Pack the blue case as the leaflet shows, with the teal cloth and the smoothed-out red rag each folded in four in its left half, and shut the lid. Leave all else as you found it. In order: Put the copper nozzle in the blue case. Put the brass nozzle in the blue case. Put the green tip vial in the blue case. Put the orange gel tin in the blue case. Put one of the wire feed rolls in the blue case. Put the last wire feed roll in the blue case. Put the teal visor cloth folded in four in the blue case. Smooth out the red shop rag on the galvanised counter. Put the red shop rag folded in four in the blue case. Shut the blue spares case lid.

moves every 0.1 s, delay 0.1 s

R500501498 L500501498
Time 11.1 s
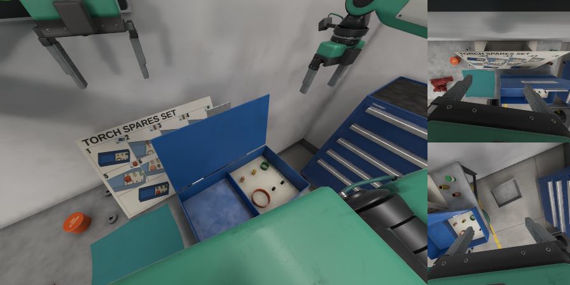C548 R585563359501600501593499536110e641522282 L448537321498600501593501536110e375523272

L499500498 B497496503
B489488509
B479479517
B472467529
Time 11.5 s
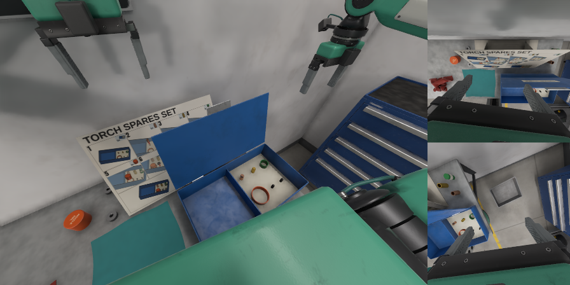C549 R586563359501600500593499536110e643523279 L449538321499600500593501536110e377522270

B466454543
R502497488 B462441558
B460430570
R504497487 B462426572
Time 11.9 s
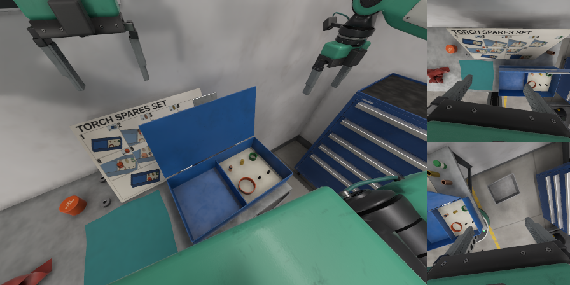C549 R587564355501600501593498536110e643526273 L450538317499600500593501536110e376522270

B463438554
B462460529
B470475519
R491507517 B483488511
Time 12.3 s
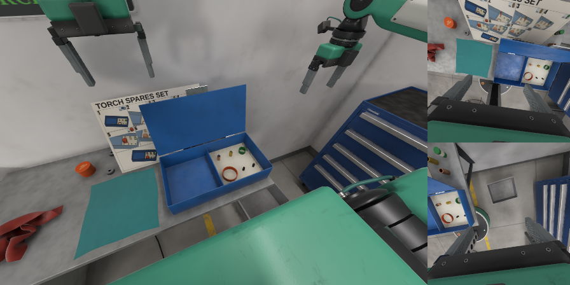C547 R587563364499600502593500536110e638523290 L450536327498600501593502536110e375523284

B493498504
R496494492
hold
hold
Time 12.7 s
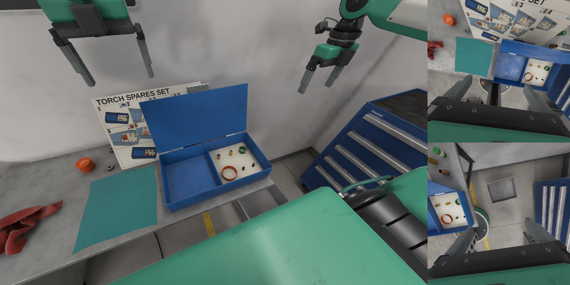C547 R587563365501600501593499536110e642521290 L450537327499600501593501536110e381523281

hold
R501499499
hold
hold
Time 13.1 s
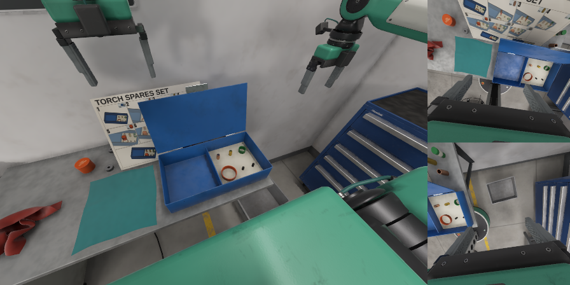C548 R587563364500600501593499536110e641522289 L450537327499600500593501536110e380523280

hold
hold
R500499499 L500499499
R499496498e499495501 L499496498e500498501
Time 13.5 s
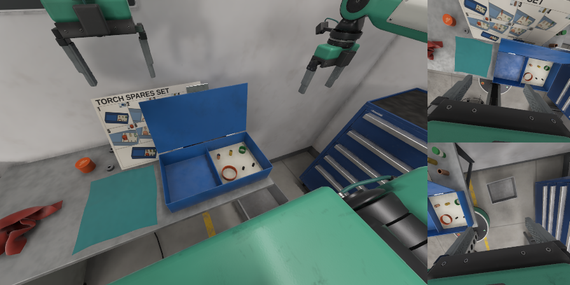C547 R587563365501600501593499536110e641522289 L450537327499600500593501536110e380523281

R499490498e499490501 L499490498e500492501
R499483498e499484501 L499485498e501486501
R500479498e498480501 L499480498e501481501
R500474498e498476501 L499475498e502478501
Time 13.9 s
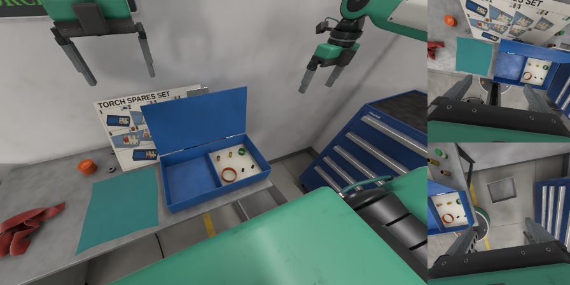C547 R587563364501600501593499536110e641523289 L450537327499600500593501536110e380524280

R499473498e498474501 L500473498e502477501
R499476498e498476502 L500476498e501479501
R499477499e498477502 L499477498e501479501
R500479499e499478502 L499479499e501481501
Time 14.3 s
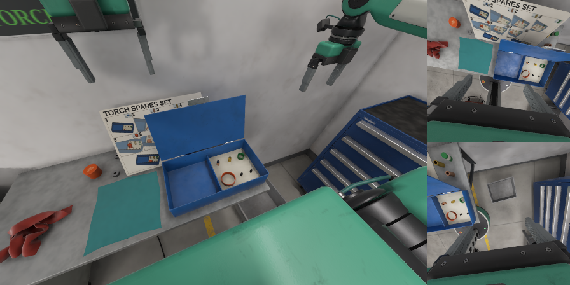C547 R587562364501600501593499536110e641522289 L450535327499600501593501536110e381523280

R500479498e499479501 L499480499e501481501
R499478498e499479501 L499480498e501481501
R499479498e499479502 L499480498e500481501
R499478498e499477501 L499478498e501480501
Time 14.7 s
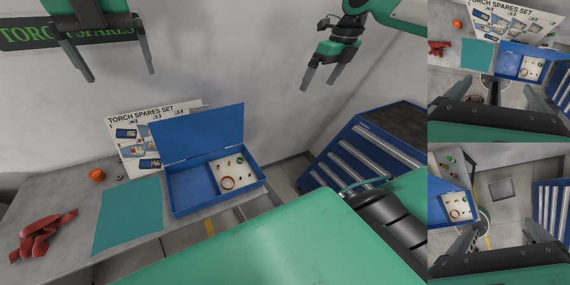C547 R587561364501600501593499536110e641522289 L450535327499600500593501536110e381523280

R499478498e499477501 L499478498e501480501
R500479498e499478501 L499480498e501481501
R500480498e499479502 L499481498e501481501
R499479498e499479502 L499479498e501481501
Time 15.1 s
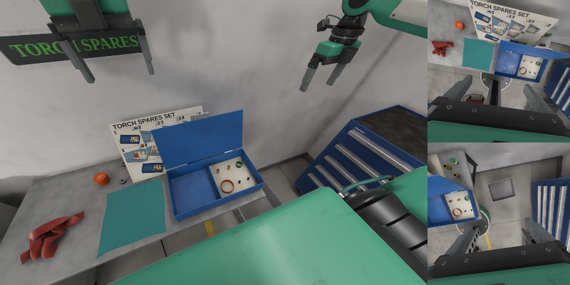C547 R587561364501600501593499536110e641522289 L450536327499600500593501536110e381523280

R499479498e499479502 L500479498e501481501
R499481498e499479502 L500481498e500481501
R500485498e500481502 L499486498e499483501
R500491498 L499492498
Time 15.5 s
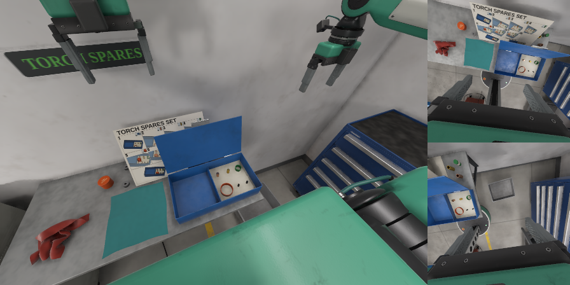C547 R587563364501600501593499536110e641521289 L450537327499600500593501536110e380523280

hold
hold
hold
L499498498
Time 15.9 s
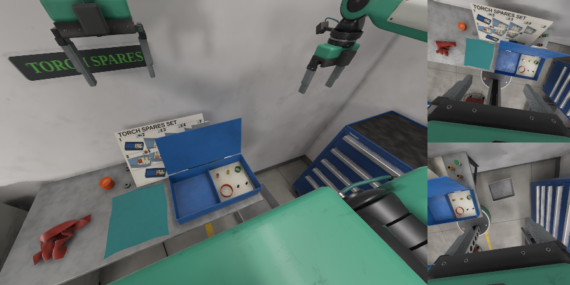C547 R587563364501600501593499536110e641521289 L450537327499600500593501536110e380523280

hold
L499503500500503500494e499502501
L499514504500511499500e497503500
L498523508499516498495e495504498
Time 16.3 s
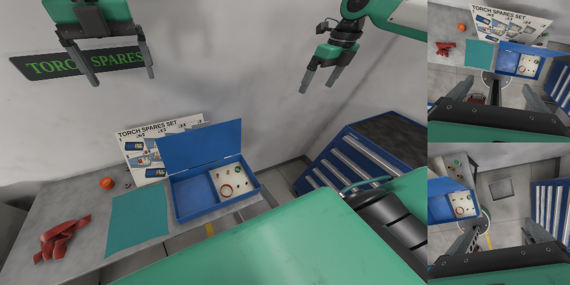C547 R587563364501600501593499536110e641522289 L450539327499600500595501532104e380523280

L497526509499518498500e495505498
L497524509500518498494e496505499
L498524509500518498500e497503499
L498524508500518498494e498502499
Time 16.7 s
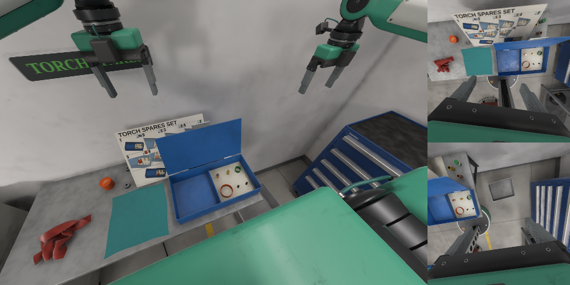C547 R587563364501600501593499536110e642522289 L450552332502600499600498502093e378525279

L498525508499518498500e499502500
L498525508499518498494e500506503
L498525509500518498500e500513506
L497525509500518498494e500518508
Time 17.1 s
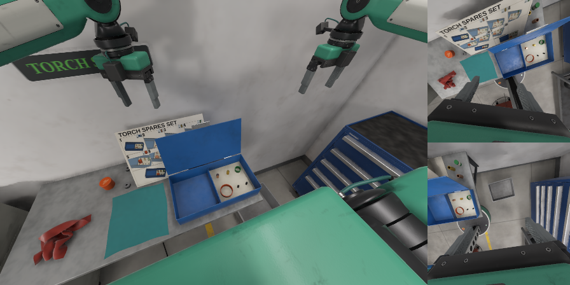C547 R587563364501600501593499536110e641522289 L449562336504600496597496478081e377526279

L497524509500518498500
L498524508499518498495
L498525508499518498500
L498525508500518498494
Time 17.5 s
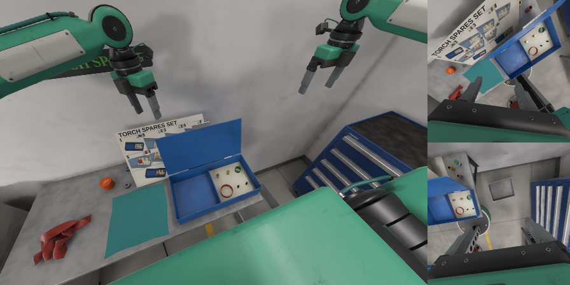C547 R587564364501600501593499536110e642522289 L448573341505600493587492452070e377535282

L497525508500518498500
L497525508500518499494
L497524509500518499500
L498525509499518498494e506514507
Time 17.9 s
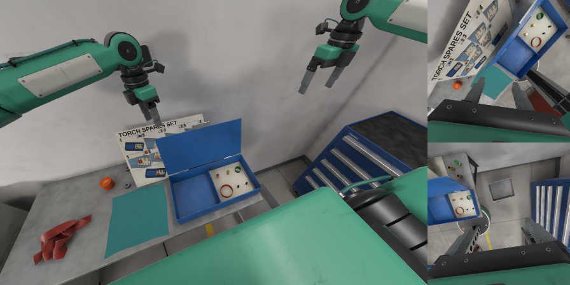C547 R587563364501600501593499536110e642522289 L447585346505599491568490428058e378545286

L498525508499518498500
R493504504500500500489 L497525508500518498494
R479514515 L497525508500518498500
R467522525500500500486 L497527507500516498494
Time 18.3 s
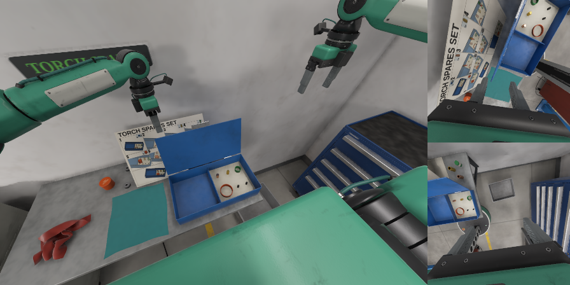C547 R583566368501600501593499536099e638518292 L446596350505599488545487412046e379551289

R463525529500501500500 L497529505500512499500
R464526528500501500490 L499530501500507500494
R465525527 L501531498e502514502
R465525525501500501489 L502525493501500500489e499510500
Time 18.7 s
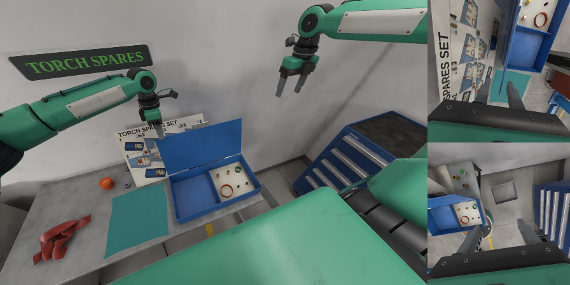C548 R571576378501600500593499536078e628511302 L446608352505599486534486407034e381557289

R463526523 L503511489
R462526520501501501492 L505500483504500501500
R461526516 L509495473508500503500
R460527512500500501497 L512495463510500504500
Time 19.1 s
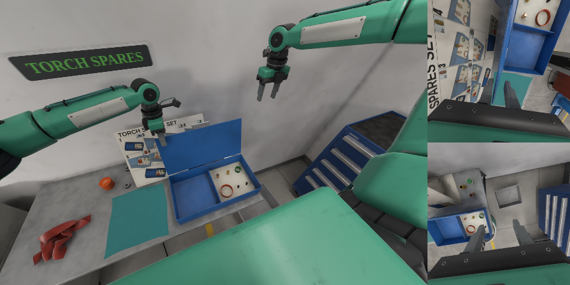C548 R555588389501600500594499535059e613508316 L448613346503600491534490407023e379559287

R459527508 L515499457511500504500
R458527504501500501496 L515504456511500504503
R458528500e469511525 L516508457510500504500e494497495
R457530497501500500497e471518525 L516512457510500504500
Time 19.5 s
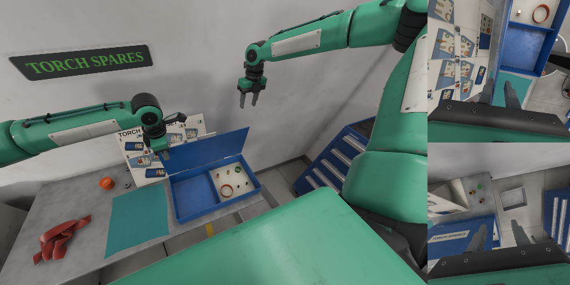C548 R538601392500600500594500535052e599509328 L455614329497600508535508407026e373557283

R458529496e469517523 L515516460510500504496
R458529496500500500497e465515521 L514521461510500503500
R456529496e468521522 L513525462510500504500
R464524496e476522518 L510522469508500503500
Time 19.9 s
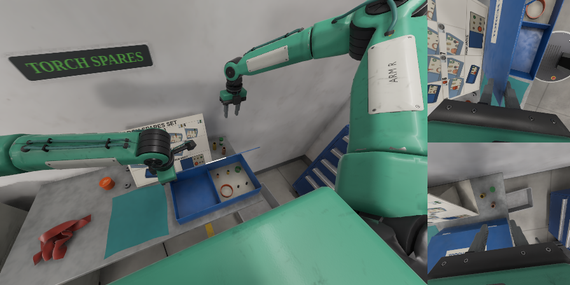C547 R520614391501600500594499535046e586515337 L461622312491597524534525409022e374558284

R483511497 L505510485504500501500
R496501498
hold
hold
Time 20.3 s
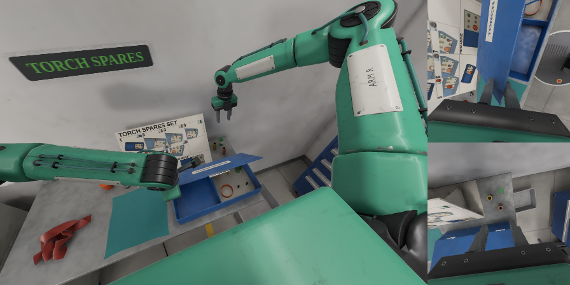C547 R513619391501600500594500535046e580520342 L463626306490595529533531411022e377562286

R500499499
hold
hold
R500498498
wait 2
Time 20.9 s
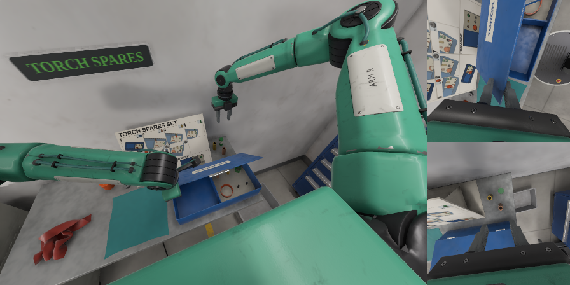C547 R513619391500600500594500535046e580520342 L463626306490595529533530411023e377562286

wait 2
R501497500501501500500
R504495501
R509491503502501500500
R513488505502501499500
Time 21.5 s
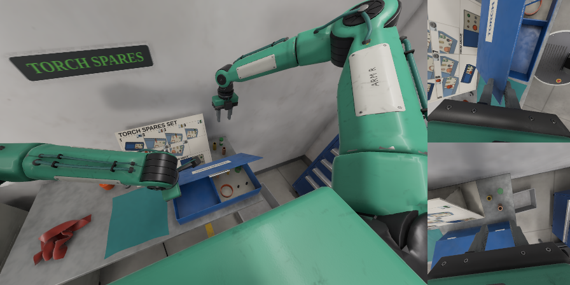C547 R514617391500600501594499534046e582519341 L463626306490595529533530411023e377562286

R516485506503501499500
R521481508504502499500e510490492
R524479508504502499500e511488490
R527476508504502499500e514488488
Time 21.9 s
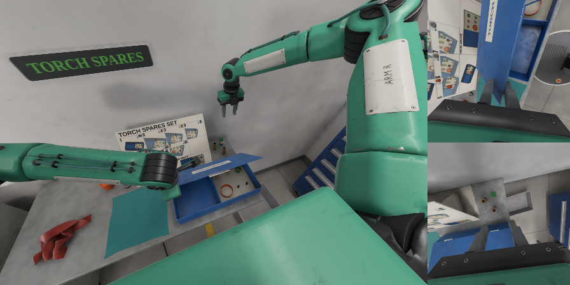C547 R521612394501600505595497532046e586516338 L463626306490595529533530411023e377562286

R531473508504503498500e517488486
R535471508505504498500e519488485
R537470507505504499500e521488483
R540469505505504499500e523488480
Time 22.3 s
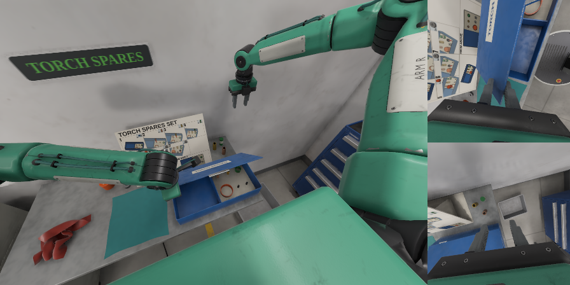C547 R534601399503599511596493528046e594510331 L463626306490595529533530411023e377562286

R542469503505504499500e525489478
R544469500505504499500e526491476
R545470498505505500500e527494475
R545472495505505500500e528497474
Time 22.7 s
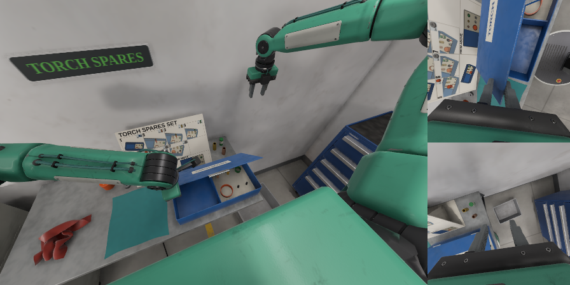C547 R553588401505598519597491522046e607506321 L463626306490595529533530411023e377562286

R545475493504505501500e529500473
R546477491503505501500e529504473
R545480488503505501500e529507473
R541484486503504502500e529510473
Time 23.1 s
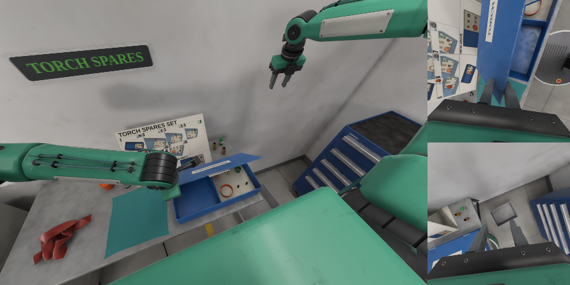C547 R575576398504597525599492513046e624507304 L463626307490595529533531411023e377562286

R538488485503504503500e528514474
R535493484502503504500e526518476
R530497484501503504500e524522479
R526500484501502504500
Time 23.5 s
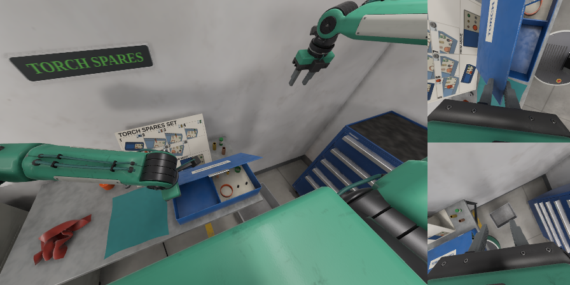C547 R590572393501596528600497508046e634512295 L463626307490595529533531411022e376562286

R522504485500501504500
R517508486500501504500e519531488
R513511487499501504500e516534493
R508512489499500504500e513535496
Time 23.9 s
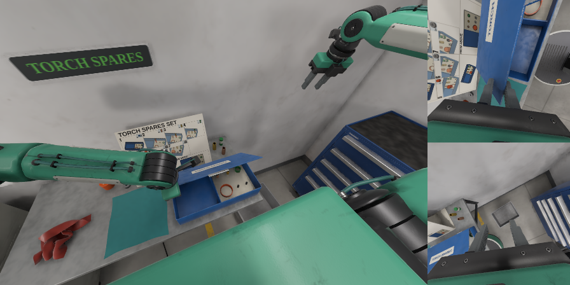C547 R599574387495595529600503506046e644525287 L463626307490595529533531411023e376562286

R503513491499499504500e510536500
R497514492498498504500e507536504
R492514494498497503500e504536508
R488512496498496503500e501536512
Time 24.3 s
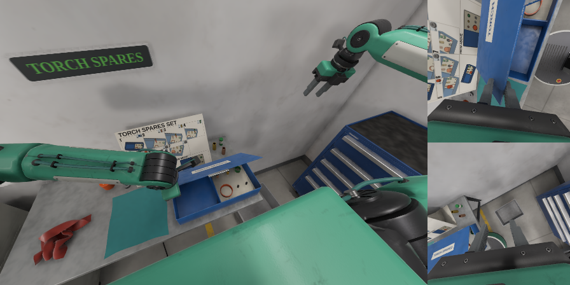C547 R601580384488595527599510507046e648541286 L463626307490595529533531411023e376562286

R485510498499495502500e499536515
R482508499499495502500e496534517
R478506500500495501500e494531519
R477504501500494501500e492527520
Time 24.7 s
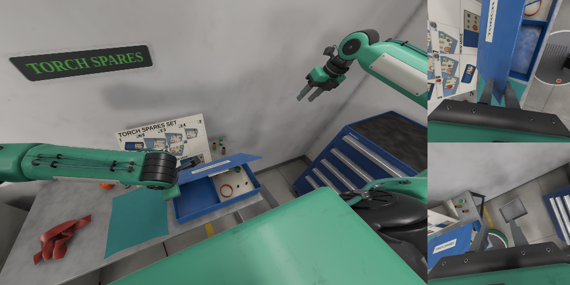C547 R595585383483595525598514514046e648554291 L463626307490595529533531411023e376562286

R476501502500494501500
R477499502501494500500e490520521
R476498502501494499500e490514519
R477494502501494499500e490511518
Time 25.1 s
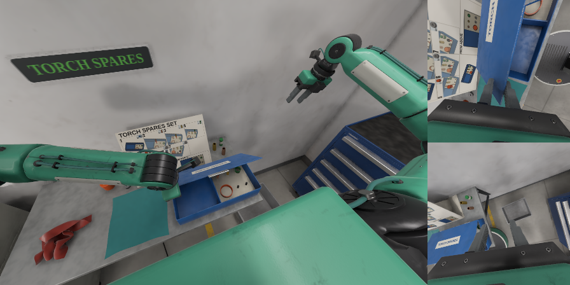C547 R585587385480595523596515522046e645564298 L463627307490595529533531411023e376562286

R478495501501495499500e489510518
R481495501501495499500e489507517
R483494501501496499500
R485494500502497499500
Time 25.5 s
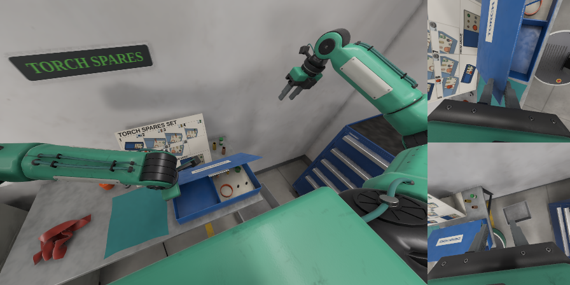C547 R576584386479595523594513530046e640567306 L463626307490595529533530411023e376562286

R486495499501497499500
R489495500501497499500e493501510
R491496500
R495496499501499500500
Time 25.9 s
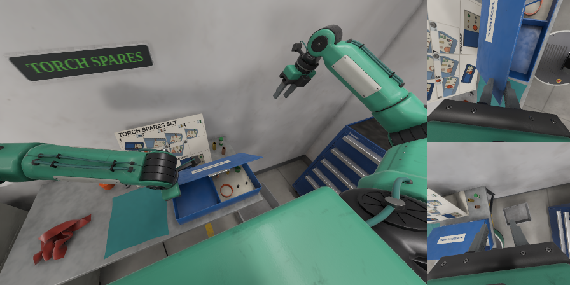C547 R570583387480595523593511535046e637569310 L463626307490595529533531411023e376562286

R497498498
hold
hold
hold
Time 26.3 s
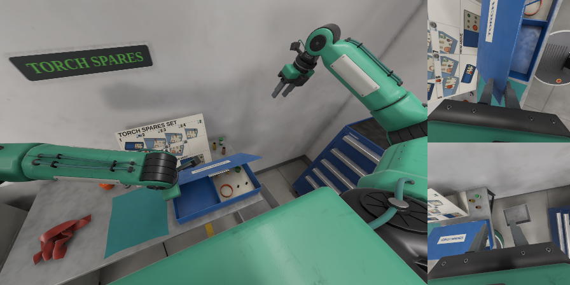C547 R569582387480595524593511536046e637569311 L463626307490595529533531411023e376562286

hold
R499498498
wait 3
R485515498498500498500
R472532499496500497500
R467540500496500496500
R467539500496500496500
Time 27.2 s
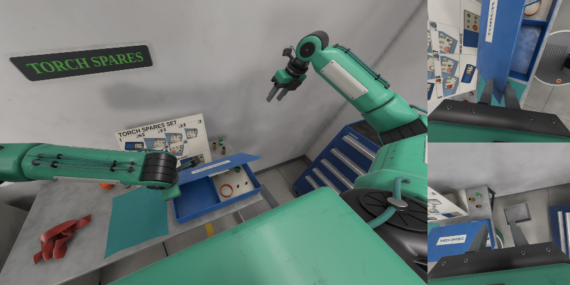C547 R563589387482596521593510536046e633572315 L463626307490595529533531411023e376562286

R467538498496500496500
R468537498496500496500
R469538499496500497500
R468539499496500497500
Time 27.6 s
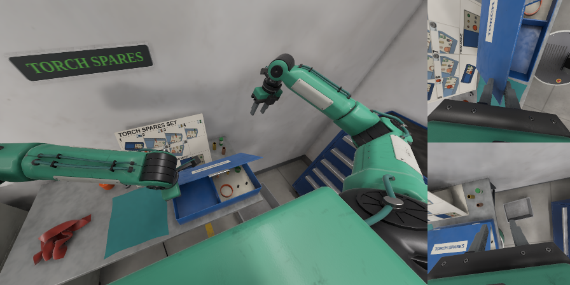C547 R549606387487598515593507535046e624580323 L463626306490595529533530411023e377561286

R467539499496499496500
R467538499497500496500
R467538499497500496500
R468538499496500496500
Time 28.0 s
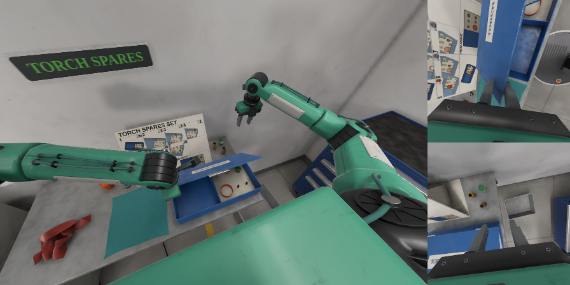C547 R535624387493599509594504535046e613590329 L463626306490595529533530411023e377561286

R469539499496500497500e468517512
R471539499496500497500e470515510
R475541498497500497500
R480542499498500498500
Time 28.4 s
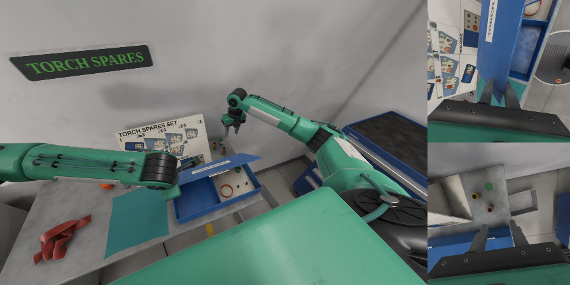C547 R522642387498600502594501535046e600597334 L463626306490595529533531411023e377562286

R487544499499500499500
R493542499
R497526499
R499508499
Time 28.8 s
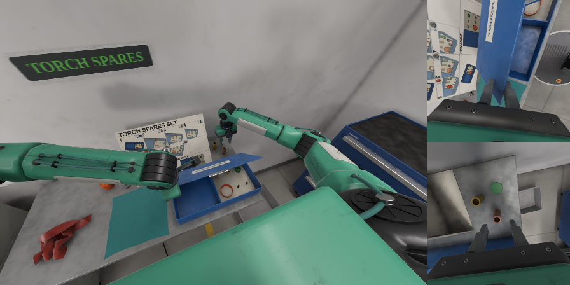C547 R516663387500600499594500535046e592606334 L463626306490595529533530411023e377562286

R499499499
hold
R499500499
R499511499
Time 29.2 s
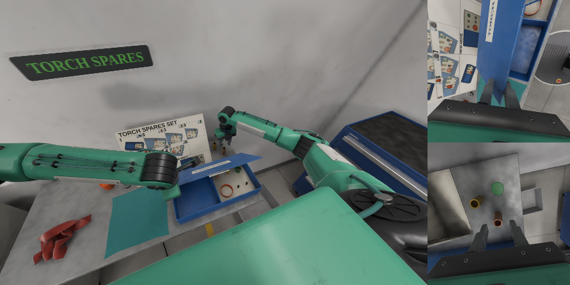C547 R515663387500600500594500535046e592606334 L463626306490595529533531411023e377562286

R498523498
R498528497
R498526497
R499516498
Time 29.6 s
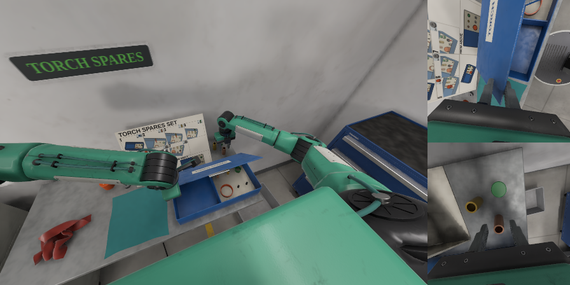C547 R515672386500600500594500535046e590609332 L463626306490595529533530411023e377562286

hold
hold
R499498499500500500460
R499499499500500500460
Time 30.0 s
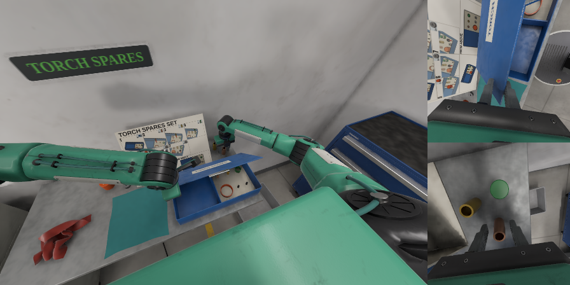C547 R515676386500600500594500535046e590611332 L463626306490595529533531411022e377562286

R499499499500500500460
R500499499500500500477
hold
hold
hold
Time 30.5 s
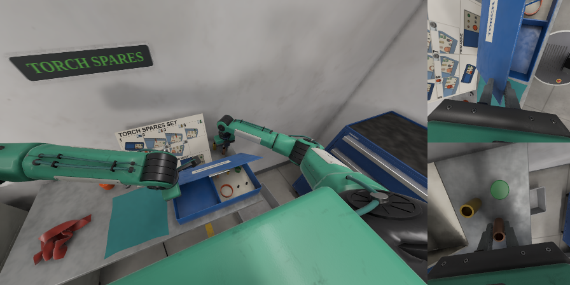C547 R515676386500600500594500535023e590611332 L463626306490595529533531411023e377562286

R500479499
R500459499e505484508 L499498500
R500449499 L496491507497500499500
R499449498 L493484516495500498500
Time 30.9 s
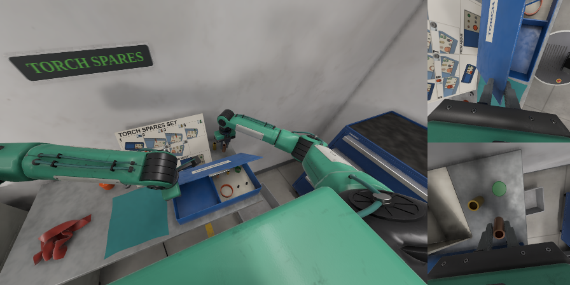C547 R515665386500600500594500535025e591608333 L463626307490595528533530410023e377561286

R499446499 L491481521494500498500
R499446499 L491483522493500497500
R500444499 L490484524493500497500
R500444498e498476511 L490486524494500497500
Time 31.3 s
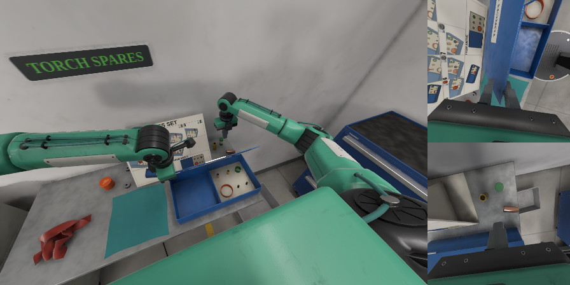C547 R515642386500600500594500535000e593600336 L460618316493598518534519408023e374558284

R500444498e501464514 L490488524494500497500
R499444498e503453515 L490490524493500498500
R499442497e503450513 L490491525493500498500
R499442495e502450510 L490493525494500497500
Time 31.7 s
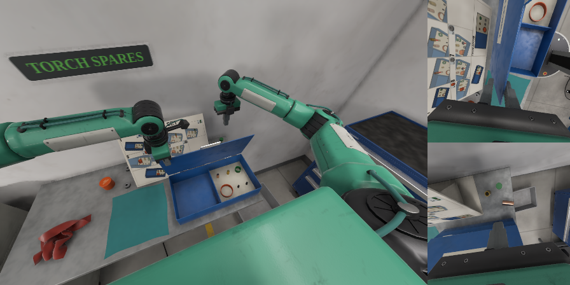C548 R515618386500600500594500535000e594585342 L456613327497600508534508406022e373556282

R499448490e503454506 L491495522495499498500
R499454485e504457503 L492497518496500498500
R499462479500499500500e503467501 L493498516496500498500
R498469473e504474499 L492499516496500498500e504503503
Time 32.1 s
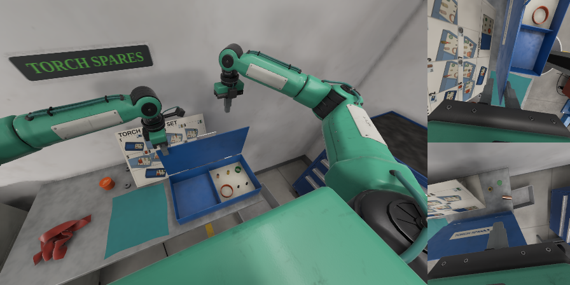C548 R514597382500600500594500535000e597564344 L452612336500600500534500406022e375556284

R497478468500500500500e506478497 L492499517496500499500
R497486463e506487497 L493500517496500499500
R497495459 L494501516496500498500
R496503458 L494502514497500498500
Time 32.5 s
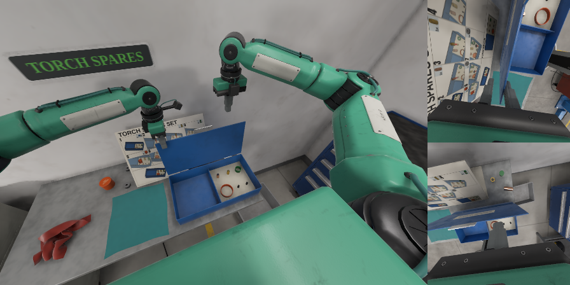C548 R513589368500600500594500535000e600555342 L449612344502600493534492406022e377557286

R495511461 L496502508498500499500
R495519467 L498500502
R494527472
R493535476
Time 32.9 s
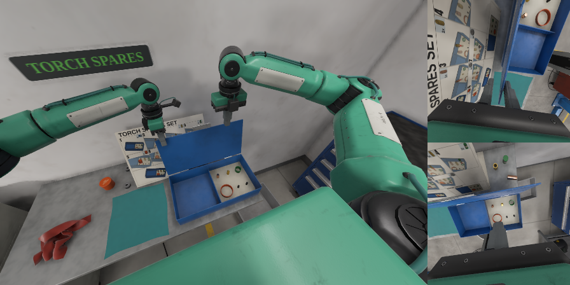C548 R512595352500600500594500535000e602558341 L448613348504599490534489407022e379558287

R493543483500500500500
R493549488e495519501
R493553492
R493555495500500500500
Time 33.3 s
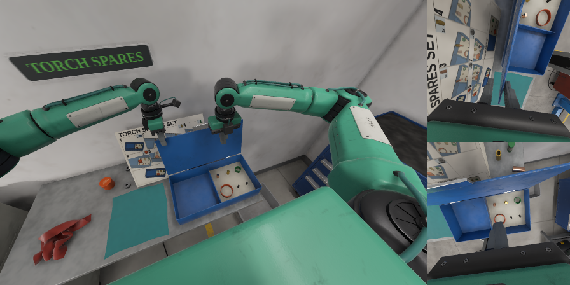C548 R509615346500600500594500535000e602565342 L448613348504599490534489407022e379558288

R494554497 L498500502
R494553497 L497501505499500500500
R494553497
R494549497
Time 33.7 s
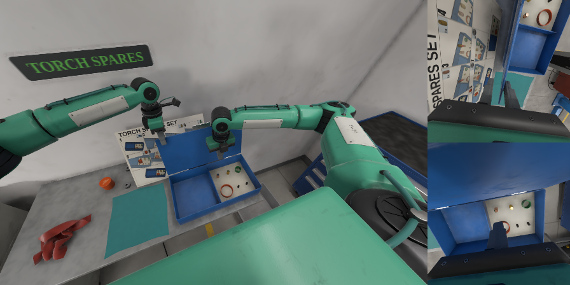C548 R506642344500600499594500535000e598579341 L447613350504599489534488407022e380558288

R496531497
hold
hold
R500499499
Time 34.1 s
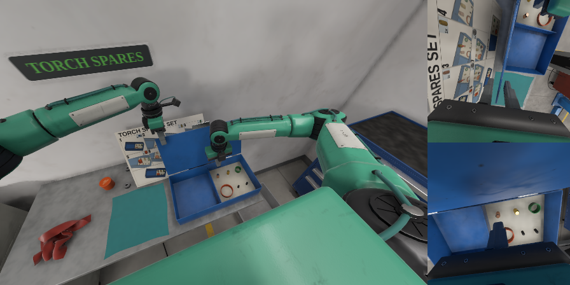C548 R505650344500600500593500535000e597584341 L447613349504599489534488407022e380558288

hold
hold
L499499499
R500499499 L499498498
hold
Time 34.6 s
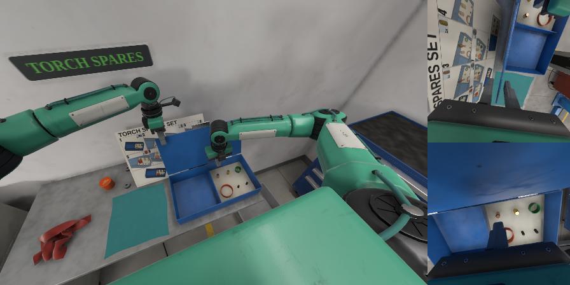C548 R505650344500600500594500535000e597584341 L447613350504599489534488407022e380558288

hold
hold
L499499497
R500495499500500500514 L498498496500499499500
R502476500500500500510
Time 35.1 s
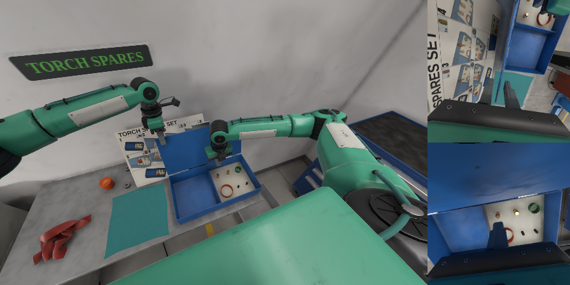C548 R505650344500600500594500535000e597583340 L447613349504599489534488407022e380558288

R504456500500500500511
R505446500 L500499498
R506445501500500499510
R505445501
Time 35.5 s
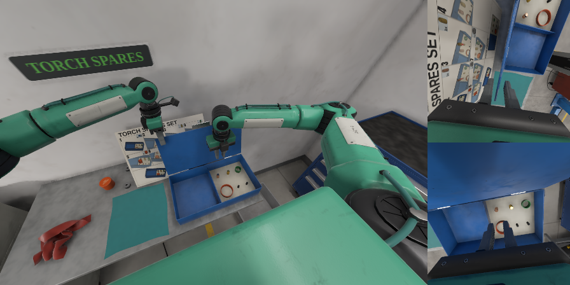C548 R507629345500600500594500535029e600575341 L447612349505599489535488407022e379558287

R505445503500500500510
R505447507e501474502
R506453511500500500507
R505459516
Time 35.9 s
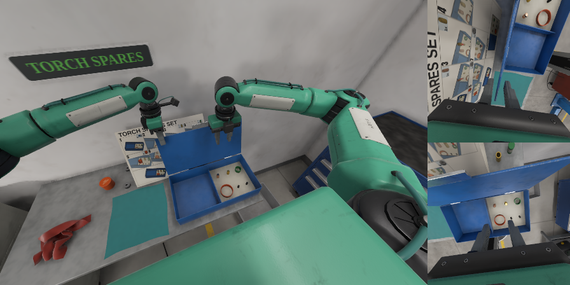C548 R509609348500600500594500535046e601567342 L447612349505599489535488407022e379558287

R505467521
R504476527
R504483532 L500499496500500501500
R503491537 L506496480504500502500
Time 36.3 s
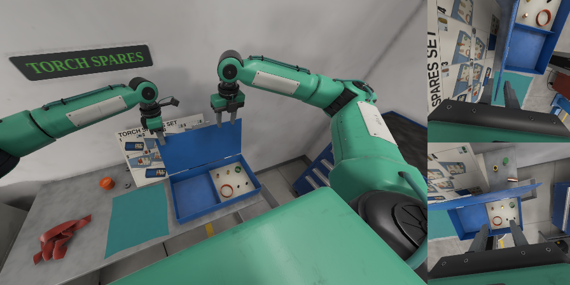C548 R512596359500600500594500535046e601561342 L447612349505599489535488407022e379558287

R503498539500500500500 L513494464509500503500
R503506536 L515496458511500504500
R503513532 L514500460509500504500e491493492
R502522528 L514504462508500503500
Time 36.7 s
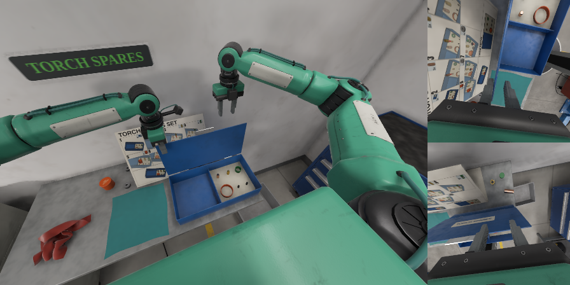C547 R513597376500600499594500535046e599560343 L452611335499600502535502406022e374556284

R501530524e495508502 L513508464508500503500
R501538517 L513511466509500503500
R501543512 L512513466509500503500
R501549506 L512516466508500503500
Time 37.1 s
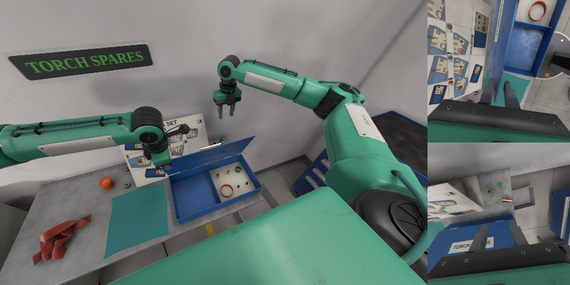C548 R514611385500600499594500535046e597564344 L458615320495599515535516408022e372555282

R500553502 L512519468508500504500
R499554500 L510520473507500503500
R499550499e497518498 L508518478506500502500
R500531498 L504510487504500501500
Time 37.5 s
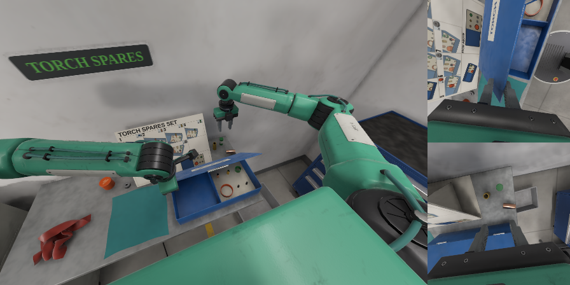C547 R514634387500600499594500535046e596574343 L462623307490596526534528410022e375559285

hold
R499499498 L499499498
hold
R499499499 L499499499
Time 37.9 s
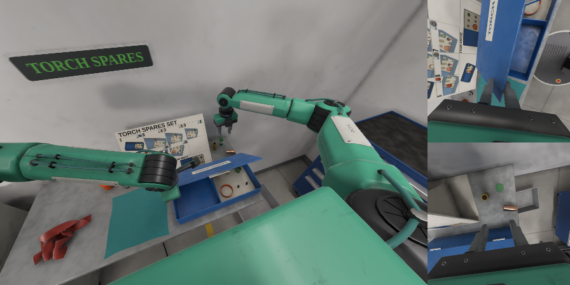C547 R514640387500600500593500535046e596577343 L463626305490595529534531411022e377561286

hold
R502500499498503501500
R505503498494509504500
R508505498491513506500
R509505499491515506500
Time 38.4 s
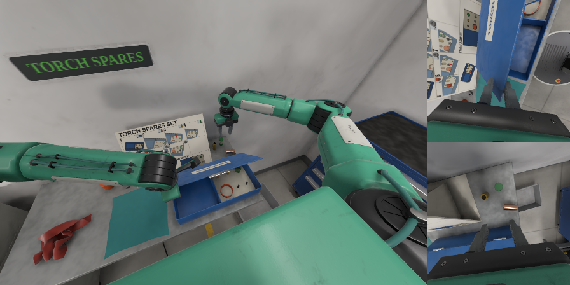C547 R516641387496600494596505527046e598578342 L463626305490595529534530411023e377561286

R509505498491515506500
R508504498491515506500
R509505498490515506500
R509504500490515506500
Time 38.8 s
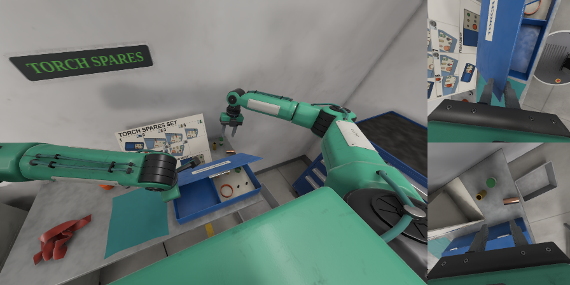C547 R519643387486598484599515506046e601581339 L463626305490595529534530411023e377561286

R509505499490515506500
R508504499491514506500
R509505499491514506500
R508505500491515506500
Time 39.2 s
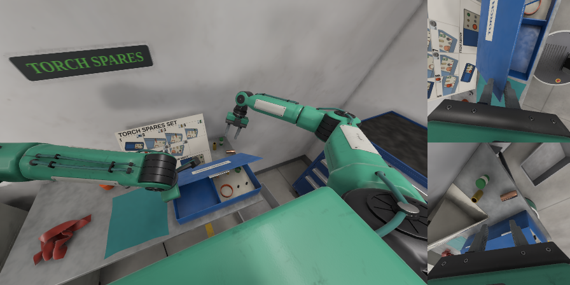C547 R523646387473593474596523481046e605584336 L463626305490595529534530411023e377561286

R508506500490515506500
R507506500491514506500
R506506500491514505500
R504507499490515505500e504506495
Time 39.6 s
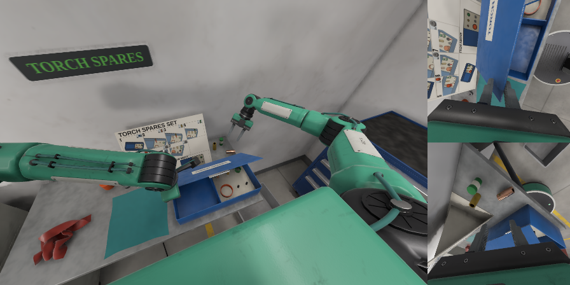C547 R527649387456584469585527455046e610588332 L463626305490595529534530411023e377561286

R503507499491515506500e505505495
R503507499491515506500
R502506500491515506500
R500507499491514506500
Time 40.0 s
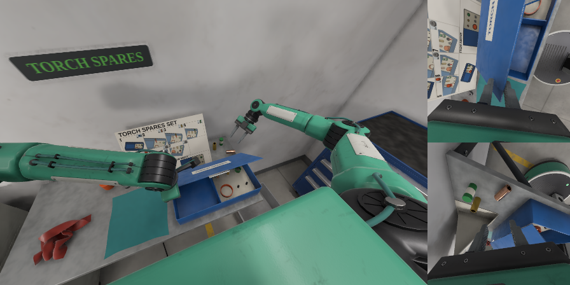C547 R529653388444577468572526435046e612589330 L463626305490595529534530411023e377561286

R500508499491514506500
R499507500491515506500
R498507499490515506500
R497508499490515506500
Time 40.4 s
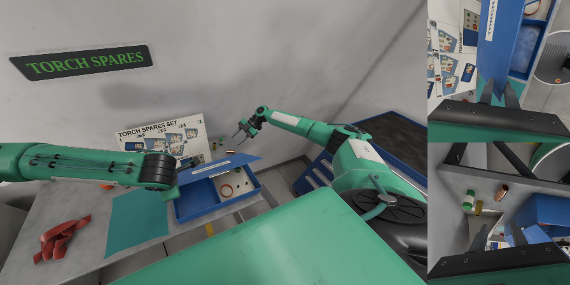C547 R529656388431567472553521418046e614593327 L463626305490595529534530411023e376561286

R497510499491515506500
R497511499491515506500
R497511499491515506500
R496512499491515506500
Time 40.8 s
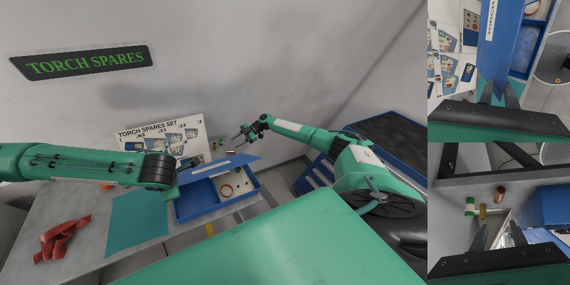C547 R528661388420556480532512406046e616597323 L463626305490595529534530411023e376561286

R496514500492513505500
R497517500493510504500
R499514499496506503500
R499507498
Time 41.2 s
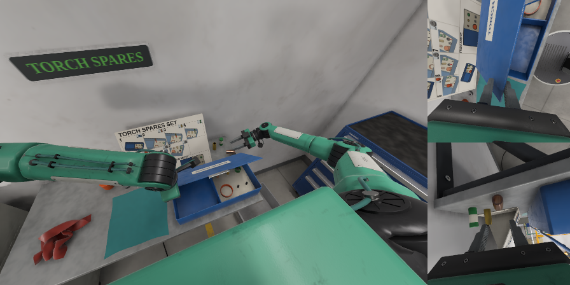C547 R527668388413548490513501401046e617603320 L463626305490595529534530411023e376561286

R499501499500501500500e498499502
hold
hold
hold
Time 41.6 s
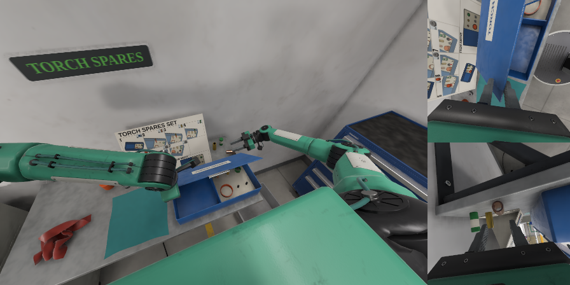C547 R527670388412547491510500400046e616603319 L463626305490595529534530411023e376561286

hold
hold
R499497498
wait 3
R495510497
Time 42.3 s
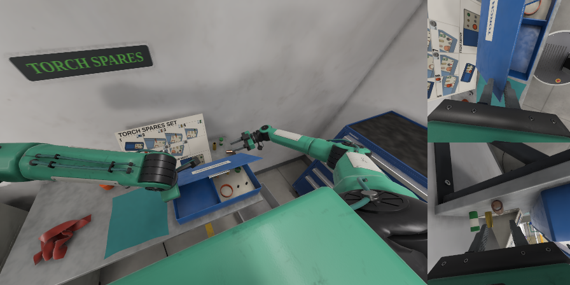C547 R527669388412547491510500400046e617603319 L463626305490595529534530411023e376561286

R491521495
R491523495
R495520497
R498511498
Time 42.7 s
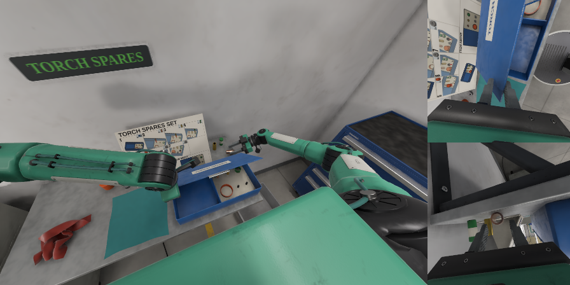C547 R524677387412547491510500401046e613608319 L463626305490595529534530411023e376561286

hold
hold
R500499499500500500460
R500499499500500500460
R499499499500500500460
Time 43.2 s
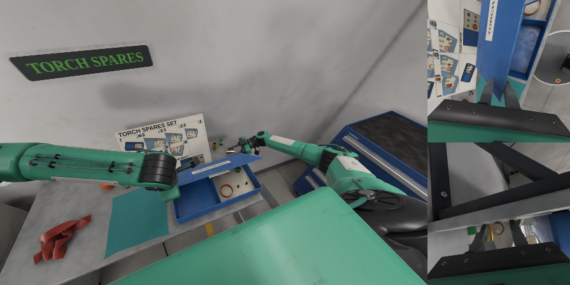C547 R524680387412547491510500401046e612609319 L463626305490595529534530411023e376561286

R499499499500500500475
hold
hold
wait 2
R499479499 L497494505498500500500
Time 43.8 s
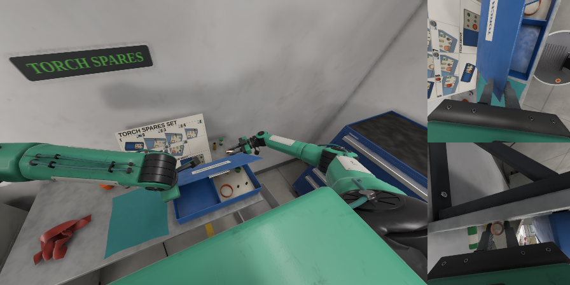C547 R524680387412547491510500401024e611610319 L463626305490595529534530411023e376561286

R499459498501499499500 L495488511496500499500
R500449499506496497500e517470506 L494486513496500498500
R500448499509491495500 L494488513496500498500
R500447499511489493500 L494490511497500498500
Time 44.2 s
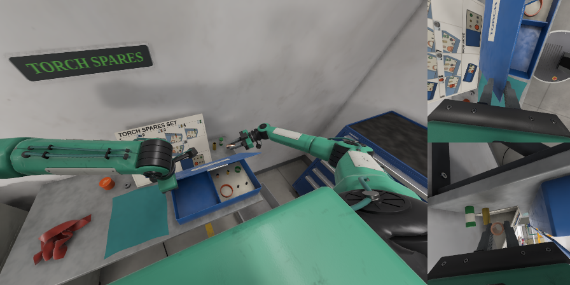C547 R523663387414550490514505401024e617601320 L461621310491597523534525409023e374559284

R500448499512489492500 L495492509498500499500
R500447500512489493500 L495492510497500499500
R501446500512488493500 L494491513496500499500
R501447500512488493500 L493490515496500498500
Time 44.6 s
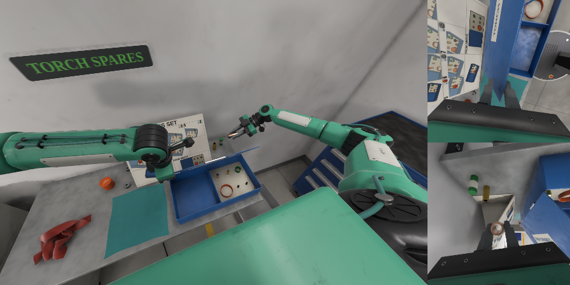C547 R524641387422561486532520407024e622589322 L459618315493598518534519408023e373557283

R500452500511490493500e499477509 L493491514497500498500
R499468499506494495500e498484507 L495495509498500499500
hold
hold
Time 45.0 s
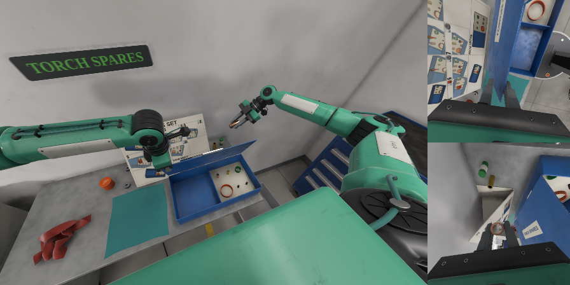C547 R524625388430569485544527415024e623579324 L457615320495599514534515407023e372556282

R500499499
R500495499501499500500 L500499499
R500477499506495497500 L498498502499500499500
R500457499510491494500 L496496506498500499500
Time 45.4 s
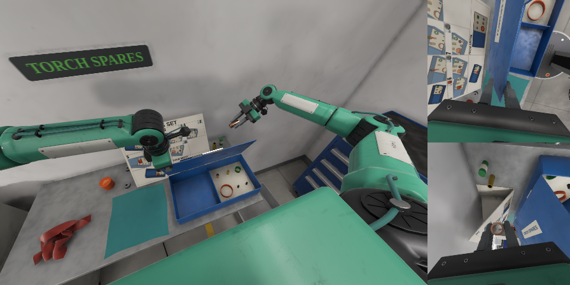C548 R524623388430570485546528416024e623579324 L457615320495599514534515407022e372556282

R500450498512489493500 L494495510497500499500
R499454495512489493500 L493494514497500499500e501497501
R500460491511489493500 L494495513497500499500e501496501
R501466485511489492500 L495496510497500499500
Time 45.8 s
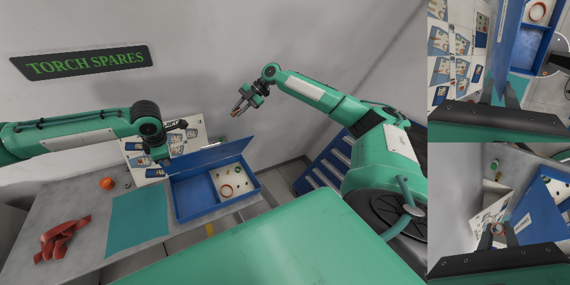C547 R524604387440579488561536430024e622573327 L455613326496600509535510407022e372555282

R501472478512488492500 L495496511497500499500
R500477472513488492500 L494495514497500498500
R500484466512488492500 L494497512497500498500
R500490461512489492500e507490494 L494498512497500499500
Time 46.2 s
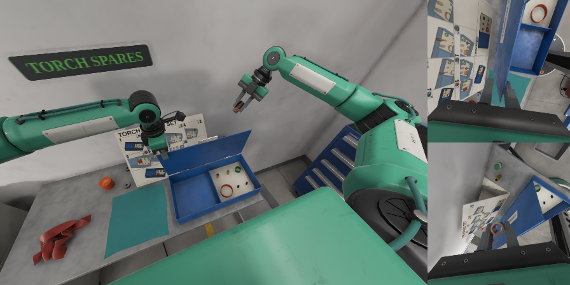C548 R525592377452587494577539449024e623567326 L453611331499600504535504406022e373554282

R499496458512489493500e510492491 L490499523494500498500
R499501457512488493500e508494492 L487499533492499497500
R497508459512488492500 L489500524494499497500
R496513464512488492500 L496500508
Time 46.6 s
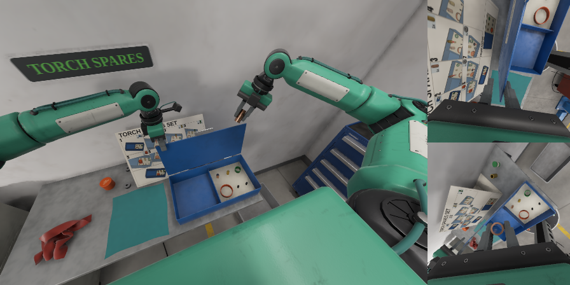C547 R525593360462592504588537471024e628565322 L449612343502600494535494407022e376556285

R493518468511489492500
R491522473511489493500
R489528479511489493500 L499499498
R488534485511490493500 L499500500
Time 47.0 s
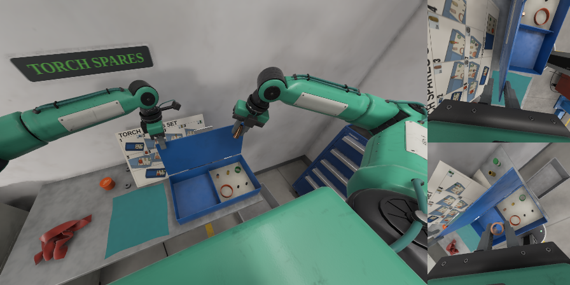C547 R521603347472595516596529495024e627567323 L449612343503600493535493407022e376557286

R485541490511490493500 L498500503499500500500
R484544494511490493500 L497501505
R483546496511490493500e477520516 L496501507498500499500
R482548496511490493500 L496501507498500499500
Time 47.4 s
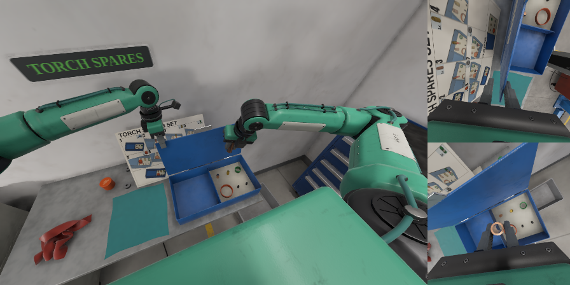C547 R514623344479594527597518514024e619575329 L448612346503600491535491407022e377557286

R482547497511490494500 L496501507498500499500
R482548497511490494500 L497500506
R483548497511491493500 L498500503499500500500
R484545497510491493500e472525509
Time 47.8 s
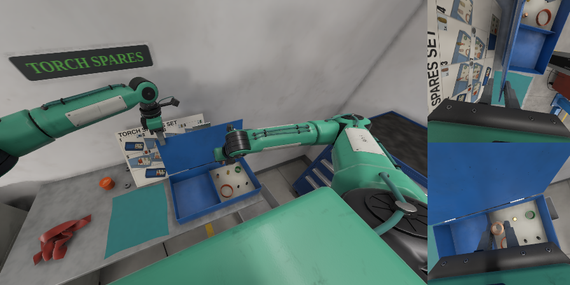C548 R508641343482591538596507529024e611583333 L447612349504599489535488407022e379558287

R489528497506494496500
hold
hold
hold
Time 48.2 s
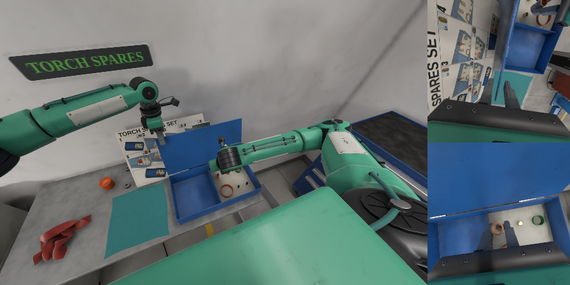C548 R504651342484589543593500535024e604590335 L447612349504599488535488407022e379558288

R500499499
hold
hold
R500500499
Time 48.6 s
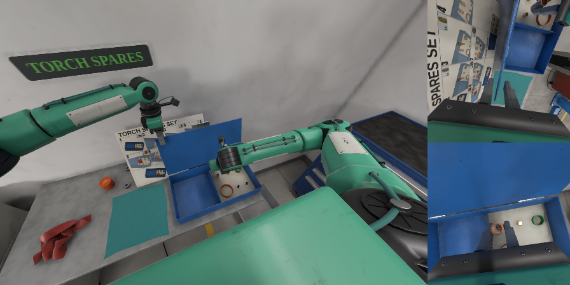C548 R504651342484589543594500535024e604590335 L447612349504599488535488407022e379558288

hold
R500499499 L500499498
hold
hold
R499515499
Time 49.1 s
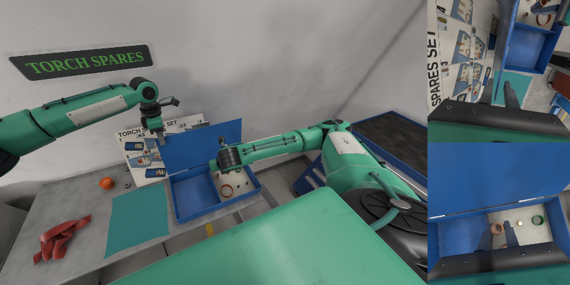C548 R504651342484589543594500535024e604590335 L447612349504599488535488407022e379558288

R499529498
R499529498501500500500
R499519499
R500509498
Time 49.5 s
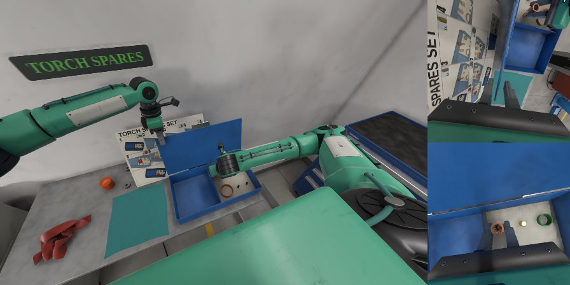C548 R504662342484589544594500535024e603595333 L447612349504599488535488407022e379558288

R500502498
hold
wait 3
R500498498
hold
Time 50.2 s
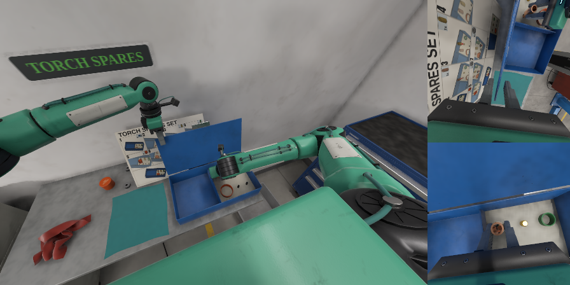C548 R504663342484589544594500535024e603597333 L447612349504599488535488407022e379558288

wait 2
R500500499
R500503499
R500507499
R500509499e497501501
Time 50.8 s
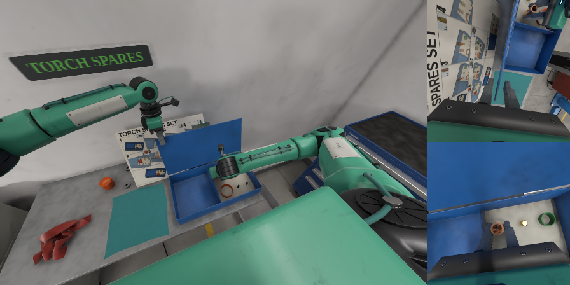C548 R504664342484588544594500535024e603597333 L447612349504599488535488407022e379558288

R500505499
hold
hold
R499504500
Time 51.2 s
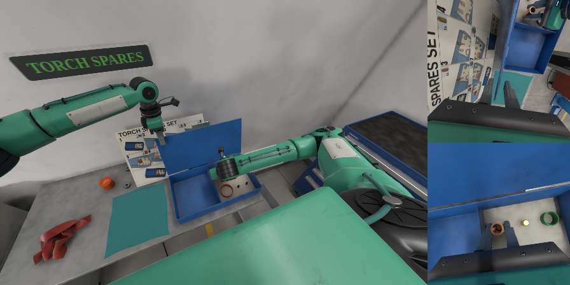C547 R504667342484589543593500535024e602597333 L447612349504599488535488407022e379558288

R499510500
R499512500
R500510500
R500506500
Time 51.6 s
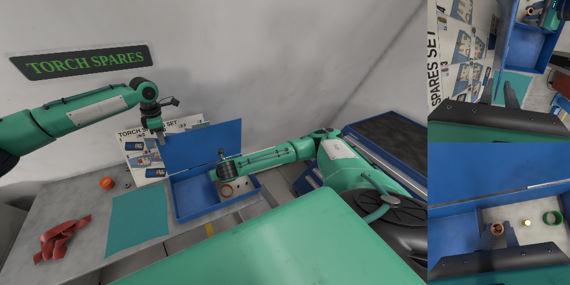C547 R504670342484589543594500535024e602599332 L447612349504599488535488407022e379558288

hold
hold
L499498499
R499501500500500500514 L498497499
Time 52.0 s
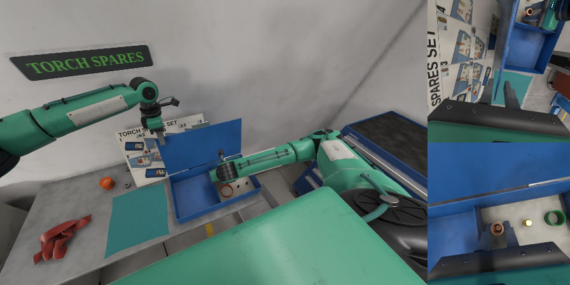C547 R504672342483589544594500535024e602600332 L447612349504599488535488407022e379558288

R499501500500500500510
R499500500
hold
hold
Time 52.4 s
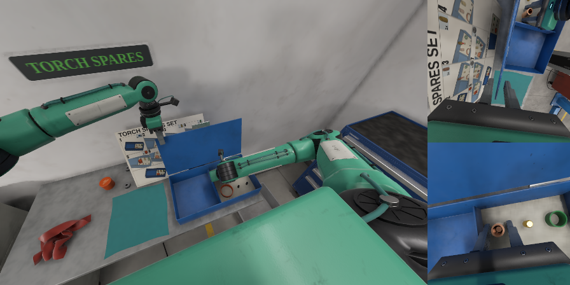C548 R504672342483589543594500535034e602600332 L446612349504599488535488407022e379557287

R500497498
R500493498
R500480499
R501467499500499499505
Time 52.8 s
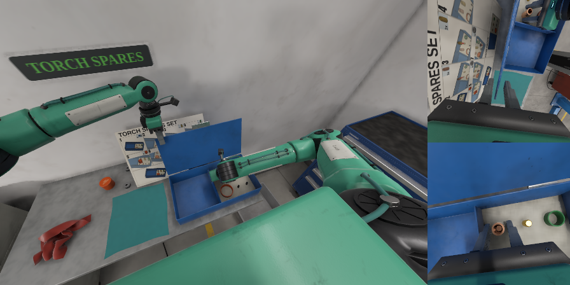C547 R504670342483589543593500535034e602599332 L446612349504599488535488407022e379557288

R502458499500496499500e506477507
R505454500499493498500e511471506
R508449501499489498500e516467502
R509448501499487498500e520466499
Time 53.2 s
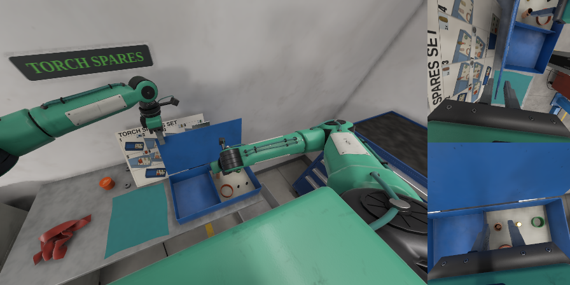C548 R506651342482589541590499543039e606590334 L446612349504599488535488407022e379558288

R510447501498486497500e519464498
R510447501498486497503
R509448502498486498500
R509448503499486498500
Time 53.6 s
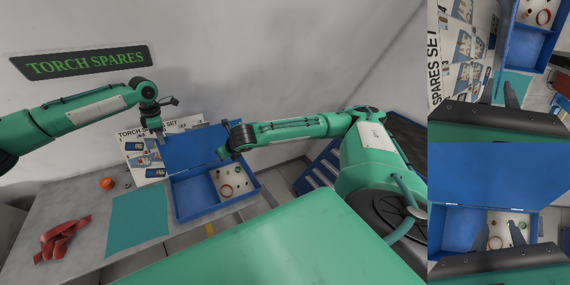C548 R510629344477591535579496561042e614575332 L446612349504599488535488407022e379558288

R508451505499486497500
R507455509498486497504
R504460514498486497500e507480497
R502465519499485497500
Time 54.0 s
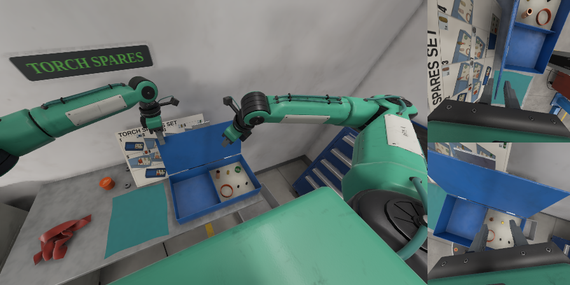C547 R514607349473592527562495578046e621563329 L446612349504599488535488407022e379558288

R500472525499484497500
R498478529498482497500
R495485534498482497500
R493490539498482497500 L500498496501500500500
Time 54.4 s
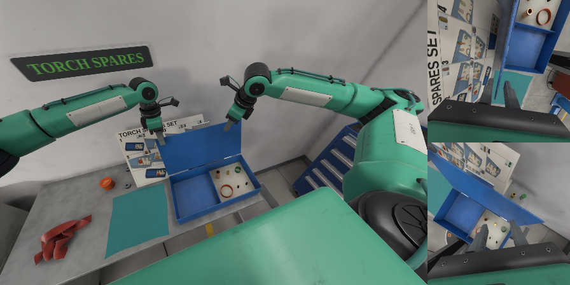C547 R514597362472594518540495591046e619560331 L446613349504599488535488407022e379558288

R491496542499481497500 L506496480505500501500
R490502541499481497500 L512494465509500503500
R490508537499482497500e473501518 L514496462509500503500
R491514532499483497500 L512499467507500503500e492495493
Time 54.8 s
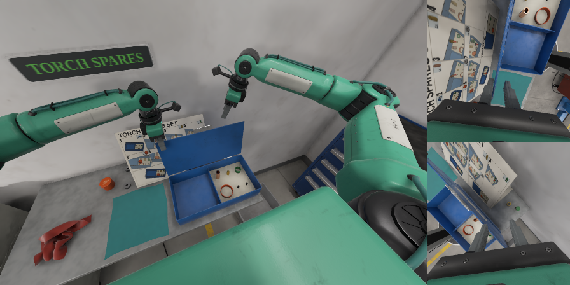C548 R510598378472596508516496599046e612560336 L450611339501600498535497406022e375557284

R492521529500485498500 L510502471506500503500e496495496
R492527525500488498500 L510503473506500502500e496496496
R493534520500491498500 L510505473506500502500e498500498
R492539514500493498500 L509507472507500503500
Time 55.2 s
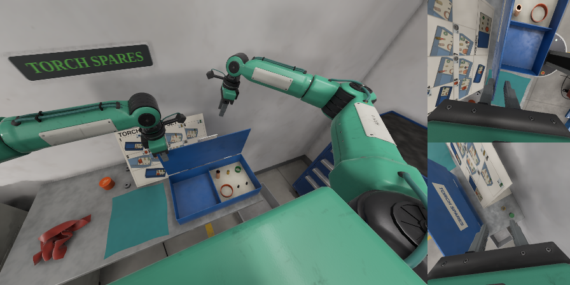C548 R507607391475597501495498600046e602562341 L454612327497600508535508407022e372553282

R493545508501494499500 L509509472507500503500
R493551504500493499500 L509511473506500502500
R494551503500493499500 L509512475506500502500
R493554501500493499500 L509514476506500502500
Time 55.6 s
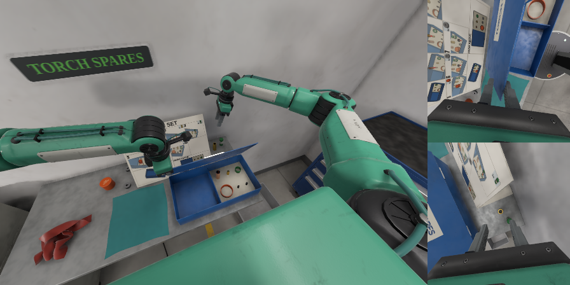C547 R504629395477597498484499599046e596570344 L458617316493598518535519408022e372555282

R494553501500494499500e484521503 L507513480505500502500
R494553500500494498500 L506512483505500502500e505506505
R494552501500493498500 L505512485505500502500e507504506
R494548500500493499500 L504511487504500502500
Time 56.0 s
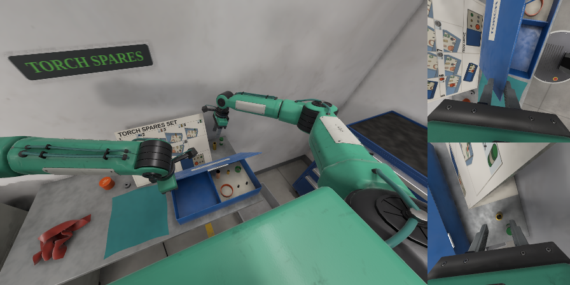C548 R502651396479598495474500597046e589579345 L462622308490596526534528410022e375557284

R496529500 L503507491
R499510499
hold
hold
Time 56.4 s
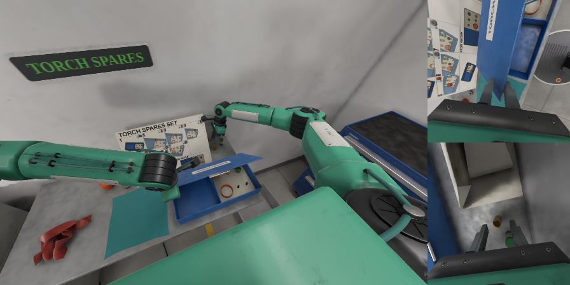C548 R501663396480598494469500595046e584585345 L463625305489595528534531411022e377559286

hold
R498511497
R496523494
R497530495
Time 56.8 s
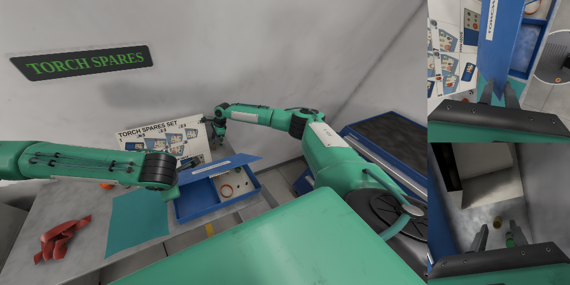C547 R500666396480598494469500595046e584586345 L463625305489595528534530411022e377559286

R498526498 L499499499
R499516498
hold
R500499499
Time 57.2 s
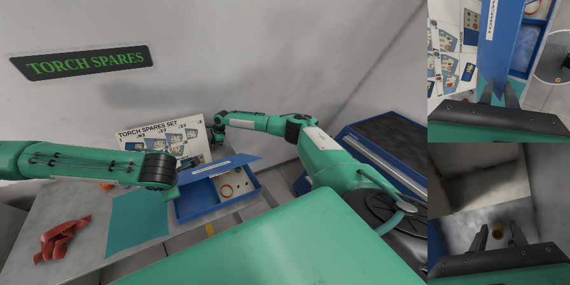C548 R499676395480598494469500595046e581592344 L463625305489595528534530411023e377559286

R500498499500500500460
R500499499500500500460
R500499499500500500460
R500499499500500500476
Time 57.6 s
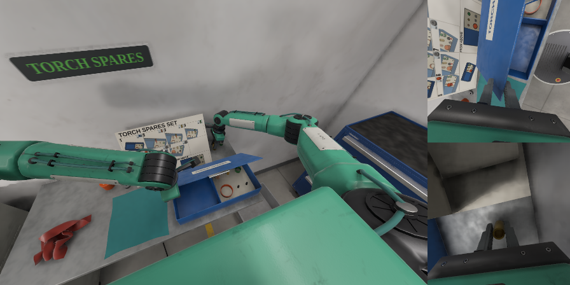C547 R500675395480598494469500595024e581592344 L463625305489595528534530411023e377559286

hold
hold
R500480499
R500461498e507481505 L499498500
R501450498501501500500 L497493505499500499500
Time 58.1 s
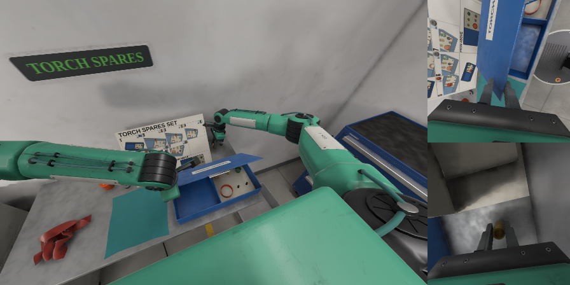C548 R500670395480598494469500595024e582591344 L463625305489595528534530411023e377559286

R502450498500503500500 L495489510497500498500
R503448498499505500500 L494487513496500498500
R504447497499507500500 L494487514496500498500
R504446497500508500500e510477501 L494488514496500498500
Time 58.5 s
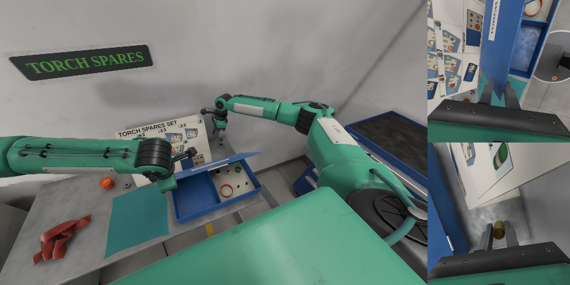C547 R501648395480598495475500597024e588581345 L461621310491597523534525409023e375557284

R505450498500508499500e508476501 L494489513496500499500
R503468498 L496493509498500499500
R501488498 L498497503
R499499499500500500500
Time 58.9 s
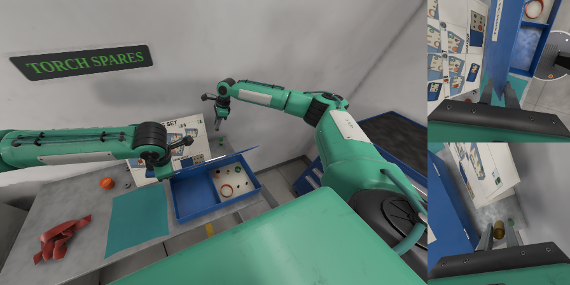C547 R503632394480598497484500599024e592572345 L459617315493598519534520408023e373555283

hold
R500495499500501500500 L499499500500500500500
R502476498500504500500 L497496505498500500500
R504456497500506500500 L494492512497500499500
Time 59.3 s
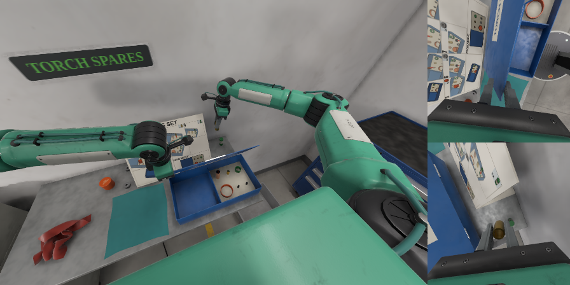C548 R503630394480598497485500599024e592572345 L459617315493598518534519408023e373555282

R505448496500507500500 L493491515496500498500
R506450494500508500500e506479499 L493491516496500498500
R506456491500509500500e507481498 L493492516496500498500
R506460487500509500500e507483498 L492493516496500498500
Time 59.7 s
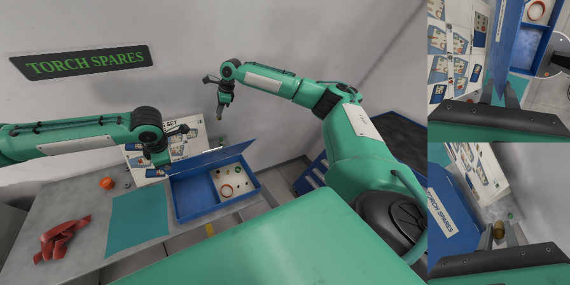C548 R505610393479598500497500600024e596564344 L456614322496599512535513407022e372554282

R507466482500510499500 L492494516496500498500
R507470479500512499500 L493495516496499499500
R507475474500514500500 L493496516496500499500
R508481470500517500500 L493497517496500498500e503500503
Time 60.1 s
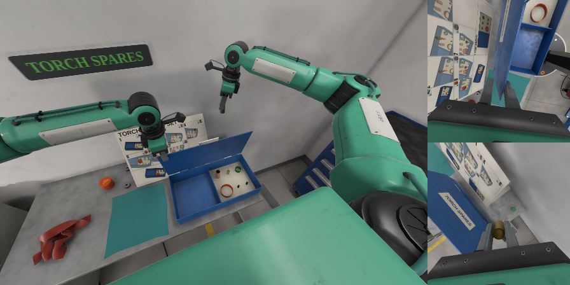C548 R509595385480598504514499599024e601557342 L453611330498600505535505407022e373554282

R509486466500518500500 L493497517496500498500e503499503
R509490462499518500500 L492498519496500498500
R509495459499519499500 L489501527493500497500
R509500458500519499500 L485503535491500497500
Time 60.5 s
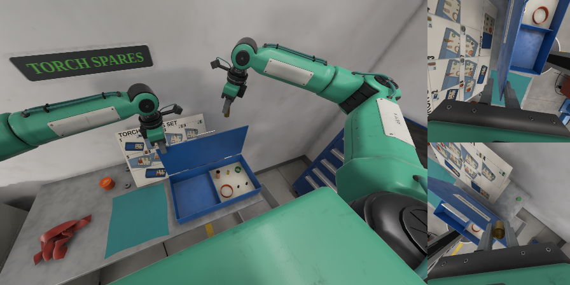C547 R513590368481598509544500590024e611555337 L449611341502600496535495407022e375555285

R508506461500518500500 L488503527493500498500
R508511464499518500500 L494502513497500499500
R507515469500519500500 L498500503499500499500
R505519473500518500500
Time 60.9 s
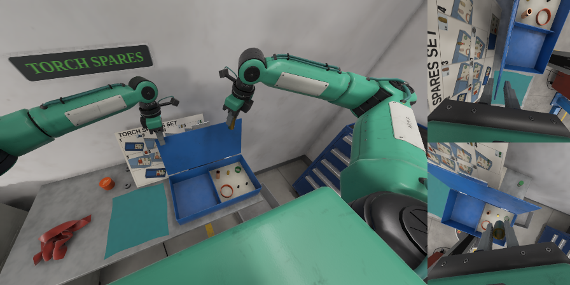C548 R516594354484598514564500577024e615555333 L446612348504599488535488407022e379557287

R504524478500515499500e504505498
R503530483500512499500
R501535489500510500500
R500539494500509500500
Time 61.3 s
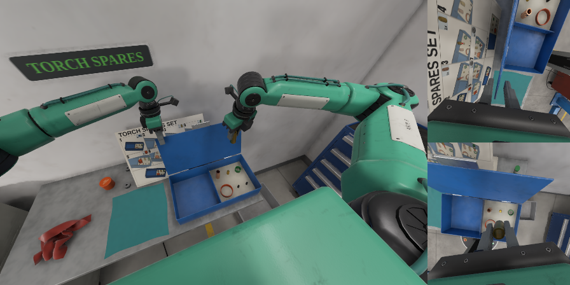C547 R518606347488598517579499561024e617558332 L446612349504599488535487407022e379557288

R500544498500510500500
R499548500500510500500
R499550502500510500500e493519503
R498551503501510500500e491519504
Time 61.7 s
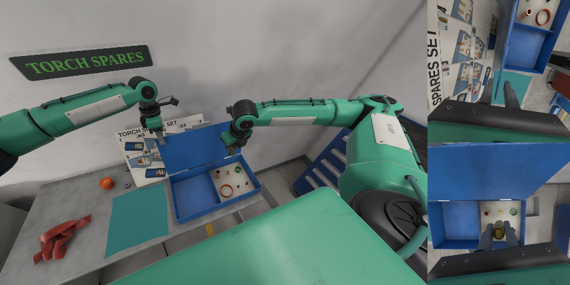C548 R518626346490598518587500549024e616566332 L446612349504599488535487407022e379557287

R498551503501510500500e492523503
R499548502500509500500e491521503
R499529501500506500500e494514502
Re498506501
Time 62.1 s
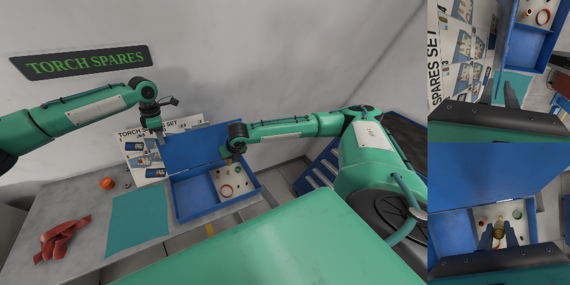C548 R518648348493598519593500536024e613575333 L446612349504599488535487407022e379557287

hold
hold
hold
R500499499
R500504499
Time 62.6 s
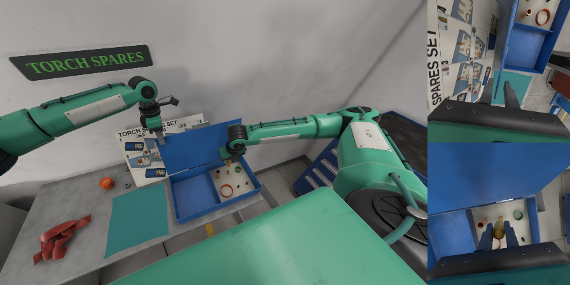C547 R517648348493598519594500535024e613576334 L446612349504599488535487407022e379557287

R500514499
R500521498
R501523498
R501521499
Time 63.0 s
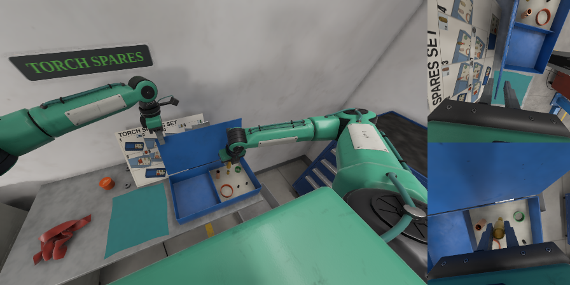C548 R518654348493598519594500535024e612579333 L446612349504599488535487407022e379557287

R500517499
R499513498e496504502
R500509498
R500508499
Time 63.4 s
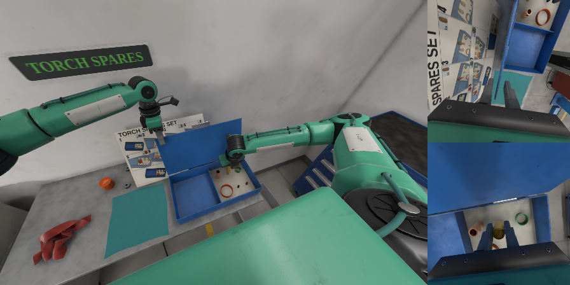C548 R518662348493598519594500535024e611582333 L446612349504599488535487407022e379557287

R499511498
R499512499
R499512499
R499510499
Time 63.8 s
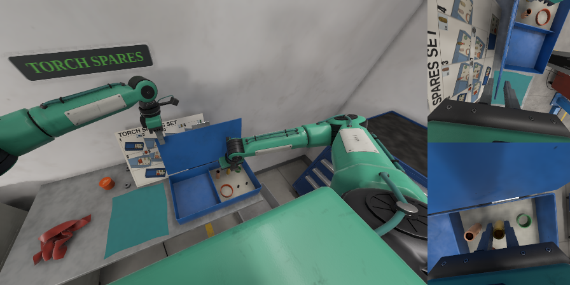C548 R518667348493598519593500536024e610584333 L446612349504599488535487407022e379557287

hold
hold
hold
R499500499501500500504 L500500499
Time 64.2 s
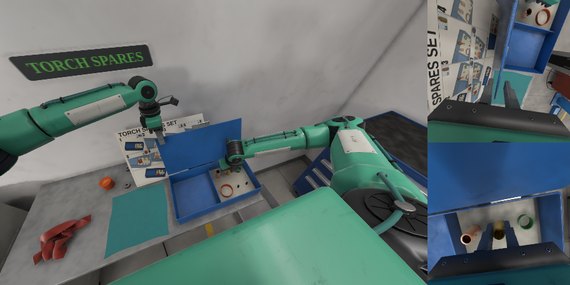C547 R518670348493598519593500536023e610586333 L446612349504599488535487407022e379557288

R499500499501500500515
hold
R500498499
R500496498
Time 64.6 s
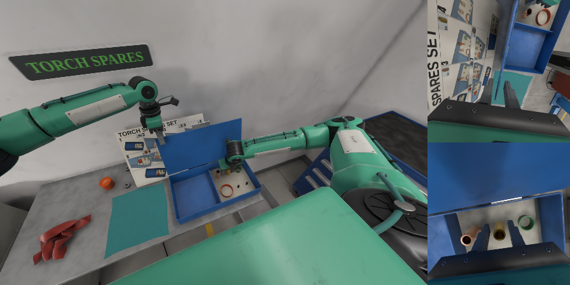C548 R518670348493598520593499536038e610586333 L446612349504599488535487407022e379557287

R500492498
R500480499
R500466499500500500504e504483502
R502456499
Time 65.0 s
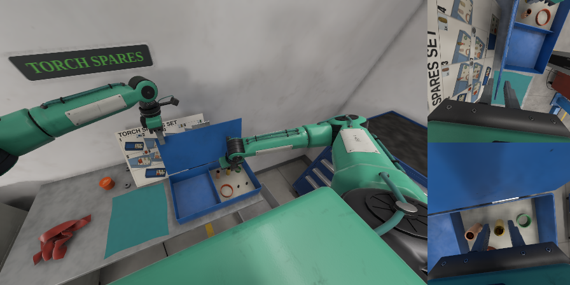C548 R518664348493598520594500535038e611584333 L446612349504599488535487407022e379557287

R504452499
R506449499499500500500
R507446499 L500499498
R507445499e510475497
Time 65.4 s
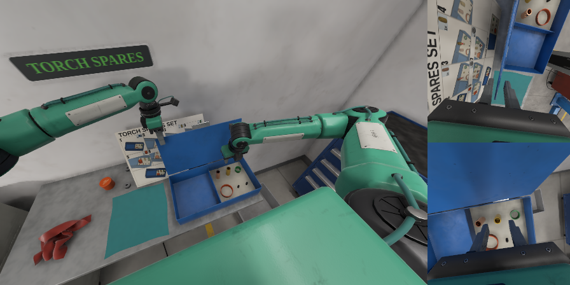C548 R520643348493598519594500535042e615575332 L446612349504599488535487407022e379557287

R507447499499500499503
R506446501
R506448503
R504453508
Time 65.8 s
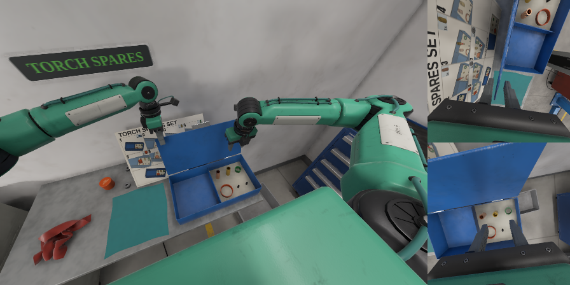C548 R523620349493598519594500535045e619565330 L447612349504599488535487407022e379557288

R502459514499499500503
R499467519e494487505 Le502501501
R497472525e491488507
R494479530
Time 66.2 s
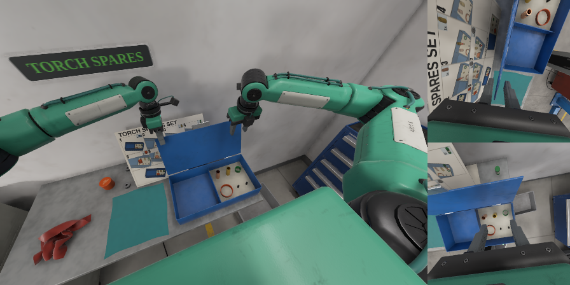C547 R524604356493598518593500536048e620559330 L446612349504599488535487407022e379557288

R492484536 L500499496501500500500
R490490541 L505497484504500502500
R489496544 L510495472507500503500e488492490
R488503543e477501515 L512495467508500503500
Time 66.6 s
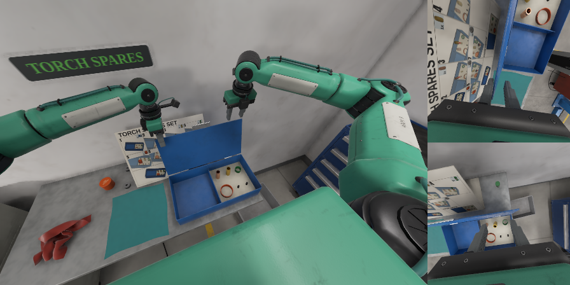C548 R521598373493598517593500536048e614557334 L448612344502600492535492407022e378557286

R489509539e477503514 L510497469507500502500
R490516536e479504512 L510500471507500502500
R491523532 L510503472506500502500
R491529527 L510504472506500503500
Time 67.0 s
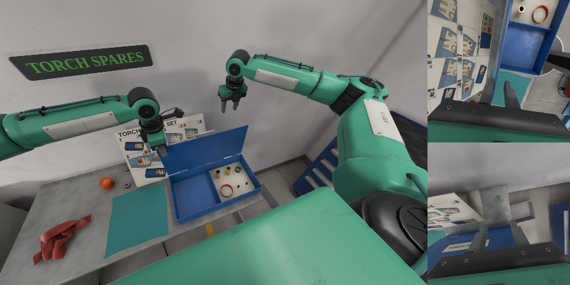C548 R517603391494598517593500536048e605557340 L453611332499600504535504407022e373553283

R492535522 L510506473506500503500
R494542516 L510508473506500502500
R495547512 L509510473506500502500
R495551508e489521503 L509511474507500503500
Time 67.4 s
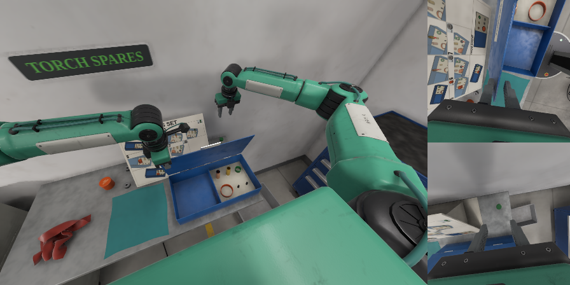C548 R514620400494598517593499536048e598563343 L457614320495599513535514407022e372553282

R496553505500501501500e490520502 L509513475507500503500
R497554505 L509514476506500502500
R497555505 L508516476506500502500
R496554505 L506515481506500502500
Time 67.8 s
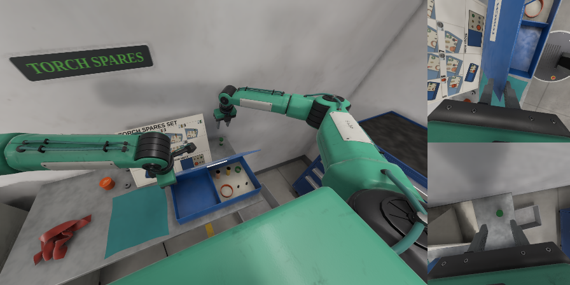C547 R512643404493598517593500536048e594573344 L461621310491597523534525409022e374556284

R496549504 L505512485504500502500
R498530502e488512502 L502507491502500501500
R499510500501500500500
hold
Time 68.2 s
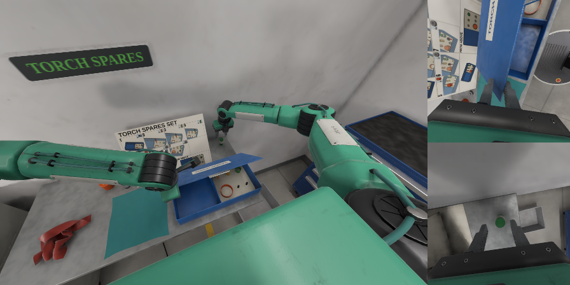C548 R511660405493598517593500536048e589582344 L463625305489595529534531411023e377559286

hold
R500501499
R500511500
R500522500
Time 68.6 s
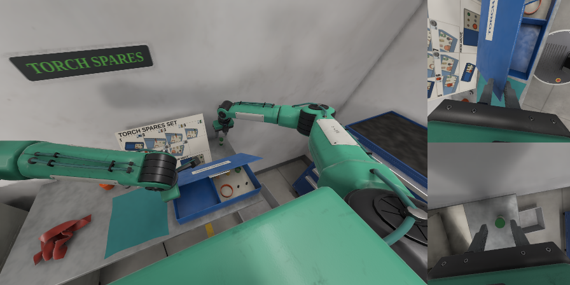C547 R511661406493598518593500536048e589581345 L463625305489595528534530411023e377559286

R500528500
R500527499
R499516499
R500504499
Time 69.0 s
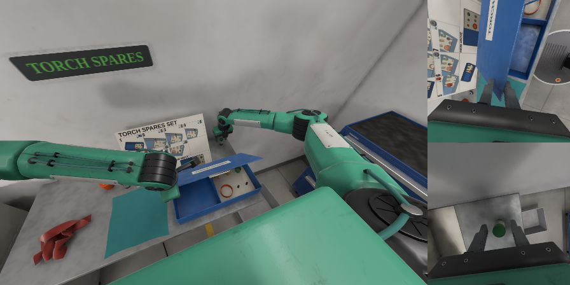C548 R511673406493598517593500536048e586588344 L463625305489595528533530411023e377559286

hold
R500498498500500500460
R500499499500500500460
R499499499500500500460
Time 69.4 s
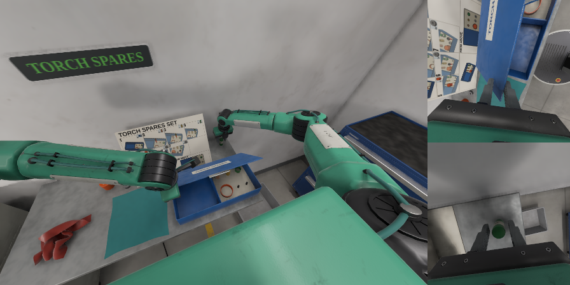C547 R512673406493598518593500536025e586588344 L463625305489595528534530411023e377559286

hold
hold
hold
R500480499
R500460499e507481503 L499498500
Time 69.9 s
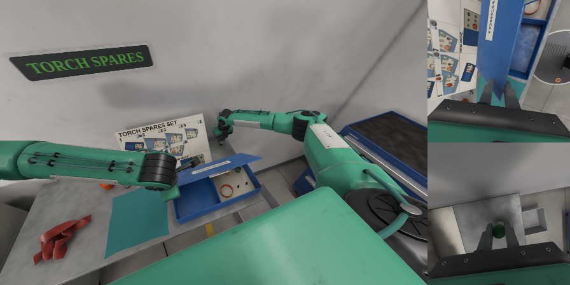C547 R511673406493598517593500536024e586588344 L463625305489595528534530411023e377559286

R501449498 L498494504499500499500
R502449495 L496489510497500499500
R505448495 L494486513496500498500
R506446494e511477500 L494486514496500498500
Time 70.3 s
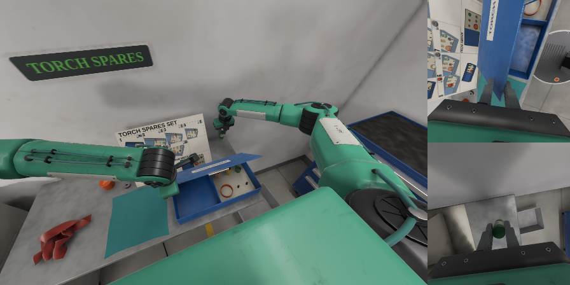C547 R512655406493598518593500536024e591579344 L462623307490596526534528410023e376558285

R506446493e510475500 L494488514496500498500
R506449493 L494489513496500498500e495493495
R504469496 L495493508
R501489498
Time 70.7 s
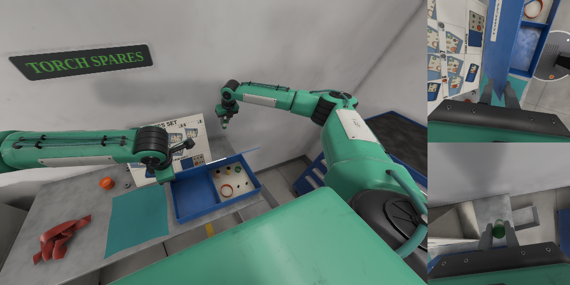C547 R515631403493598518593500536024e597568343 L460618314493598519534521408023e373554283

hold
hold
R503476497 L496494509497499499500
R506454494 L492489520494500498500
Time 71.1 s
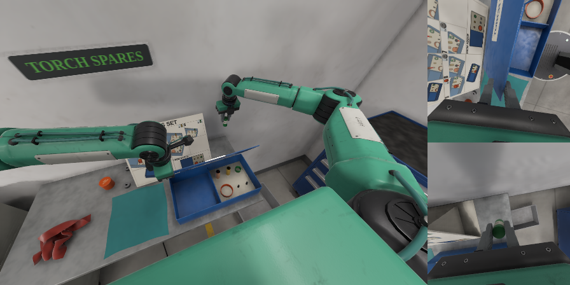C548 R515629403493598517593500536024e598567343 L459617314493598519534520408023e373553282

R506445492 L490488524494500497500
R507448490e506479498 L489490525494500497500
R508451486 L488491525493500498500
R508458482 L489493525493500498500
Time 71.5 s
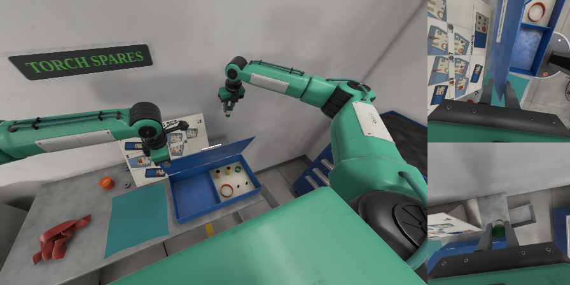C548 R518608400493598518594500535024e602560342 L456613325497599510535510407023e372553282

R509464477 L489495526494500497500
R509469472 L490497525494500497500
R510476467500499499500 L491499521495500498500
R511482462e517493489 L492500518496500498500
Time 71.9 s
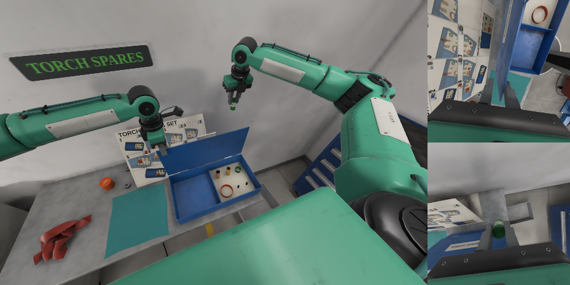C548 R522593391493598518594500535024e607555338 L451611336500600499535499406022e374554283

R512489456e521495486 L491501519496500498500
R512494453 L491502520495500498500
R511501453 L494501513
R510507457 L497500504
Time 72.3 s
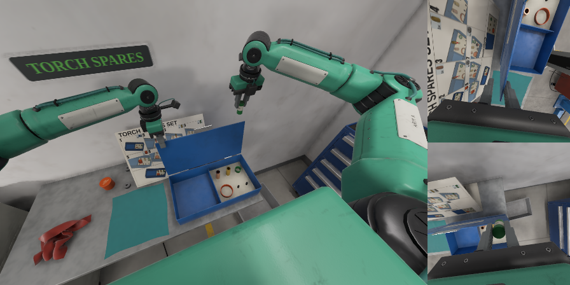C547 R527587374493598518593499536024e617553332 L448612345503600491535490407022e377556286

R509514461
R507520466 L499499498500499500500
R505526473
R504532480500500500500 L500499499500500500500
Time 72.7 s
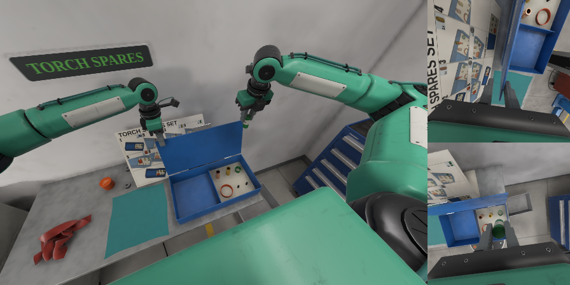C547 R531593357493598518593500536024e624555326 L447612347504599490535490407022e378557287

R503538486e506509493
R501543491
R500548496 L499499498
R499551500500501500500
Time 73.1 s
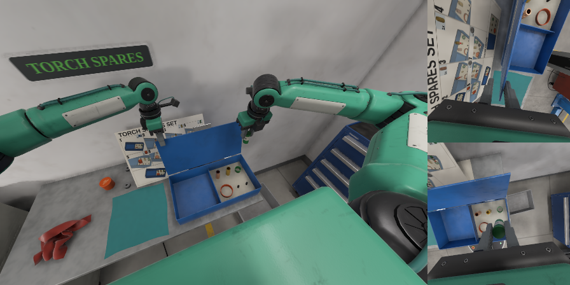C547 R533610351493598518593500536024e628560323 L447612347504599490535489407022e378557287

R498553502 L498501502499500500500
R498553502 L497501505498500499500
R498552503e494514505 L498501503
R498549502 Le501499501
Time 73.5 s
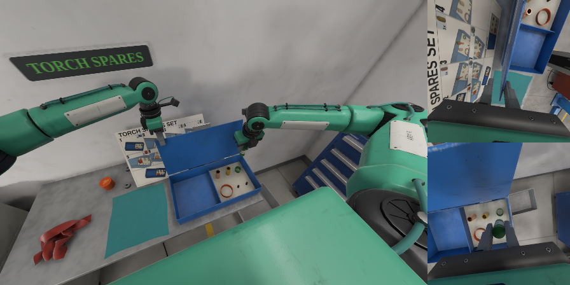C547 R532633352494598517594500535024e627568323 L447612348504599488535488407022e379557287

R499529500e493511504
R499508498 Le502497501
Re499503501 L499499498
Le501500501
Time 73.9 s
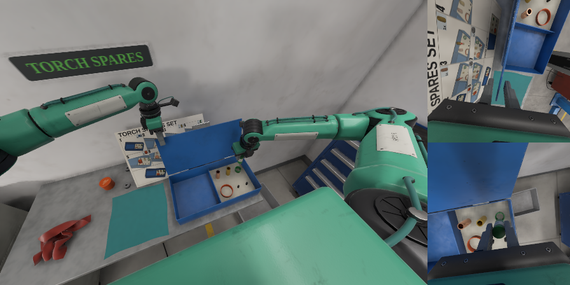C547 R532646352493598517593500536024e625571324 L446612348504599488535487407022e379555287

hold
hold
hold
R500499499
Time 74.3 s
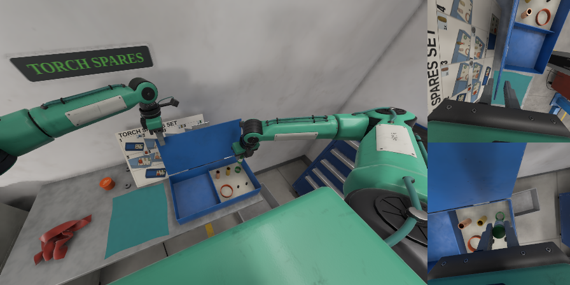C547 R532647353493598517593500536024e625572325 L446613348504599488535487407022e379557287

hold
L500498498
hold
hold
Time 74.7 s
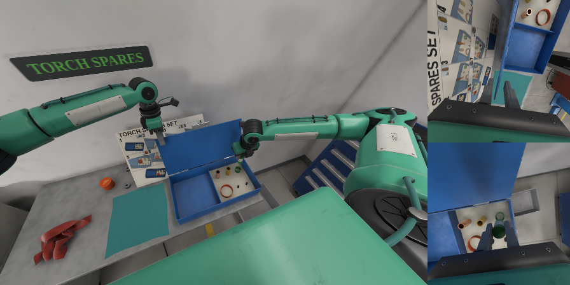C548 R532647353493598518593500536024e625572324 L446612348504599488535487407022e379557287

hold
R499511499
R499524500
R499529499
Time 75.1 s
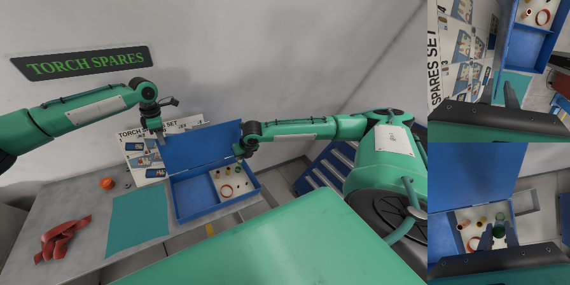C547 R532651353493598517593500536024e624572325 L446612348504599488535487407022e379557288

R500527499
R500522499
R499516499
R499511498
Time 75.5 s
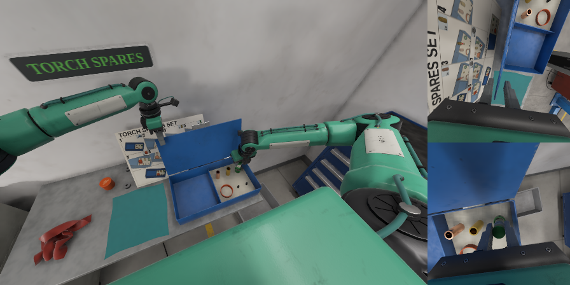C548 R532662353493598517593500536024e622577325 L446612348504599488535487407022e379557287

R500508499
R500510499
R500512499
R499508499
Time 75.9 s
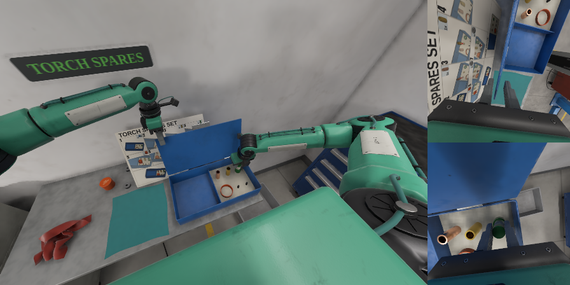C547 R532667353493598517593500536024e621580326 L446612348504599488535487407022e379557287

R499501499
hold
hold
L500495498500500500508
R499499498500500500514 L499488498500500500513
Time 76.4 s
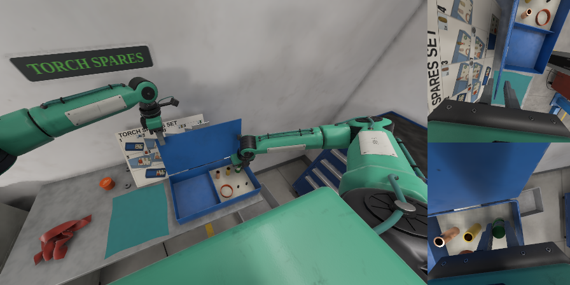C547 R532668353493598517593500536024e621581326 L446612348504599488535487407022e379557287

R499498498500500500509 L497475499
L493466500501499500507
R500497499 L481470497502493501500
R500493499 L469480492503487502507e481488483
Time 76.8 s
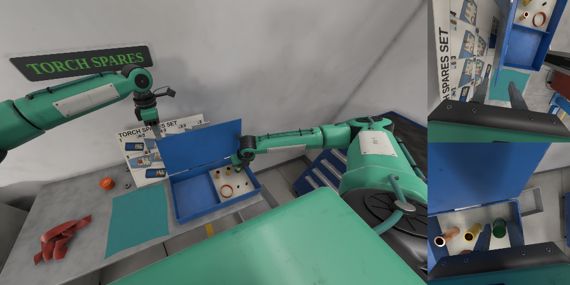C548 R532668353493598517593500536033e621580326 L444601349504599489537489408042e378553287

R499479499 L461489487503483502500e475489476
R500465498e506485499 L459494485503482502507
R506457497 L457497485503482503500
R513455497500500500505 L456499485503482503504
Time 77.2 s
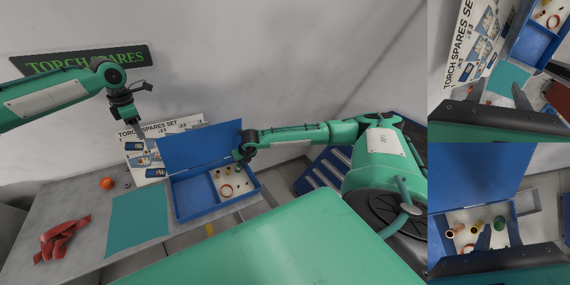C548 R533657353493598518593500536033e623577325 L428597344503600495560494420056e368547276

R524462499499501500500 L457502486503482503500
R534469502499502499500 L457505487503481502500
R544477506498504499500 L457508487501482501500
R551483509497505499500 L456510487500482501500e483505473
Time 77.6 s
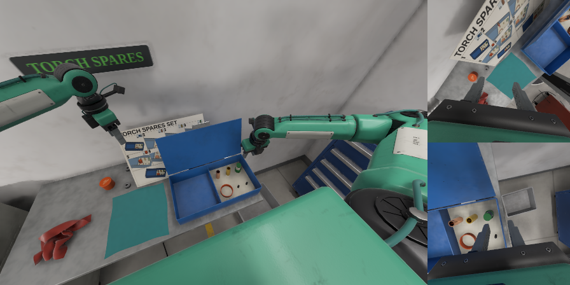C547 R544642354494598517594500534038e633569317 L409598339500600500579500439060e357548263

R553487511497505499500 L456512488500481501500e485504474
R552488511497505499505 L456513488500481500500e487506476
R552488511497505499500 L455516488500481500500
R552488511497505499503 L456517489500481500500
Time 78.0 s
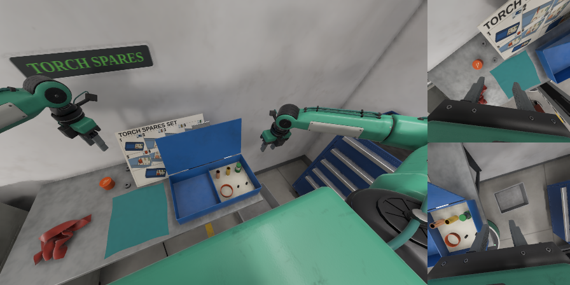C547 R568636359496599513597500526043e644563302 L390604334500600500593500464060e349551251

R551488511497505499500 L459519490500482500500
R548488510497505499500 L463523491500482500509
R530492506 L467528493500481501500
R511497502 L471533494500481501519e497511492
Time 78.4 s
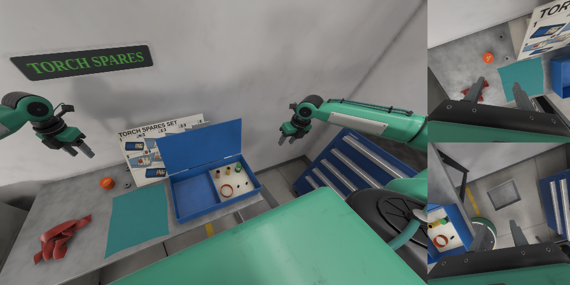C547 R589632364498600508598500519046e649560290 L373613331501600500600499491069e345556242

L475538496500481500500e499512496
R499499499 L479538497500483500500e500514500
L488525498500489500500e500508500
Re499503502 Le501502501
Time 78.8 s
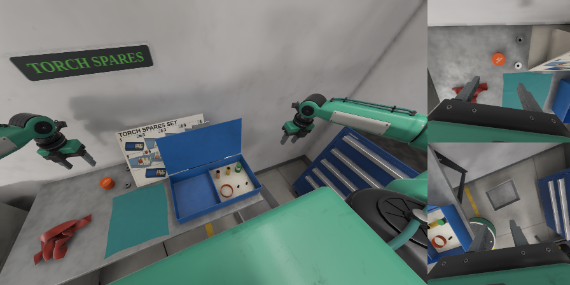C547 R590632364499600508598500519046e650559289 L363630330500600499598500517080e345561239

hold
hold
hold
hold
L500500499
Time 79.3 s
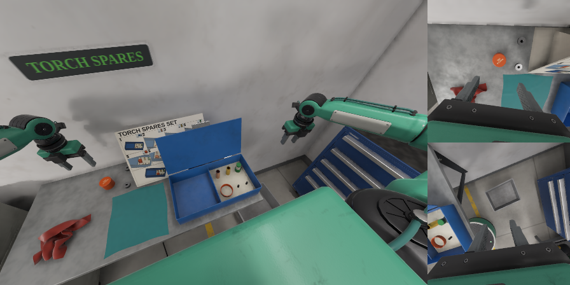C547 R589631364499600508598500519046e650559289 L362629330500600500598500519080e344561239

L500500499
hold
hold
L499522503500494500500
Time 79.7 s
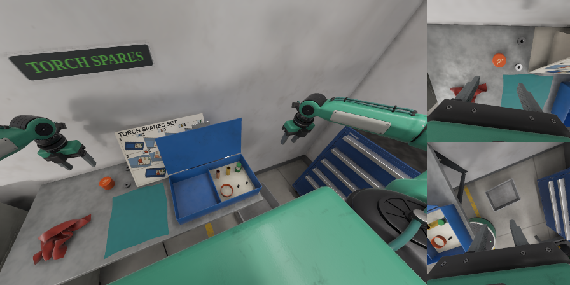C547 R589631364499600508598500519046e650559289 L363630330500600500598500519080e344561239

L497544506500489500500
L496552506500488500500
L496551504501490500500e507521514
L498550502e507519512
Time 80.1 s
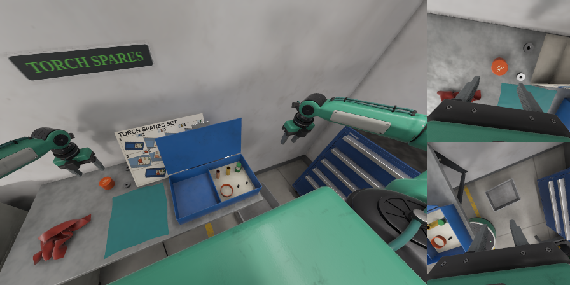C547 R590632364499600508598500519046e650559289 L361651333501600499594499534080e347570244

L499546500501498501500
L500528499
L500508499
hold
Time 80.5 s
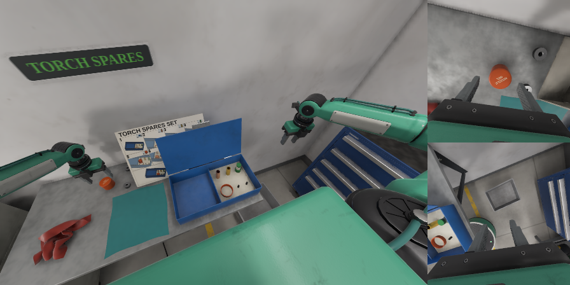C547 R590631364499600508598500519046e650559289 L361663333500600500593500536080e348575246

hold
hold
hold
L500511499
L501523499
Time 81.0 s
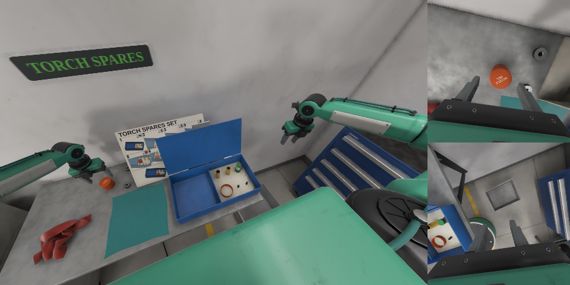C547 R590631364499600508598500519046e650559289 L361663333500600500593500536080e348575246

L501528500
L501525499
L501515499
hold
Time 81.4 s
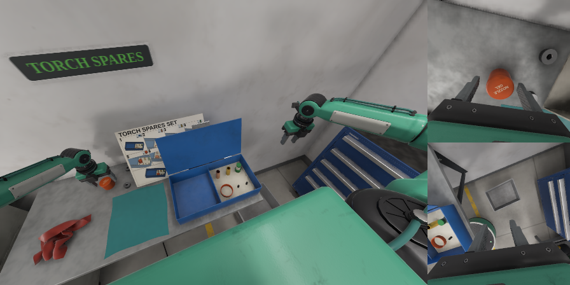C547 R590632364499600508598500519046e650559289 L362674334500600500593500536080e351581248

R500499498 L499499499500500500500
L499499499500500500460
L500499499500500500460
L500499499500500500460
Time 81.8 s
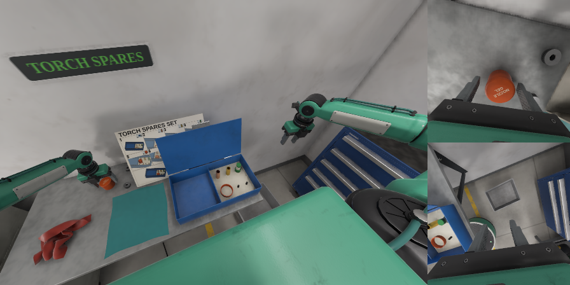C547 R589632364499600508598500519046e650559289 L361675334500600500593500536068e351582249

L500499499500500500490
L500499499500500500490
L500499499500500500490
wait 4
L500480499e497489499
L500460499e493479494
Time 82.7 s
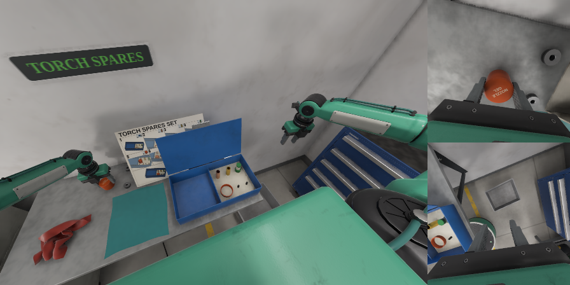C547 R589632364499600508598500519046e650559289 L362675334500600500593500536054e351582249

L499449499e493477494
L502450498e494479493
L507455498e496482496
L512462498e497487496
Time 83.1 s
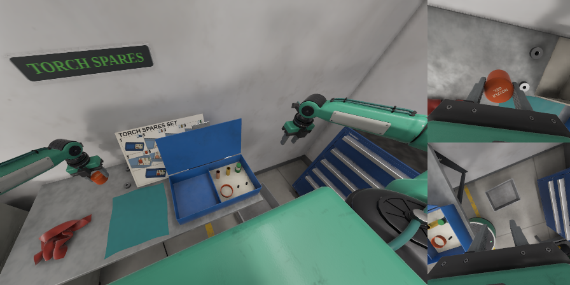C547 R590632364499600509598500519046e650559289 L362657333500600500593500536054e348572245

L509478498e499492500
hold
hold
hold
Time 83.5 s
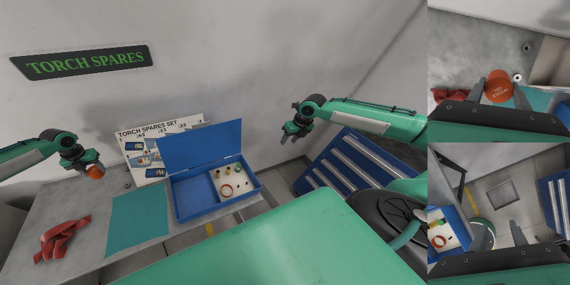C547 R589632364499600508598500519046e649559289 L365646333500600500593500536054e346568244

L522497495
L544495491
L554495489
L555497489e505500512
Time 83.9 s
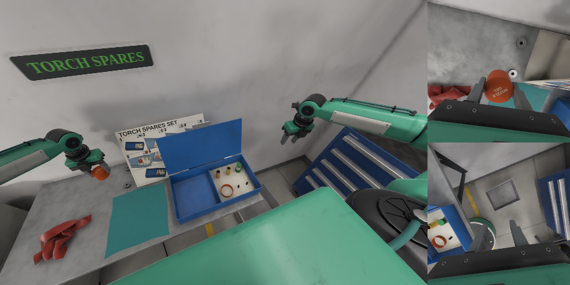C547 R590632364499600508598500519046e650559289 L374646331500600500593500536054e347568245

L555498489e506498515
L553498490
L553498489
L554497489
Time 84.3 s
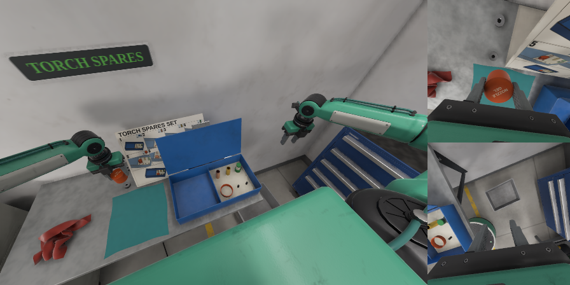C547 R589631364499600508598500519046e650559289 L401645326500600500593500536054e350568252

L554498489
L554498490e516504527
L553498490e519504529
L553498491e522504531
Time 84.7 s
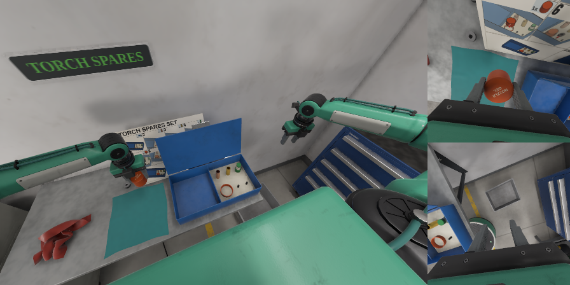C547 R589631364499600508598500519046e649559289 L422645323500600500593500536054e355570260

L553499493e524505532
L554499495
L554499497
L554499499
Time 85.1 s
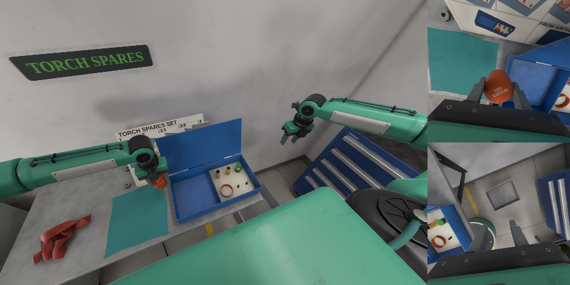C547 R589632364499600508598500519046e649559289 L448644320500600500593500536054e369573278

L555500500e538506533
L554500500
L554500501
L554500500
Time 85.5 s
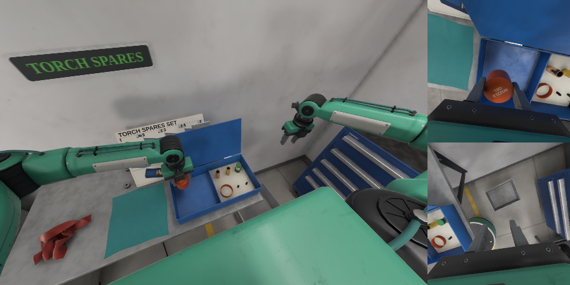C547 R589632364499600508598500519046e649559289 L469645320500600500593500536054e382576289

L554500500
L553500501e547505521
L545500501e541504516
L536500500e533503511
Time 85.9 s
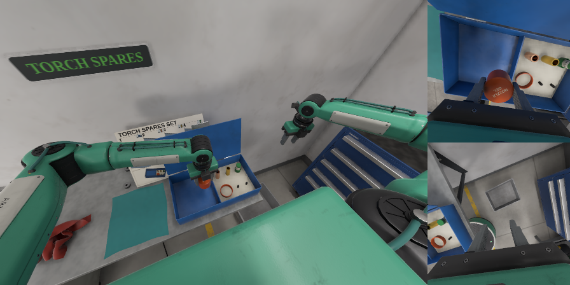C547 R589632364499600508598500519046e649559289 L492646321500600500593501536054e402579299

L532501499e532503509
L531502500
L528507500
L524511499
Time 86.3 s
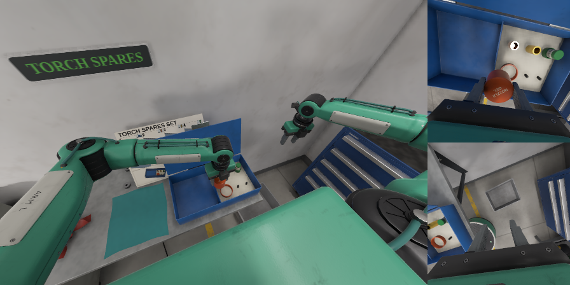C547 R589632364499600508598500519046e649559289 L508647321500600500593500536054e417581303

L513508499
hold
hold
hold
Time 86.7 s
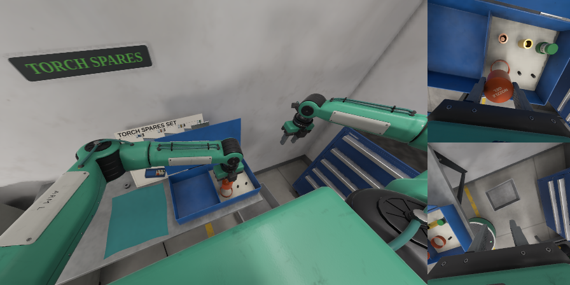C547 R589632364499600508598500519046e648559289 L514650322500600500593500536054e423583304

hold
hold
L502512499
L503524500
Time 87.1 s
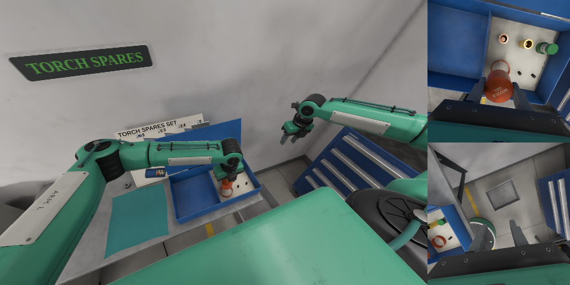C547 R589632364499600508598500519046e649559289 L514650322500600500593500536054e423583304

L503529500
L502528500e507513497
L501523499
L499516499
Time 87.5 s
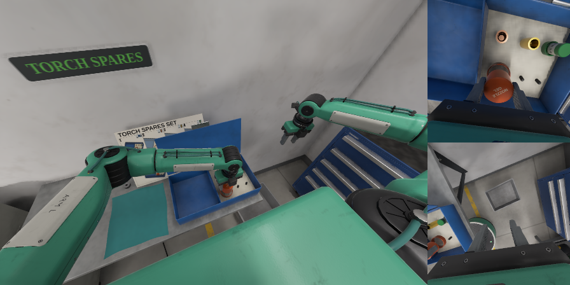C547 R589632364499600508598500519046e649559289 L516663322500600500593500536054e426590302

L499511499
L499509499
L500509498
L500509498
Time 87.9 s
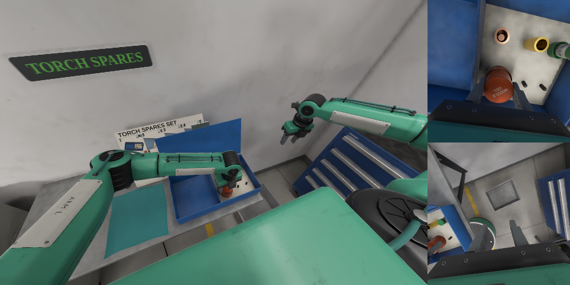C547 R589632364499600508598500519046e649559289 L516668322500600500593500536054e427593302

L500505499
hold
hold
hold
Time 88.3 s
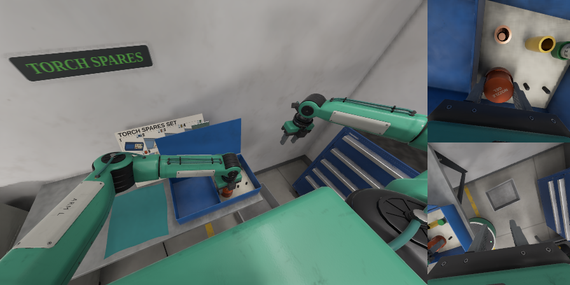C547 R589632364499600508598500519046e649559289 L516671322500600500593500536054e427594301

hold
L500500499500500500514
L500499499500500500512
hold
hold
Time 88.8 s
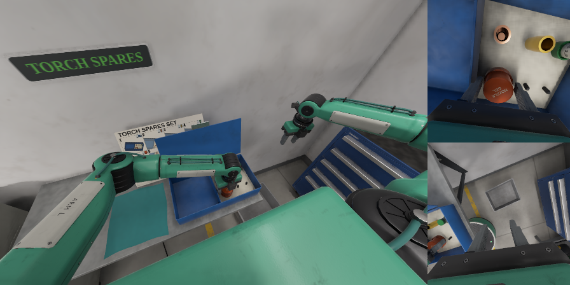C547 R589632364499600508598500519046e649559289 L516671322500600500593500536066e427594301

L499498498
L499496499
L499487499
L500474499e498485505
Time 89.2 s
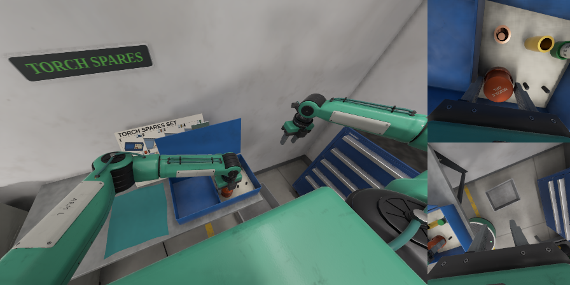C547 R589632364499600508598500519046e649559289 L516670322500600500593500536066e427594301

L500463499e497480506
L499455499e496478506
L493457499500502500503e491478505
L484465498500504500500e483481502
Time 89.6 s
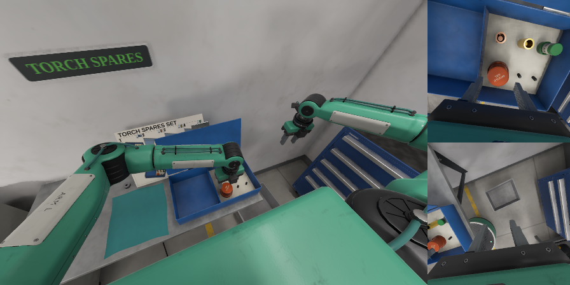C547 R589632364499600508598500519046e649559289 L515653322500600500594500535066e425586303

L471476498501507500496e472484498
L456488498501510500500e460488493
L448496497501512499500e452491488
L445498497501513499500
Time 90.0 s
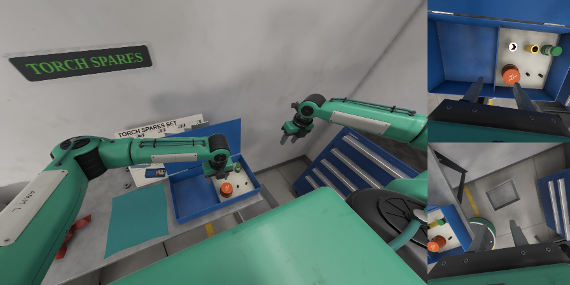C547 R589632364499600508598500519046e649559289 L501645322500600501597499524063e412579303

L445498497501513500496
L446498498501513501500
L448498498501512500500
L447499497501512500500e457490474
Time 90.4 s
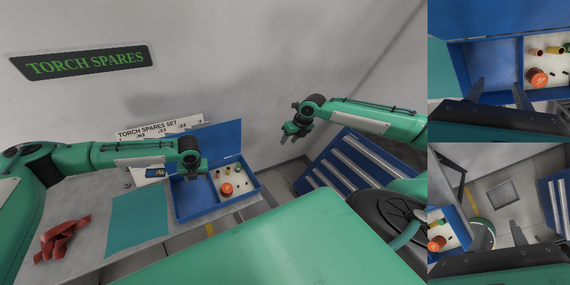C547 R589632364499600508598500519046e649559289 L475644322502600503600498502059e386575292

L446499497501513500497e459489472
L446498498502513500507e460490469
L446499499502512500500e463492467
L447500500501512500500e467492467
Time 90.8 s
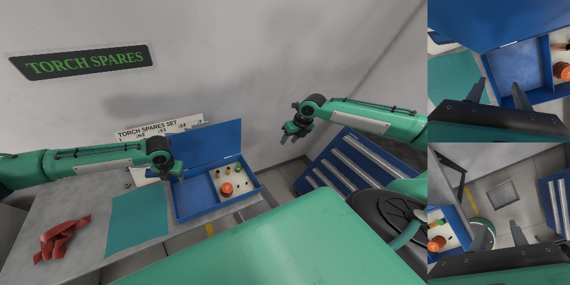C547 R589632364499600508598500519046e649559289 L455644321503600505599498485056e372571281

L446500502501513500500
L448501503501513500500
L447502505502514500503
L447503508502514500500
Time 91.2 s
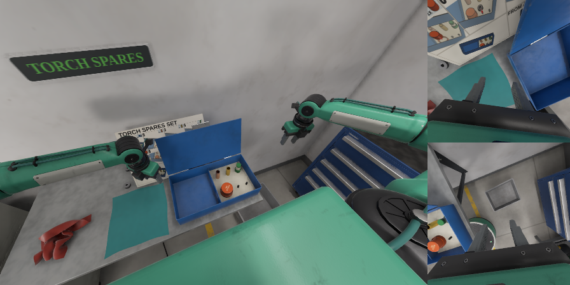C547 R589632364499600508598500519046e649559289 L432645323504600506594498466059e359569267

L448503508502514500495e485496475
L449503509502514500500e487496477
L450506509502514500500e489498479
L453511508501513500500
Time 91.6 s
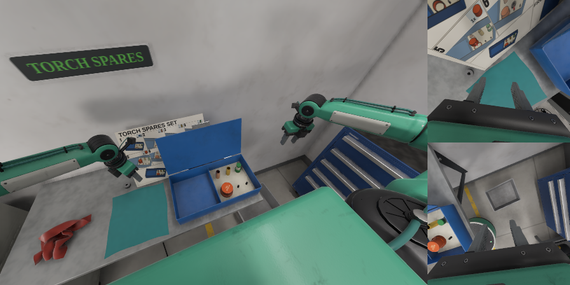C547 R589632364499600508598500519046e649559289 L410646328506600508584499446054e351567254

L458519506501511500500
L463525505501507500500
L467532505501503501500
L472539504
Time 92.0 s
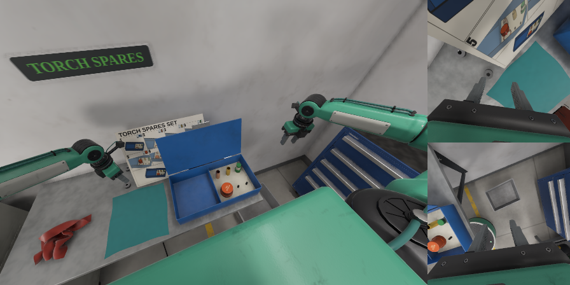C547 R589632364499600508598500519046e650559289 L392656331508599507576499435054e348570248

L481534502e504513505
L491517500
hold
hold
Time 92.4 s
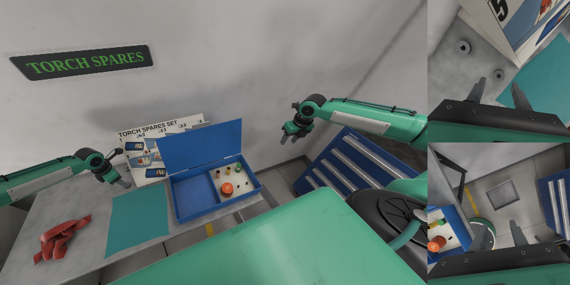C547 R590632364499600508598500519046e650559289 L386667332507599508576500435054e349574248

hold
hold
L500512500
L501525500
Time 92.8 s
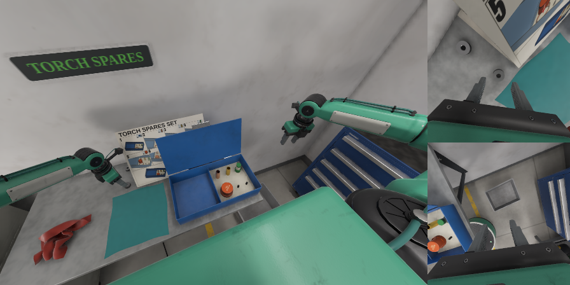C547 R589632364499600508598500519046e649559289 L385669332507599508576500435054e349575249

L502530499
L501527500
L501517499
hold
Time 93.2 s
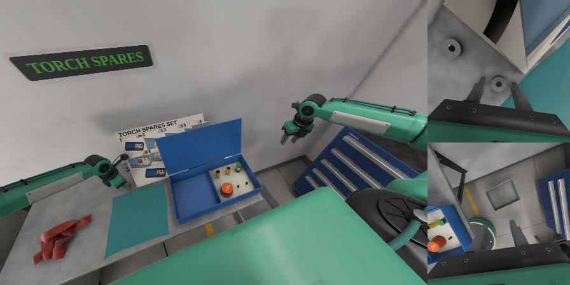C547 R589632364499600508598500519046e650559289 L386679333507599508576500435054e352581251

hold
hold
L499500499500500500460
L500500499500500500460
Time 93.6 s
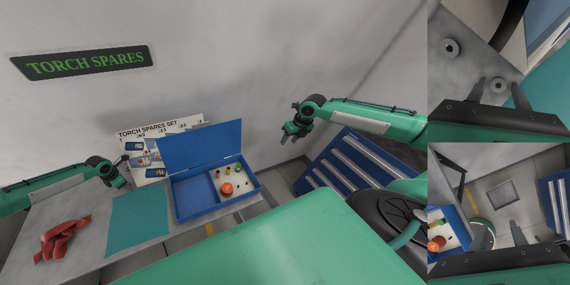C547 R589632364499600508598500519046e650559289 L386680333507599508576500435054e352581251

L500499499500500500460
L500499498500500500490
L500499498500500500490
L500499499500500500490
hold
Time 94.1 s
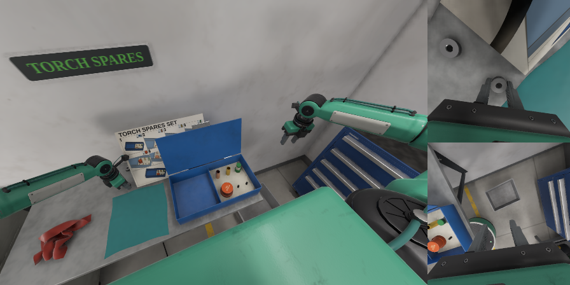C547 R589632364499600508598500519046e650559289 L386680333506600507576500435031e352581251

hold
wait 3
L500480499
L500460499e493479495
L500450499e492476493
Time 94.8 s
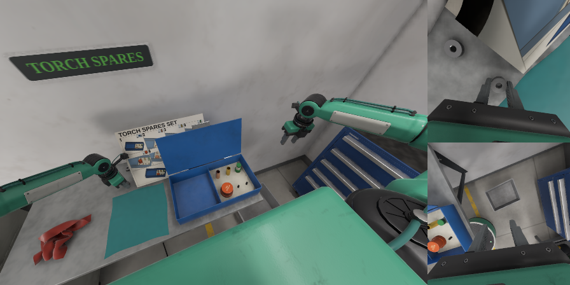C547 R590632364499600508598500519046e650559289 L386674333506599508576500435031e351580250

L500450499e493477493
L502450499500500499500e494478493
L505454498e496482495
L504471498e498487498
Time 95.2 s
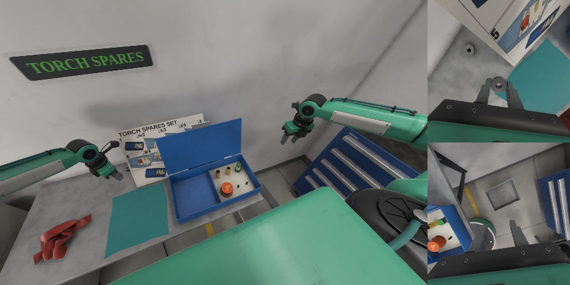C547 R589632364499600508598500519046e650559289 L387653332507599508576500435031e348570247

Le500496501
hold
hold
L516492496
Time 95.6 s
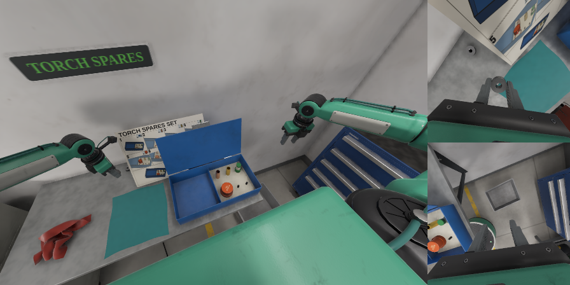C547 R589632364499600508598500519046e650559289 L388648332507599508576500435031e347567246

L534486492
L546489489
L553494488
L555497488e511500523
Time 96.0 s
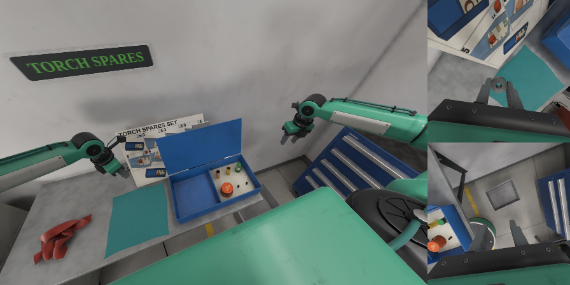C547 R589632364499600509598500519046e650559289 L403645329507599508576500435031e348566249

L554498488e513501525
L552498489e515501527
L553498489
L554498490
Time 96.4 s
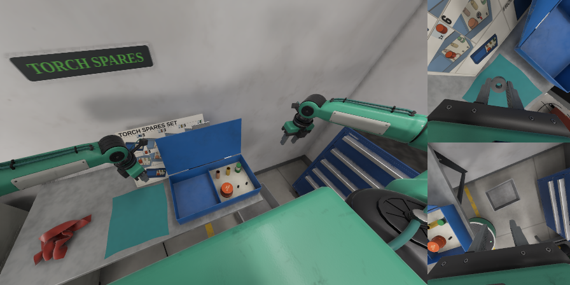C547 R589632364499600508598500519046e649559289 L426644324507599508576500435031e353566259

L555498493
L555499496
L554499497e532505536
L554500500e537504537
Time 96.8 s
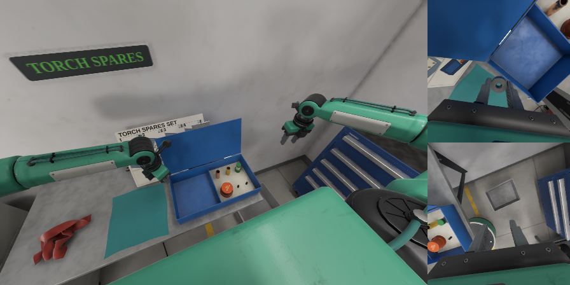C547 R589632364499600508598500519046e649559289 L450644322507599508576500435031e364569273

L555500502e540505536
L555500502
L554499502
L554500502
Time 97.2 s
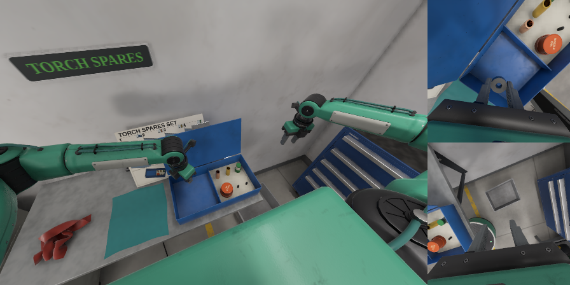C547 R589632364499600508598500519046e649559289 L474644323507599508576500435031e381571288

L554499503
L554499503e549504523
L552500502e550502520
L543500501
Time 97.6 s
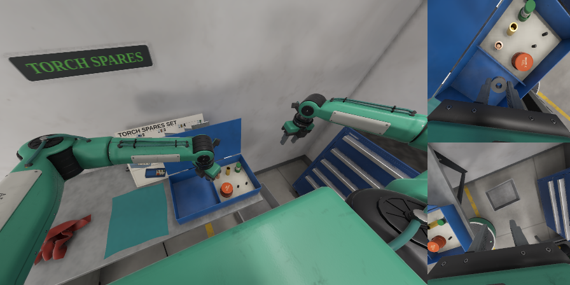C547 R589632364499600508598500519046e649559289 L497645325507599508576500435031e401574299

L533499501
L527499501
L528500500
L538504501500500500500
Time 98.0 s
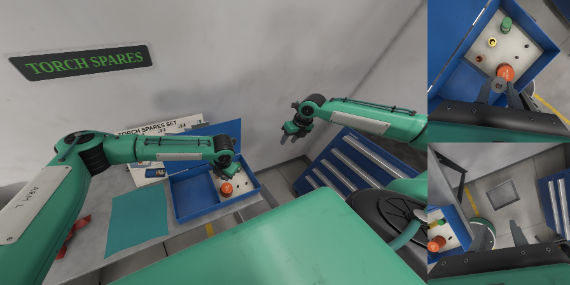C547 R589632364499600508598500519046e649559289 L514645326507599508576500435031e420576305

L546509502
L538517501
L522521500e525512499
L507514500e511506499
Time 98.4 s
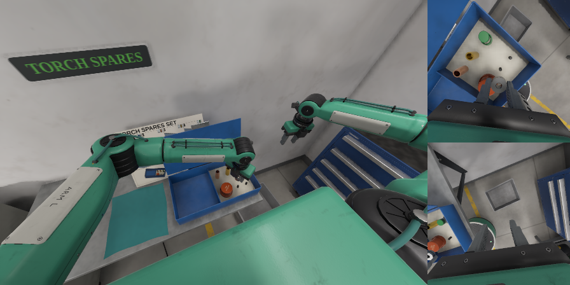C548 R589632364499600508598500519046e648559289 L528651327506600507576500435031e433580306

L500504499
hold
hold
hold
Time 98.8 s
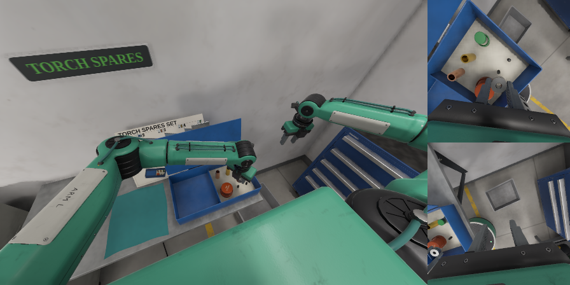C547 R589632364499600508598500519046e649559289 L530654327507599508576500435031e436582306

hold
L500512500
L500524500
L501529500
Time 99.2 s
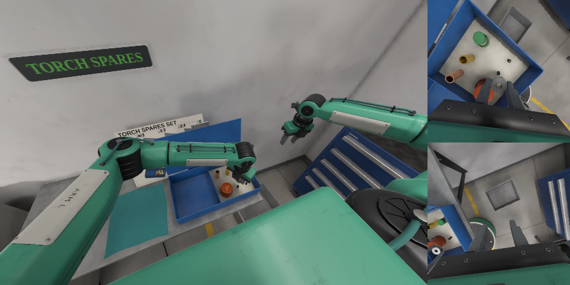C547 R589632364499600508598500519046e649559289 L530657327507599508576500435031e436583305

L501527500
L500523499
L500516499
L499512499
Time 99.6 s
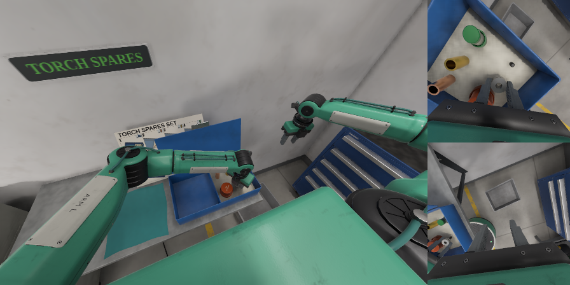C547 R589632364499600508598500519046e649559289 L530669328507599508576500435031e438590303

L499509499e504503499
L499511499e504504499
L500513499e505507498
L500509499
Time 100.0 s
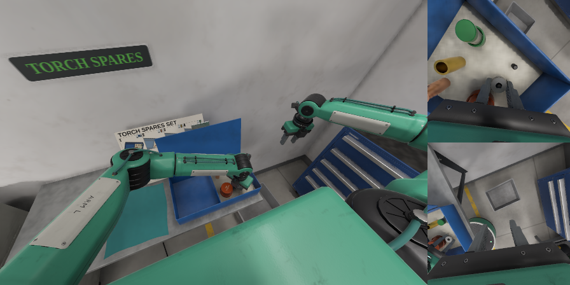C547 R589632364499600508598500519046e649559289 L530674328507599508576500435031e439592303

hold
hold
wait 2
L499500499
L499500499500500499515
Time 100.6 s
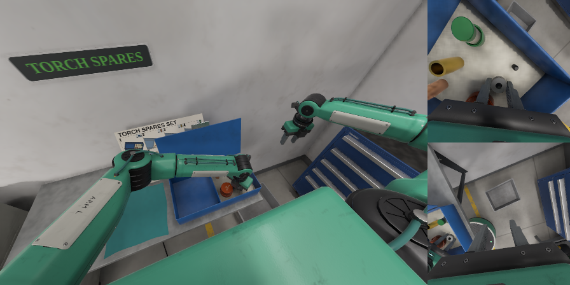C547 R589632364499600508598500519046e649559289 L531675328506599508576500435031e440593302

L499500499500500500509
hold
hold
L500499498
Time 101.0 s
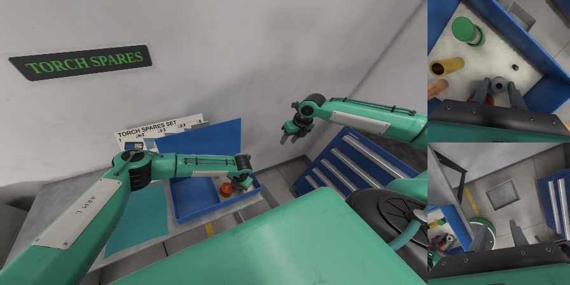C547 R589632364499600508598500519046e649559289 L530675328506599508576500435040e440593302

L500497498
L500488498
L499474499
L499463499500500499503
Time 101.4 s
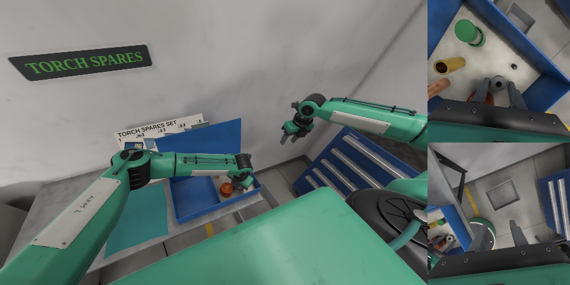C547 R589632364499600508598500519046e649559289 L531671328506599508576500435040e440592303

L498457498e494476507
L495454498500500500505
L492454497
L483462496
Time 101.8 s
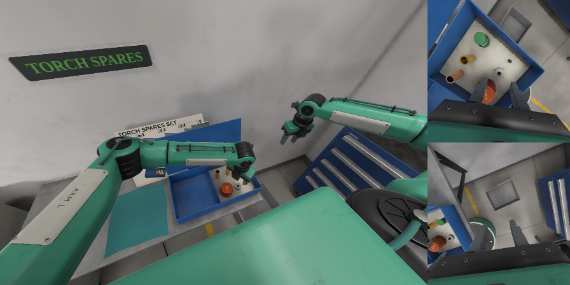C547 R589632364499600508598500519046e649559289 L529650327507599508576500435048e434580306

L470475495501499499500
L458487494502499498500
L451494493503499498500e452494492
L449498493503499499500e451493489
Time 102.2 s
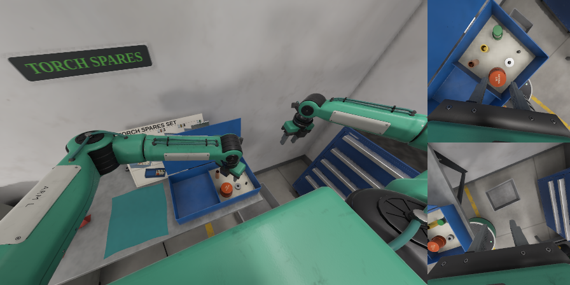C547 R589632364499600508598500519046e649559289 L515644325509599510577500436048e421576305

L449500493502499499500e452495486
L448500493502498499500e450497482
L448500493502498498500e450497478
L448499493502499498500
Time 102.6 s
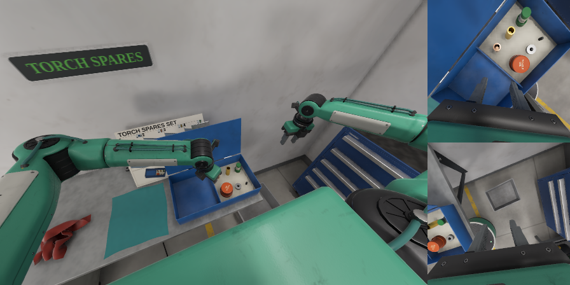C547 R589632364499600508598500519046e649559289 L490643323511598515579500438048e394573296

L448499493502499499500
L449499493502499499500
L448500493503499499500e454494465
L447500493503499498500e457492462
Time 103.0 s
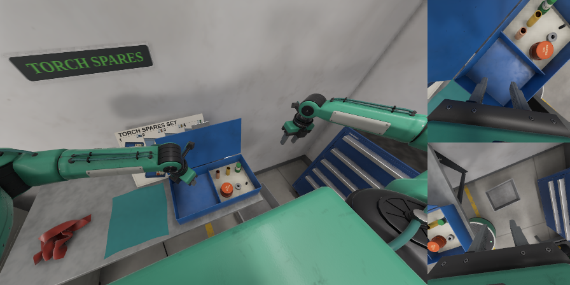C547 R589632364499600508598500519046e649559289 L468644320513597519579501439048e373572282

L448500495502498498500
L448500497502498499500
L448501499503499499500
L449502502503499498500
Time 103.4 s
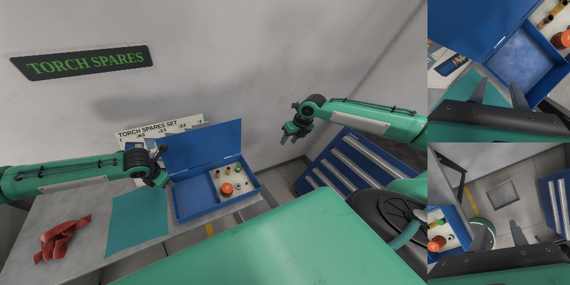C547 R589632364499600508598500519046e649559289 L448644320515596522581501441048e360570269

L450502505504498497500
L450502509505497497500e480496462
L449503512505497497500
L451504513505497497500
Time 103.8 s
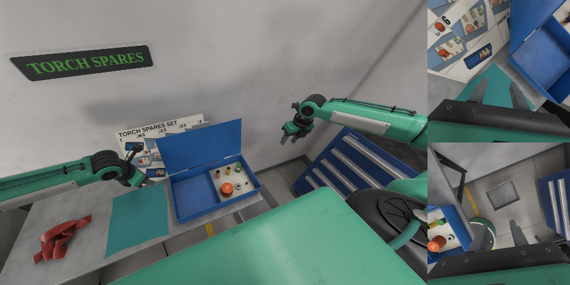C547 R589632364499600508598500519046e649559289 L424645324519594529583501444048e347569247

L450505515505497497500
L450504516505497497500
L450504516505497497500
L452504515505498497500e495500483
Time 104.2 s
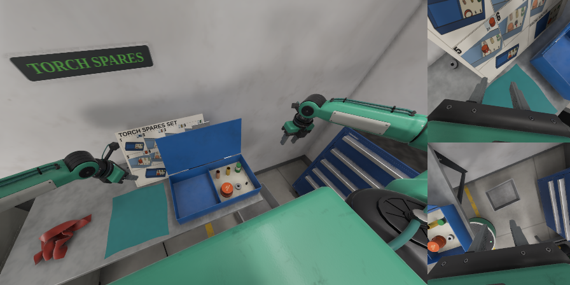C547 R589632364499600508598500519046e650559289 L405647331522591536585500447048e344569237

L452505516506498497500e497501488
L455508518506497497500e499505494
L462513520505497497500
L470519523504498498500
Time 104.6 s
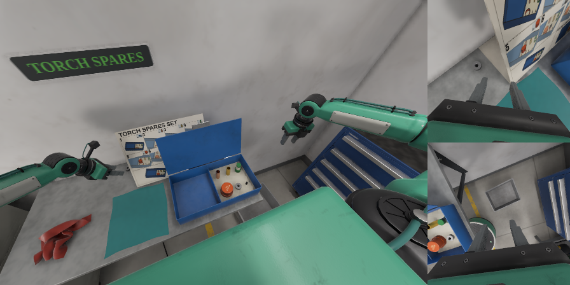C547 R589632364499600508598500519046e650559290 L385650339525586544587500450048e343570232

L477524525502499499500
L484530527
L490535530
L496528524e515518529
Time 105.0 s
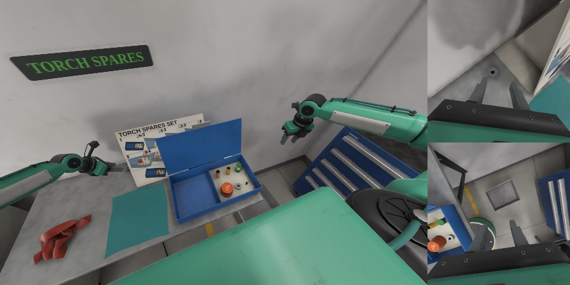C547 R589632364499600508598500519046e650559289 L376662351526585546587499451048e346578239

L499513511
hold
L500499497
hold
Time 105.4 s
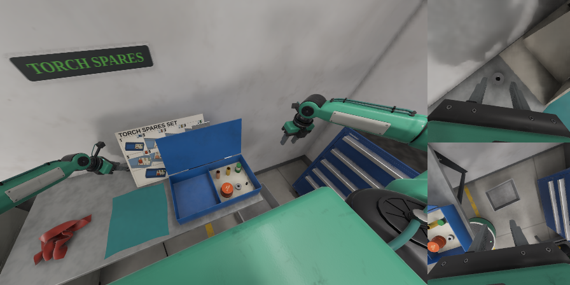C547 R590632364499600508598500519046e650559289 L375668355526585546587500451048e350582245

hold
L502508505
L505515509
L506517509
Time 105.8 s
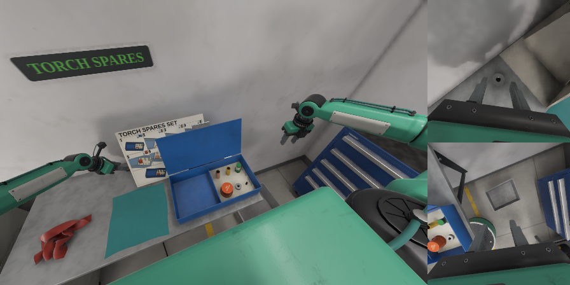C547 R590632364499600508598500519046e650559289 L376672358526585546587500451048e351585248

L504516507
L503515505
L502514502
L501508500
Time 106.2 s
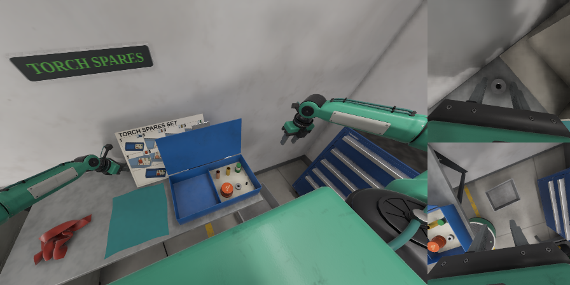C547 R589632364499600508598500519046e650559289 L378678360526585546587500451048e354589251

hold
hold
hold
L500501500500500500460
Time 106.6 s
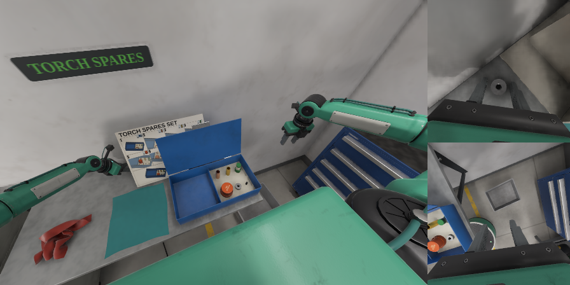C547 R589632364499600509598500519046e649559289 L378679361526585546587500451048e355590252

L500501500500500500460
L500501499500500499460
hold
L501501499500500500500
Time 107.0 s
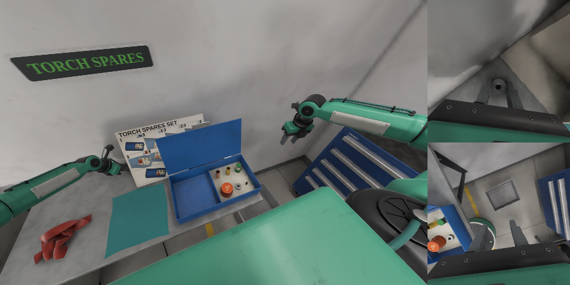C547 R589632364499600508598500519046e649559289 L378679361526585546587500451031e355590252

hold
hold
L499484494e494489497
L497466487e486477487
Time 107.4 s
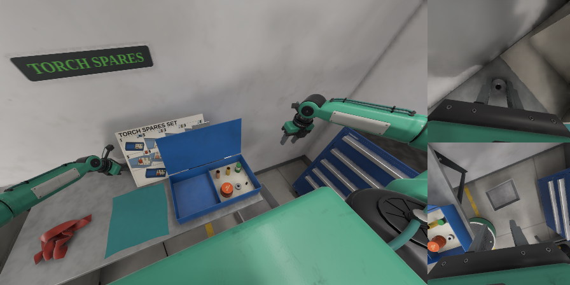C547 R589632364499600508598500519046e649559289 L378679360526585546587500451031e355590252

L495456477
L496457468
L499461466
L504465468
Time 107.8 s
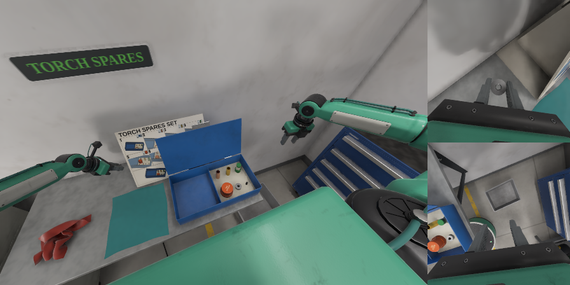C547 R590632364499600508598500519046e650559289 L376661350525585546587500451031e347579241

L515472471500503500500e491484477
L522477475500506500500e494486484
L517487484
L507494493
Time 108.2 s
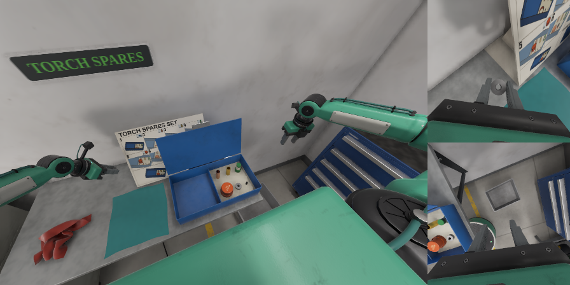C547 R589632364499600508598500519046e650559289 L383650339528585545585501447031e343571230

hold
hold
L521495491500504500500
L542491483500509500500
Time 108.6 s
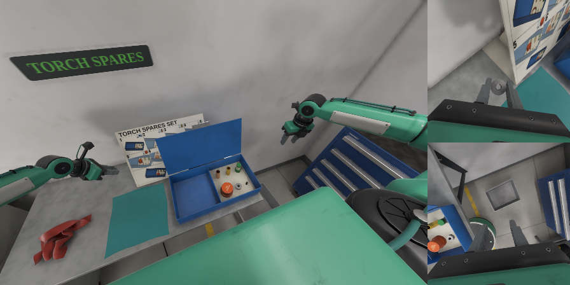C547 R590632364499600508598500519046e650559289 L384650338528585545584500446031e342571229

L552490480500510500500
L554491481500510499500
L553493482500510499500e503499513
L552494482500510500500
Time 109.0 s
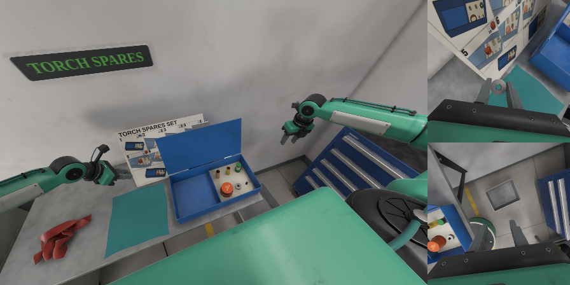C547 R589632364499600509598500519046e649559289 L406646330535585540576500435031e342571230

L553493482500510500500
L553493483500510499500
L553494485500510499500
L553495488500510500500e512502533
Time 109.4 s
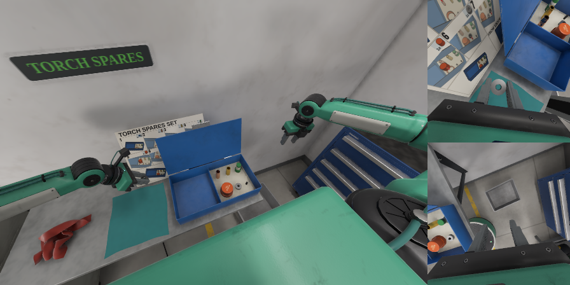C547 R589632364499600508598500519046e649559289 L432643322541585534564500423031e345572240

L554496491500510500500
L554496495500510500500
L553497498500510499500
L554498500500510499500
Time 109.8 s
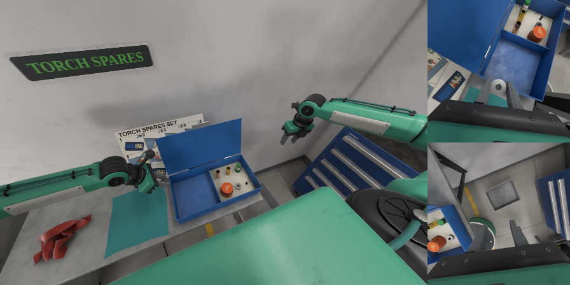C547 R589632364499600508598500519046e649559289 L455642320545585527551500414031e353574257

L554500503500511500500e531506546
L554500504500511500500e535503546
L554499505500510500500
L553499505501510499500
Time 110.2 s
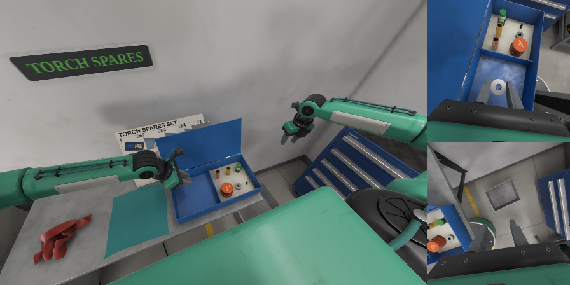C547 R589632364499600508598500519046e649559289 L476643321548585520539499408031e364576272

L554499504501510499500
L553499504500510500500
L553499505500510500500e547502533
L554500505500510499500e547503529
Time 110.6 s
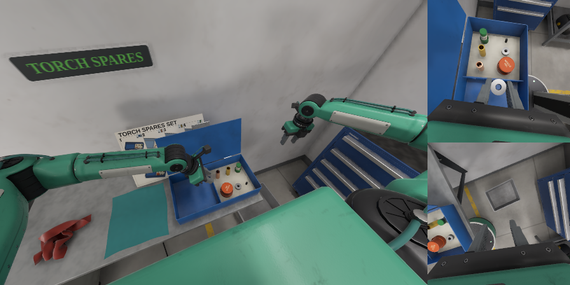C547 R589632364499600508598500519046e649559289 L500643324551585512524499403031e382579287

L552502506501510499500e549506525
L550505507501509500500e550509521
L549510509e550511517
L549514510e550514513
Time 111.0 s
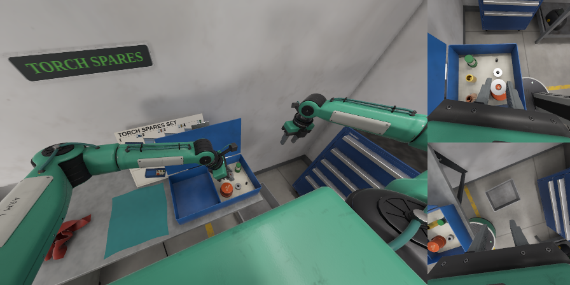C547 R589632364499600508598500519046e649559289 L523645327552585505510500401031e402581299

L549518511e551516509
L545518511e549515506
L526511507
L507503501
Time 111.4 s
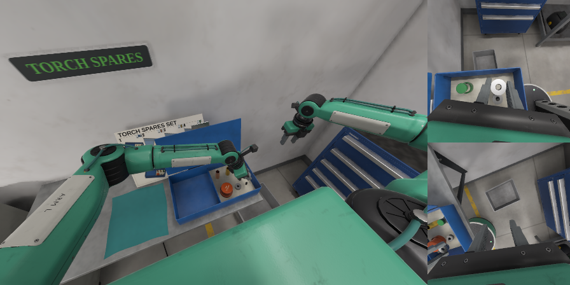C548 R589632364499600508598500519046e649559289 L543653332552585505510499400031e424587303

hold
hold
hold
hold
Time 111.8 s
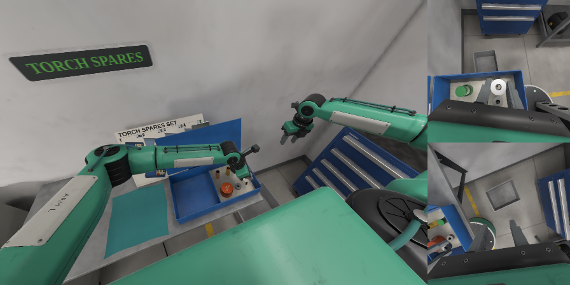C547 R589632364499600509598500519046e649559289 L543653332552585505510500401031e426588303

L501513499
L501525498
L501527498
L501523498
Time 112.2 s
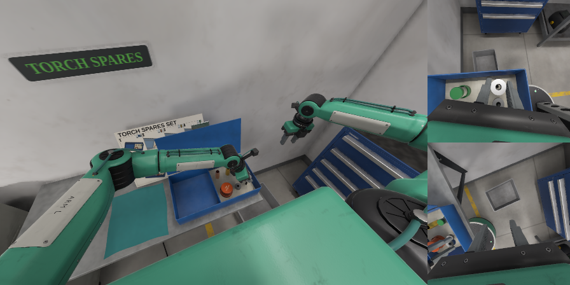C547 R589632364499600508598500519046e649559289 L543660332552585505510500401031e427591302

L500518498
L500512498e506505499
L499506498
hold
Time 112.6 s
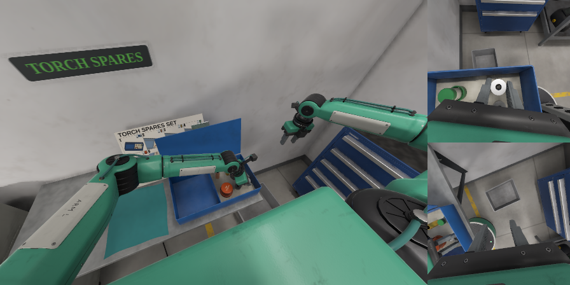C547 R589632364499600508598500519046e649559289 L544668332552585505510500401031e429596300

L499499499
hold
hold
L499502499
L499505498
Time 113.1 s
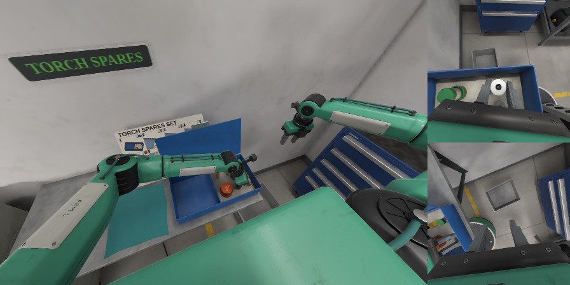C547 R589632364499600508598500519046e649559289 L544668332552585505510500401031e429596301

L499506498
L499505499
L500503499
hold
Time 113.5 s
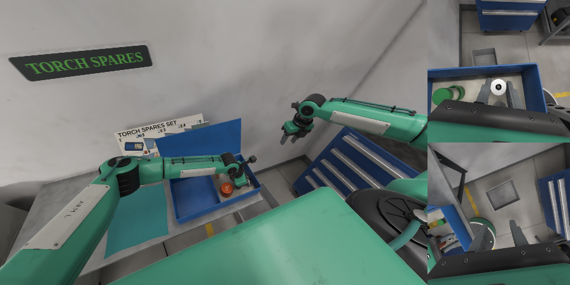C547 R589632364499600508598500519046e649559289 L544671332552585505510500401031e430598300

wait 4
L499498499
hold
hold
hold
L499505498
L499511498
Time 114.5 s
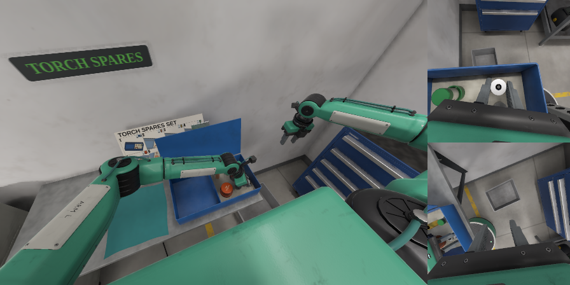C547 R589632364499600508598500519046e649559289 L544671332552585505510500401031e430598300

L499509499
hold
hold
L499500499
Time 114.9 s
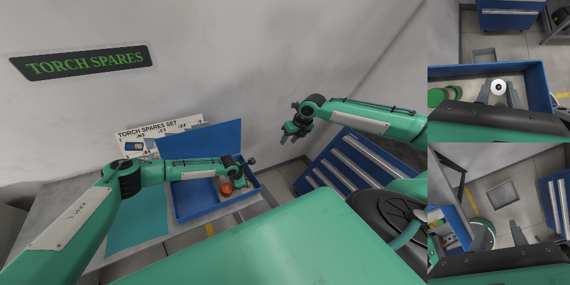C547 R589632364499600509598500519046e649559289 L544674332553585506510500401031e430600299

hold
L499500499500500500514
L499499499500500500509
hold
hold
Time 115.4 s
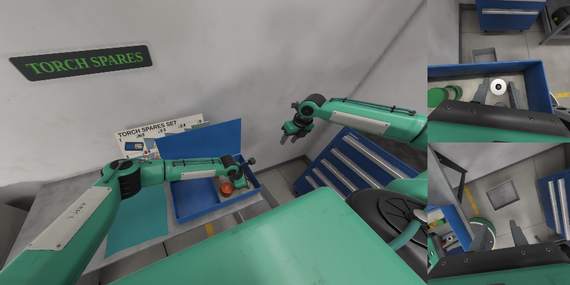C547 R589632364499600508598500519046e649559289 L544674332553585505510500401039e430600299

L500498499
L500497499
L500488499
L499474498
L499463499e495478508
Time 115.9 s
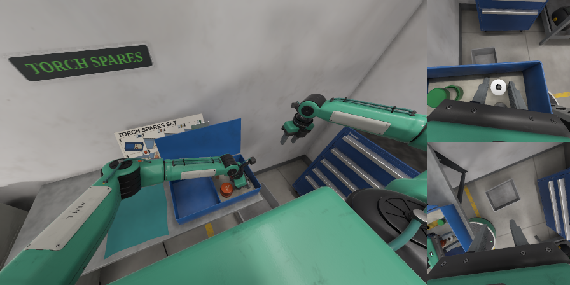C547 R589632364499600508598500519046e649559289 L544672332553585505510500401040e430599299

L500457499e496475509
L498456498499500500500e495476508
L494460497499499500500
L485466496497494501500
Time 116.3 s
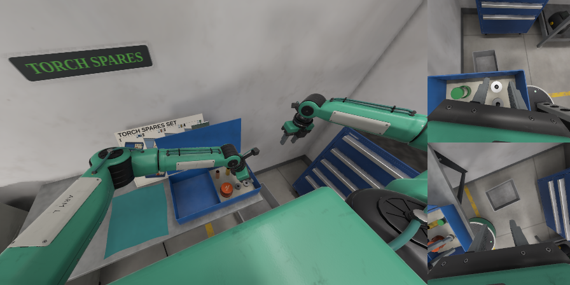C547 R589632364499600508598500519046e649559289 L543655332552585505510500401040e427589303

L474474494495488503500
L467480493493485503500
L465486492493484503500e473485497
R488497495499500500500 L464489492493484504500
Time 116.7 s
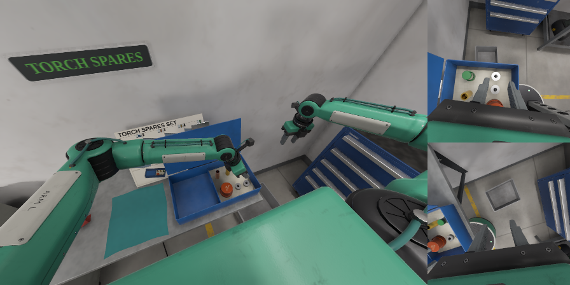C547 R589632364499600508598500519046e649559289 L533643330549587507526494404040e417581303

R469494489497499499500 L464489492493484504500
R454492485495497498503 L464489492493484503500
R448491483494497498500 L462489493492484503500
R449491483494497498495e480505538 L463490492492484504500
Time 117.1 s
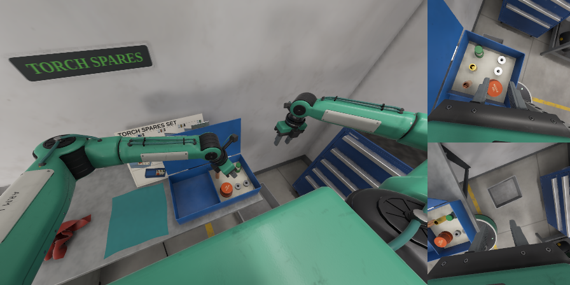C547 R577630361500600504598500521049e645561296 L518638327542590510549486414040e404576301

R449492483494497498500e477503539 L464489491493484504500
R451491483494498498494 L464489491493484504500e475486490
R451491482494498499500 L464489491493484504500e478486490
R449491483495497499500 L464489491493484504500e476488488
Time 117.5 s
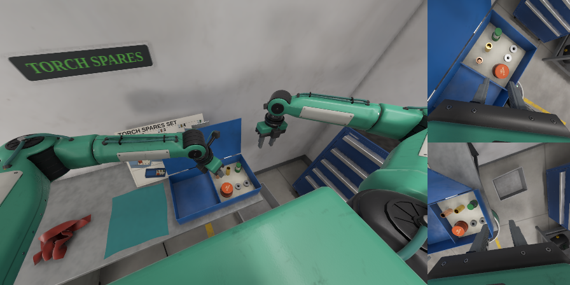C547 R553626353503600494597499525043e633563316 L500633324534594509572480433040e391569295

R450491483494497498500 L464489491493484504500e476489487
R449491483494497498500 L463489491492483504500e476488486
R450491483494497499500 L463489492492484503500
R451491483495497499503 L464489491493484503500
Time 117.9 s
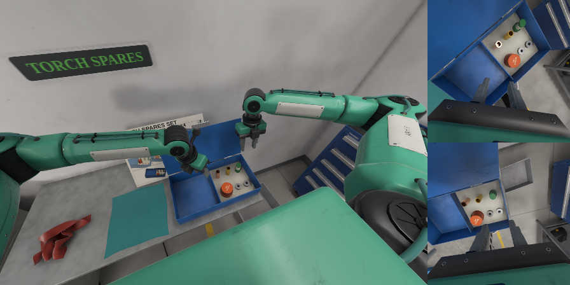C547 R534623347506599487596499529043e621564329 L487629321527596507585479453040e383565291

R450491483495498499500 L464488490493484504500
R450491483494498498495 L464488491493484504500
R449491483494497499500 L464489491493484504500
R449492483494497499500e447500522 L463489491492484504500e479488482
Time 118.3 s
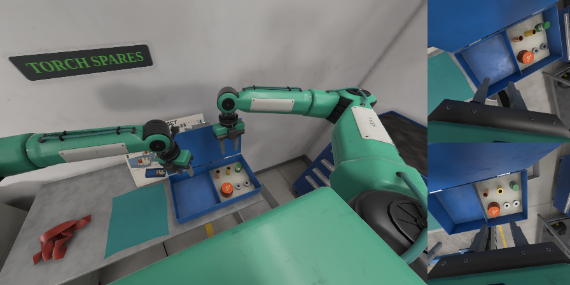C547 R510619339509597478594499533041e595565345 L469624317521598502596480480040e371560281

R451492483495498498500 L464489490492484504500
R462493486496498499500 L465488490493483504500
R482495492 L465489490493484504500
R497498497499500501503 L465489491493484504500
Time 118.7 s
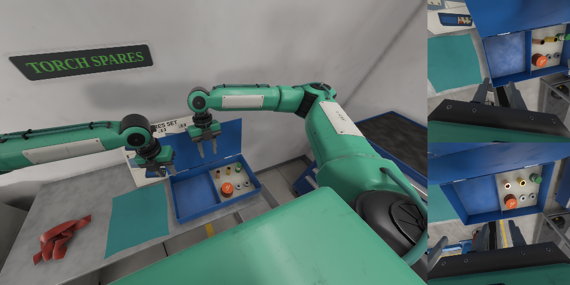C548 R493616333512595472593499536041e580565350 L456620314516599497599484504040e365556274

L466488491493484504500
R502500500500500500496 L466488491493484504500e486490479
L465489491492484504500e485491478
L464488491493483504500e486493477
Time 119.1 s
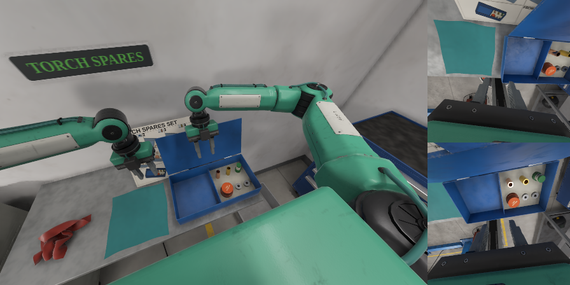C547 R492616333512595471593500536040e579565350 L439615310512599489595492532040e355552261

L465489490493483504500e487494477
L474491492494488503500e492494484
L488495496497495501500
R501499499
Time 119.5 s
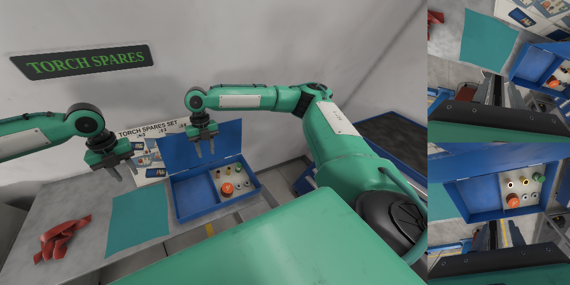C547 R492616333512595471593500536040e579565350 L427611307511598483586499550040e352549254

L501499500
hold
hold
hold
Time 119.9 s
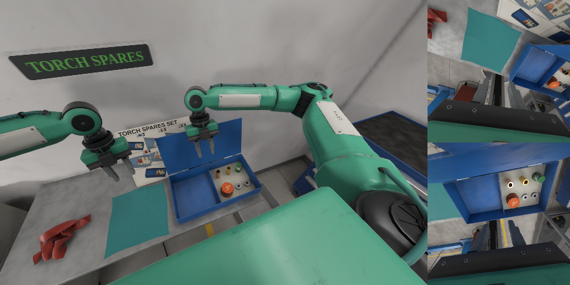C547 R492616333512595471593500536040e579565350 L426610307511598482586500551040e352549254

R501500499 L502499499
R502500499
hold
R501499499
hold
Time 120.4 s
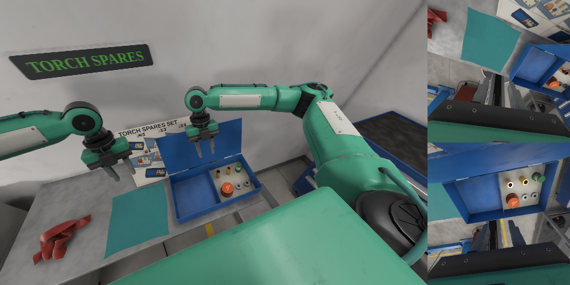C547 R492616333512595471593500536040e579565350 L426610307511598482586500551040e352549254

hold
B499506500
B498515500
B497526500
B495536500
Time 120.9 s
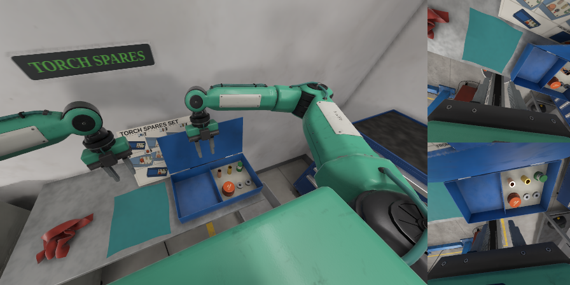C548 R492616333511595471593500536040e579565350 L426610307510598482586500551040e351549254

B494545500
B493553500
B493558501
B492565499
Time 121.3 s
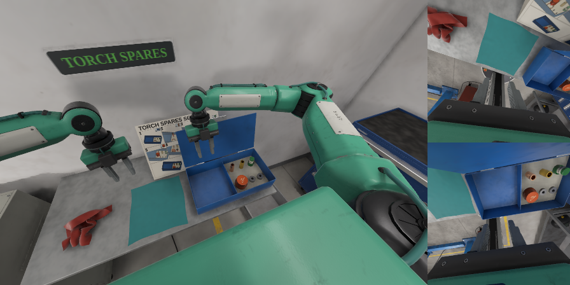C548 R492616332512595471593500536040e582566350 L426610307511598482586500551040e354549254

B490573498
B489571501
L468506488501499497500 B489568506
B485567513
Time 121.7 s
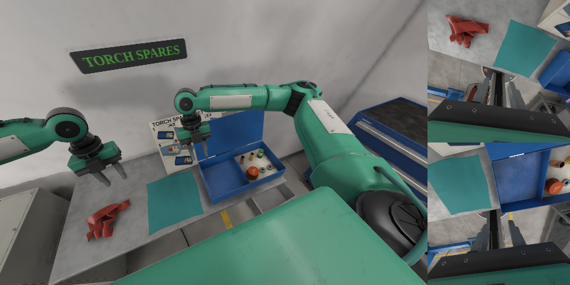C547 R485615330513595472593498536040e573564353 L419611304512598483586498551040e349550249

B490558503
L540491510 B495547497
B498536499
B500528501
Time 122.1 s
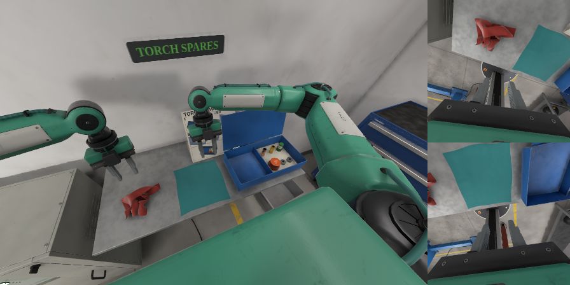C547 R494616334511595471593501536040e582565351 L428609308510598482586501551040e353548257

B500522500
B500515500
hold
hold
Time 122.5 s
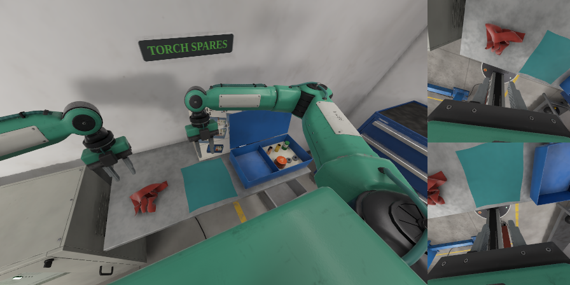C547 R493616333513595471593499536040e583565350 L427611308512598482586499551040e355549255

hold
hold
hold
hold
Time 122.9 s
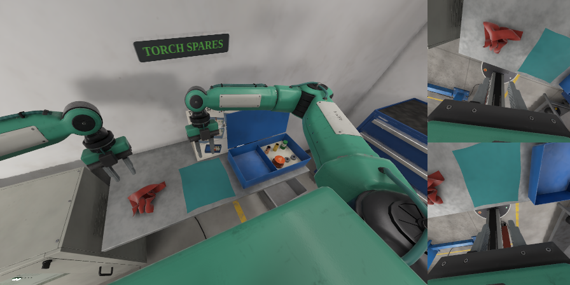C548 R492616333511595471593500536040e578565350 L426610307511598482586500551040e351549254

hold
hold
hold
hold
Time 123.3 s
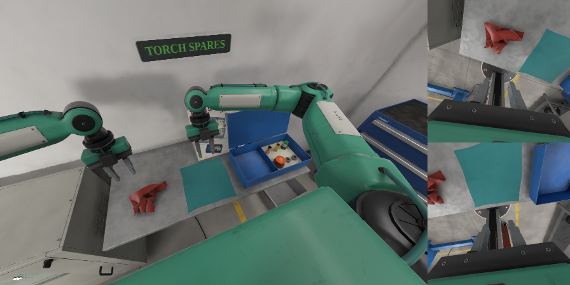C547 R492616333512595471593500536040e579565350 L426610307511598482586500551040e352549254

R497508508502500501503 L510506496501501500500
R493517517503501501500 L520512492502502501500
R493522521504501501495 L525514491502502501500
R493523521505501502494 L527515491502502501503
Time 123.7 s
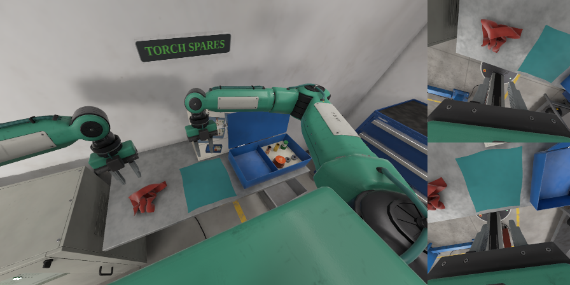C547 R491621338511596473594500535043e579567350 L432614306510598484587500550040e353550257

R491529526506501503500 L535520489503502502500
R489537531507502503500 L543525487505503502495
R490542531508502503500 L546528489505504502500e524511535
R491543528509502503496e491515499 L546529492504504502497e531513537
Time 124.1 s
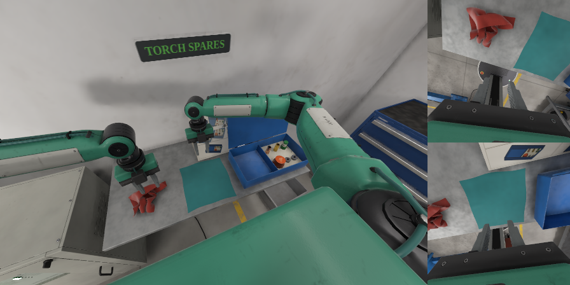C547 R486635351507598482594500534037e576572350 L447623301507599489589499546037e359553267

R492542522509501503500e492513499 L544528496504504502500e533516538
R493541517509501503500 L543528499505504501500e536517536
R495542513509502503500 L542528502505503501500
R496538510508502503500 L540528507505503502500
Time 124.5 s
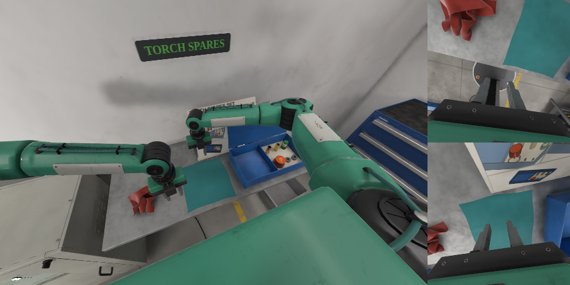C548 R483655360502600495595499531033e572581349 L468637300503600495591499540036e378561287

R498523505505501503500 L539528512505504502500
R499508501503500502503 L537528515505504502497
L535527518505504501507
L535529520505504501500e541518517
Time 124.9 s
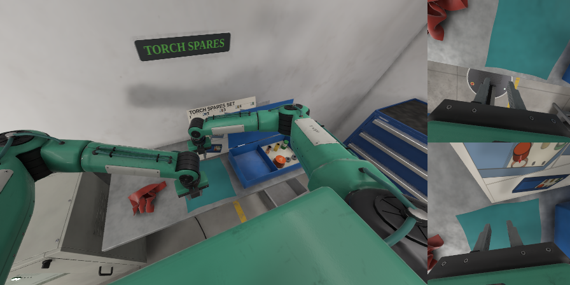C548 R482662362499600500595500531033e571584348 L485650307500600502594500535036e396570297

L534529523505503502500e541516515
R500499498500500500503 L531526523505503502500e537517511
R500499498500500499496 L519516514e523511506
L505503504502501500500
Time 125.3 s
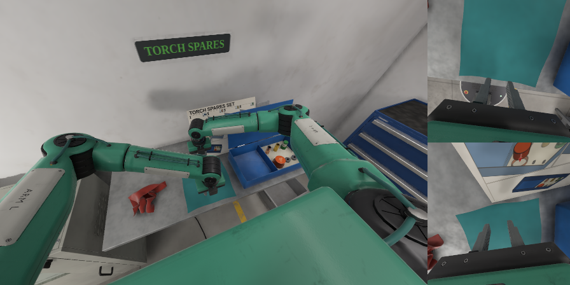C548 R482663362499600500595500531032e571584348 L497661315497600507595501531033e409576302

hold
hold
hold
L500500500500500500503
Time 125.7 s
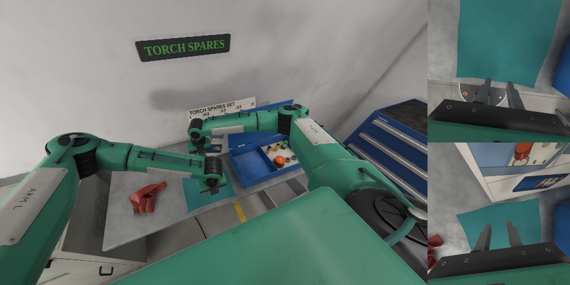C547 R482662362500600500595500531032e571584348 L497661316497600508595500531033e412576303

hold
L500499498500500500496
hold
hold
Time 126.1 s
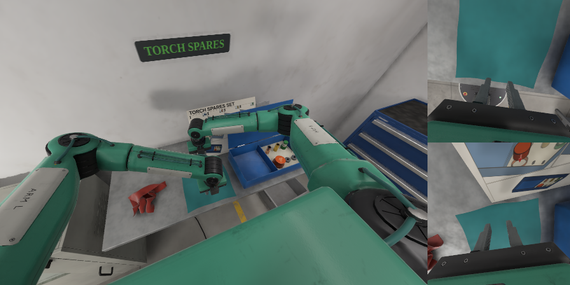C548 R482662362500600500595500531032e571584348 L497661316497600508595500531032e411576302

hold
R499499499 L498499499
R498499499
L498499499
hold
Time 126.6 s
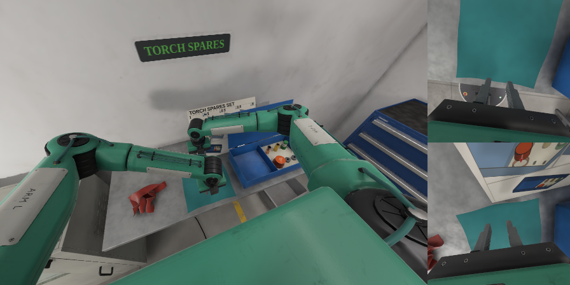C548 R481662362500600500595500531032e571584348 L497661316497600508595500531032e411576302

hold
hold
R500510498 L500510499
R499521498 L499521499
R499525498 L499526499
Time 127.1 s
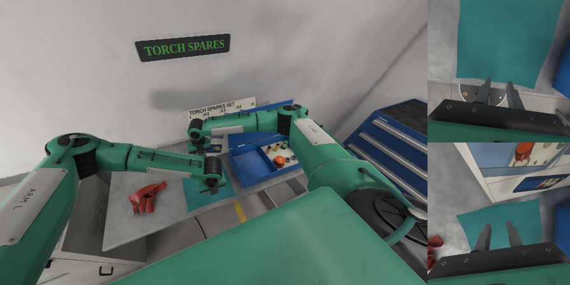C547 R481664362500600500595500531032e570585348 L497663316497600508595500531032e411577302

R499525498 L499525500
R499525497 L499524499500499500500
R499523497e494510497 L499524499e504513498
R500520498e494508498 L500521499
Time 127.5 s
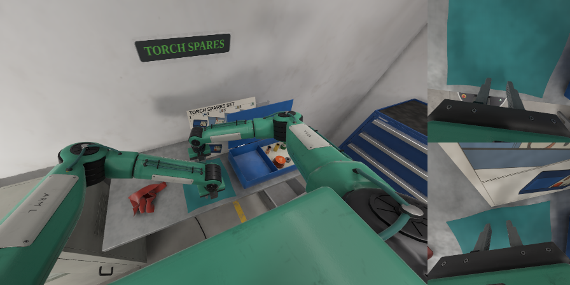C548 R481675361500600500595500531032e568591346 L497674316497600508595501531032e413585301

R500515499500500500489 L499516499500500500489
R499508499 L499507499
R501506499500500500490 L498507499500500500490
R501505499 L498506499500500500490
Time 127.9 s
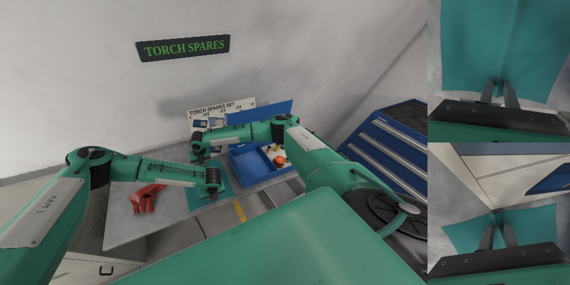C547 R480681362499600500595501531013e567593347 L497679317497600508595500531014e414587302

R501505499500500499494 L498506499500500500493
R501504499500500499494 L499505499500500500494
hold
R502503499 L499504499
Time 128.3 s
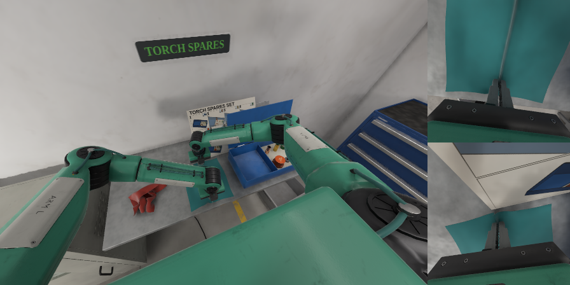C547 R481681362499600501595500531003e567593347 L497679317498600508595500531004e414587301

hold
R501502499 L499503499
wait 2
R501499499 L498499499
R500494498 L498494499
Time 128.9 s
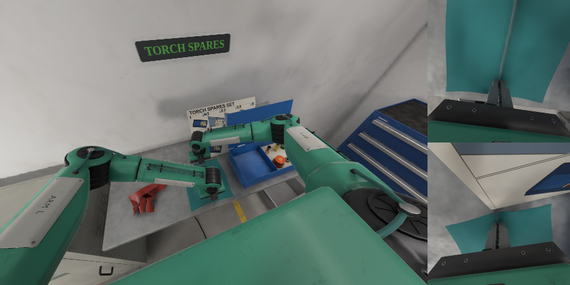C547 R481680362499600500595500531003e567593347 L497679317497600508595500531003e414587301

R495483496500500500495 L494484498500499500495
R489473494500499500500 L490473495
R485466493 L486467493e483477500
R483464492 L485465493
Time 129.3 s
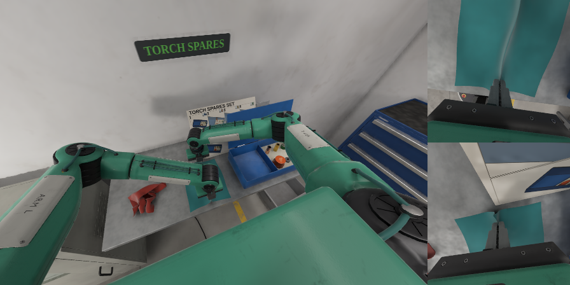C548 R478673360500600500595500532002e567591347 L494671315497600508595500532002e410583300

R481464492500499500500e485484506 L483464493500499500500
R479467491e483486505 L480467491
R473470488500499500500e476488504 L475470489500499500500
R468475485 L470475486
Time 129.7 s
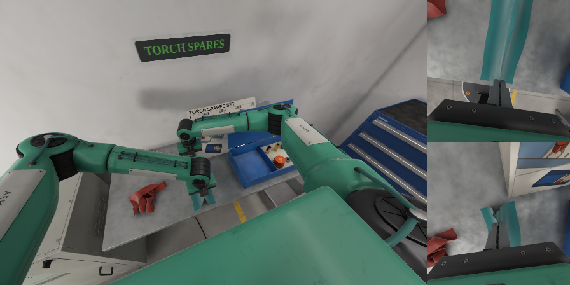C548 R468657356499600500594500533002e559583350 L484655312497600508594500533002e398571298

R464476484500499500500 L466476485500499500500
R465478484500498500500 L466478485500498500500
R477486489 L478486490e479487488
L493496495
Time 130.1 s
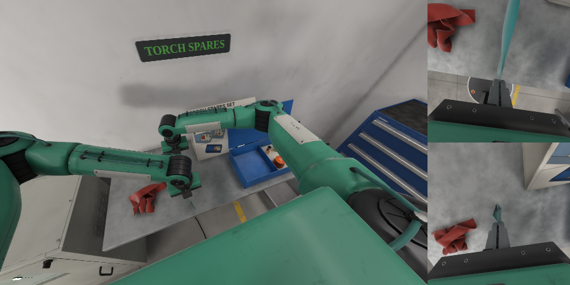C547 R455649351500600500594500535002e549581350 L472647307498600509594499535002e387565293

hold
L503500500
hold
hold
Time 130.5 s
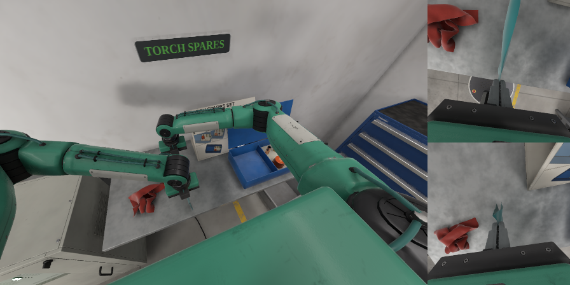C548 R454649350499600500594501535002e547580350 L471647306497600508594500535002e385564291

hold
R513509504 L513509504
R527519509 L527519509
R535524512e527507500 L534524511
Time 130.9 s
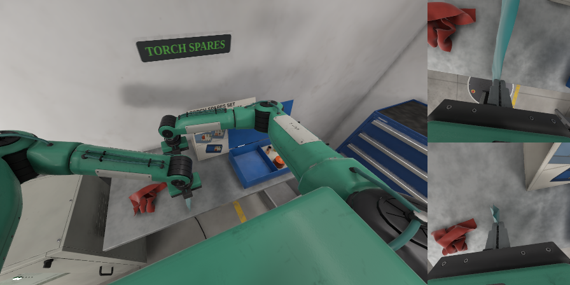C547 R459651352500600500594500535002e550581350 L476650308497600508594500535002e388565293

R534522512 L534523511
R531522510 L532522511e531518512
R531522509 L531522510e533517511
R531522510 L531522510e533518509
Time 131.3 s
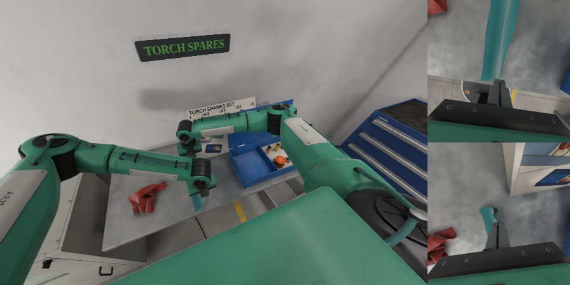C548 R472661357499600500594501535002e561584349 L489660313497600508594500535002e402574299

R531522511 L530522510e533518507
R529520510 L529520510
R528518509 L528518509
R527516509 L526516509
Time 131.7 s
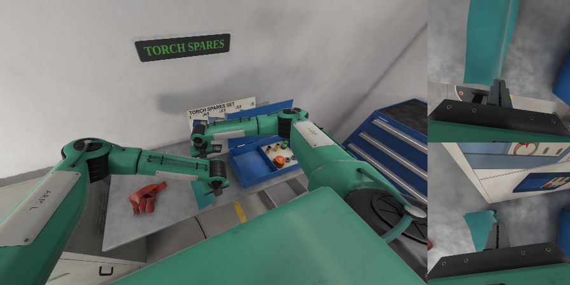C548 R485671362499600500594501535002e572587347 L502669318497600508594500535002e416581302

R525513509 L525514508
R524513508 L525513508
R523512507500500500514 L523512507500500500514
R515507504500501500513 L514507504500500500513
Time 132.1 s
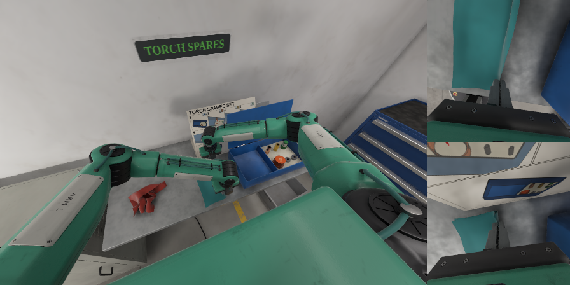C548 R496677366499600500594501535004e580589345 L513676322497600508594500535003e428588303

hold
hold
R498498499500500499515 L498499499501500500515
Re497497502 Le501497501
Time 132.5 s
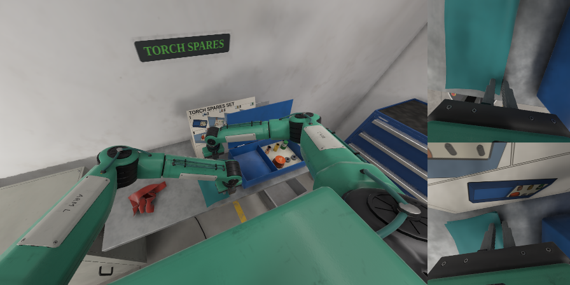C548 R499679367500600500594500534029e583590344 L516677323497600508594500535018e432590303

L501498499
L500498499
hold
R500496499 L499497499
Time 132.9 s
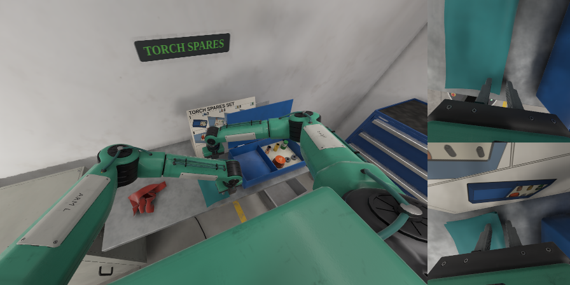C548 R499679367500600500594500534030e582589344 L516677323497600508594500535030e432588303

R500492499 L500492499
R501479499 L500476499
R500468498500499500505 L497461498
R500470496500494500500 L486460492e479477503
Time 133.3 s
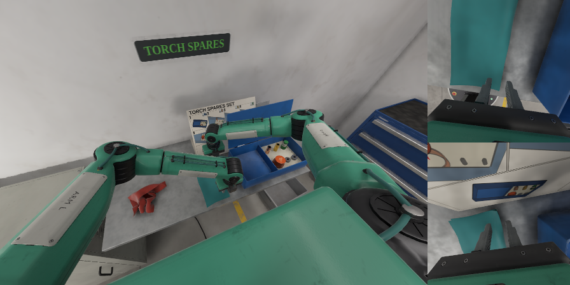C548 R499672367500600500594500534030e584587344 L516670323497600508594500535030e431586304

R498477494500489500500 L473468487e470476501
R497482492500485500500 L461477483e461480497
R497484489500482500507 L455483480e453486492
R497486486500481500500 L452484478e452486489
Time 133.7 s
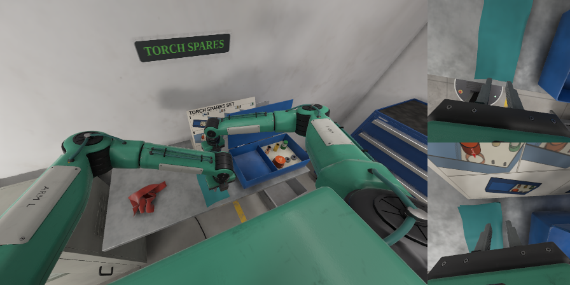C548 R498662364500600500584500554037e586581345 L500657316497600509594500535030e413575303

R497488484500482500500 L453485478e453487486
R497490485500482500500 L453486479e453486483
R498492487500482500505 L452488480499500500500e454485480
R497493487500481500500 L451492482499501500500
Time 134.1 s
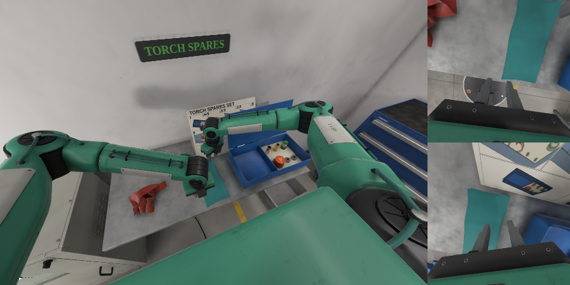C548 R498659359499600500569500573042e587579346 L483651309497600509594500535030e398570298

R497493487500481500500 L450496484499503500505
R497493488500482500500 L448500488498505500500
R497493487500482499504e496493503 L448504490498506500500e456491466
R497493487500481499500 L448507491498506500500e459491464
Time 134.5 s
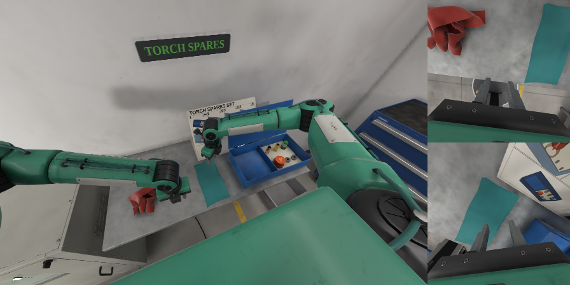C547 R497656354499600500546500589046e587578346 L461650303498600507595500530035e378566287

R497492487499482500503 L449507493498506500500e462494462
R498492488499482500500 L449508493498506500500e464494460
R499493488500482500500 L448509493498506500500e469494460
R498493488500482500500 L448508494498506500500e472493460
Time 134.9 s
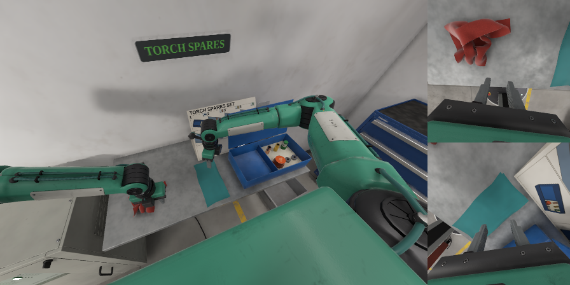C547 R496653349500600500519500598049e586575347 L439654301499600504598500521035e361563270

R498493488500482500505 L448508494498506500504e475494460
R498493488500481500500 L447508493498506500500e478497459
R498493488500481500500 L451508494498506500500e483497465
R498493487500482500500 L471504496499504500497
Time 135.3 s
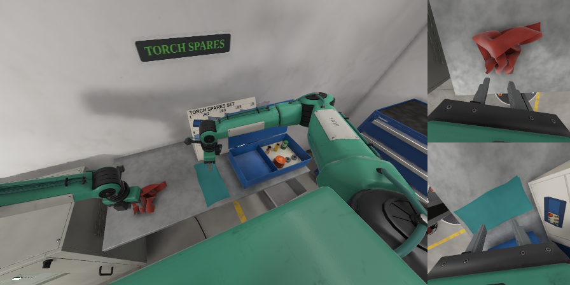C547 R495650344500600500491500600054e586573348 L416658298500600501599500512039e350560251

R499494488500483500500 L491501498
R500496493500490500500
R501498498500497500505 L502499500
hold
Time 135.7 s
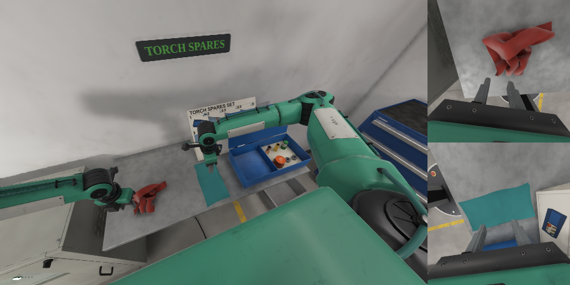C547 R494648340500600500472500596055e584571348 L411659298500600500600500509036e347560246

R500499499500500500497
hold
hold
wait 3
R502500500 L502499499
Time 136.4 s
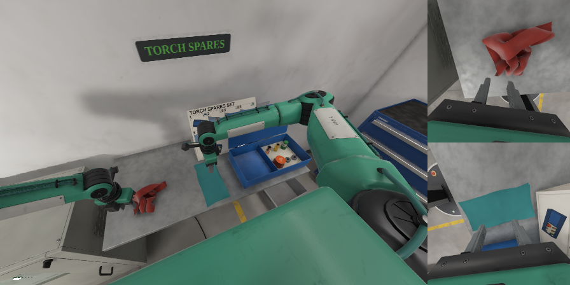C547 R494648340500600500472500596056e584571348 L411658298500600500600500509036e347559246

hold
R501499499
L501500500
hold
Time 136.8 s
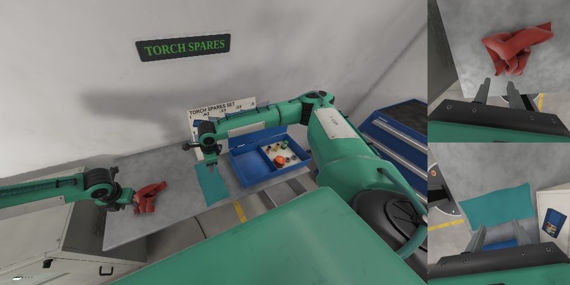C547 R494648341500600500472500596056e585571348 L411658298500600500600500509036e347560246

R501502499
R501517501
R500533502
R500540502
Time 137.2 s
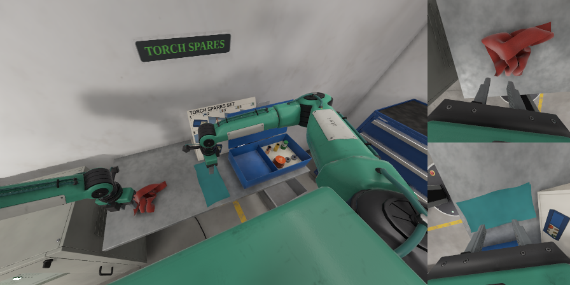C547 R494656341500600500472500596056e584575348 L412659298500600500600500509036e347560247

R500538502500499500500e493517499
R500535501e493515499
R500531501e493516498
R501529500e494517497
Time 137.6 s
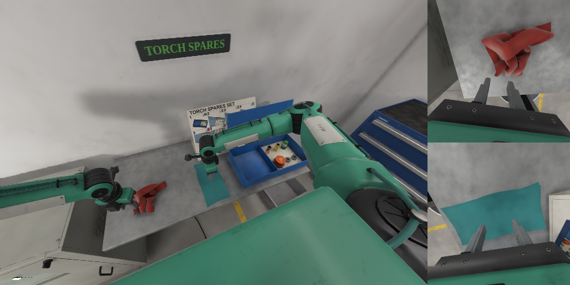C547 R494670342500600500471501596056e581581347 L412658298500600500600500509036e348560246

R501527500e496515497
R501522499e495511498
R500516499500500501481
hold
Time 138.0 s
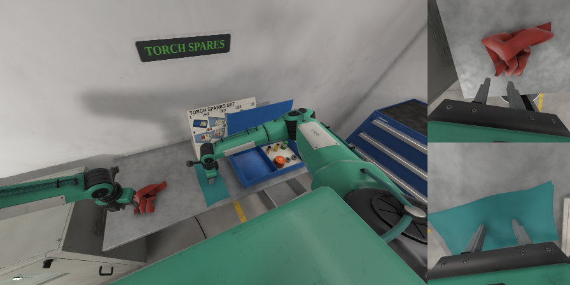C547 R494680342500600500471500596054e579587346 L412659298500600500600500509036e348560247

R502506498500500499490
R503506499500500499490
R503505499499500500490
R503505499499500500490
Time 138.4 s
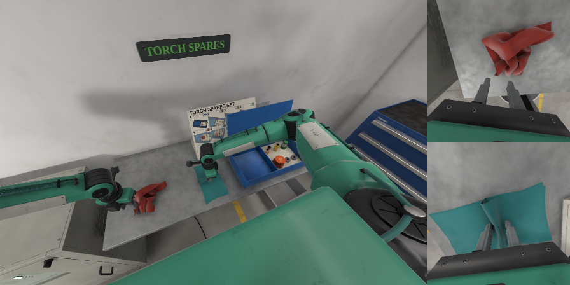C547 R494681343499600500471500596025e579588347 L411659299500600500600500509036e348560247

R503504499500500499490
R503503498500500499491
R502503498500500499492
R502502499500500500495
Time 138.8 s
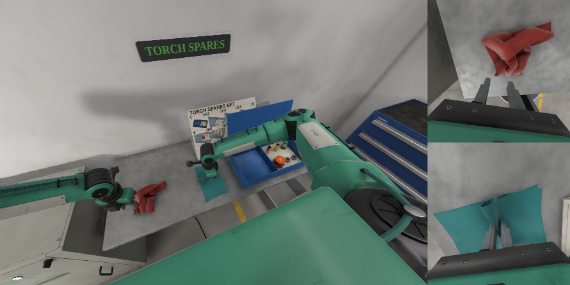C547 R494680342500600500471500596007e579587346 L412659299500600500600500509036e348560247

hold
hold
R502498499
R502493499
R501480500
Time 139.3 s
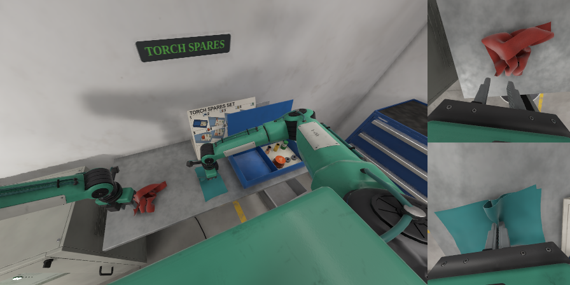C547 R494680342499600500471500596003e580587346 L412659298500600500600500509036e348560247

R500468499
R500462498
R501461499e503479504
R501470499499501499500
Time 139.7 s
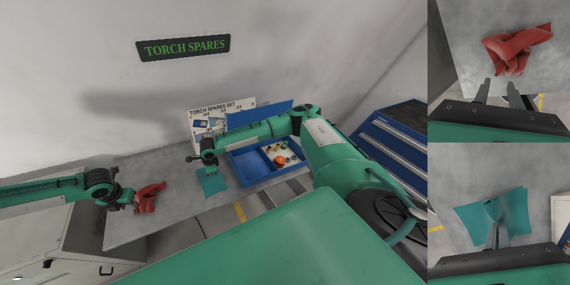C547 R494667342499600500471499596003e583579347 L412659298500600500600500509036e348560247

R501480499499503499500
R503485499500508500500
R504487500500514500500
R505489500500518499500
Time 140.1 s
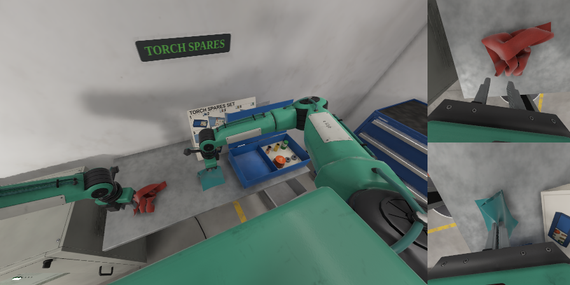C547 R495658342500600500476500597003e584576348 L412658298500600500600500509036e348560246

R506490500499518499500
R507491500499518499500
R508492500500518499500
R509493500500518499500
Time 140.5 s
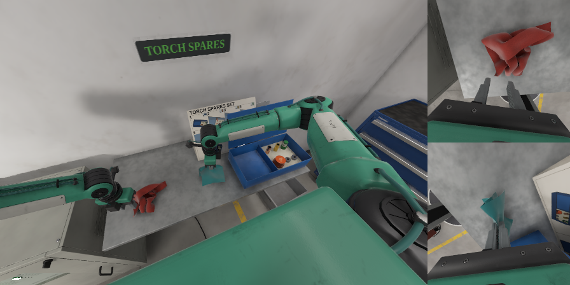C547 R497654342501600499503501600003e586575347 L412658298500600500600500509036e348560246

R509493501500518499500
R508494501500518499500
R508495500500518500500e506497498
R507496500500517500500
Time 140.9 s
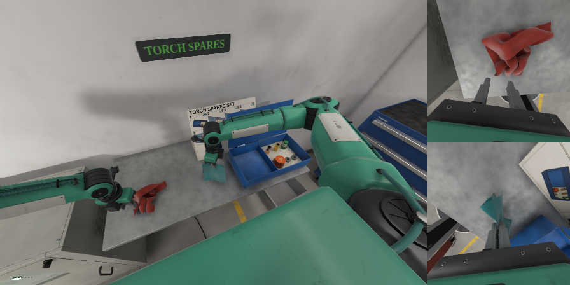C547 R500651343502600498531501595003e590575346 L411658298500600500600500509036e347560246

R507496500500518499500
R507496500499518499500
R507496500499517499500
R507496500500518499500
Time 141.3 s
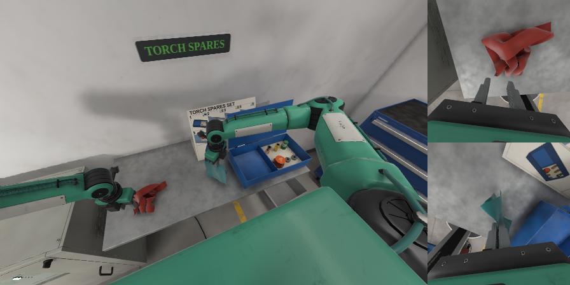C547 R503650343502600497555502583003e593575345 L412659298500600500600500509036e348560247

R507496500500518499500
R507496500500517499500
R507496500500518500500
R507495500500518500500
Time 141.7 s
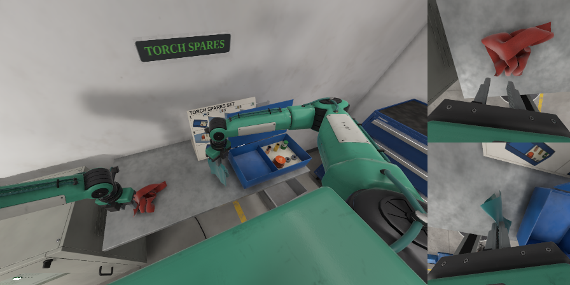C547 R506649344503600495575501566003e596575344 L411659298500600500600500509036e347560247

R507495500500518499500e506497498
R507496500499518499500e505498498
R506496500499518499500e505499498
R506496500500518499500e505499498
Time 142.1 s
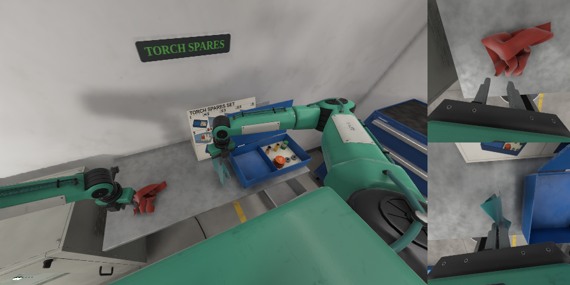C547 R509647345502600494592501540003e600574342 L411659298500600500600500509036e347560247

R506496500500516499500
R505497499500510500500
hold
hold
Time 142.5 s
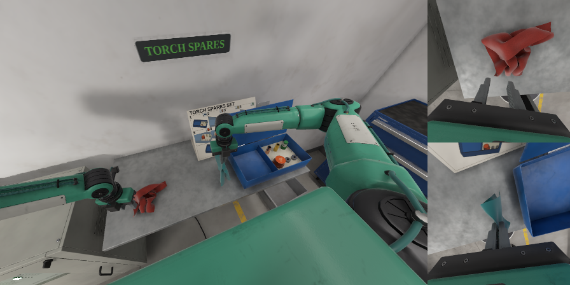C547 R511646345501600493598500522003e602574341 L411659298500600500600500509036e347560247

L500499499
hold
hold
R503500500
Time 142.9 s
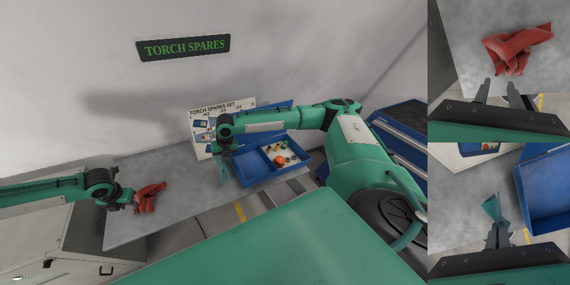C547 R511646345501600493598500522003e602574341 L411659298500600500600500509036e347560246

R515502505499501503500
R529504510499501507500
R537505512498501509500
R537505511498500509500
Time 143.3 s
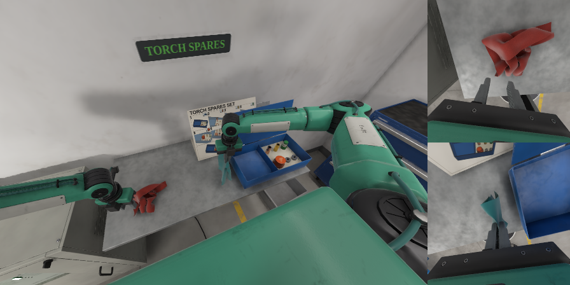C547 R517647347496600492598505521003e610574336 L412659298500600500600500509036e348560246

R535506511499500508500
R533508512499501507500
R530512511499501505500e520496482
R529514510499500504500e516495485
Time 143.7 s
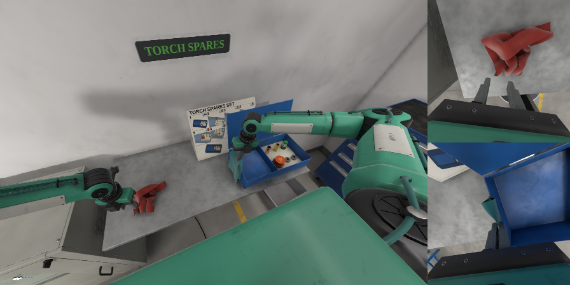C547 R532650353484598490596518520003e625573325 L411658298500600500600500509036e347560247

R530515511499500504500
R529515509499501504500
R527516508499501503500
R523516508500500503500
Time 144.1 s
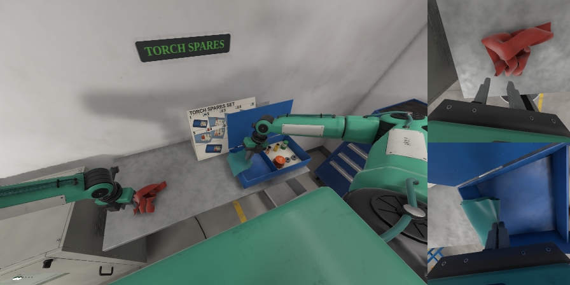C547 R547658358478597488595524519003e633572316 L411659298500600500600500509036e347560247

R520517507500500503500
R518519506500500503500
R516520505500501503500
R515519504499501503500
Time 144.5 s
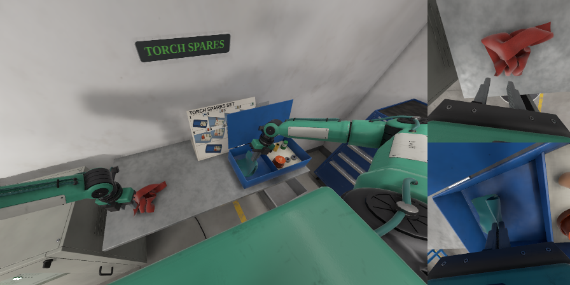C547 R555665361474596488594528519003e634572314 L411659298500600500600500509036e347560247

R515519505500500503500
R514518504500500502511
R508510502
R503502500
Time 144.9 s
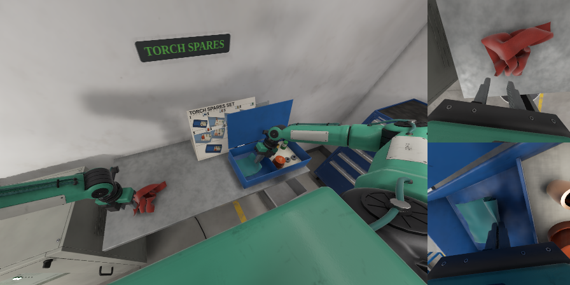C547 R561674363470594487593532518003e635575313 L411659298500600500600500509036e347560247

R500499499500500500500
R500499499500500500514
hold
R500498499
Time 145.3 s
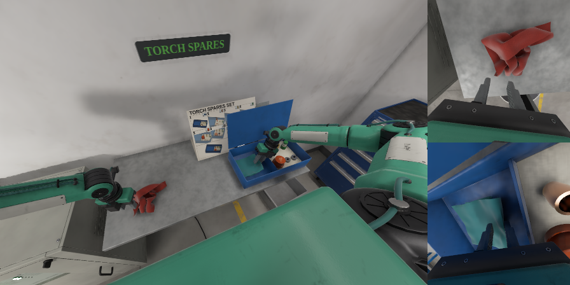C547 R562675364469594487593533518028e635575313 L411659298500600500600500509036e347560247

R500496499
R502494500
R505485501
R507476501
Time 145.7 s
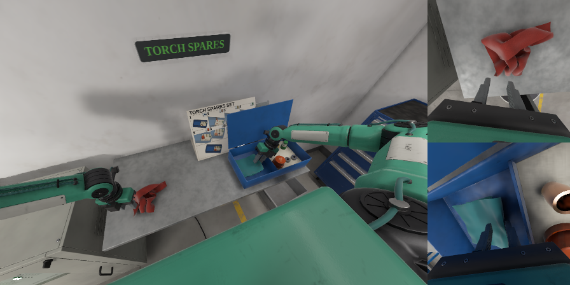C547 R563674364470594487593533518028e635574313 L411659298500600500600500509036e347560247

R509469502
R509468502
R505467502
R497467501500499498505
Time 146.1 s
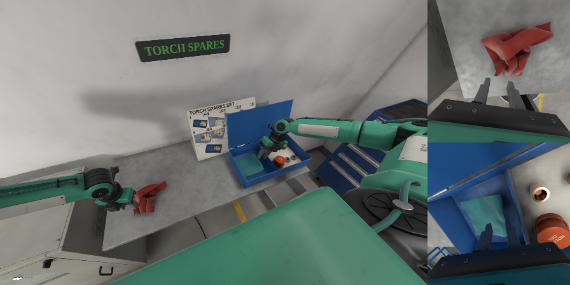C547 R566662365470594487593532518028e639570309 L411659298500600500600500509036e347560247

R486472499499496493500
R475475498499493488500e483499524
R468476497500492485500
R463475496500492485500
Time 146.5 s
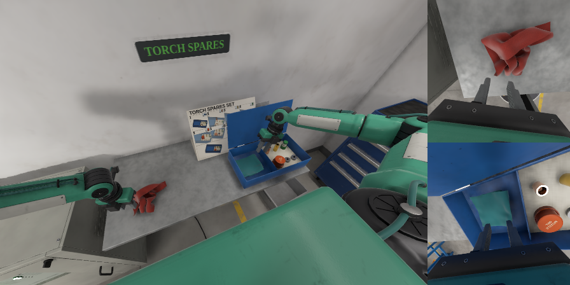C547 R561650366480597485595524523033e636568312 L411659299500600500600500509036e347560247

R461474495500492485500
R465476496500493486504
R479485497500496491500
R493495498
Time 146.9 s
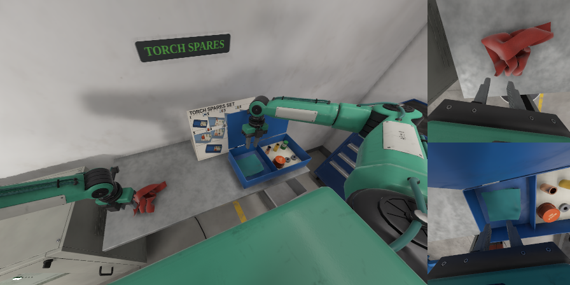C547 R545640365503599484594503533037e623569327 L411659298500600500600500509036e347560247

R501499498500500500497
hold
hold
hold
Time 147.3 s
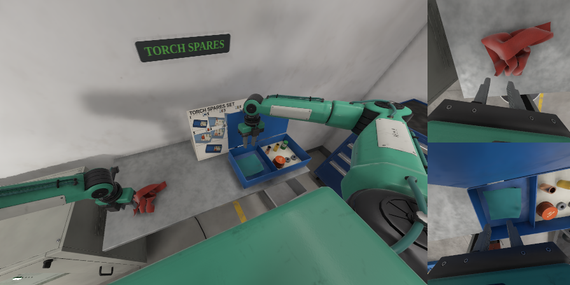C547 R544638364506599484594500534034e621569328 L411659298500600500600500509036e347560247

hold
R499499499
hold
hold
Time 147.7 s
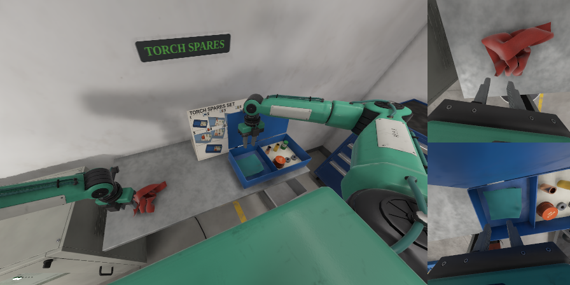C547 R544639364506599484594500534034e621569328 L411659298500600500600500509036e347560247

hold
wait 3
L499506498500507500496
L498512497500514500491
R499499499 L498515497500517500500
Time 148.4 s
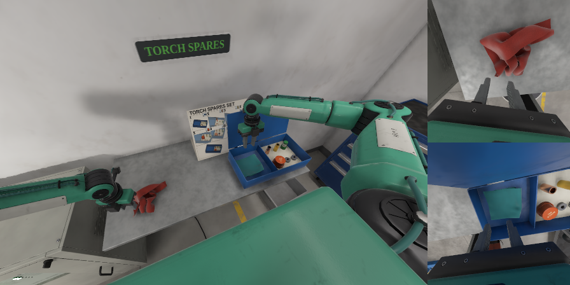C547 R544639364506599484594500534034e621569328 L411661298500600500600500502027e347560247

L498516498500517500497
L498517498500515500500e501512502
R497500497500499500500e496498503 L499519498500512500500e500518500
R480502490500497501500e488500510 L499522498500506500500
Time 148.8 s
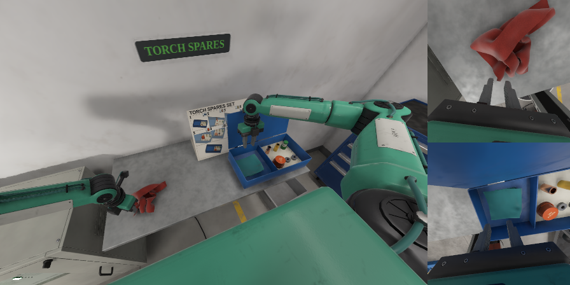C547 R543638364506599484594500534034e621569328 L410668298500600500598500478024e348564248

R462504482501495502500e477505517 L499524498
R453506478501493502500e471509520 L500521499
R452506477501493502500e469509520 L500515499500500500492
R453506477501494502500e468510519 L500507499
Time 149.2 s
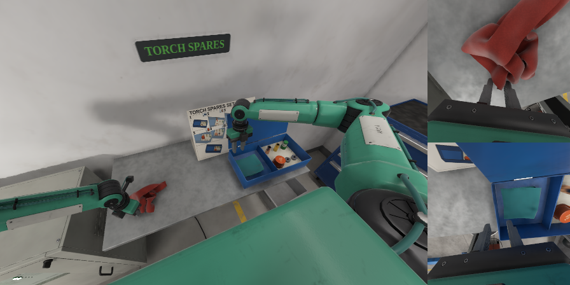C547 R527641357504599485591502542034e614570334 L410678297500600499597500475022e349570249

R453506476501494503500e464509519 L500501498501500500492
R454506477501493503500 L500499498
R454507475501493503500 L500499499500500500495
R455507475501493503500
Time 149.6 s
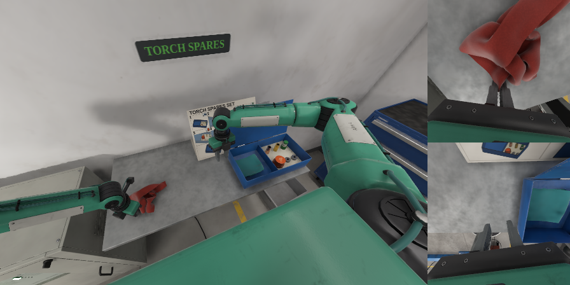C547 R507644347502599487586505551034e599574342 L410679297500600500597500475002e349571250

R455508474501493503500
R456507473501493502500
R455507473502492503500e455510509
R456508473502493503500e455509507 L500497498
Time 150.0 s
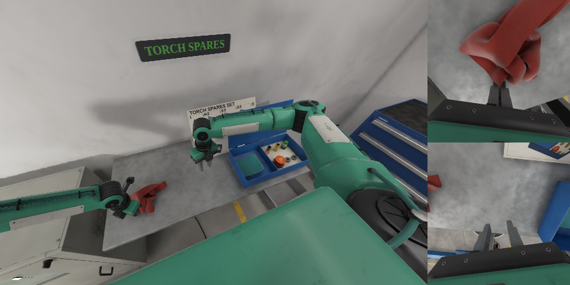C547 R487647336500599488580507560034e582579347 L410679297500600500597500475002e350571250

R456508473501493503500e455509505 L499495498500500499500
R456508473501493503500 L498494497499497494500
R455507473501492503500 L496495495498494488500
R455507472501493503500 L494496494498493484500
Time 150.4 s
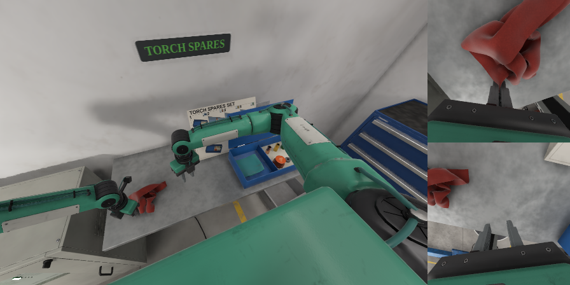C547 R468651325497599490572509568034e562583350 L410677296506600499597494478002e348570247

R456507473501493503500 L494495494498493483500
R457509474501493503500 L494495494498492484500
R457511475501493503500e454509489 L494494494498492484500
R458513476501495502500e455508487 L494494494498492484500
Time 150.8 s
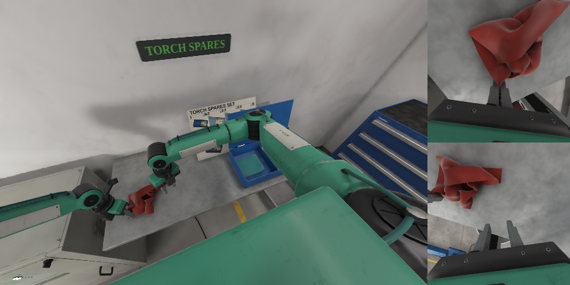C547 R446656312495599491563510577034e537589346 L406675294533594497594466491002e344571232

R459516477501497502500e456512483 L494494495498493485500
R459520478e458514480 L497496497499496490500
R462520481e461513479
R478513489
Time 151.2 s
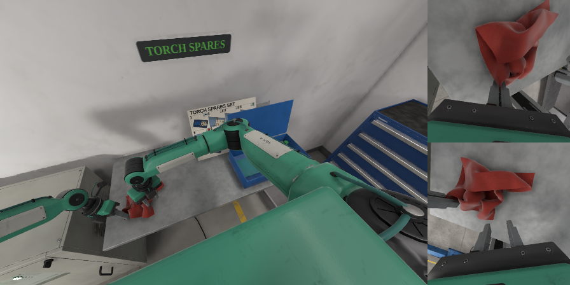C547 R430663304494599492561510579034e523593341 L405674293547588498588453497002e343573226

hold
hold
hold
hold
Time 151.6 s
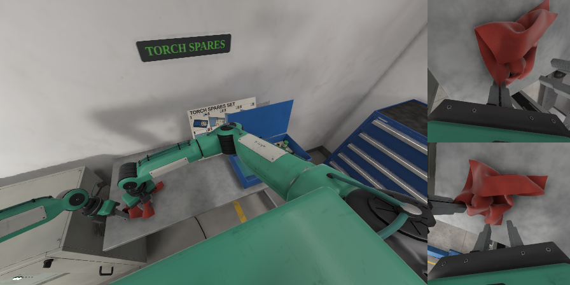C547 R426665302493599492561511579034e517596337 L405674293547588498588453497002e343573226

hold
L500499499
hold
L501499499
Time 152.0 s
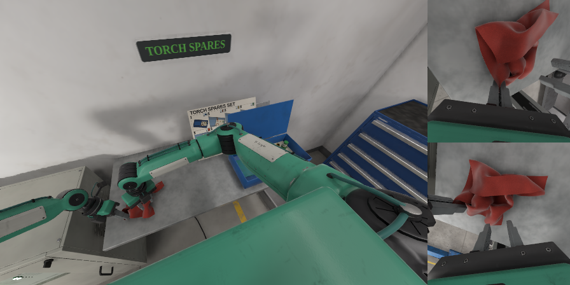C547 R426665302493599492561511579034e517596337 L404674293547588498588453497002e343573225

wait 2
R502512495500492500500
R504525492501485499500
R506530490501482499500
R505528491501483500500
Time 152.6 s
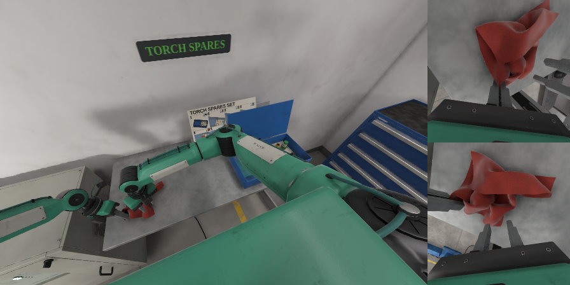C547 R426671300495600492552510585034e516598336 L404674293547588498588453497002e343573225

R503522494500489500500
R502516498500496500489
hold
R502505499500500500490
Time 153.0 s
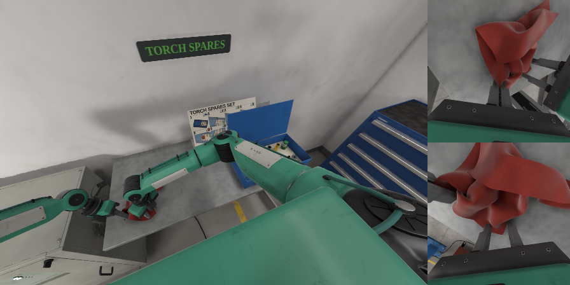C547 R427680298496600492537509593026e514602333 L404674293547588498588453497002e343573226

R502504499499500500490
R502504498499500500492
R502503498499501500493
Re497498500
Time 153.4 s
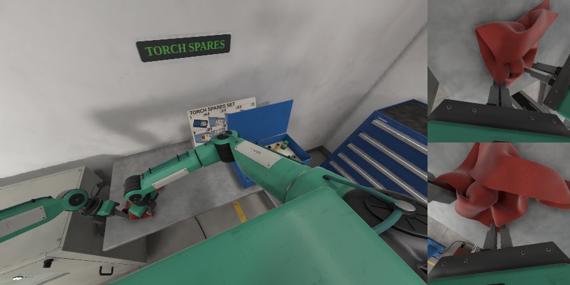C547 R427680299496600492536509593008e515602333 L404674293547588498588453497002e343573226

R502502499500500499500
R502501499
hold
R502500500
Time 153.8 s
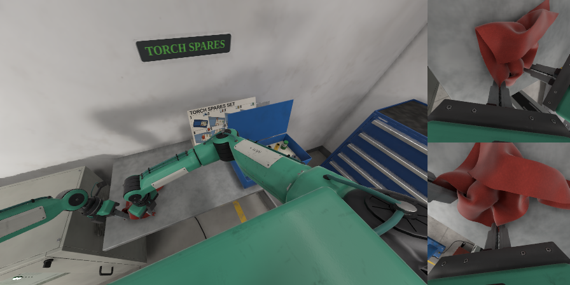C547 R427680298497600492536509593004e514600334 L404674293547588498588453497002e343573226

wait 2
R504487505500501501500 L501488503501501502500
R507474511500502502500 L500477508502503503500
R509467516501502503495 L501472513502505504500
R510467520 L501472517502505504500e501487512
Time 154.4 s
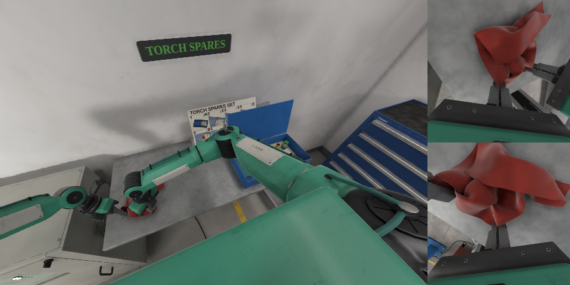C547 R429675301495600492537509592003e517598336 L404669295545589499589455495002e343571225

R511468524500501502500 L501472520502505504500
R511468527500501502500 L501473522502504504500
R512468530500501502500 L502473525502504504500
R512468532500501501500 L502473527502504505500
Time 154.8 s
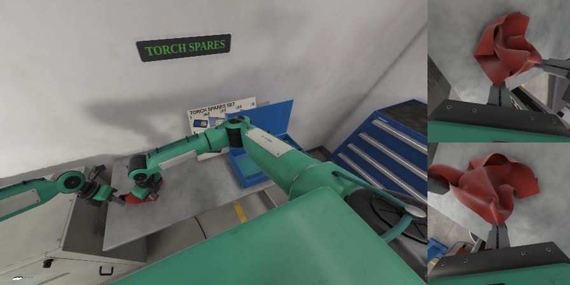C547 R433661311492599493539510592002e525591342 L404658303539592498591461487002e343565230

R513469534501501500500 L503473530502505506500
R513468537501501499500e515478510 L503472532502505507500e509485530
R514468539e517476510 L503471534502504507500e510483532
R514470540501501500500 L503471535502504506500e512486531
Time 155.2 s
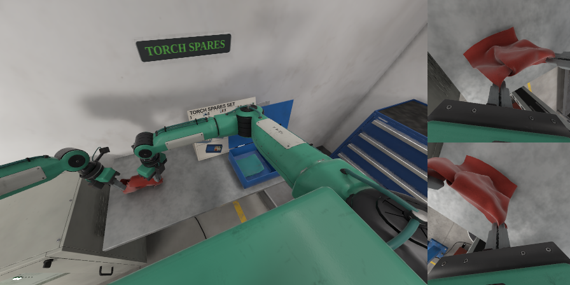C547 R438648326491599494540509591002e534582347 L404646316531595499593469480002e346560240

R514471542501502500500 L504471536502505506500e514486532
R514472541 L505471537502504507500
R512476535501501499500 L505470540502504507500
R510482527 L505471541502504507500
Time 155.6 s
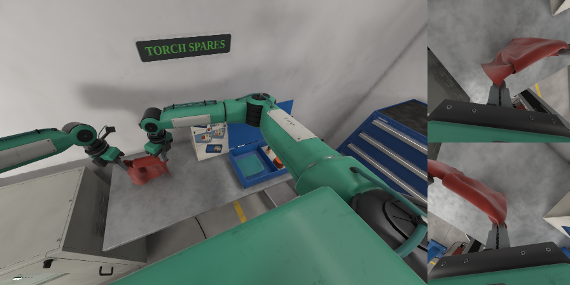C547 R444634346492600495542508590002e542572351 L406632334521598499594480473002e353552257

R508485523 L505471542502504507500e524487536
R508485523500501500500 L506470543502505507500e527485536
R508485524 L506470545503505507500e530487537
R508485524501501500500 L506473542502504506500e530489533
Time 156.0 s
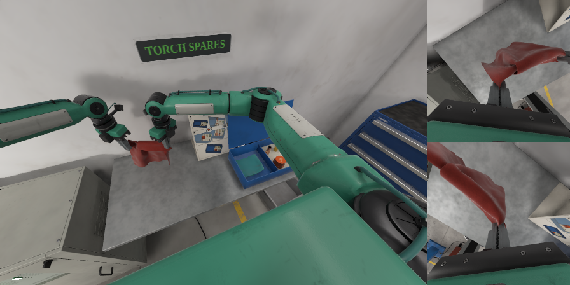C548 R447628356493600496543507590002e544569351 L407621350512599500593488466002e361547268

R509485524 L504483526502502504500
R509485524 L502493508
R508484525501501500500
R507484525 L499499497500500500500
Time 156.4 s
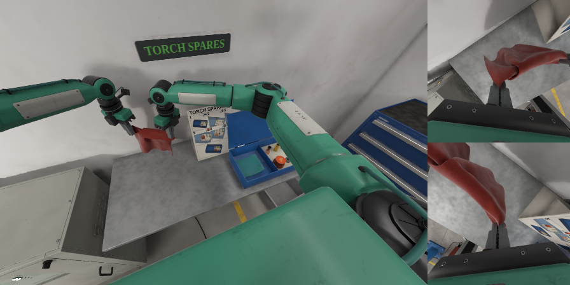C548 R450621368493600496544506590002e546565351 L409614362507600503593495463002e368543275

R507485525 L500500499
R508486525
R505491515
L501499498
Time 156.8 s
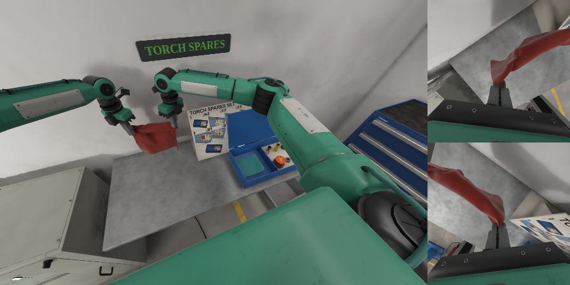C548 R453616378493600497544506589002e546563352 L409614362507600502593495463002e369543276

R501498498
hold
R501499499
hold
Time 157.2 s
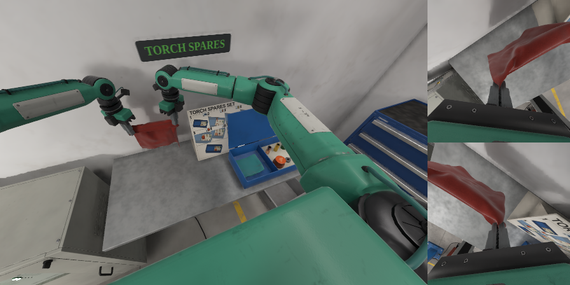C548 R453615380493600497544505589002e546562352 L409614362507600502593495463002e369543276

hold
R501500499
hold
hold
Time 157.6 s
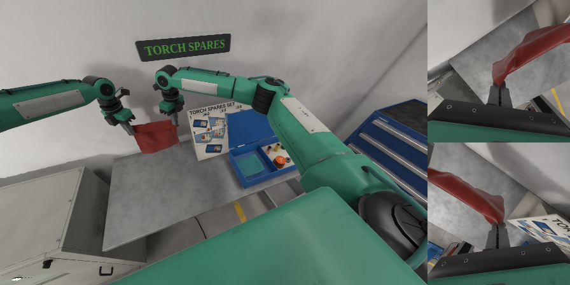C548 R453616380493600497544506589002e546563352 L409614362507600502593495463002e369543276

hold
hold
hold
hold
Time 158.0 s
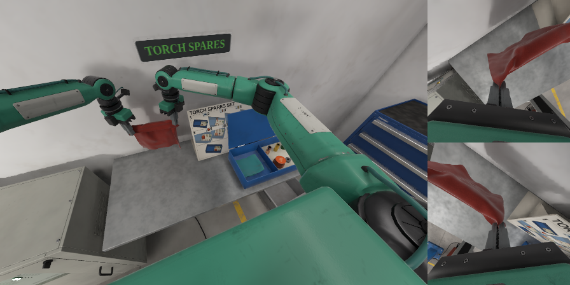C548 R453616380493600497544506589002e546563352 L409614362507600502593495463002e369543276

hold
hold
hold
hold
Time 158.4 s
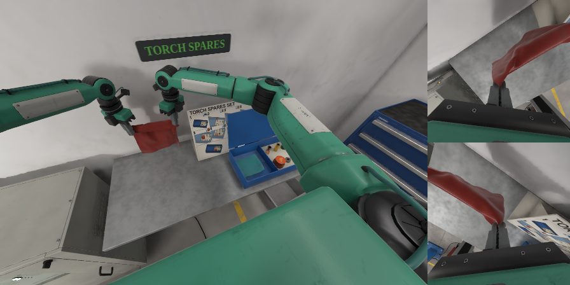C548 R453616380493600497544506589002e546563352 L409614362507600502593495463002e369543276

hold
hold
hold
hold
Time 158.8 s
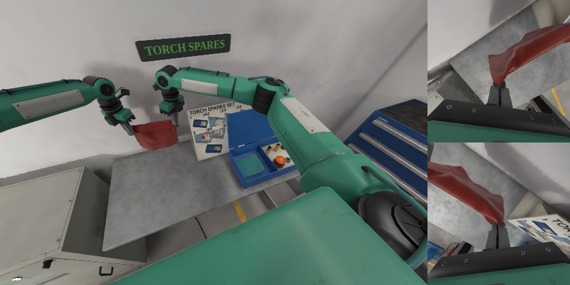C548 R453616380493600497544506589002e546563352 L409614362507600502593495463002e369543276

hold
hold
hold
hold
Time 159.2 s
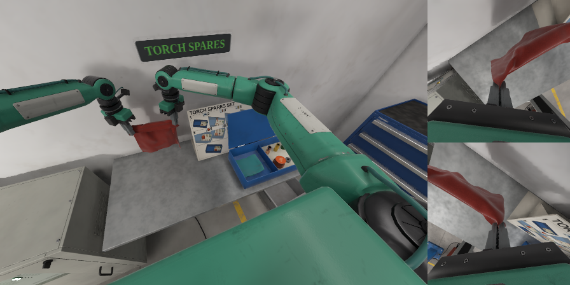C548 R453616380493600497544506589002e546563352 L409614362507600502593495463002e369543276

hold
hold
hold
hold
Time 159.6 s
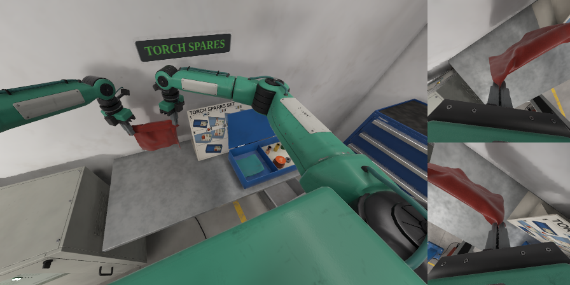C548 R453616380493600497544506589002e546563352 L409614362507600502593495463002e369543276

hold
hold
hold
hold
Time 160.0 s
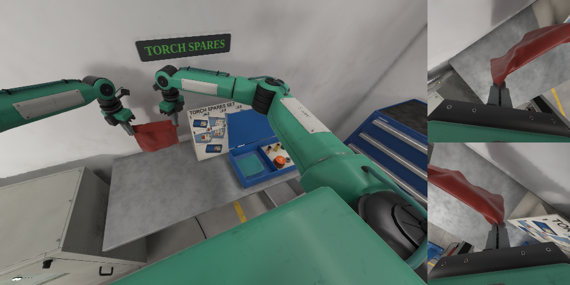C548 R453616380493600497544506589002e546563352 L409614362507600502593495463002e369543276

hold
hold
hold
R504520493501501496500e495506499 L503520493499500504500
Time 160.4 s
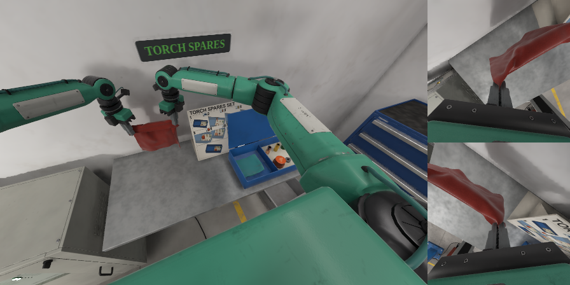C548 R453616380493600497544506589002e546563352 L409614362507600502593495463002e369543276

R505540486503501493500e494513498 L504540485498500506500
R504547479502500495500e497520498 L504547478498500505500
R502542474501500498500e501521498 L502541473
R501537467e501520498 L500537466
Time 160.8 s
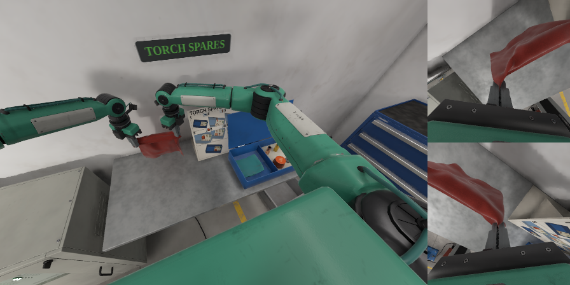C548 R454632373500600500545501589002e545567351 L410630355500600500593500463002e368547276

R499531461 L498530461
R498528456 L498528456
R497525455 L498525454
R500522455 L500522454e484506478
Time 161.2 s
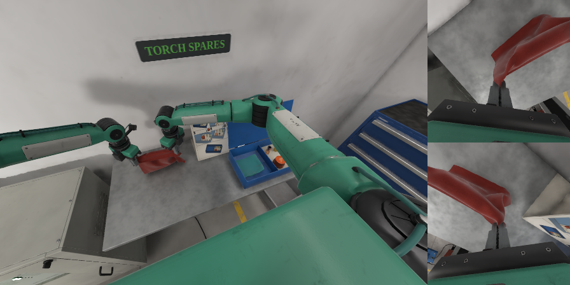C547 R454646356500600500545500589002e546576351 L409644339500600500593500463002e361553269

R503522453e497514497 L503521452e486505480
R506521453e497512497 L506519452e488506481
R508520454500500500500 L508519452e489508482
R512521453 L511521453e492511486
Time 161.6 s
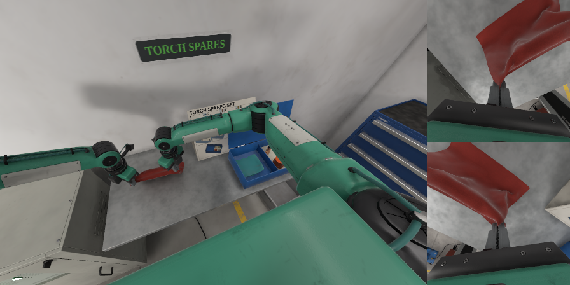C547 R455655336499600500545500589002e546581350 L410653318500600500593500463002e354555259

R514520456500500499500 L514520456
R516522457 L516521457
R516523459 L515522458
R514522463 L514522462e496525489
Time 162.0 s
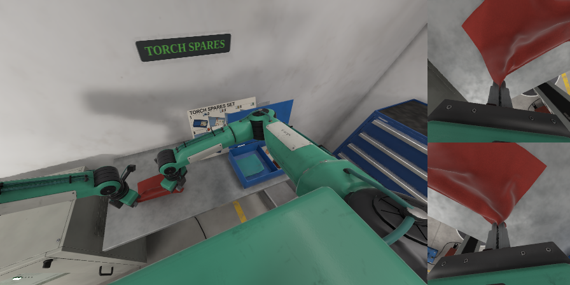C547 R461666315500600500545500589002e546590347 L416664297501600500593500463002e350562252

R512523468 L513522468500500501500e496528489
R507524483 L506524483e501522498
R502523499501500500500 L501523498
R500519504 L500519503
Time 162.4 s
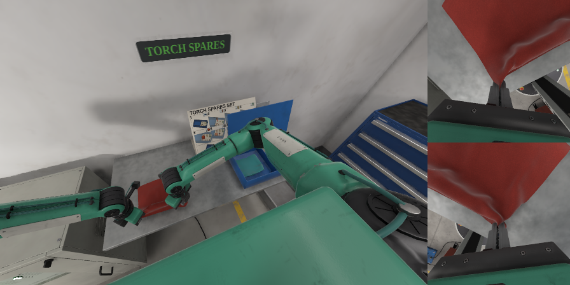C547 R464677308500600500545500589002e546598345 L419675290500600500593500463002e350572250

R502515499 L502515498
R505509489 L505508488
R508504482500500500515 L507503482500500500515
R507504485500500500513 L506502486500500500513
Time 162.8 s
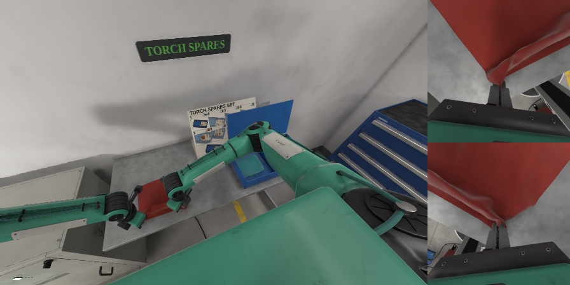C547 R464680305500600500545500589006e545600343 L420679287500600500593500463002e351575250

R504504494500500500514 L503502495500500500527
R502505499
R502505500499500499519 L500500501500500500521
R502506500500500499500 L500501501
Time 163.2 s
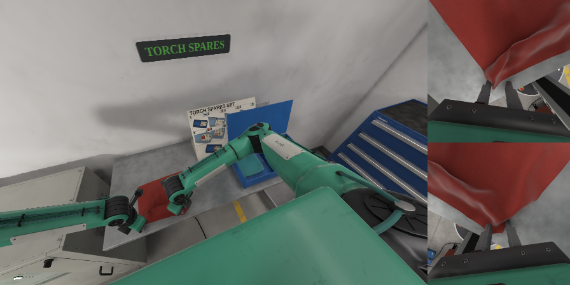C547 R465681303499600500545501589043e545601343 L421680285500600500593500463043e350576250

L499501500
R502504499 L499500500
R502500499 L499495500
R502484500e498490505 L499480500
R501467502501501500500e499481509 L501465500500499500500e496478495
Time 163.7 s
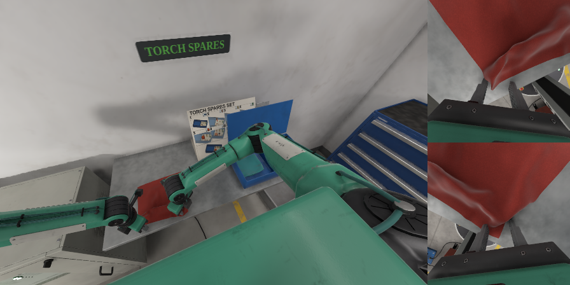C547 R465680303499600499545501589044e546601343 L421679285500600500593500463044e350576249

R498460511501505500500 L501462499500494500500
R495464522500509500500 L501468499500488500500
R492471533500513500500 L500473500499484500500
R489476542500515500500 L499474501499482501500
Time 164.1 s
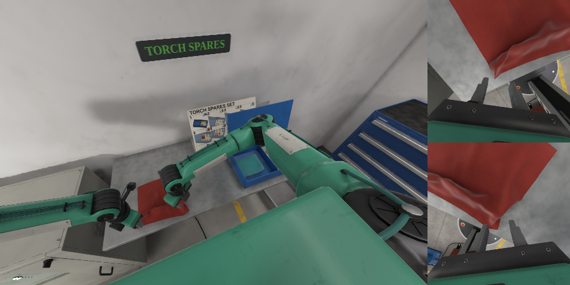C547 R464666308500600500551500586044e547593347 L420665285500600500596500472044e347568245

R487480544500516500500 L500478502500481501500
R485481543500517500500e496487503 L502480501500481500500e498492498
R481483539499517499500e488488502 L505483502500482500500
R477485535498517499500e482492500 L508486503500483500500
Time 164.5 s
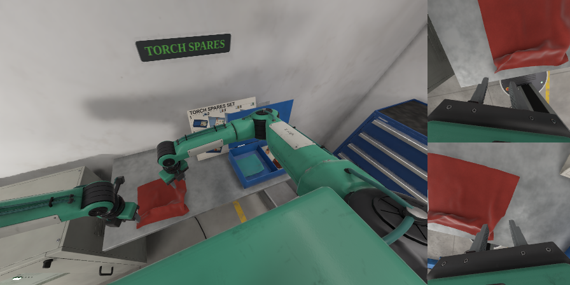C547 R458657326500600500570500571044e548587348 L420655285500600500600500499044e346564242

R474489530497517498500 L512489504500484500500
R470490524497516498503 L517491507500484500503
R465492516498515499500 L525493510501484500500
R461493508499513499493 L532493514502484501494
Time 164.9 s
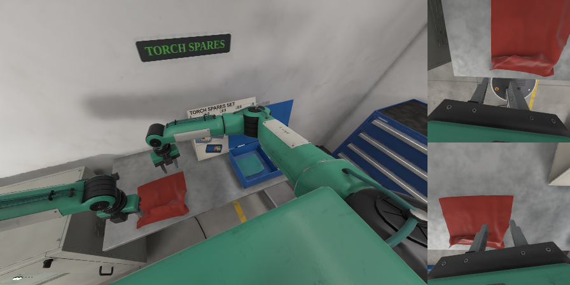C547 R446652340503600495586500551047e538585348 L425650288500600500597500524046e348564246

R458495497499510499500 L539494517503483502500e523506544
R458496491499508500500 L542496518503483502500e528506547
R474498492500505500500 L528498512502490501500e518507528
L511499504501497500500e505503508
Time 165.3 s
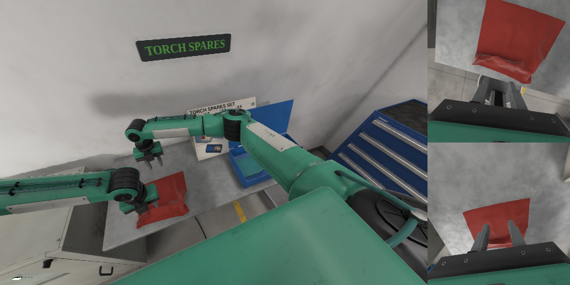C547 R428650341503600492593500536040e520585342 L440648295498600503588501548040e358566264

R501499498 L502499499
hold
hold
hold
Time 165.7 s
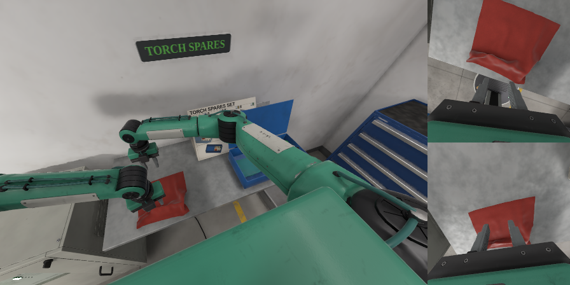C547 R426650340503600492594500535040e517585341 L443648296497600504586500550040e359567267

hold
hold
R502498499 L502499500
hold
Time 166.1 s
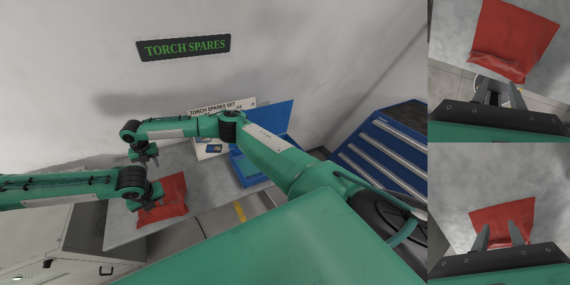C547 R426650340503600492594500535040e517585341 L443648296498600504586500550040e359567266

R502499500
hold
hold
R496516490498500500529 L493517497502504501527
R491534482497500500540 L486535494504509502540
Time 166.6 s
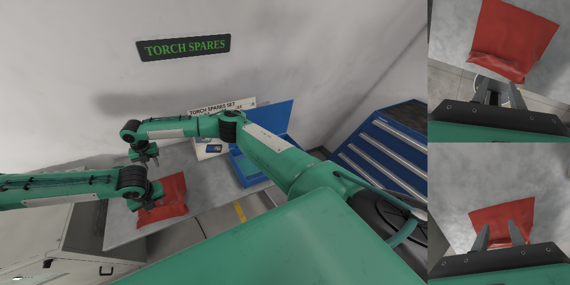C547 R426650340503600492594500535043e517585341 L442649296498600505587500550040e359567266

R489543478497500499540e482522483 L483543493504511502540
R490542481498500499524e482519483 L485542494504511502526
R494543487 L491543496503507501500e500520494
R499541493499500500500 L497541498e504521499
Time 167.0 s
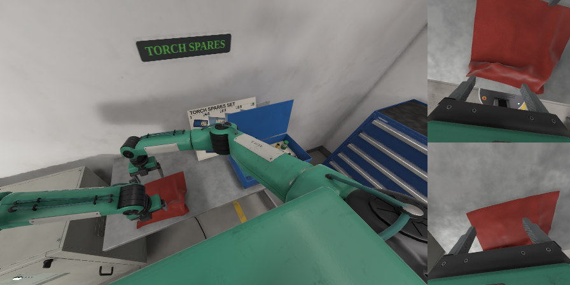C547 R421669332505599488594500535100e511593335 L436667294496599511593500536096e357575261

R501529497 L500529499
R501514500 L501513499
R501507499 L501507499
R501506500 L501506499
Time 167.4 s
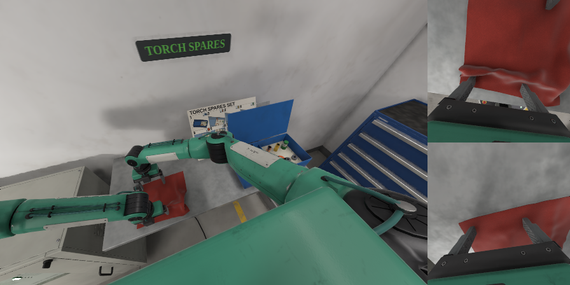C547 R421680331505599487594500535100e508600330 L435679294496599511594500535096e358583261

R499505508 L501504499
R496505516 L501503499500500500500
R494505521
R495504520 L500502500
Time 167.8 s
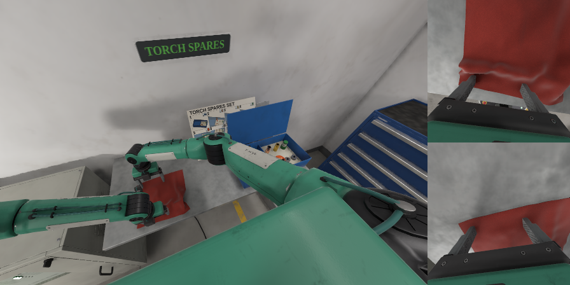C547 R418680336504599487594501535100e505600329 L435679294496599512594500535096e358583262

R498500513 L500499500
R501493506 L500492500
R502477502 L501475500
R503460500501500500476e508480515 L504459500500500500477e496475500
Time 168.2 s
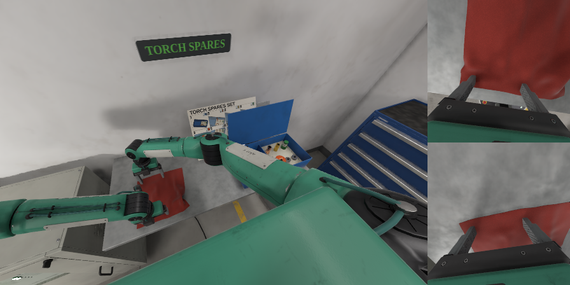C547 R418678340505599487594500535100e503599327 L435676294496599511594500535096e359582260

R509452500501500501500e514476520 L509453502499497500500e498472506
R516452502502500501460 L514453505497492499460e502476510
R521454504503500501464 L519454509496489498467e506479514
R522458505503500501500 L520459510495488498500e510482517
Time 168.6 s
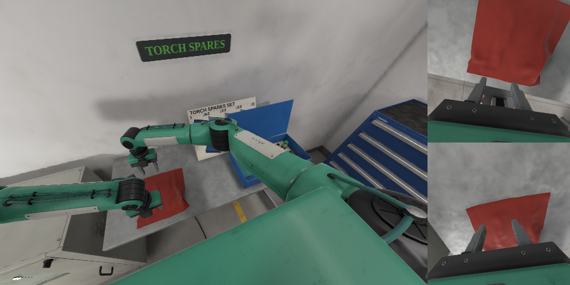C547 R423656341503599490594500535040e513587338 L440654296497600508590499544040e358570264

R515473503 L514474506
R506490500 L506490501499497500500
hold
R500499499
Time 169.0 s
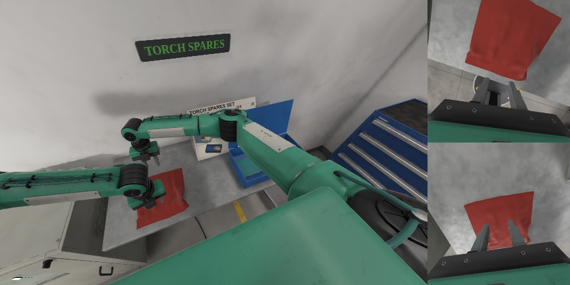C547 R426650341503600492594501535040e517584341 L443648298497600505586500551040e360567267

hold
L502500500
hold
L502500500
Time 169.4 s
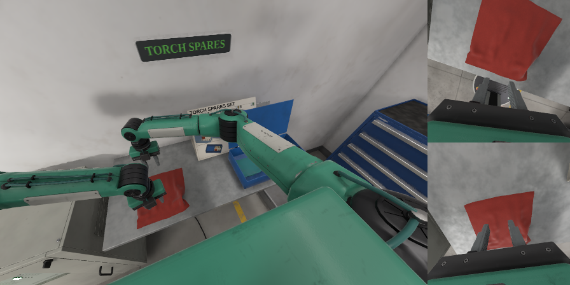C547 R426650342503600491594500535040e518584341 L443648298497600505586500551040e360567267

hold
hold
hold
R515511504501500500505 L517511504499503500488
R527523509502500500503 L532523509499507499477
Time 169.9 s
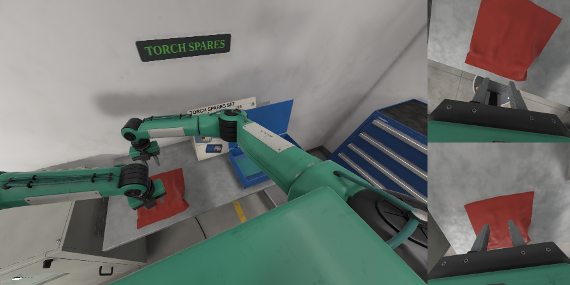C547 R429651343503600492594500535044e520585342 L446650299498600504587500549039e363569270

R534529513502500501500 L539529511499508499500
R533529512 L538528511499507500490e532520529
R529529509501500501500 L534528509499507500500
R525530508 L531530508499507499500
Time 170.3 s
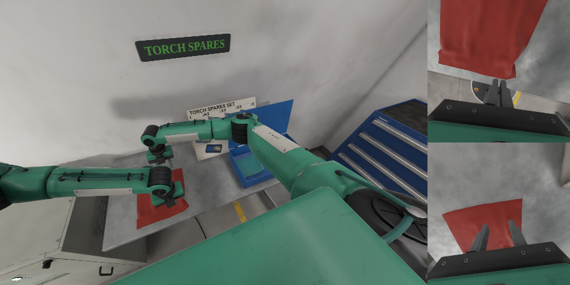C548 R440663346502600494594500535043e529590343 L459661303498600503592501540005e372576279

R517534505501500500500e510515497 L521535504499505499500
R509536502501500500504e502516494 L511537502
R503526500e498513494 L504527500
R501514499e496507496 L501514499
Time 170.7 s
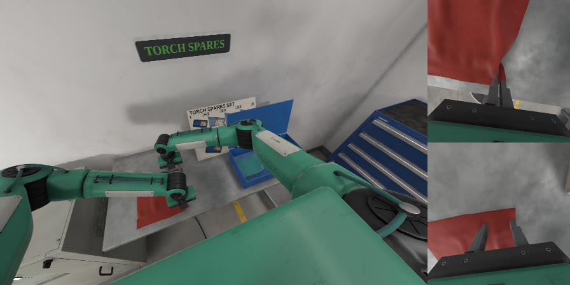C548 R446679349502600495594500535047e535598342 L467677305499600501594501535005e383588285

R500507499500500500497 L500508499
R500506499 L501507498501500500497
R501504499 L503504495
R501505499 L505504490
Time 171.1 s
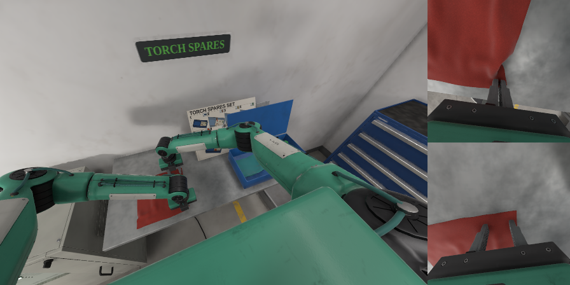C547 R446681349502600495594500535044e534599342 L467680305499600502594500535000e383590285

L505504488499500500507
R501504499 L505503487
R501501499 L503499491
R501495499 L502492495e499494502
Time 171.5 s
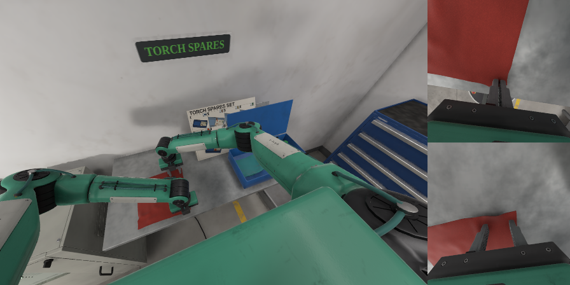C547 R446681349502600495594500535044e534599342 L469679301499600502594500535004e384591285

R501480499 L500476498e496485503
R499465498 L498461499500500500509e491476502
R493459496 L488457498501498500500e483472496
R486460493500500500503 L476462497501495500514e474473487
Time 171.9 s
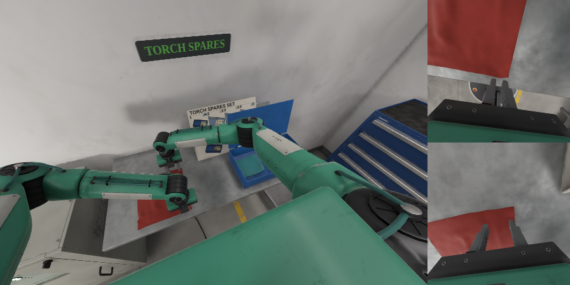C548 R445671349502600495594500535044e535595343 L468668300500600502594500535013e382585285

R475463490499500499500 L465467497501493501500e467474479
R468468488498500499493 L459471497501492501513e464476472
R466471487498500499500 L457472496501491501500e464476468
R468471488498500499500 L459473497501492501500
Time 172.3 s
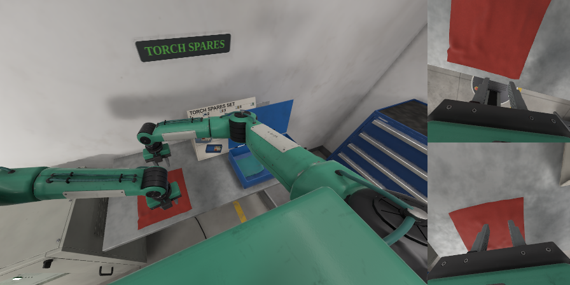C548 R432654344503600493594500535040e523586343 L450652299498600504588500547040e365571273

R482482491499500500500 L476484498501495501500
R495493497
hold
hold
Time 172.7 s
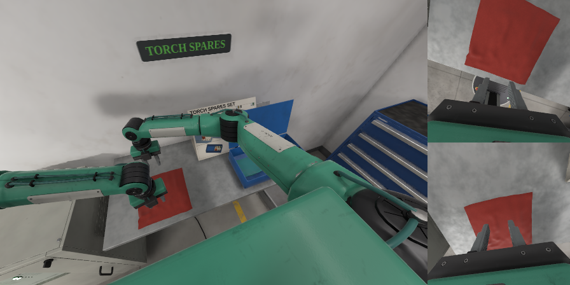C547 R427649343503600492594500535040e519584342 L444648299498600505586500551040e361568268

hold
L500499498
R501499498
hold
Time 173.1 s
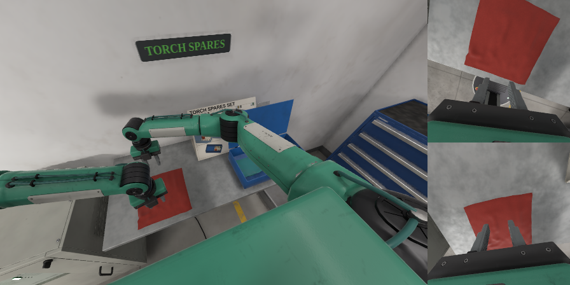C547 R427650343503600492594500535040e519584342 L444648299497600505586500551040e361568268

hold
R502522500503500501496 L502522500501505501495
R502544499505499502492e498520493 L502544501502510501492
R501550499505499502500e498521492 L501550501502511501500
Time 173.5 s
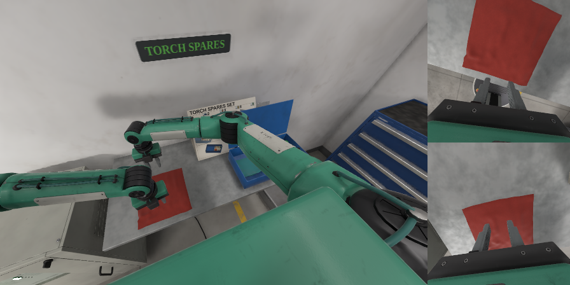C547 R427656343502600495594500535032e518586341 L444655299497600506589500546032e361570269

R501544500505499502500e497520491 L501545501502509501500
R502541499e496520490 L501541499
R501535499 L501535498
R501527499 L501527499
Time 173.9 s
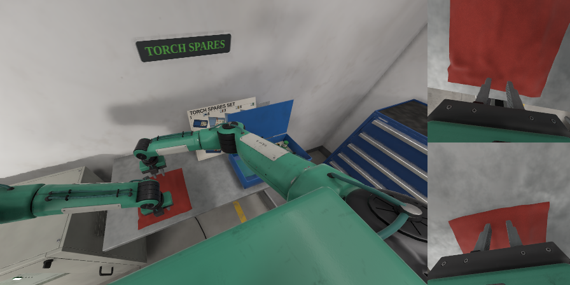C547 R427676342500600500593500536032e518595337 L444674299497600508593500537032e365581270

R502518499501500500490 L501518499500501500489
R501508500 L501508499e502502502
R502506500500500500490 L501506499500500500490
R503506500499500500490 L500505500500499500490
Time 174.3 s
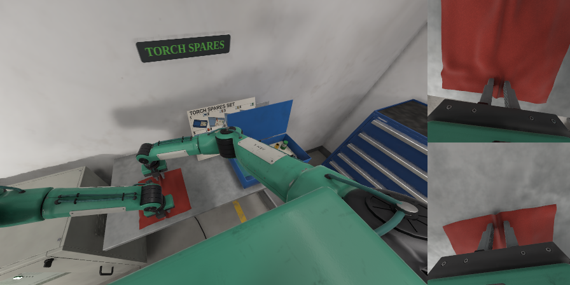C547 R426681343499600501593500537017e516599336 L444679300497600508593500536021e365585271

R503505500499500499492 L500505500500500500490
R503505500500500499494 L501504500500500500493
R502504499 L501504499500500500494
L500503499
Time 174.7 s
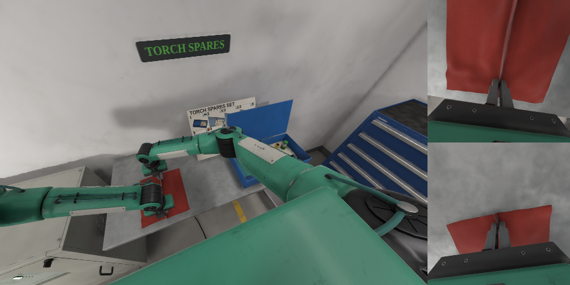C547 R427681343499600501593500537005e516599336 L444679300497600508593500536003e366585271

R502503499 L500503499
L500502499
R502502499
hold
R502502500499500500495
hold
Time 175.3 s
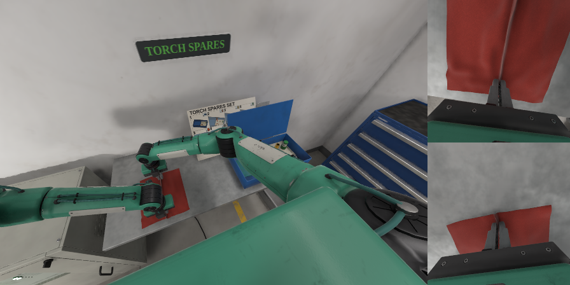C547 R427680343499600501593500537004e516599336 L444679300497600508593500536003e366585270

hold
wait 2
R503498499 L500498499
R503492499 L500492499
R502476499 L502477499500500500495
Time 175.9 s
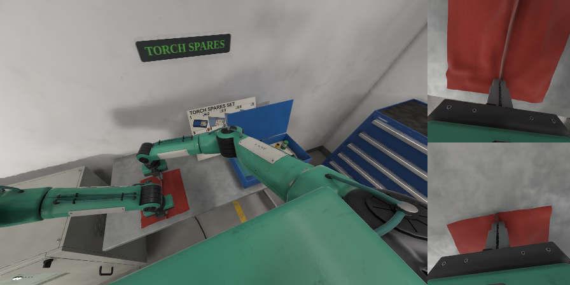C547 R427680342499600500593501537002e517599336 L444679300497600508593500536003e366585270

R502461497500501500500e503480510 L502461498e494477501
R503453496 L502454496e493472500
R503451496 L502452496e492470499
R503450496 L502451496500501500500
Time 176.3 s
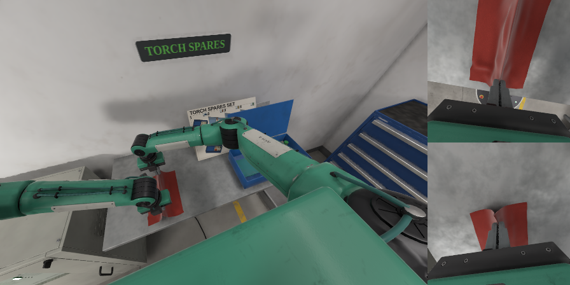C547 R428664341499600500593501536002e519591340 L444662299497600508593500536002e363577270

R504453495500501499500 L502452495
R503470496 L502471496
L502490498
hold
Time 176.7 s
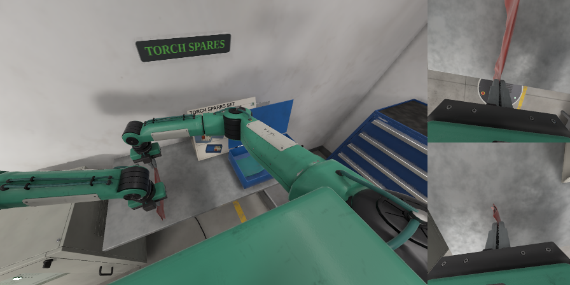C547 R428648340500600500594500535002e521583343 L444647297497600508594500535002e360566268

L501500500500501500500
hold
hold
hold
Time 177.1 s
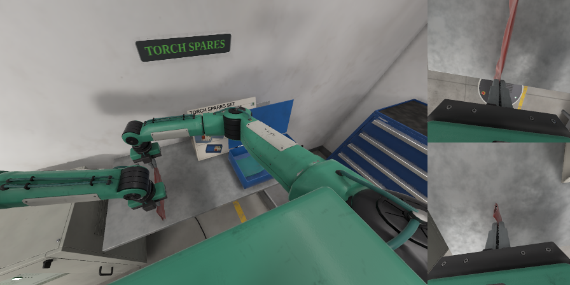C547 R429648340500600500594500535002e521583343 L445647297497600508594500534002e361566268

hold
R501499499 L501499499
hold
hold
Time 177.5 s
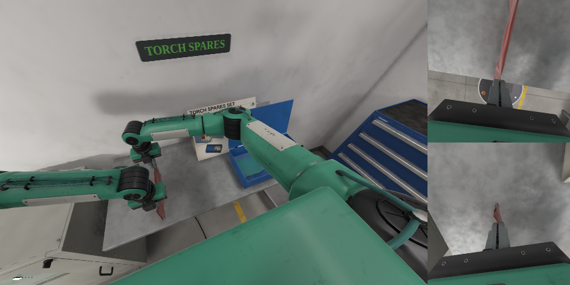C547 R428648340500600500594500535002e521583343 L444647297497600508594500534002e361566268

R501499499
hold
hold
R503501500 L503501500
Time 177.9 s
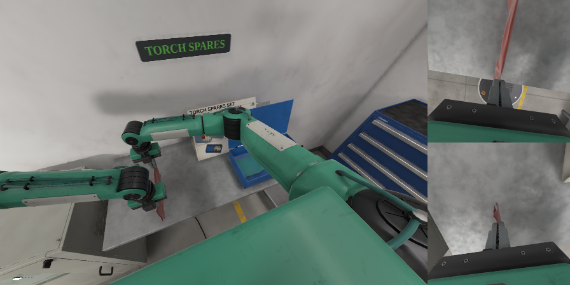C547 R428648340500600500594500535002e521583343 L444647297497600508594500534002e361566268

R514509504 L514509504
R527518509 L527518509e522515525
R534523512 L534522511e529517530
R534522512 L534523511
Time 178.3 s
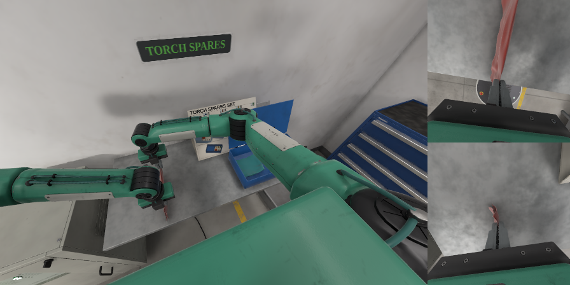C547 R436654343500600500594500535002e527585345 L452652300497600508594500534002e366570274

R533522511e527507505 L532523511
R531522510 L531522510
R531522511 L532522510
R532522511 L531521510
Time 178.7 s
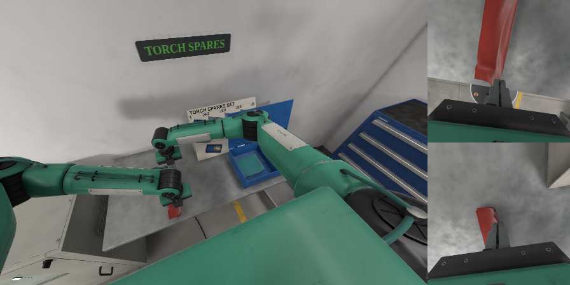C547 R449664348500600500594500535002e539589347 L465662305497600508594500534002e378578285

R531520510 L530520510e530517515
R529518510 L529518510e530514514
R528516509 L528516509
R526514508 L526514508
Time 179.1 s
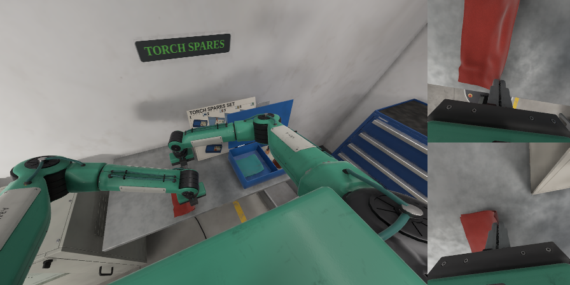C548 R462673352500600500594500535002e550593347 L478671309497600508594500534002e391586291

R525513509 L525513508
R523513508500500500514e517502499 L523512508500500500515
R515507504500501500513 L515507505500500500513
R505501501
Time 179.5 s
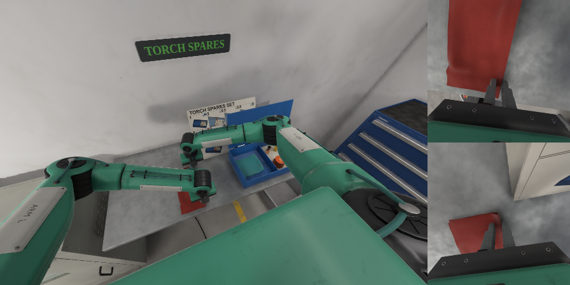C548 R472679356500600500594500535016e560594346 L488677313497600508594501534017e402592295

hold
R498499498501500500515 L498499498501500499515
hold
R500498499500500500500 L500499499500500500500
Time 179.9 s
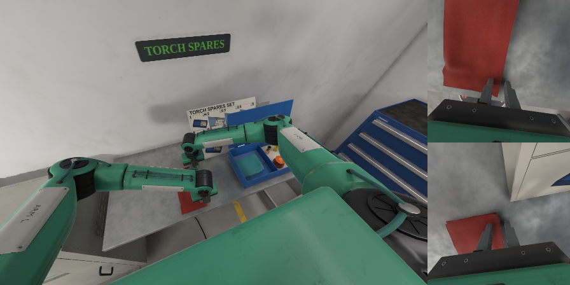C547 R473679356500600500594500534030e561594346 L489677313497600508594499534030e404593295

hold
L500498499
R500497499 L500496499
R501492499 L501492499
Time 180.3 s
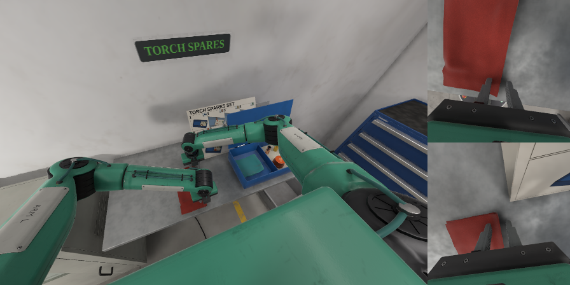C548 R473678356500600500594500534030e561594346 L489677313497600508594500534030e403592295

R501480499 L500475499e497485504
R501469498500499500505 L496460497e491476504
R500469497500494500500 L483459492e479475498
R499477494500489500503 L470469486e467479490
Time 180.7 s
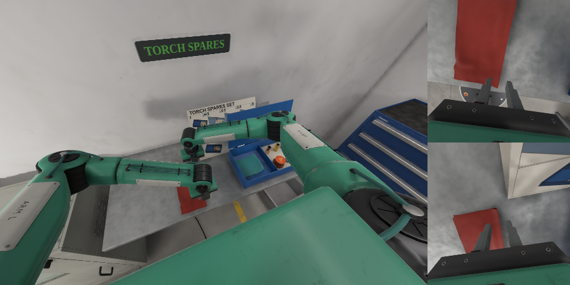C548 R473669356499600500593501536035e563590347 L487665312497600508594500534030e401586296

R497482492500485500500 L459478482e459481483
R496485489500482500500 L453483479e456482477
R496487486500482499500 L451484478
R497487484500481499505 L451484478
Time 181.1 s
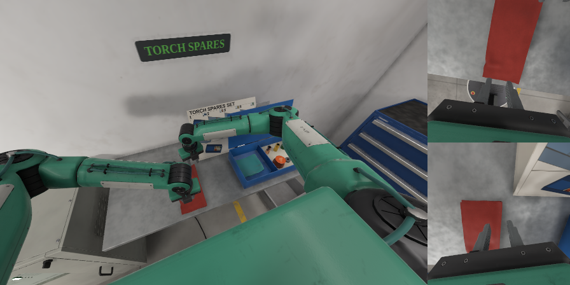C548 R472662353499600500582500557034e564586349 L470656305497600508594500534030e385578290

R497490485500481500500 L451485479
R497492487500482500500 L450486479e456480459
R497493488500482500500 L450486481499499500500
R498493488499482500505e495493502 L450487484497497500500
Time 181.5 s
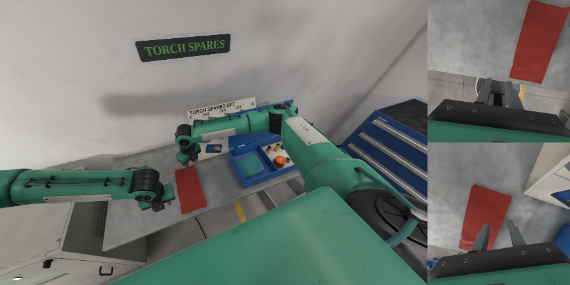C547 R471658347500600500563500577039e562583350 L448649296498600508594499534030e365570273

R498493489499482500500 L450488486496496499500
R498493488500481500500 L448488488496496499500
R498493488500481500500 L447489489496496499500e474486444
R498492488500482500504 L452490490496496499500e481486451
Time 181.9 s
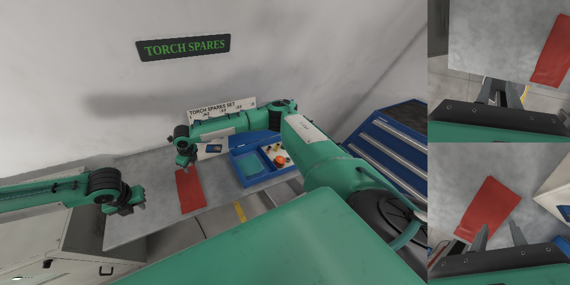C547 R470655342500600500539500592044e561581350 L426644291499600503592499540030e349563250

R498493488500482500500 L470493493
R498493488500482500503 L491497497499499500500
R499493489499482500500
R499493489499481500500 L502499501
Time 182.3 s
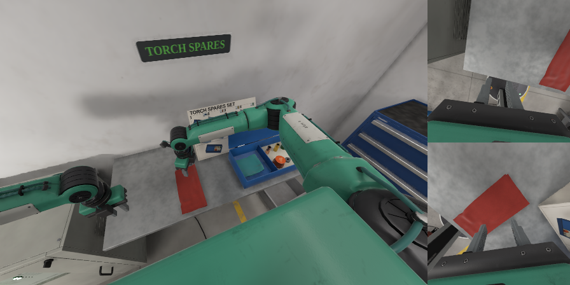C547 R469652338500600500513500599051e559579351 L415642289501600500590499543030e344560236

R499493488500481500500
R498493488500482500505
R498493488500482500500e494491502
R499493489500483500500e493493501
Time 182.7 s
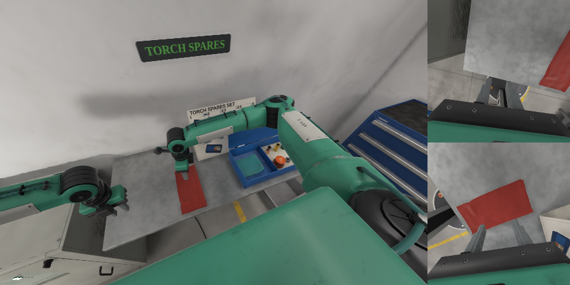C547 R467650333500600500485500599056e557577351 L415642289500600500590500543030e344560236

R500495493500489500500e496498500
Re499500500
hold
R501499499
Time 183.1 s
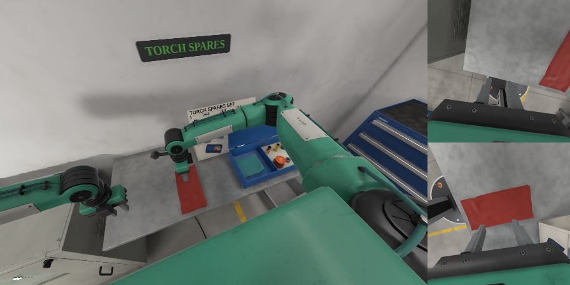C547 R467648330500600500472500596056e556574352 L415642289500600500590500543030e344560236

hold
hold
R501517501
R501534502
R501541502
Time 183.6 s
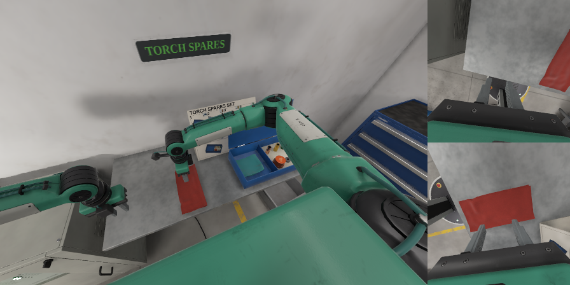C547 R467653331501600500472500596056e555576352 L415642289500600500590500543030e344560236

R501538502500501501500
R501536501e496518495
R501532501
R501528500
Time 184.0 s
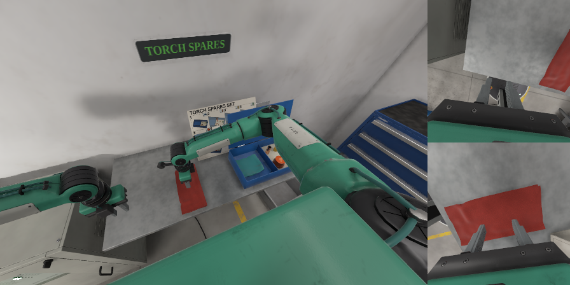C547 R467670332500600499473501596056e554586349 L415642289500600500590500543030e344560235

R501527499
R501521500
R501516499500500500481
R501507500
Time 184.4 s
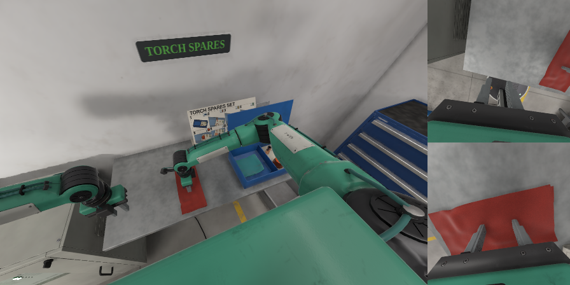C547 R466680332500600500473500596056e553592347 L415642289500600500590500543030e344560236

R502506499500500500490
R502505499500500500490
R502505499499500499490
R503504499499500499490
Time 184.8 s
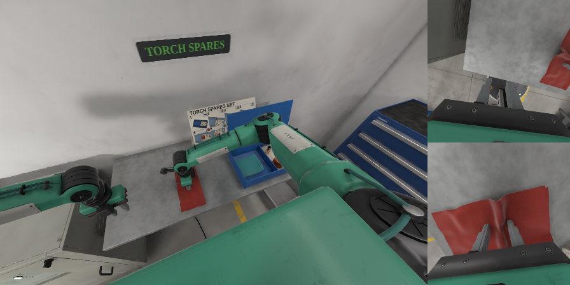C547 R466681332499600500472500596029e552592348 L415642290500600500590500543030e344560236

R503504498500500500490
R503503498500500500490
R503503498500500499490
R502502499
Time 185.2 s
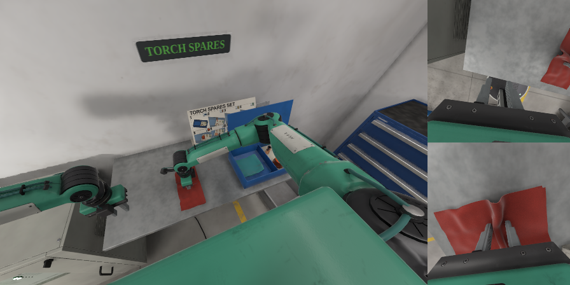C547 R466680332499600500472500596020e553592348 L415642289500600500590500543030e344560236

R502502499499500500491
R502502499499500500491
R502502498500501500495
R502502498500501500495
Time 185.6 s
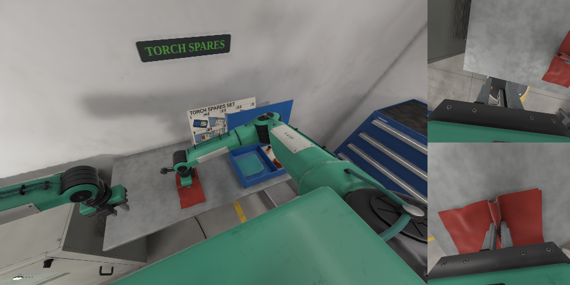C547 R466680332500600500472500596004e553592347 L415642289500600500590500543030e344560236

hold
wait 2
R502498498
R502492498
R502478499e501486505
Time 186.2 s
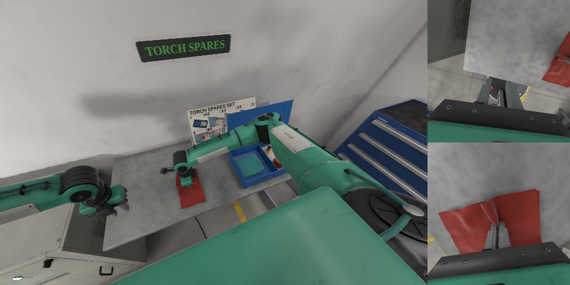C547 R467680332500600500473500596004e553592347 L415642289500600500590500543030e344560236

R501465500
R501459499
R502459499
R503465500500502500500
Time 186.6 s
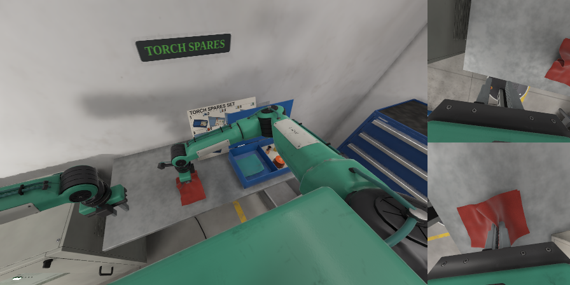C547 R467665332500600500473500596004e555583350 L415642289500600500590500543030e344560236

R506474501500505499500
R512482502499511499500
R516487504499516499500
R519490505500519499500
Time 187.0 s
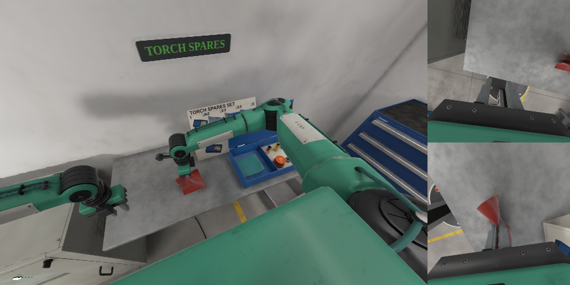C547 R469656332500600500482501598004e558579351 L415642289500600500590500543030e344560236

R520494505500519499500e518495500
R520496505500519499500
R519496505500519499500
R519496504500518499500
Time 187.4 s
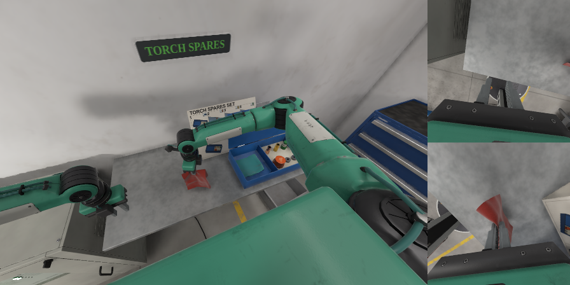C547 R477653335501600499510501599004e566578351 L415642289500600500590500543030e344560236

R520495505499519499500
R519495505499519500500
R519496504500519500500
R519496504500519499500
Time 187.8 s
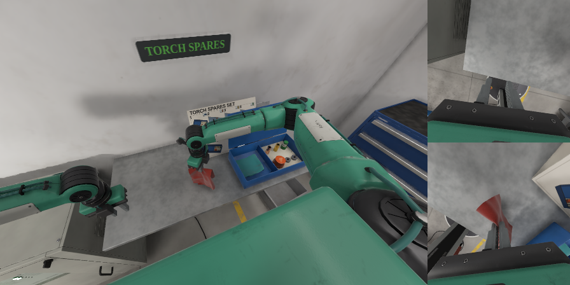C547 R485651337502600497538502592004e575578350 L415642289500600500590500543030e344560236

R519496504500519499500
R519496504499519499500
R519496505499519499500e517496496
R519495505500519499500
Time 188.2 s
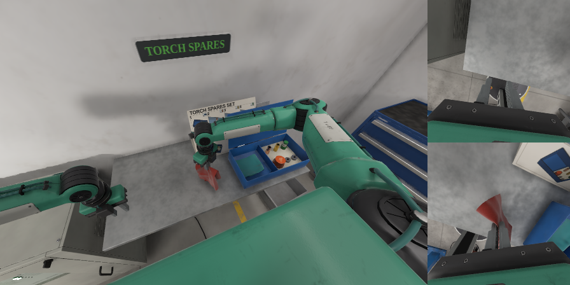C547 R493650339502600496563502578004e583578348 L415642289500600500590500543030e344560236

R519495504500519499500
R519495504500519499500
R519496505500518499500
R519496505499519499500
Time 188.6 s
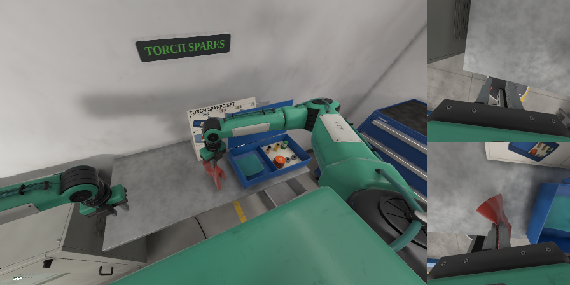C547 R501648342502600495582501557004e591576345 L415642289500600500590500543030e344560236

R519496504499519499500
R518495504500519499500
R517495504500518499500
R511497502500511500500
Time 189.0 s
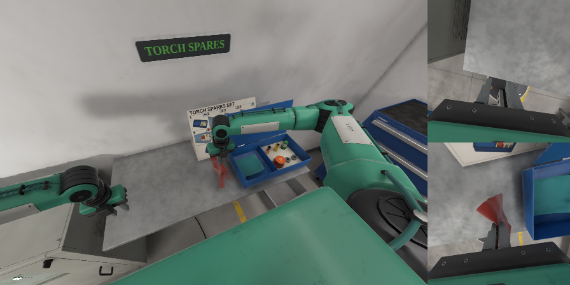C547 R509646344502600493596500527004e601575341 L415642289500600500590500543030e344560236

hold
hold
hold
hold
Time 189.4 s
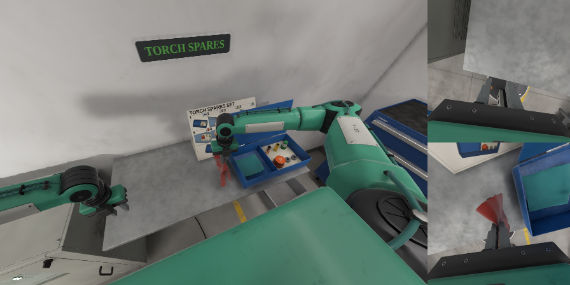C547 R511646345501600493598501521004e602575340 L415642289500600500590500543030e343560236

R500499499
R499499499 L501499499
hold
hold
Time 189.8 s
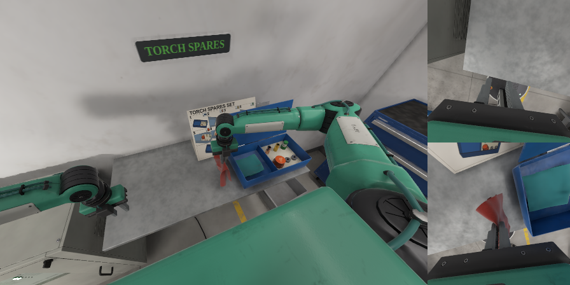C547 R511646345501600493598500521004e602575341 L415642289500600500590500543030e344560236

hold
hold
hold
R515501504499500503500e516496492
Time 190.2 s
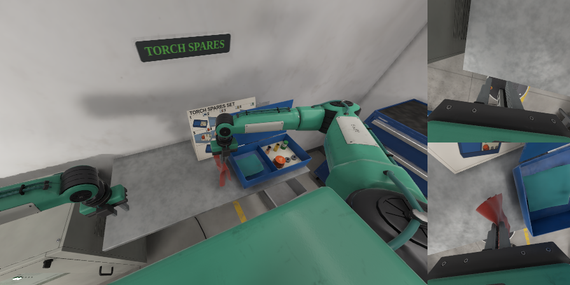C547 R511646345501600493598500521004e602575341 L415642289500600500590500543030e344560236

R529504509499501506500e533495482
R536505512499501508500
R535505511498500508500
R534505511498501508500
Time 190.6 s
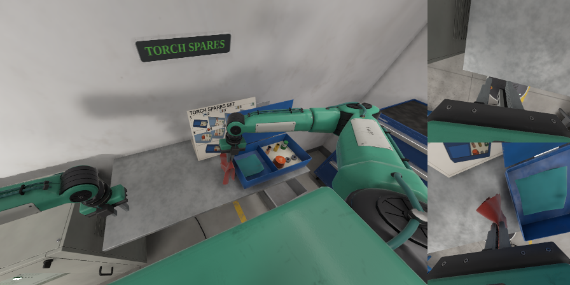C547 R521647349494599492597508521004e614574334 L415642289500600500590500543030e344560236

R532506511498501508500
R531509510499501506500
R530511510499500504500
R530511510499500504500
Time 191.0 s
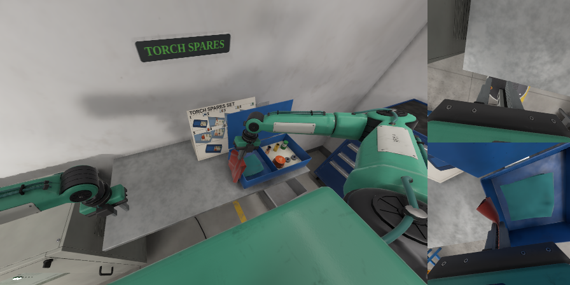C547 R535651354483598489596519520004e627573323 L415642289500600500590500543030e343560236

R528511510500500504500
R526512509500501503500
R524512508499501503500
R522514507499500503500
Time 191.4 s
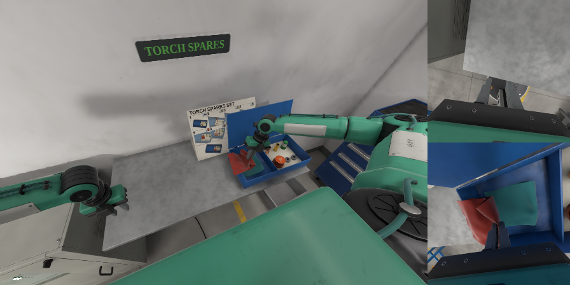C547 R547656359478597489595524519004e633572316 L415642289500600500590500543030e343560236

R520516506500500503500
R518517506500500503500
R517517505500501503500e501499499
R516517505499501503500
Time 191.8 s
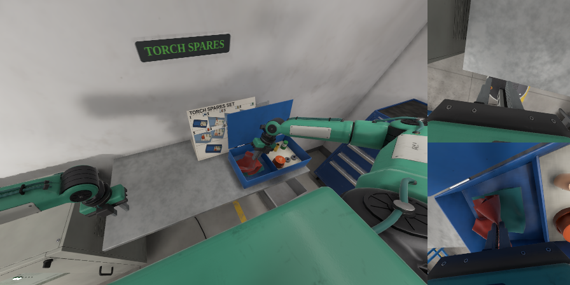C547 R557664362473595487594529519004e636572313 L415642289500600500590500543030e343560236

R515515505499500503510
R509509502
R503502500
hold
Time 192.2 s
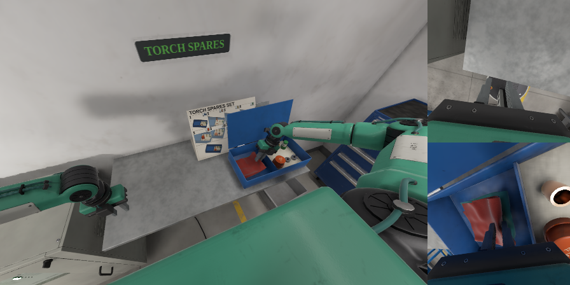C547 R562670364469594486593533518014e636573312 L415642289500600500590500543030e343560236

R500498499501500500515
R500498499
R500498499500500500500
R500497499
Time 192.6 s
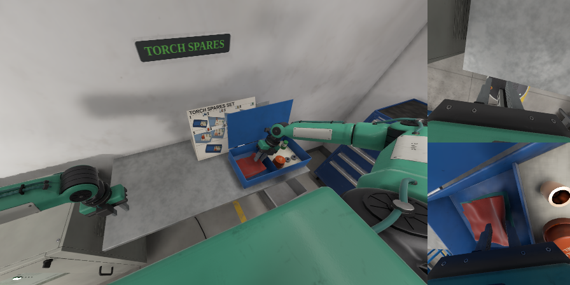C547 R562669364469594487593533518029e636572312 L415642289500600500590500543030e343560236

R501494500
R505486500
R508477501
R509471502
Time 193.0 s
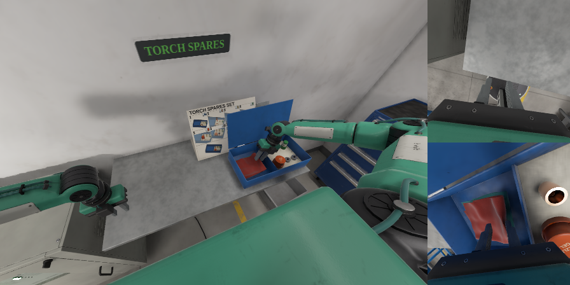C547 R563667364469594487593533518029e637571311 L415642289500600500590500543030e343560236

R509467502
R506467502
R499468502500499498504
R490471501500496493500
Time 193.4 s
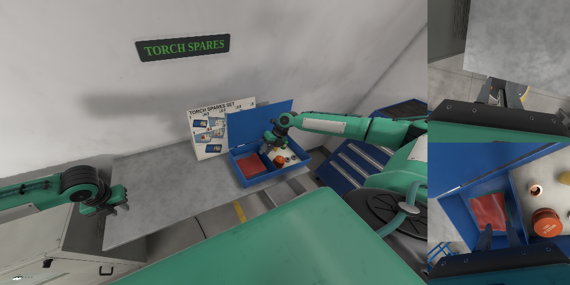C547 R567652366470594487593532518029e640567307 L415642289500600500590500543030e343560236

R481474500500493488505
R474475498499493485500
R470475498499493484504
R469475499500492485500e470498535
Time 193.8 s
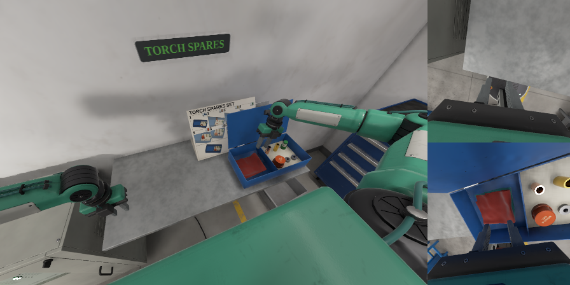C547 R560642366485598485595518525036e635567314 L415642290500600500590500543030e343560236

R471476499500492486500
R482484498500495491500
hold
hold
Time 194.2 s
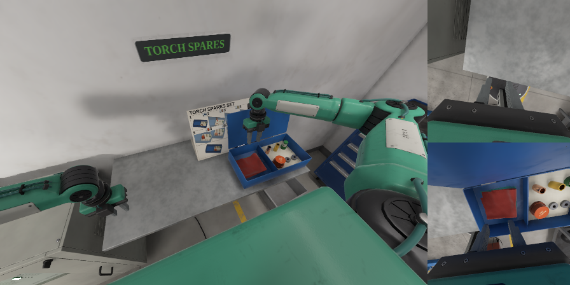C547 R549633366506599484594500535040e625566326 L415642289500600500590500543030e344560236

hold
hold
hold
hold
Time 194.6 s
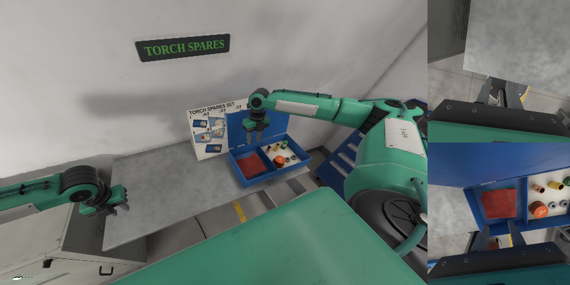C547 R548633366506599484594500535040e624566326 L415642289500600500590500543030e343560236

R499499499
R499499499
hold
hold
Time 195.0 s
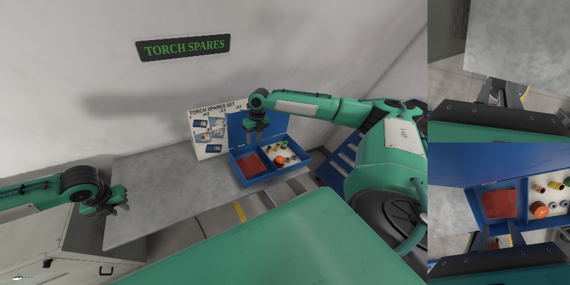C547 R548633366506599484594500535040e624567326 L415642289500600500590500543030e343560236

R503489501500493501504
R506478504500485502503
R507473505500482503500
R506474504499482503500
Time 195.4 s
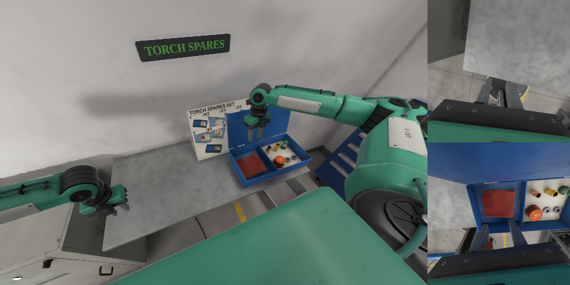C547 R550627368506599485588502548043e625565326 L415642289500600500590500543030e343560236

R506473505500482503500
R507473505500483502504
R507473505500483502500
R506474505500483502500
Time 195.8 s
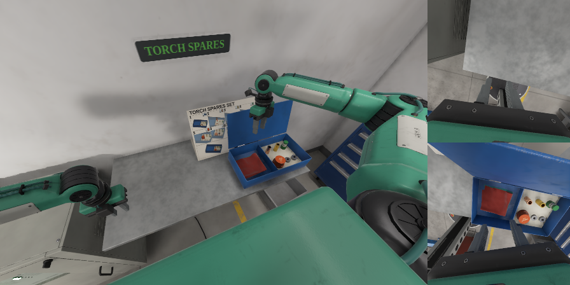C547 R552616370506599486572505569047e626562325 L415642289500600500590500543030e343560236

R507474505500482503500
R507474505500482503503e500491501
R506476507500482502500
R506478510500482502500
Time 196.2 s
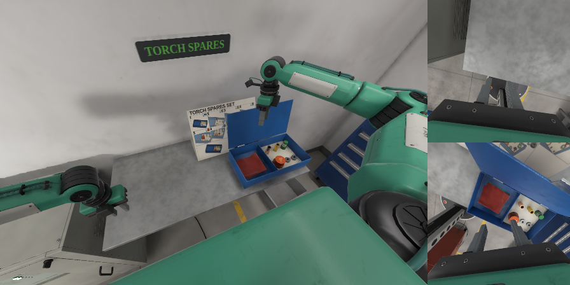C547 R555605373506599488550508586050e627560324 L415642289500600500590500543030e343560236

R506481512500483502500
R505483514500483503500
R505487517500482503500
R505490519500482502505
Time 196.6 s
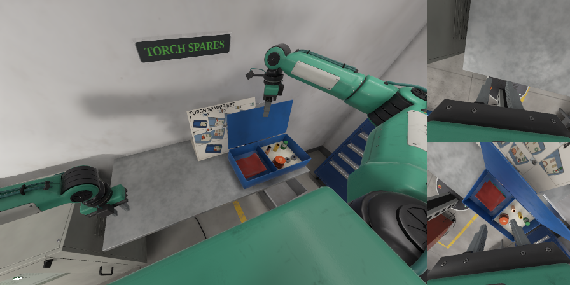C547 R558597381505599489522510597050e625558326 L415642289500600500590500543030e343560236

R505493521500483502500
R504495524500483503500
R504497526501483503497
R504499528501482503500e486495511
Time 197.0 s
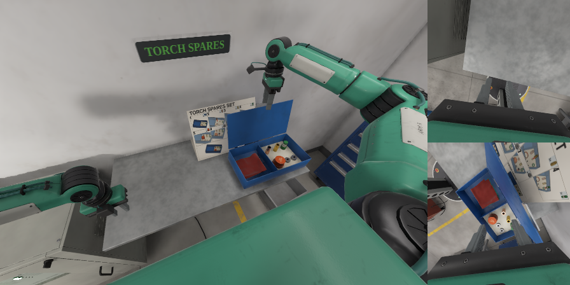C547 R560596390504599490499510599055e622557328 L415642289500600500590500543030e343560236

R504501529501482502500e484497513
R503502527501483502500e483500513
R503508522500485502500e487502509
R503515516500489502500
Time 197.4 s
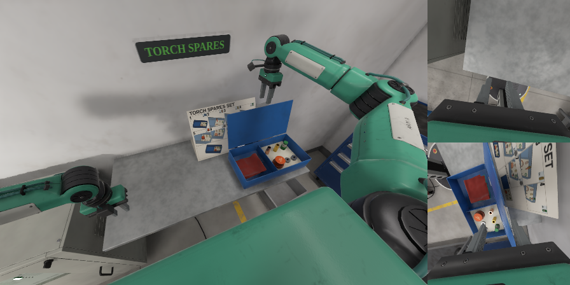C547 R562597403503600491473510596052e616556333 L415642289500600500590500543030e343560236

R502522508501494501500
R501528501
R501518498
hold
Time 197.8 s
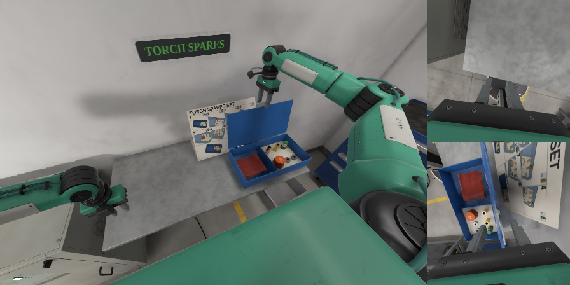C547 R563607406503600491465509593052e614559334 L415642289500600500590500543030e343560235

R500499498
R499499498
hold
hold
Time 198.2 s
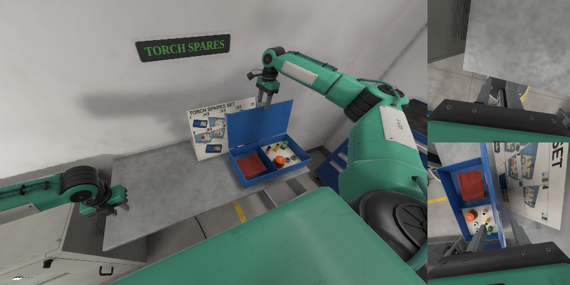C547 R563607406503600492465509593052e615560334 L415642289500600500590500543030e343560236

hold
R500498498
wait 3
R507497479505500502478
R515495460511500504472
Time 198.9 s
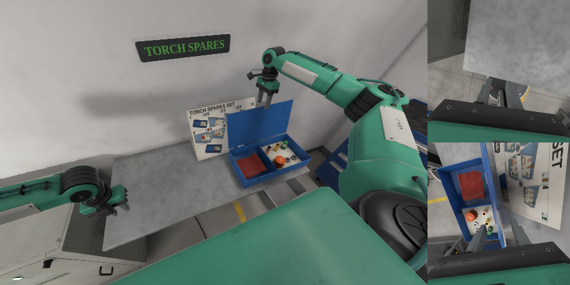C548 R563607405503600492465508593052e615560334 L415642289500600500590500543030e344560235

R520496451513500505500
R520501451513500505500
R518507453512500504500
R516513455511501504505
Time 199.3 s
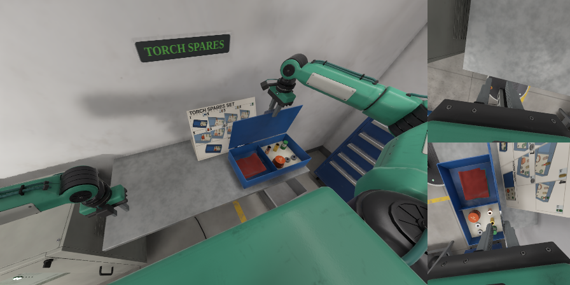C547 R571607383495599514465485593024e639561310 L415642289500600500590500543030e343560236

R515518456511501504500
R515521457510500504503
R515524459508500504500e522494449
R514530462508500503505e517495452
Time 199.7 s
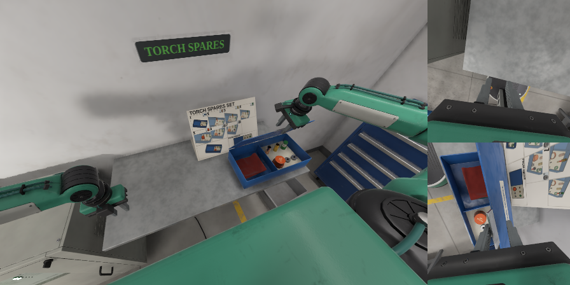C547 R577615367490596527467471590033e649559291 L415642289500600500590500543030e343560236

R512534467509500503500e512494457
R511538472510500503504e509493462
R510541476510500504500
R508542480510500504504
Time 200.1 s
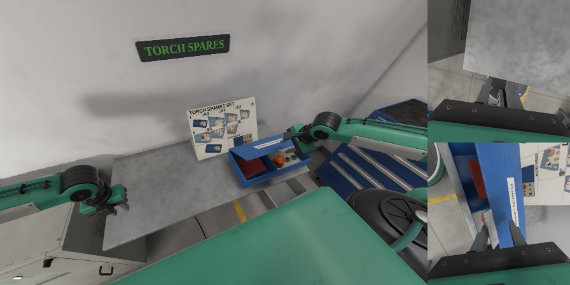C547 R582631354486590540469457585042e655556271 L415642290500600500590500543030e343560237

R506543485509500503500
R504540489508500502503
R503535493506500502500e500508506
R501530496504500502500e499510510
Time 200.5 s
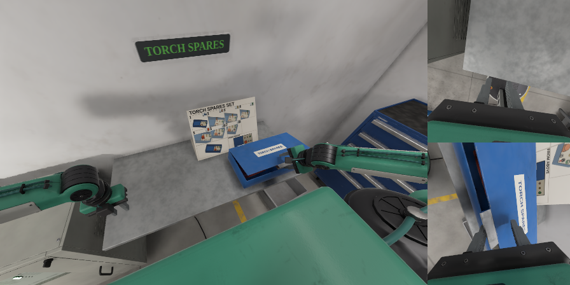C547 R584649347481584551471446579050e655554267 L415642290500600500590500543030e343560236

R501522498503500501500e498510511
R500517499
R500509499
R500503498500500500504
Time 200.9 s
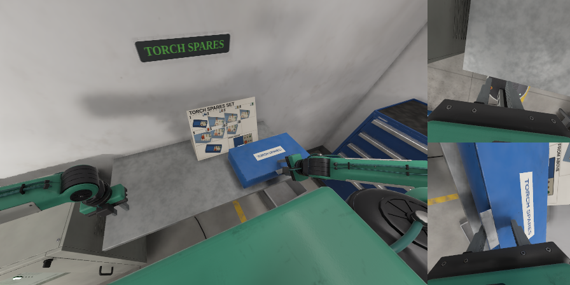C547 R585659346480582554471443577051e655558270 L415642290500600500590500543030e343560236

R501500498
hold
R500499498500500499497
hold
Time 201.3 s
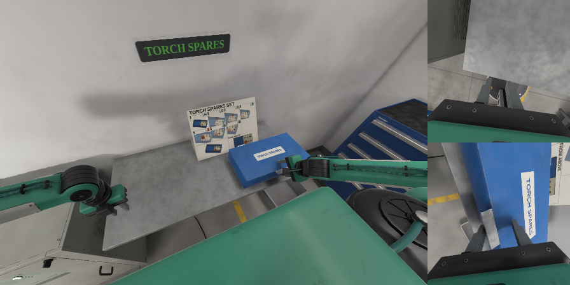C547 R585660346480582554471443577055e655558271 L415642290500600500590500543030e343560236

hold
hold
hold
R503488492
R505477485499500500500
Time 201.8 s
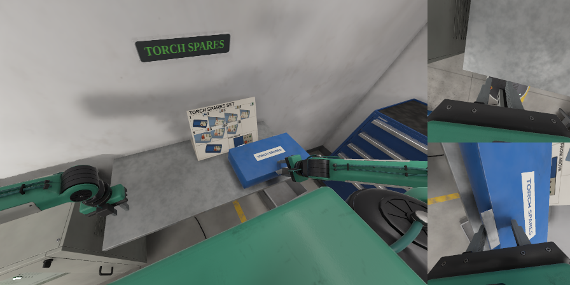C547 R585659345480582553471443577052e655558271 L415642290500600500590500543030e343560236

R505474482496500499500
R504476484493500498500
R503477487489500496500
R502477489485500494500
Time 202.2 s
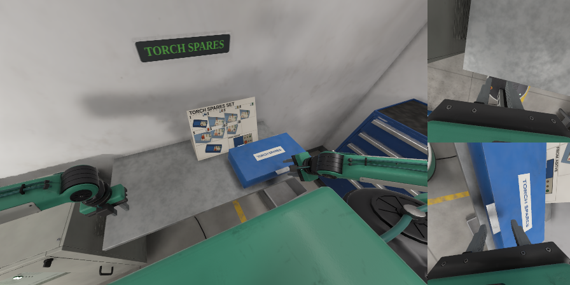C547 R588647339483588545470452582052e656550261 L415642290500600500590500543030e343560237

R501478489483500494500
R501478489482500494500
R501477489483500494500
R501477489483500494500
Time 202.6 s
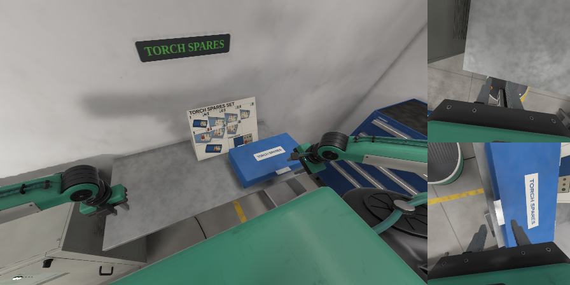C547 R588639335491597524467474591052e655547263 L415642290500600500590500543030e343560236

R502477489483499494500
R502478490484499495500
R501486493490500497500
R500495497496501498500
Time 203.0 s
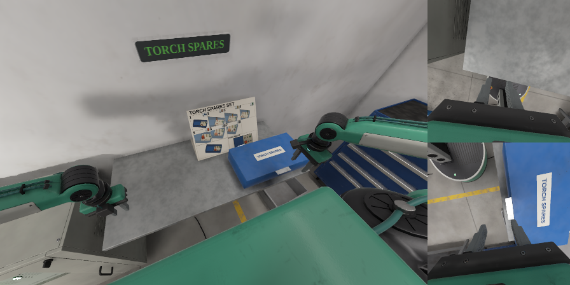C547 R589630331499600501465499594052e655549268 L415642290500600500590500543030e343560236

hold
R500499499
hold
hold
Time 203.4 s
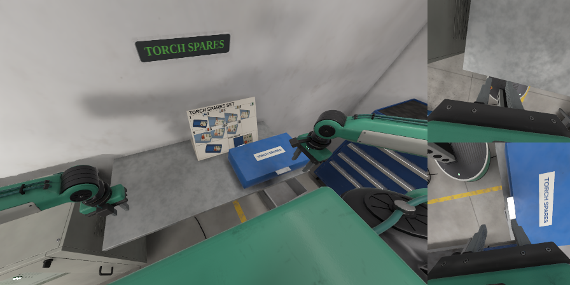C547 R589629331500600499465501594052e655549269 L415642290500600500590500543030e343560236

hold
hold
hold
hold
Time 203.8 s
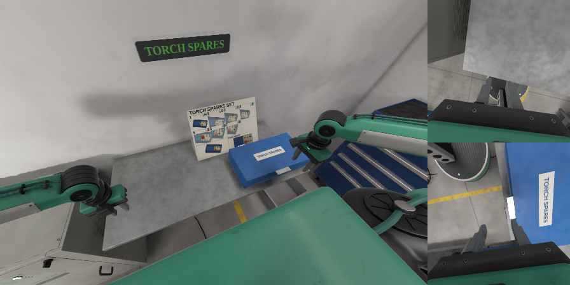C547 R589629331500600500466500594052e655549269 L415642290500600500590500543030e343560236

hold
hold
hold
hold
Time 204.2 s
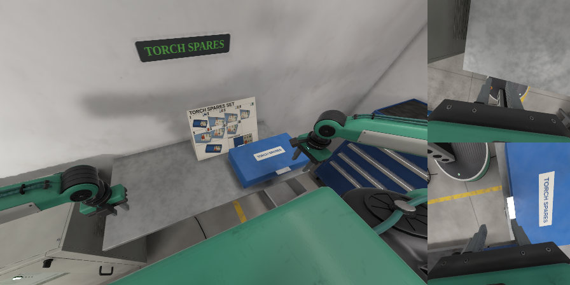C547 R589629331500600500466500594052e655549269 L415642290500600500590500543030e343560236

done
